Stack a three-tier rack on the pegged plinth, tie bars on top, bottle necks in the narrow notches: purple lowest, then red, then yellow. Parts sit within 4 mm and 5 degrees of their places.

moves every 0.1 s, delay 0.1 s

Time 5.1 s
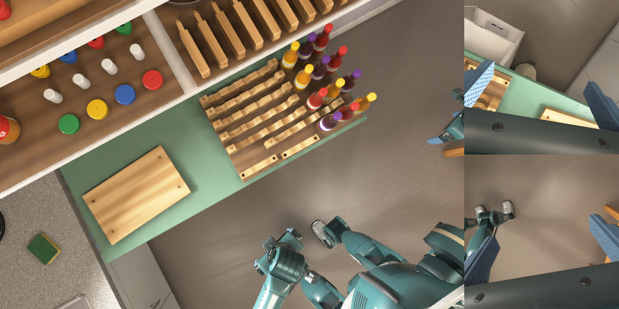C583 R660762304501600500572499569110e711701249 L522736216501600500429501430110e495692146

hold
B502502496
B509506486
B518512472
B528518458
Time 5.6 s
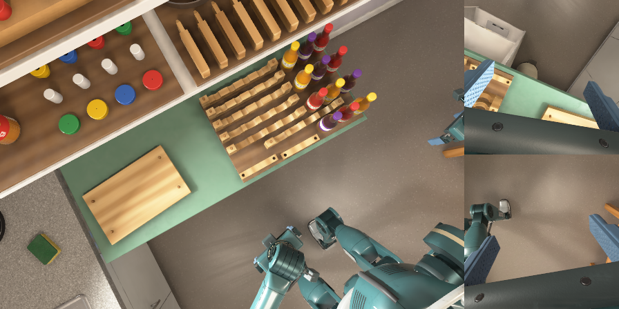C583 R662762303500600500575500566110e710701246 L520735220501600500426501433110e490692152

B536522445
B542526435
B547528428
B550530425
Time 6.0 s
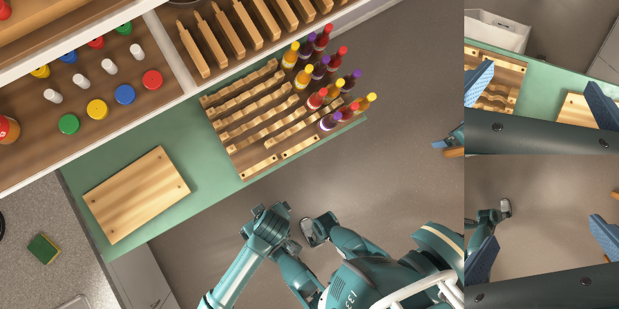C583 R667762297501600500586499552110e704701233 L512736241501600500415501447110e471692180

B550530424
B549529425
B546527430
B541525437
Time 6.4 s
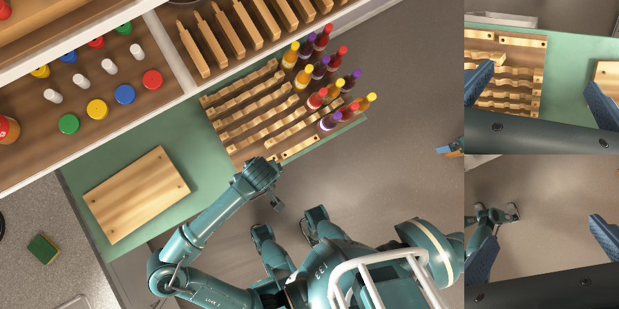C583 R671762290501600500595499532110e693701219 L508736269501600500406501467110e454692218

B534521447
B526517459
B517511473
B508505487
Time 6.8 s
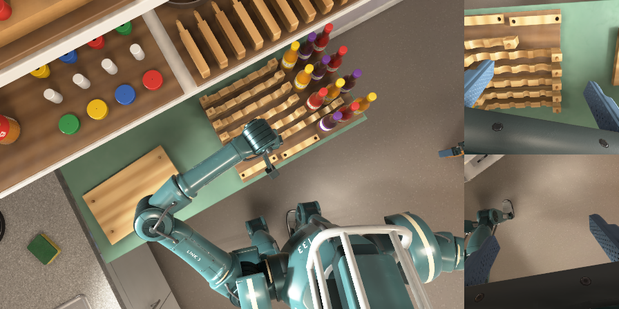C583 R672762286501600500598499520110e686701212 L508736285501600499402501479110e448692241

hold
hold
hold
hold
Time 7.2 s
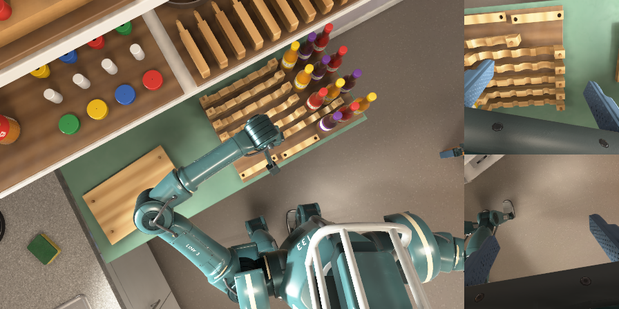C583 R673762285501600500598499519110e686701212 L509736286501600500402501480110e449692242

hold
hold
hold
R495499501501499501460 L501502502500497500460
R488498503503497502460 L501505505500494501460
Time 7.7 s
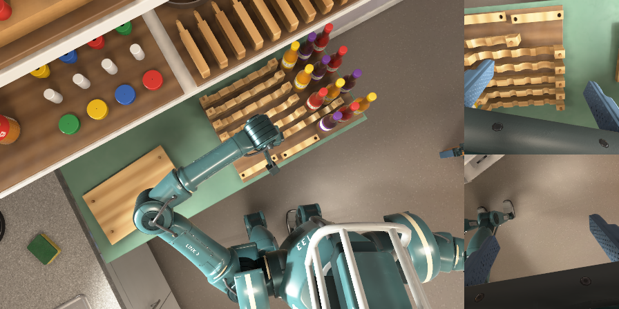C583 R673762285501600500598499519110e685701212 L509736286501600500402501480110e449692242

R478496506506493504460 L503509508501490502460
R469494509508491506460 L504512511502486503460
R461492511510489507460 L505514513502483503460
R456491512511487508460 L505514514501481503460
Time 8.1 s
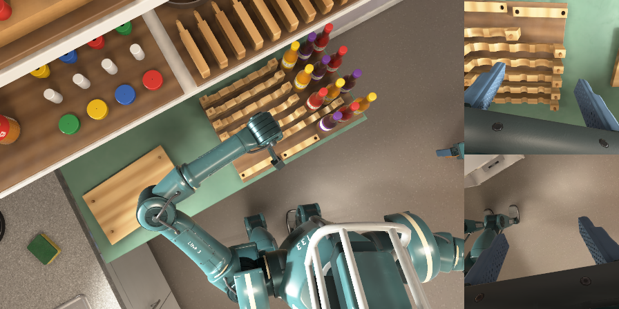C583 R662760288494599509596503529077e686703211 L510740290498600501407498464076e452691245

R454491512512486508468 L505515514501481503462
R454491512512487508500 L505515513502481503500
R454491512511487509500 L505515514502481503500e514497510
R454491512511487509500 L505514514502482503500
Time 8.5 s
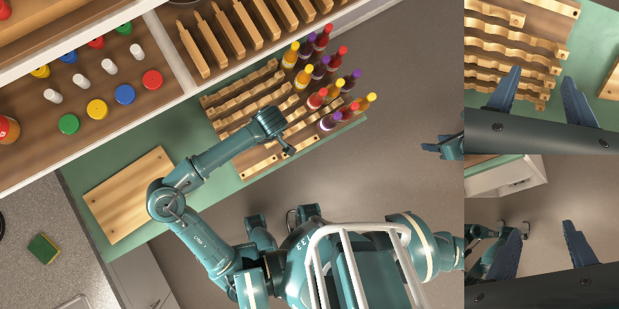C583 R643756293480595523587507548041e688708214 L512746295493600501421495439040e457691250

R454491512512487509500 L505514514502482503500
R454491511512487509500 L505515513502481504500
R453491511512486509500 L505515513502481504500
R452492512511486508500 L506515513502481503500
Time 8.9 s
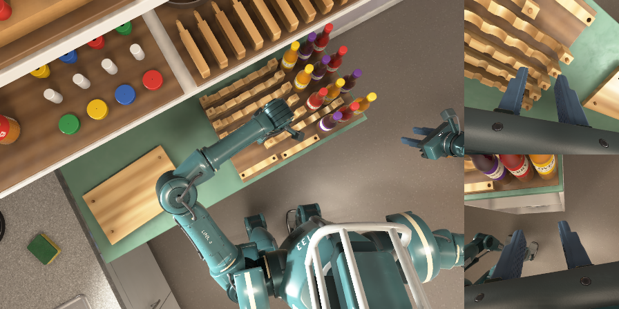C583 R624752298463587533575508565041e689714222 L514752301487599501441493420034e464692255

R451494513511487508500 L505515514501482503500
R449497513511487509500 L505515514501482503500
R448501515511488508500 L505515513502481503500
R450505516510490507500 L505515513502481503500
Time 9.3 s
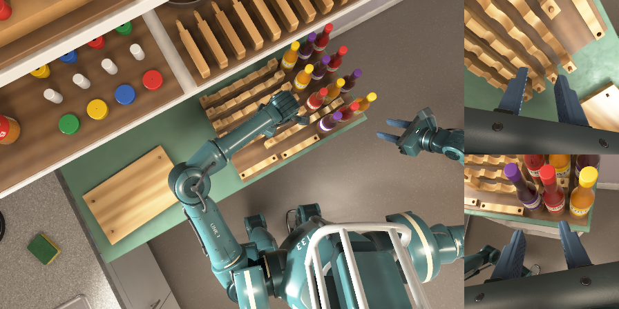C583 R603751304447576537560504580041e687725238 L517759307483598498465492407034e471694260

R457511515507493505500 L505515513502482503500
R467514513505495503500 L506516513502482503500
R478513510 L505516513502481503500
R487510506501499501500 L505517512502481503500
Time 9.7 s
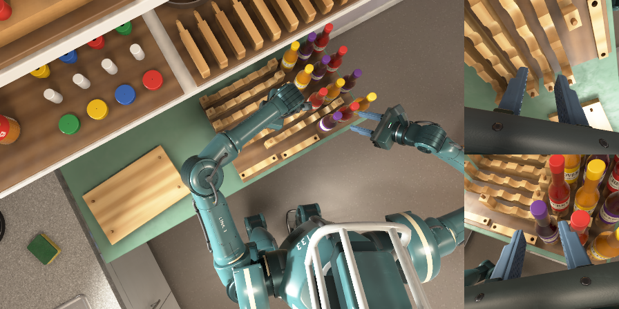C583 R586755310438569538552499586041e681737252 L519765312479598495492493401034e478698264

R494506503 L505517512502482503500e520509509
L505519512502482503500
L504521512502481503500
L503524511502482503500
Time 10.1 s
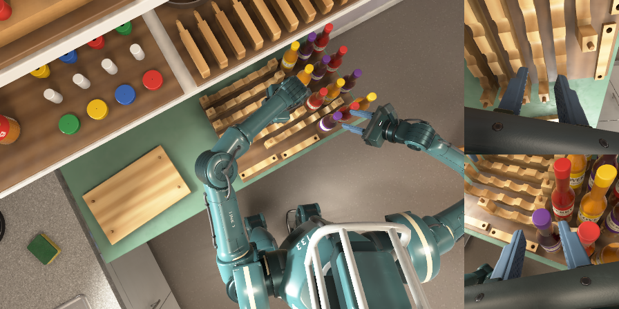C583 R583757311438569538552499586041e680739253 L521773317476597491520495402034e486703268

L501529510501482503500
L500534509501484503500
L497536506501487503500
L496533503502491502500
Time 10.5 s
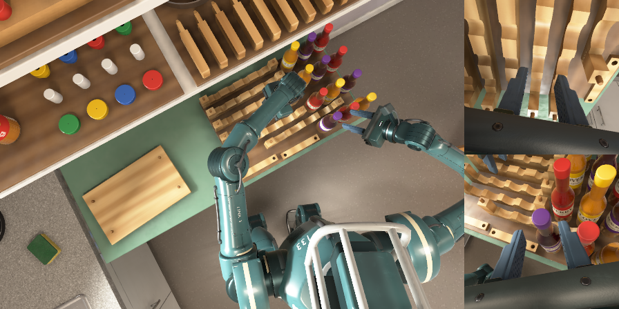C583 R584757311438569538552499586041e680739253 L521786321475596485544498410034e492713271

L495525500
L496516499
L498508499500500500500
hold
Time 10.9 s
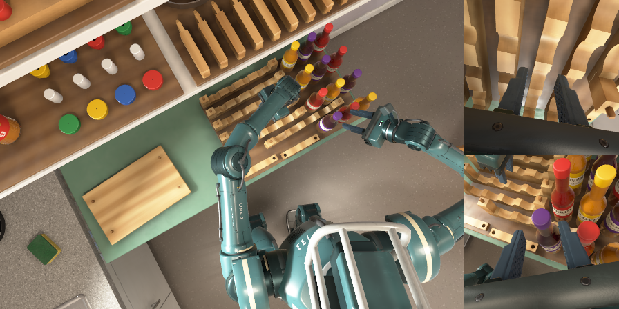C583 R583757311438569538552499586041e680739253 L519796321474596485549500413034e492717272

hold
hold
L499504498
L497510497500500499500
L495517496
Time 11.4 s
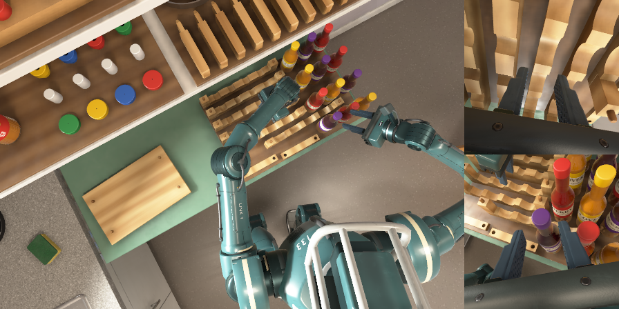C583 R584757311438569538552499586041e680739253 L519797320474596485549499413034e491718272

L494521497
L495522497
L495518497
L496513498
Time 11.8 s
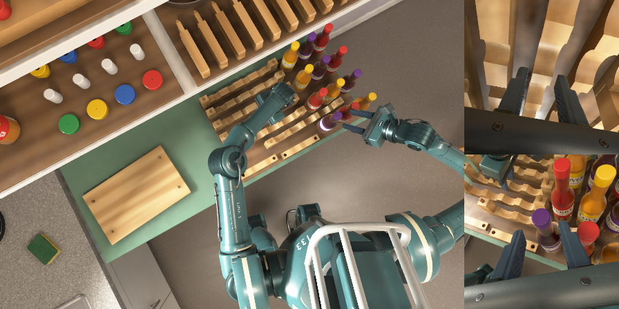C583 R584757311438569538552499586041e680739253 L517805319475596485549499413034e489722272

L498508499
L499504500
hold
hold
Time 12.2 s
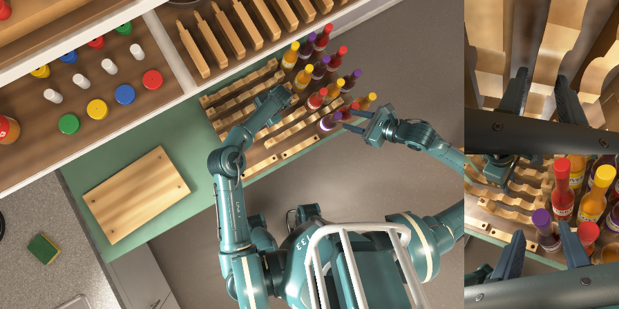C583 R584757311438569538552499586041e680739253 L516808319475596485549499413034e489723272

hold
L500500500500500500466
hold
hold
hold
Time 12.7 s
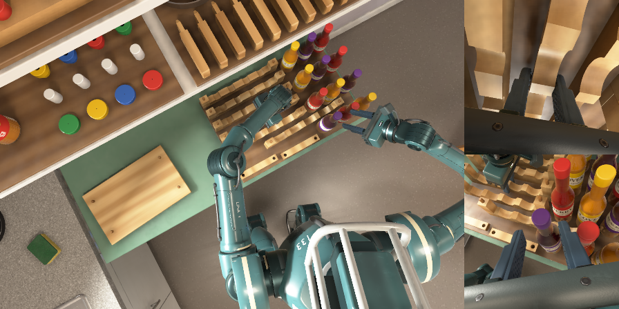C583 R584757311438569538552499586041e680739253 L516809319475596485549499413024e489723272

hold
hold
L500496500
L500489500
L497479498
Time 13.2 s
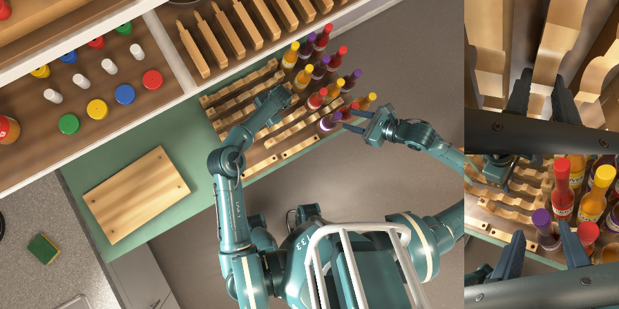C583 R583757311438569538552499586041e680739253 L516807319475596485549499413024e488722272

L490469494e485473494
L479465488
L467466483500499500500
R500500500 L458473479
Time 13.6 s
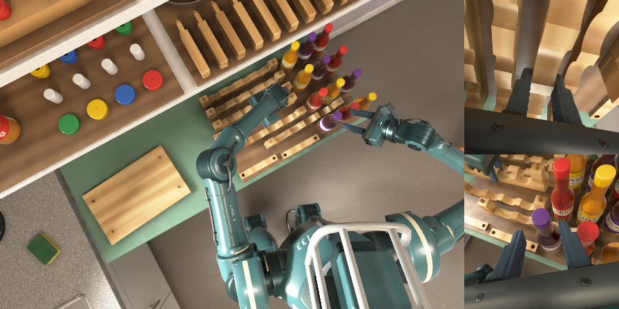C583 R584757311438569538552499586041e680739253 L508793314475596486549500413024e478710268

L454480478499499500500
L452485478499499500500
L451488478
L451491477500499500500e458496471
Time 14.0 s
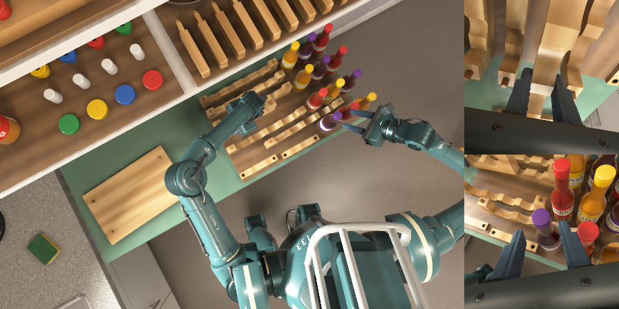C583 R584757311438569538552499586041e680739253 L488786305476596485550499413024e460703258

L451493477e459501469
L450495477499498500500e460507467
L450496477e463509465
L451496477e467508464
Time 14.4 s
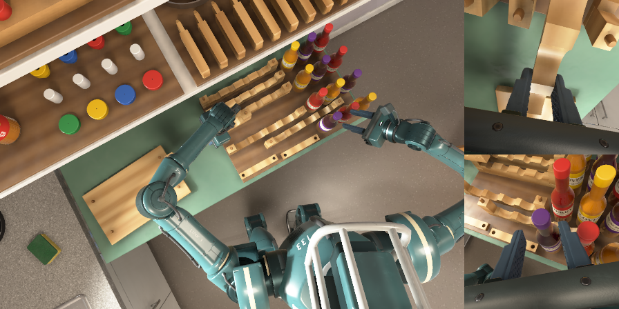C583 R584757311438569538552499586041e680739253 L467784295476596484552499414024e443705244

L451496477500499501500e470510463
L450497477e473513462
L450499478500498500500
L450499478
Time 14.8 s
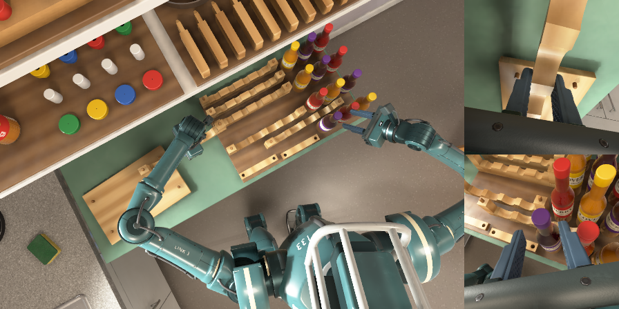C583 R584757311438569538552499586041e680739253 L446783286476596484553499415024e431710227

L451499478
L451501477499499501500
L450502478
L450505478500499501500
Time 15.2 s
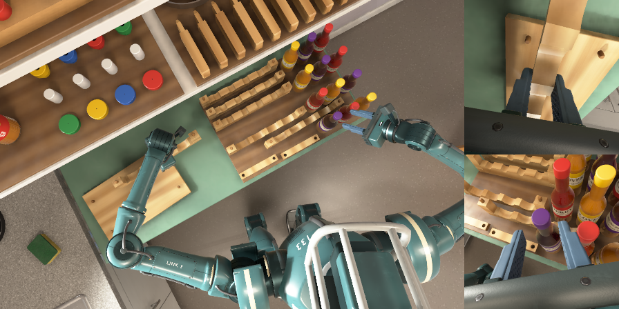C583 R584757311438569538552499586041e680739253 L425783276476596483554499416024e425714213

L451507478500498500500
L452512479
L454518480
L461523483500499501500
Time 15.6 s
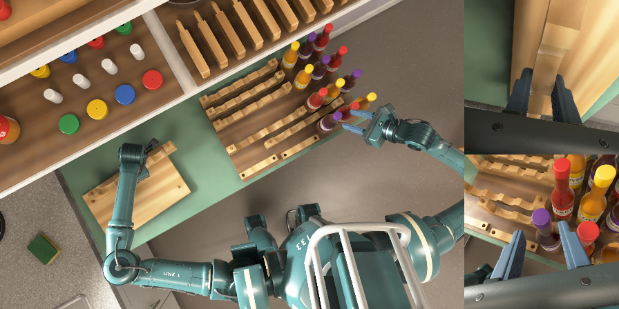C583 R584757311438569538552499586041e680739253 L404788267477596483555499417024e423720203

L470525487e498512493
L481524492
L490519495
L497511499
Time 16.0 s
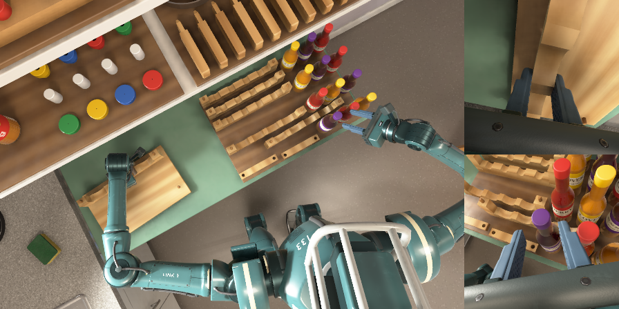C583 R583757311438569538552499586041e680739253 L395798263476596483556499417024e423723202

hold
hold
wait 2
L500500500
L500501500
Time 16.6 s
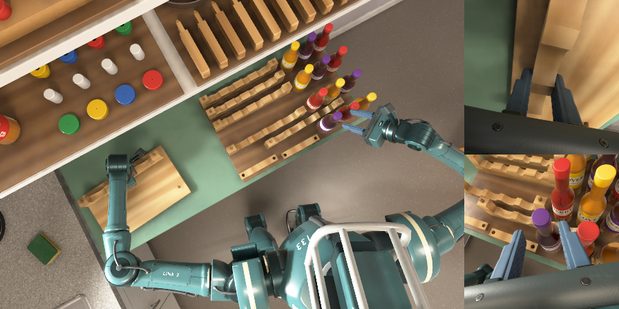C583 R584757311438569538552499586041e680739253 L395799263476596483556499417024e423723202

L500502500
L500502500
L499503500
L499504500
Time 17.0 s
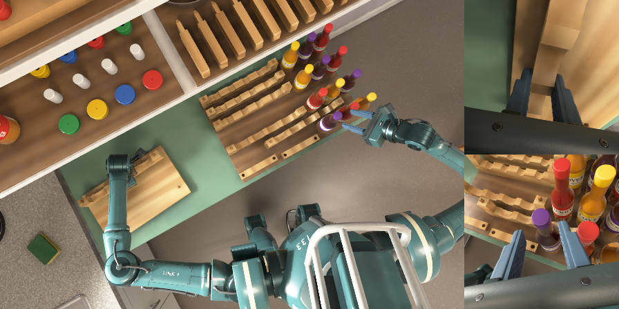C583 R584757311438569538552499586041e680739253 L395800263476596483556499417024e423724203

L500505500
L501505500
L500505500
L500505500
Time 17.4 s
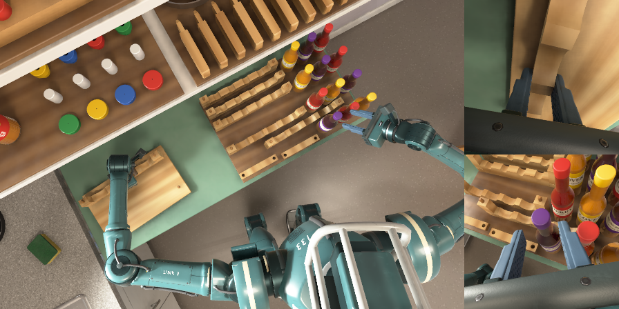C583 R584757311438569538552499586041e680739253 L395803263476596483556499417024e423724203

L500505500
L500504500
L500503500
L500503500
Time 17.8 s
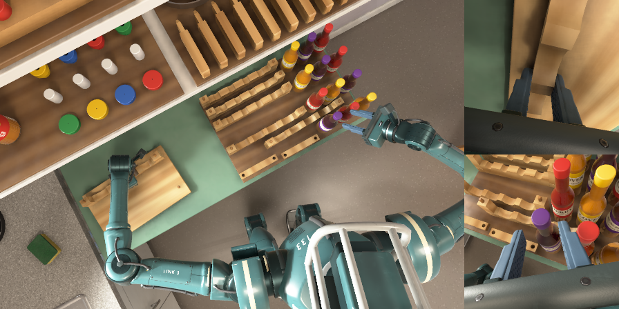C583 R584757311438569538552499586041e680739253 L395804263476596483556499417024e423724204

L500503500
hold
hold
L500500500500500500500
hold
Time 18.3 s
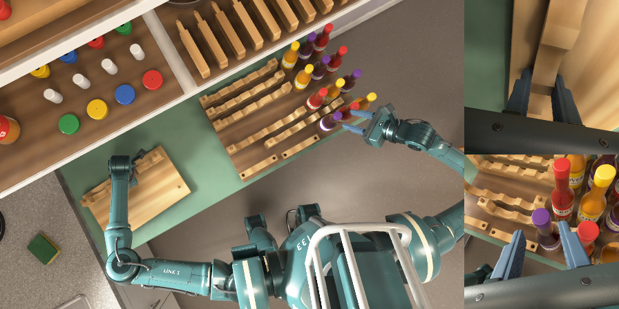C583 R584757311438569538552499586041e680739253 L395805263476596483556500417024e423724204

hold
hold
L500501500500500500512
hold
hold
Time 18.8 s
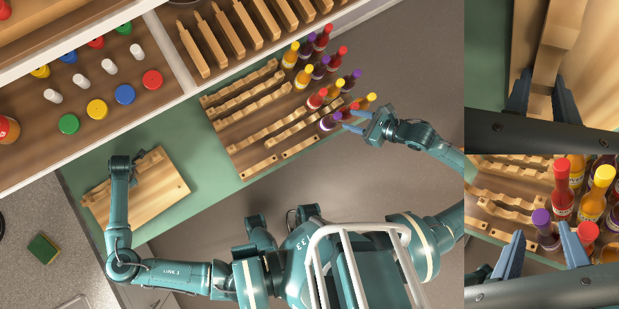C583 R584757311438569538552499586041e680739253 L395805263476596483556500417034e423725204

hold
L500499500
L502495501
L504489502
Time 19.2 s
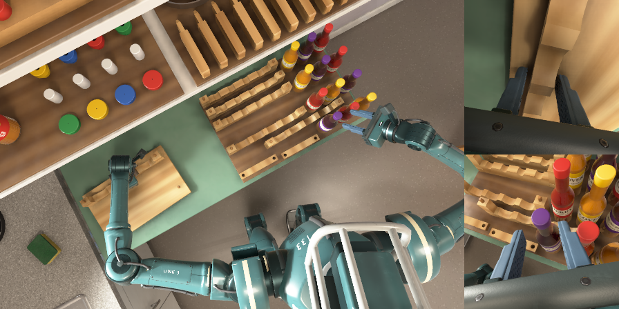C583 R584757311438569538552499586041e680739253 L395804263476596483556500417036e423724204

L510478506
L517467511
L527464517
L535468522500501500504
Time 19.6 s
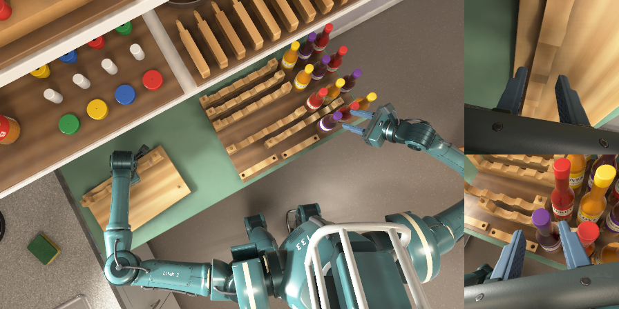C583 R584757311438569538552499586041e680739253 L402792267476596484556500417036e423722204

L541476526
L544481528
L545486528499501500500e508488531
L546489528e510487532
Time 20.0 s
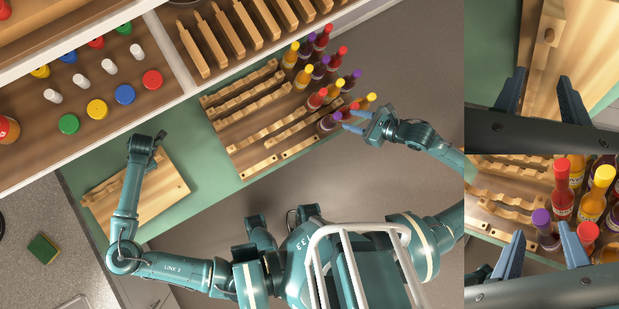C583 R584757311438569538552499586041e680739253 L420784279475595484555500417040e425718214

L547491528500501500500e512489533
L548493528e515491536
L549495528500501499500
L548496528
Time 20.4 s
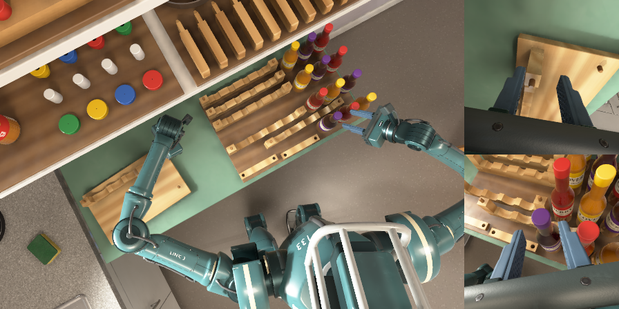C583 R584757311438569538552499586041e680739253 L440781291475596484554500416040e431714229

L548497527500501500500
L549497527500501500500
L549498527
L549498527501501500500
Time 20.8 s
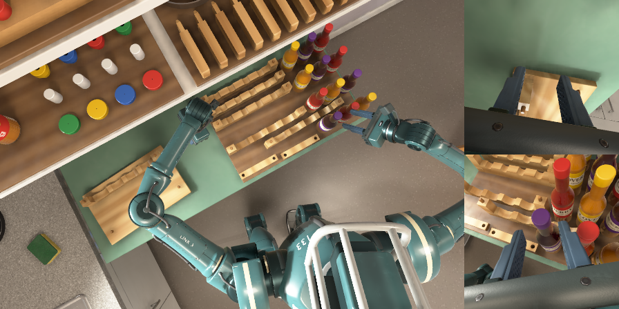C583 R584757311438569538552499586041e680739253 L461779302475596484553499415040e442713245

L548499527500502500500e534497533
L549500528
L549502527500501500500
L549503527
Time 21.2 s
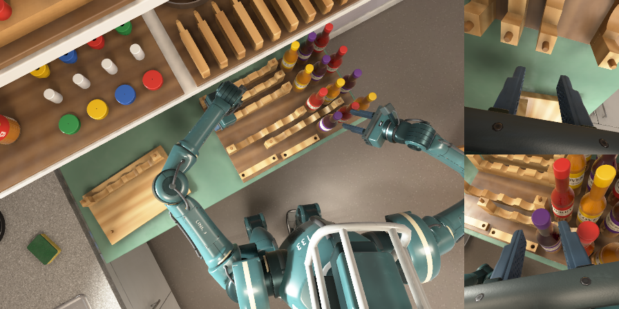C583 R584757311438569538552499586041e680739253 L482780314475595484552499414040e458713259

L548505527501501499500
L548509527501502499500
L546516526
L543523524
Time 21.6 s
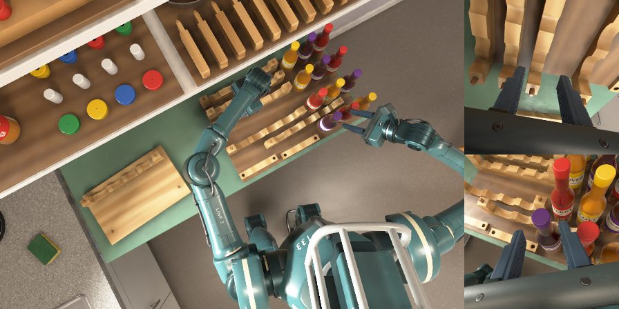C583 R584757311438569538552499586041e680739253 L502783325475596484550499414040e478718269

L534528519501501500500
L523530514
L511526508
L503519503
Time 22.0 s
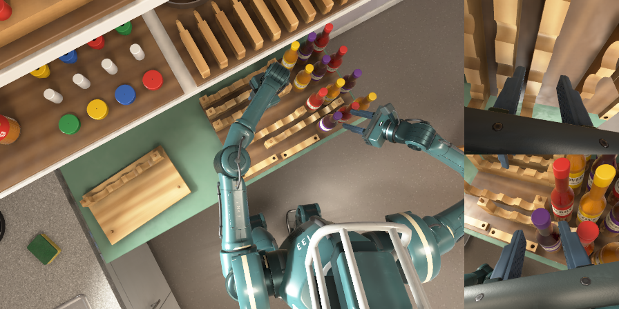C583 R584757311438569538552499586041e680739253 L513795331475596485550499413040e494727273

L499510501
L499504500500501500500
hold
hold
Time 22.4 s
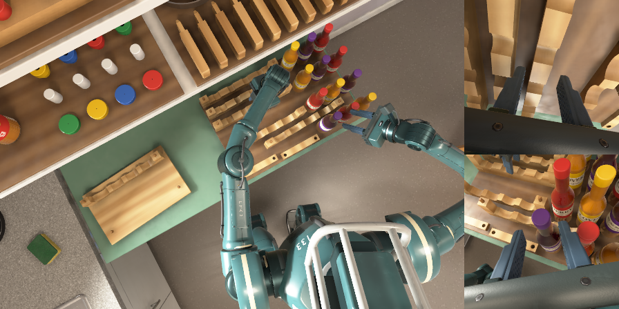C583 R584757311438569538552499586041e680738253 L512798331475596485549499413040e495729273

L497506500
L495512499
L494517498
L495519497
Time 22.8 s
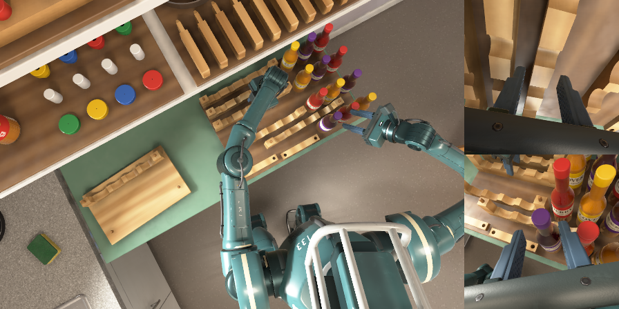C583 R584757311438569538552499586041e680738253 L511802331475596485549499413040e494731273

L496516497
L497510498
L498504500
hold
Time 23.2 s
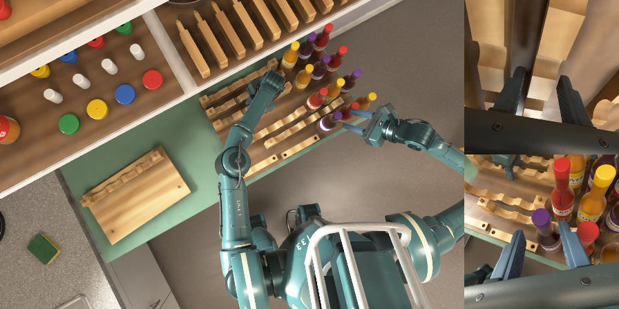C583 R584757311438569538552499586041e680738253 L510807330475596485549499413040e493733272

L500500500
hold
L500500500500500500460
hold
L500500500
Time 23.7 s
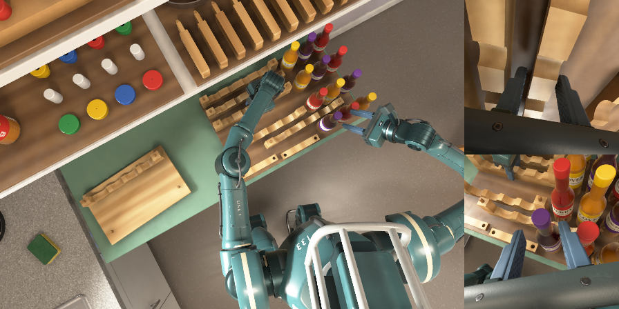C583 R584757311438569538552499586041e680738253 L510807330475596485549499413028e493733272

hold
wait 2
L500499500
R497502502 L500493500
R494505504 L499484499
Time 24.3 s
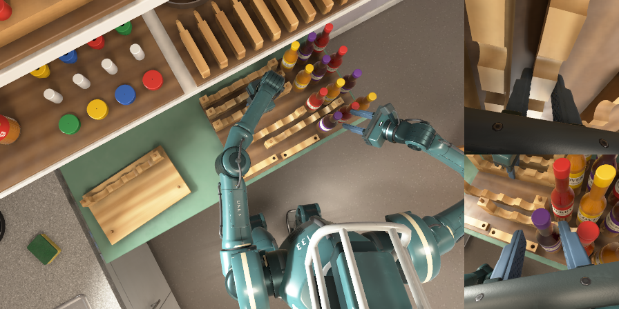C583 R583757311438569538552499586041e680739254 L510807330475596485549499413024e492733272

R490509507 L494473494
R487512508 L487466487
R487512507 L477465478500499500500
R489511506 L470470470
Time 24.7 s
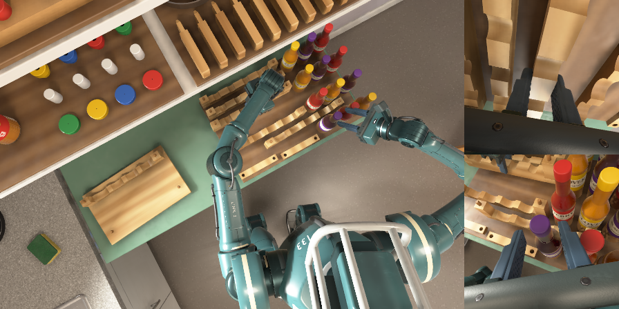C583 R579762314438569538551499586041e676744258 L506795326475596486549500413024e480723270

R492508504 L465477465e448476479
R495505503 L462482463499499500500e450478474
L461487462499498500500
L460491461
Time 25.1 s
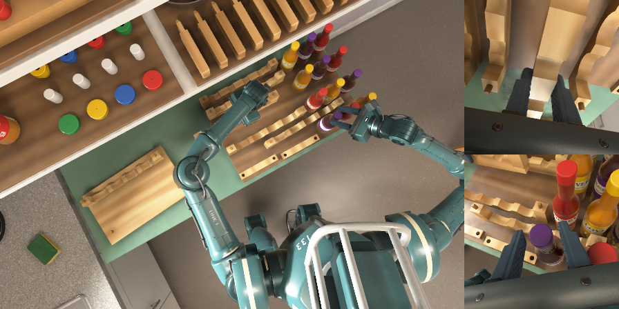C583 R576764316438569538552500586041e674746261 L491786312475596486550500413024e458714260

L460494461
L460494461499499500500
L460495461499498500500
L460496461
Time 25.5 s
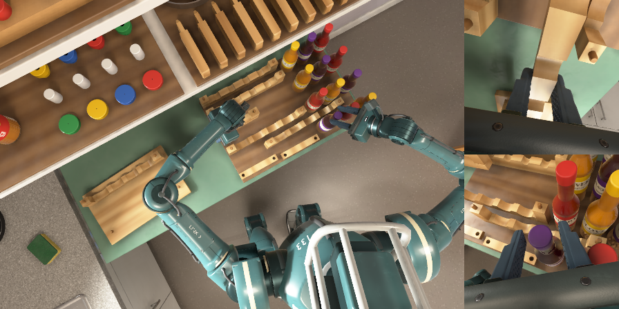C583 R576764316438569538552499586041e674746260 L475783296476596485551500414024e441713244

L460497461
L461497461499499500500
L461498461
L460499462500498501500e479505449
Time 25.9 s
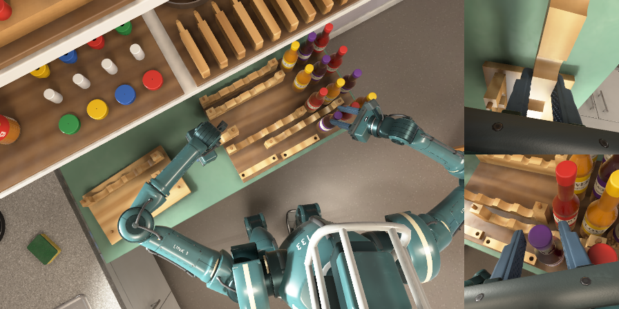C583 R576764316438569538552499586041e674746260 L458782279476596484552499415024e429715224

L460499462
L461499462499499500500
L461501461499499500500
L461503461
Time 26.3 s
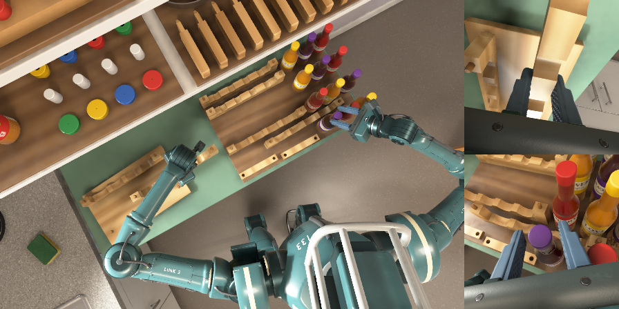C583 R576764316438569538552499586041e674746260 L441781263476596484554499416024e423720201

L461505462500499500500
L461508463500498500500
L462514464
L465519466
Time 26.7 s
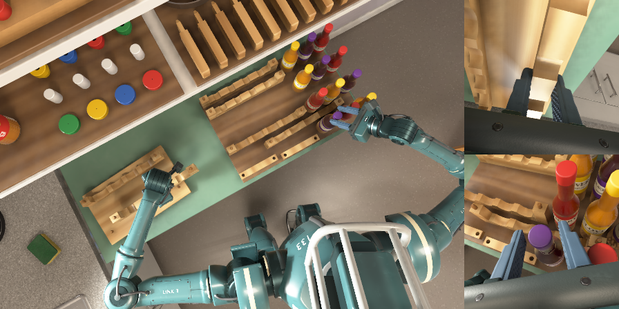C583 R576764316438569538552499586041e674746260 L425784247476596484555500417024e424729180

L472524473
L480526481e506509483
R500501500 L489522490500499500500e503505492
L495515495500499500500e501502498
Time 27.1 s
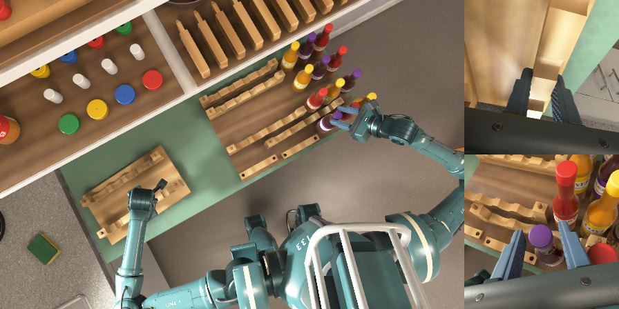C583 R576764316438569538552499586041e674746260 L414794236476596483556499417024e426733171

L499507498e500500501
L500502500e500500500
Le500500500
hold
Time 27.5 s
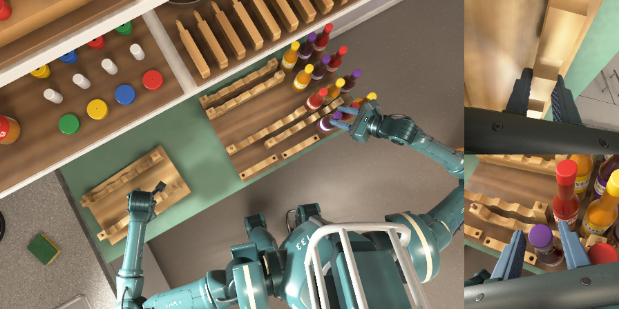C583 R576764316438569538552499586041e674746260 L413797236476596483556499417024e426732171

hold
hold
L501500500
L501501500
L501502501
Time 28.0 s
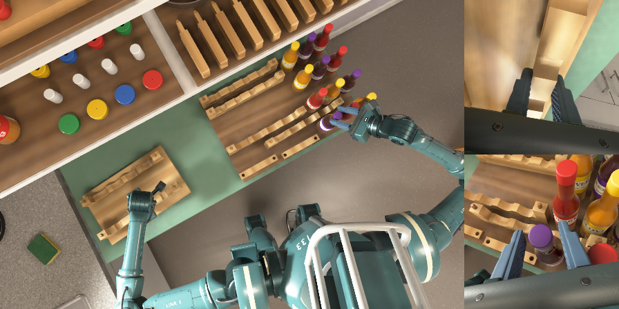C583 R576765316438569538552499586041e674746260 L413798236476596483556499417024e426732171

L500503501500500501500
L500503500
L501504500
L501505500
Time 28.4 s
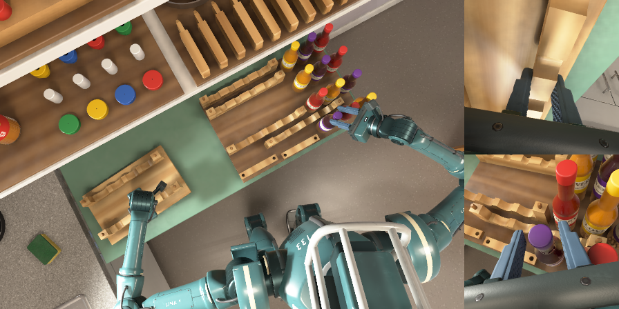C583 R576765316438569538552499586041e674746260 L414799236475595483556500417024e426732172

L500505500
L500505500
L500505500
L500504500
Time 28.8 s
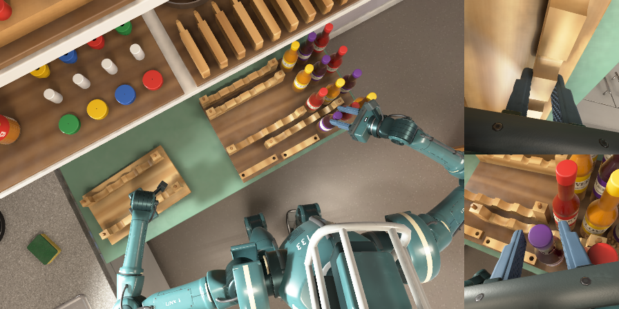C583 R576765316438569538552499586041e674746260 L414802236475595483556500417024e426732172

L500503500
L500502500
L500502500
hold
L500502500500500500500
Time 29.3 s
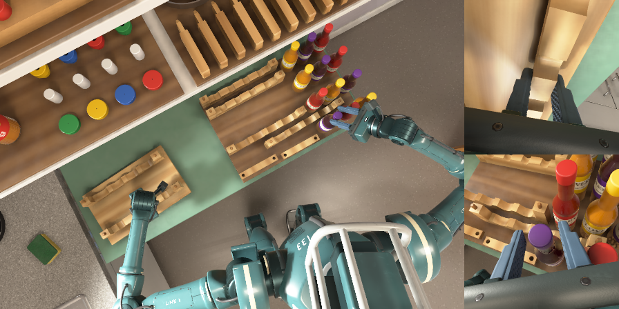C583 R576765316438569538552499586041e674746260 L414802236476595483556500417024e426732173

hold
hold
L500500500
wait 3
R500500500500500499460 L500500500500500500512
hold
R500500500500500500500
hold
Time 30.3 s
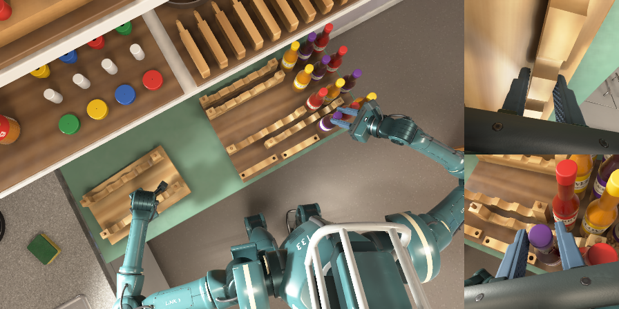C583 R576765316439569538552499586025e674746261 L414802236476595483556500417036e426732173

hold
hold
R500497500 L500498501
R500489500 L502492501
R496478498501499500500 L506483503
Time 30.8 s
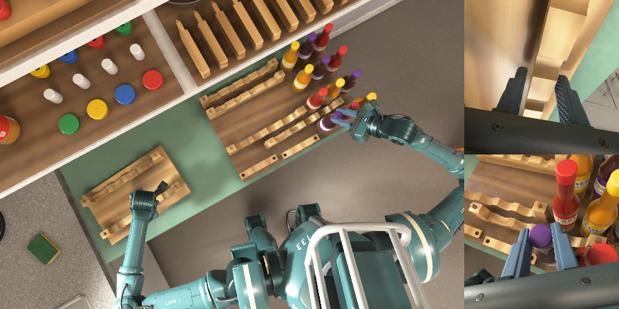C583 R576764316439569538552499586025e674746261 L414802236476595483556500417036e426732173

R487467493503497501500 L510471506499498499500
R476462487506494502500 L513464511497494498500
R463465483510490503500 L516463516495489496500
R453474480512488503500 L518467519493486495540
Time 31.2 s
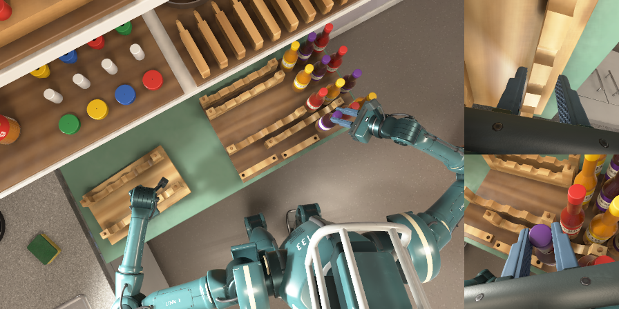C583 R569751312436566538546495588025e668745269 L418789240478595479561497421036e424729178

R447484478513487503500 L518474519492484494540
R444490477514486504500 L517481519492483494540
R444494477514486504500 L516485518492483494534
R444497478514487504500 L515488518492483494500
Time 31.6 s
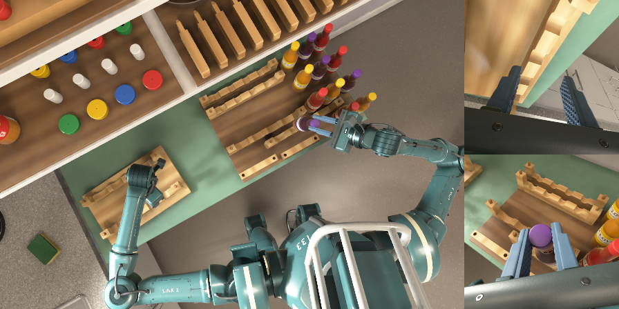C583 R547745303426556537529478593025e652750281 L426779248493594466577483438058e422723194

R444498478513487503500 L515489518492483494500e502487531
R444499479513487503500 L515490517492484494500e503488530
R443498480513487503500 L515490517492484495500e504491528
R444497482512488503500 L515492518492483494500e505494527
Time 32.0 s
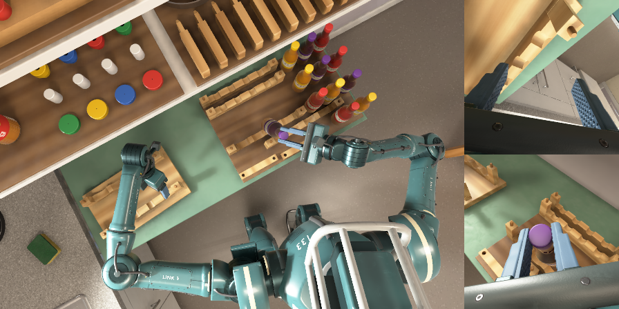C583 R523744295417546532513461591025e632754288 L432774255511589455587470461079e424718207

R444495485511490503500 L515492519492483494500e506495525
R446492489509492502500 L514491518492483494500e507494526
R452490494506495502500 L514491518492483495500e507496523
R462489498504497501500 L514491519493483495500
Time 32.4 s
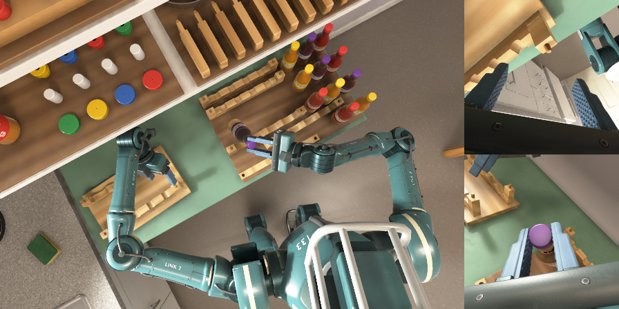C583 R499742289412540526502449586025e611753291 L438771263530581450591459488079e426716218

R474491501 L515492519492484494500
R485494502 L516491519492484494500
L516491520492483494500
R500498501 L515491520493483494500
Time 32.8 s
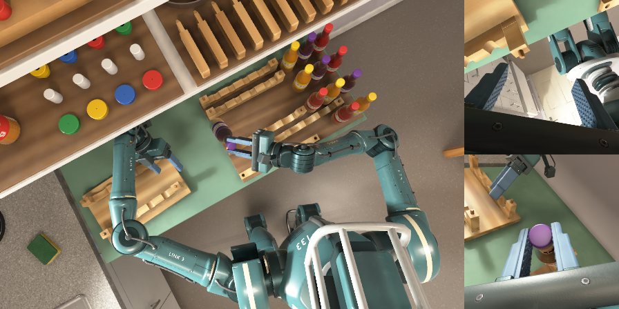C583 R489739289411539525501447585025e604750291 L444767272548572450587452515079e429717226

R501498500501500501500 L514492520493483494500
L514492520492483494500
L515492520492483494500
R500500500501500501500 L516491521492483494500
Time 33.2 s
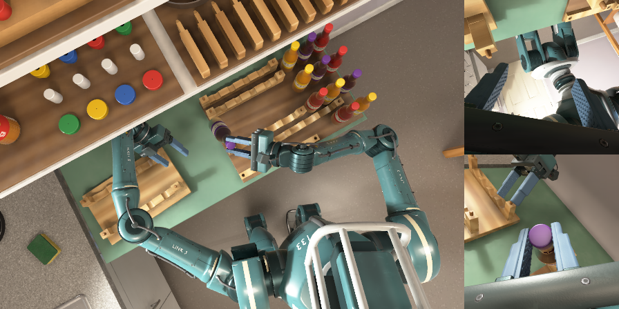C583 R489739289411539525501447585025e604750291 L450764280566561457575449542079e432719232

L516492521492483495500
L516493521492484495500
L518493520493483494500e501502504
L520494521493483494500e501499501
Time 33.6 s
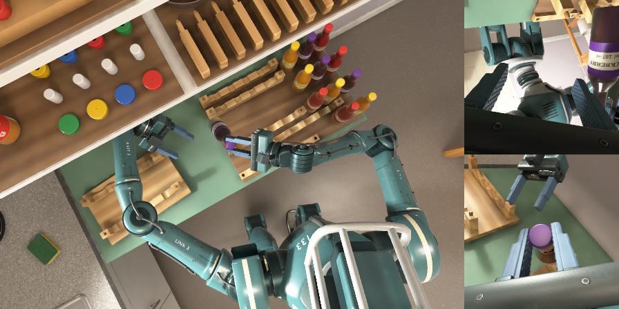C583 R489739289411538525501447585025e604751291 L457761289580551468558450564079e434720235

L522495520493483494500
L527498519492484494500
L533501518493484495500
L538505515494487496500
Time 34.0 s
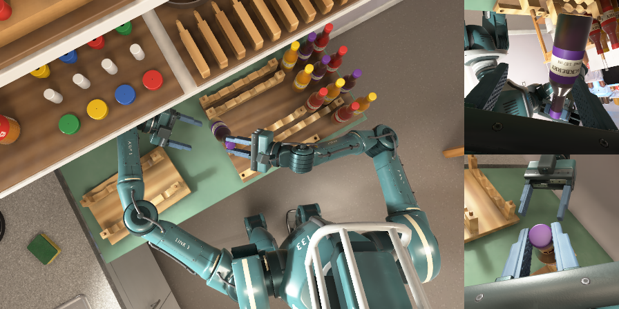C583 R489739289411538525501447585025e604750291 L468759298590541484536454581079e433721234

L538508508496491497500
L533510502
L523508499500498499500
L514506499
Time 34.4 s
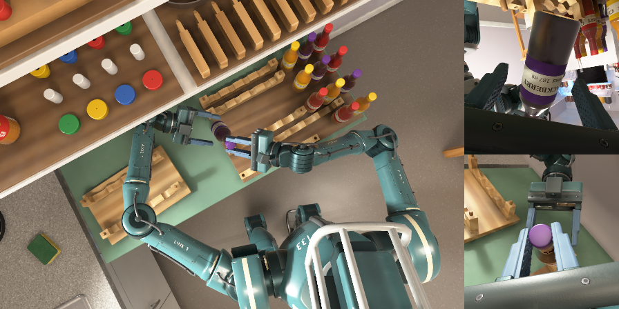C583 R489739289411538525501447585025e604750291 L482763301592538491526457587079e432722233

hold
hold
L500500499
hold
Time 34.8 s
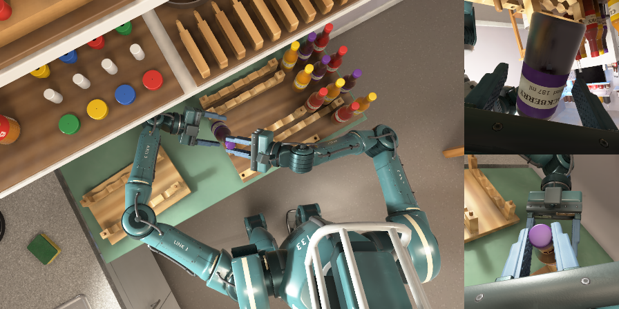C583 R489739289411538525501447585025e604750291 L485764301592537492525457587079e432723232

hold
L500500500500500500460
L500500500500500500460
L500500500500500500460
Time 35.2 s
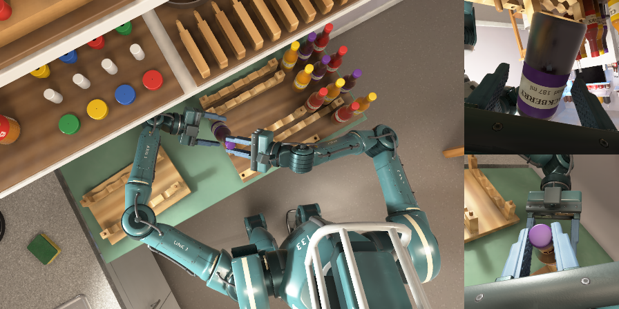C583 R489739289411538525501447585025e604750291 L484764301592537492525457587067e432723232

L500500500500500500460
L500500500500500500460
L500500499500500501460
L500500499500500501490
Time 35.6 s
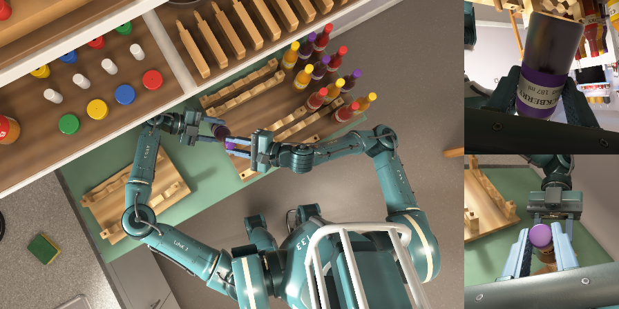C583 R489739289411538525501447585025e604751291 L484764301592537492525457587050e432723232

L500500499500500500490
R500499501500500500510 L501500500500500500490
L500500500
hold
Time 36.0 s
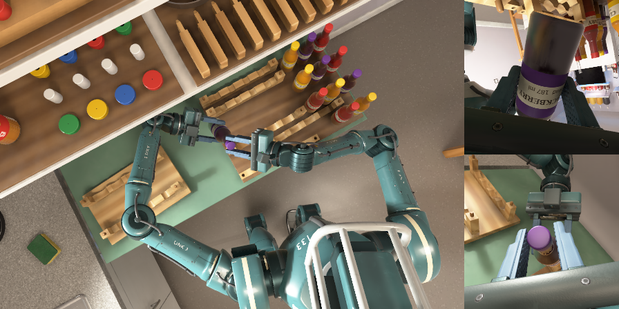C583 R489739289411538524501448585035e604750291 L484764301592538492525457587050e432723232

hold
R503500499501500500506 L497497500
R509497498 L490495501
R520494498499501500500 L480493499502500501500
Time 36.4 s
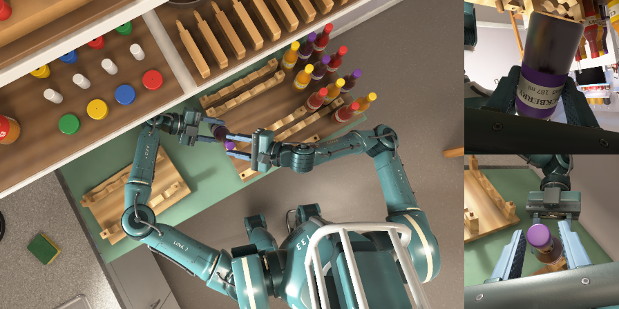C583 R491738288411538525501447585041e605750291 L483763301592538492525457587050e432723232

R533491500498503500500 L466491496504500503500
R544491506496505499500 L455492490507500506500e493493486
R550493514494508499500 L449497483510500509500e490492478
R551497522492510499500 L450503478512500511500e488495470
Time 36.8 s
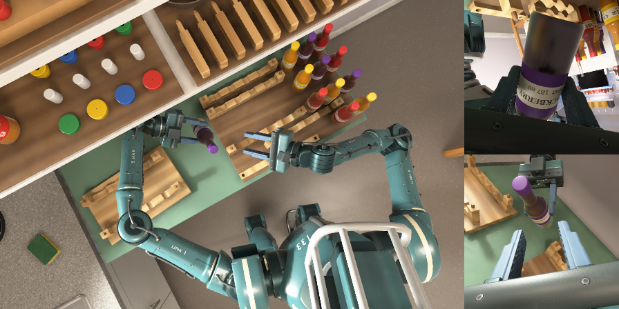C583 R508735291413540529507451587041e619750291 L465761297589546497529451582050e429720226

R550500527491512499500 L453507475514500512500e487499465
R549502531490513499500 L457508474515500513500e488499462
R548504534490513499500 L460510474515500513500
R547506536489514499500 L461512474514500513500
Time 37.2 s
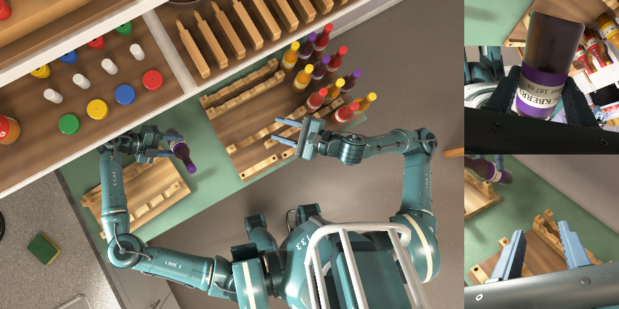C583 R528735303419545538523464590041e637750288 L447765286578562508539441571049e424720210

R546506537489514499500e535494487 L462513474514500513500
R545507537489514499500e533494486 L464515474515500513500
R546507537490515499500 L465518475515500513500
R545508537490515499500 L468523477514500513500
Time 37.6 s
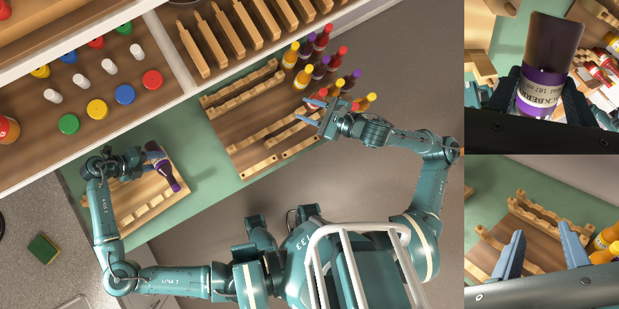C583 R548738319429553547541477588041e651748282 L431771275565573522551436557049e422724193

R544509538489514499500 L471531480514500512500
R543511540489514499500 L477536485512500510500
R541513541490514499500 L486538491509500508500
R537515542490514499500 L495534496506500505500
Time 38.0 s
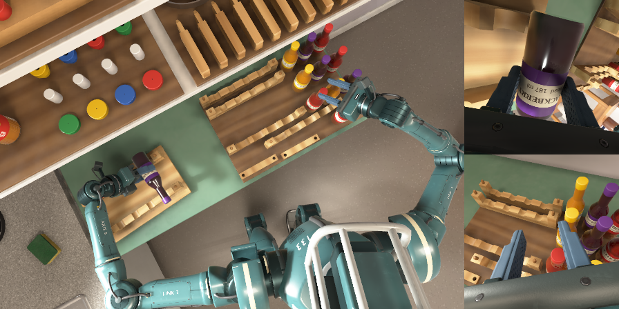C583 R566743335439561551558490581041e658746278 L421786269553577535562436546049e423728183

R531519542491513499500 L499525499
R522523540492511499500 L500514500
R511525535494508499500 L500506500
R502522528497506499500
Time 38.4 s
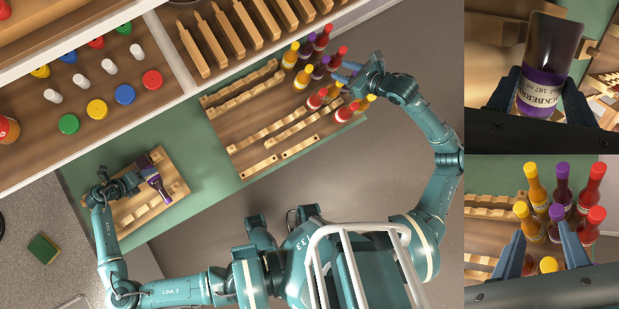C583 R576752352448568552570499571041e655747279 L421794268552577537563436545049e423728183

R496516518499503499500
R495510509
R497504503
hold
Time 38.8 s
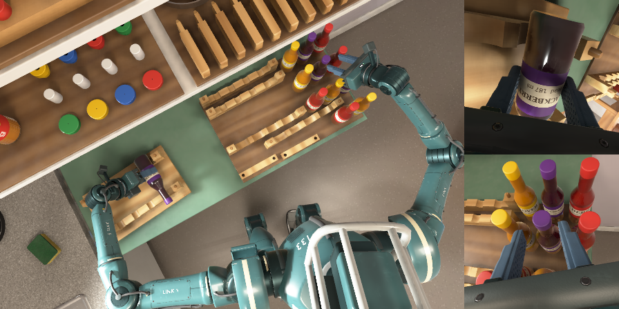C583 R574757357450569552572499570041e652749281 L421794268552577537563436545049e423728184

hold
R500500500
hold
R499502502 L500501500
R497505504 L501504500500501500500
R493510507 L501507500
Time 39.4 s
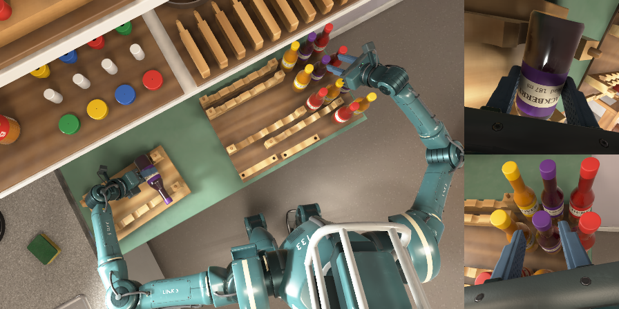C583 R574757357450569553572499569041e651749281 L421794268552577537563436544049e423728184

R490513510499500500500 L500508500
R490513510 L500507500
R491511509 L500504500
R494509506 L500501500
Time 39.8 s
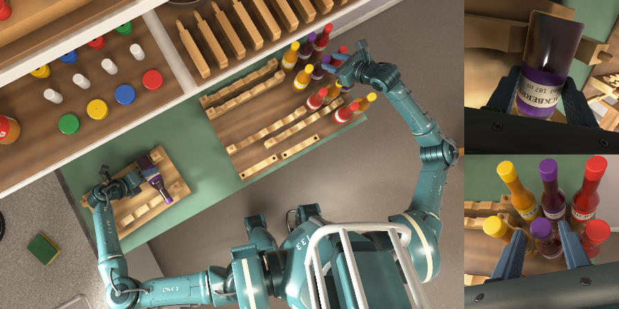C583 R570762361450569552572500570041e647751283 L421798268552577536563436544049e423728185

R497506504 L500500499
R499502502 L500500499500500500500
hold
R500500500
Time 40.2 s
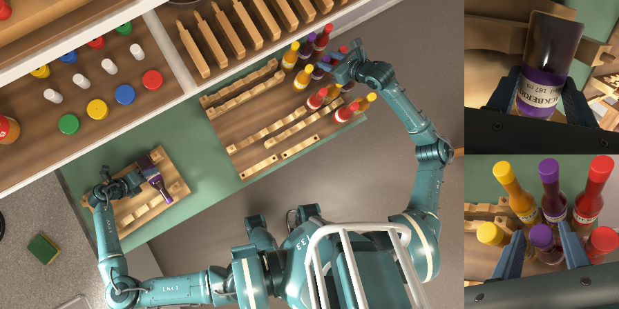C583 R569764363450569552572500569041e645751283 L421798268553577536563436544049e423728186

hold
R500500500500500500460 L500500500500500500510
hold
hold
hold
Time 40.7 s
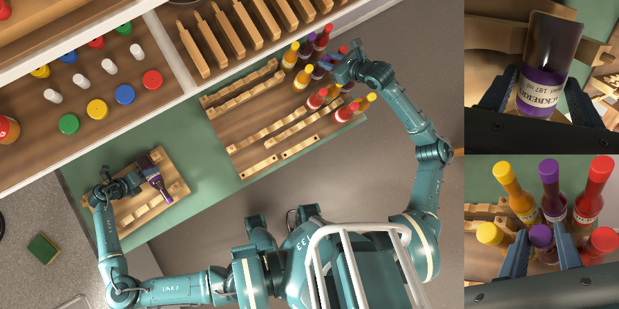C583 R569764363450569552572500569025e645752283 L421798268553577536563436544059e423728186

hold
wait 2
R500494500 L498496497
R500487499 L494489493
R502472495501500500500 L491480488499500500500
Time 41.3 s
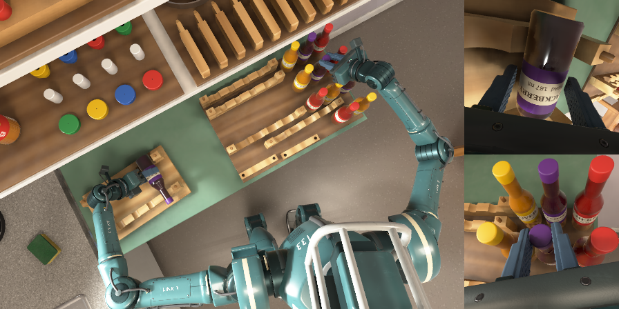C583 R569763363450570552572500569025e645751284 L420796267553577536563436544059e423728184

R505459488502498499500 L491473486498500499500
R506451483504496499500e511479501 L498465491495500495500
R502449481507495499500 L507460499491500492519
R498450479509494498500 L518461510488501489500
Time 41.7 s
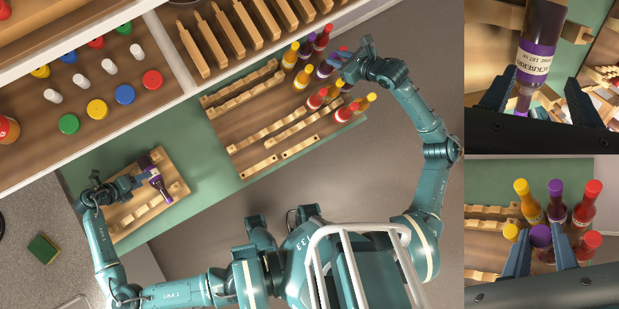C583 R570744356449568553569495572025e648743285 L419782264557576531559436549063e424728182

R494450477511492497500 L526466519486501487500
R492452474512491496500 L533472525485500487500
R490455470513490496500 L536476528485500487500e500487541
R485461465513489496500 L538480530485500487500e502485543
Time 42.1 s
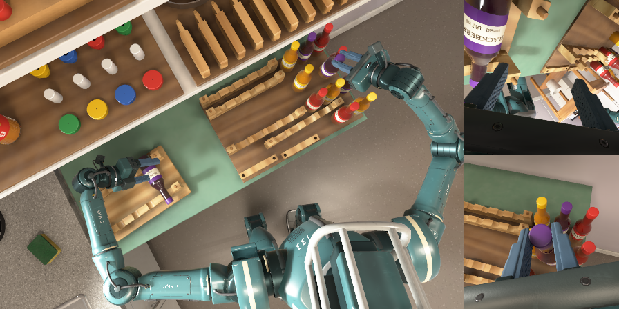C583 R567725346446562557559479578024e649736285 L432770273571569515547438563078e422724196

R480469461513487497500 L539481533485500487500
R472483460511486498500 L541484533485500487500
R466494461510486500500 L542485533485500487500
R461506462508487501500 L544487532486500487500
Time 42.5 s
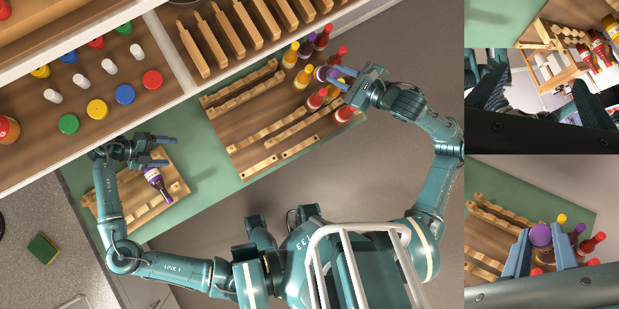C583 R556716329437555556542464583024e647734287 L449763287583556501536445576078e425720215

R460513463507487502500 L547489532487499487500
R460518465506487502500 L550493527488499489500
R461521466505488502500 L551498522490500491500e513500528
R461522467505489502500 L548503514493500494500e509501519
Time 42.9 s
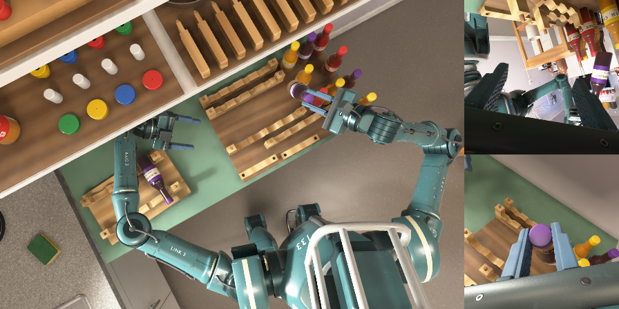C583 R539724315427548548528457586024e641740289 L470760299591541493527455585078e431721230

R461523467505489502500 L542508507496500496500e505503509
R460523467504488502500 L531509501
R459522468504489502500 L520507499
R458520470504490502500 L509504499500499500500
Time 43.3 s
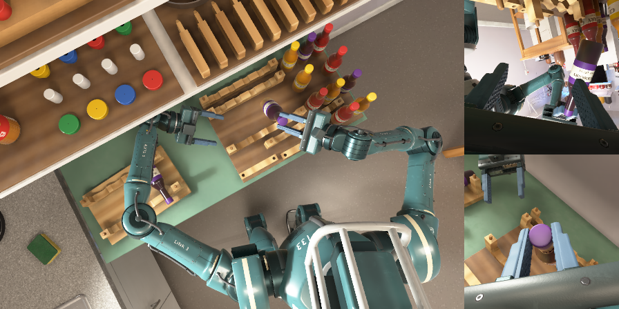C583 R522734302418543538515452587024e631748290 L484763301592538491526457587078e432722233

R457518471504490502500 L503502499
R455515475503490501500
R454511478503491501500e462504502
R456503485503494501500e462499502
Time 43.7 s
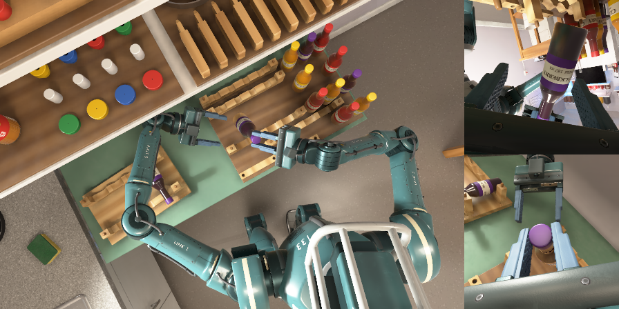C583 R503741291413541528504449586024e616753291 L485763301592538492525457587078e432722233

R461497491502497501500e464496501
R471494497501498501500e474494501
R482494500
R492495502
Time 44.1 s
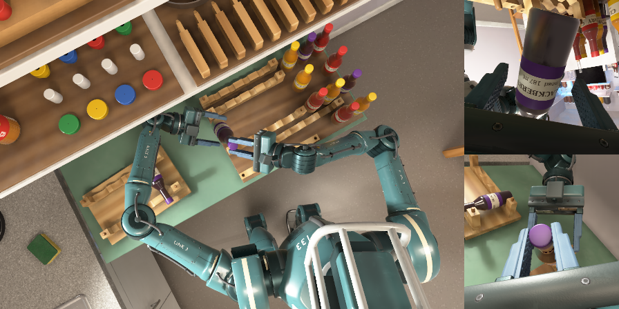C583 R490740288412540525501448585024e604751291 L485763301592538492525457587078e432722233

hold
hold
R501498500502500501500
hold
L500500500500500500460
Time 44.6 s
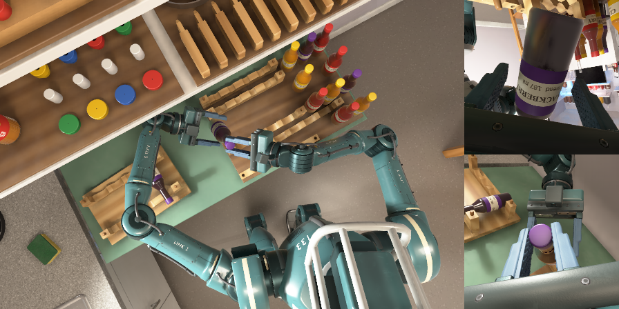C583 R489739289412539526501447585024e603750291 L485763301592538492525457587078e432722233

L500500500500500500460
L500500500500500500460
L500500500500500500460
L500500500500500500460
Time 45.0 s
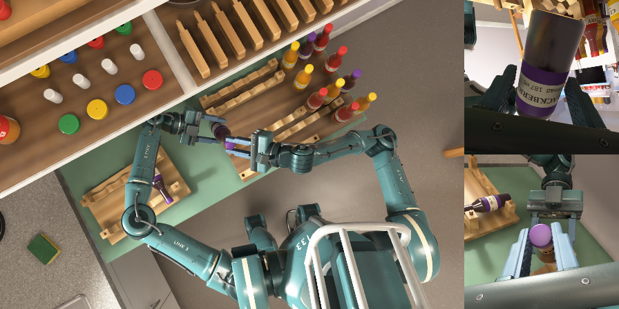C583 R489739289412539525501447585024e603750291 L485763301592538492525457587051e432722233

L500500500500500500490
R500500500500500500510 L500500499500500500490
L500500499500500500490
hold
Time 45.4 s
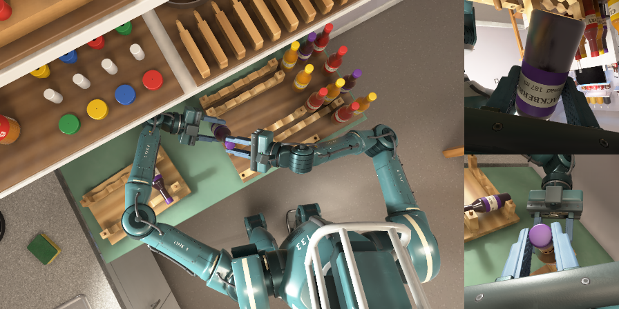C583 R489739289412539525501447585031e603750291 L485764301592538492525457587050e432722233

hold
R503499499500501500516 L498497501
R509496498 L492495501
R520493497 L482493500501500501500
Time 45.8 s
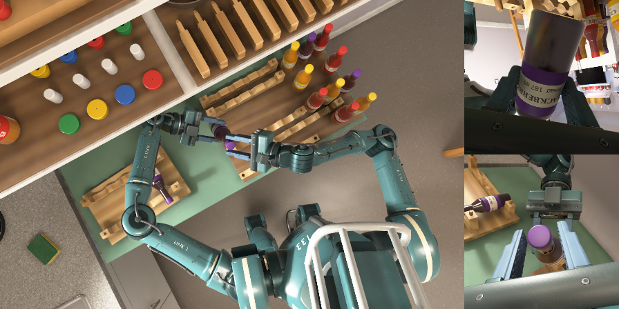C583 R490739288412539526502447585048e604750291 L484763301592538492525457587050e432722233

R534491499498502500500 L469492496503500502500
R546491502496504500500 L459492491505500504500
R552493508495507500500 L453496485508500507500
R554496513494508499500 L452501480510500509500
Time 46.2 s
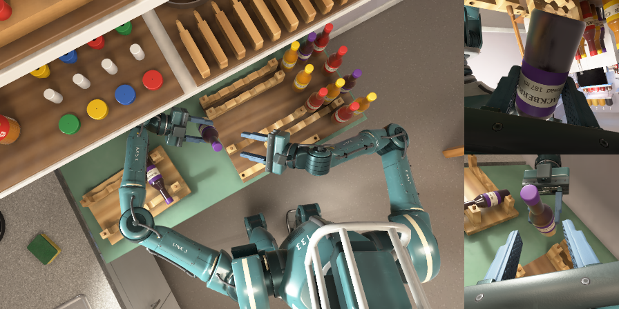C583 R505735289413540528505450587050e618750292 L470761298590543494527454584050e429721227

R555499518492510499500 L453506476512500510500e488497470
R555502521491511499500 L455509474513500511500e489496465
R554503524491512499500 L457511473514500512500
R554504525491512499500 L458512472514500512500
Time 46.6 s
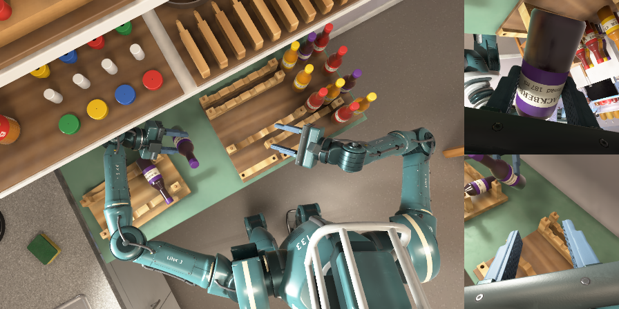C583 R528735296418544536518460590050e639750287 L450764288582557503535444575050e425720213

R553505525491512500500 L459512472513500512500
R553506526491512500500 L460513472513500512500
R553506527490512499500 L460515472514500512500
R553506527490513499500 L460517472514500512500
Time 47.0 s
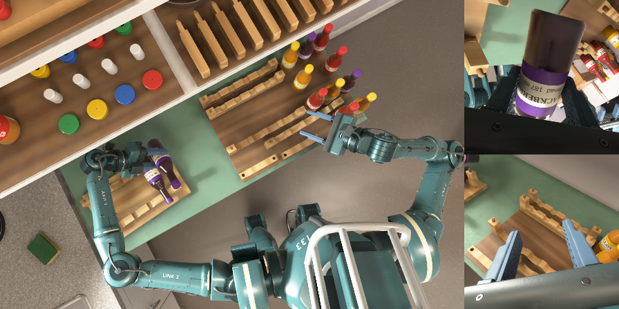C583 R551737307425550544534472590050e658748277 L433769276571569516546438563050e422723197

R553506527491513499500 L461519472514500512500
R553507527491513499500 L463524474513500511500
R552508527491512499500 L467528477511500510500
R551510529491512499500 L472532481509500509500
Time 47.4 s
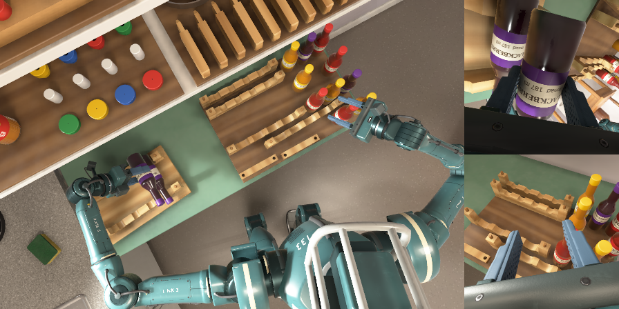C583 R573739318434557549550483585050e672744265 L417779265559575530557435550050e423727184

R549512531490513499500 L480532486507500507500
R546515532490513499500 L488528491505500504500
R541520535491512499500 L494520496
R532524535493511499500 L498512498
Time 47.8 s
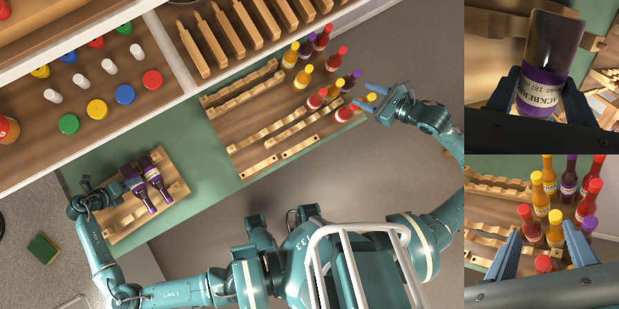C583 R593745331444564552564494577050e676742259 L409791259552577537563436544050e424728181

R518526532494508499500e494505507 L499505500
R507523526496505499500
R499517518499503500500
R496511510500502500500
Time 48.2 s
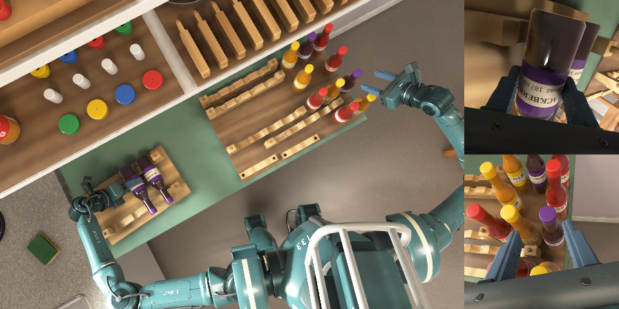C583 R600755343450569552571500570050e673745262 L409794259552577537563436544050e424728182

hold
hold
hold
hold
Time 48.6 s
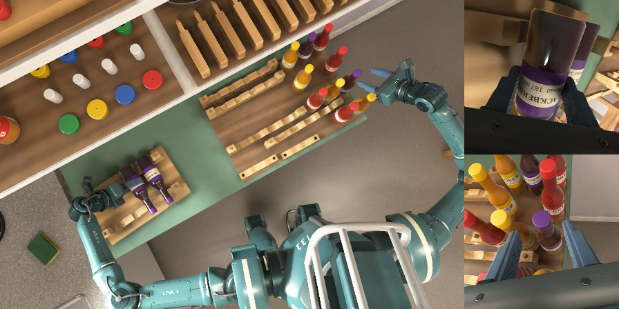C583 R599757345450569553572500569050e673745263 L409794259552577537563436544050e424728182

R498503502 L501502501
R496506505 L501505501
R493511508 L500508500
R491513510 L500507500
R491513510 L500506500
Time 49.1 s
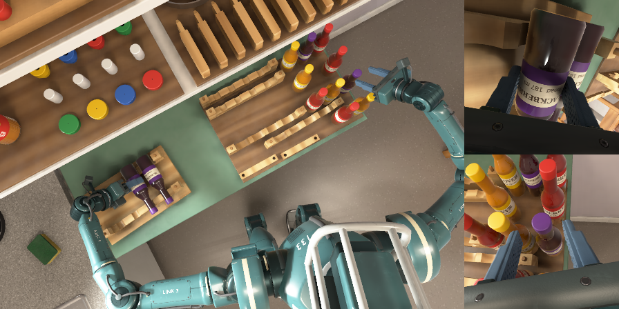C583 R597760347450569552572500569050e670748265 L409796260552577537563436544050e423728183

R492511508 L500504500
R495507506
R497504504
R499502502
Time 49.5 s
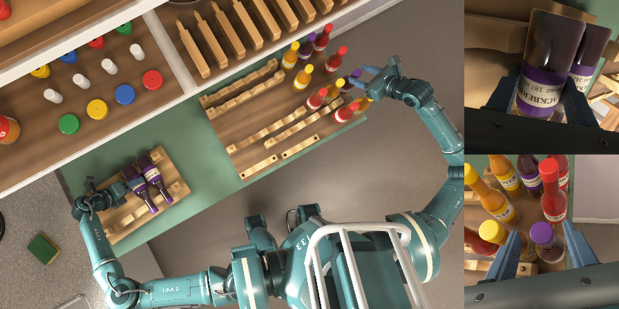C583 R594764350450569552572499569050e667750267 L409798260552577537563436544050e423728184

L500499500500500500500
hold
hold
R500500500500500500460 L501500500500500500510
R500500500500500500460
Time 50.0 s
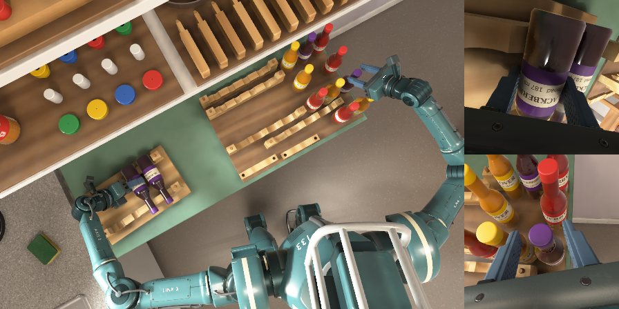C583 R594764351450569553572499569050e667750267 L409798260552577536563436545050e423728184

R500500500500500500460
R500500500500500500460
hold
hold
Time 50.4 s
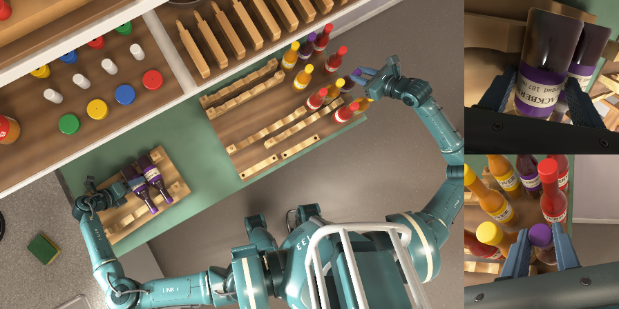C583 R594764351450569553572499569025e667750267 L409798260552577536563436545060e423728184

hold
hold
R500495500 L498497498
R500488500 L495492494
R500474500502499500500 L492484490
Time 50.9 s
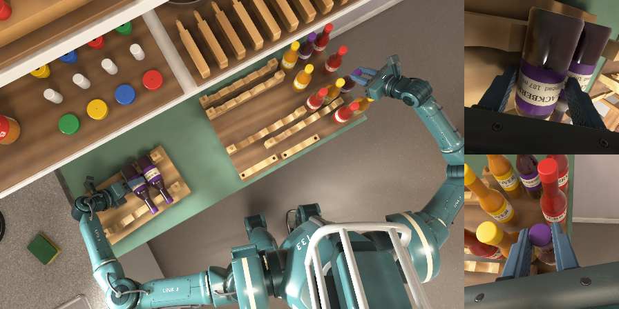C583 R594763351451570552572500569024e667749268 L408797259552577536563436545060e423728183

R500459499504498499500 L490476486499500499500
R499448497508496497500 L496469489496500497500
R494443495511494497500 L505462497493500494500
R488444492512492497500 L518460508490501491519
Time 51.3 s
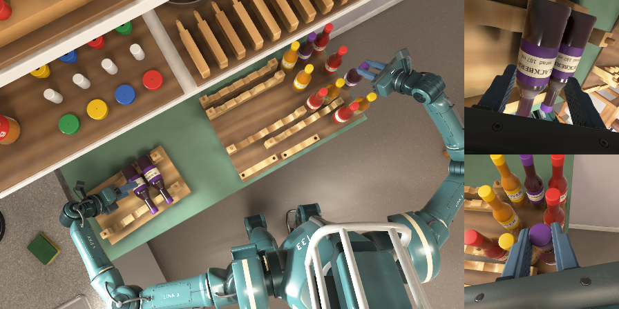C583 R593744350450566556568490572024e666744271 L407784255555577533560436548060e424728180

R483445489514491497500 L529463518487501488500
R476449485515490497500 L537469526486500487500
R469455482515489498500 L541475531486500487500
R461465478514487499500e492495509 L542480533486500488500e499488537
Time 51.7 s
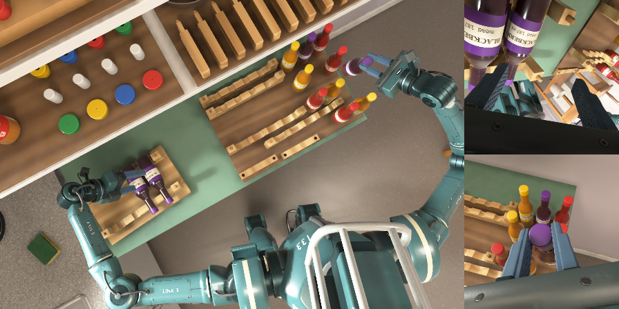C583 R583722344445557561556472578024e662738277 L421771265568571519549437560079e423725191

R455477473513487500500 L543483534486501488500e501487540
R453490469511487500500 L542484534487500488500e503488540
R453499465508487500500 L543487534487500488500
R454505464506488501500 L543487534488500489500
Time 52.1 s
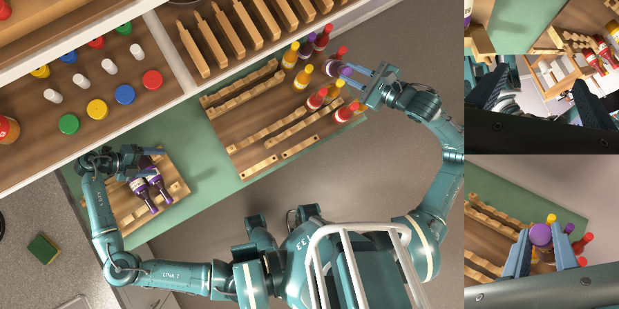C583 R564717331434548557541459582024e655738281 L439764280580560505538443572079e424721208

R455512464505489501500 L544488533488500489500
R456517465504489501500 L545489532488500489500
R456519465504489501500 L547491531489500489500
R457521466504489501500 L548495528490499491500
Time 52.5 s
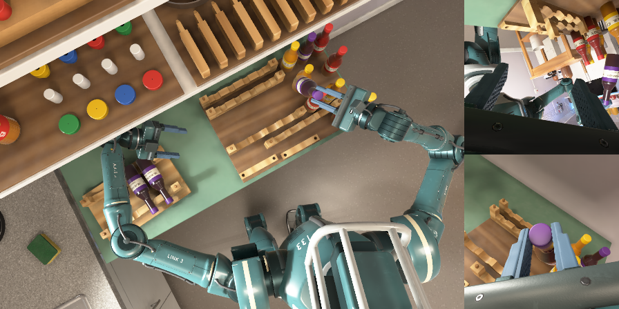C583 R545724317425544549529455585024e647743285 L458760294588547496530451582079e428720224

R457521467503489501500 L550499523492499492500
R457521467503489501500 L548503516494500494500e509502518
R456521467503490501500 L543508508496500496500e506500512
R455520468503491501500 L533510502
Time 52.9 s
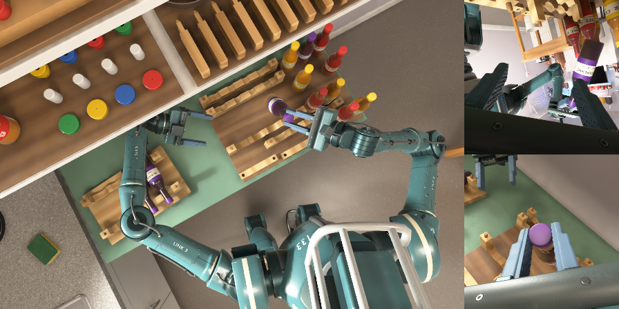C583 R526733304417541539516451586024e635750288 L478761301592538492526457586079e432721233

R453518469503490501500 L522508499
R452515473503491501500 L512505499
R451512476503492500500
R452506481502494500500
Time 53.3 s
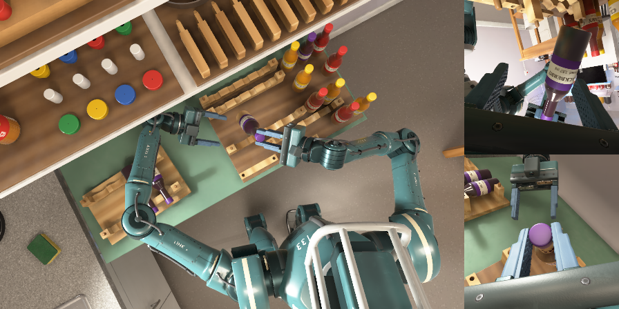C583 R506740292413540529505449586024e618755290 L485763301592538492525457587079e432722233

R455500488502495501500
R465495494
R477493499
R488494501
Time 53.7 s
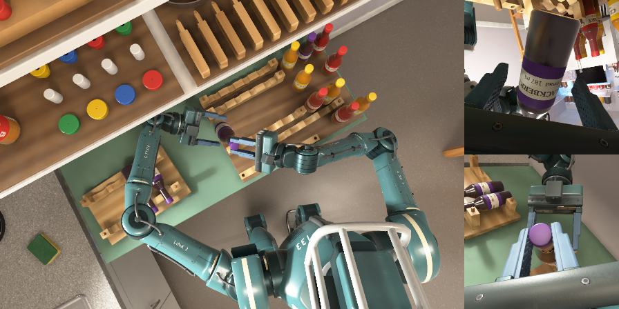C583 R490740288411539525501448585024e603754290 L485763301592538492525457587079e432722233

R496496502501500500500
R500498501
hold
R501499500501500501500
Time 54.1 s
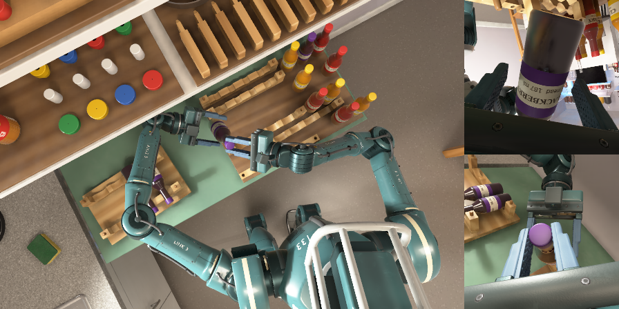C583 R489739289412539525501447585024e602753290 L485763301592538492525457587079e432722233

L500500499500500500460
L500500499500500500460
L500500500500500500460
L500500500500500500460
L500500500500500500460
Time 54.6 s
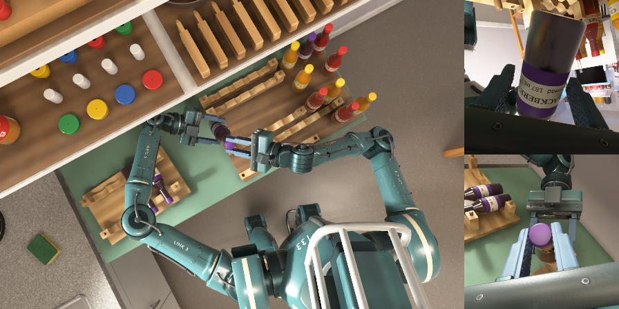C583 R489739289411539525501447585024e602753290 L485763301592538492525457587055e432722233

L500500500500500500460
L500500500500500500490
L500500500500500500490
R500500500500500500510 L500499499500500500490
hold
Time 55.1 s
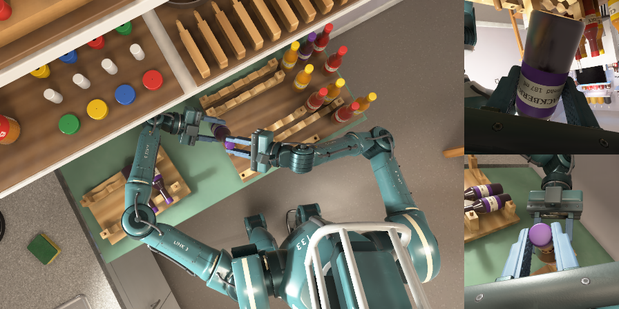C583 R489739289411539525501448585024e602753290 L485763301592538492525457587050e432722233

hold
hold
R504499499501500500506 L497497501
R510496498 L491495501
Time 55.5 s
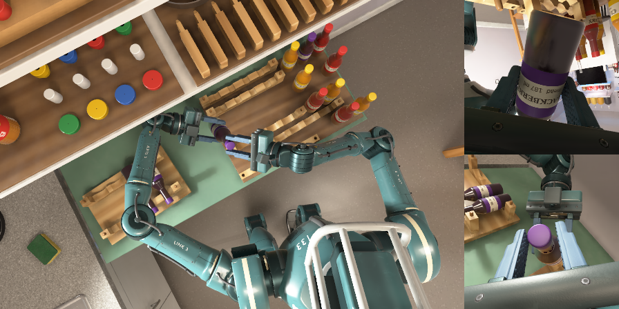C583 R490739288411539525501447585041e603753290 L484763301592538492525457587050e432722232

R520493499499501500500 L480493499501500501500
R533491502497503500500 L466492496503500502500
R542491511496506500500 L456492490505500504500
R545493520494508500500 L453496484507500506500
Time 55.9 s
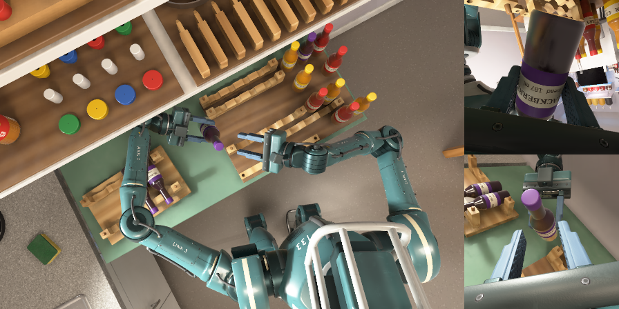C583 R502735290413539528505450586040e612752291 L471761299591541494527454585050e430721229

R545497529492509499500 L452501479509500508500
R543500535492511499500 L452505475510500509500
R540503539491512499500 L454507473511500509500e490496468
R538505541491512499500e532497494 L455508471511500510500
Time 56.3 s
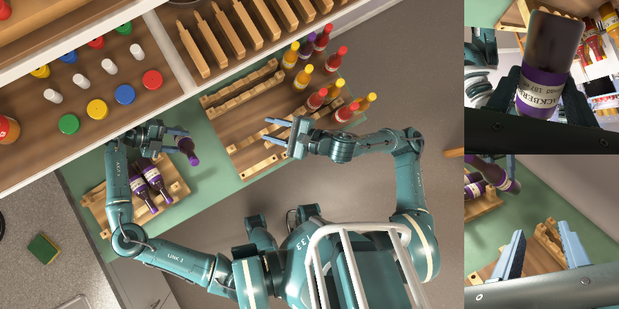C583 R520735304418544536518460590040e628752289 L451762289585553501533446578050e426720217

R537505543490512499500e530496494 L456510470511500510500
R536505544491513500500 L456511470512501510500
R536506544491513499500 L456512470512501511500
R535507544490513499500 L457512470512500511500
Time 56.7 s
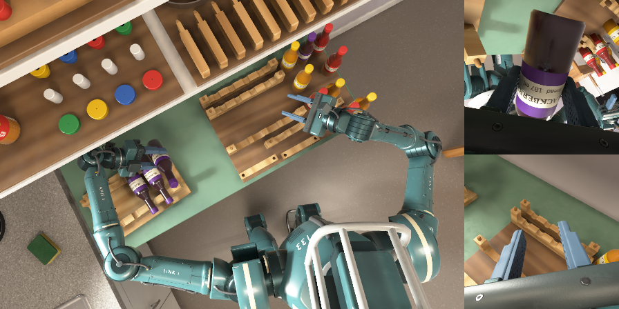C583 R536737322425550544534472590040e639751287 L432767276575565510543440567050e423722203

R535507544490513499500 L457513470512500511500
R534508544491513499500 L457514470513500511500
R534508545491513499500 L457516471512500510500
R533510545491513499500 L459519472511500510500
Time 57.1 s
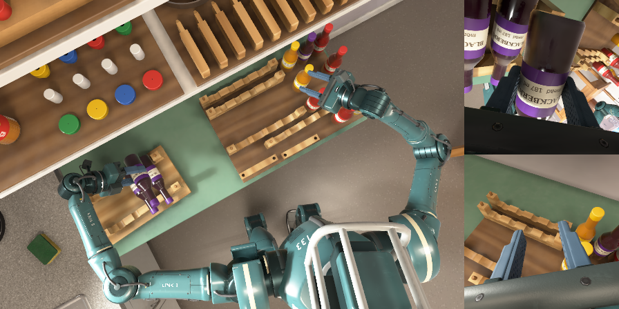C583 R550740340435558549550485585040e643749285 L414773263564573523553436556050e423725190

R531511546491513499500 L461523474511500510500
R529513546491513499500 L465528476511499509500
R524516546491512500500 L471531480508499507500
R518519546492511500500 L480531486506500505500
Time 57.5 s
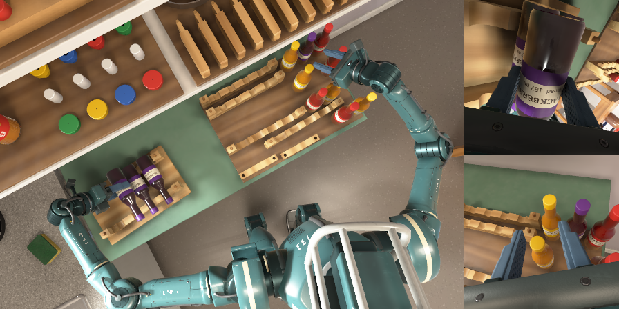C583 R562746360444565552565495576040e641747287 L399785253555577534561436547050e423728184

R510522542494509499500 L488526493503500503500
R503523534496506499500 L494519497501500502500
R497519524498503499500 L498511499
R494514515500502500500
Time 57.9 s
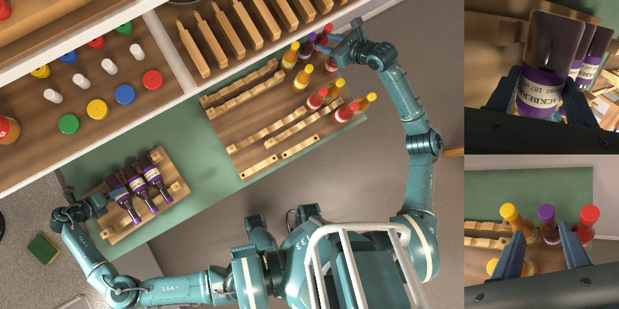C583 R565755374449569551571500570040e633746290 L396794251552577536563437545050e423728186

R495508508
hold
hold
hold
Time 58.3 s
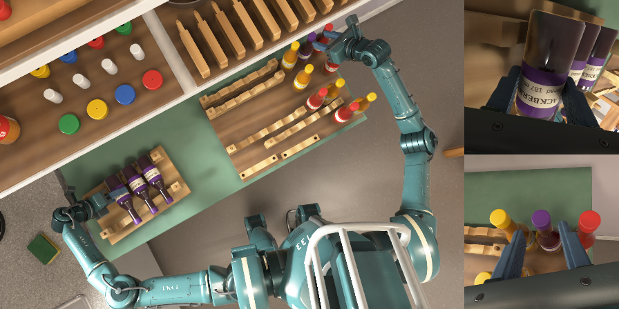C583 R563757376450569552572500569040e631747290 L396794251552578536563437545050e423728186

hold
R498503502 L500502500501500500500
R495506505 L500505500
R491510508 L500508500
R490512510 L500508500
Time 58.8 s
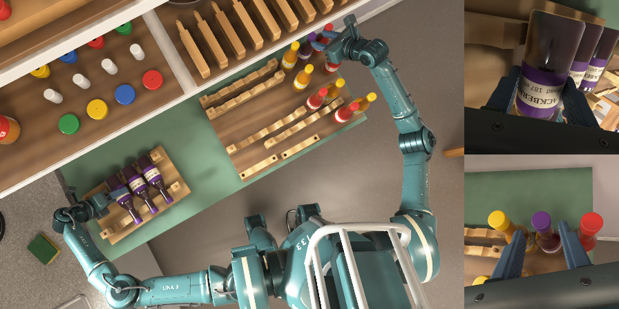C583 R561759378450569552572500569040e629747291 L396796251552577536563437544050e423728187

R491513510 L500506500
R492511508 L500503500
R495507506 L501501500
R497504503
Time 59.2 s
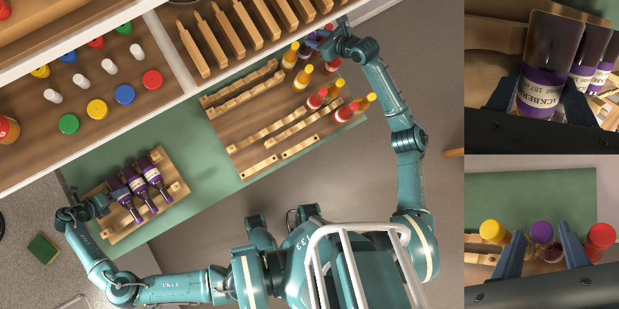C583 R558764382450569552572500570040e624747292 L396798251552577536563437544050e423729188

R499502502
hold
hold
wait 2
R500500500500500500460 L500500500500500500510
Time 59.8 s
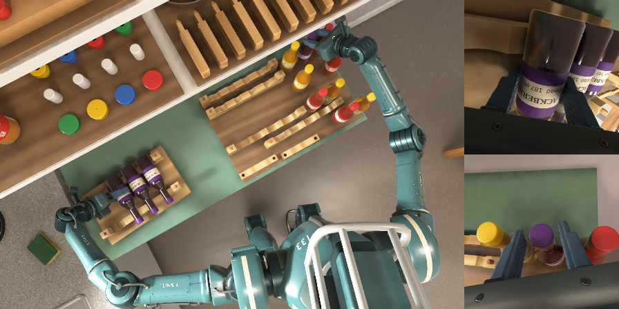C583 R558764382450569552572500569040e623747292 L396798251552577536563437544050e423729188

hold
hold
hold
hold
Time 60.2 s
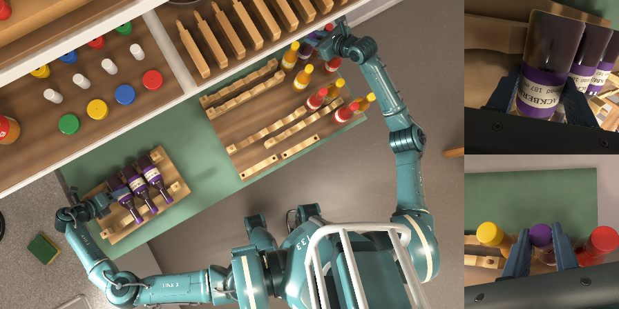C583 R558765382450569552572500569025e623747292 L396798251552577536563437544050e423729188

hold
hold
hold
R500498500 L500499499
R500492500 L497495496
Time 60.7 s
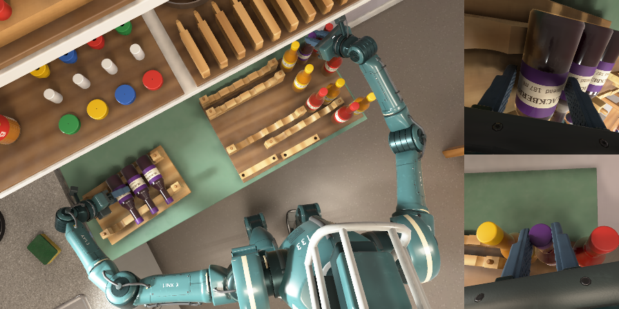C583 R558765382450569552572500569024e623747292 L396798251552577536563437544060e423729187

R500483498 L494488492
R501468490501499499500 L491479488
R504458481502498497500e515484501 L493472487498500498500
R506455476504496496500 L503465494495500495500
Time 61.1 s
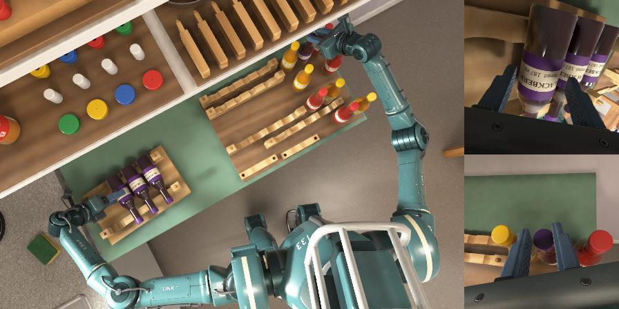C583 R558753378450569552571498570027e626743293 L393790247553577536563436545060e423728184

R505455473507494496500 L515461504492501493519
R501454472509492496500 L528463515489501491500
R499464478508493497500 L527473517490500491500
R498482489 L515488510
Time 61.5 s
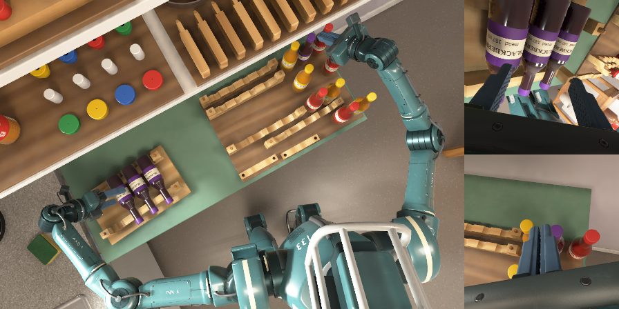C583 R559734368449566556564485575000e632738292 L402776251561575526555436553079e423727186

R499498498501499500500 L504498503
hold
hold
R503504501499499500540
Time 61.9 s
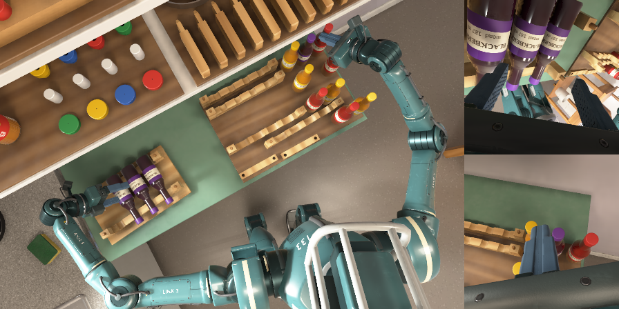C583 R559734367449565556563485576000e633738292 L403775252562574525554436554079e423727186

R506509503498498501540 L500500500
R511517507496496502540
R515524510494494502540
R515532513493493502500
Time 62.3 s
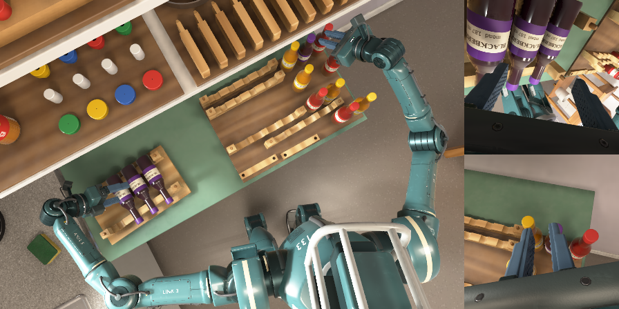C583 R563740370444567549559490580028e634740291 L403775252562574525554436554079e423727186

R511536515493493503500
R504534515495494502500
R497529513496496501500
R493519509
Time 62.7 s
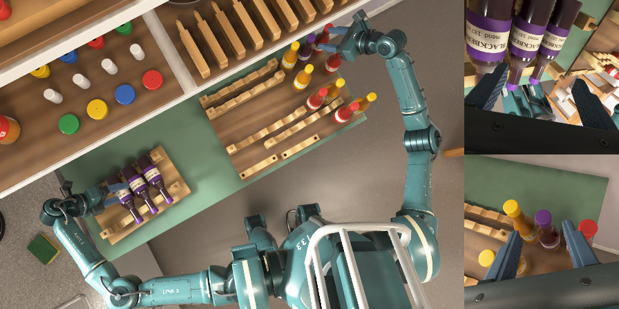C583 R565754375438569538552499586050e630744291 L403775252562574525554436554079e423727186

R493511505
hold
R499501501
hold
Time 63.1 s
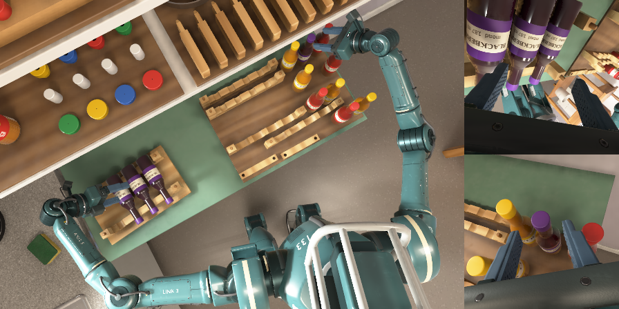C583 R563757377438569538552499586050e628744292 L403775252562574525554436554079e423727186

hold
R497503501
R494506503
R491510505
R489512507500499500500
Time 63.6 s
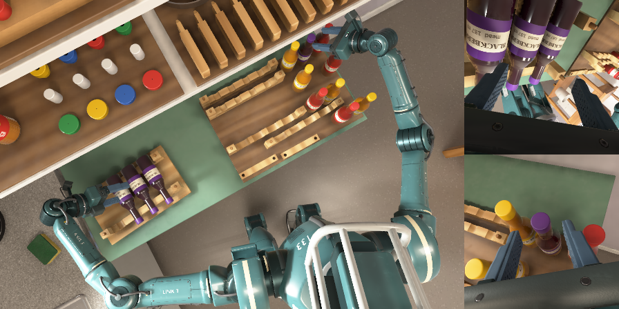C583 R562759378438569538552499586050e625744292 L403775252562574525554436554079e423727186

R488512507
R490511506500500500500
R493507504
R496504502
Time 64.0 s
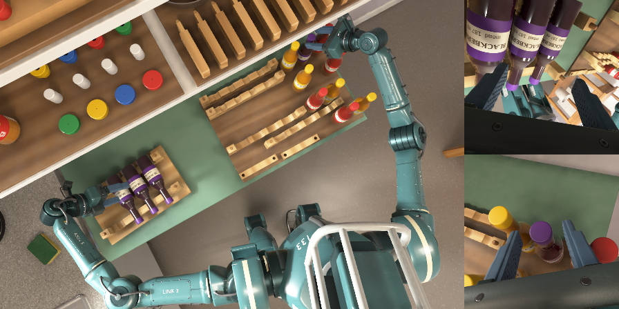C583 R557764380438569537551500586050e620744293 L403775252562574525554436554079e423727186

R499502501
hold
hold
R500500500
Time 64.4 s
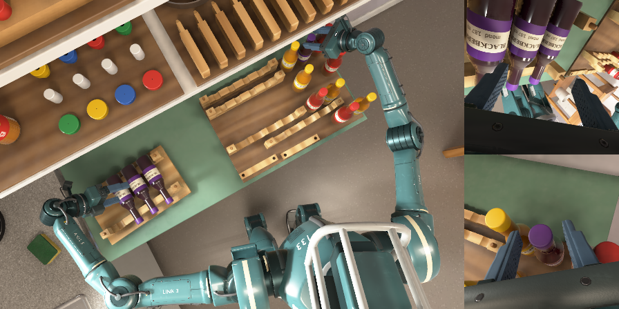C583 R557765381438569537551500586050e620744293 L403775252562574525554436554079e423727186

R500500500500500500460
R500500500500500500460
R500500500500500500460
R500500500500500500460
hold
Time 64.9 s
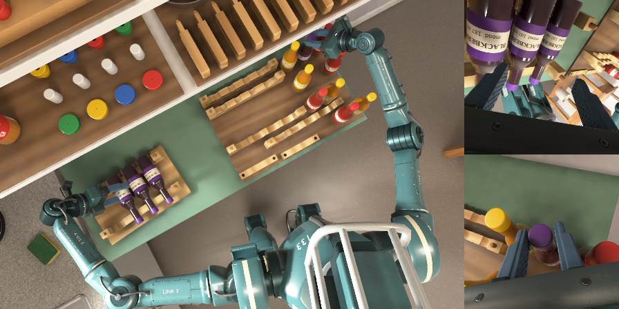C583 R557765381438569537551500586025e620744293 L403775252562574525554436554079e423727186

hold
R500499500 L501500501
R500492500 L505498504498500499500
R501483499 L511496509497500497500
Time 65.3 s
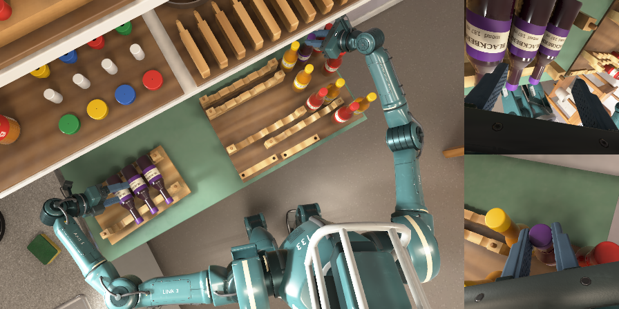C583 R557764381438569537551500586025e620744293 L404775252563574525554436555079e423727187

R503468493501499500500 L522493517494500495500
R507458485502498499500 L531491524492500493500
R507451478505497498500 L539488531490500491500
R505452474507496498500e523490498 L543486534489500490500
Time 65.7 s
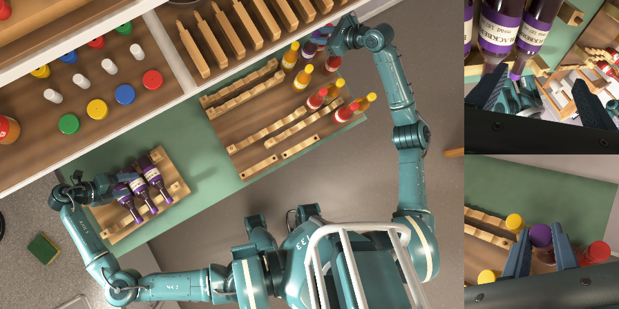C583 R559749375439570538549496587025e625740293 L416771262570570517548437562079e422726193

R501451472510495498500e523489497 L545486535488500490500
R498451471512494498500 L545486534488500490500
R493452469514493499500 L545486535489500489500
R489455467515492499500 L545486535489500489500
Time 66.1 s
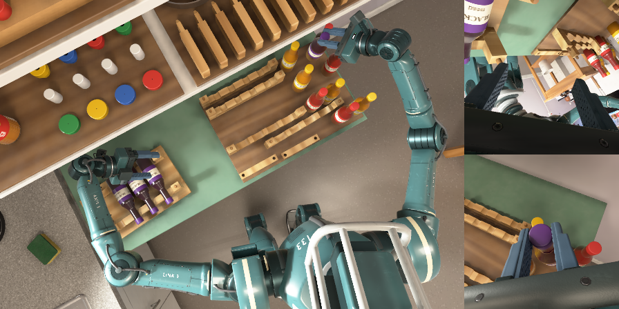C583 R558729363438565544542480588025e633736292 L435765277580560506538442572079e423724207

R481462465515490500500 L545487534489500490500e508495536
R475469463515490501500 L546488533489500490500
R469483460513490502500 L547489532490500491500
R466496458511490503500 L548492530490500491500
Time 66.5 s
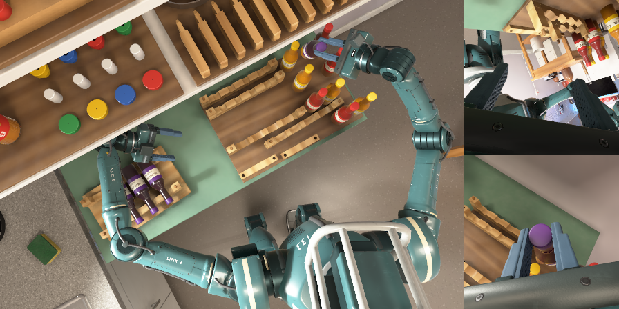C583 R548716348431555548530462587025e634735292 L454761292587548497531450581079e427723222

R466509456508490503500 L551495526491500492500
R468514456506490503500 L552499522493499493500
R470518455505491503500 L548505513495499495500
R470520455504492502500 L541509505e503502507
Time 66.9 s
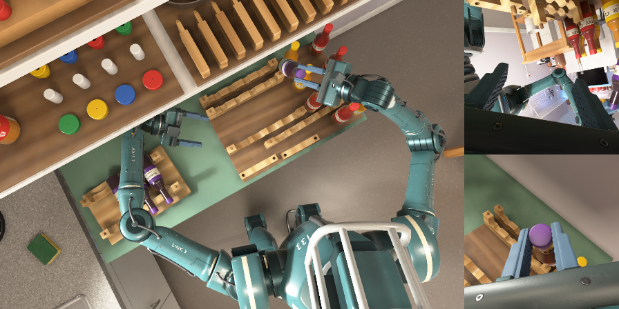C583 R535722330423547543520454587025e633743291 L476760301592539492526456586079e431725231

R470522456503492502500 L529509500499500499500e501501502
R470522456503492502500 L518506499e500501500
R470522457503492502500 L508504499
R469521457503492502500
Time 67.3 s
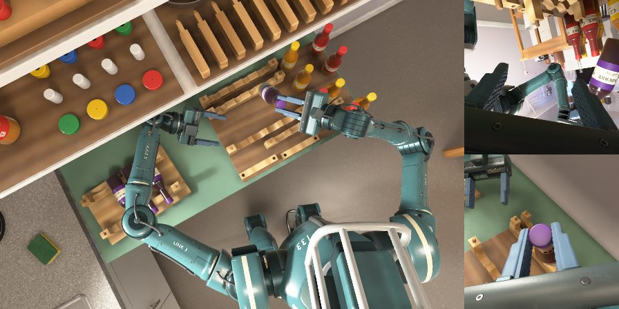C583 R522731312417544536512451587025e628751290 L485763301592538492525457587079e432725232

R467520459503493502500
R465518461502493502500
R461514464502493502500
R458510468502494502500
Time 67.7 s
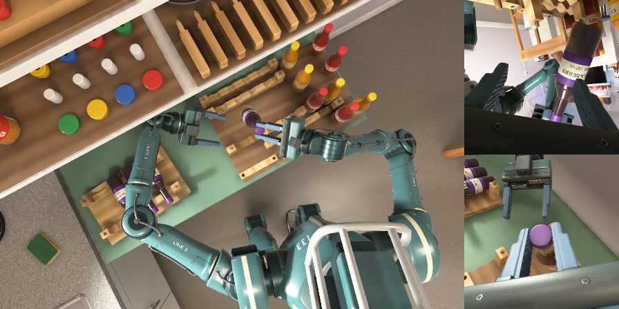C583 R507739295413541528504449586025e617757289 L485763301592538492525457587079e432725232

R458504477502496502500
R463498486502497501500
R473494494
R484494499
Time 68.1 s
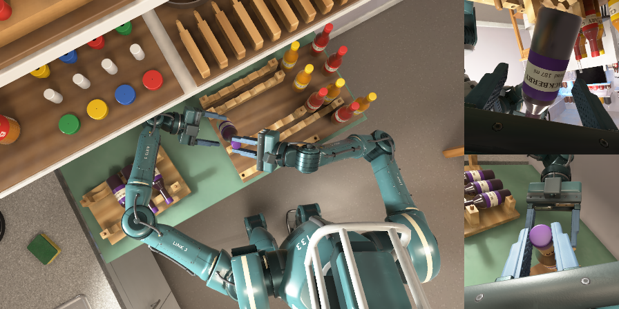C583 R491740288411539525501448585024e603757288 L484763301592538492525457587079e432725232

R493495501
hold
hold
R501499501501500501500
hold
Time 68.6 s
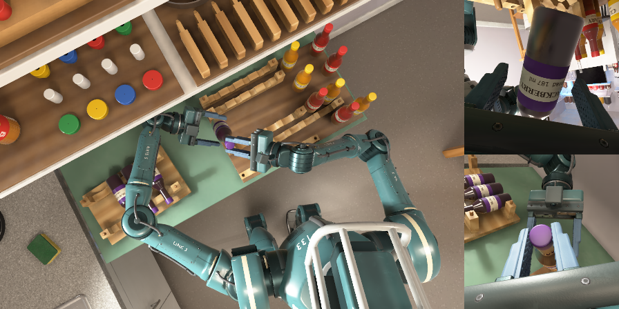C583 R489739289412539525501448585024e601756288 L485763301592538492525457587079e432725232

hold
L502500500500501499500
L503501500500501498500
L504501500500501498500
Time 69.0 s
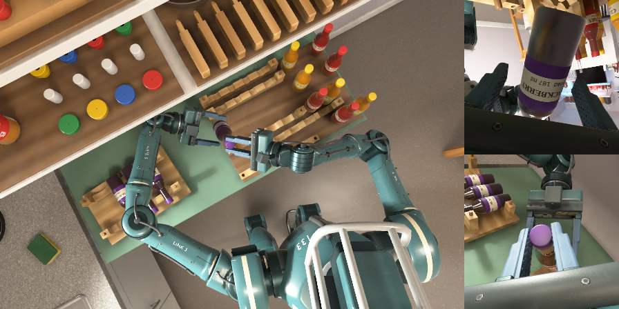C583 R489739289411539525501447585024e601756288 L485763301593537491525457586079e432726233

L503501500500501498500
hold
hold
R500499499501500501500
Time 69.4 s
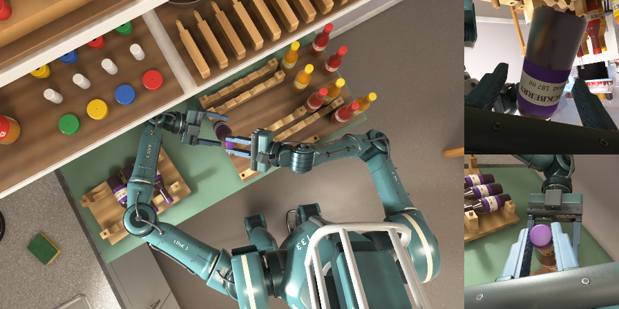C583 R489739289411539525501447585024e601756288 L486764301593535490525456586079e432726233

hold
hold
L500500500500500500460
L500500500500500500460
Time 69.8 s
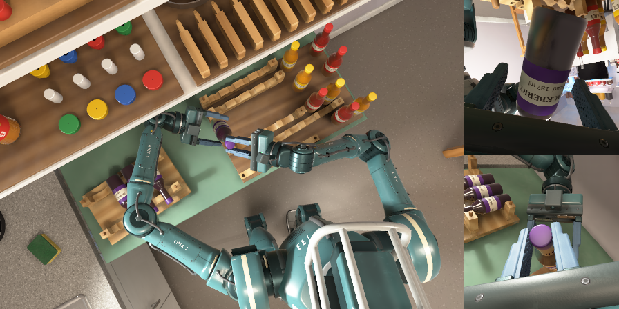C583 R489739289411539525501447585024e601757288 L486764301593535490525456586078e432726233

L500500500500500500460
L500500499500500500460
L500500499500500500460
L500500499500500500490
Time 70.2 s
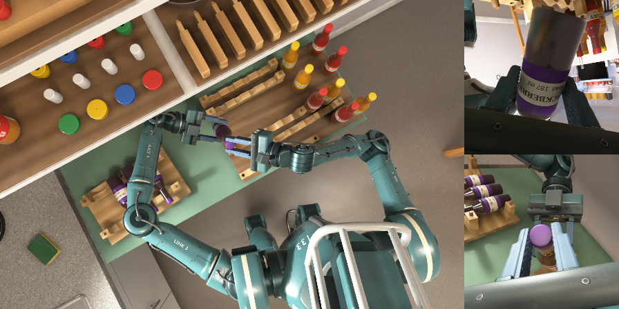C583 R489739288411539525501447585024e601757288 L486764301593535490525456586050e432726233

R500499501500500500510 L500500500500500500490
L500500500500500500490
hold
hold
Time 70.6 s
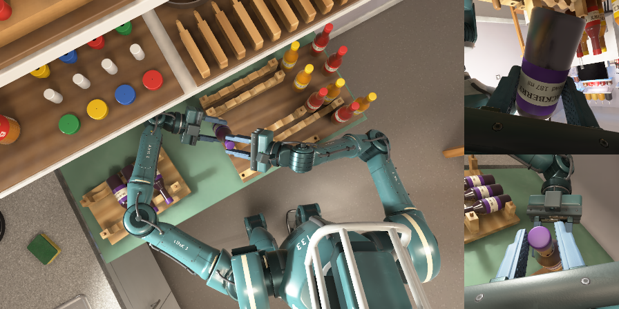C583 R489739289411539525501448585034e601756288 L486764301593535490525457586049e432726233

R502501499501501500516 L499497500
R507498498 L493496500
R516495497500500500500 L485494500
R530491498498500499500 L471492497501500502500
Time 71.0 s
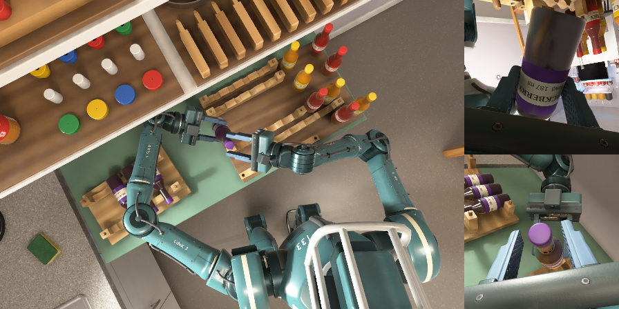C583 R491738288411539526502447585050e603756289 L484763301593535490525457586049e432726233

R543490501496502499500 L460492493503500504500
R551492507495503498500 L452494487505500506500
R553496513493504497500 L450498481507501507500e492493480
R554499518491504497500 L450502476508501508500e490494477
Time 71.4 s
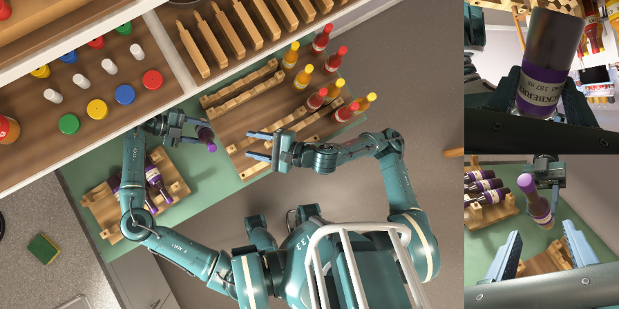C583 R509735290413542526503452588050e619755289 L467761297591542492528454584049e429724227

R554502521491505497500 L452505473509501510500e489496474
R553503524491506496500 L453507471509500511500e489498470
R552504525490506496500 L454508469510500511500e490497469
R551506527489506496500 L454509469510501511500
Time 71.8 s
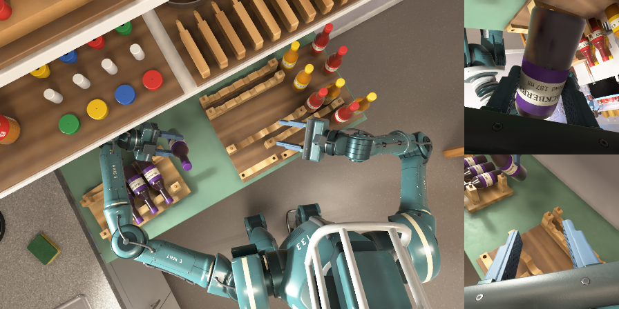C583 R532735299417549527508463593050e639754285 L446763285583555498537448577049e425723214

R551507528489506496500 L454509469510501511500
R551508528489506496500 L454509469509501511500
R550509529490506497500 L454509468510501511500
R548512531489506496500 L455509468510500511500
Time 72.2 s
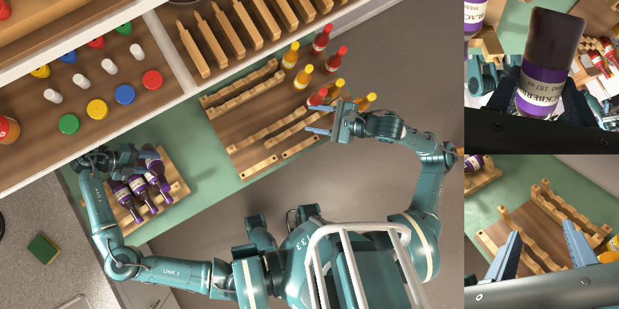C583 R553738310422557525515478596050e654753277 L427767272573568505547444569049e423723202

R545515532489506496500 L455510469510500511500
R540521533489507496500 L455512469510500512500
R532526534490507496500 L455513470510501512500
R519529530491505496500 L455515470510501511500
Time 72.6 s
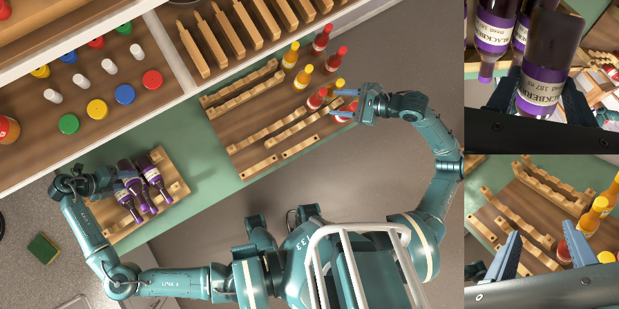C583 R571746324427565522523493597050e661752273 L408772259561578516557444560049e422725191

R506529524494504497500 L457518471509501511500
R496523515497502498500 L459524473509500510500
R494514507499501499500 L464529476508500509500
R495506502 L473531482506500507500
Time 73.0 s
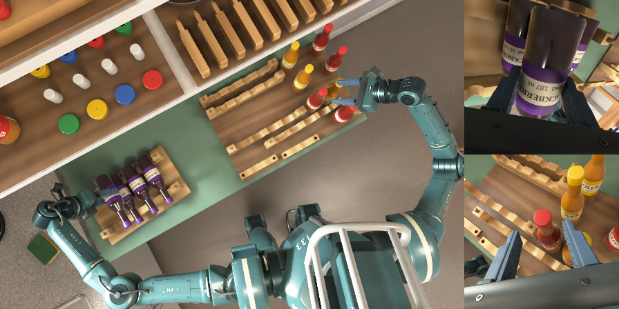C583 R573756332430569520527500596050e658754274 L390781247549583526566445552049e423727187

R499502501500501500500 L482530488504500505500
L491523494502500503500
R501500500 L496515497
L499507499
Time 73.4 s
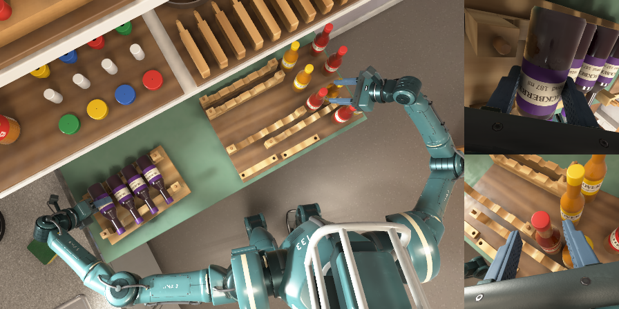C583 R573757333431569520528500596050e657755274 L383792242543585530570447549049e423728189

hold
hold
L500498500501500500500
hold
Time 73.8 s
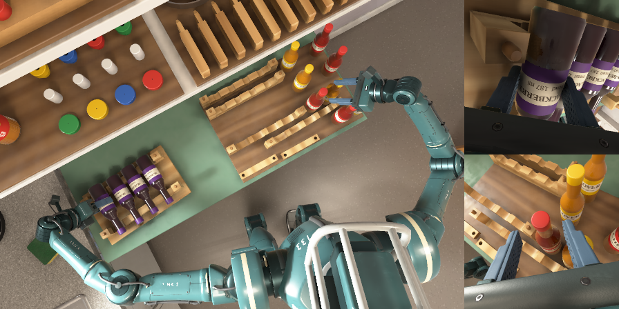C583 R573757333431569520528500596050e657755274 L383794242543585531570447549049e423728189

hold
R500500500
hold
L501499500
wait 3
L501502500
L502505500
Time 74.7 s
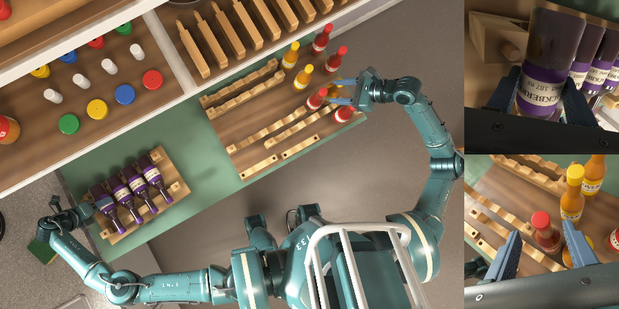C583 R573757333431569520528500596050e657755274 L383794242543585531570447549049e423728189

L502508500
L500508500
L500506499
L500503499
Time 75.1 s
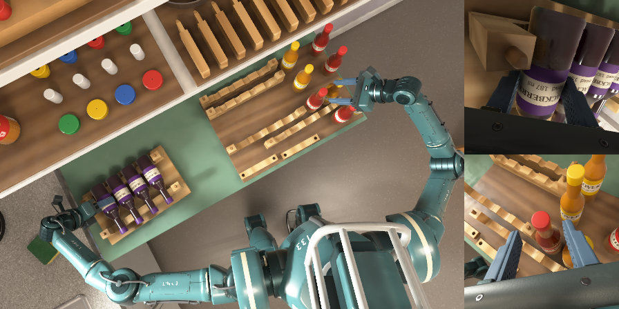C583 R572757333431569520528500596050e657755274 L383798242543585531570447548049e423729190

L500501499
hold
hold
L500500500500500500510
hold
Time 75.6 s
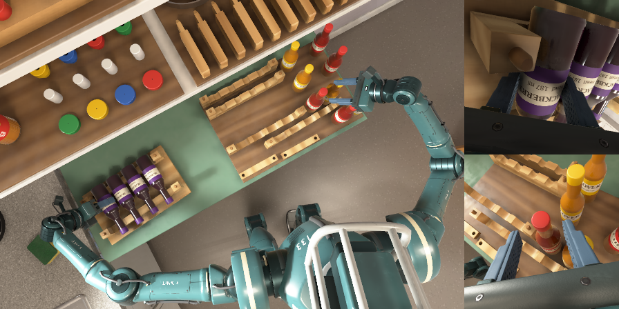C583 R573757332431569520528500596050e657755274 L383798242543585531570447548050e423729190

hold
hold
L499497498
L497491495
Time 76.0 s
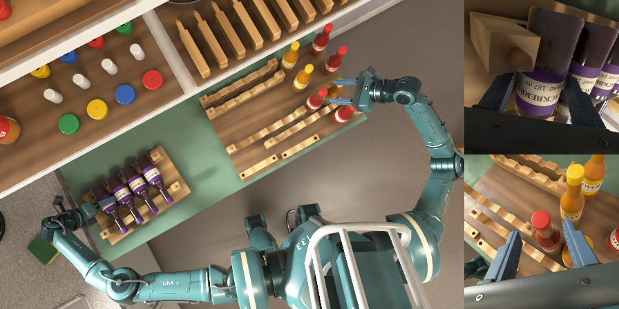C583 R573757333431569520528500596050e657755274 L383798241543585531570447548059e423729190

L495482491
L494475488500501501500
L502470489500505502500
L515467494500510503500
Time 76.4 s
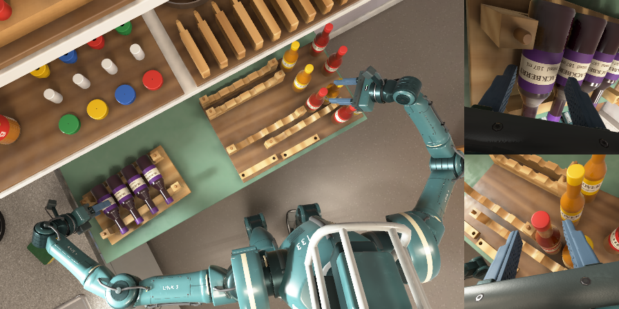C583 R573757332431569520528500596050e657755274 L382788237543585530572448546059e423727185

L528468502500514505481
L539475509500516506500
L546483516500518507500
L549490520499518507500
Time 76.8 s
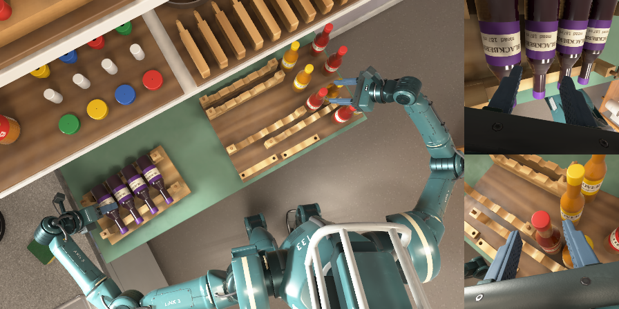C583 R573757332431569520528500596050e657755274 L397777241540589521585455529040e425727174

L550494522499518506500
L551498524500518506500
L550499525500517506500
L550500525500517506500
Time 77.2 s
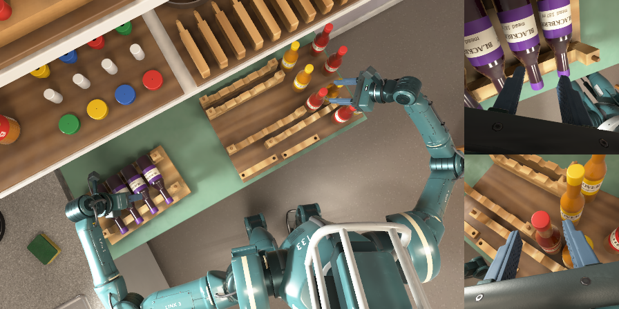C583 R573757332431569520528500596050e657755274 L418776251535593510593464506040e425727175

L549500525500517505500
L549501525500517505500
L549501526500517506500
L549501526500517506500
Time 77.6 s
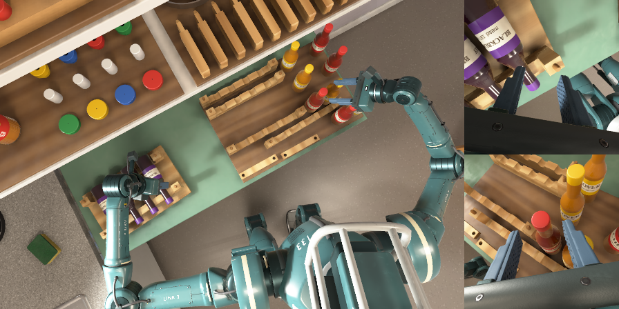C583 R573757332431569520528500596050e657755274 L439776261529596502594472482040e423726185

Re500500500 L548502526500517506500e498495540
L548502526501517506500e500493544
L548500526501517507500e503493548
L549501526500516506500e507494552
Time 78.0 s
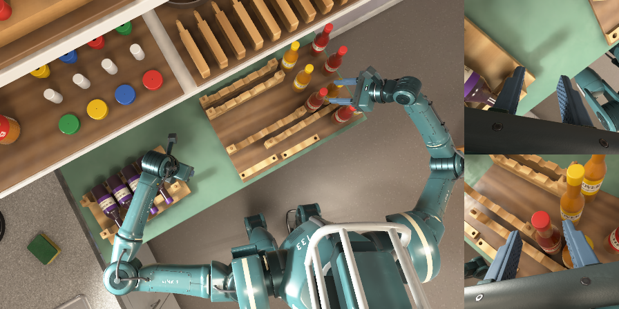C583 R573757332431569520528499596050e657754274 L459777272519598496589481459040e423724204

L548502526500516506500e512492555
L548502526501517506500
L548503526501517507500
L548504527500517506500
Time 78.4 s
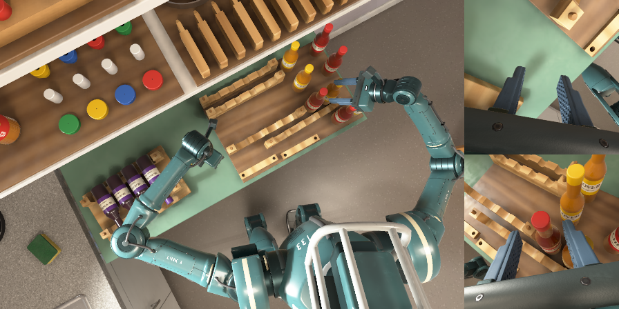C583 R573757332431569520528499596050e657755274 L480777283508599493578489438040e430721228

L548506527500517506500
L547509527501516506500
L545515525501516506500
L541522523501515506500e539505540
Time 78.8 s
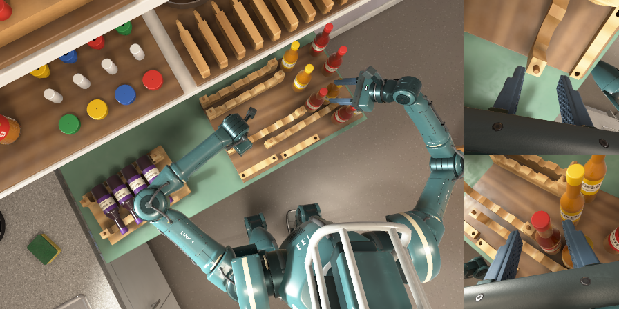C583 R573757332431569520528499596050e657754274 L500782295498600492562495421040e445721249

L533528519501513505500e536507532
L523531514501509503500
L513529508500506502500
L505521504
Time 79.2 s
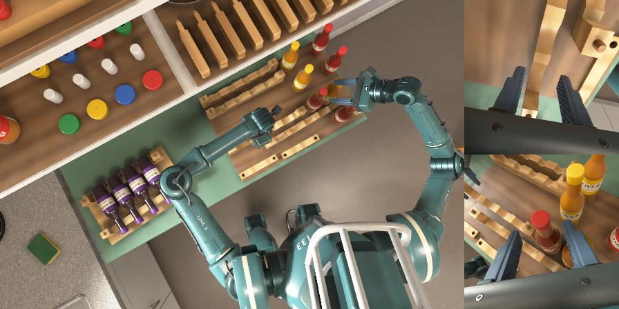C583 R573757333431569520528500596050e657755274 L510794301491599493549499413040e457725260

L501513501
hold
hold
L499500500
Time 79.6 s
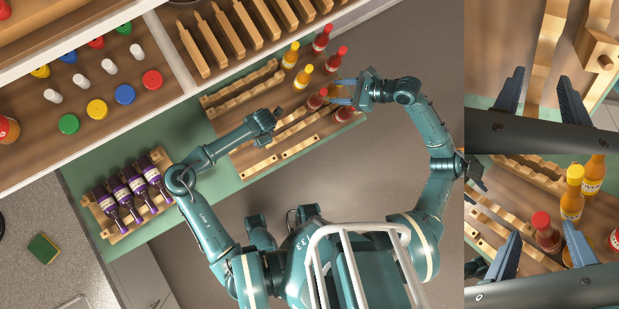C583 R573757332431569520528500596050e657755274 L511797301491599493549499413040e457727260

hold
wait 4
L499505499
L498510499501500500500
L497516498
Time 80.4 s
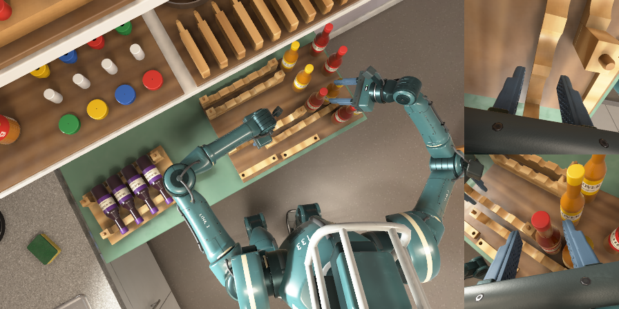C583 R573757332431569520528500596050e657755274 L510798301491599494549499413040e457728260

L497519498
L498520499
L499517499
L499512499
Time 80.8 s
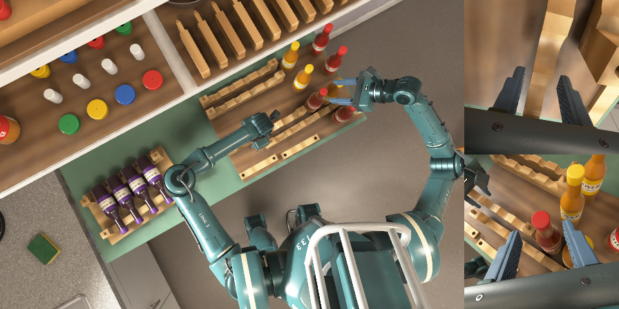C583 R573757332431569520528500596050e657755274 L509806300491599494549499413040e457732259

L499507500
L499503500
L500501500
hold
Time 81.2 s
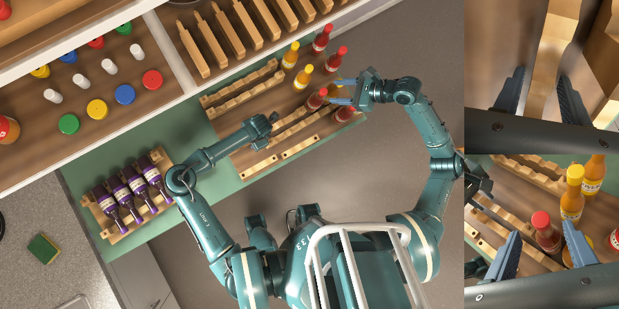C583 R573757332431569520528500596050e657755274 L509809300491599494549500413040e456733259

hold
L500500500500500500460
hold
hold
hold
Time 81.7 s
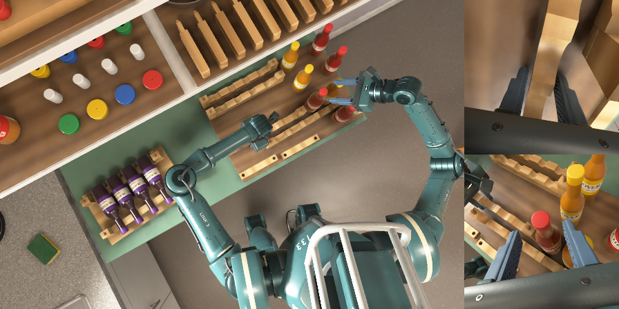C583 R573757332431569520528500596050e657755274 L509809300491599494549500413024e457733259

hold
hold
L500498500
L500492500
L499484500
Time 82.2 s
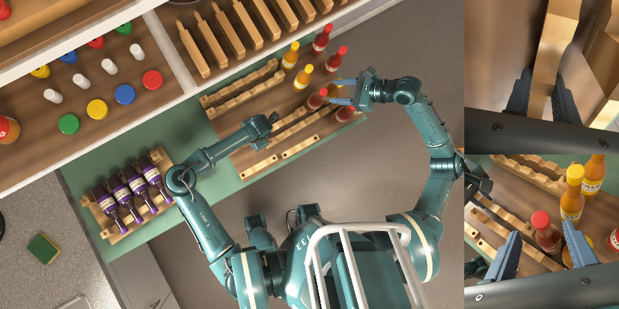C583 R573757333431569520528500596050e657755274 L509808300491599494549500413024e456732259

L493473497
L484464494
L472462490
L462466486499499500500
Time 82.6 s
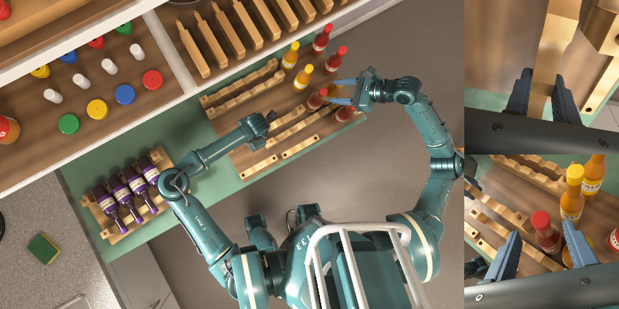C583 R573757333431569520528500596050e657755274 L502794298491599495549500413024e450725255

L455472483
L452477483500499500500e469486464
L451481482500499500500
L451483482
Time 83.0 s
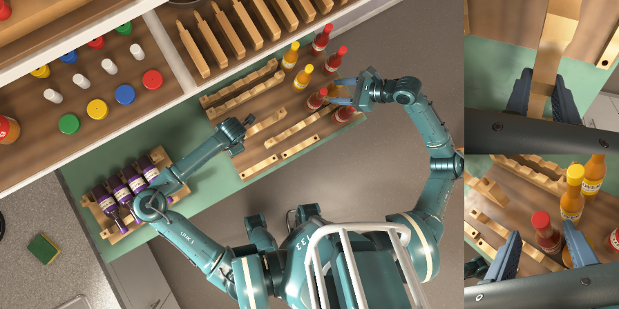C583 R573757332431569520528500596050e657755274 L483784291491599495550500413024e436720239

L450486481499499500500
L449487482
L449488482500498500500
L449488482
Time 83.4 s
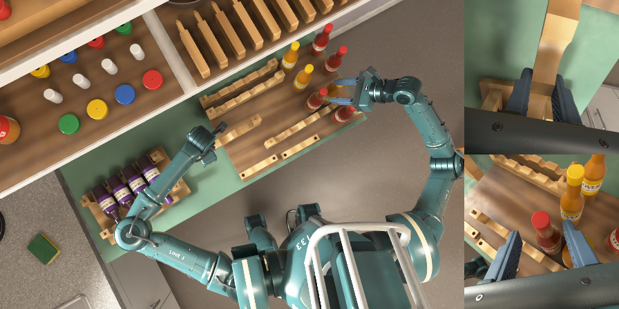C583 R573757333431569520528500596050e657755274 L461778283491599494551499414024e427720222

L449489481
L449490482500499500500e492500466
L448490482
L448490482500499501500
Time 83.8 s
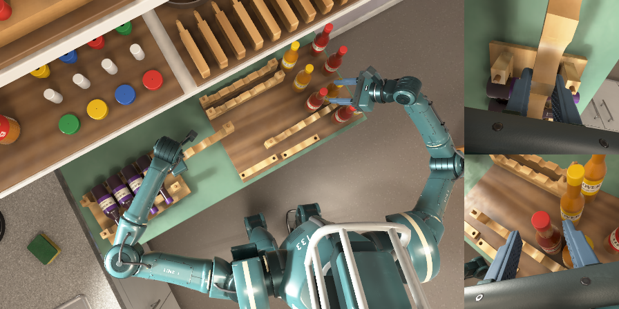C583 R573757333431569520528500596050e657755274 L440774275491599494552499415024e423721206

L448491481500498501500
L449492482
L449493482500499500500
L449495482500499500500
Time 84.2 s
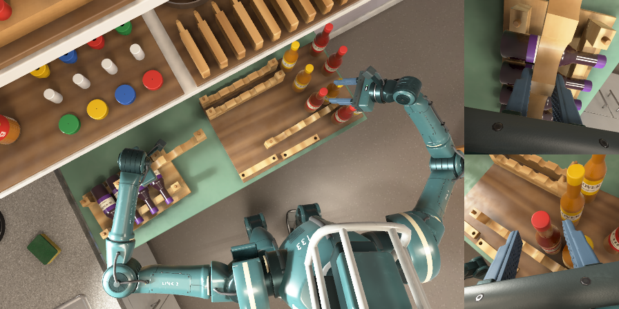C583 R573757332431569520528500596050e657755274 L418771267491599494554500416024e422723196

L448498482
L448502482500499500500
L449508482
L452514483500499501500
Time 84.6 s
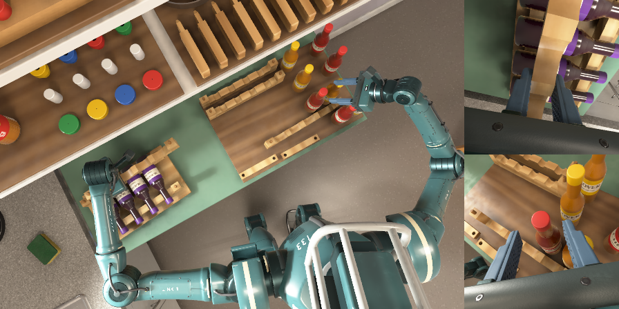C583 R573757332431569520528500596050e657755274 L396771259491599493555499416024e422724191

L461520486500499501500
L471523491
L483521495
L493515498500499500500
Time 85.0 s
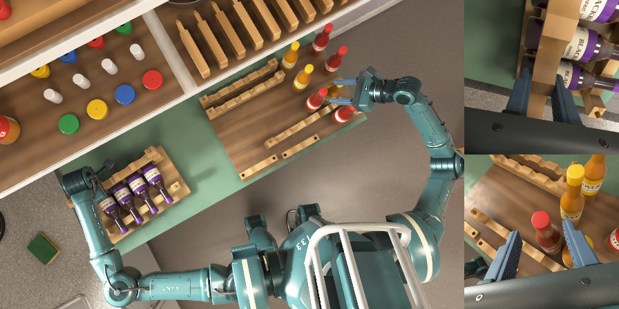C583 R573757333431569520528500596050e657755274 L383780254490599493556500417024e422725192

L498508500
hold
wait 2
L501499500
hold
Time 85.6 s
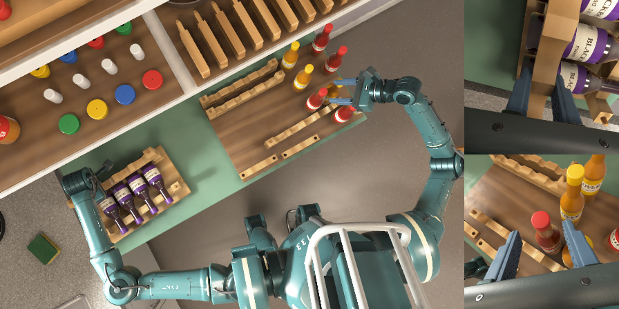C583 R573757333431569520528500596050e657755274 L382782254490599493556499417024e422726192

L501501500
L501502500501500500500
L500503500
L500502500
L500503500500501500500
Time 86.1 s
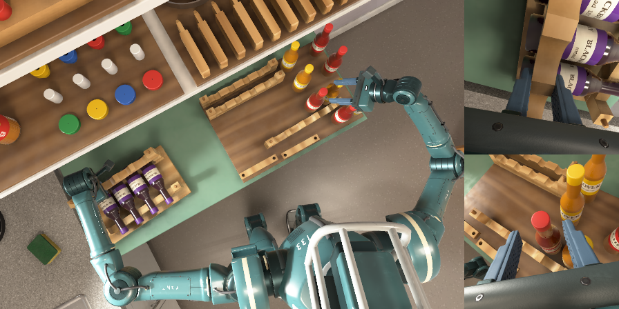C583 R573757332431569520528500596050e657755274 L382783254490599494556500417024e422726191

L501505500
L501506500
L500505500
L501506500
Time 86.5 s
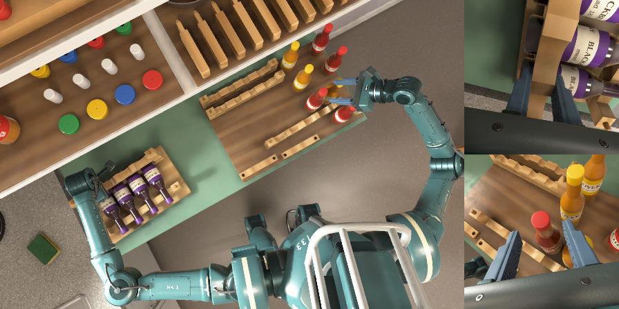C583 R573757332431569520528500596050e657755274 L382785254490599494556500417024e422726191

L500505500
L501504500
L501503500
L501503500
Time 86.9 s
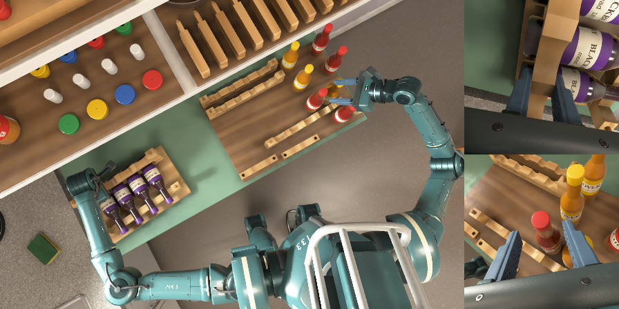C583 R573757332431569520528500596050e657755274 L382787254490599494556500417024e422726191

L500503500
hold
hold
hold
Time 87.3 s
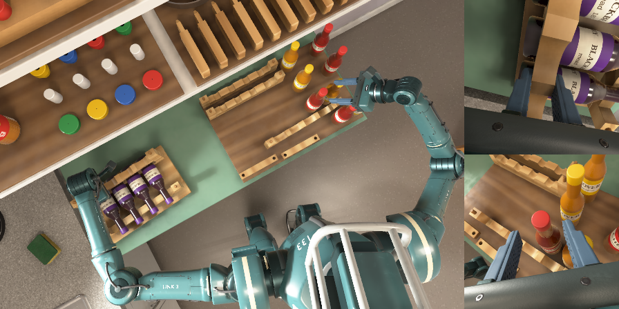C583 R573757332431569520528500596050e657755274 L382788254490599494556500417024e422726192

L500500500500500500500
hold
hold
hold
L500501500500500500512
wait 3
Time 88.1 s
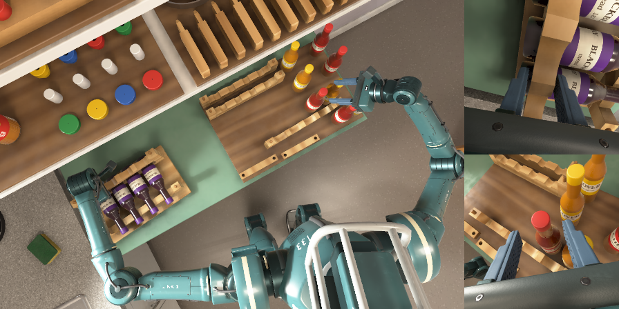C583 R573757332431569520528500596050e657755274 L382788254490599494556500417036e422726192

L500497500
L501491500
L504483502
L510472506
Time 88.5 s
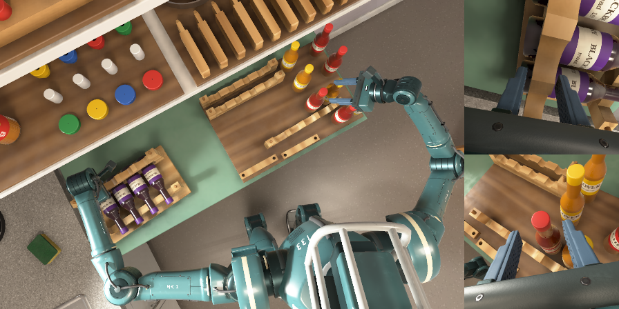C583 R573757333431569520528500596050e657755274 L383785254490599493556500417036e422726191

L518466511500501499500
L529467519
L538472525500501498504
L543479530501501498500
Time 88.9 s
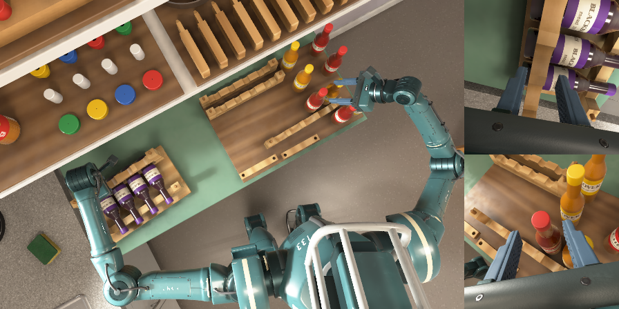C583 R573757332431569520528500596050e657755274 L392772261491599494555500417036e422724194

L545486531
L546492531501501498500
L547495532501501497500
L547498532e504492527
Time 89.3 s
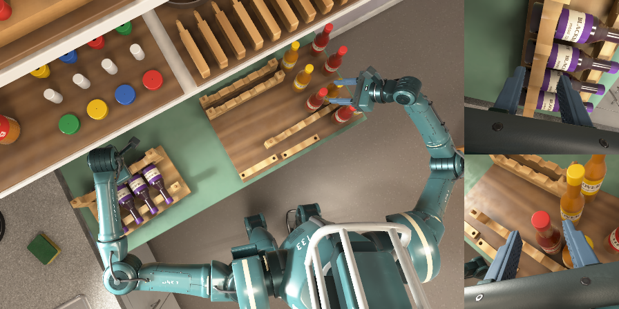C583 R573757332431569520528500596050e657755274 L411767274494600496554500416040e423723204

L547500533501501498500
L547501533501501498500
L547504533502501497500
L546506533
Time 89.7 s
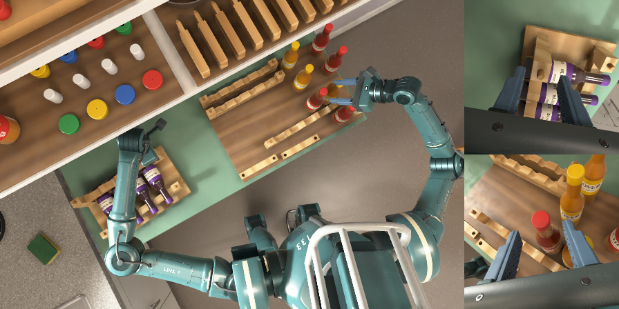C583 R573757332431569520528500596050e657755274 L431767288496600497553499415040e426720217

L545507533501501498500
L545508534501501498500
L546509534502501498500
L546509533502501498500
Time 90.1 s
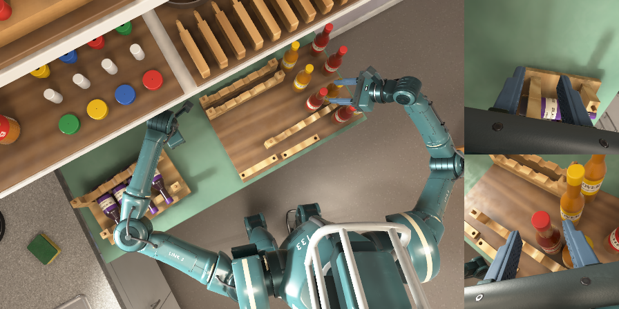C583 R573757333431569520528500596050e657755274 L450770302499600499552499415040e432721232

L545510533502501498500
L545510534502501498500
L545511533501501498500e528501534
L545512533502501498500
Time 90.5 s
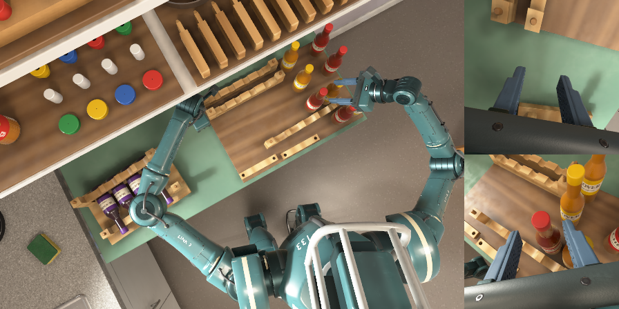C583 R573757332431569520528499596050e657755274 L469775316502600501551499414040e443722247

L544514533502501498500
L544517533502501498500
L543519532502501498500
L541524530501501498500
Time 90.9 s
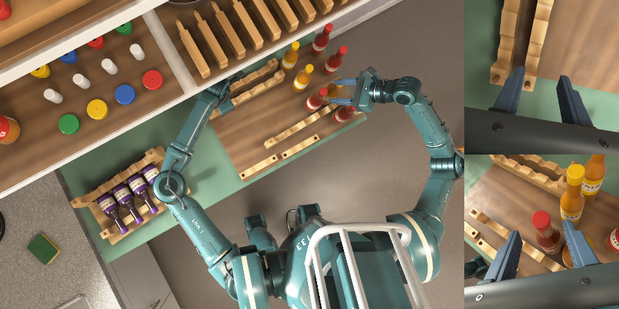C583 R573757333431569520528499596050e657754274 L488781330505600502550499413040e458725261

L535528527501501498500
L527531521
L518530514
L509523508502500500500
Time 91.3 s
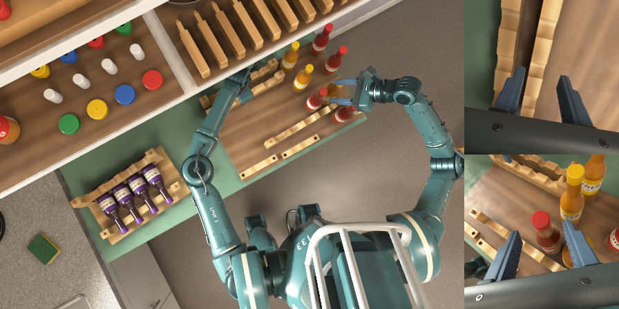C583 R573757333431569520528500596050e657754274 L502793340508600503549499413040e474732268

L503515504
hold
L500502500
hold
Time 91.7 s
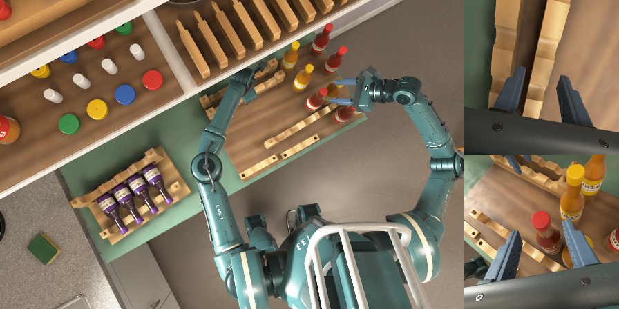C583 R573757332431569520528500596050e657754274 L504798341508600504549500413040e475734268

hold
L500506501
L501512501
L501517501
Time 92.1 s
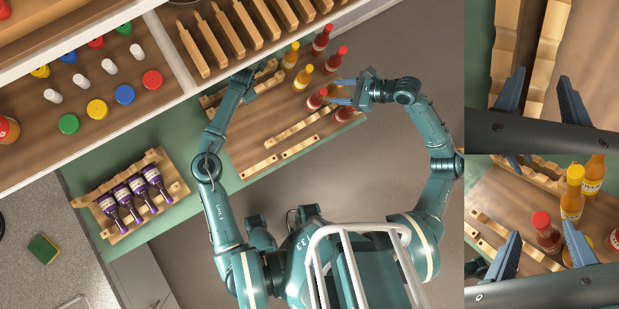C583 R573757332431569520528500596050e657755274 L504801341508600504549500413040e476735269

L501518501
L501516500
L501510500
L500504500
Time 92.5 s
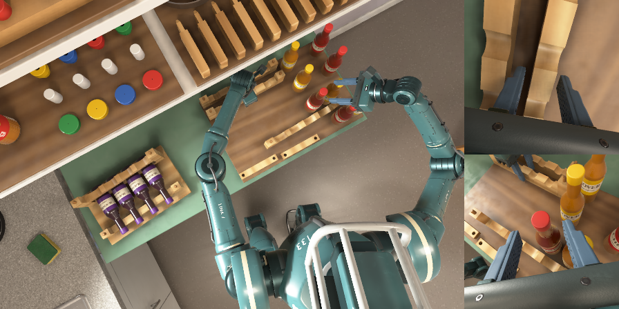C583 R573757333431569520528500596050e657755274 L504807341508600504549500413040e477738269

hold
hold
hold
L500500500500500500460
hold
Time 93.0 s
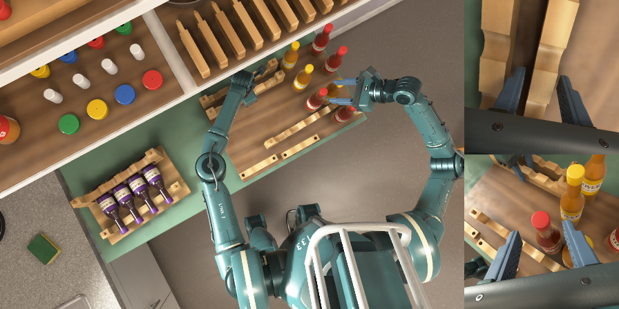C583 R573757332431569520528500596050e657755274 L504807341508600504549500413036e477738269

hold
hold
hold
hold
R498502500 L500496500
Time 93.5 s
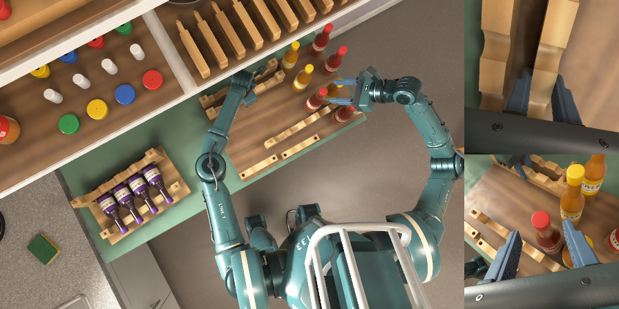C583 R573757332431569520528500596050e657755274 L504807341508600504549500413024e477738269

R496504501 L500489500
R492508502 L497477497
R488512504 L492466490
R486514504 L484461480
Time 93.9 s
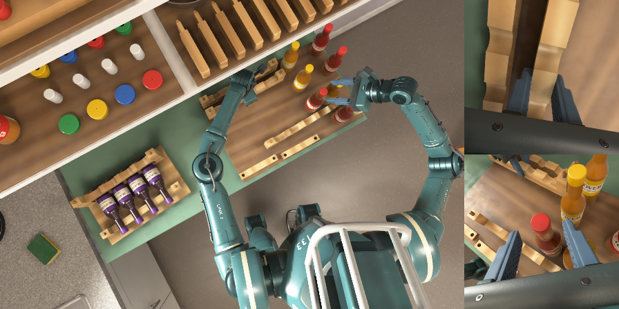C583 R570760334431569520528500596050e655756275 L503799340507600505549500413024e472734268

R487512503 L476463470499499500500
R490509502 L470469464
R494506502 L468475460499499500500
R497503501 L466480458499499500500
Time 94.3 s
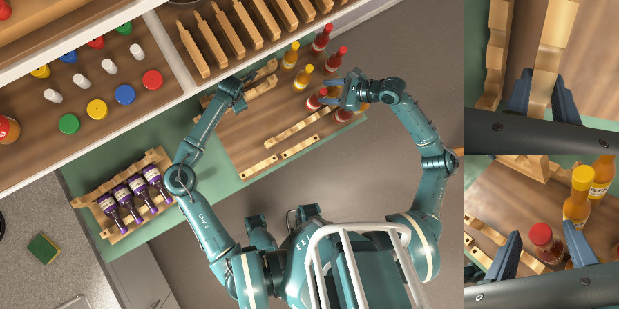C583 R565764335431569520528500596050e652758276 L492785326507600505550500413024e453727257

R499501500 L465482457499498500500
L465485457
L465487457
L464488457499499500500e470493456
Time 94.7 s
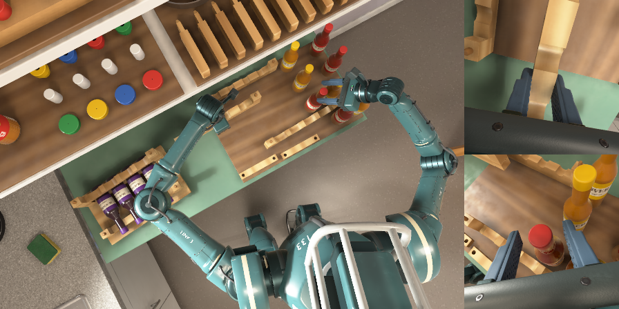C583 R565765335431569520528500596050e652758276 L477779308507600505552500414024e437724240

L464488456
L464489456499499499500
L463489457
L462490458499499500500
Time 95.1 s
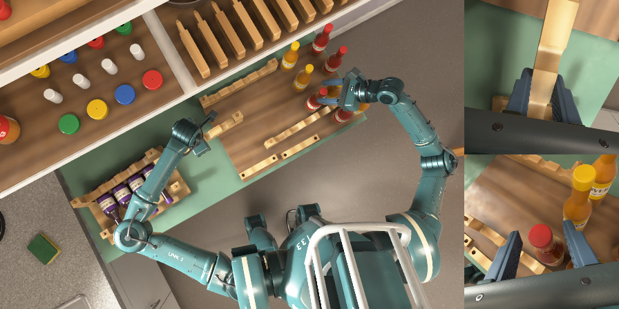C583 R565765335431569520528500596050e652758276 L462774290508600504553500415024e426723220

L462490458
L462491458500499500500
L462491457500498500500
L462493457
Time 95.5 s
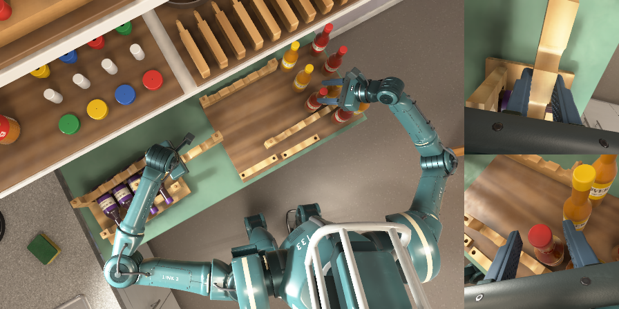C583 R565765335431569520528500596050e652758276 L446770272507600505554500416024e422724198

L462494458
L462496458
L462499458499499500500
L463504459
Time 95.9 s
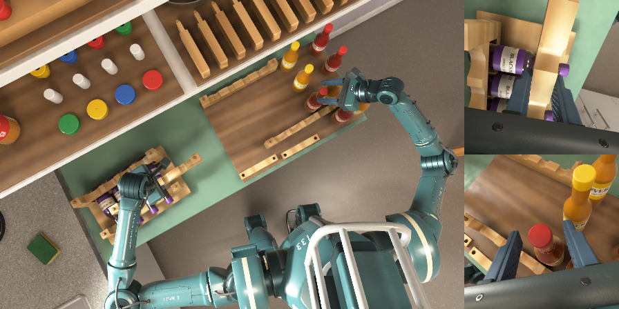C583 R565765335431569520528500596050e652758276 L430768255507600504555500417024e424726178

Re500500500 L464510460500499500500e511508462
L467517464
L474523472500499500500
L483523481
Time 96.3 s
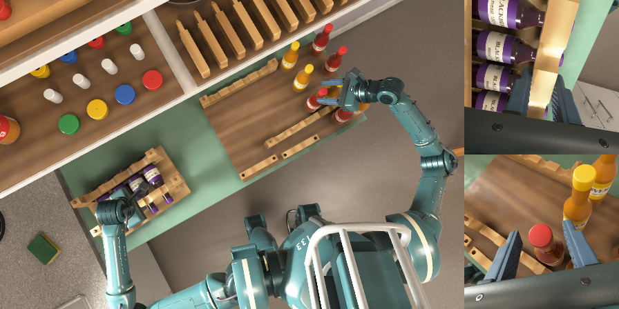C583 R565765335431569520528500596050e652758276 L416775240507600505556500417024e429728164

L491519490
L497511496
L499505499
hold
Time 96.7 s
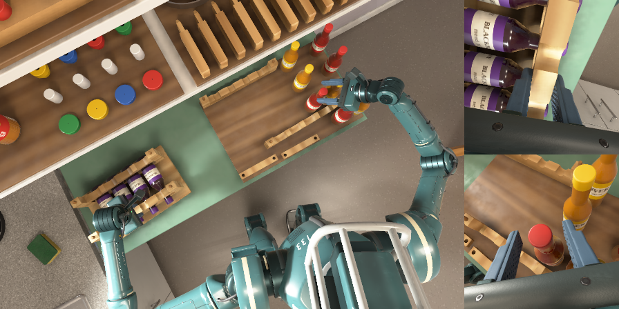C583 R565765335431569520528500596050e652758276 L414780237507600504556500417024e430728162

hold
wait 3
L501499501
hold
hold
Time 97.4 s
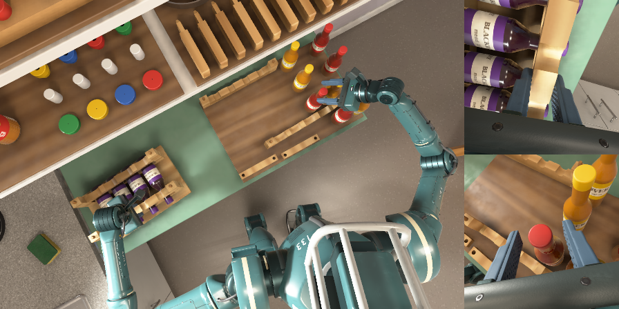C583 R565765335431569520528500596050e652758276 L414780237507600504556500417024e430728162

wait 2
L500501500
L500502500500500501500
L500502500
L500502499
L500504499
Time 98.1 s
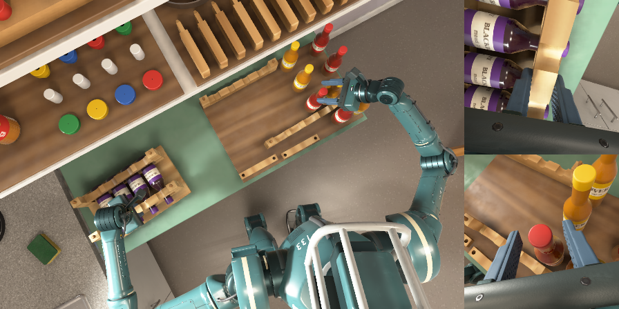C583 R565765335431569520528500596050e652758276 L414781237506600504556500417024e430728162

L500505500
L500505500
L500505500
L500505500
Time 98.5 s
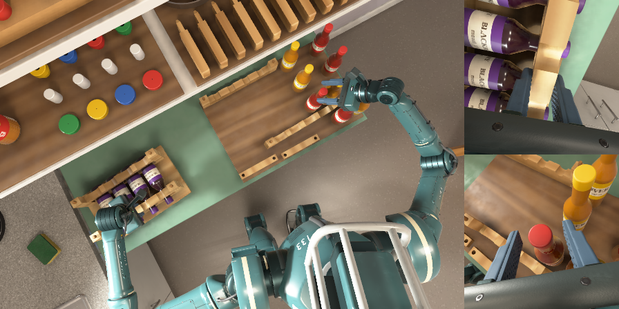C583 R565765335431569520528500596050e652758276 L414783237506600504556500417024e430728162

L500504500
L500503500
L500502500
L500502500
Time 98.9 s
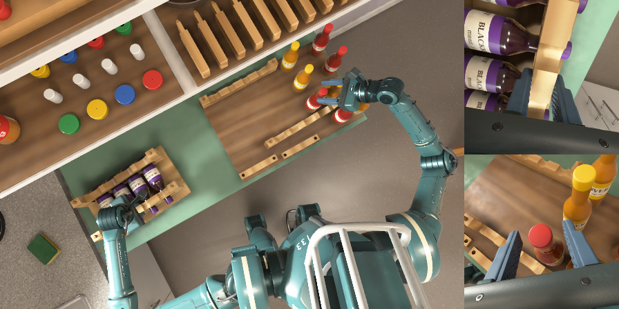C583 R565765335431569520528500596050e652758276 L414785237506600505556500417024e430728162

L500502500
hold
hold
L500500500500500500500
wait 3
R500500500500500500460 L500500500500500500512
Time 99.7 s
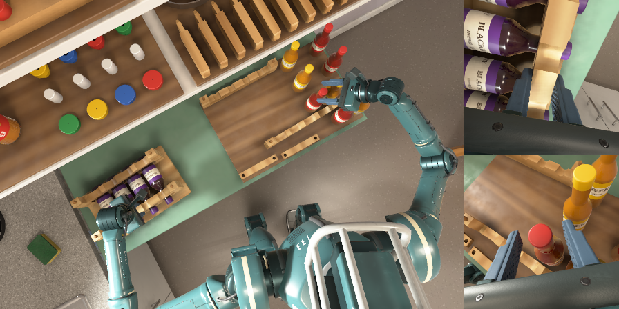C583 R565765335431569520528500596050e652758276 L414785237506600505556500417024e430728162

R500500500500500500460
R500500500500500500460
R500500500500500500464
hold
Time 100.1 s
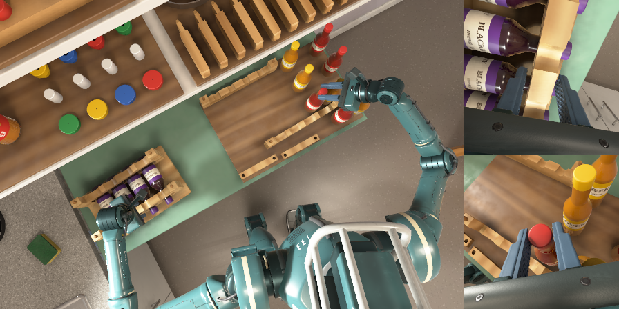C583 R565765335431569520528500596025e652758276 L414785237506600505556500417036e430728162

hold
R500497500 L500498500
R500490500 L500492499
R496479498501499501500 L500483499499499500500
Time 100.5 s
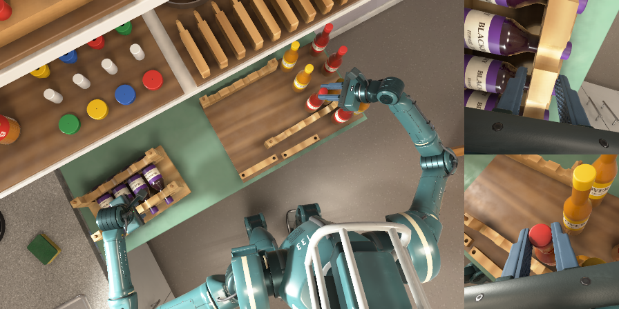C583 R565764335431570520528500596024e652758277 L414784237506600505556500417036e430728162

R488467492504498502500 L500471501498498499500
R479461483507496503500 L503464504496496498500
R470464474509495504500 L507464509493491496500
R463472468511494505500 L512469513490488495540
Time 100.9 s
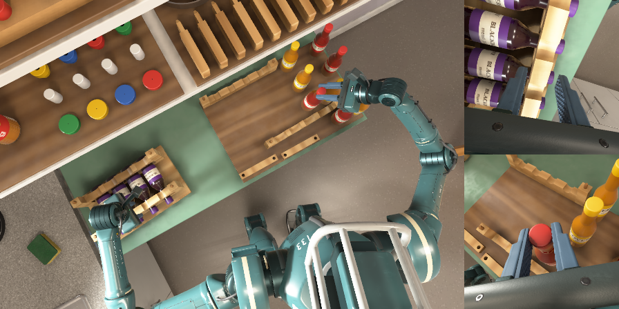C583 R557750328428565523523492597024e649754280 L416770239509600499562494422036e428727167

R459481464512493505500 L514476516489486495540
R457487462513492505500 L516483517489486495540
R457491461513492505500 L516488517489486494500
R456493461513492505500 L515491516490487494500
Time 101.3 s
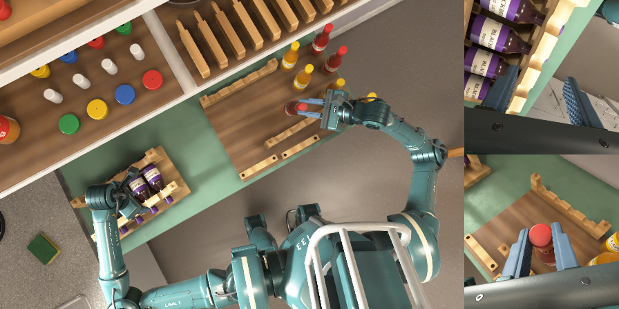C583 R539744313421556526514475596024e641757283 L422762246519597487575477438065e424725181

R456494462512492505500 L512495513491489496500
R456494463512492504500 L510497511493491497500
R455494464512493504500 L510497511493492496500
R453493467511493504500 L511496512493491496500
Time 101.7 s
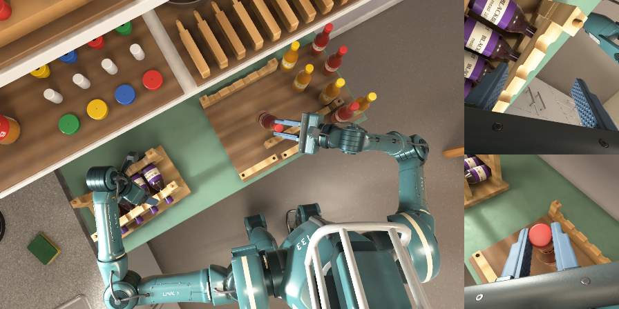C583 R520742298416546527506459591024e628760286 L427760251527594479582466453078e423725190

R451491471510494504500 L514496515491488495500
R452489477509495504500 L516495518490486495500
R456487485506496503500 L517496519489485494500
R464488493503498501500 L518496520488485494500e503488526
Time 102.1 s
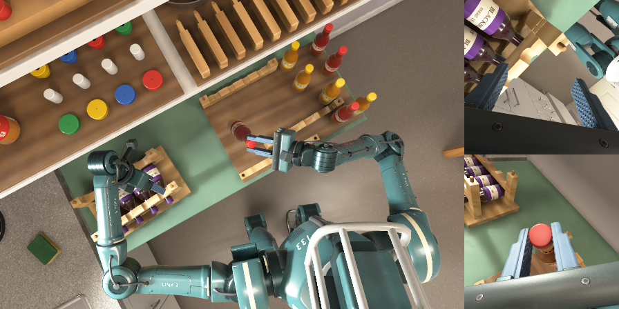C583 R500738288412539525501449586024e609759288 L433759258539588472585454475078e423721200

R476490499 L518496520488486494500
R487494501 L518496520489486494500
R495497502501500501500 L518497519489485494500
L518496520489485494500
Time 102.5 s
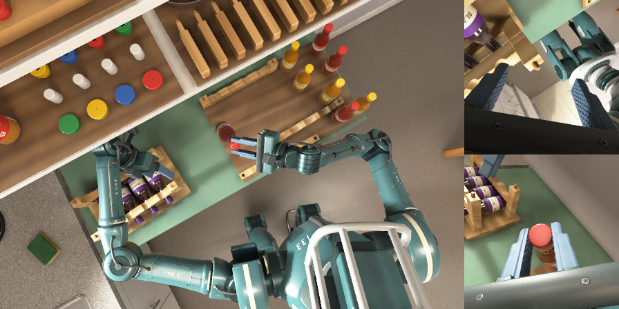C583 R492735288411539525501448585024e601756289 L441757267553578467583445502078e424718211

L518496520489486494500
R501499500 L518496521489486494500
L518496521489485494500
R500499500501500501500 L518496521489485494500
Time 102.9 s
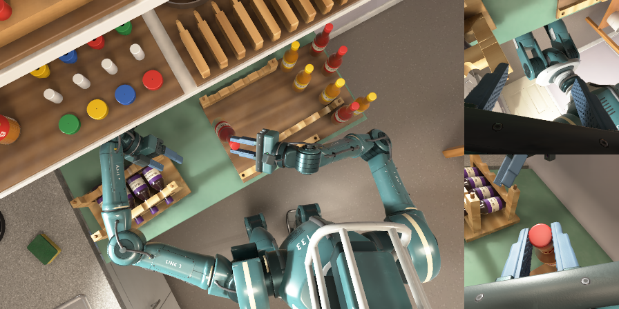C583 R492735288411539525501448585024e602756289 L448756276566568468575441529078e427718220

L518496521489485494500
L519496521489486494500
L519497521488486494500
L520497522488485494500
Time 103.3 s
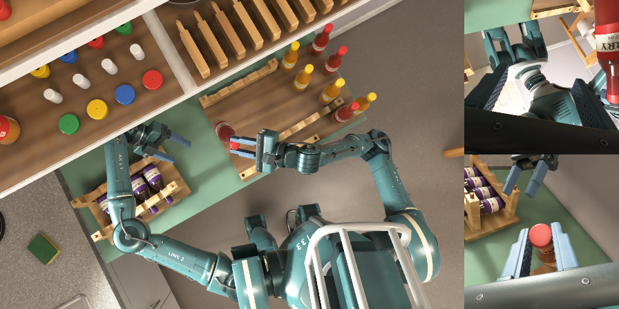C583 R492735288411539525501448585024e602756289 L456754285578556472561442554078e429720226

L520498522489485495500
L523498521489485495500e503501508
L526499521489485494500e503500506
L530502520490486494500
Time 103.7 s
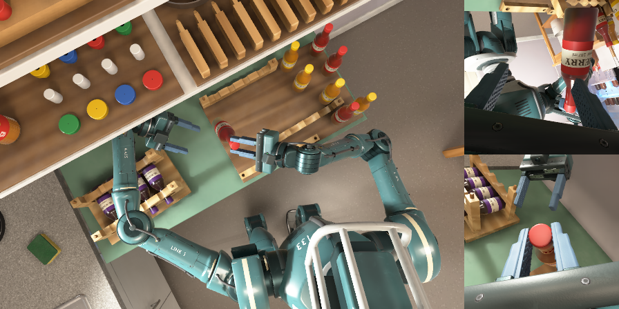C583 R492735288411539525501447585024e602756289 L466754294587546482542449575078e431720230

L535506519490487495500
L539508515492489495500
L539511507495492497500
L534511502497496498500
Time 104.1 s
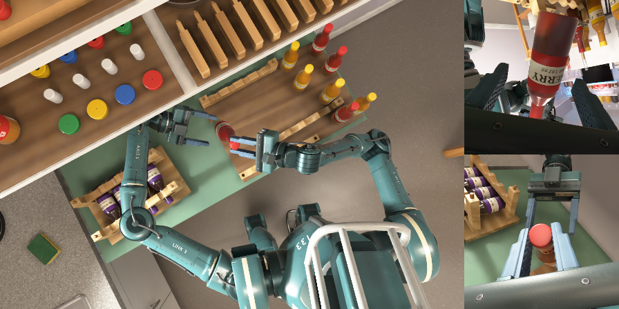C583 R492735288411539525501448585024e601756289 L481757300592538491527456586078e431723231

L524508499
L514506499
L505503499
L501501499
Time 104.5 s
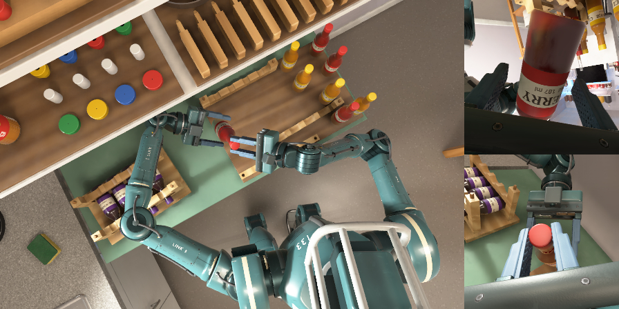C583 R492735288411539525501448585024e601756289 L488760300592537492525457587078e431724231

hold
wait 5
L500500499500500500460
L500500499500500500460
L500500500500500500460
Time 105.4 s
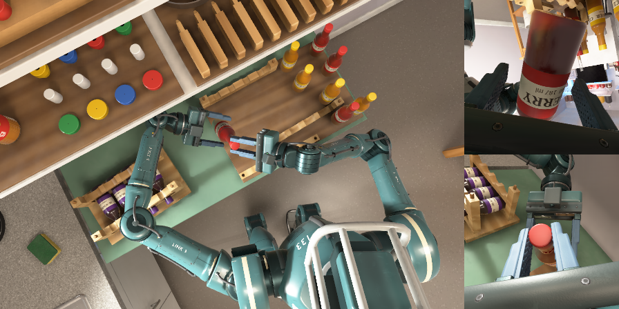C583 R492735288411539525501448585024e601756289 L488760299592537492525457587070e431724231

L500500500500500501460
L500500500500500500460
L500500499500500500490
R500499501501500500510 L500500500500500500490
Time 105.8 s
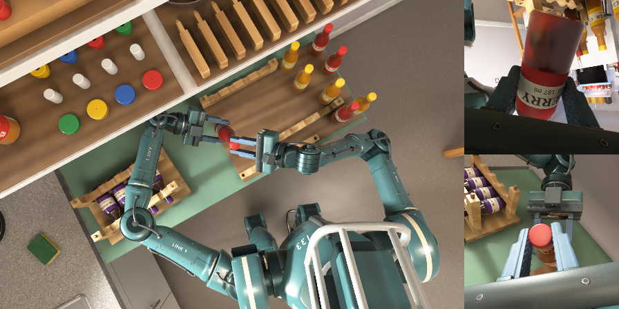C583 R492735288411539525501448585024e601756289 L488760300592537492525457587050e431724231

L500500500500500500490
hold
R501501499
R503500498500500500516 L497497500
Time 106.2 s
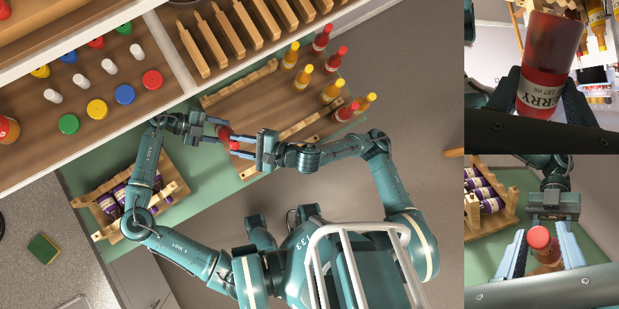C583 R492735288411539525501447585034e602756289 L488760300592538492525457587049e431724231

R510497497 L490494500501500500500
R521493497499501500500 L479491499502500501500
R536491497498501499500 L466488496504500503500
R547491499497502499500 L456487491506500505500e494490485
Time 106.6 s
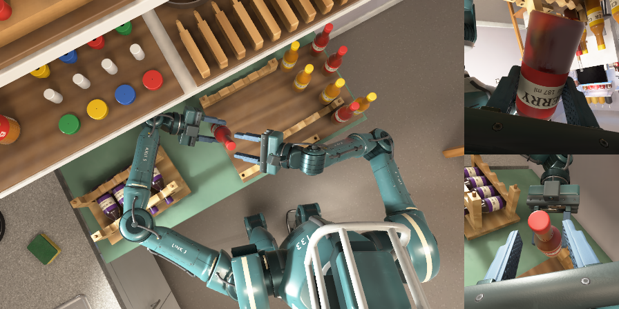C583 R499733287411539525502448585050e608756290 L482758299592539492526456586049e430723229

R554494503495503498500 L450488485509499508500
R557497508493503497500 L448491480512499511500
R557501511493504497500 L450494476514500513500
R557503513492504497500 L454496475515500513500
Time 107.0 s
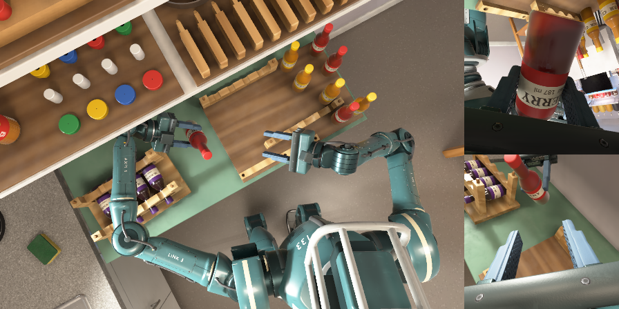C583 R521731289414543526504455589050e627756288 L461754293586552500532448579049e426720217

R558504515491505497500 L456497474515500513500
R557505516491505497500 L458499474515500513500
R556506517491505497500 L459502475515500513500
R556507517491505497500 L461505476514500513500
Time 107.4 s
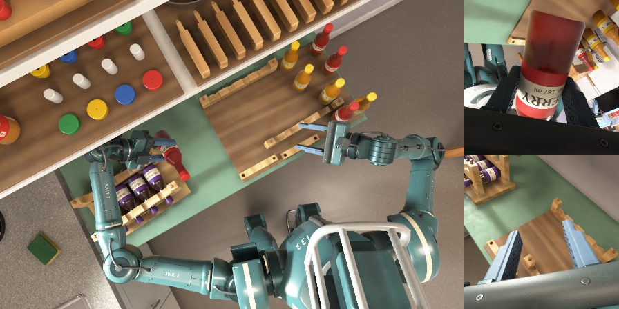C583 R545732295417550526509465593050e649755280 L442753282574566513543439566049e423721201

R557507518491505496500 L462510477514500513500
R557508519491505496500 L466517478515500513500
R556509519490505497500 L470527480514500512500
R555511520490506497500 L477534484512500510500
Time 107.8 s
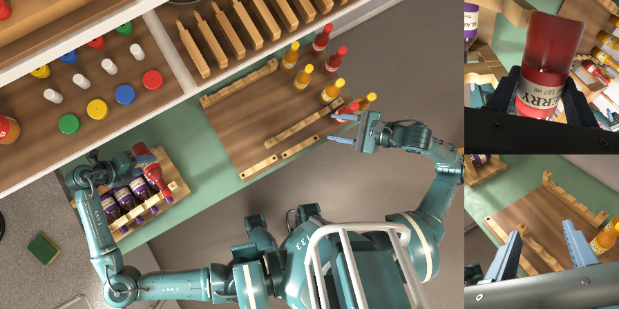C583 R569736302422557525514477596050e667753266 L427759272560575528556436552049e423726186

R554514522490506496500 L487537491509501508500
R551519523490506496500 L495534497506501505500
R547525525490506496500 L499526500
R537530525491506497500 L500515500
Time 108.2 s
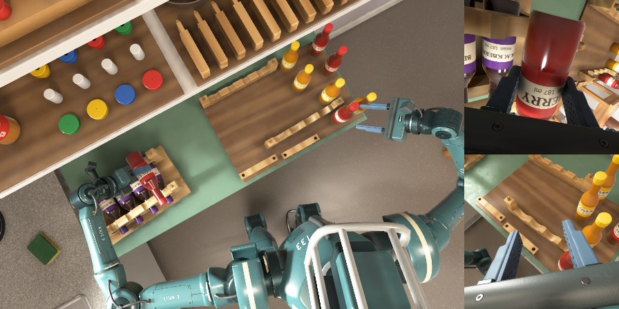C583 R591742311427564523522490597050e677749255 L422774269553577536563436544049e424728180

R522533523492505497500 L500506500
R508530518494503497500
R498521511 L500499500
R495513505
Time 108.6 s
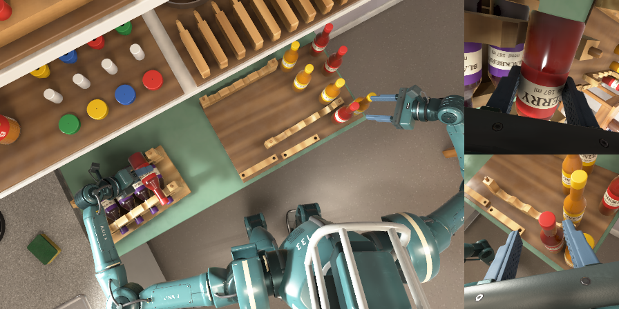C583 R599755320430569519527500596050e676752255 L422777269553577536563436544049e424728181

R496506502500501500500
hold
hold
hold
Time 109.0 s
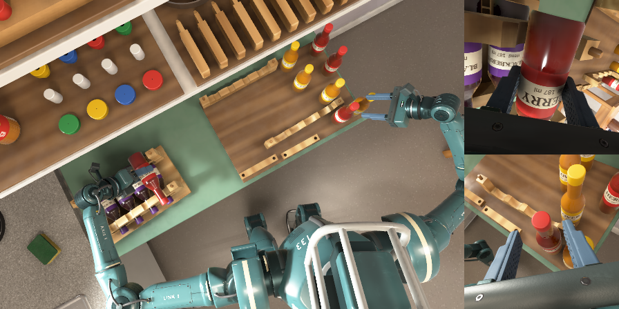C583 R597757321430569520527500596050e675753255 L422777269553577536563436544049e424728181

R498503500 L500502500501500501500
R495506501 L500505500
R490510503 L500508500
R487513504 L500508500
R487513504 L500506500
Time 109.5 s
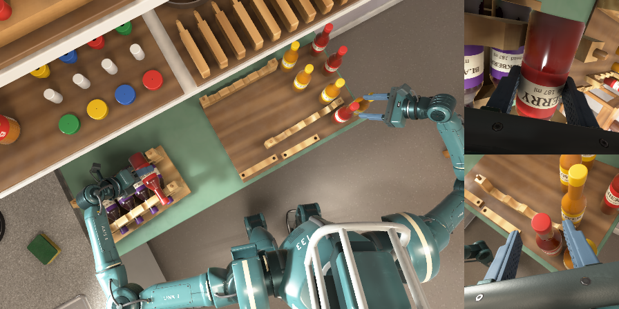C583 R594760321431569520527500596050e673755257 L422779269552577537563436544049e424728181

R489511503 L500503500
R493507502
R496505501
R498503501
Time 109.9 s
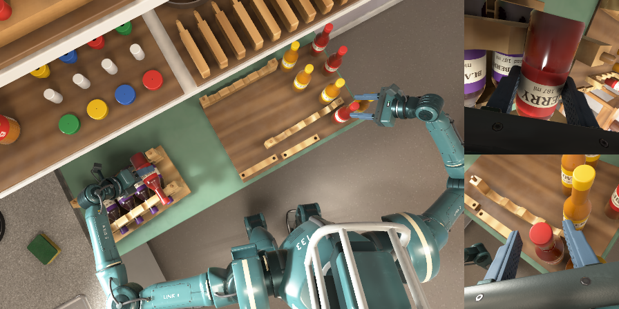C583 R590764323431569520527500596050e671758258 L422780269552577537563436544049e424728181

hold
hold
R500499500
L500499500500500500500
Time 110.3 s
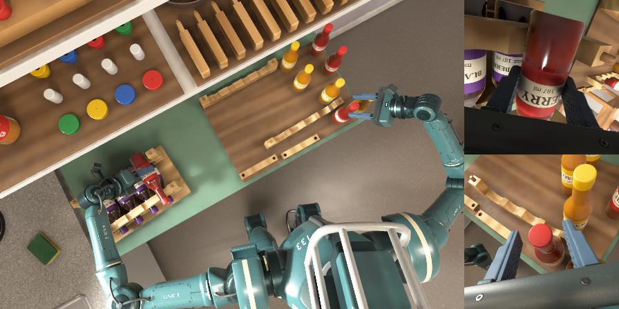C583 R590765323431569520527500596050e671758258 L422780269552577537563436544049e424728181

hold
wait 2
R500500500500500500460 L500500500500500500510
R500500500500500500460
R500500500500500500460
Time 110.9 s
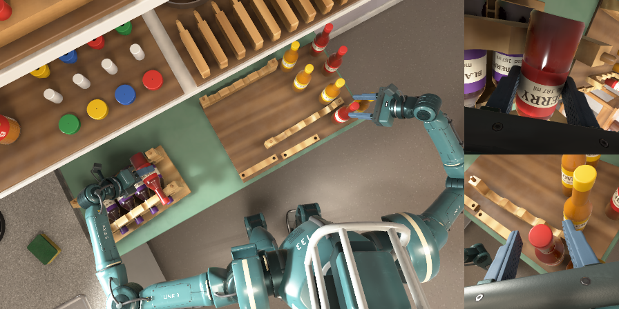C583 R590764323431569520527500596042e671758258 L422780269552577537563436544059e424728181

R500500500500500500463
hold
hold
hold
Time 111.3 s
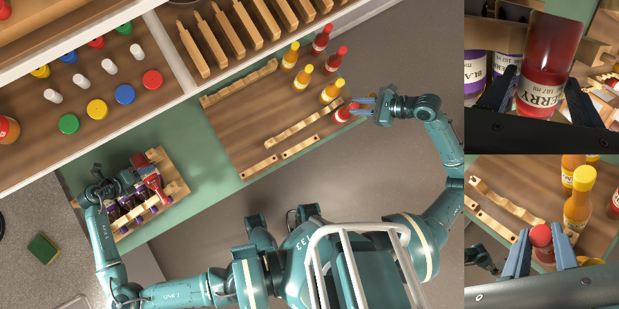C583 R590764323431569520527500596025e671758258 L422780269552577536563436544059e424728181

R500495500 L498496497
R500488500 L495490492500501500500
R494475494501499501500 L492482488
R487466487502498501500 L491475487499500498500
R476465480504497502500 L499468491495500495500
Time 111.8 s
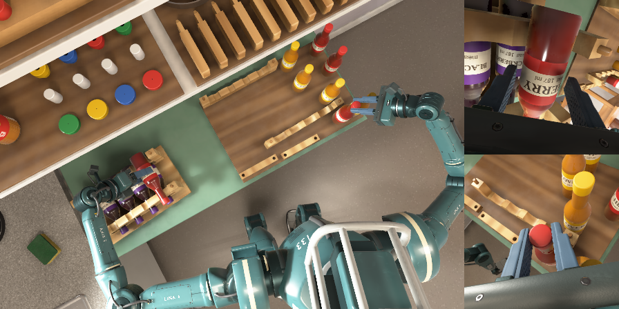C583 R588758321430569520527499596024e670756261 L419775265553577536563436544059e424728178

R466469477506496503500 L509465498490500492519
R458477476508494504500 L521468509487500489500
R454483477509494504500 L529474518485500487500
R451488477510494504500 L534481524485500487500
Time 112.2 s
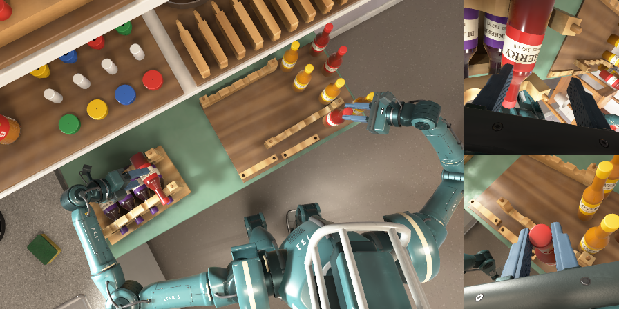C583 R574747312427565521520491597024e663756268 L425762266562574526554435554076e423726187

R450490478511494504500 L537485527485500487500
R450493479511494505500 L540489529485500487500
R450494479511494505500 L542492531485500487500e503492542
R450495480510493504500 L543494532485500487500
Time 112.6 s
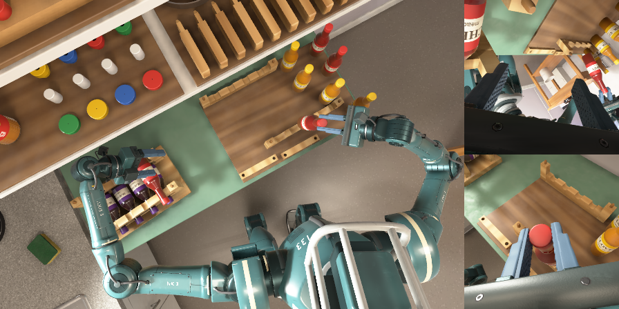C583 R552743303421557525514477596024e650760277 L441756278576565510542440568078e423723204

R450495480511493504500 L544494533486500487500
R449496481511494504500 L546497532486500487500
R449496481510494504500 L549498531486500487500
R449495483510495504500 L550501527488500489500
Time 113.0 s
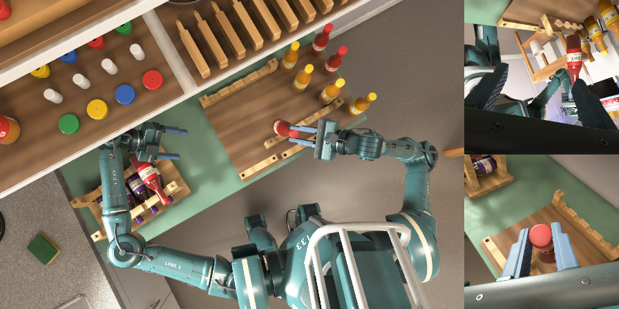C583 R531742295416548526507462592024e633763283 L460754292587550498532449580078e427723222

R449494484510495504500 L551504522490499491500e511503527
R448492486509495503500 L548508513493499494500
R449491489507496503500 L543511506496499496500
R454489494505498502500 L532511501
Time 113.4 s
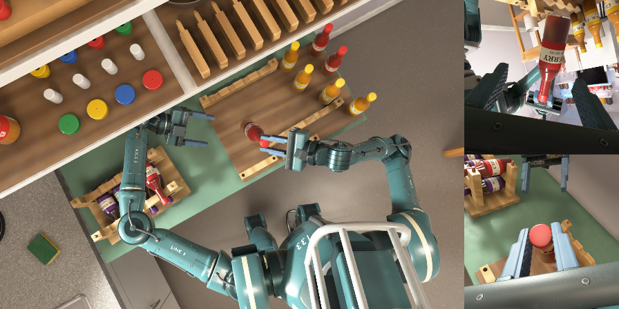C583 R509739289412541525502451587024e613762287 L481757300592539492526457586078e431725230

R461489498504499502500 L520507499
R472490501 L510503498
R483493502
R493496502
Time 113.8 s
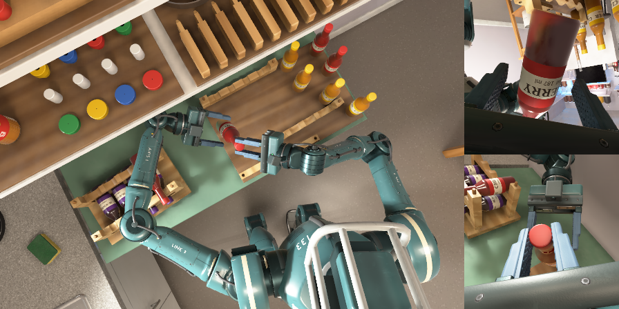C583 R494735287411539525501447585024e601758288 L488759300592537492525457587078e431726230

R498498501
hold
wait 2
L500500500
L500500500500500500460
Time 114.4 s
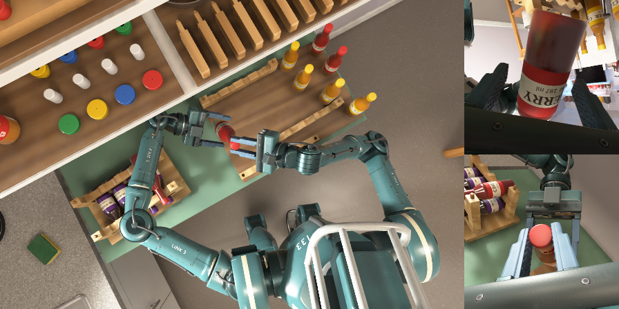C583 R493735288411539525501448585024e600758288 L488759300592538493525457587078e430726230

L500500500500500500460
L500500500500501500460
L500500500500501500460
L500500500500500500460
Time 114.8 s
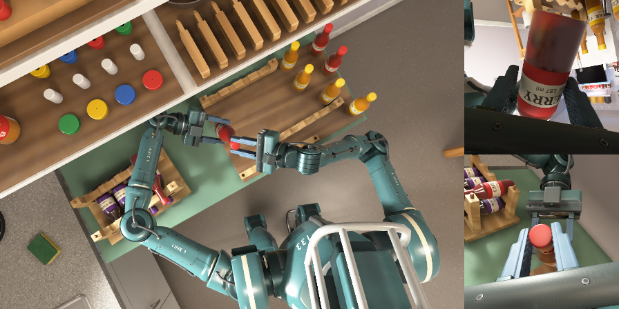C583 R493735288411539525501448585024e600758288 L488759300592537492525457586050e431726230

L500500499500500500490
R500499500501500500510 L500500499500500500490
L500500499500500500490
R500501500
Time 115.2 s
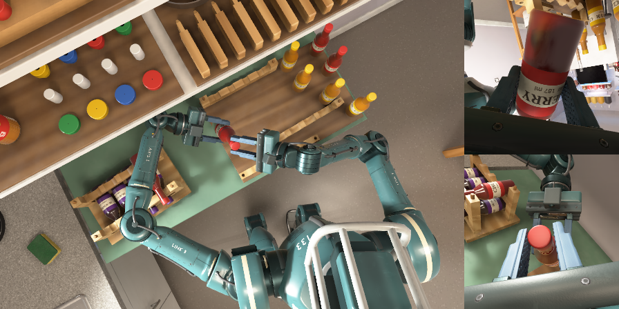C583 R493735288411539525501447585034e600758288 L488760299592538492525457587049e431726230

hold
R503500499500500500516 L498497501
R510496498 L492495501
R521493498 L482493500501500501500
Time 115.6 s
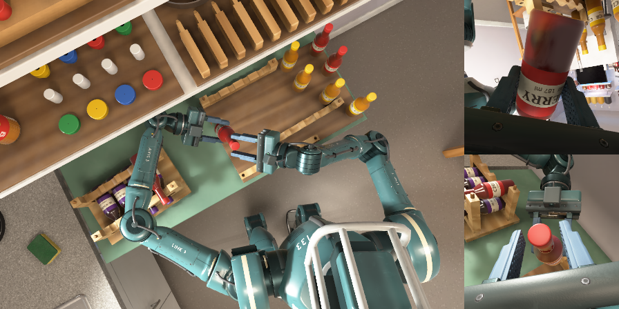C583 R494734287411539525501447585051e602758288 L487759300592538492525457587049e431726230

R535491501498502500500 L469490498503500502500
R546492508496504499500 L458487494505500504500
R552495516495505498500 L453488488508500507500
R553498523493506498500e543503497 L451491483511500509500
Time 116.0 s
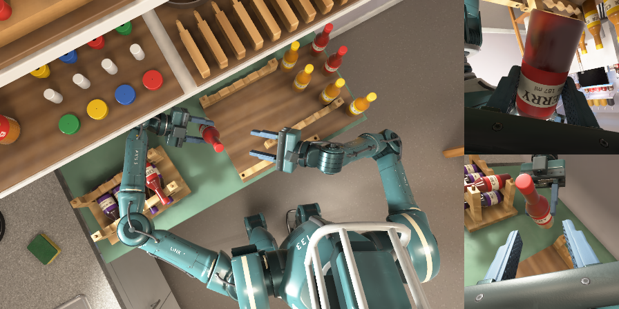C583 R512731291413541528505451587050e615757289 L471755297590544495528452583049e429724225

R551501529492507499500 L451494480512499510500e490492471
R549504533492508498500 L451496478513500511500e491493470
R548505535492508498500 L453498476514500512500e491496469
R548506536491508498500 L455500475514500512500
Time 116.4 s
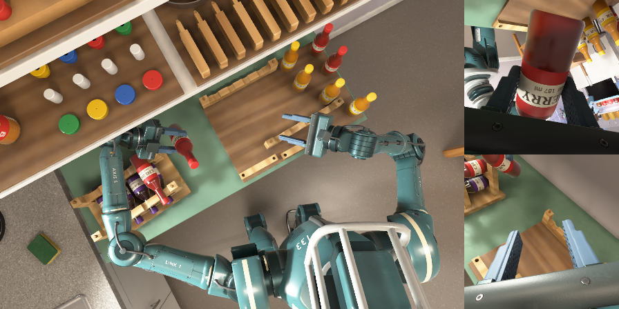C583 R533732304417546532514461591050e633759285 L450753288581558505537443573049e425721213

R547507537491508498500 L456501475514500512500
R546508538491509498500 L457503474514500512500
R546508538491509498500 L458506473514500512500
R546508538492509498500 L458509472514500512500
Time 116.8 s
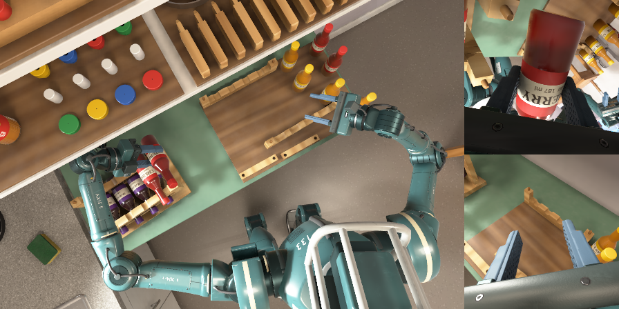C583 R553735319422552535524473593050e647758280 L432755277570570518548436561049e422723198

R545509538492508498500 L459515471513500512500
R545510539491508498500 L461521471512500512500
R544510539491509498500 L465527474511499510500
R543511540491509498500 L471530478510499508500
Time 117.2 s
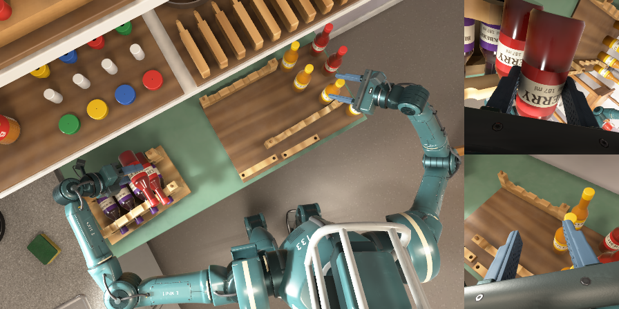C583 R572739335428559537535484593050e654755277 L415763265557576532559436549049e423726184

R541513541491509498500 L480531484507500506500
R538516542492509498500 L488528491504500504500
R532522544492509498500 L494521496502500502500e502504496
R524525543493508498500 L497513498e501504498
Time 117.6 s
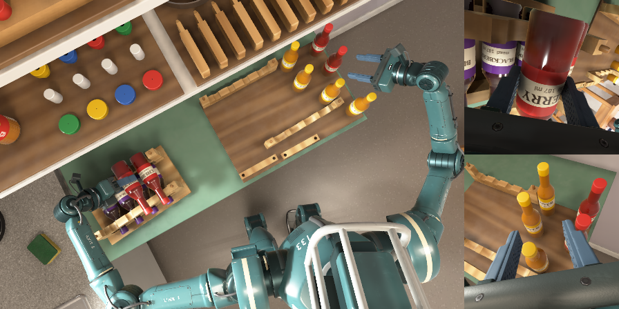C583 R588746353434565537546495589050e654753278 L409775260552577537563436544049e424728179

R511527537494506498500 L499505499
R501524528496504498500
R495519518
R494512509
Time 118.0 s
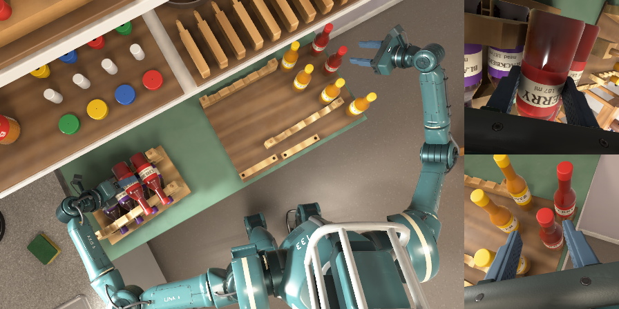C583 R590756365438569536550500586050e648752282 L409777260552577537563436544049e424728179

R496505503500501500500
hold
R500500500
hold
hold
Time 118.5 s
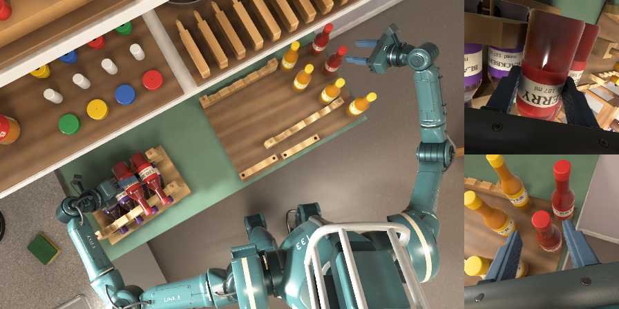C583 R589757366438569537551500586050e647753283 L409777260552577537563436544049e424728179

R498503501 L500501500
R495506503 L501504500500501500500
R491511506 L501507499
R488513507 L500507499500501500500
R488513507 L500506500
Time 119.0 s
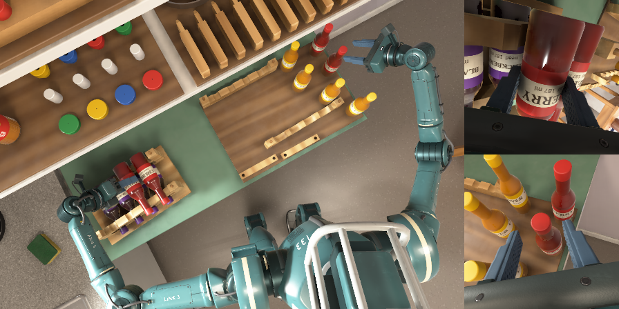C583 R586760368438569537551500586050e644754284 L409779260552577537564436544049e424728179

R491511506 L500503500
R493507504 L500501500
R496505502
R498502501
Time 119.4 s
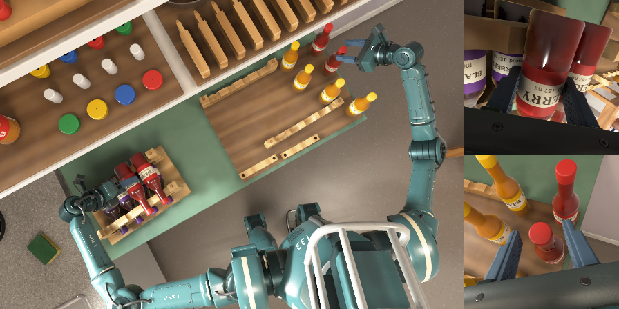C583 R582764370438569537551500586050e641755284 L409780260552577536564436544049e424728180

hold
hold
hold
R500500500500500500460 L500500500500500500510
R500500500500500500460
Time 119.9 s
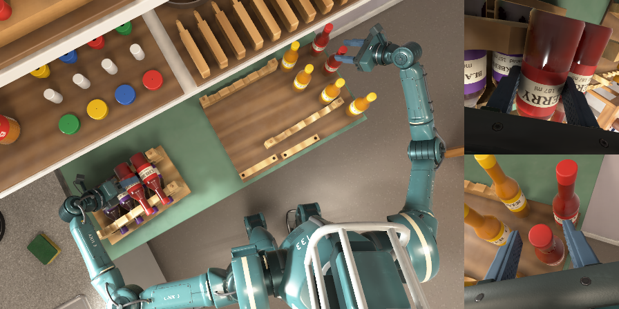C583 R582765370438569537551500586050e641755284 L409780260552577536564436544049e424728180

R500500500500500500460
R500500500500500500460
hold
hold
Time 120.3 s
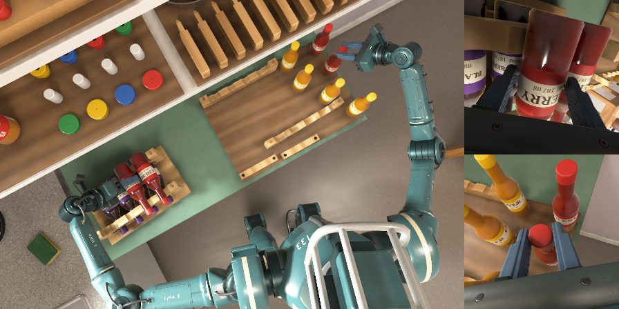C583 R582765370438569537551500586025e641755284 L409780260552577537564436544059e424728180

hold
hold
R500496500 L499497498
R500489500 L496492494
R497475497501500500500 L493484490
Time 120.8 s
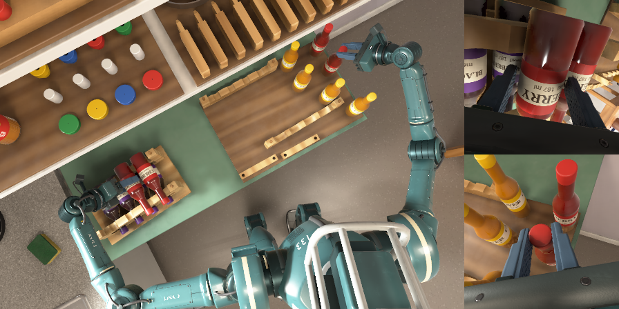C583 R582763370438570536551500586025e641754285 L408779259552577536564436544059e424728179

R493461491503498500500 L491477487499500499500
R488453483505496499500 L496471489496500497500
R483453476507495498500 L507466496492500493500
R479458470507494498500 L520466507489500490519
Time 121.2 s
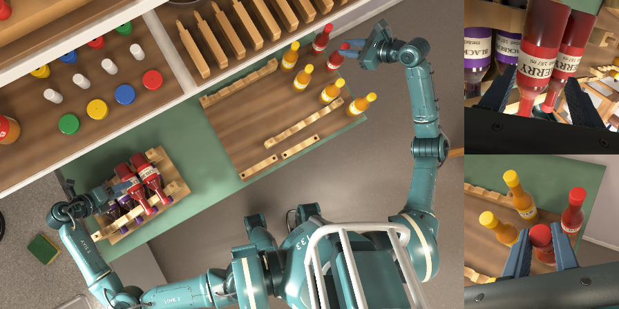C583 R577746364438569538547494588024e641749287 L407767255556576532560436547059e424728179

R477463465507493498500 L531470517487500489500
R476468460508492497500 L539477525486500488500
R475475456508492497500 L544483530486501487500e498492532
R475483453507492498500e503498499 L545488532486501487500e498490534
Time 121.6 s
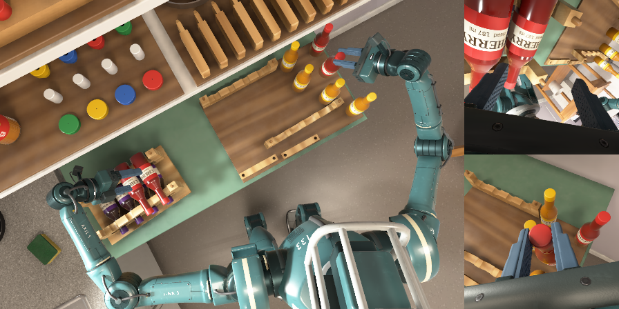C583 R567733347437567539538483591024e642746287 L423757265569570518549437560078e423725190

R474491451506492499500e502505498 L545491534486500488500
R472499451506491501500e499510498 L545493534487499489500
R467502453506490502500 L545495534487500488500
R463505456507490503500 L545496533487500488500
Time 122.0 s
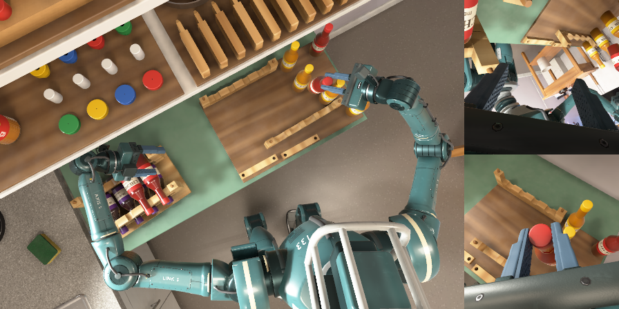C583 R555731327432564537526474593024e642749286 L442754279580560505538442572078e423723206

R460507458508490504500 L546497533488500489500
R459508460508490505500 L547498532489499490500
R458508461508491505500 L548499530489499490500e510501534
R457508463509491505500 L549501527490500491500e512500531
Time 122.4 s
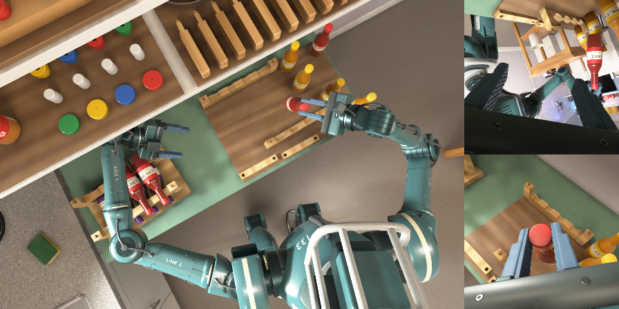C583 R538735311424555534516465592024e635755286 L462753293588547496530451582078e427723221

R456507464509491505500 L550505522492500492500
R455507465508490505500 L548508515494500494500
R454503467508491505500 L543510508496499496500
R452503469507492505500 L534510502
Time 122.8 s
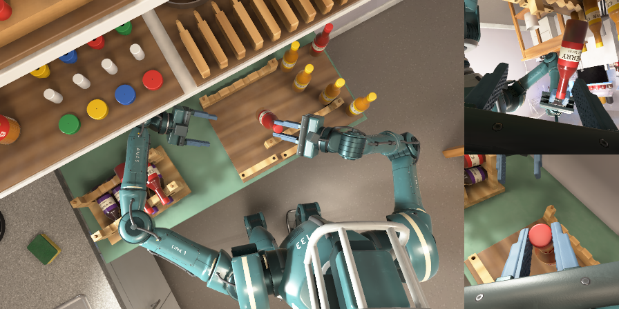C583 R519738297416546530507454589024e622761287 L482757300592538492525457586078e431725230

R451500473507493505500 L522508499
R452497480506494504500 L511505499
R457493488504496502500 L504503499
R467491495502498501500
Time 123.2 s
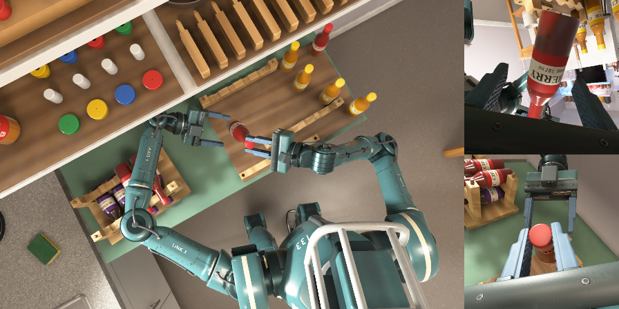C583 R499737288412539525501448585024e605761287 L488759300592538492525457587078e431726230

R478492499
R489494502
R496497501
hold
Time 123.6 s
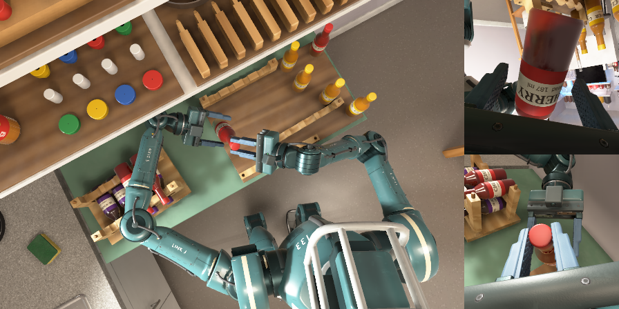C583 R492735287411539525501448585024e599759288 L488759300592538492525457587078e431726230

hold
R500499500501500501500 L500499500500500500460
L500500500500500500460
L500500500500500500460
R501499500 L501500500500500500460
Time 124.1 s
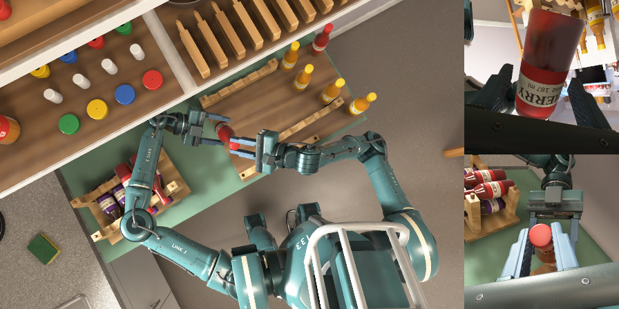C583 R492735287411539525501448585024e599759288 L488759300592538492525457587059e431726230

L501500499500500500460
L500500500500500500460
R500500500501500500510 L500500500500500500490
L500500500500500500490
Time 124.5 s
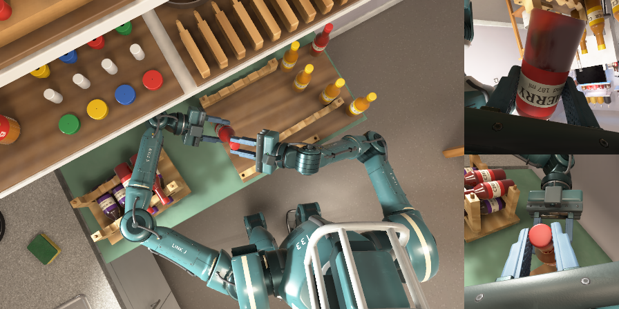C583 R492735288411539525501447585028e599759288 L488759300592538492525457587050e431726230

R500500500500500500500 L500499500500501500490
hold
R501500500500500500516 L499497500
R507498498 L494496500
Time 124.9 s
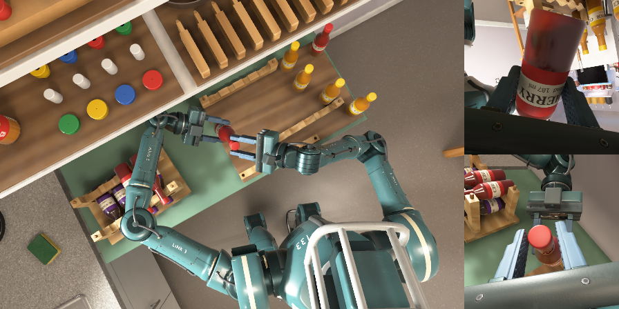C583 R492735288411539525501447585043e599759288 L488759300592538491526457586050e431726231

R516494497 L485493500501499500500
R531491502498503500500 L472490498502499501500
R542490509496506500500 L461487494504500503500
R548493519494509500500 L454487488506500505500
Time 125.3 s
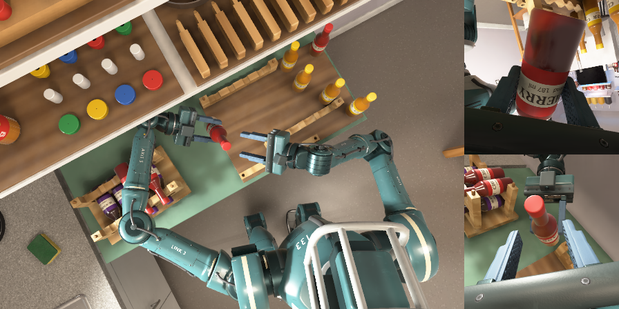C583 R504732289412539528505449586050e607759289 L477756299591540493526455585050e430725228

R548497528493512501500 L451488483508500507500
R546501536492514501500 L451491478510500508500
R544504542491515500500 L451493476512500510500
R542506545490516500500 L452495474512500510500
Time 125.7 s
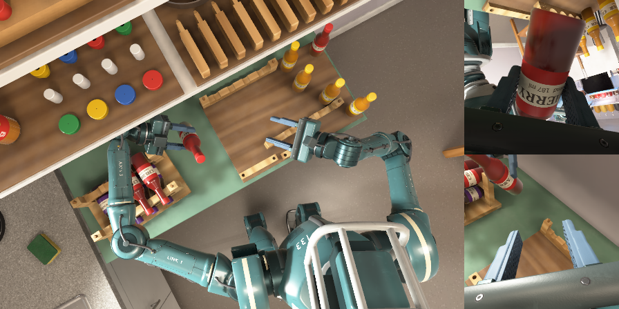C583 R524731303418542540522459589050e623760288 L457752290586552500532447578050e426723217

R540508546490516500500 L453496473512500510500
R539509546491516500500 L453498472512500511500
R538509547491517501500 L453500471513500511500
R538509547490517501500 L454503470513500511500
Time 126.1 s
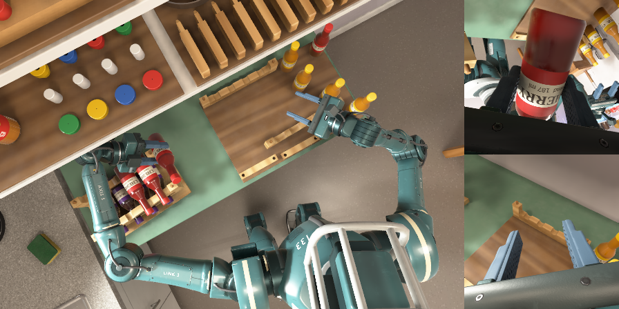C583 R540735322429548551543472586050e633761285 L436751279576564511541439568050e423723204

R538509547490517500500 L454506470512500511500
R538509547491517500500 L455509470512500511500
R537510547491517500500 L456512470512500511500
R537510547491516501500 L457515470511500511500
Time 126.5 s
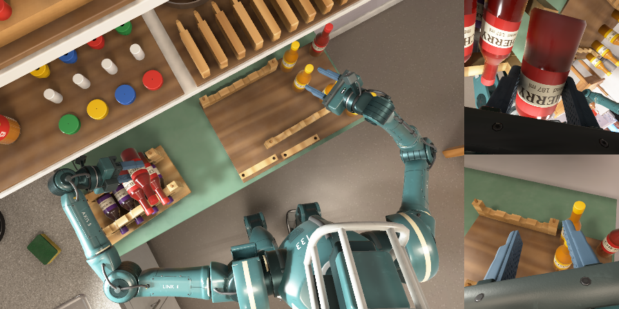C583 R556739342442555560563484576050e638759284 L417755266565572523552436557050e423726191

R536511547491516501500 L458519471511500510500
R534514548491516500500 L461524474510500509500
R532515548491516500500 L466529477509500508500
R527518548492514500500 L475531483507500506500
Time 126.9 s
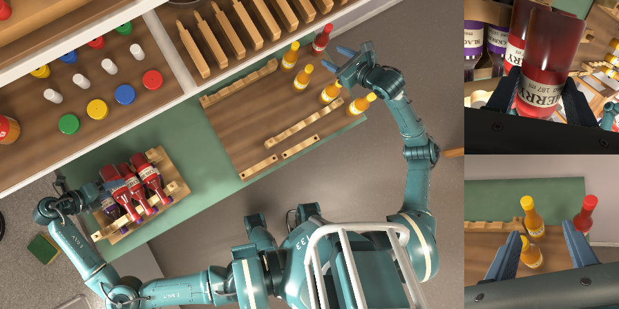C583 R571744362456563563579494561050e638756286 L401765254555577533561436547050e423728183

R521521547493512500500 L483530489505499504500
R512523542495510500500 L491523494
R504523535497507500500 L496516497501500501500
R498518524 L499507499
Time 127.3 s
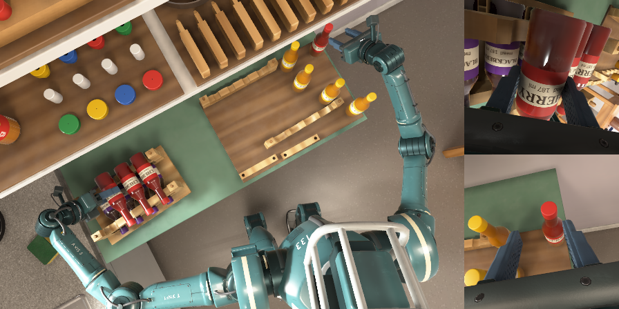C583 R577754379465569563587499549050e631753289 L396775251552577537563436544050e424728181

R496512514500501500500
R497505506
hold
hold
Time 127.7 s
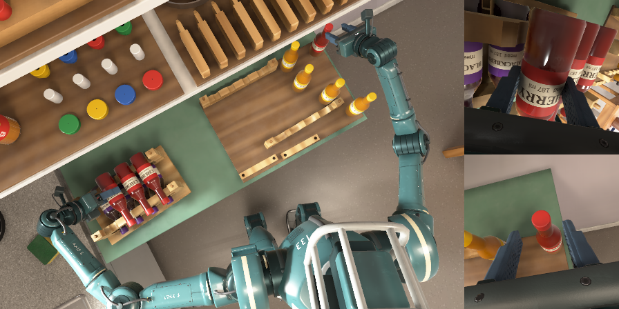C583 R576757383465569563587500548050e628752290 L396776251552577537563436544050e424728181

hold
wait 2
L501499500
L501499501
hold
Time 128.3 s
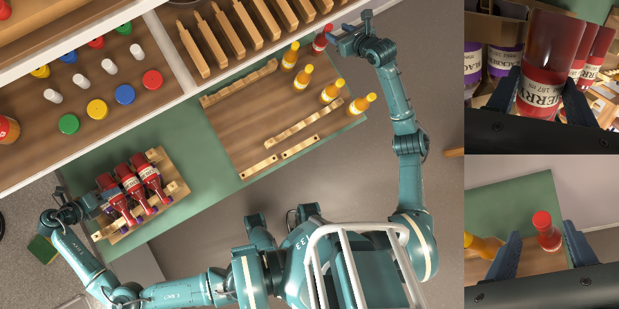C583 R576757383465569564587499549050e628753290 L396776251552577537563436544050e424728181

hold
hold
R499503502 L500502499
R497507506 L500506499
R495512510 L500508499
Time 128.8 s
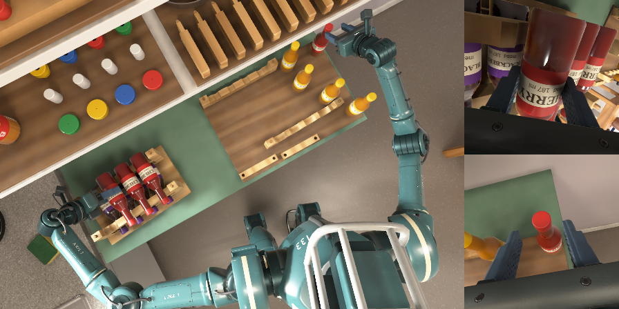C583 R575758384465569564587499549050e627753290 L396777251552577537563436544050e424728181

R494513512 L500508499
R494513511 L500506499
R495511510 L500504500
R496507507
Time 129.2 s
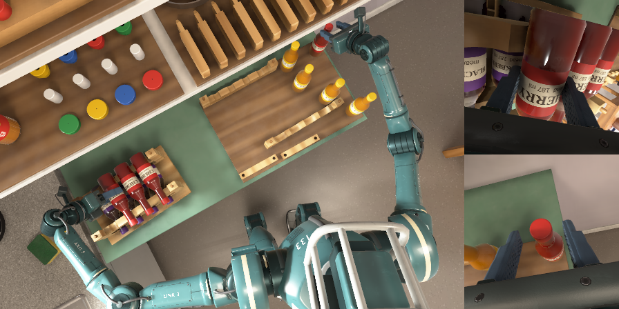C583 R573764389465569563587500549050e623752291 L396780251552577537563436544050e424729181

R498504504
R499502502
hold
hold
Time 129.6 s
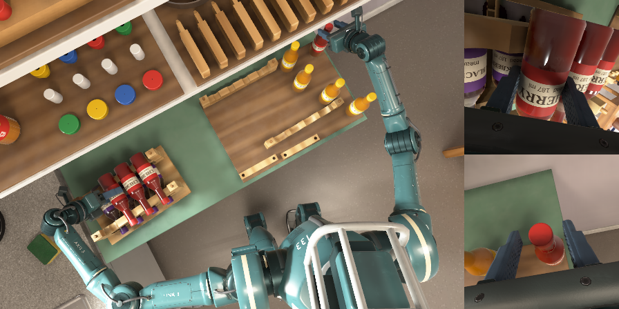C583 R572765390465569563587499549050e622752291 L396781251552577537563436544050e424729182

hold
R500499500500500500460 L500500500500500500510
R500499500500500500460
R500500500500500500460
R500500500500500500462 L500501500
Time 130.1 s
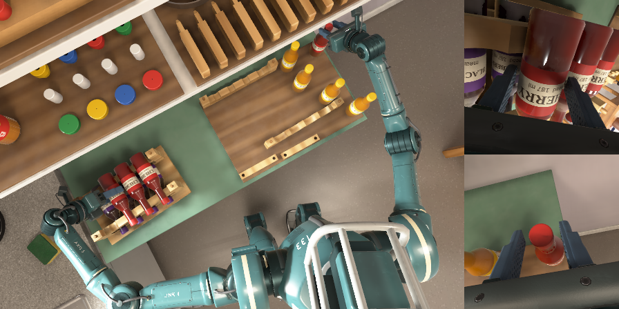C583 R572765390465569564587499549034e621752291 L396780251552577537563436544060e424729182

hold
hold
R500496500 L498497497
R500488500 L495491494
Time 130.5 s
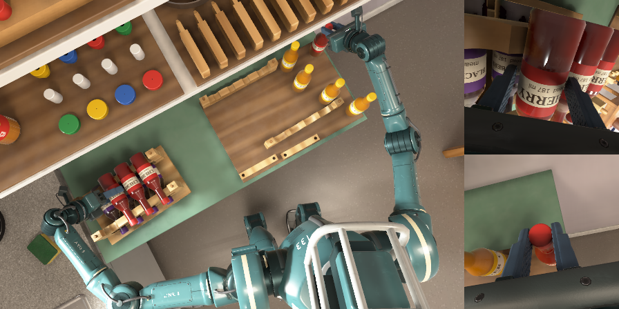C583 R572765390465569563587500549025e621752291 L396781251552577537563436544060e424729182

R499474496501499500500 L493483490
R496459490503497500500 L492477487499500499500
R494451483506495499500 L498471489496500497500
R491449476508493499500 L510465498493500494500
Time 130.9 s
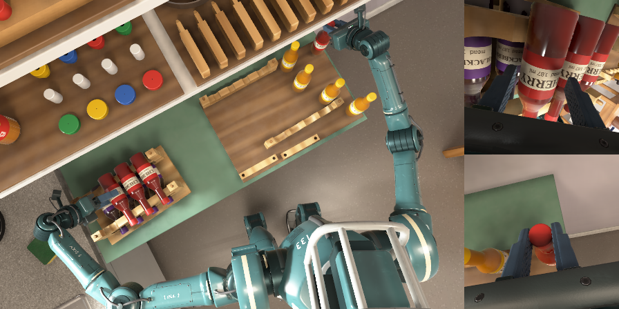C583 R571753388464568564586498551024e623747292 L393773247553577536562436545060e424728181

R488452470509491499500 L524465509490501491519
R486454465510489498500 L536470520488501489500
R484457462511488498500 L543478527487500489500
R482459460512487498500 L546484531487500489500
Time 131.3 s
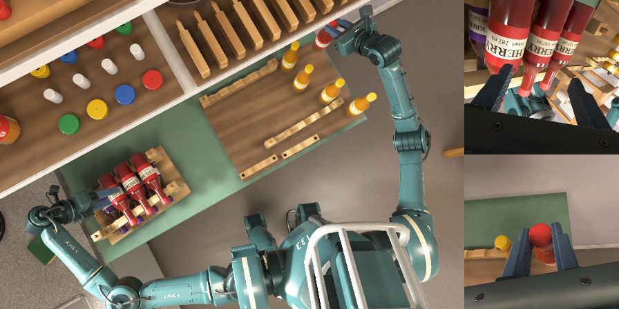C583 R566733375457561567578488561024e628746292 L405760252563574525554436555077e423727187

R479462458513486498500 L546489532487500489500
R476466457513485498500 L546492534488500489500
R471475456512484499500 L546494534489500489500
R466485455512484500500e501506498 L546495534489500489500e502496529
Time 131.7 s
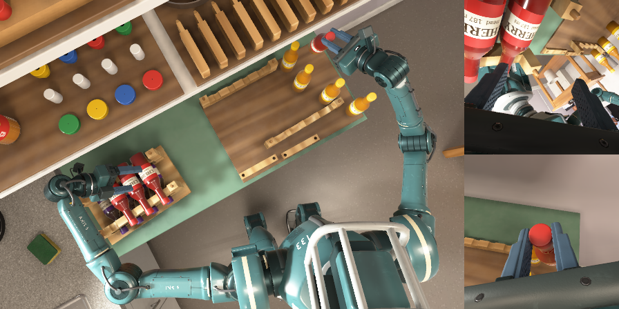C583 R557719357445550567564474572024e629746291 L424755266574567512544439566079e422726197

R464496454511484500500 L545496534489500490500
R465505453509485500500 L545496535490500491500
R467513452507485499500 L546497534490500490500
R468517452506485499500 L547497533490500490500
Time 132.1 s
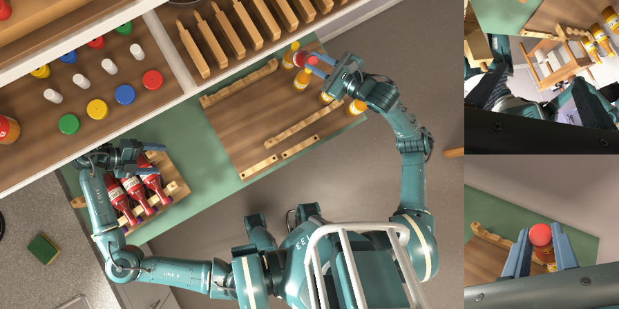C583 R542718338431542559547464580024e628751290 L443754281583556502536445575079e424726211

R470518452506486499500 L547498532490500491500
R470519452505487499500 L549500530490500492500
R470520452505487499500 L550502527491500492500e511503528
R469520453505486499500 L551505523493500493500e509504524
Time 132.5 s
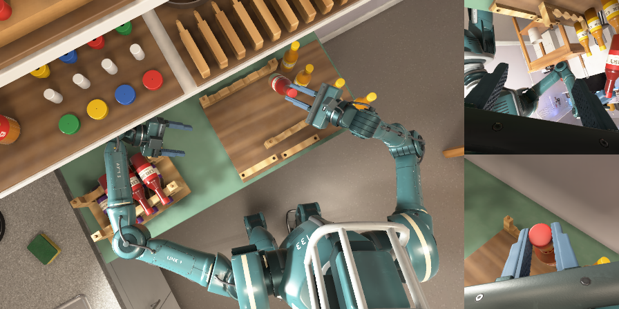C583 R529727318421540547530457585024e625758288 L464753294589545494529453583079e428727225

R468519454505487499500 L548509516495499495500e507504517
R466518455504488499500 L544511508497499497500
R462514457504488499500 L534510502
R458511461504489499500 L523508499500500499500
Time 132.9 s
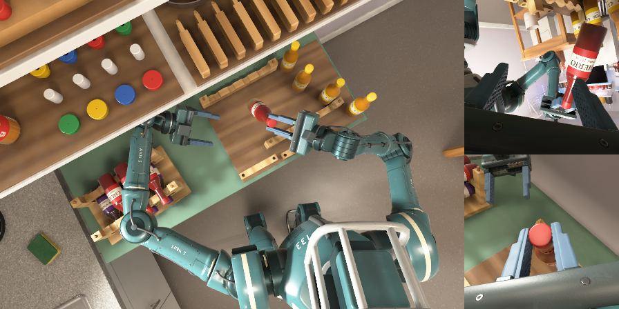C583 R515735299415539535513451586024e616763287 L484757300592538492526457586079e430729230

R457505470504491499500 L512505499
R459498480503493500500
R467494490502496500500
R478493498
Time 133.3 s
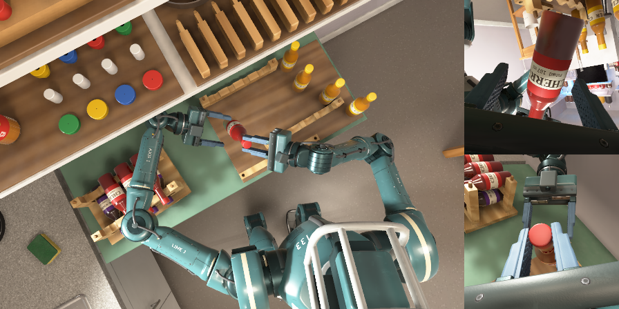C583 R497737288411539525501448585024e602761287 L488759300592538492525456586079e430730230

R489494501
R496496501
hold
hold
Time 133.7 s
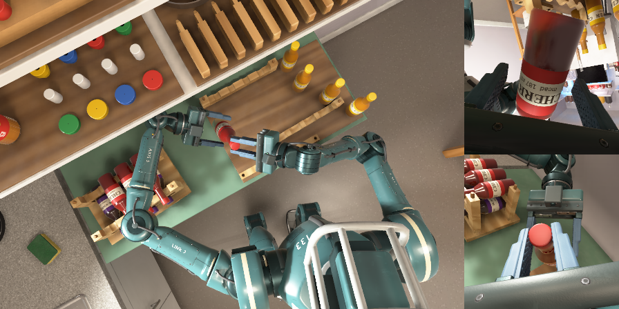C583 R492735288411539525501448585024e599760287 L488759300592538492525456586079e430730230

R501499500501500501500
hold
L501500500500500500460
L501500500500500500460
L500500500500500500460
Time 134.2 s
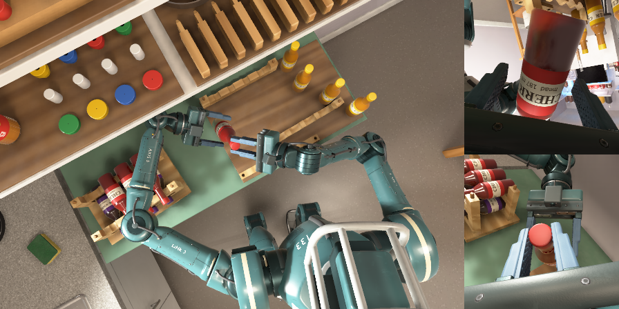C583 R493735288411539525501447585024e599760287 L488759300592538492525456586071e430730230

L500500500500500500460
L500500500500500500460
L500500499500500500460
L500500499500500500490
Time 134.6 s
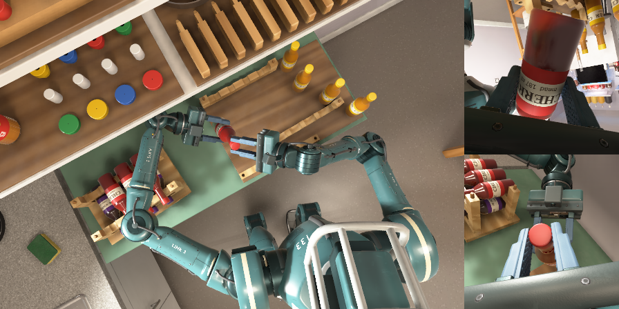C583 R493735288411539525501448585024e599760287 L488759300592538492525456586050e430730230

L500500499500500500490
R500499501500500500510 L500500500500500500490
hold
hold
hold
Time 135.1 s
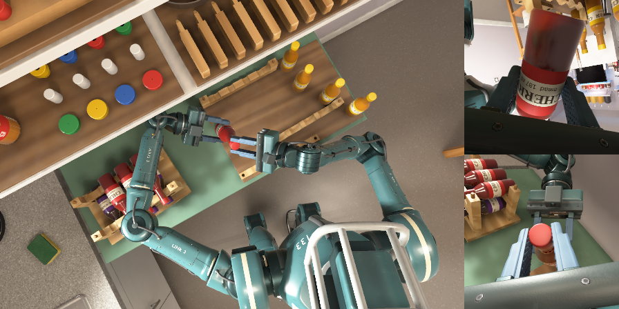C583 R493735288411539525501448585024e599760287 L488759300592537492525457587050e430730230

hold
hold
hold
hold
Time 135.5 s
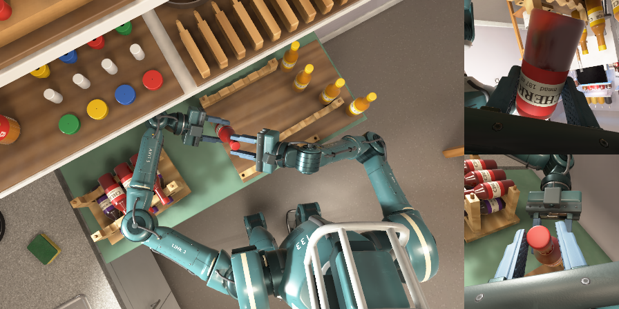C583 R493735288411539525501448585034e599760287 L488759300592538492525457586050e430730230

R503499498501500500516 L497497500
R510496497 L490494501
R522493499499501500500 L478491499501500501500
R536491502497503500500 L465488495502500502500
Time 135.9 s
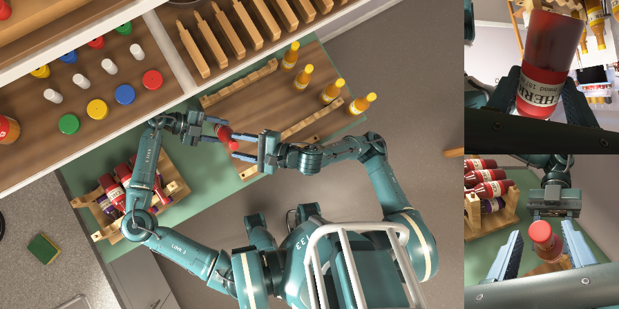C583 R495734287411538525501447585050e602760288 L485758300592538492525456586050e430729229

R546493509495505499500 L456486490504500504500
R550497518493507498500 L451487484506501506500
R549501526491508498500 L451489478508501508500
R548504531489509498500 L451492475509501509500
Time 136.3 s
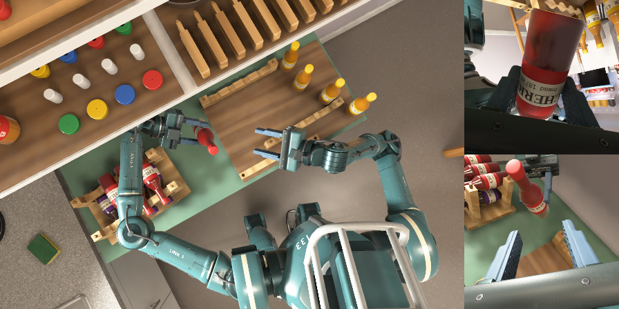C583 R514731292414542529508454588050e617760288 L466753295589545494529453583050e427726222

R546506535489510497500 L451493472509501510500
R544509537489511497500 L452494471509501511500e493492471
R543510539489511497500e528503492 L452496470510501511500e494493471
R542510539488511498500 L453498470510501511500
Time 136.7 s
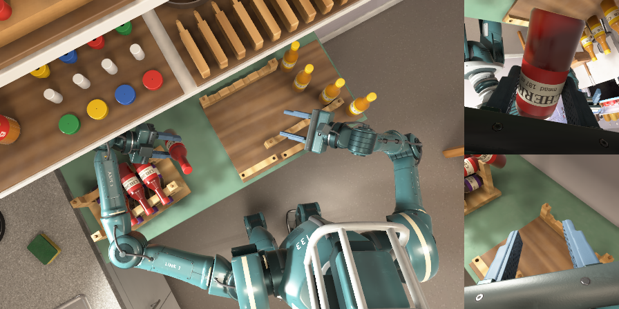C583 R534734307420550534520468593050e632761285 L446750283581559500538447576050e424724210

R541511540488511498500 L453501469510501511500
R540513541489511497500 L453503469510501511500
R538515542489512497500 L452505469510501511500
R536517543489512497500 L453507469510501511500
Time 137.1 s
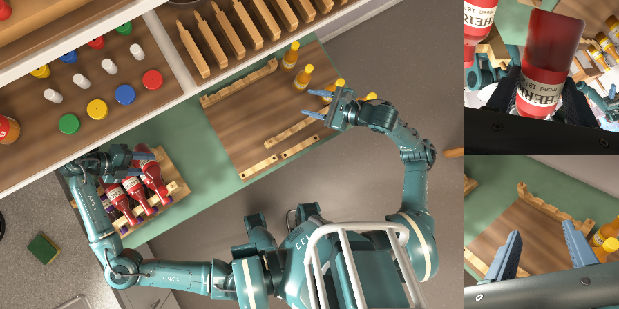C583 R551739324428558537534483593050e641760283 L426751270571570509548444567050e423724199

R531520543489511497500 L453509470509501511500
R524524543490510498500 L453510470509501511500
R514526539492509498500 L454513470509501511500
R504527533494507498500 L455516470509500511500
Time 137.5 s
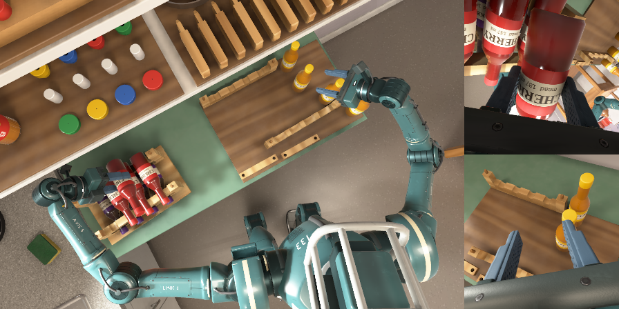C583 R563748342435566538547496588050e642759282 L406755257559579518558443558050e423726191

R496522523496504499500 L457521472509500510500
R493516514 L459526475509501509500
R494509507 L466530479507501508500
L476531485505500506500
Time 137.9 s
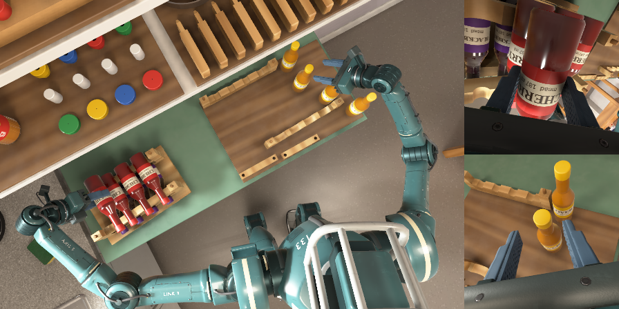C583 R561756350438569537551500586050e638760284 L389765246548583528567445551050e423727186

L486528491503500504500
L493520496
L498512499500500501500
R500501500 L500504500
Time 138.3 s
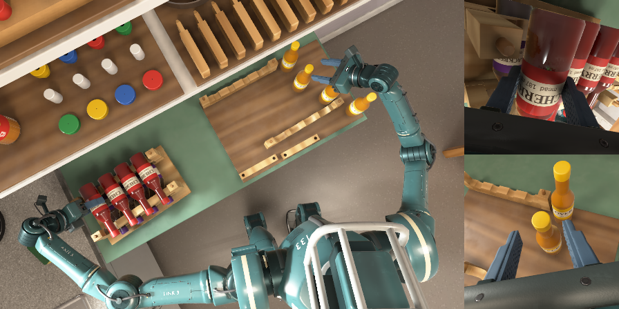C583 R561757351438569537551500586050e638760284 L383775242544585531569447548050e423728186

hold
hold
hold
L500502500
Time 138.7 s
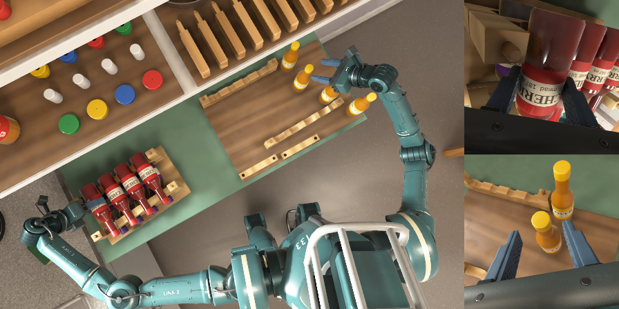C583 R561757351438569537551500586050e638761284 L383776242543585530570447549050e423728185

L500505500501500500500
L500507499
L501507499
L501506499
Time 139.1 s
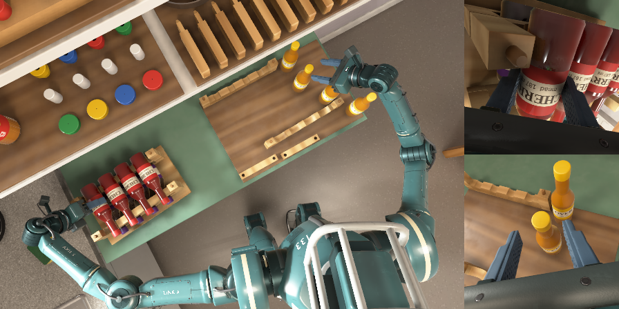C583 R561757351438569537551500586050e638761284 L383779242543585531570447548050e423728185

L500503500
hold
hold
hold
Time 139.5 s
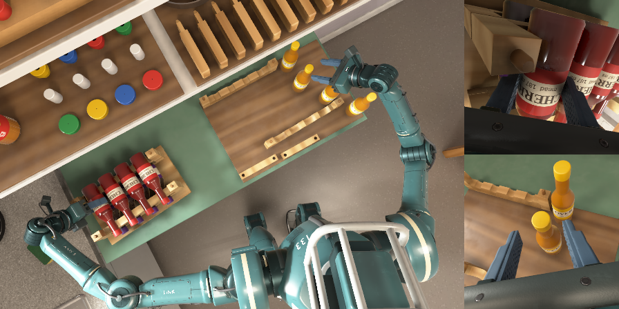C583 R561757351438569537551500586050e638761284 L383780242543585531570447548050e423728185

L500500500500500500510
hold
hold
hold
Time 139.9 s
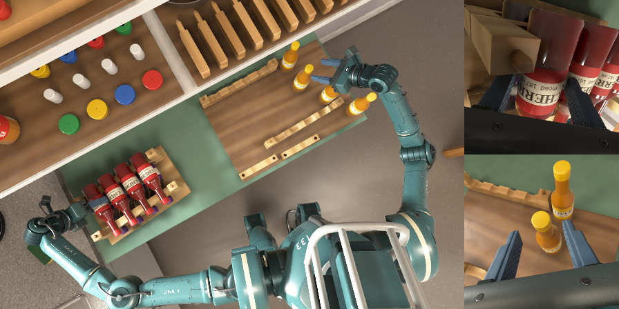C583 R561757351438569537551500586050e638761284 L383780242543585531570447548060e423728186

L499497497
L497491494
L495483491
L495475489500501501500
L504470490501504502500
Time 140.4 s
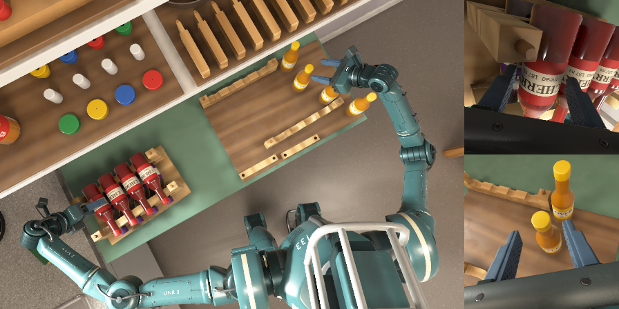C583 R561757351438569537551500586050e638761284 L382775239543585531570447548060e423728185

L519468495502509503500
L534472502503512504481
Re499500500 L545480510504514505500e506507475
L551488517504514505500
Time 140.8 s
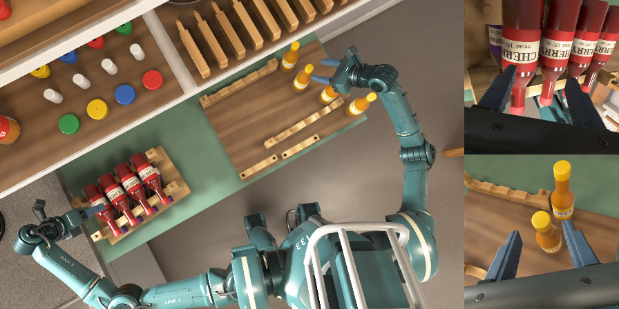C583 R561757351438569537551500586050e637761284 L391763238542586528578450537053e425729175

R500500500 L553494521504514504500
L553499522504514504500
L552502524504513504500
L552504525504513503500
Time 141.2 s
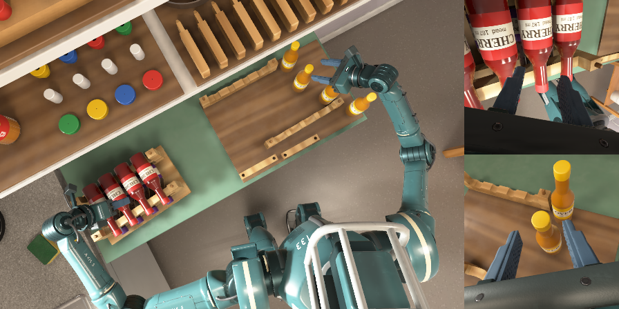C583 R561757351438569537551500586050e637761284 L413761247541588525587454517041e427730170

L553506525504513503500
L553506525504513504500
L552507525504513504500
L552507525504513504500
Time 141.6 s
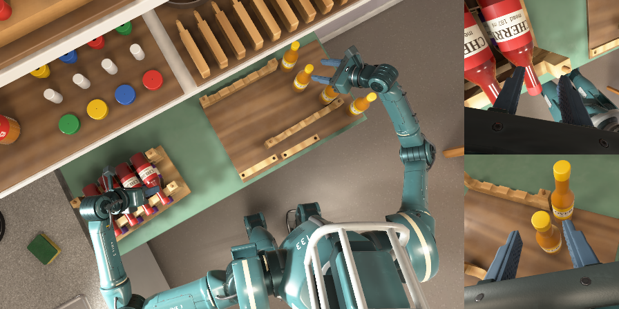C583 R561757351438569537551500586050e637761284 L435763257540589522591459498041e425729174

L552507525503512503500
L552507525503512503500
L551508524504513504500
L551508524504513504500
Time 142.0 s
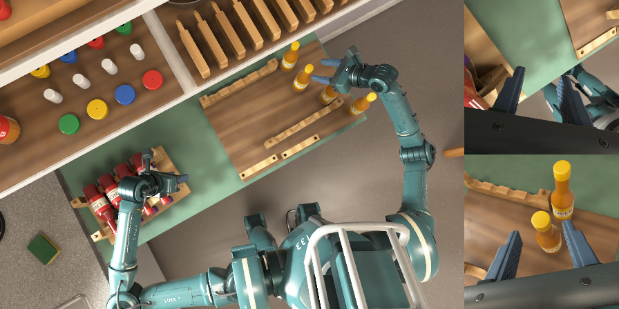C583 R561757351438569537551500586050e637761284 L456766268539590519591465479041e423727186

L552508524504512504500e499493541
L552508524504512504500e501490545
L551507523504512504500
L551507523504512504500
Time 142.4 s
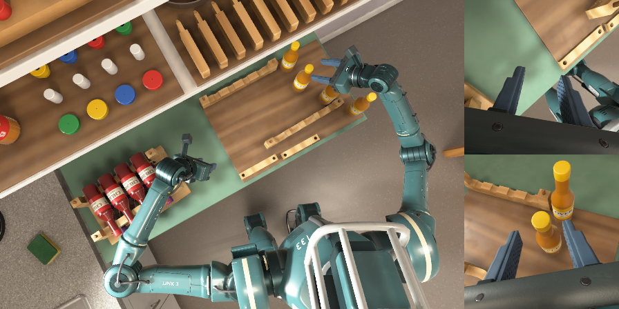C583 R561757351438569537551500586050e637761283 L478769278536592517588472461041e423723205

L551508523504512504500
L551508524504512504500
L551508524504512504500e522491554
L551508524504512504500e527491553
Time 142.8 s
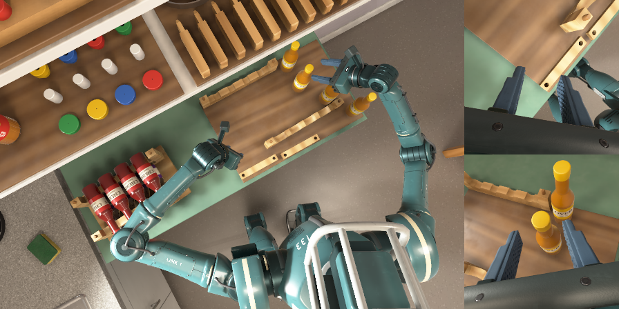C583 R561757351438569537551500586050e637761284 L500773288534593515581480444041e430721228

L550508524504512504500
L550509523504512504500
L551510523504512504500
L550512524504512504500
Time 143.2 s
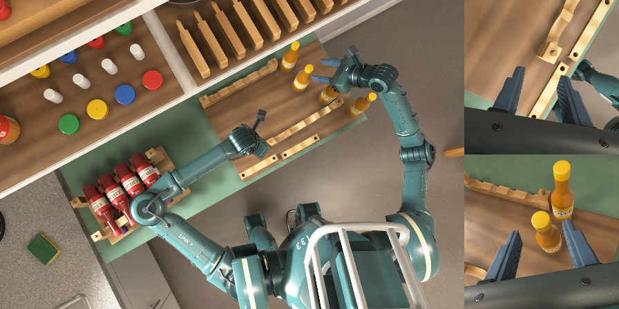C583 R561757351438569537551500586050e637761284 L521777297531594514570488430041e445720250

L549514524504512504500
L547518523504511504500
L545523522504510503500
L539527520503508503500e542510522
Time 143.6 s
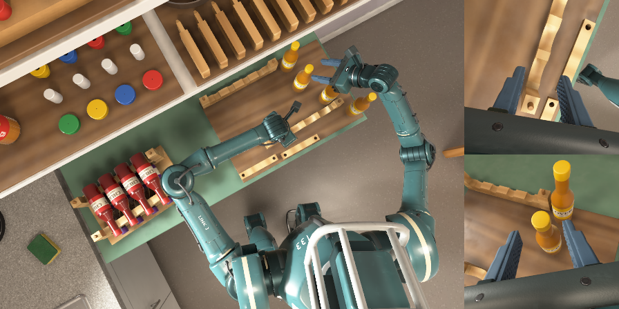C583 R561757351438569537551500586050e637761284 L542783307528595514558495418041e464723264

L531528517502505502500
L520525512502503501500
L511520507
L504513504
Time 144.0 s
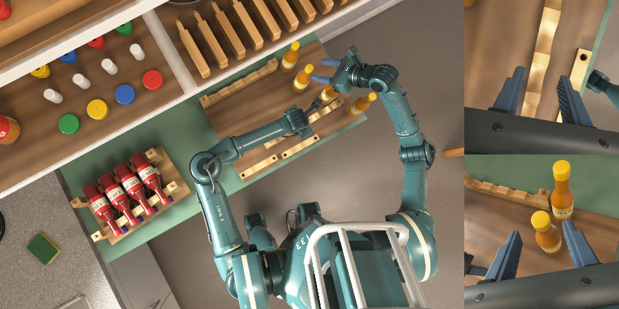C583 R561757351438569537551500586050e637761284 L554794313527595515552499414041e476728269

hold
hold
hold
hold
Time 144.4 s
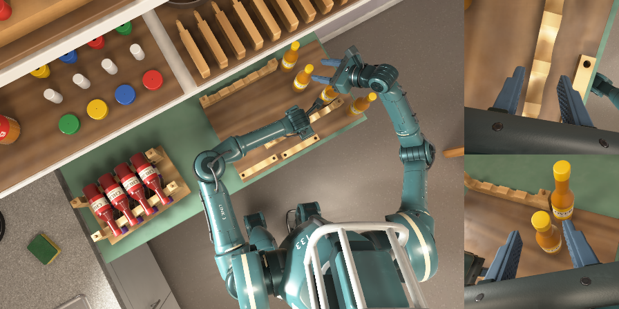C583 R561757351438569537551500586050e637761284 L555796313527595515552499414041e476729269

hold
L499500500
hold
L499501500
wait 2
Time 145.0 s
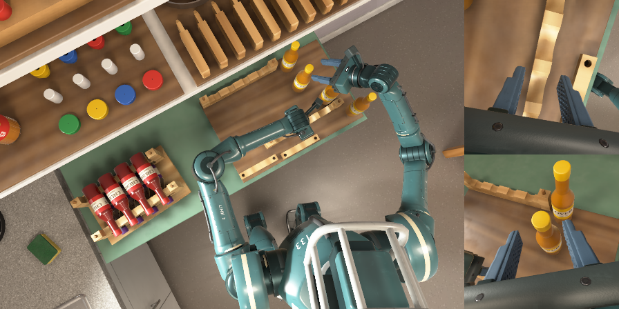C583 R561757351438569537551500586050e637761284 L555797313527595515552499414041e476729269

L501504501
L503509502
L504515502500501501500
L505519503
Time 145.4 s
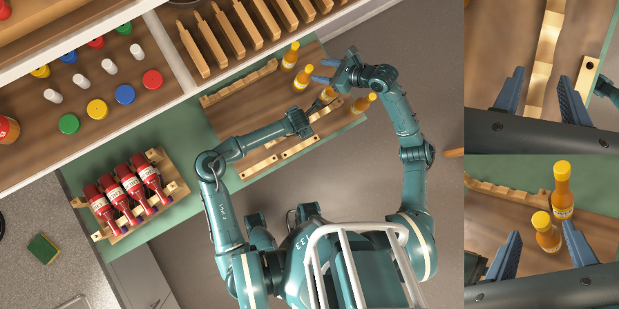C583 R561757351438569537551500586050e637761284 L556800314526595515551499414041e477731270

L506519503500500500500
L505517503
L503512502
L502507501
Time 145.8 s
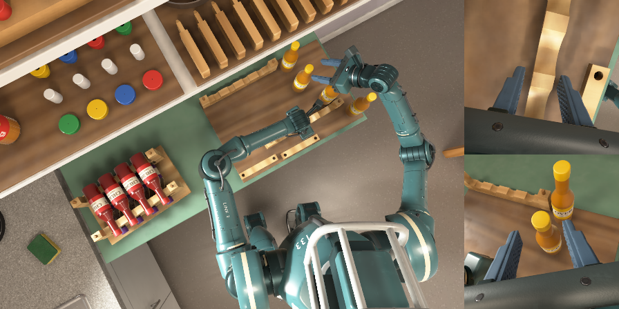C583 R561757351438569537551500586050e637761284 L558807315526595515551499414041e481735270

L501503501
hold
hold
hold
L500500500500500500460
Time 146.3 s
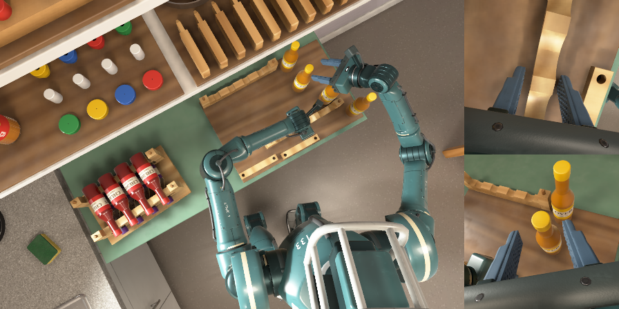C583 R561757351438569537551500586050e637761284 L558808315526595515551499414041e481735270

hold
hold
hold
hold
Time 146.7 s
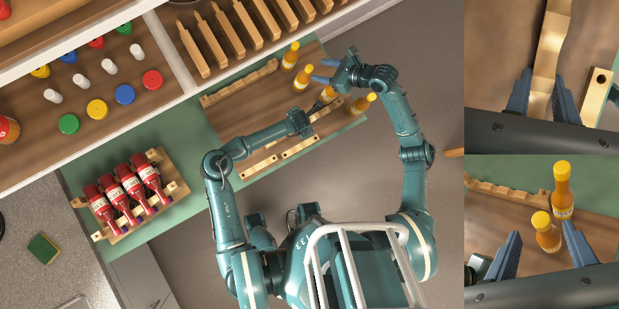C583 R561757351438569537551500586050e637761284 L558808315526595515551499414024e481735270

hold
L500495500
L500488500
L498477496
L493467489500502500500
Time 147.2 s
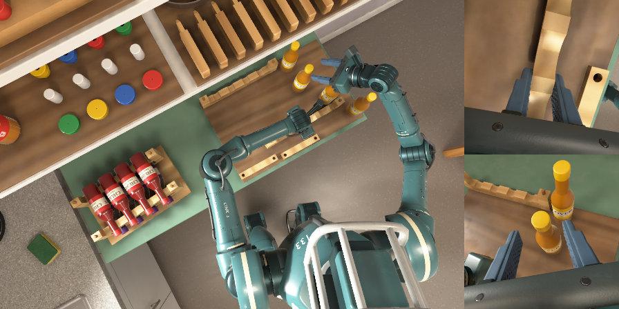C583 R561757351438569537551500586050e637761284 L558803315526595515551499414024e480733270

L484461482
L473461478499502499500
L464466477499502499500
L457471479499502500500
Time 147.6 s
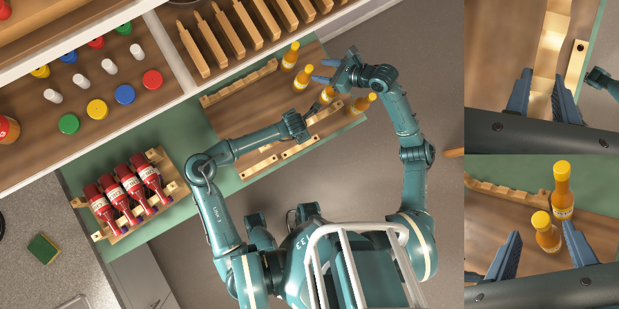C583 R561757351438569537551500586050e637761284 L547788307528595514549499413024e466724265

L452476481
L450479482e458488470
L448482483e459489466
L447483484499499500500
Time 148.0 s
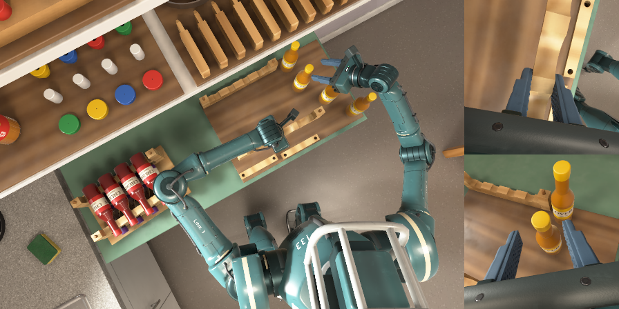C583 R561757351438569537551500586050e637760284 L527778299527595514548499412024e448719252

L447485485
L447485486499499501500
L446485485
L446485486500499501500
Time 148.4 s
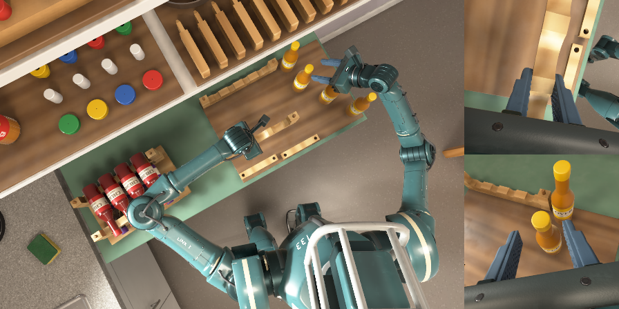C583 R561757351438569537551500586050e637761283 L505772293527595514549499413024e434719235

L446485486500499500500
L446486486
L446486486499499500500e485500458
L446486486500498501500
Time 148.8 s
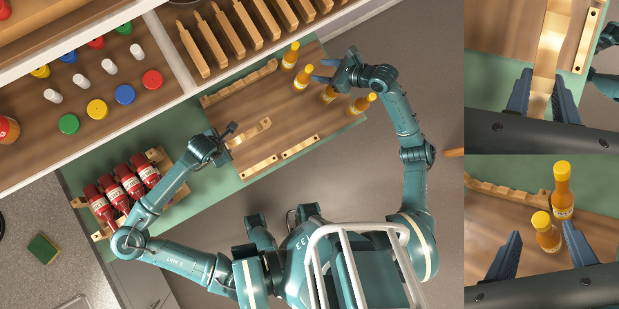C583 R561757351438569537551500586050e637761283 L482766287527595514550499414024e426720217

L447486486
L447487486
L446487486499499500500
L446487486499498500500
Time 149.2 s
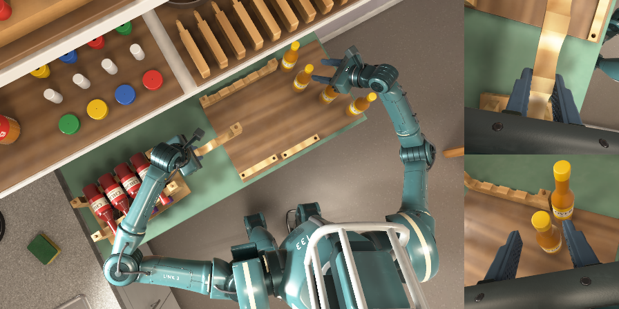C583 R561757351438569537551500586050e637761284 L459760281526596515552499414024e423722203

L446487486
L446488486500499501500
L446489486500499501500
L446491486500498501500
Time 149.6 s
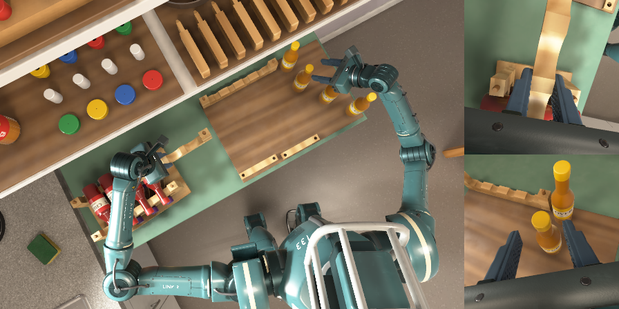C583 R561757351438569537551500586050e637761284 L437755275525596515553499415024e422723195

L446493486
L445496486500498500500
L445501486
L446508486
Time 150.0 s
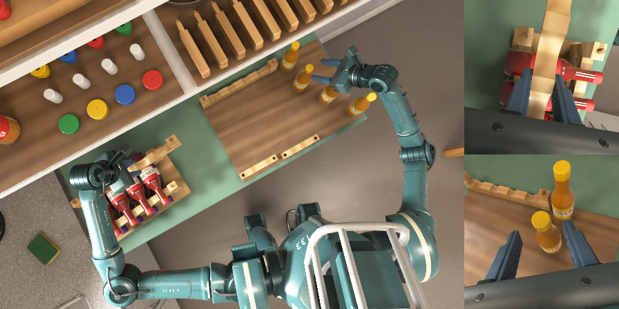C583 R561757351438569537551500586050e637761284 L414753269525595516555499417024e423724192

L453515488500499501500
L462522491
L474523494500499501500
L486519497500499501500
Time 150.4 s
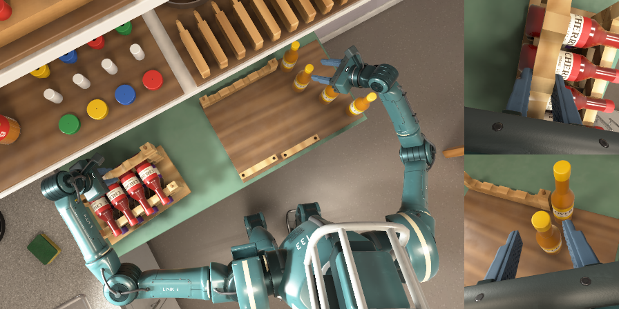C583 R561757351438569537551500586050e637761284 L397761264525596516556499417024e422725193

L495512499
L499505500
hold
hold
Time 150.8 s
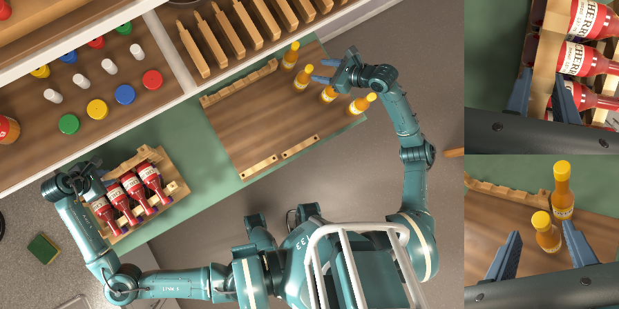C583 R561757351438569537551500586050e637761284 L396764264524596516557500418024e422725193

hold
hold
L501500501
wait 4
L500501499
L500502499
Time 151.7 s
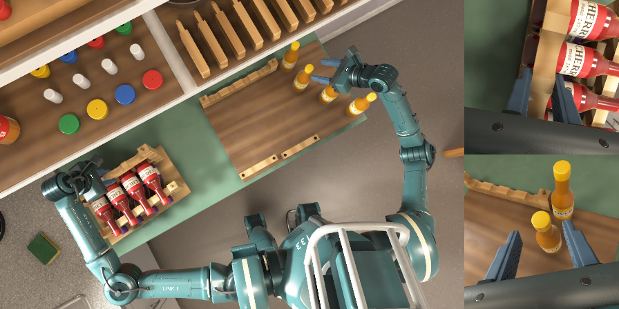C583 R561757351438569537551500586050e637761284 L396765264524596516557500418024e422725193

L500503500
L500503500
L500504500
L500505500
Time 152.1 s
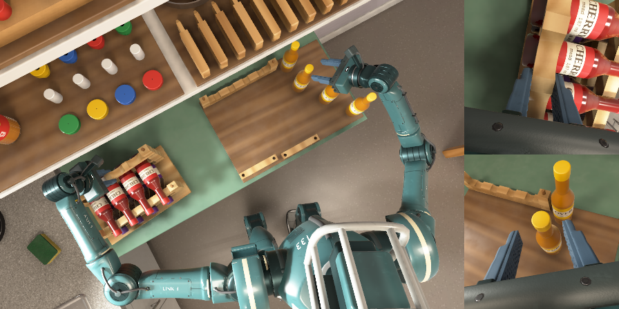C583 R561757351438569537551500586050e637761284 L396766264524596516557500418024e422726192

L500506500
L500506500
L501505500
L501504500
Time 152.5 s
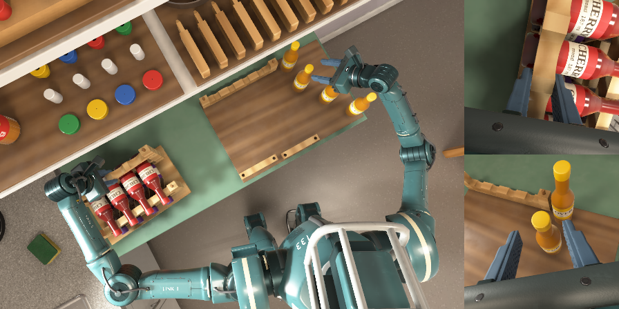C583 R561757351438569537551500586050e637761284 L396769264524596516557500418024e422726192

L500503500
L500503500
L500503500
L500503500
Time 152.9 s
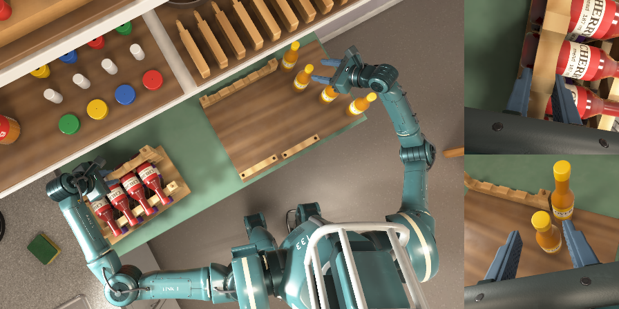C583 R561757350438569537551500586050e637761284 L396770264524596516557500418024e422726192

hold
hold
L500500500
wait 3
L500500500500500500512
hold
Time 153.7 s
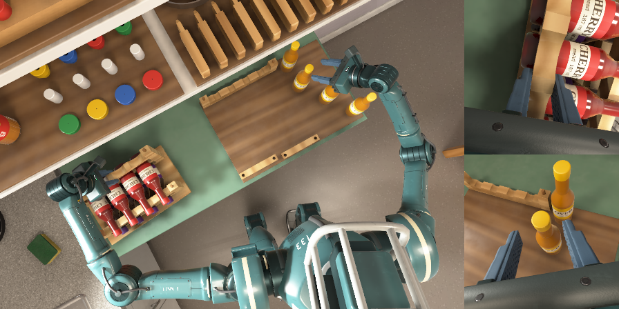C583 R561757351438569537551500586050e637761284 L396770264524596516557500418026e422726192

hold
hold
L499498500
L498494499
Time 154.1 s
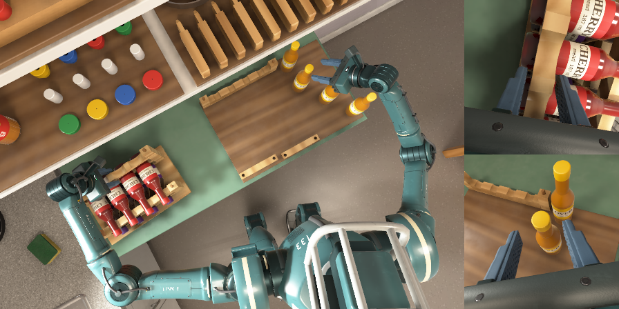C583 R561757351438569537551500586050e637761284 L396769264524596516557500418036e422726192

L497486498
L499477498
L506470503501501499500
L519468512501501497500
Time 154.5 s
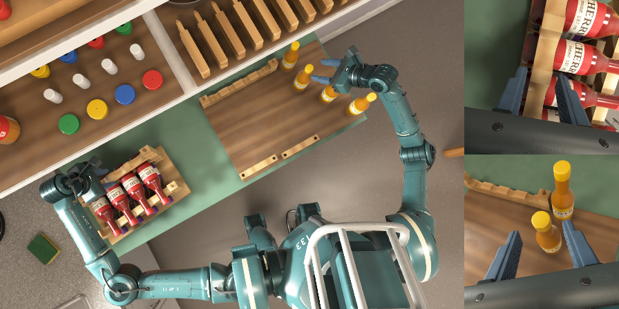C583 R561757351438569537551500586050e637761284 L396761264525595517556500417036e422725193

L531471520501501496504
L540479527502501496500
L544487529502501496500
L546492531
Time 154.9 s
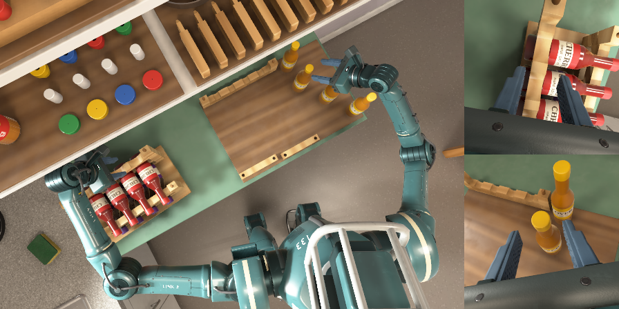C583 R561757351438569537551500586050e637761284 L412751274530594519555499417040e423723198

L545496531501501497500
L545500532
L543504533e503495522
L540509535500501500500
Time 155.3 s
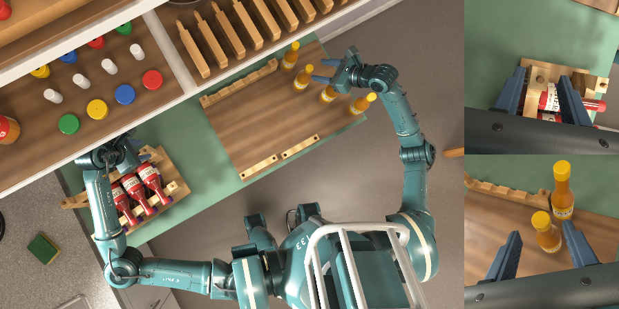C583 R561757351438569537551500586050e637761284 L431751288533593519554498416040e423722206

L538514536
L536519537500501501500
L534520537500501501500
L533521537500501502500
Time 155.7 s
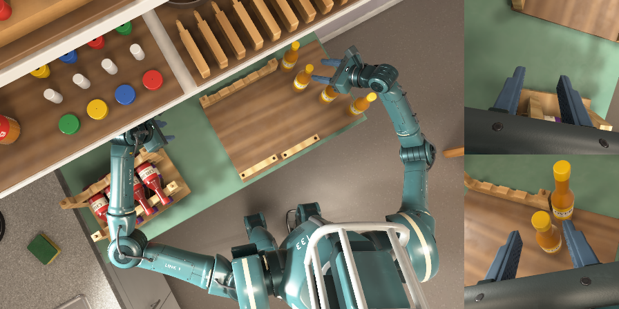C583 R561757351438569537551500586050e637761283 L446758303532593518553498415040e427722220

L532523537499501502500
L531524537499501502500
L531526537500501502500
L531526536500501502500e522503534
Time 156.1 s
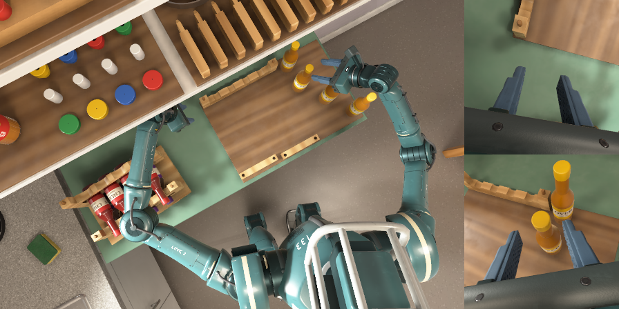C583 R561757351438569537551500586050e637761284 L460769319530594516551499414040e434724236

L530527536500501502500
L529528535500501502500
L529531534500501502500
L528533532500501502500
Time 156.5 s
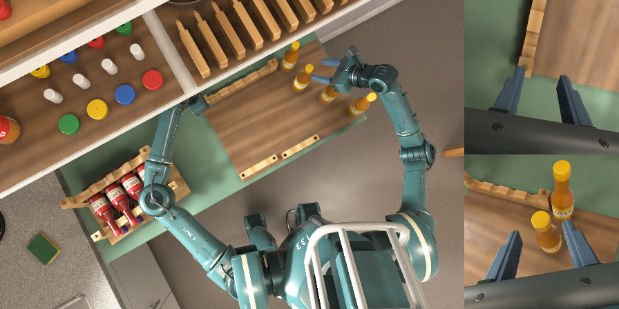C583 R561757351438569537551500586050e637761284 L472781334528595515550499413040e446728251

L525534528
L519534521
L514530515
L508521508
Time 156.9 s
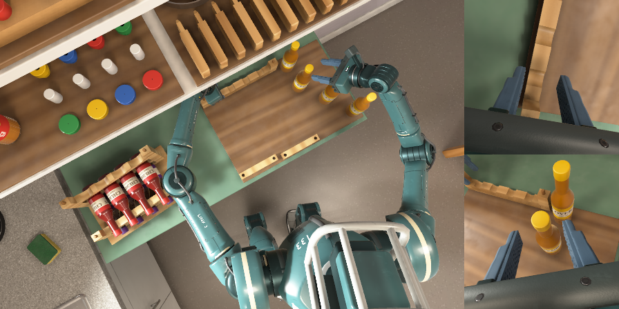C583 R561757351438569537551500586050e637761284 L481795343527595514549499413040e458734261

L504513504
L501506501500501501500
hold
hold
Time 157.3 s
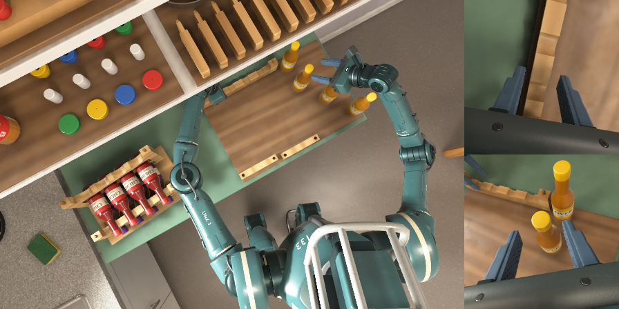C583 R561757351438569537551500586050e637761284 L482798344526596514549500413040e461736262

hold
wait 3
L499500500
hold
hold
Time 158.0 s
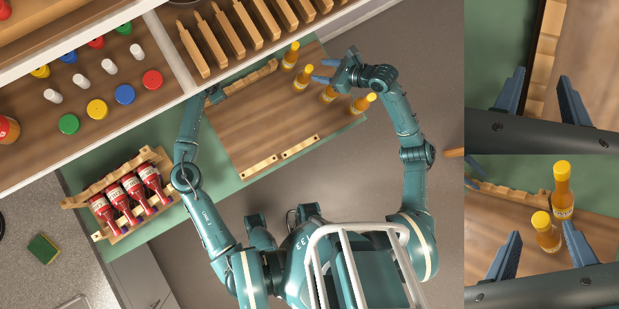C583 R561757351438569537551500586050e637761284 L482798344526596514549500413040e461736262

hold
L502505501
L504511502500499500500
L506516503
L505518503
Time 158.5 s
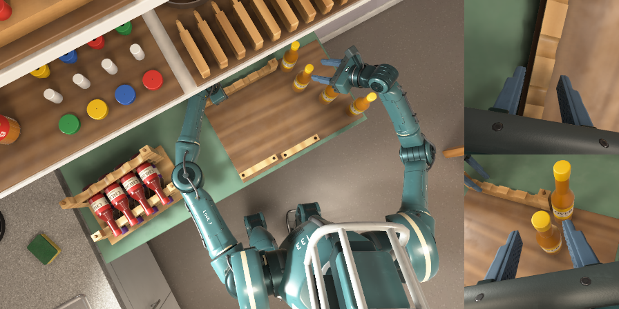C583 R561757351438569537551500586050e637761284 L483802344526596514550500413040e462738263

L505515503
L502510502
hold
L500501500
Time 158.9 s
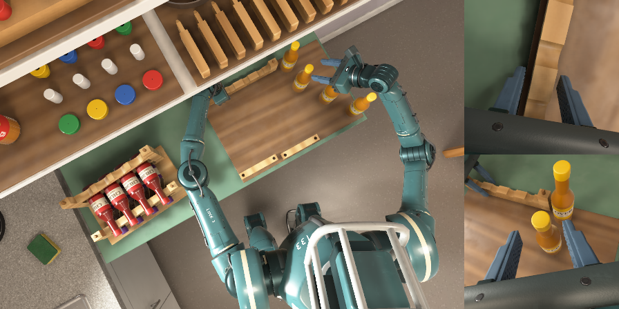C583 R561757351438569537551500586050e637761284 L485807345526596514549500413040e465740264

hold
hold
L500500500500500500460
hold
hold
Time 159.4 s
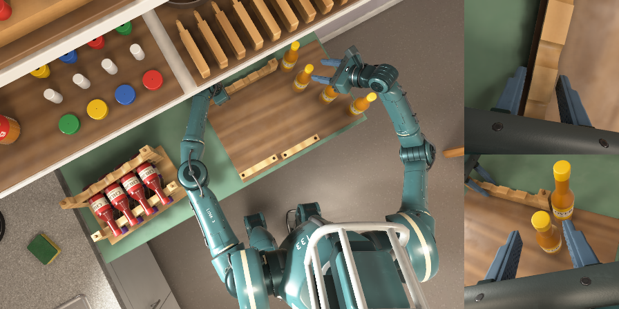C583 R561757351438569537551500586050e637761284 L485807345526596514549500413029e465740264

hold
hold
hold
R499501501 L500496500
R496504502 L500489500
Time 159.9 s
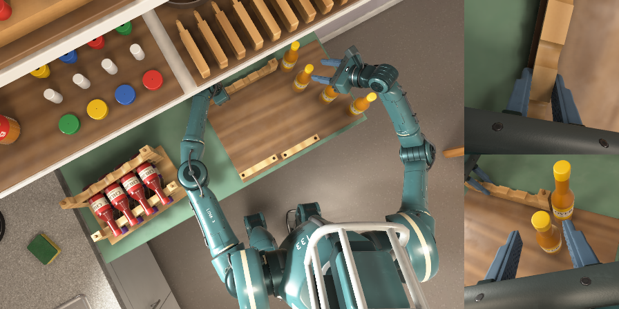C583 R561757351438569537551500586050e637761284 L485806345526596514549500413024e465740264

R492508504 L498477496
R489512506 L495465489
R488513507 L490459479
R489512506 L485460469500499499500
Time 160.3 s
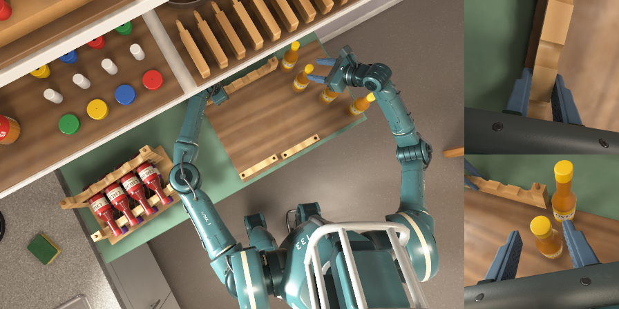C583 R557762353438569537551500586050e634762284 L483794341525596515550500413024e456733259

R492509504 L481466461
R495506503 L479470457499498499500
R496503502 L478474455499498499500
L477477454
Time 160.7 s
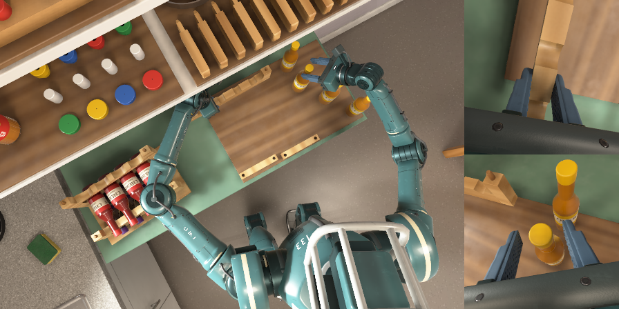C583 R554765355438569537551500586050e632763284 L474781324525596515552500414024e439727243

R500500500 L476479453499499499500
L476480452499498499500
L475481452499498499500e478494453
L474483453e482493453
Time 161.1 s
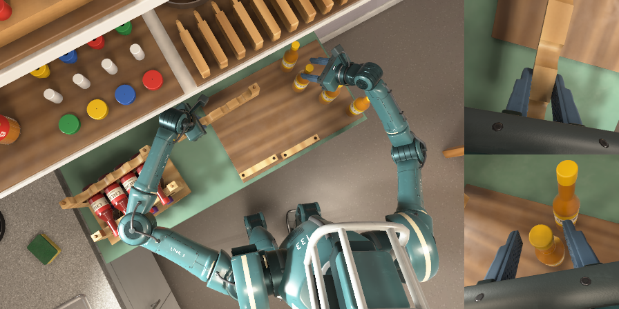C583 R554765355438569537551500586050e632763284 L464772304525596516554499416024e428725224

L472483454499499499500
L471483455
L469483456500499499500
L467483457
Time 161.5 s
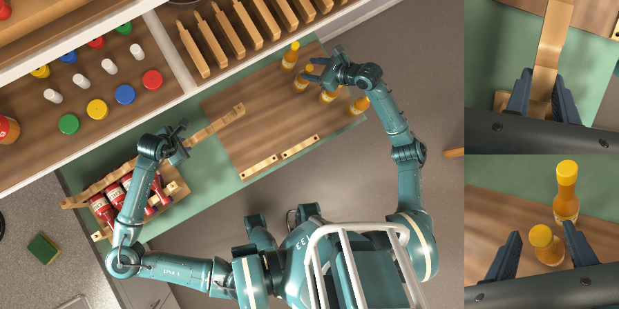C583 R554765355438569537551500586050e632763284 L452765285526595516555499416024e423724204

L466484458500499500500
L465484458
L464484459
L463485459
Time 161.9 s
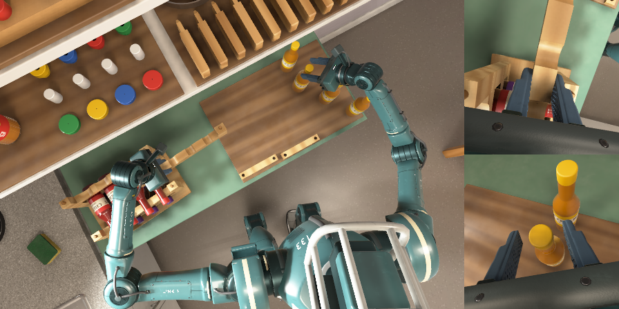C583 R554765355438569537551500586050e632763284 L437758268525596516556499417024e423726187

L463486460
L463487459
L463490459
L462493459500499501500
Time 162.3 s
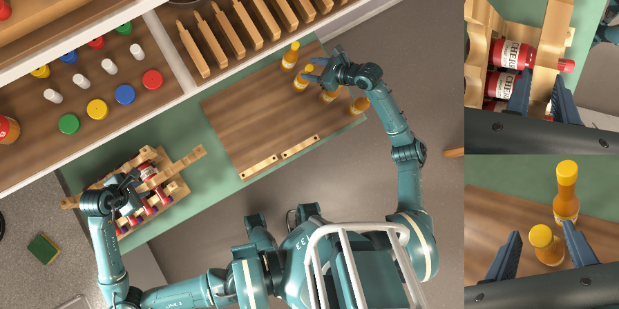C583 R554765355438569537551500586050e632763284 L422753251525596516556499417024e425728174

L462499459e508507478
L462505460e508508479
L466513464e508502479
L473520471e508501482
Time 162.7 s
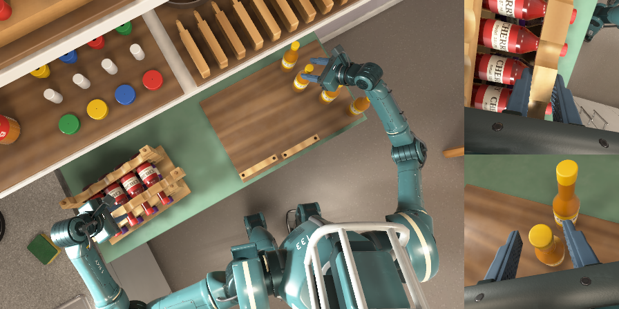C583 R554764355438569537551500586050e632763284 L407755234524596516556500417024e429730165

L482521481500500500500e506502487
L491517491e504502492
L497511496e502498495
L500505499e501499498
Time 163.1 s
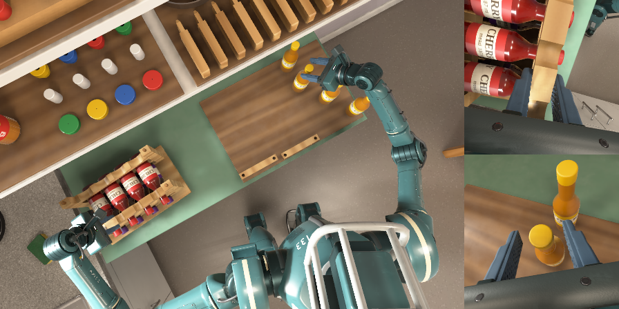C583 R554765355438569537551500586050e632763284 L402762229524596516556500417024e430730161

hold
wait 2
L500500500
L499501500
L499502500
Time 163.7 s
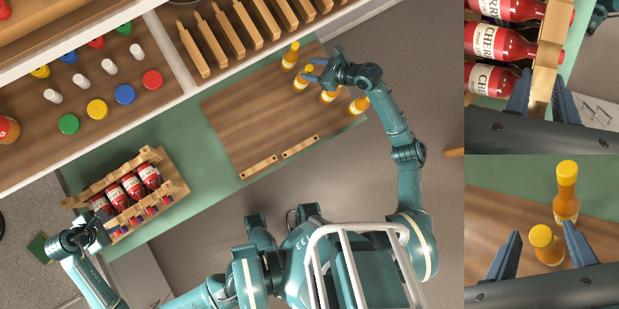C583 R554765355438569537551500586050e632763284 L402763229524596516556500417024e430730161

L500502500
L500502500501500499500
L500503500
L500504500
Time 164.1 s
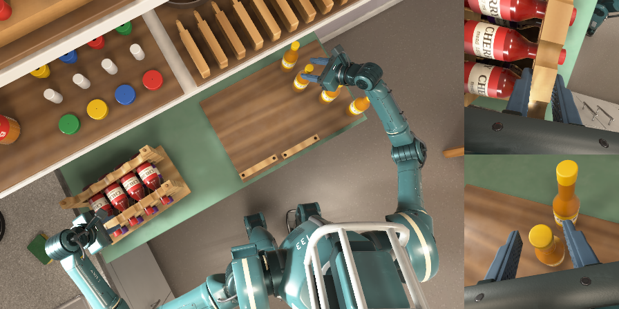C583 R554765355438569537551500586050e632763284 L401764229524596517556500417024e431730161

L500505500
L500506500500500500500
L500505500
L500504500
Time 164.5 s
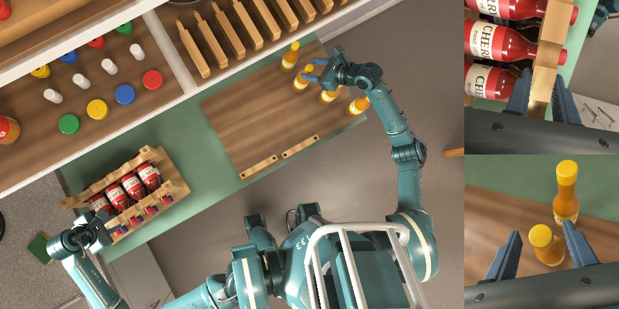C583 R554765355438569537551500586050e632763284 L401766229524596516557500418024e431730160

L500503500
L500503500
L500503500
hold
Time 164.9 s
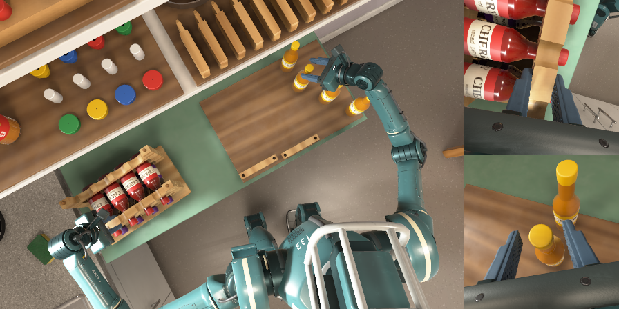C583 R554765355438569537551500586050e632763284 L402767229524596517557500418024e431730160

hold
L500500500
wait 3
R500500500500500500460 L500500500500500500512
R500500500500500500460
R500500500500500500460
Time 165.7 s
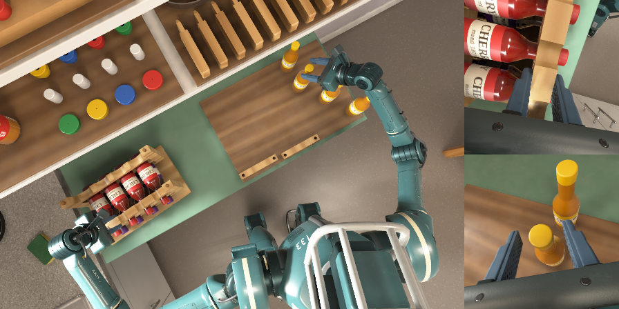C583 R554765355438569537551500586045e632763284 L402767229524596517557500418031e431730160

R500500500500500500460
hold
hold
R500497500 L499498500
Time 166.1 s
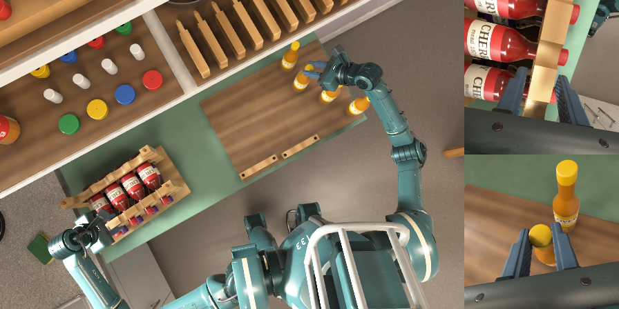C583 R554765355438569537551500586025e632763284 L402767229524596516557500418036e431730160

R500491500 L497493498
R498480497501500500500 L497485498
R494468490503498501500 L497475499499499499500
R489461480506495501500e498494503 L501468504498496498500e494489512
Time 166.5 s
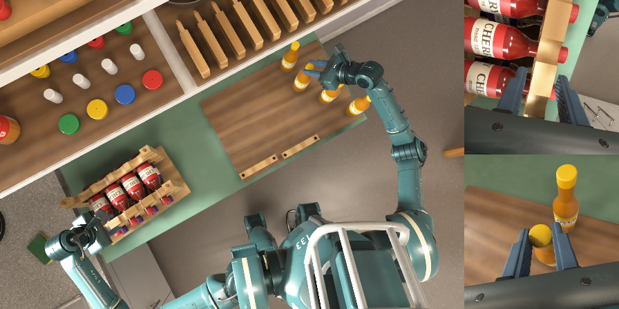C583 R554760354438569537551499586024e631760286 L401763228524596516557500418036e430730162

R484462470508492502500e500494503 L510465515496492495500e492486519
R479469462510491502500 L521469525494489492540
R476476457511490503500 L529477534492488491540
R474483454511488503500 L532485537491487490540
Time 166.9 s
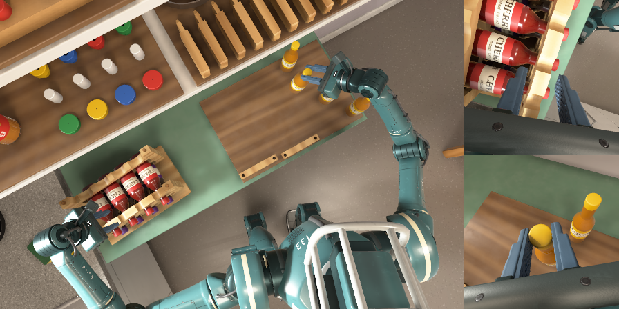C583 R546746341433563539542489590024e631759286 L406749236530594514566489426041e426726172

R473486452512488503500 L535491539491486490533
R472489451512488503500 L535496539492485490500
R472491451512488503500 L535498538491486490500
R472491452512488503500 L534500537491486490500
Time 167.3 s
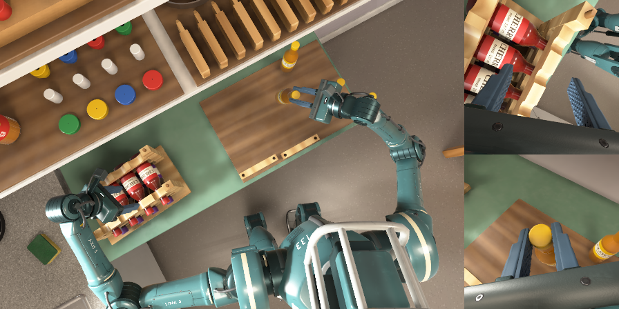C583 R535740321424554536527475593024e629763285 L420746252541591509577471443077e423726185

R471491453512488503500 L533500536490486490500
R470491453512488503500 L532500534490487491500
R467490455511489503500 L531500531489487491500
R465489458511490502500 L529500529489487491500e502500527
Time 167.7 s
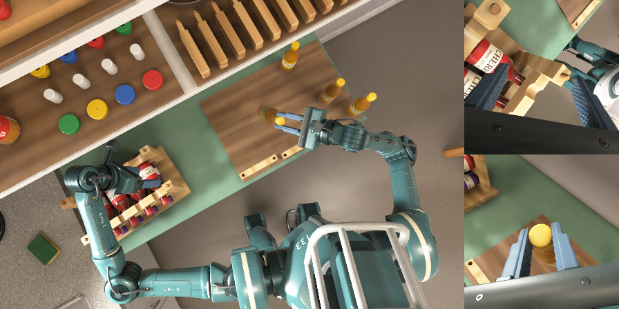C583 R522737301416545531512460591024e621764286 L434746267552585505581453464078e422727198

R462487464510491502500 L527499527488488492500e503499526
R461486472508492502500 L525498525488488492500e504500526
R462486482505494502500 L523500524487488492500e505502525
R468487491503497501500 L522500522487488492500e504502524
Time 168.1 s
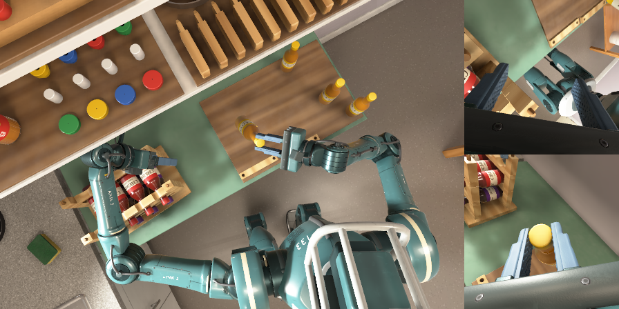C583 R506732287412540526502449586024e606760288 L446746278562579501578439489078e424727210

R478490497 L521499520487489492500e504501522
R488494500e492496501 L520499517486489493500e505500519
R496497501501500501500e495500500 L518500516486490493500
L517500515486490493500
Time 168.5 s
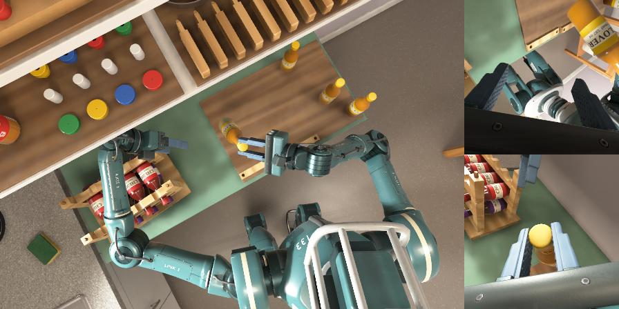C583 R497729286411539525501448585024e600757288 L454746287570571496571431515078e426727218

L516500513485490493500
R500498500501500501500 L516499511485490493500
L515500510485490493500
L515500510485491494500
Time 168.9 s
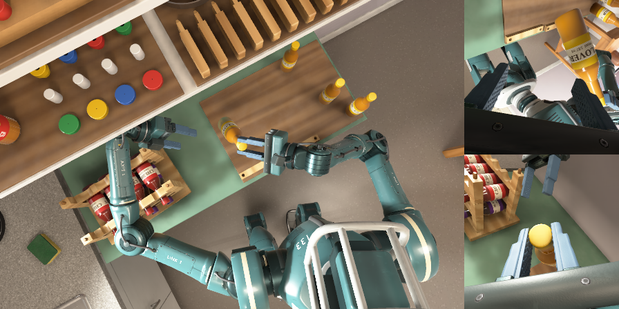C583 R497729286411539525501447585024e600758288 L461746292578562492559430539078e428729225

R501499500501500501500 L514500509485491494500
L515500508485491494500
L516501507484491493500
L518502507484491493500e502501505
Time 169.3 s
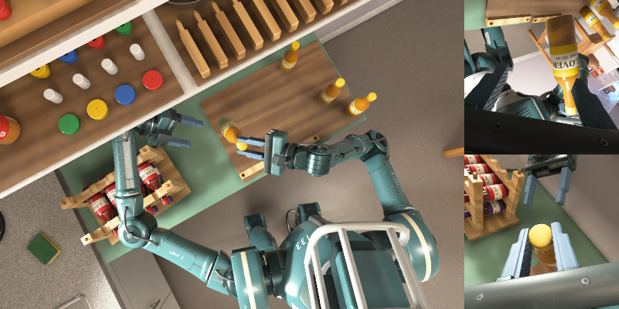C583 R497729286411538525501447585024e600758288 L467746296585552491546436562078e430731228

R500499500 L520503507484491494500
L525504505485491495500
L531508504486492495500
L535510502488493495500
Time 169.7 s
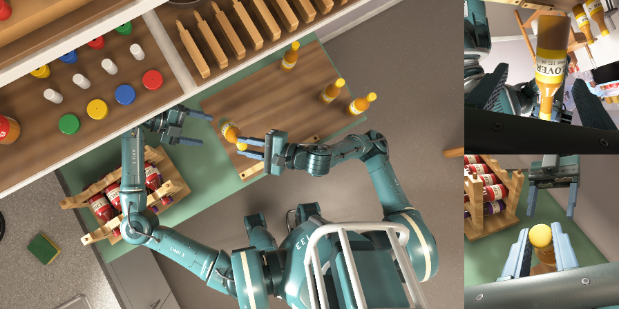C583 R497729286411538525501447585024e600758288 L477748299590543491532450580078e430732229

L535512500492496496500
L531511499496498498500
L523508498
L514505499
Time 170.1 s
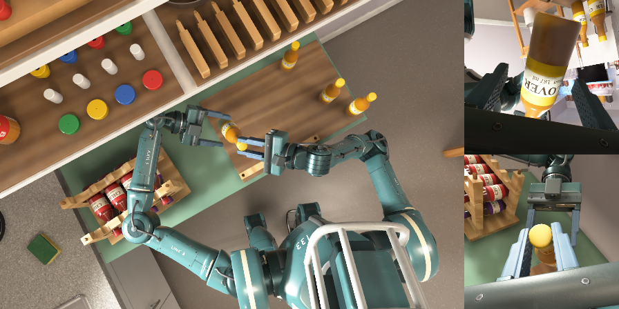C583 R497729286411538525501447585024e600758288 L491752299592537492525457587078e430735229

L506503499
hold
hold
L500500500500500500460
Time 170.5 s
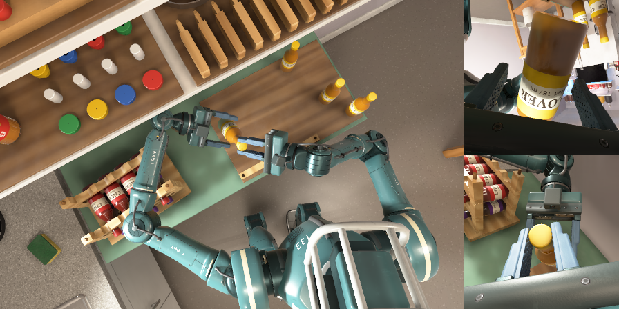C583 R497729286411538525501447585024e600758288 L493753299592538492525457587078e430735229

L500500500500500500460
L500500500500500500460
L500499500500500500460
L500499500500500500460
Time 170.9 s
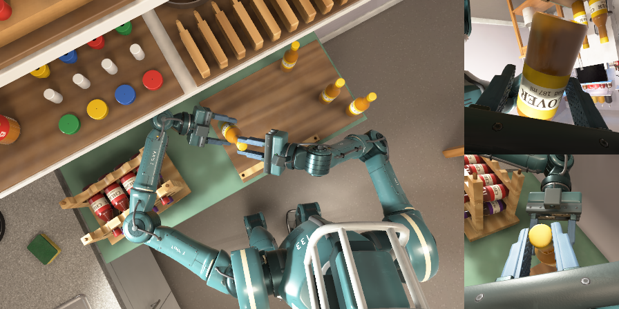C583 R497729286411538525501447585024e600758288 L493753299592537492525457587054e430735229

L500500499500500500460
R500500501501501500510 L500500499500500500490
L500500499500500500490
R500500500500500500500 L500499500501500500490
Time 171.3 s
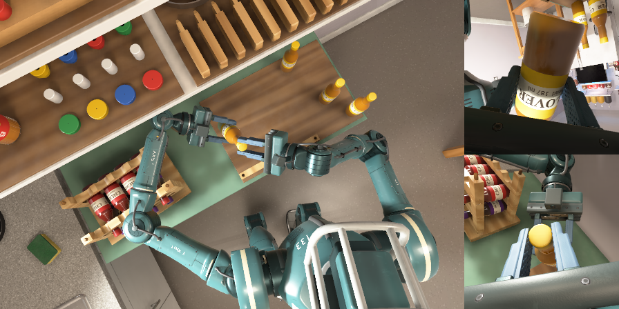C583 R497729286411538525502447585033e600758288 L493754298592538492525457587050e430735229

hold
R501500500500500500516
R505499498 L495496500
R512496497 L487494501
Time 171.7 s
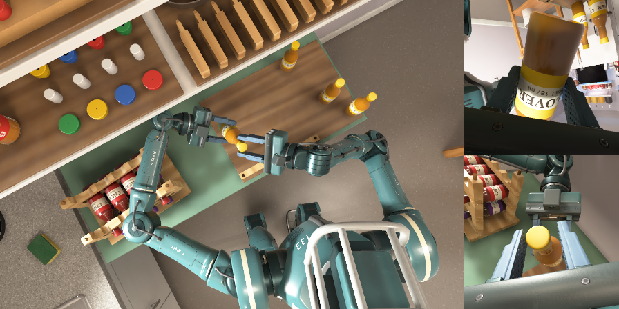C583 R498729286411538525501447585048e600758288 L493754299592538492525457586050e430735229

R526493498499501500500 L475489499502500501500
R540491500497502499500 L465486497504500503500
R549494506495505499500 L457482493506500505500
R552499512494506498500 L453482489508500507500
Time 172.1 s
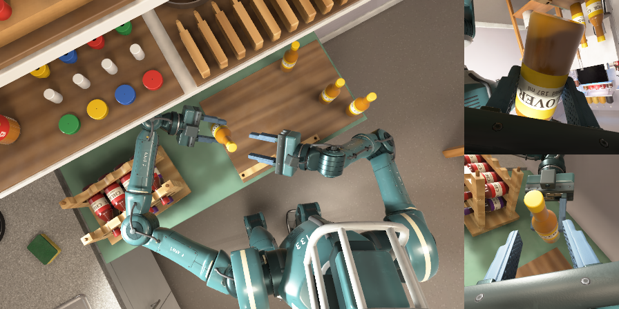C583 R510725286412539526503450586050e610757290 L481749298591541494527454585050e429732226

R553504518492507498500 L451483485511499509500
R552506521491508498500 L452484481513499511500
R551508524491509498500 L454485479514500512500
R550510526490510498500e539508486 L456486479514500512500
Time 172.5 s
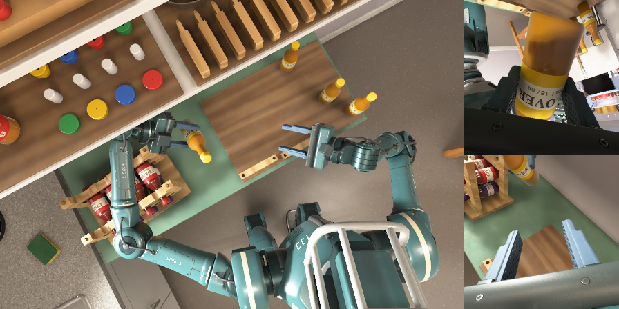C583 R532727294416544531512459591050e629760287 L461742291584554502533445577050e425728216

R549511528490510497500 L457489480514500512500
R549512528490510497500 L457490479514499512500
R549513529490510498500 L459493479514499512500
R548514529490510498500 L461496478514500512500
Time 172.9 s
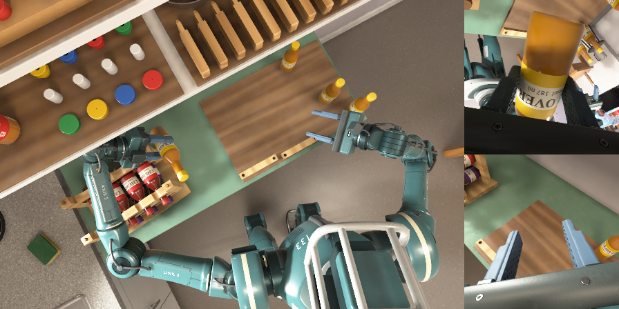C583 R553732305422552536524472593050e644762279 L442738282573566515543437565050e423726205

R547514530490510498500 L462503478513500512500
R546515530489510497500e524500484 L464511478513500512500
R545518531489510497500e520501485 L470522480512500512500
R543520532490510497500 L476532484511500511500
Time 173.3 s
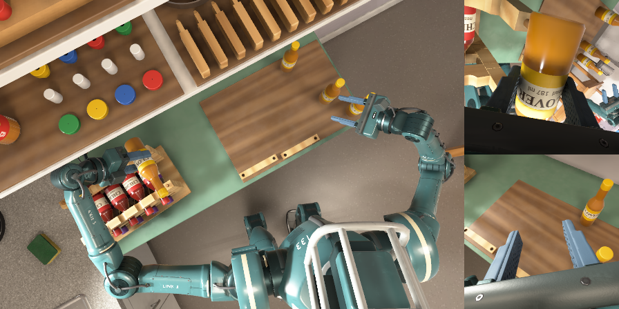C583 R573738317429560537536486592050e655762272 L427741273560574529555435552050e423726191

R536524534490510498500 L485535490508500508500
R529528536491509498500 L493534495506500505500
R517531533493507498500 L498527499
R506529527495505498500 L500518499501500501500
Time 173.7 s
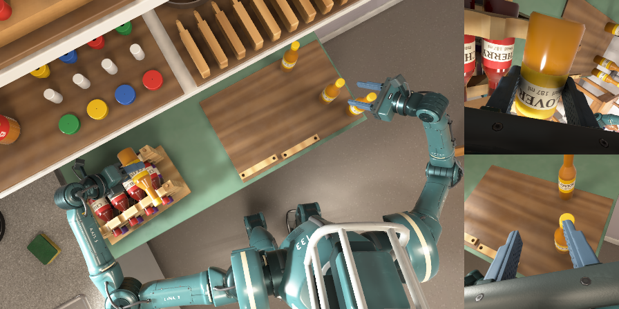C583 R587748332436567537548497588050e658763269 L421755269552577537563436545050e424726182

R497522517497503499500 L500508500
R494514510 L500503499
R495507504500501500500
hold
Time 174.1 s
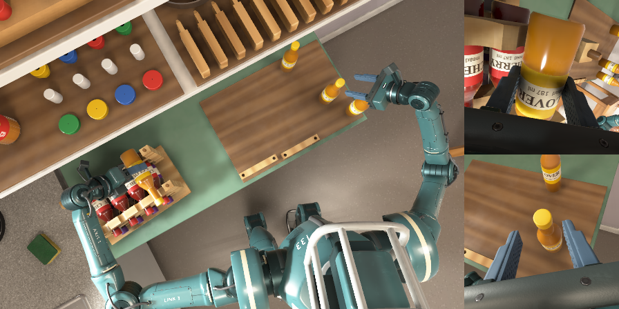C583 R586757338438569537551500586050e656765270 L421759269552577537563436544050e424726181

R500500500
hold
hold
R499502501 L501501501500501500500
R496505503 L501504501
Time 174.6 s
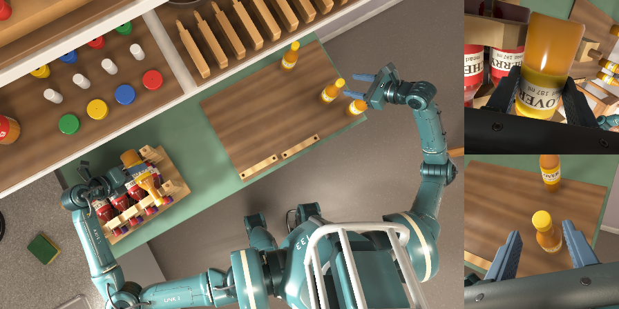C583 R586757338438569537551500586050e655765270 L421759269552577537563436544050e424726181

R492510505 L501507500500501499500
R489512507 L501508500
R489513507 L500506500
R491511506 L500504500
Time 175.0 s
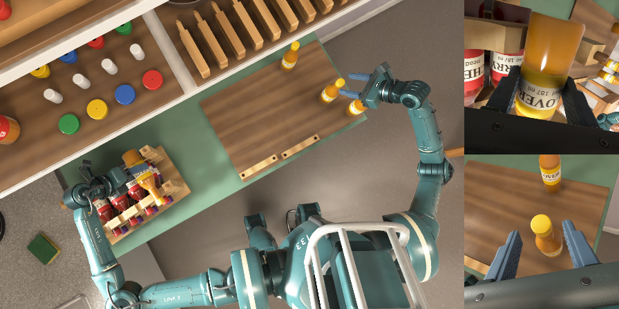C583 R582761341438569537551500586050e653767271 L422762269553577537563436543050e424726181

R493508504 L500502499
R495505503
R498502502
L500499500
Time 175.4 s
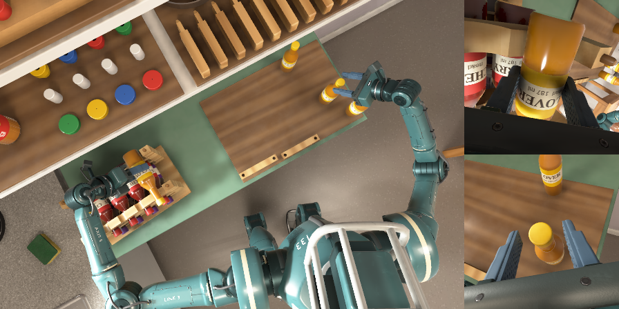C583 R579764343438569537551500586050e651768272 L422763269553577536563436544050e424726181

R500500500
hold
R500500500500500500460 L500500500500500500510
R500500499500500500460
R500500499500500500460
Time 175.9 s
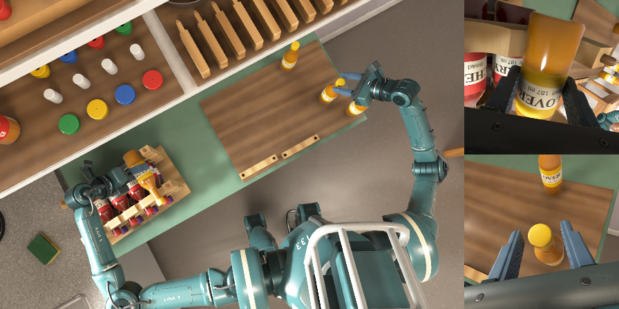C583 R579765343438569537551500586036e651768272 L422763269553577536563436544060e424726181

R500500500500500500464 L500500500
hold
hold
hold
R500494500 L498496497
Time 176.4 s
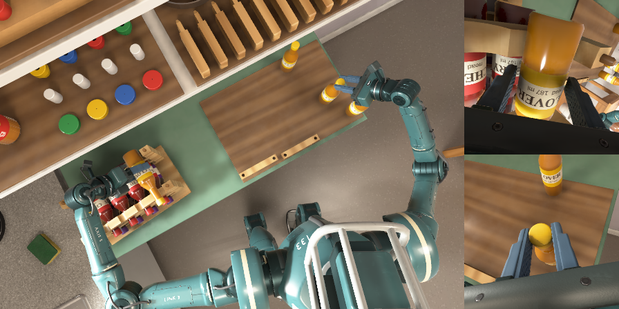C583 R579765343438569537551500586025e651768272 L422763269553577536563436544060e424726181

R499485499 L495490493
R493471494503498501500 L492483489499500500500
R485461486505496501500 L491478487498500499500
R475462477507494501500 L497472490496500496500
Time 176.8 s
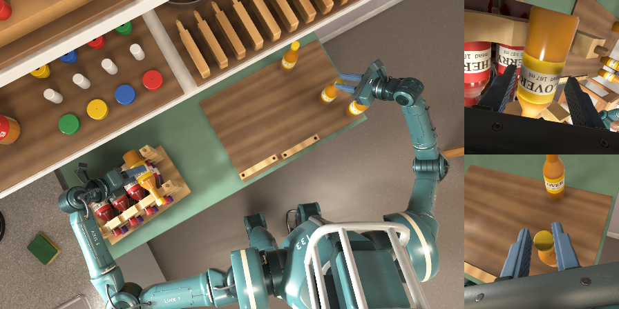C583 R576754340437568538549497587026e649765275 L419757265553577535563436545060e424726180

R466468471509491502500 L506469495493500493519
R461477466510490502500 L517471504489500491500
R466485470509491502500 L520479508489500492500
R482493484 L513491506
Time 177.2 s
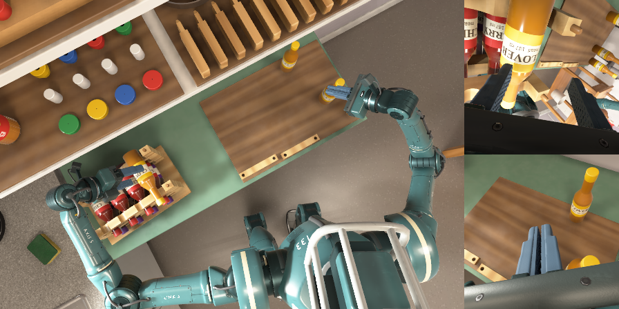C583 R562744327431561538538486591000e645764278 L424745266561575526555436553078e423726188

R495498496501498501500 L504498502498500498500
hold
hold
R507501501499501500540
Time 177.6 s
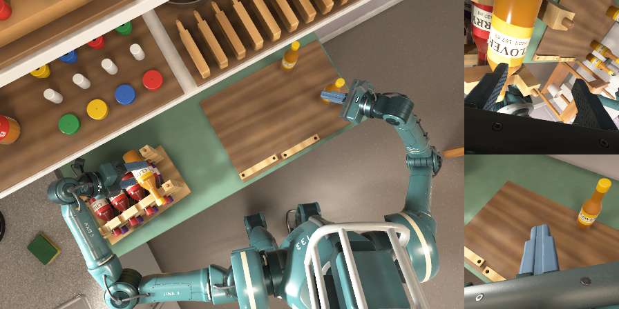C583 R561743326430560538537485592000e644764278 L425745267563574525554436554079e423726189

R516501503498502499540 L500500500
R530503506496504499540
R542507510494506499537
R547513514492508499500
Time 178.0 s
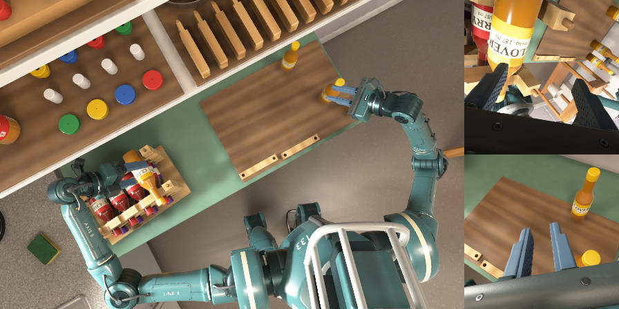C583 R572745329432563538542490590031e651763275 L425745267563574525554436554079e423726189

R546518518491508498500
R533524520492507498500
R519526520494505498500
R504522515497503499500
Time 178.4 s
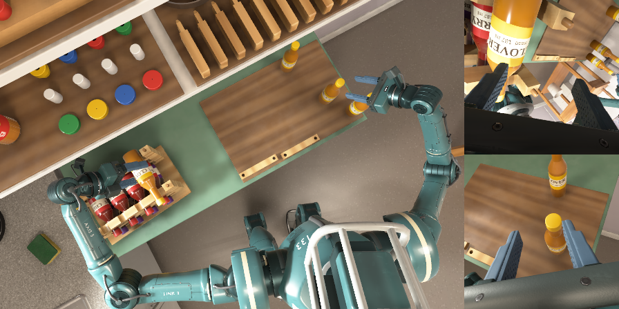C583 R586754336437569537550499586050e657764270 L425745267563574525554436554079e423726189

R497515509
R496507503500501500500
hold
hold
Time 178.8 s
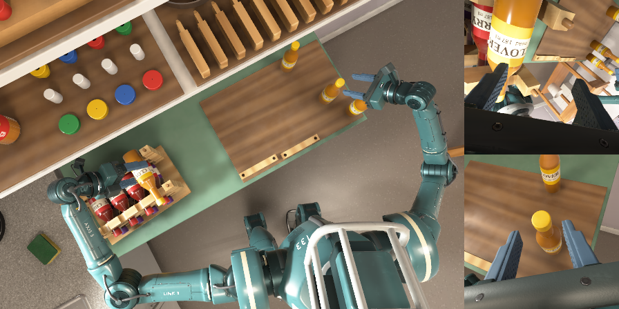C583 R585757339438569538552500586050e656765270 L425745267563574525554436554079e423726189

hold
R498503502
R495506504
R490510506
R488511507
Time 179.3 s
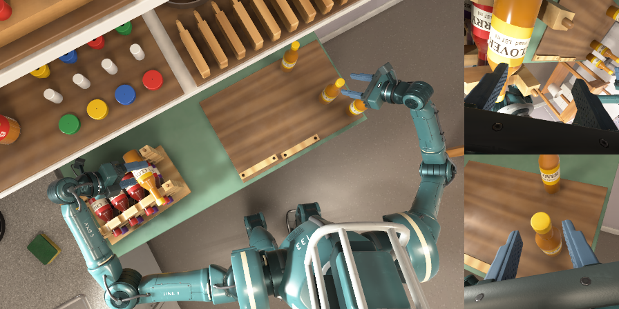C583 R583760340438569538552500586050e654766271 L425745267563574525554436554079e423726189

R488511507
R491510506
R493507504
R496505503
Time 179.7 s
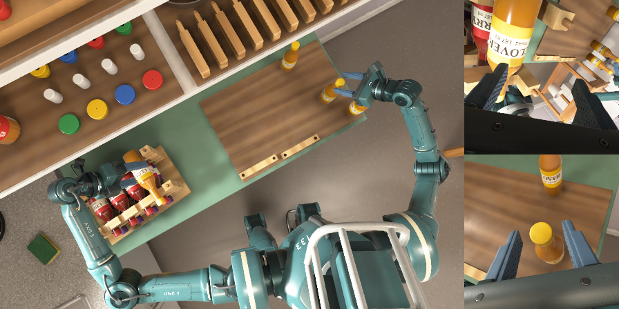C583 R579764343438569538552499586050e651768272 L425745267563574525554436554079e423726189

hold
hold
hold
R500500500500500500460
R500500500500500500460
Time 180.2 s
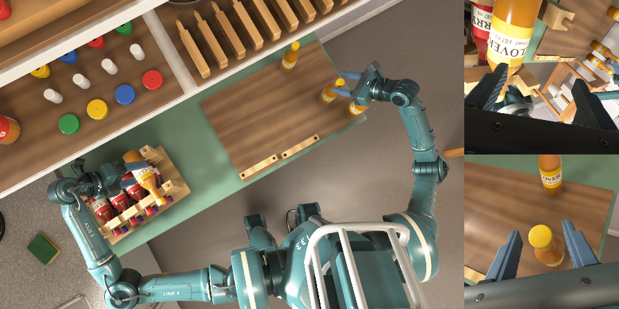C583 R579765343438569538552499586045e651768272 L425745267563574525554436554079e423726189

R500500500500500500460
R500500500500500500464
hold
hold
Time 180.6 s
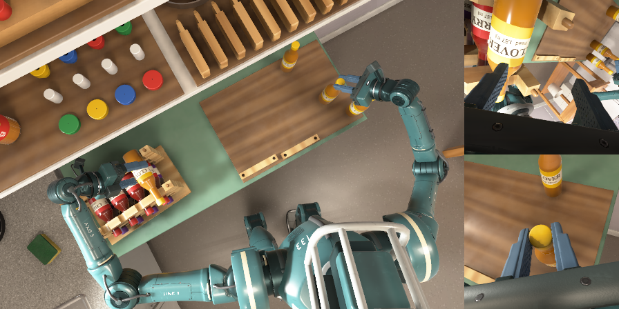C583 R579765343438569538552499586025e651768272 L425745267563574525554436554079e423726189

R500496500 L502499502499500499500
R500488500 L506497504498500498500
R495476496501499501500 L514496509495500496500
R487464489504496501500 L523494514492500494500
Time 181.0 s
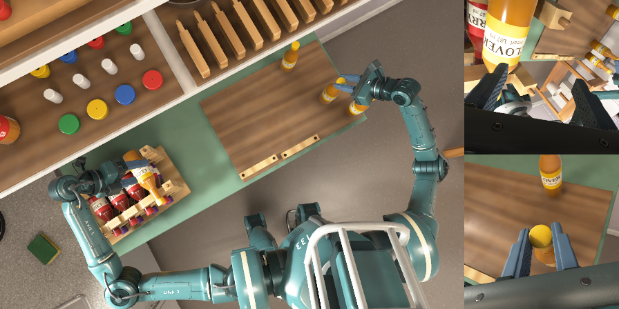C583 R578760342438569537551500586024e650766274 L428744269565573522552436557079e422727192

R478460480507494502500 L531495521489500491500
R469463472509492502500 L538497526487500489500
R463472466510490502500 L542499528486500487500
R459478462511489503500 L543501528486500487500
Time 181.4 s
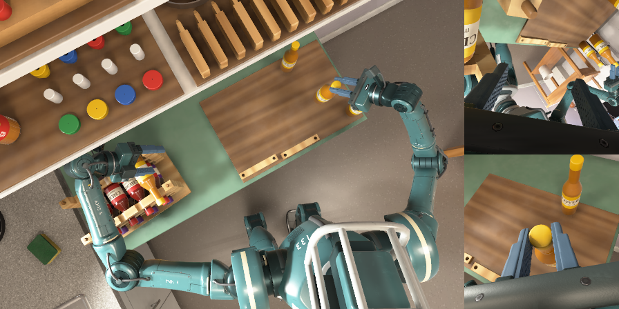C583 R566746332433563538542490590024e646763278 L443742279575565510543440568079e423728205

R457483461512489503500 L544503528486500487500
R456487460512488503500e479509505 L546505528486499488500
R457490461512488503500 L547506528487499488500
R457492460512488503500 L547507526488500488500
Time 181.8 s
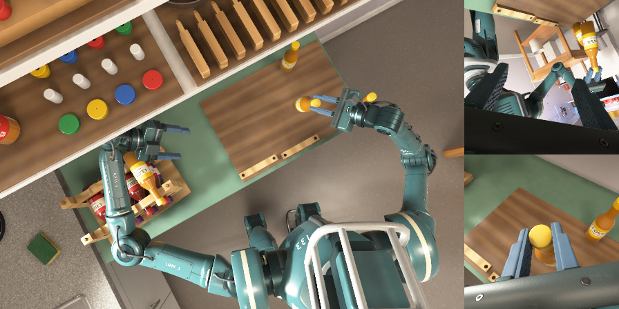C583 R548740316424554536527475593024e638766280 L462744291586551499532448579079e426732219

R456491460512488503500 L548509522489500490500
R455491461511488503500 L549511518491500492500e509507519
R455491462511489503500 L547512511494500494500e507508514
R454490464511490503500 L541512505497499496500e504508508
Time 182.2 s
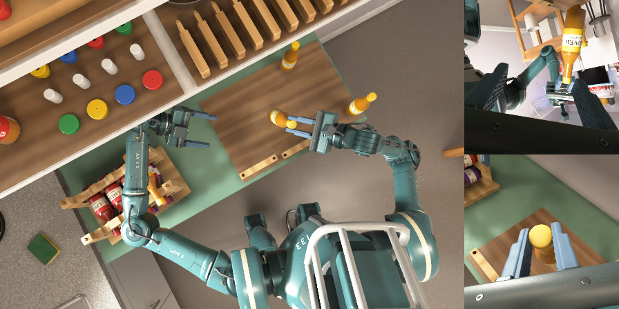C583 R529737300417546532513461591024e626767283 L483749299592539492526456586079e430735228

R453489466510490502500 L532511500
R451488471509491502500 L521508499
R452486478507493502500 L511505499500500500500
R457486487505496501500
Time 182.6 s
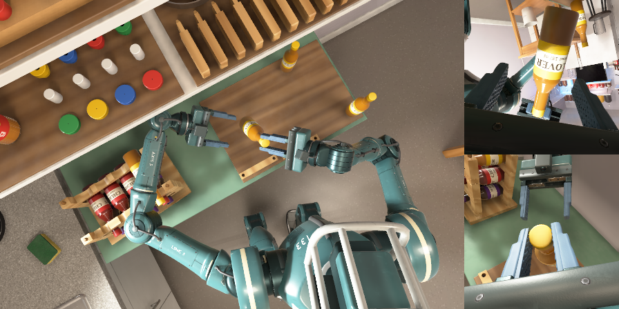C583 R508733287412540526503450586024e608764286 L493752299592537492525457587079e431738229

R466487494503498501500
R478491499502499501500
R488494501
hold
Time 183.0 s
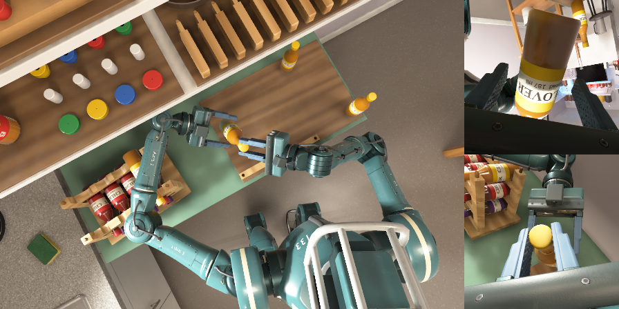C583 R497729286411539525501447585024e598759287 L493753299592537492525457587079e431738229

hold
R501499501
hold
hold
R500499500501500501500 L500500500500500500460
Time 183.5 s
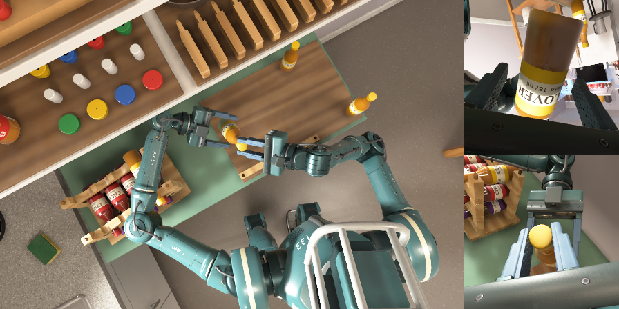C583 R497729286411539525501448585024e598759287 L493752299592537492525457587079e431738229

L501500500500500500460
L501500500500500500460
R501499500 L500500499500500500460
L500500499500500500460
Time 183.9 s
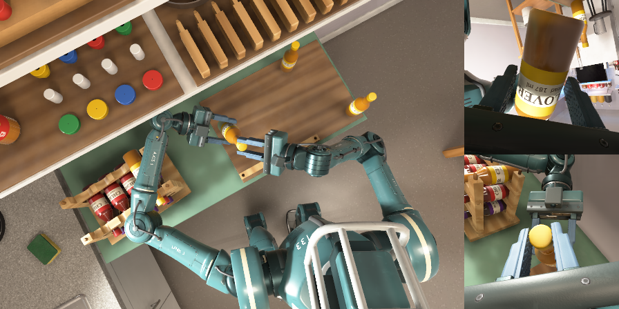C583 R497729286411539525501447585024e598759287 L493753298592537492525457587050e431738229

L500500500500500500460
R500500500500500500510 L500500500500500500490
L500500500500500500490
L500498500500500500490
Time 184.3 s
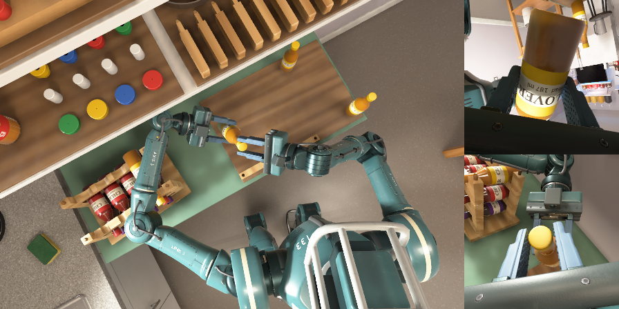C583 R497728286411539525501448585034e598759287 L493753298592538492525457587049e431738229

hold
R502500500500500500516 L499498500
R508497499 L493496500
R516494498500501500500 L485493499501500500500
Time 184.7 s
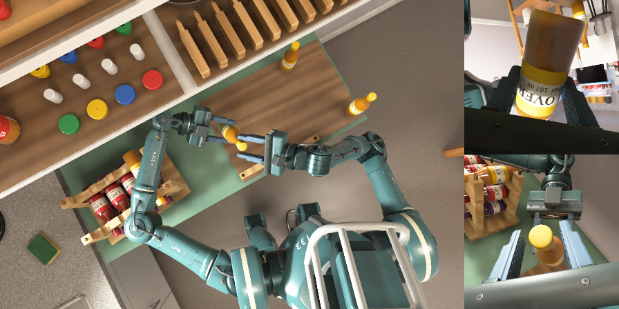C583 R498728286411539525501447585051e599759287 L492752299592538492525457587049e431738229

R529492503498503500500 L474489494503500502500
R541493510495506499500e524502502 L465486488506499504500
R546497523493509499500 L460484478509499506500
R545502534491512499500 L460486469511499508500
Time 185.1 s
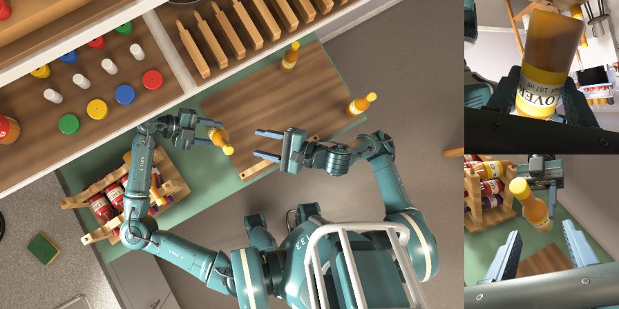C583 R514725290414541530508453588050e609760288 L478747294590543496527452583049e427734221

R540507543489514499500 L461489464513499510500
R536511548488516499500 L462490463514499511500
R533514550488516499500 L462492464515500512500
R531515551488516499500 L461493466514500512500
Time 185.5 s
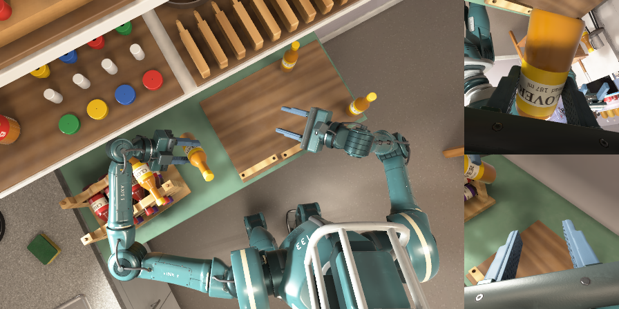C583 R530729309422547540527467591050e620762287 L462743278582557508535441573049e423729202

R529516552488516499500 L458494469514500512500
R528516552488516499500 L454495472514500512500
R527517552489516499500 L451497476513500512500
R527518552489516499500 L448500480512500512500
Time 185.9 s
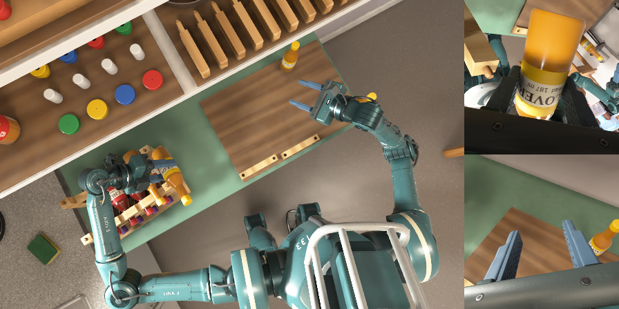C583 R542736331432556548547482587050e626762286 L443741266570568520546435560049e423726186

R524519552489516499500 L446504485511500511500
R521521552489515499500 L446509488511500511500
R516524551490514499500 L449516492510500511500
R511526549492512499500 L454523495509501510500
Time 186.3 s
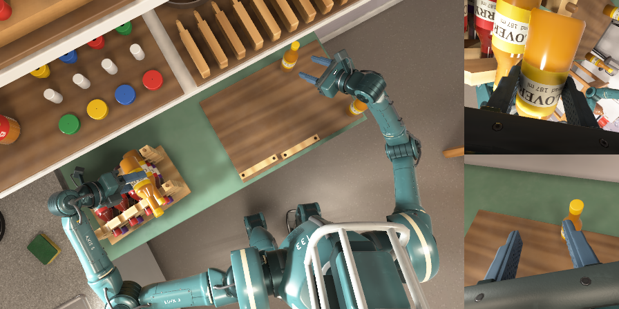C583 R551745353444565551565495576050e625759288 L421745261558575532557434549049e424725180

R502526541494509499500 L464528498506501507500
R496525533496506499500 L475529499504500505500
R492519522498504500500 L487524500
R493513512 L495516500501500501500
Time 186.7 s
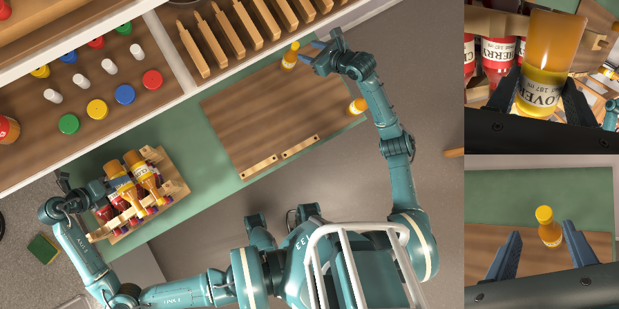C583 R550756367450569552572500570050e619757289 L409757260553577536563436544049e424725180

R495506505 L499507500
hold
hold
hold
hold
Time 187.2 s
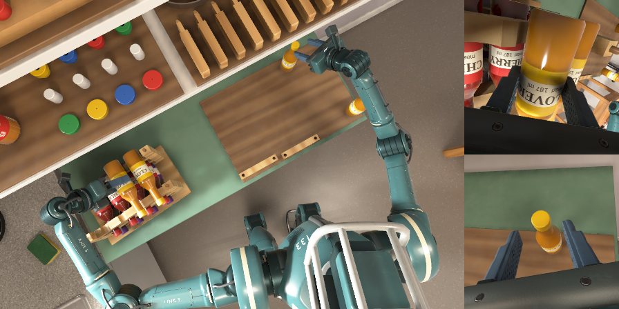C583 R549757369450569552572500569050e617757289 L409759260552577536563436544049e424725180

hold
L501499500
hold
L501499500
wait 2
R498503502 L500502500
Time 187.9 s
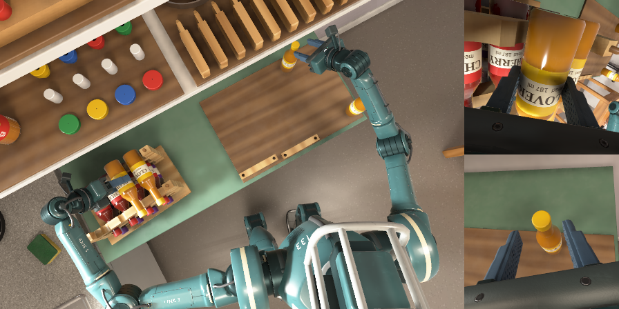C583 R549757369450569552572500569050e617757289 L409759260552577536563436544049e424725179

R496506504 L500505500
R493510507 L500508500
R491513510 L500507500
R491513510 L500505500
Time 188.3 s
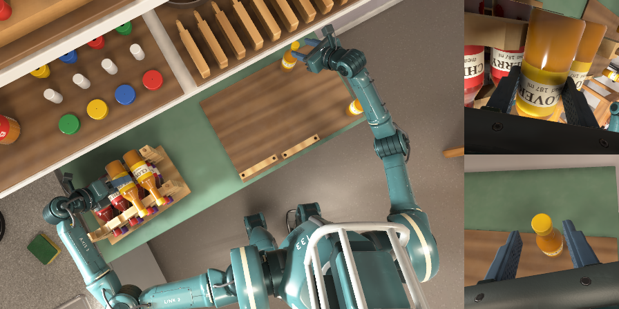C583 R546761372450569552572500569050e615757289 L409762260552577536563436544049e424725179

R492510508 L500503499
R495507506 L500502499
R497504504
R499502502
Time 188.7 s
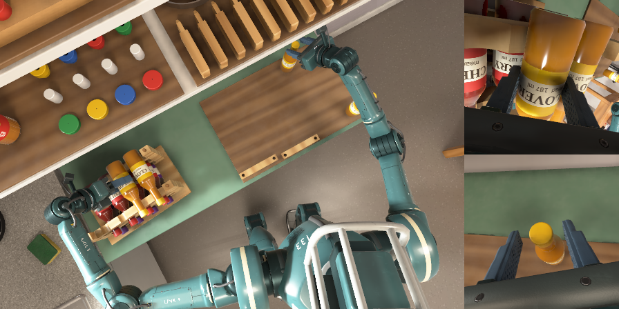C583 R544765374450569552572500569050e612757290 L409763260552577536563436544049e424725179

hold
hold
R500500499500500500460 L500500500500500500510
R500500499500500500460
R500500500500500500460
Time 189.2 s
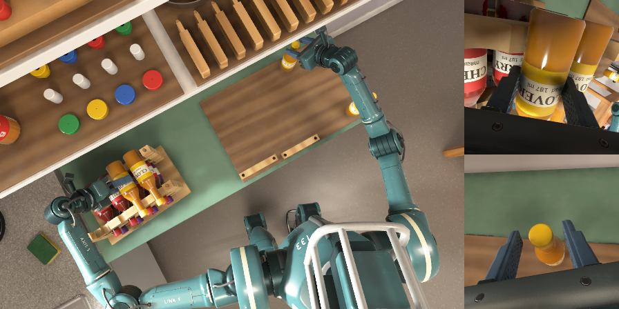C583 R544765374450569552572500569041e612757290 L409763260552577536563436544054e424725179

R500500500500500500464 L500500500
R500500500
hold
R500496500 L498497498
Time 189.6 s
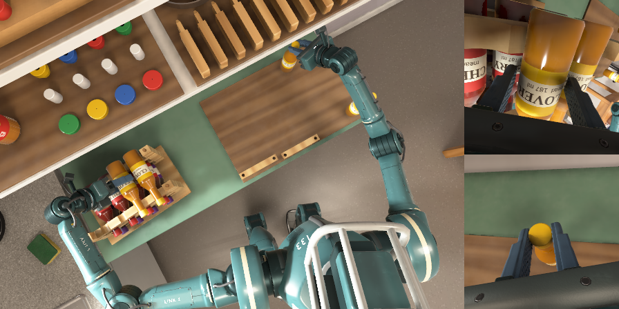C583 R544765374450569552572500569025e612757290 L409763260552577536563436544059e424725179

R500489500 L495492494
R498477496501499500500 L492485491
R496465487503497500500 L490478490500500499500
R493461476506494501500 L492471496498500497500
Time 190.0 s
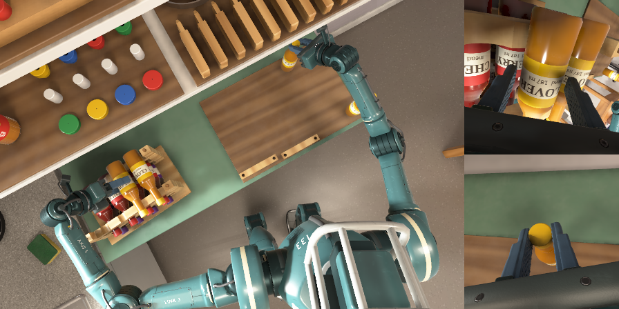C583 R543759373450569552571499570024e612754291 L407758257552577536563436544059e424725179

R490464465508490501500 L496467509495499494500
R486472456509488501500 L502468522493499492519
R484478452510486501500e506507498 L508474531492500491500e497502552
R483484449510485501500e510516493 L513481535492500490500e500494551
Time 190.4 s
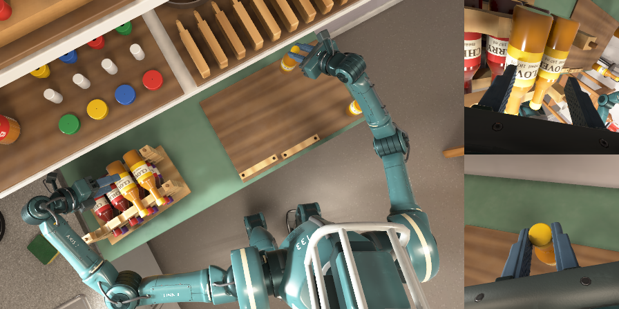C583 R539745358442563552561491579024e616757289 L406746263559574532557434549067e422727196

R484488447511485502500 L517485538492499490500e504485547
R484492445511485502500 L522488540491499491500e508482542
R483492445511485501500 L527490543491499490500e511481543
R483493446511485501500 L532493542490499490500e513486542
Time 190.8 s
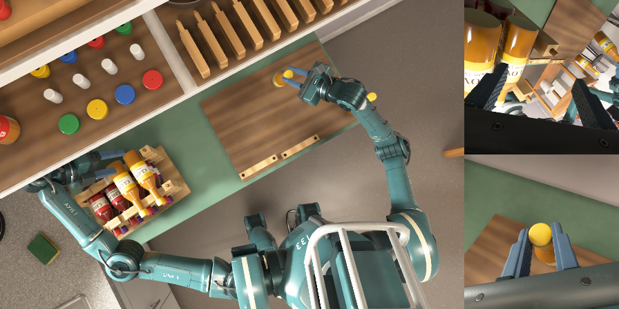C583 R532741336430554547543479588024e619764286 L414740279569568523546433558078e425720215

R482493446511485501500 L537496540489500489500e516492540
R481494446511485501500 L542499535489500489500e513498532
R480493446511486501500 L546502529488500490500
R478492447511486502500 L549505522488501490500
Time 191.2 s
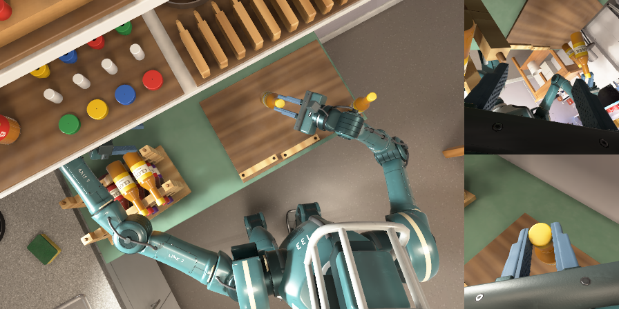C583 R524738314421547539524465591024e618767284 L430739295579559513536437569078e431718229

R475491449511486502500 L551508515488501490500
R471489453510486501500 L553509509489501491500
R467486459509488501500 L554509504489501492500
R465486469507491501500 L554510501490502492500
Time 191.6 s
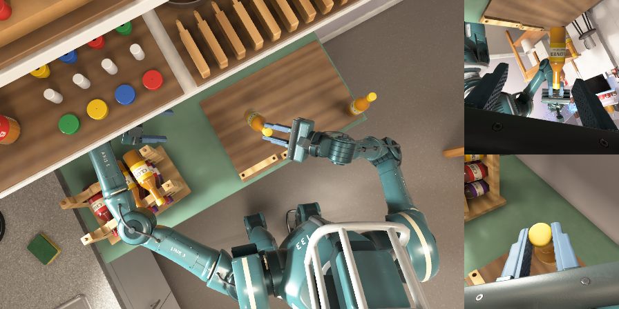C583 R513735293414541529507453588024e610766285 L452742301587549502529446579078e431723230

R466486481505494501500 L554511498491502493500
R472488491503497500500 L553512496492501494500e498506496
R480491497 L552512495493501495500
R489494500501500501500 L549513495495501497500
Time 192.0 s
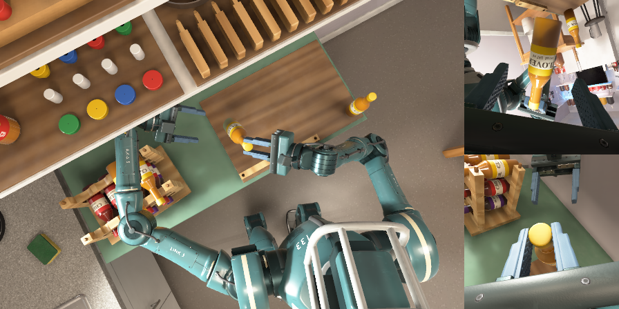C583 R499730286412540525501448585024e598761287 L475747300591540494526454585078e430726229

L543513495497500498500
L532512496
L521508497
L511505499
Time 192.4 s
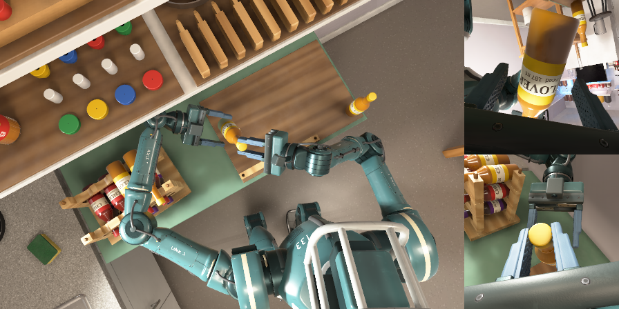C583 R498729286411539525501448585024e597760287 L491752299592538492525457587078e430728229

R500499500501500501500 L504502500
hold
hold
hold
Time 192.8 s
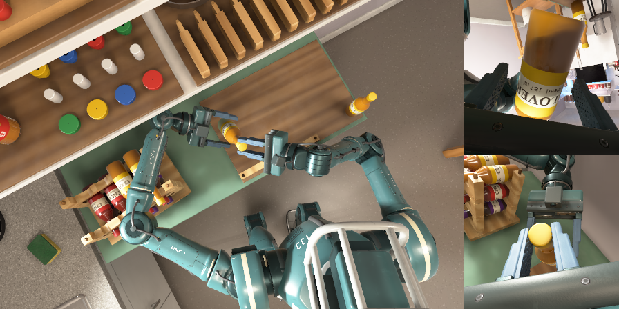C583 R497729286411539525501448585024e597761287 L493753299592538492525457587078e430729229

hold
L500499500500500500460
L500499500500500500460
L500500500500500500460
L500500500500500500460
L500500499500500500460
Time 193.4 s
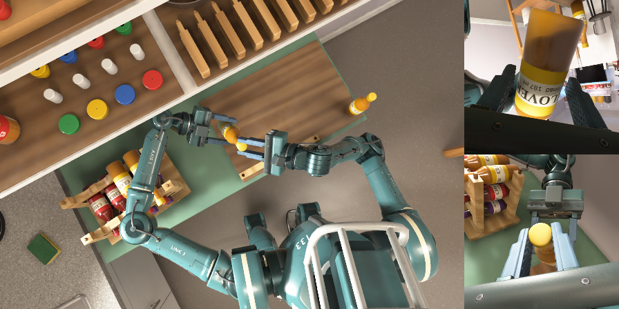C583 R497729286411539525501448585024e597761287 L493752299592538492525457587053e430729229

L500500500500500500460
L500500500500500500490
L500500500500500500490
R500500500500500500510 L500500500500500500490
hold
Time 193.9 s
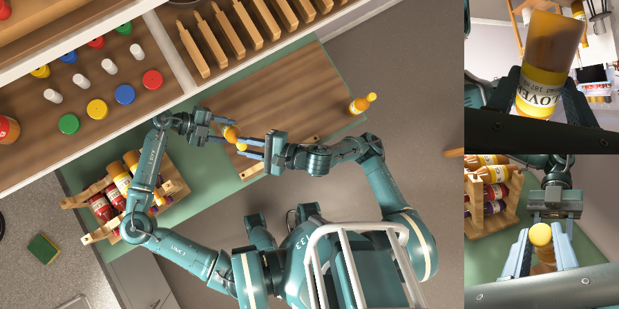C583 R497729286411539525501448585024e597761287 L493753299592538492525457587050e430729229

hold
hold
R504499499500500500516 L497496500
R511496497 L490494500
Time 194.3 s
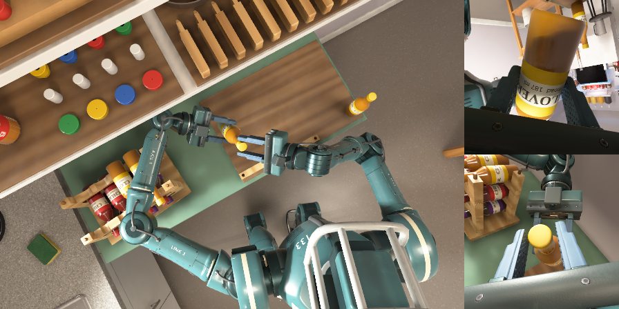C583 R498729286411539525501448585043e598760287 L493753299592538492525457587050e430729229

R524493497 L478490499502500501500
R539491498499501499500 L465485496503500502500
R550493501496502499500 L456481491505500503500
R555496506495503498500e537505499 L452480485507500505500
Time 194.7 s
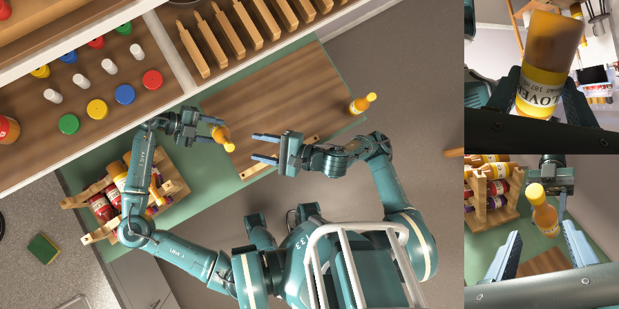C583 R513725285412540526502449586050e607760288 L479747297591541494526454585050e428727225

R557501511494503497500 L451480480510500507500
R557504514493504497500 L452481477511500508500
R556506517492504497500 L453484475511500509500
R556507519492504497500 L453484474512500510500
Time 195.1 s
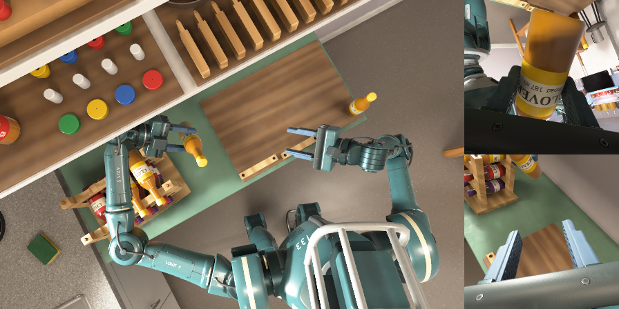C583 R536726291415545526505458591050e625763286 L459740288586552501532445577050e425723214

R556508519492505497500e543508484 L452485473513500510500
R556508519492505497500 L452487472513500510500
R555509520492505497500 L452492471513500510500
R555510521492505497500 L451497471512500510500
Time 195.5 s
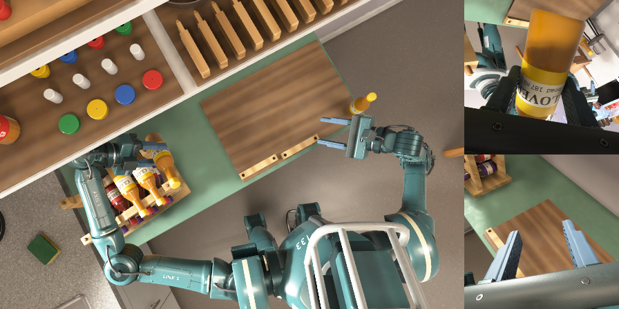C583 R560729299418551526510468594050e643766278 L439735276577563512541437566050e423722203

R555510521491505497500e533503478 L451503471512500511500
R555510522491505497500e528502479 L451509471512500511500
R555512522491505497500e525500480 L452514472511500511500
R555513523492505497500 L453517473511500511500
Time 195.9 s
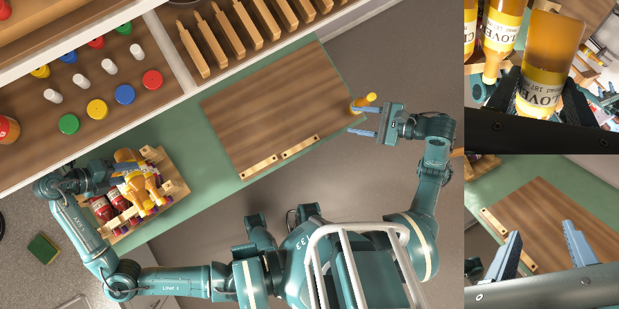C583 R583734307422558525516479597050e656766269 L418738264566571523551434555050e422724193

R553515524491505496500 L455521474510500511500
R552518524491505496500e528488480 L458527476509500510500
R548522526491505497500e525488481 L466532480508500508500
R544528528491506497500 L476533486506500506500
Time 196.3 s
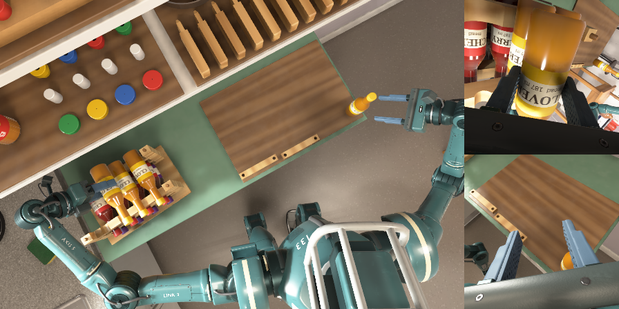C583 R604741317426564522521491597050e666763261 L401749254556576533561435546050e423726186

R532533527492505497500 L485529492504500504500
R518535524494504497500 L492521497
R505530518496503498500 L497512498500500501500
R497520511498502499500 L500505499
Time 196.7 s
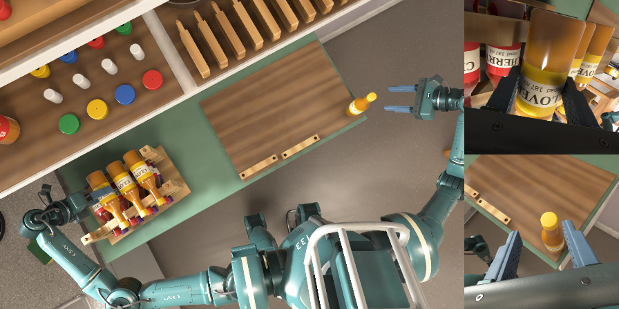C583 R613754327430568520527499596050e667764259 L396759252553577536563436544050e423727183

R495511505499501499500
hold
L500498500
hold
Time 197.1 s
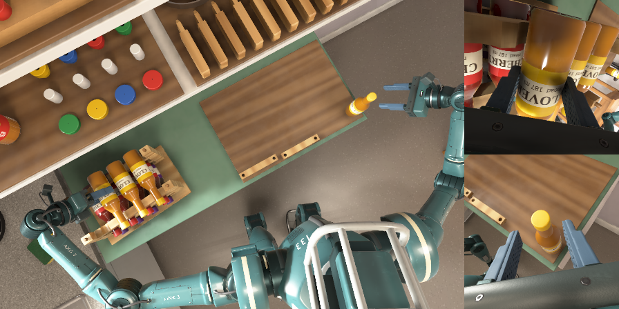C583 R611757328431569520527500596050e666765260 L396759251553577536563436544050e423727183

hold
R497503500 L500502500501499500500
R493506501 L500505500
R489510503 L500507500
R487513504 L500507500
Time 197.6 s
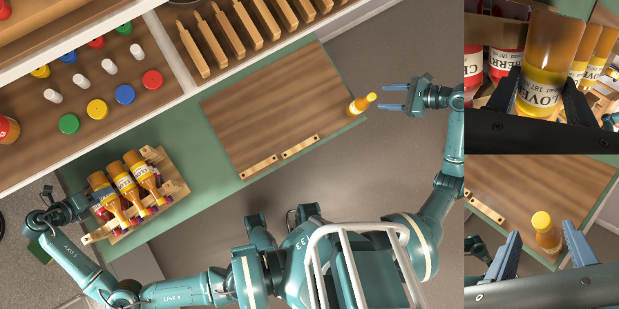C583 R610759328431569520527500596050e665766260 L396761251552577537563436544050e424727182

R487513503 L500505500
R490511503 L500503500
R493507502
R495505501
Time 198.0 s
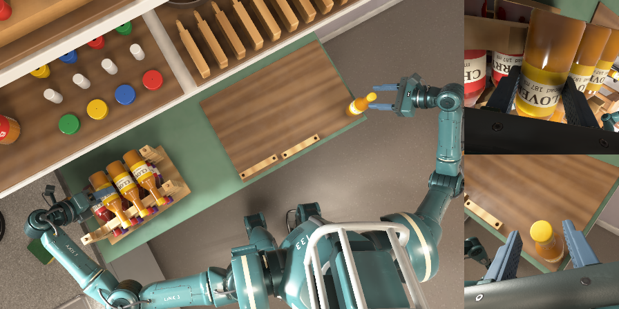C583 R605764330431569520527500596050e663769260 L396763251552577537563436544050e424727182

R498503501
hold
hold
hold
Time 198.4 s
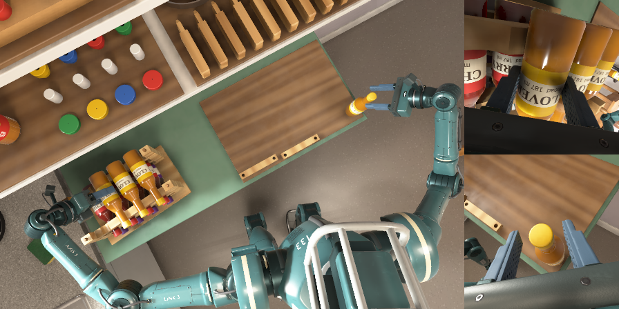C583 R604765330431569520527500596050e662769260 L396763251552577537563436544050e424727182

R500499500500500500460 L500500500500500500510
R500499500500500500460
R500500500500500500460
R500500500500500500460
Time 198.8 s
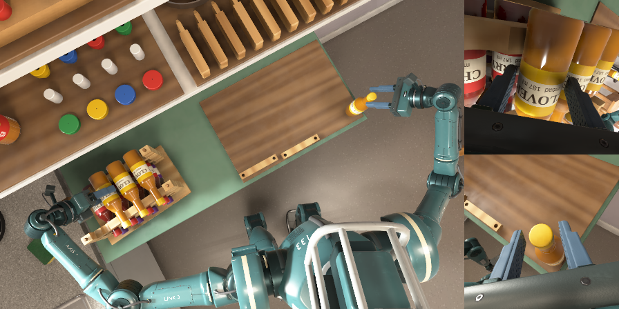C583 R604765330431569520527500596033e662769261 L396763251552577537563436544060e424727182

R500500500500500500467
hold
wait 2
R500496500 L498497497
R500490500 L495491493
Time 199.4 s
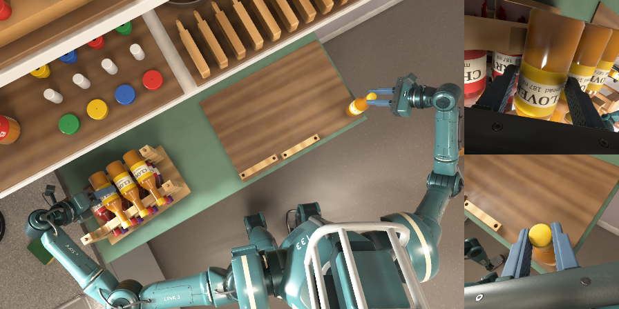C583 R604765330431569520527500596024e662769261 L396763251552577536563436544060e424727182

R496478497501499501500 L493483490
R487467493503498501500 L492476489499500499500
R476462488505497502500 L495473494498500497500
R466465483507496503500 L502472502497500495500
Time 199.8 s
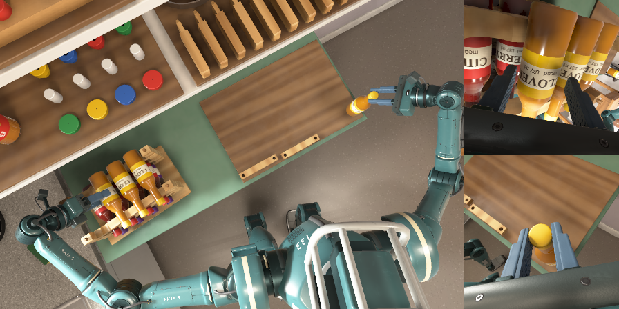C583 R600755328430568520526498597024e661765265 L393755247553577536562436545060e423726184

R459472479508496504500 L507476507497500495519
R455478476509495504500 L509482509497500496500
R453483475509495503500e491503507 L510487511497500496500e500493509
R452487475509495503500e479508511 L513488514497500495500e500491509
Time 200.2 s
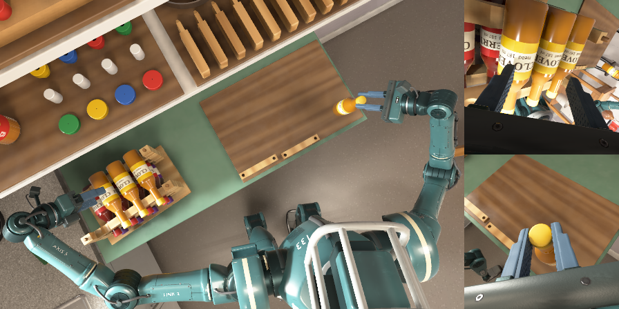C583 R583744320426563524520487597024e656766269 L396746251558575533558434548073e423724190

R452490475509494504500 L519487521497499494500e500491511
R451491475509494504500 L528488529495499491500
R451492475509495503500 L535490536494500490500
R452492475509495503500 L540493539493500490500
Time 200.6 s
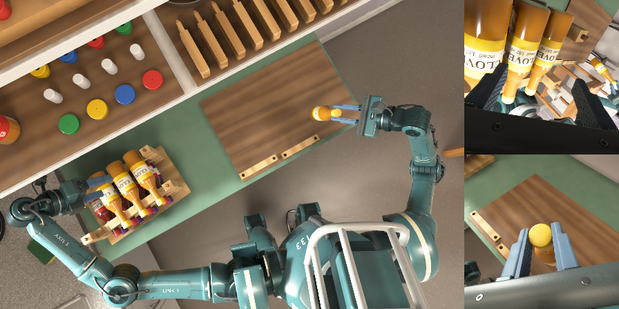C583 R562740309421556526514475596024e645769275 L406741261565570529550431552079e423721196

R452493475509494504500 L542497539492500490500
R452494475509494504500 L545499538491500489500
R451493476509495504500e462503511 L546501535491500489500
R451493476509495503500e459502510 L547503532490500490500
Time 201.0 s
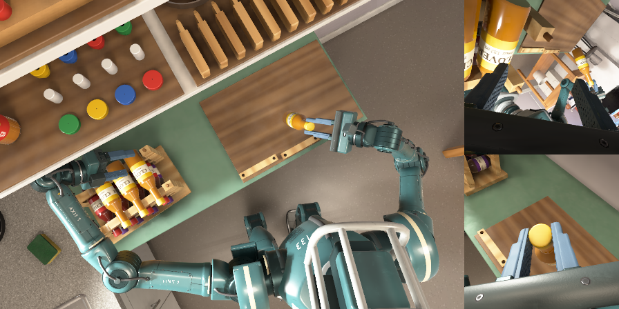C583 R542738299417549526508463593024e631770280 L424740277575562521540431561079e423720205

R450492477508495503500 L549504530489501491500
R450492479508495503500 L551505528488501491500
R450490482508496503500 L552506525487501490500e506497523
R450489484507496503500 L552507521487502490500
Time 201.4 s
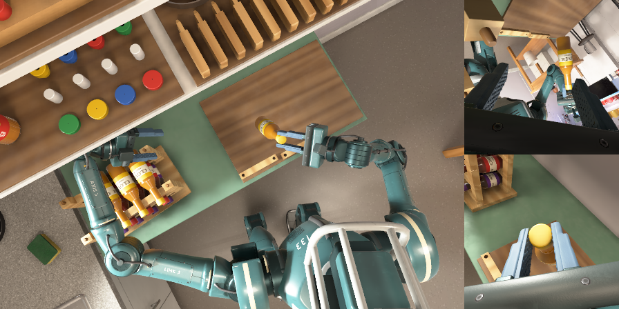C583 R520735290413543526503453588024e613769284 L445742290584554510531438572079e425719215

R454488489505497502500 L553507518487502491500
R459488494503498501500 L554508515486502492500
R469489499502500501500 L555509512487502493500
R480492501 L555512508489502494500
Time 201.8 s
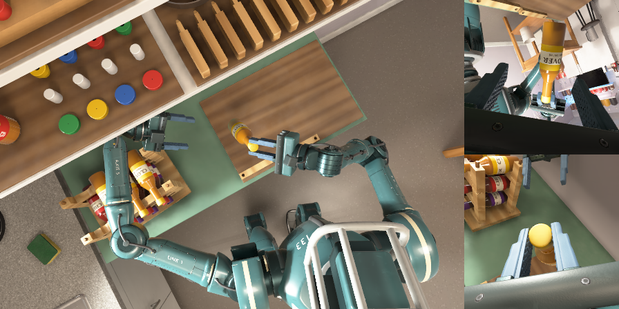C583 R501730285412540525501448585024e598763285 L468745297590543498526449582079e429720225

R489495502 L552513504492501496500
L546513501496501498500
L535511499498500499500
L523509499e501499501
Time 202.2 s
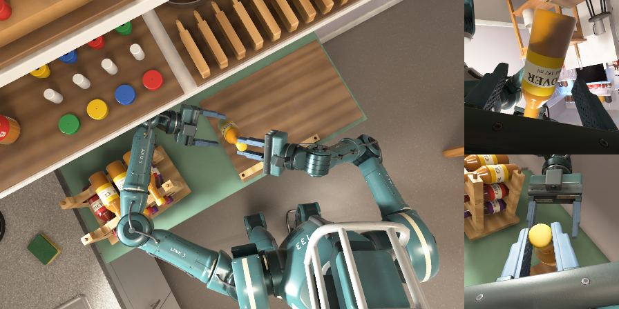C583 R497729286412539525501448585024e595762285 L488751299592538492526457586079e430723229

L512505499
L504502499501500500500
hold
hold
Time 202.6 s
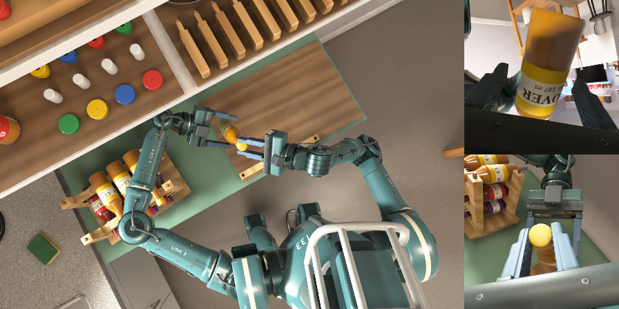C583 R497729286412539526501448585024e595762285 L493753298592538492525457587079e430722229

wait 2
L500500500500500500460
L500500500500500500460
L500500500500500500460
L501500500500500500460
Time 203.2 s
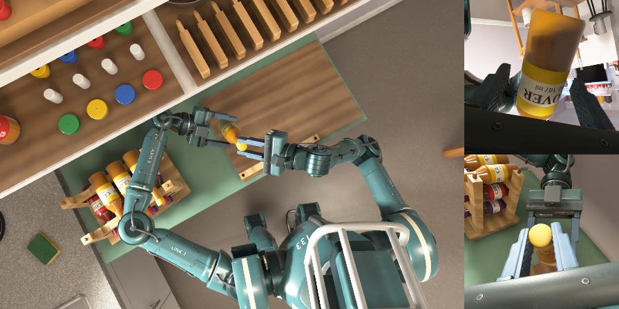C583 R497729286412539526501448585024e595762285 L493753298592538492525457587065e430722229

L501499500500500500460
L500499500500500500460
R500499500501500500510 L500499500500500500490
L500500500500500500490
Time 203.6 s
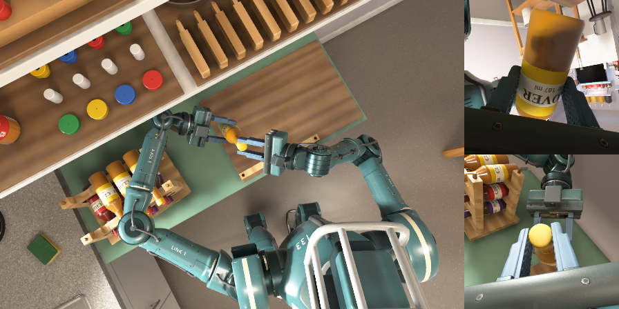C583 R497729286412539526501448585025e595762285 L493753298592538492525457587050e430722229

L500499500500500500490
hold
R501500500 L499498500
R506498498 L493496500
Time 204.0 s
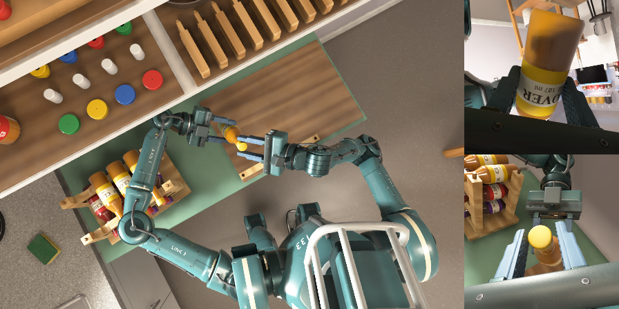C583 R497729286412539526501447585034e595762286 L493753298592538492525457587049e430722229

R513495497 L485493500
R526493500 L472488496502500501500
R538492504 L462485490503500503500
R545493511 L455484483505501505500
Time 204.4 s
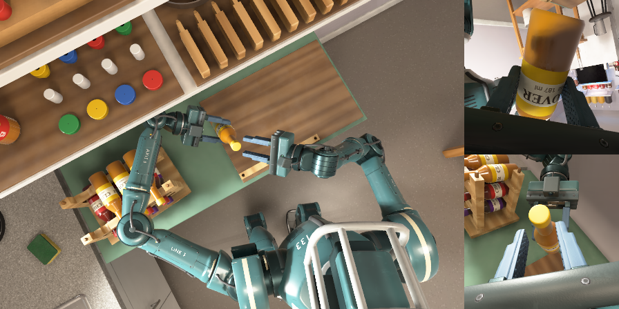C583 R505726286412539526502447585034e602762287 L484750297592539493526456586049e429721226

R547496517e537507499 L454485477506501506500
R546499523 L454487472507501508500
R545501526 L456489468508501509500
R544502528 L457490466509501509500
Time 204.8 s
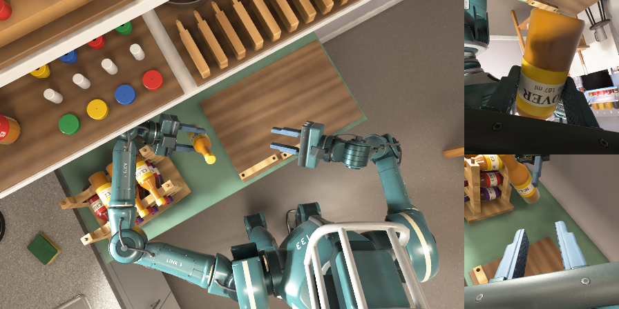C583 R524725294412539526501447585034e619765286 L465744287587549496532451581049e425720213

R543503530 L457490466509501510500
R542504532e533507488 L456492466509501510500
R542504532e529506488 L455493467509501510500
R541505532499500500500 L454495468509501510500
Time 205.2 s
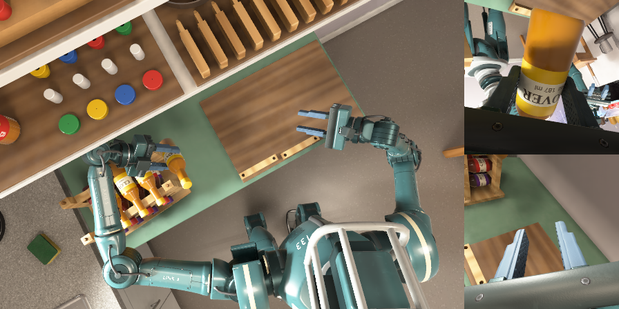C583 R543726306412539525501447585034e633767281 L447740273579561502540446574049e423721199

R539505532 L454497471509502510500
R533504528 L456499475508502510500
R526503522 L461500480507501509500
R519503515 L469500485506500507500
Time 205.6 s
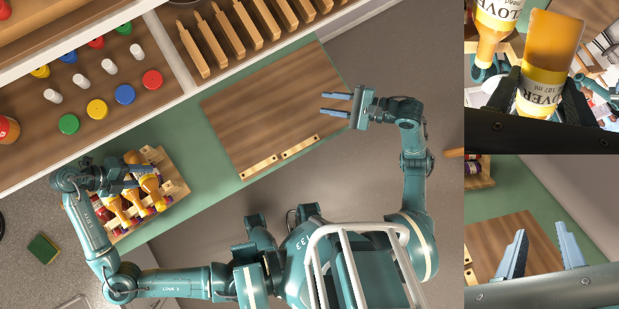C583 R558728318411539525501448585034e642767278 L428739262570571509549443566049e423723193

R514502510e504499498 L475501488505500505500e501496492
R508501507 L478501490504501505500e502492494
R503501503 L477500490505500505500e502490494
L474501489505500505500e501492495
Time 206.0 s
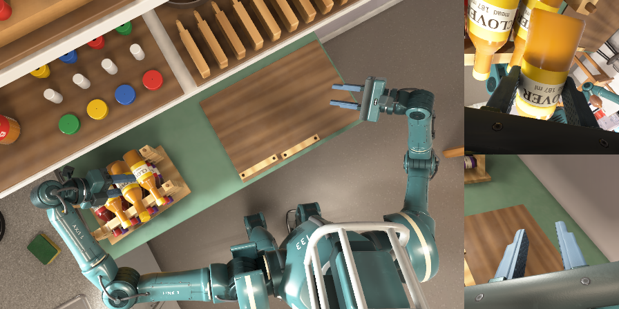C583 R563728322411539525501448585034e643768277 L417740257564576514554443562049e423720190

L470502487506500506500e501493495
L463505484507501508500e501494496
L456508481508501510500e501497497
L453515480508501510500e501502499
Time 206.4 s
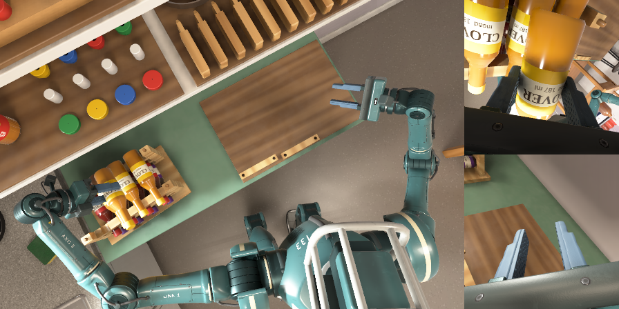C583 R563729322411539525501448585034e643768277 L404742251556580521560443556049e423718188

L455522482508501510500e499506502
L463527486507500508500
L474529490505500506500
L485525495503500504500
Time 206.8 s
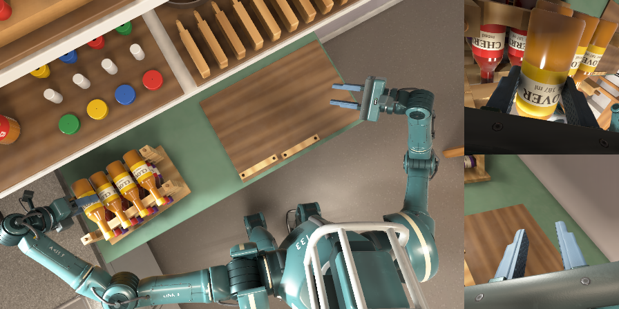C583 R563729322411539525501448585034e643768277 L386751244546584529568446549049e423721188

L492519497
L497511499501500501500
hold
hold
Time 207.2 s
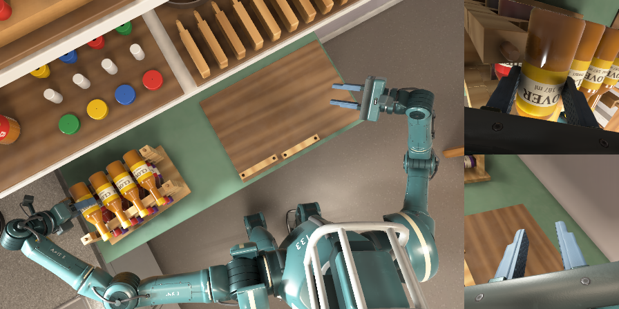C583 R563729322411539525501448585034e643768277 L383759242544585531570447548049e423724187

hold
L501502500
L501506500
L500508499
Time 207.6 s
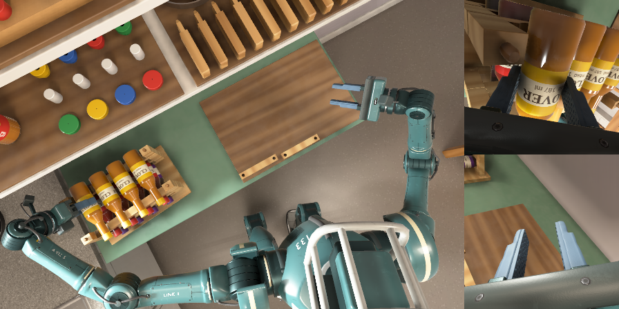C583 R563729322411539525501448585034e643768277 L383760243544585531570447548049e423724187

L500508499
L500506500
L501504500
hold
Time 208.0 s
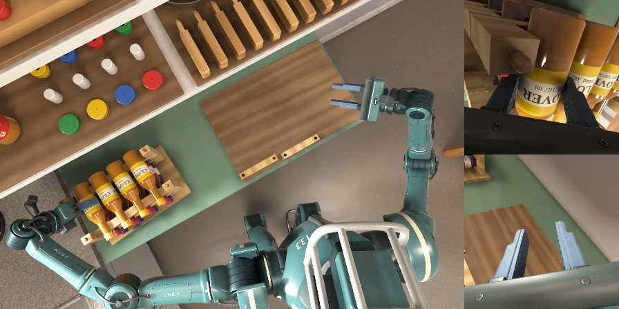C583 R563729322411539525501448585034e643768277 L383763242544585531570447548049e423725186

hold
L500499500
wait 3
L500500500500500500510
hold
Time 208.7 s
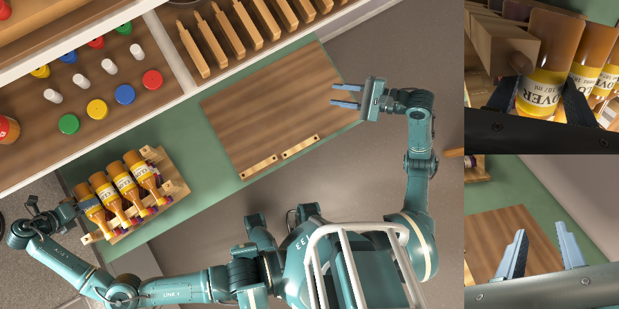C583 R563729322411539525501448585034e643768277 L383763242544585531570447548055e423725186

hold
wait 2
L499495497
L496489493
L494481490500501501500
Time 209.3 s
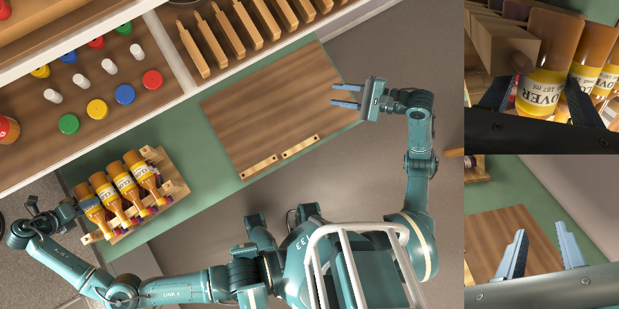C583 R563729322411539525501448585034e643768277 L383762242544585531570447548059e423725187

L493474489500502503500
L498471494500505507500
L505472501499508511481
L513479509499511514500
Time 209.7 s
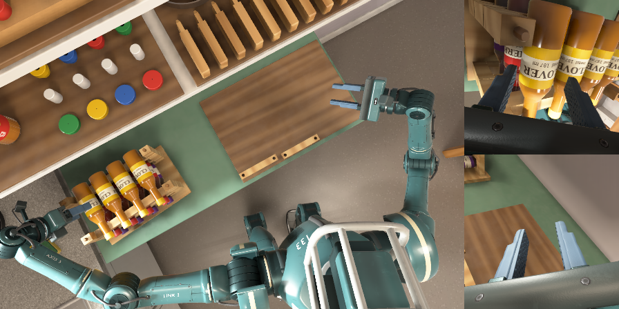C583 R563729322411539525501448585034e643768277 L381751239539587529576452544059e423722187

L518486515499512515500
L522493519499512515500
L524498522499512515500
L527501525499513515500
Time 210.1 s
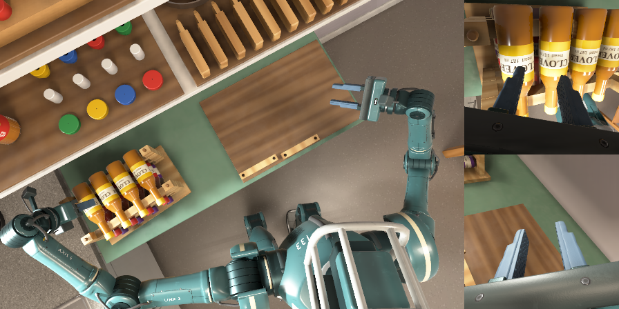C583 R563729322411539525501448585034e643768277 L389746245523595522591471530040e423726184

L530503526499513514500
L533504526499514513500
L535505526500515513500
L540505527500516512500
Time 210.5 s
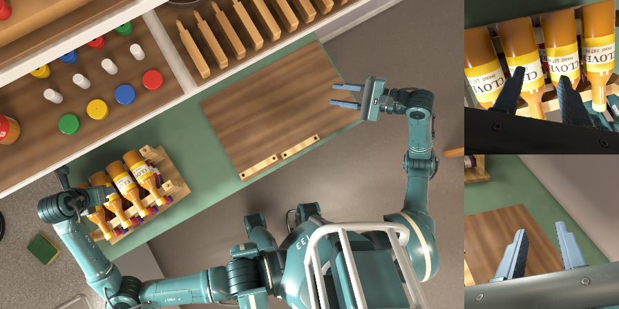C583 R563729322411539525501448585034e643768277 L402747256507598517599491512040e423726184

L544505526500516511500
L548506523501517509500
L551508521502518506500
L552513519502519504500
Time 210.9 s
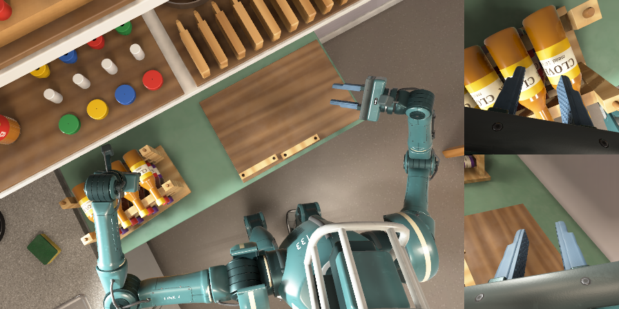C583 R563729322411539525501448585034e643768277 L421749267495598518599507487040e423722187

L553517516502519502500
L552523514503519499500
L551528512504519497500
L550532508505519495500
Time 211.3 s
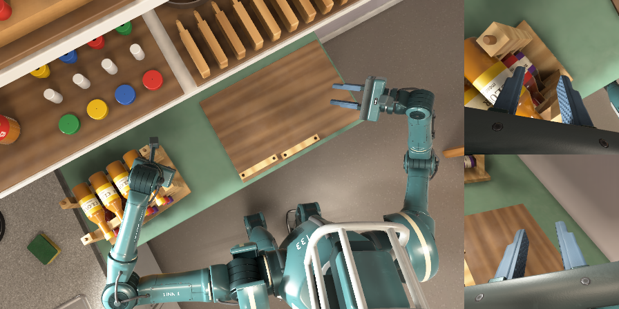C583 R563729322411539525501448585034e643768277 L443757273498597522591511461040e423720191

L549533505505519493500
L549532501505518492500
L549531499505517491500
L549530496505517489500
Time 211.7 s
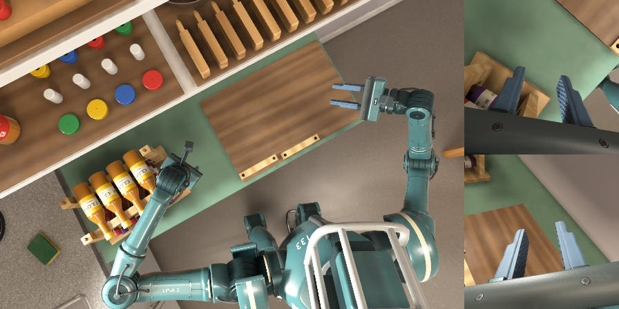C583 R563729322411539525501448585034e643768277 L464771274513595528579507439040e423721192

L550529495505516488500
L550529493505516488500e499507509
L551529492506515488500
L549531493506513489500
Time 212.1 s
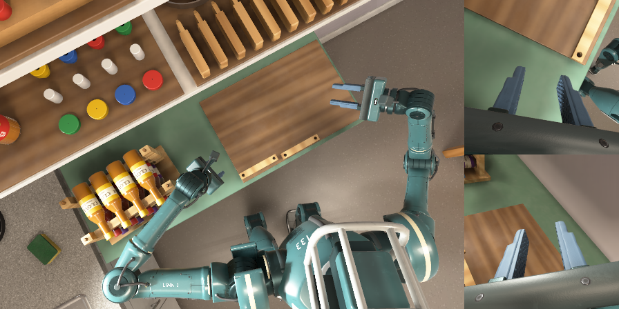C583 R563729322411539525501448585034e643768277 L485783272535589529563500422040e423723196

L547532495505511491500
L540531498504509493500e504507534
L533529501503506495500
L523524503502503497500
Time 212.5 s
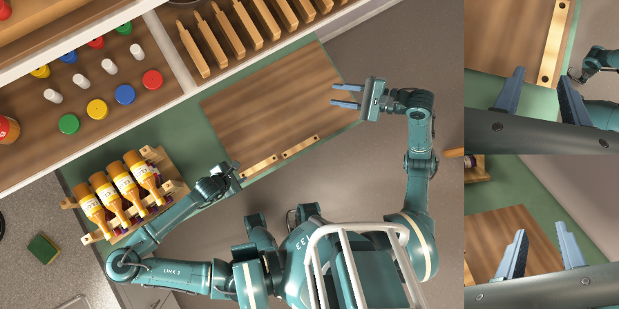C583 R563729322411539525501448586034e643768277 L504795270549582528550499413040e424725209

L514518504501501498500
L506510504
hold
hold
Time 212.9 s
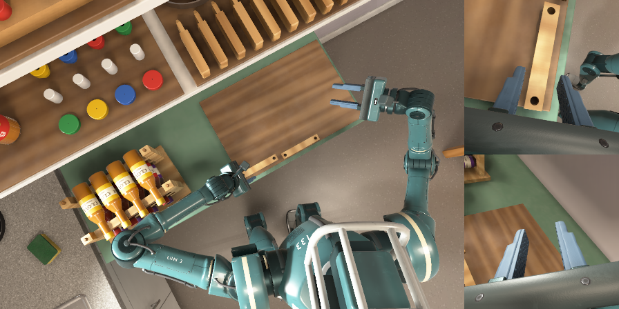C583 R563729322411539525501448586034e643768277 L509802271552581528549499413040e425727215

L499500500
hold
L499500500
L498501500
hold
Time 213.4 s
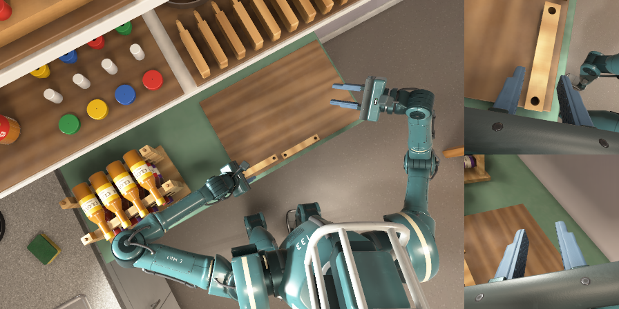C583 R563729322411539525501448585034e643768277 L509802271552581528549499413040e425727214

hold
hold
L503503502
L506507504
L508511505
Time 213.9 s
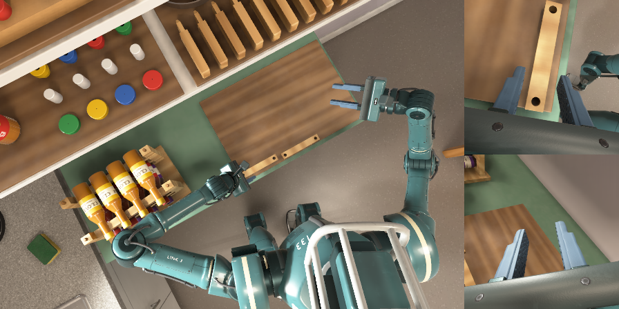C583 R563729322411539525501448585034e643768277 L510803272552581528549499413040e425728217

L509512505
L507510503
L504507502
hold
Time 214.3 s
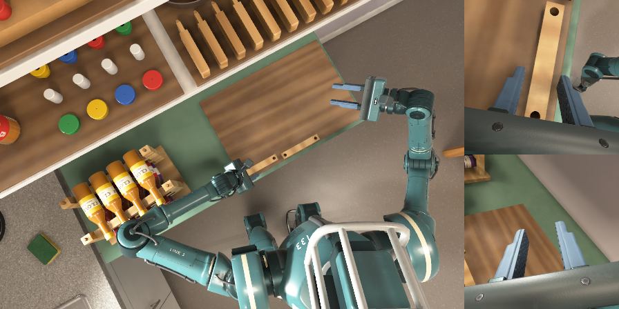C583 R563729322411539525501448585034e643768277 L513807273552581528549499413040e427730221

hold
hold
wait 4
L501500500500500500460
hold
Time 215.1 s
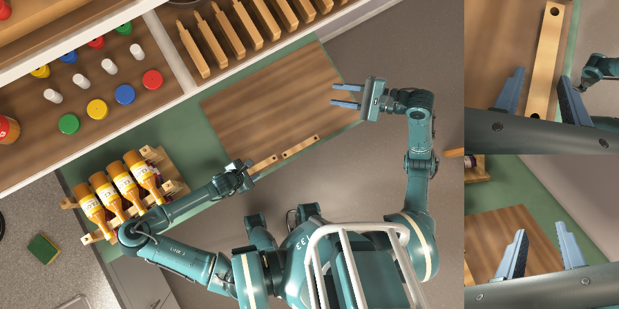C583 R563729322411539525501448585034e643768277 L513808273552581528549499413037e427730222

hold
hold
hold
hold
L500496500
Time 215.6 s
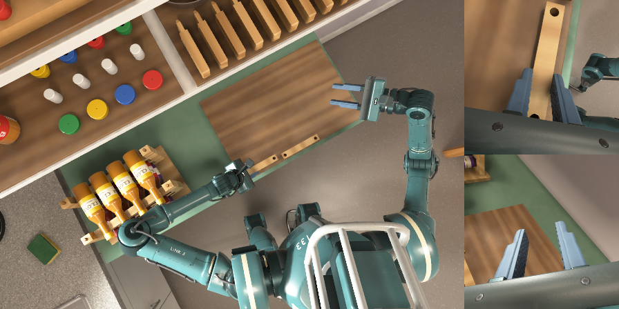C583 R563729322411539525501448585034e643768277 L513808273552581528549499413023e427730222

L500489500
Re500500501 L496477500500499500500e497487492
L491464500499497500500
L483456501498495500500
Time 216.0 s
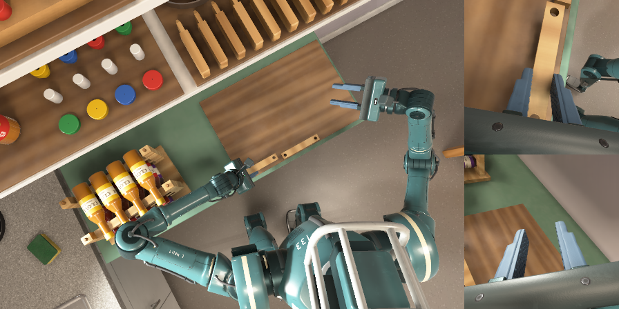C583 R563729322411539525501448585034e643768277 L511798273551581529551499414023e426726218

L474455501498493499500
L467458501498491499500
L463460499498489499500
L460462497498487499500
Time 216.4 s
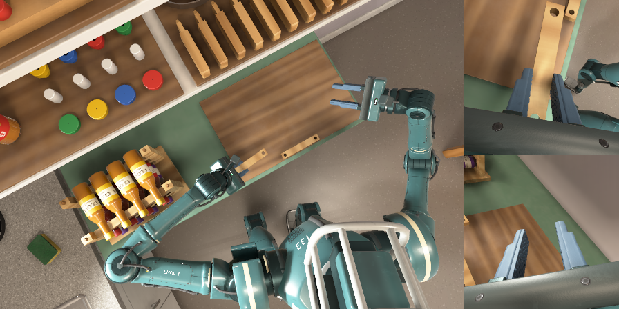C583 R563729322411539525501448585034e643768277 L498780274548581533561496421023e423724200

L458463494498486499500
L457465492499484500500
L457466489499483500500
L457466487499483500500
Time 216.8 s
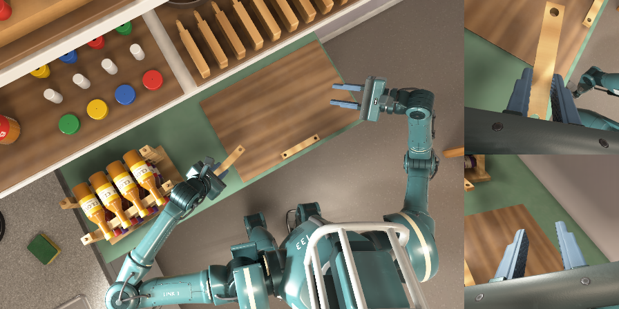C583 R563729322411539525501448585034e643768277 L480765270540581542577494437023e424729181

L457466486499482501500
L456467484500482501500e508519475
L455468483500481501500e508518480
L454470482500481501500e507516484
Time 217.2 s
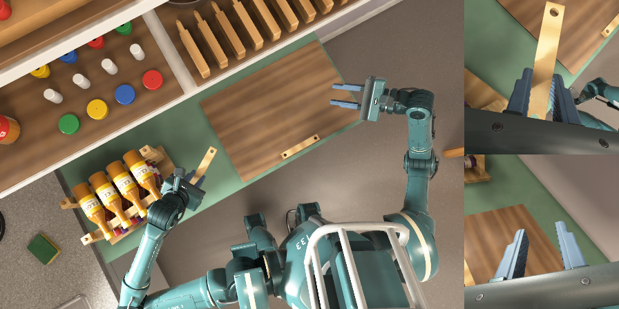C583 R563729322411539525501448586034e643768277 L462751263528582551591495458023e427737170

L452473482500481501500e507510487
L450478480500481501500e507510488
L448481479500481501500e506510490
R500500500 L447485478500481502500
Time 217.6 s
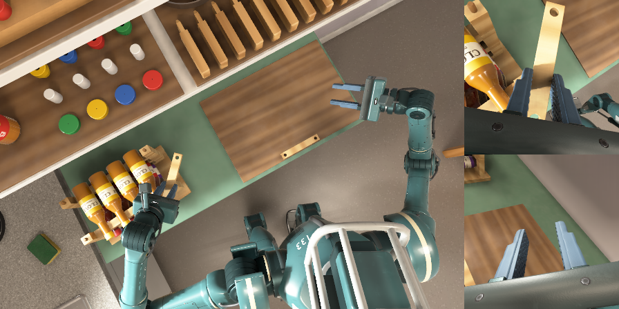C583 R563729322411539525501448585034e643768277 L442741255513582556599496483023e430742165

L446486478500481502500
L446488478499481501500
L446490477499481501500e503503495
L445491477500481501500e502503498
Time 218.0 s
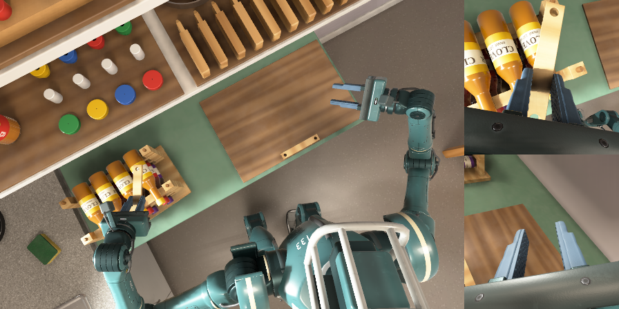C583 R563729322411539525501448586034e643768277 L420736246497582557600497509023e432743161

L445492477500481502500e501502499
L445495476499481502500e501499497
L445499476499481502500e501498497
L446505477500481501500e502500496
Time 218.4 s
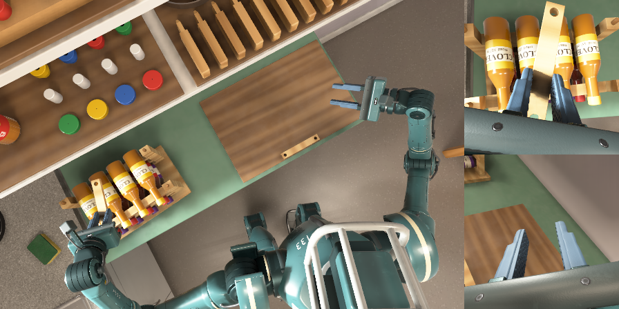C583 R563729322411539525501448585034e643768277 L398734235481582554594499535023e432744160

L449513478500482501500e504504494
L457520481500485502500e505505493
L468525486499489502500
L480524492499493501500
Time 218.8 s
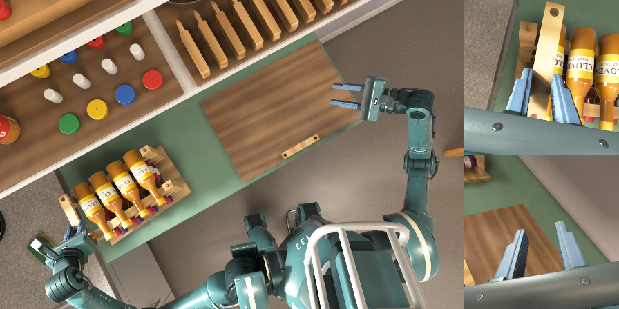C583 R563729322411539525501448585034e643768277 L381741228469581549585500553023e435746158

L490519496500496500500
L496512498
hold
hold
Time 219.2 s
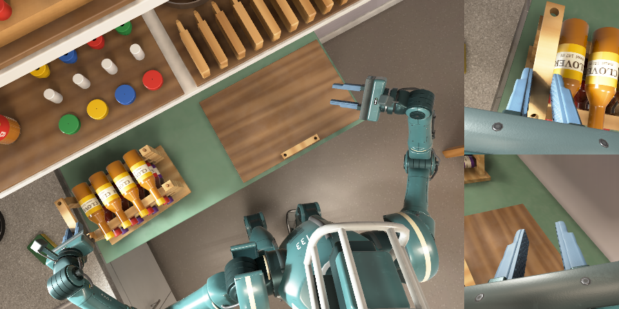C583 R563729322411539525501448585034e643768277 L378746226467581548583500556023e436747155

hold
L500501501
L499502500500500501500
L499502500
L499502500
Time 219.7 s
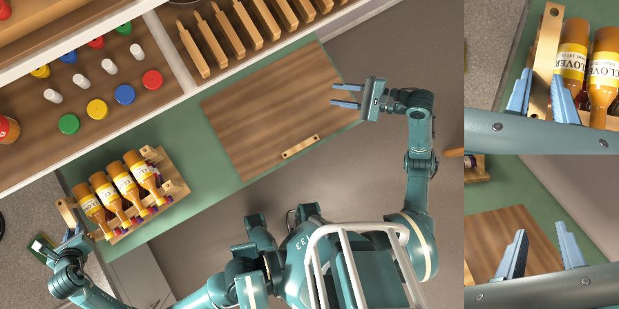C583 R563729322411539525501448585034e643768277 L378747226466581548583501556023e436747155

L500503500
L500505500500499500500
L500506500
L500506500500500500500
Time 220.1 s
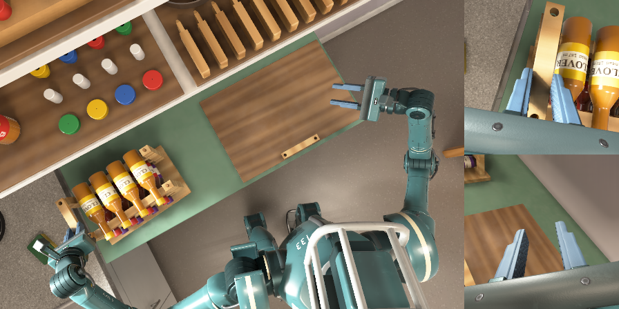C583 R563729322411539525501448585034e643768277 L378749226466581548582501557023e437748154

L500506500
L500506500
L500505500e501504501
L500504500
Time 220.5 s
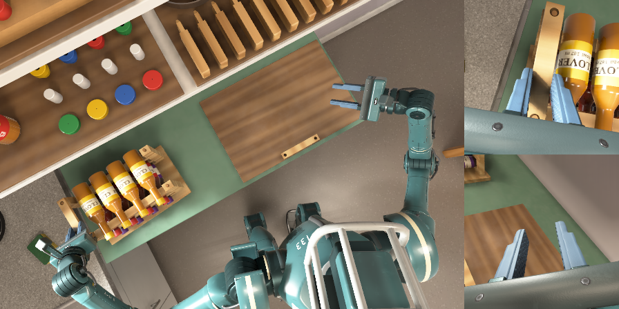C583 R563729322411539525501448586034e643768277 L378751226466581548582501557023e438749154

L500504500
L500504500
L500505500
L500500500
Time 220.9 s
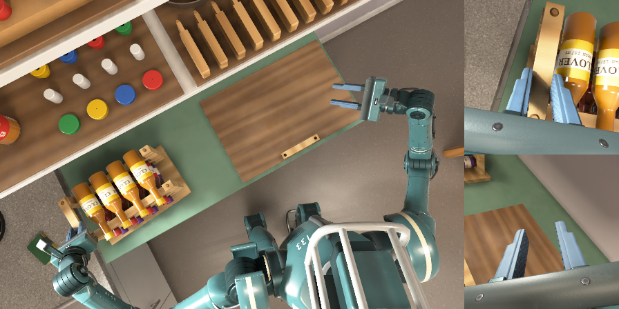C583 R563729322411539525501448585034e643768277 L378751226466581548582501557023e438749154

hold
hold
hold
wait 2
L500501500500500499513
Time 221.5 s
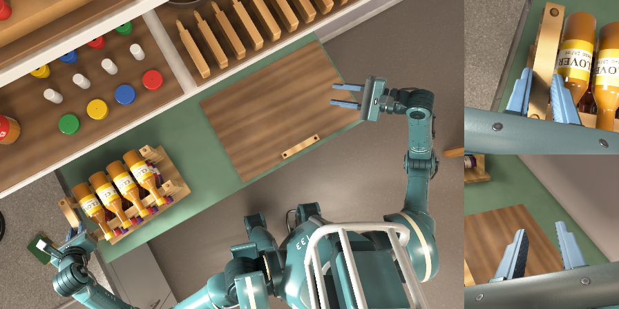C583 R563729322411539525501448585034e643768277 L378751226466581548582501557023e438749154

hold
hold
hold
L501498499
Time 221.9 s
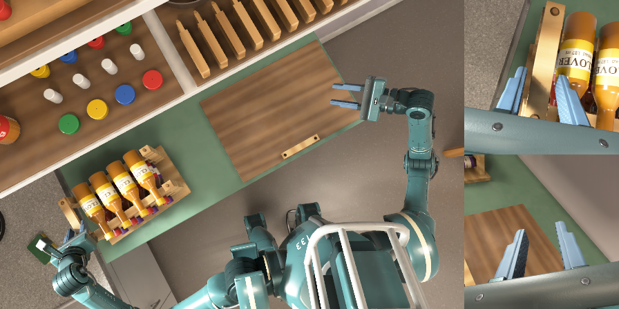C583 R563729322411539525501448585034e643768277 L378752226467581548582500557036e438749154

L503492495
L508486492499501500500
L519479491498503500500
L531477494496505501500
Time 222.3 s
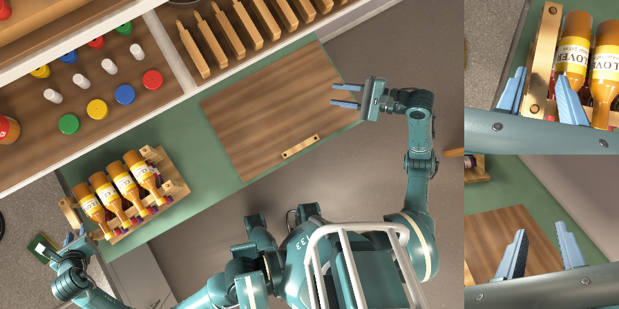C583 R563729322411539525501448585034e643768277 L382746224468582548583501555036e438748153

L543479500494508501500
L550486508492511500504e500483493
L553493515491513500500e501474489
L554499520491513500500e499472493
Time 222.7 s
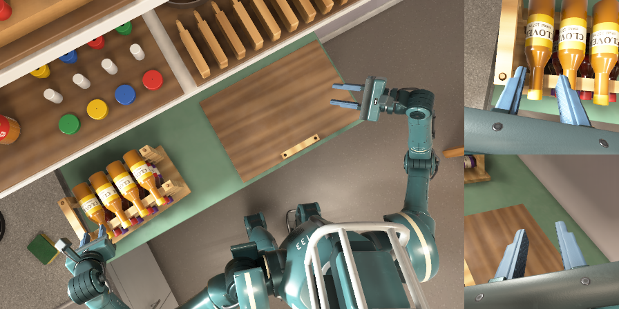C583 R563729322411539525501448586034e643767277 L401740226473586543590507542040e438742150

L553503523491513500500e495474501
L552506524491514500500e491478509
L551508525491514500500
L551509526491514500500
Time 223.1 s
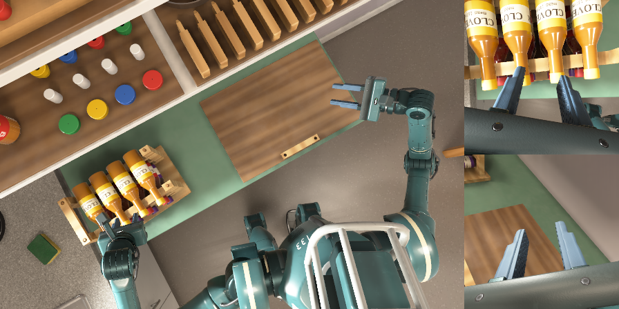C583 R563729322411539525501448585034e643768277 L423742236480591536597512523040e435733153

L550509526491514500500
L550509526491514500500
L549510526491513500500
L549511526491513501500
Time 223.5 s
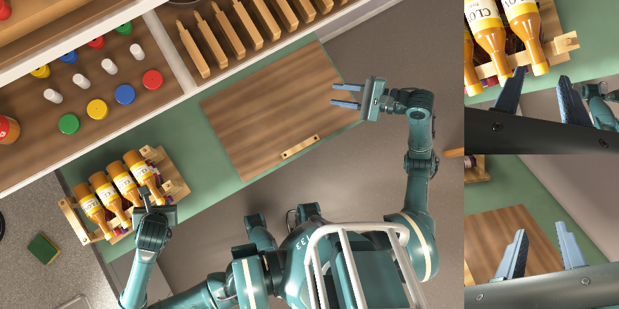C583 R563729322412539525501448585034e643768277 L444746247486595527599515502040e426727170

L548512525491513501500
L548513525492514501500e493491562
L548514524492513501500e497489563
L548515523493513501500e503490563
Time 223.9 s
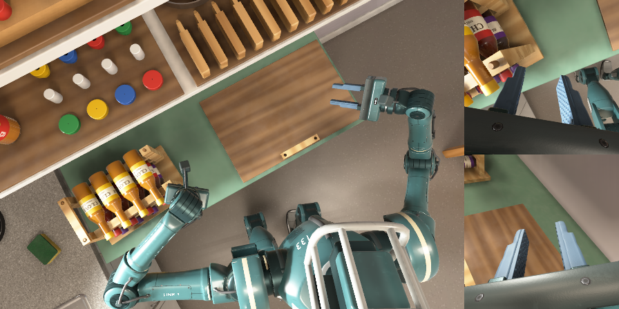C583 R563729322412539525501448585034e643767277 L464751258488598517597515481040e423723197

L549517522493513501500e508496565
L549517521493513501500e515498566
L549517520494513501500e521498563
L549518520494513501500e525492557
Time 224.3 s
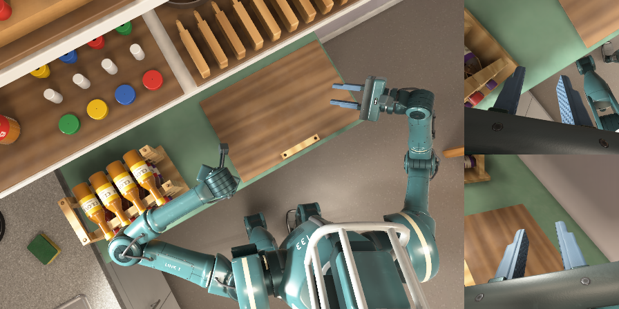C583 R563729322412539525501448585034e643767277 L485759267489599509591514461040e428721225

L549518520494513501500e531491555
L549518520494513502500e535494553
L549518519494513501500e539493548
L549519519494513501500e541493543
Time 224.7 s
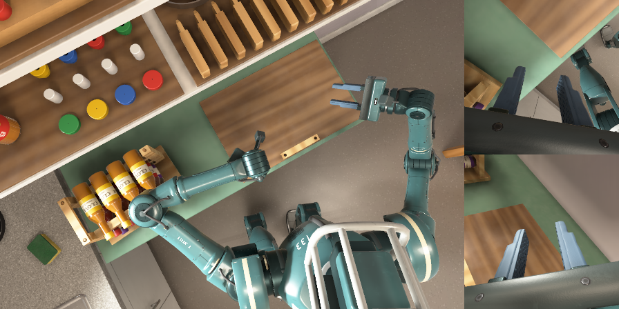C583 R563729322412539525501448585034e643768277 L506767275487599502582511444040e443718247

L548519519494512501500e545498540
L548519519494512501500
L548520519494513501500
L547522519494513501500
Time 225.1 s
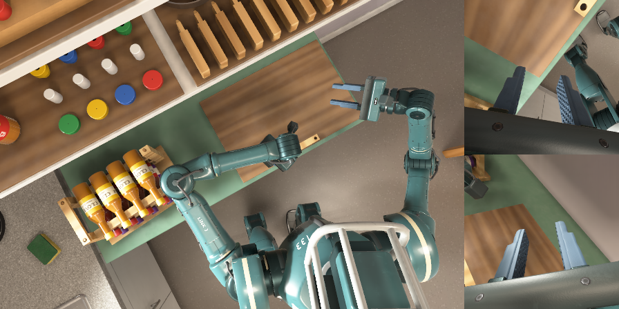C583 R563729322412539525501448585034e643767277 L526775282485599495570507429040e463719263

L545525519495513501500
L543529518495512501500
L539533516495511501500
L533536514495510501500
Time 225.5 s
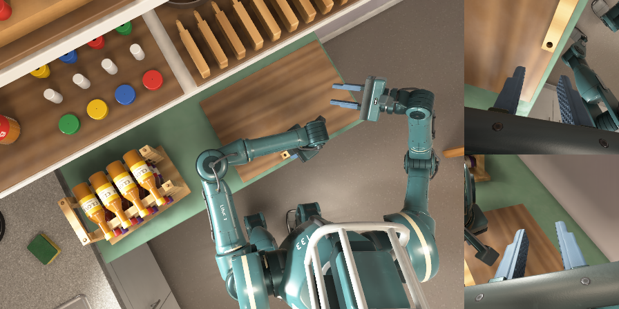C583 R563729322412539525501448585034e643767277 L545787289481598489556502417040e484726271

L522537509497508501500
L512534505498505500500
L504525503
L500516501500501499500
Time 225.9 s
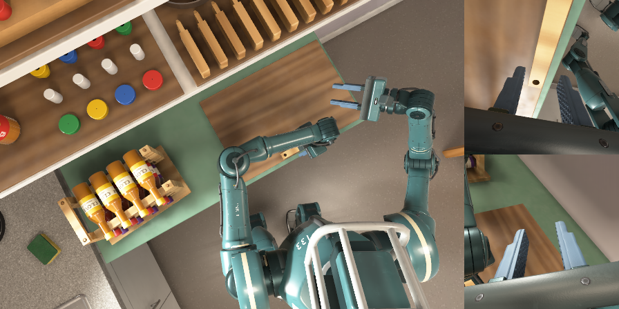C583 R563729322412539525501448585034e643767277 L551800292479597487549499413040e494734273

hold
L499502500
hold
hold
L498504500
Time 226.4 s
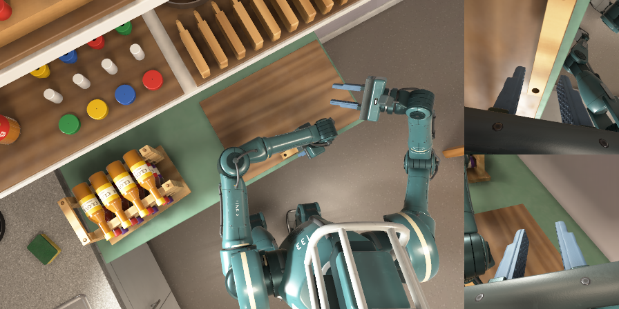C583 R563729322411539525501448585034e643768277 L551802292480597487549499413040e493735272

L497509500
L496513499
L497514499
L498511498
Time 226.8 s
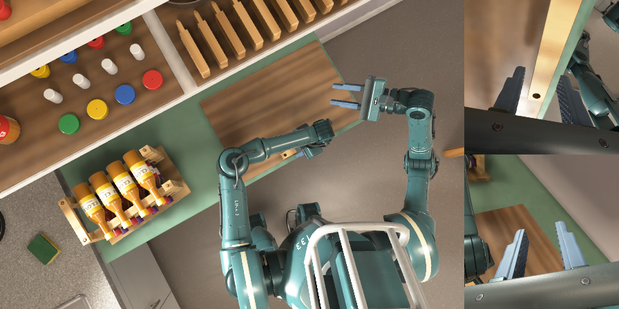C583 R563729322411539525501448586034e643768277 L550807291480597487549499413040e492737272

L498508499
hold
hold
hold
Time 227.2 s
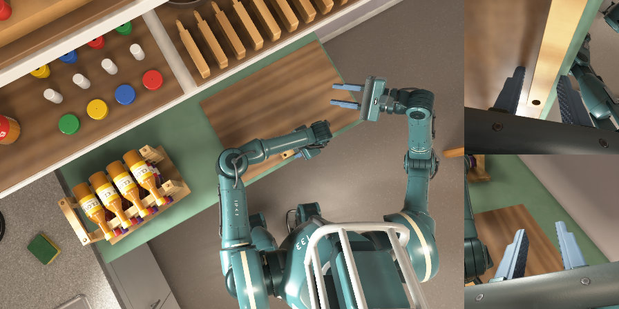C583 R563729322411539525501448585034e643768277 L549809291480597487549499413040e492738272

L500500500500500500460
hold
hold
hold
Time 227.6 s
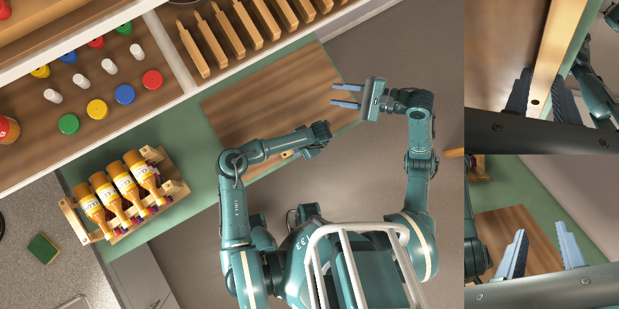C583 R563729322411539525501448585034e643768277 L549809291480597487549499413024e492738272

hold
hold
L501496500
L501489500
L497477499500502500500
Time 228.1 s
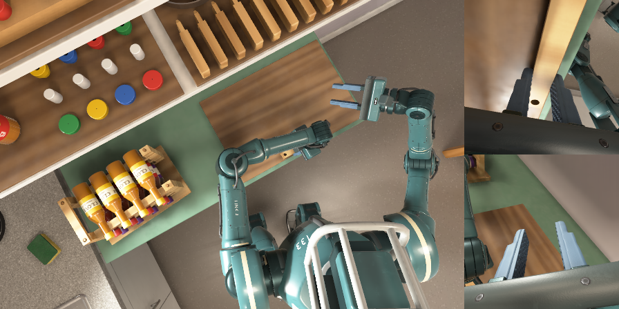C583 R563729322411539525501448585034e643768277 L549807291480597488549499413023e492737272

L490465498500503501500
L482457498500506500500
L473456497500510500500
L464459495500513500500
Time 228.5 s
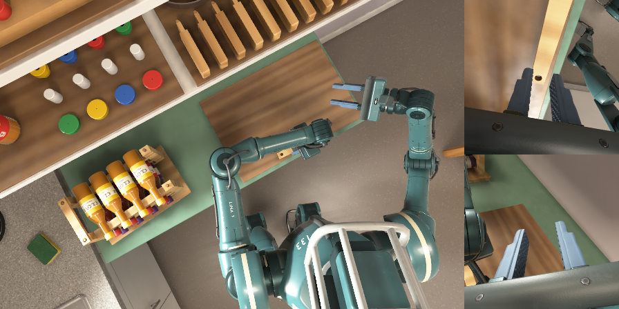C583 R563729322411539525501448585034e643768277 L542791290479597490541500409013e484728271

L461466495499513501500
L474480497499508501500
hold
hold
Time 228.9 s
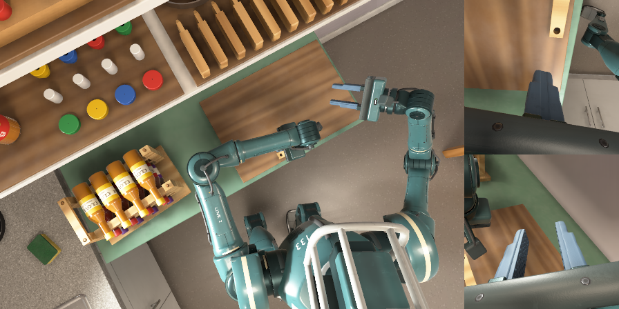C583 R563729322411539525501448585034e643768277 L532781289477597493529500404000e474722268

L505503501500499500540
L509506501500497500500
L517512503500495500500
L524518505500493500500
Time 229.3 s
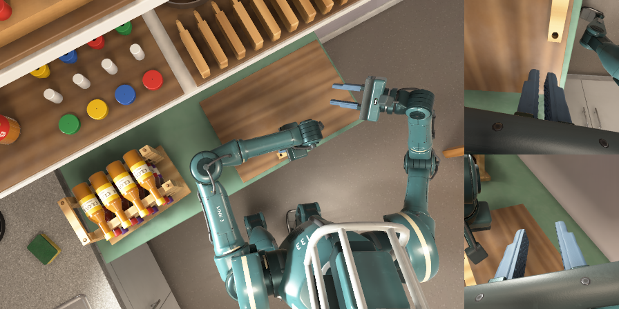C583 R563729322411539525501448585034e643768277 L536784290478597492533499406018e477724270

L528526505500492500500
L527531504500492500500
L519532502500494500500
L510528500500496500500
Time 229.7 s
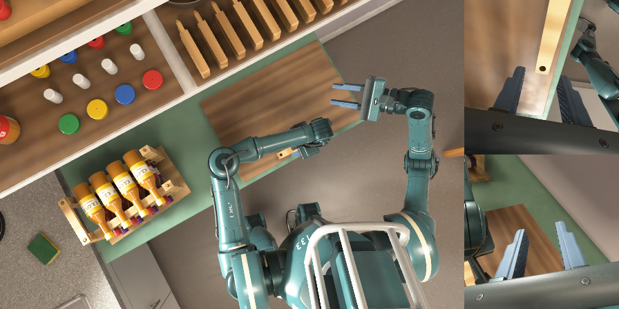C583 R563729322411539525501448585034e643767277 L546796291478597488543499410040e488731272

L503521500
L500513499501499500500
L499507499
L500502500
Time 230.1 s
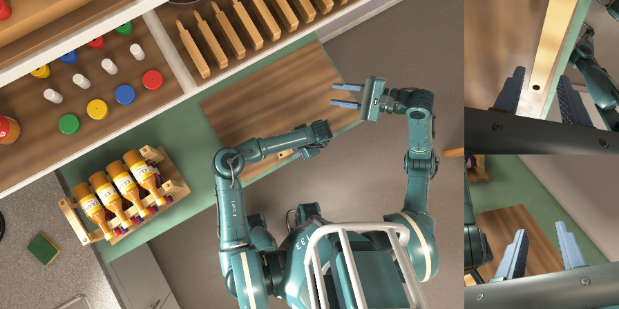C583 R563729322411539525501448585034e643767277 L547802291478597489545500411040e489734272

hold
hold
L501503501500501500500
L501508501500502500500
L500513500
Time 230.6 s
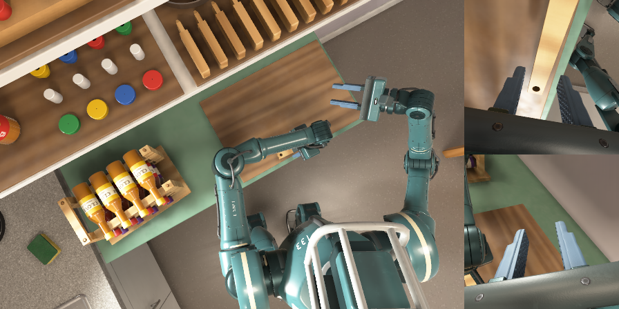C583 R563729322411539525501448585034e643768277 L547803291478597489544500410040e490735272

L498514500
L498512500
L498508500
hold
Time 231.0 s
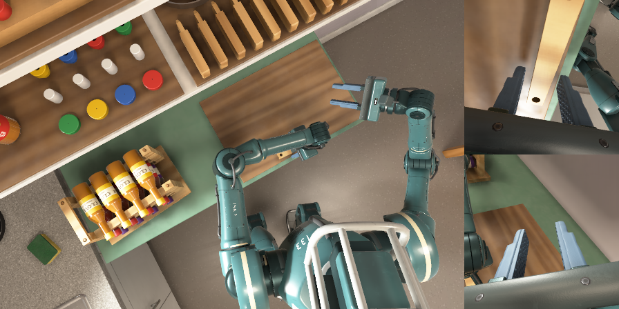C583 R563729322411539525501448585034e643768277 L546808291478597489543500410040e490737272

hold
L500500499
hold
L500500500500500500460
hold
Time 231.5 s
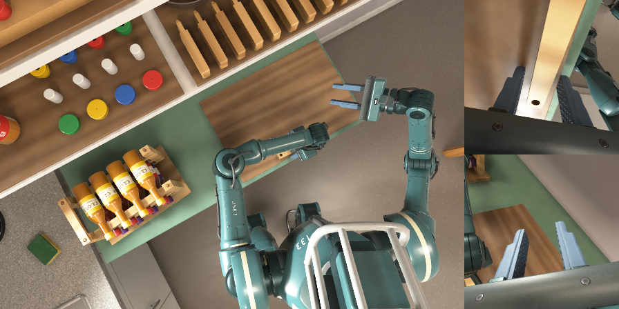C583 R563729322411539525501448585034e643768277 L546809291478597489543500410040e490738272

hold
hold
hold
hold
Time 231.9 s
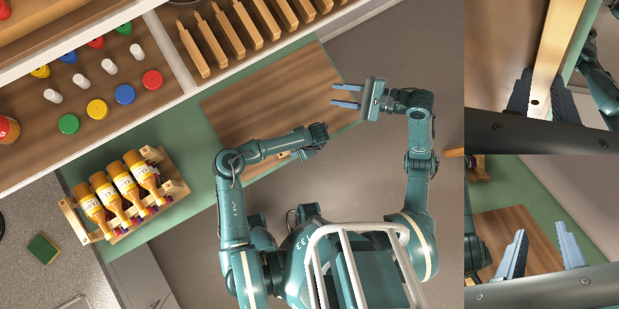C583 R563729322411539525501448585034e643768277 L546809291478597489543500410023e490738272

L500499500
L500493500
L499484500
L494471499500502500500
L488461498500504500500
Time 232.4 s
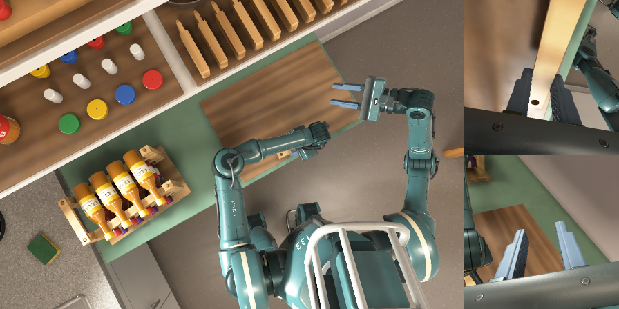C583 R563729322411539525501448585034e643768277 L545802291478597490542500409023e488734272

L478457497499507500500
L470458496499511500500
L463461495500513500500
L458464494500514501500
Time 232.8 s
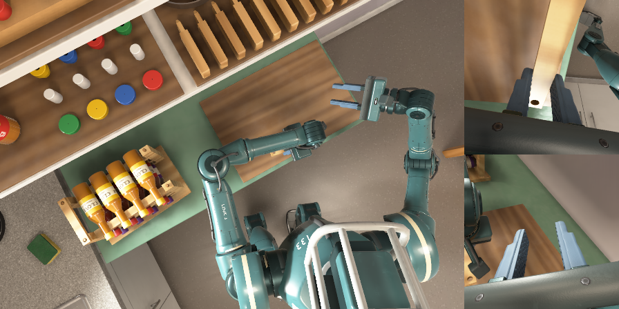C583 R563729322411539525501448585034e643768277 L534785289477597493529500404023e475724269

L455468494499515501500e462470481
L454470495499516500500e461468476
L454472494499516500500e460478473
L453473494500517500500
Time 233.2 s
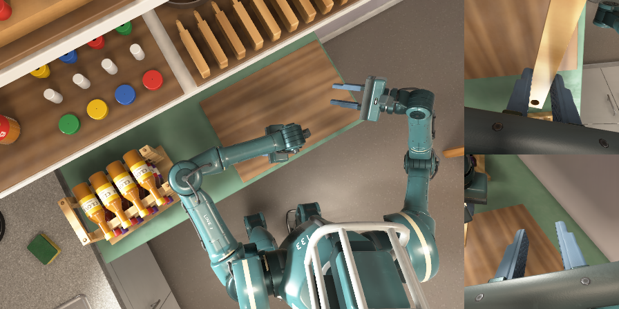C583 R563729322411539525501448585034e643768277 L515772287476597498506500400023e458713259

L452473494500517501500
L452473494500516501500e464485463
L453473494499516501500e467483460
L453474494499517500500e469489458
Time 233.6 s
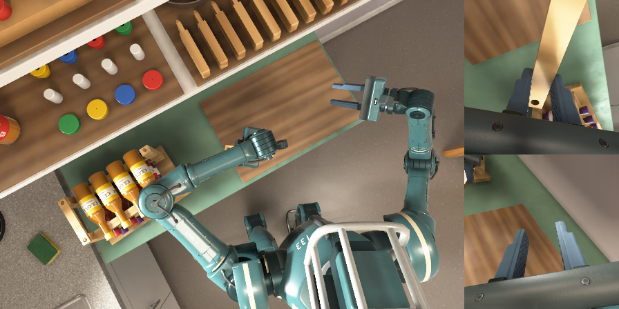C583 R563729322411539525501448585034e643767277 L494760285476597505482500402023e443707244

L452474493499517500500
L452474494500517500500
L452475494500517501500
L452476494500517501500
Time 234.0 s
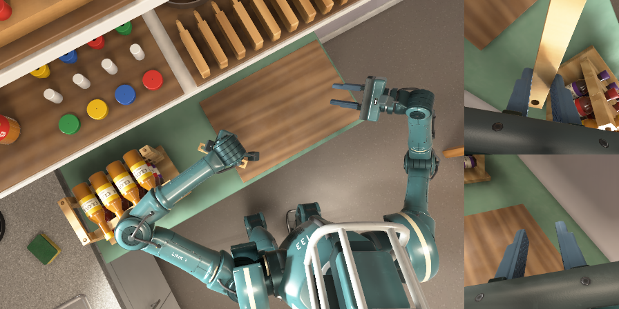C583 R563729322411539525501448585034e643768277 L474750282479597511458501409023e431708226

L452476494500518501500
L451478494500518500500
L450482493499518500500
L450486493500518500500
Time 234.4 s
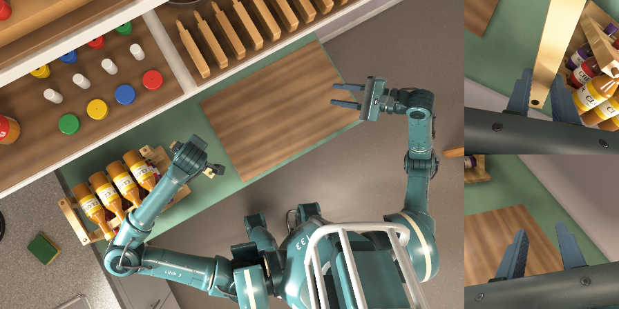C583 R563729322411539525501448585034e643768277 L453740279482597516436501423023e425712211

L452495494500518501500
L455505494500517501500
L464515496500513501500
L475520497500509500500
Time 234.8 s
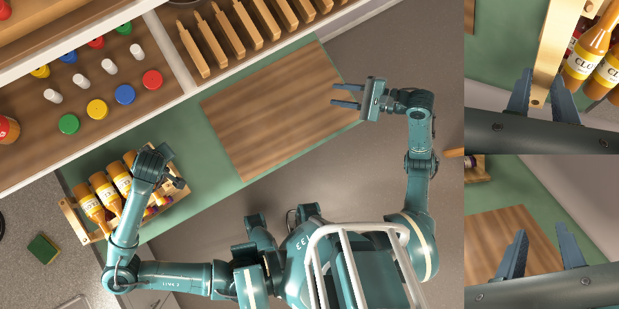C583 R563729322411539525501448585034e643768277 L435742277486597520420501440023e423718200

L487519499500505500500
L495515500
L499508500500501501500
hold
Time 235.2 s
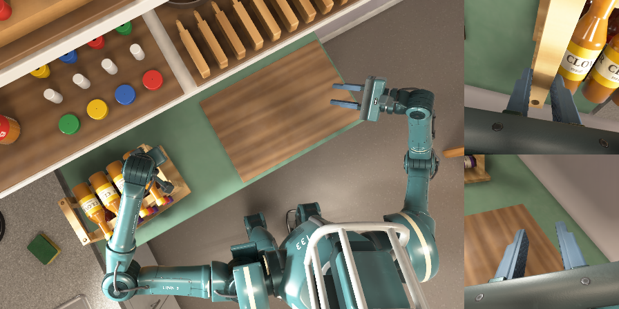C583 R563729322411539525501448585034e643767277 L431748276486597520417500444023e423721197

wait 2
L500501500
L500502500
L499503500
L499503500
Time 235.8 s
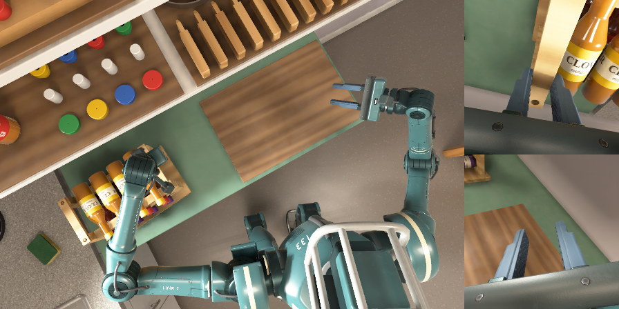C583 R563729322411539525501448585034e643767277 L431748276486597520417500444023e423721196

L500504500
L500504500
L500505500
L500505500
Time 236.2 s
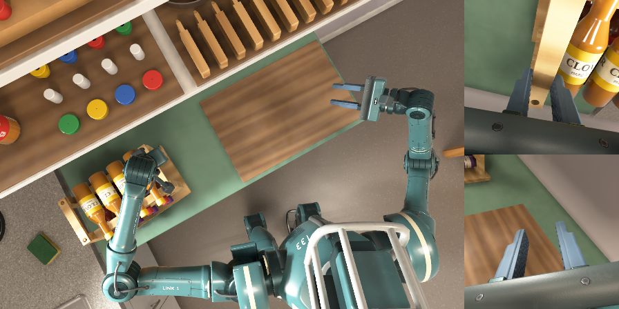C583 R563729322411539525501448585034e643767277 L431750276486597520417500444023e423722196

L500505500
L500505500
L500505500
hold
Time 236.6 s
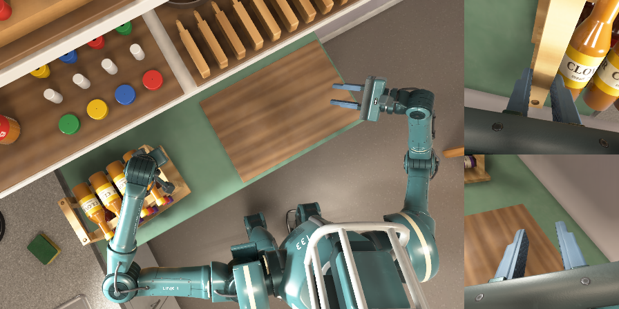C583 R563729322411539525501448585034e643767277 L431752276486597520417500444023e423722195

L500503500
hold
L500503500
hold
hold
L500500500
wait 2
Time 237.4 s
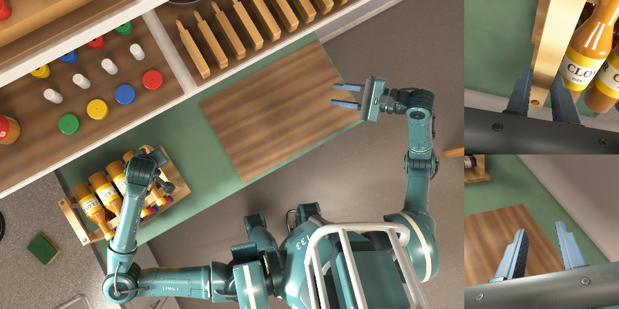C583 R563729322411539525501448585034e643768277 L431753276486597521417500444023e423722195

hold
L500500500500500500513
hold
hold
hold
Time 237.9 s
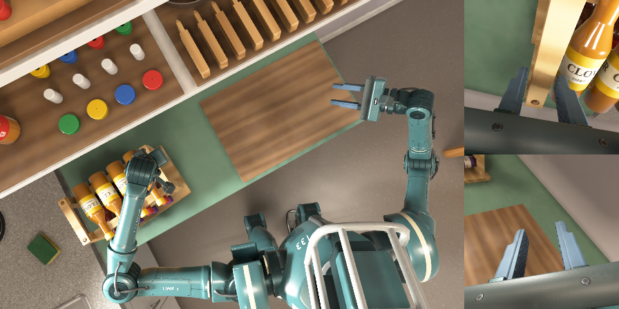C583 R563729322411539525501448585034e643767277 L431753276486597521417500444036e423722195

L500498500
L501493498
L506483497
L514471496
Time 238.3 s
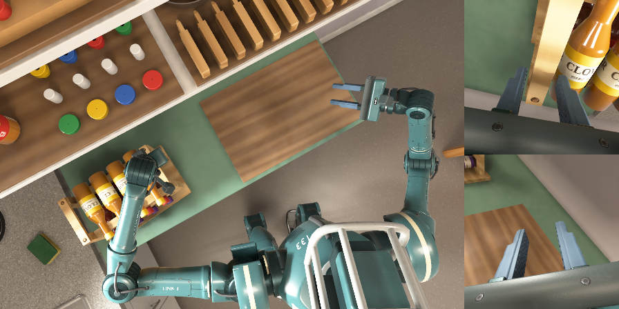C583 R563729322411539525501448585034e643767277 L432750276486597521417500444036e423722196

L523462498
L531460501
L535463504
L534470505
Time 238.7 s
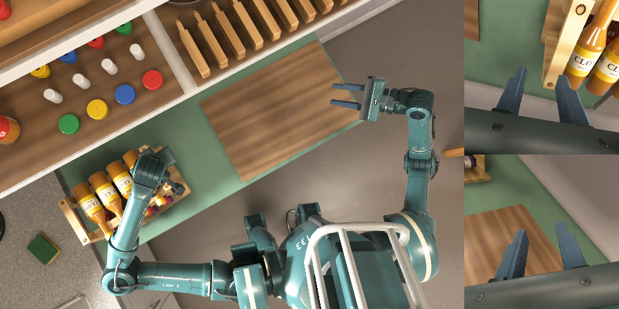C583 R563729322411539525501448585034e643767277 L444734276486597521417500444036e424715204

L528477504
L520485503
L513491503e503490506
Le502494503
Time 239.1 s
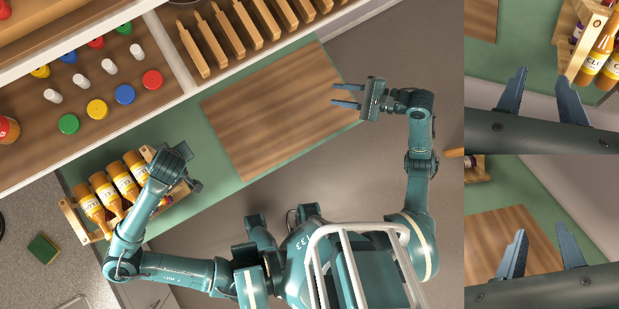C583 R563729322411539525501448585034e643767277 L453726278486597521417500444036e426710211

hold
hold
L500500500
hold
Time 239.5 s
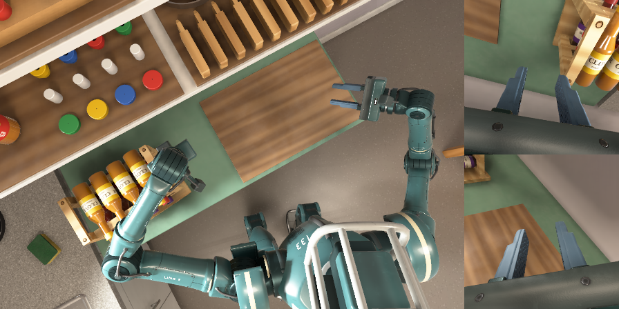C583 R563729322411539525501448586034e643767277 L453726278486597521417500444036e426710211

hold
hold
hold
hold
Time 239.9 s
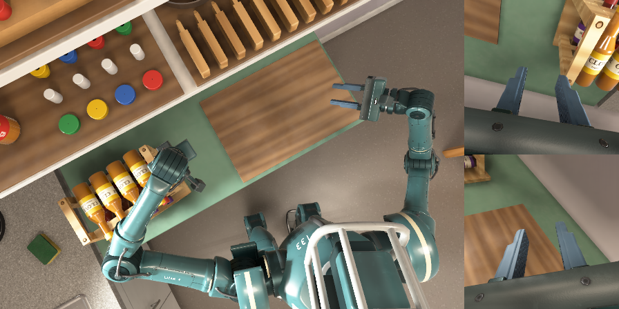C583 R563729322411539525501448585034e643767277 L453726278486597521417500444036e426710211

hold
hold
hold
hold
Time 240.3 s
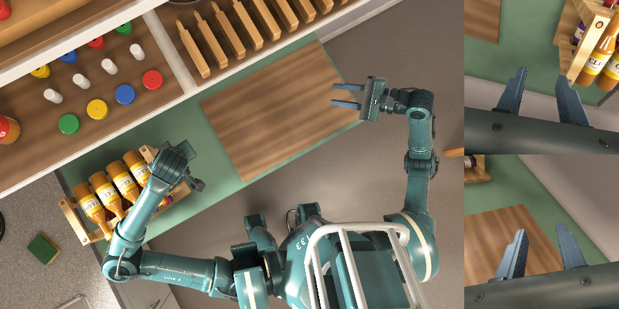C583 R563729322411539525501448585034e643767277 L453726278486597521417500444036e426710211

done
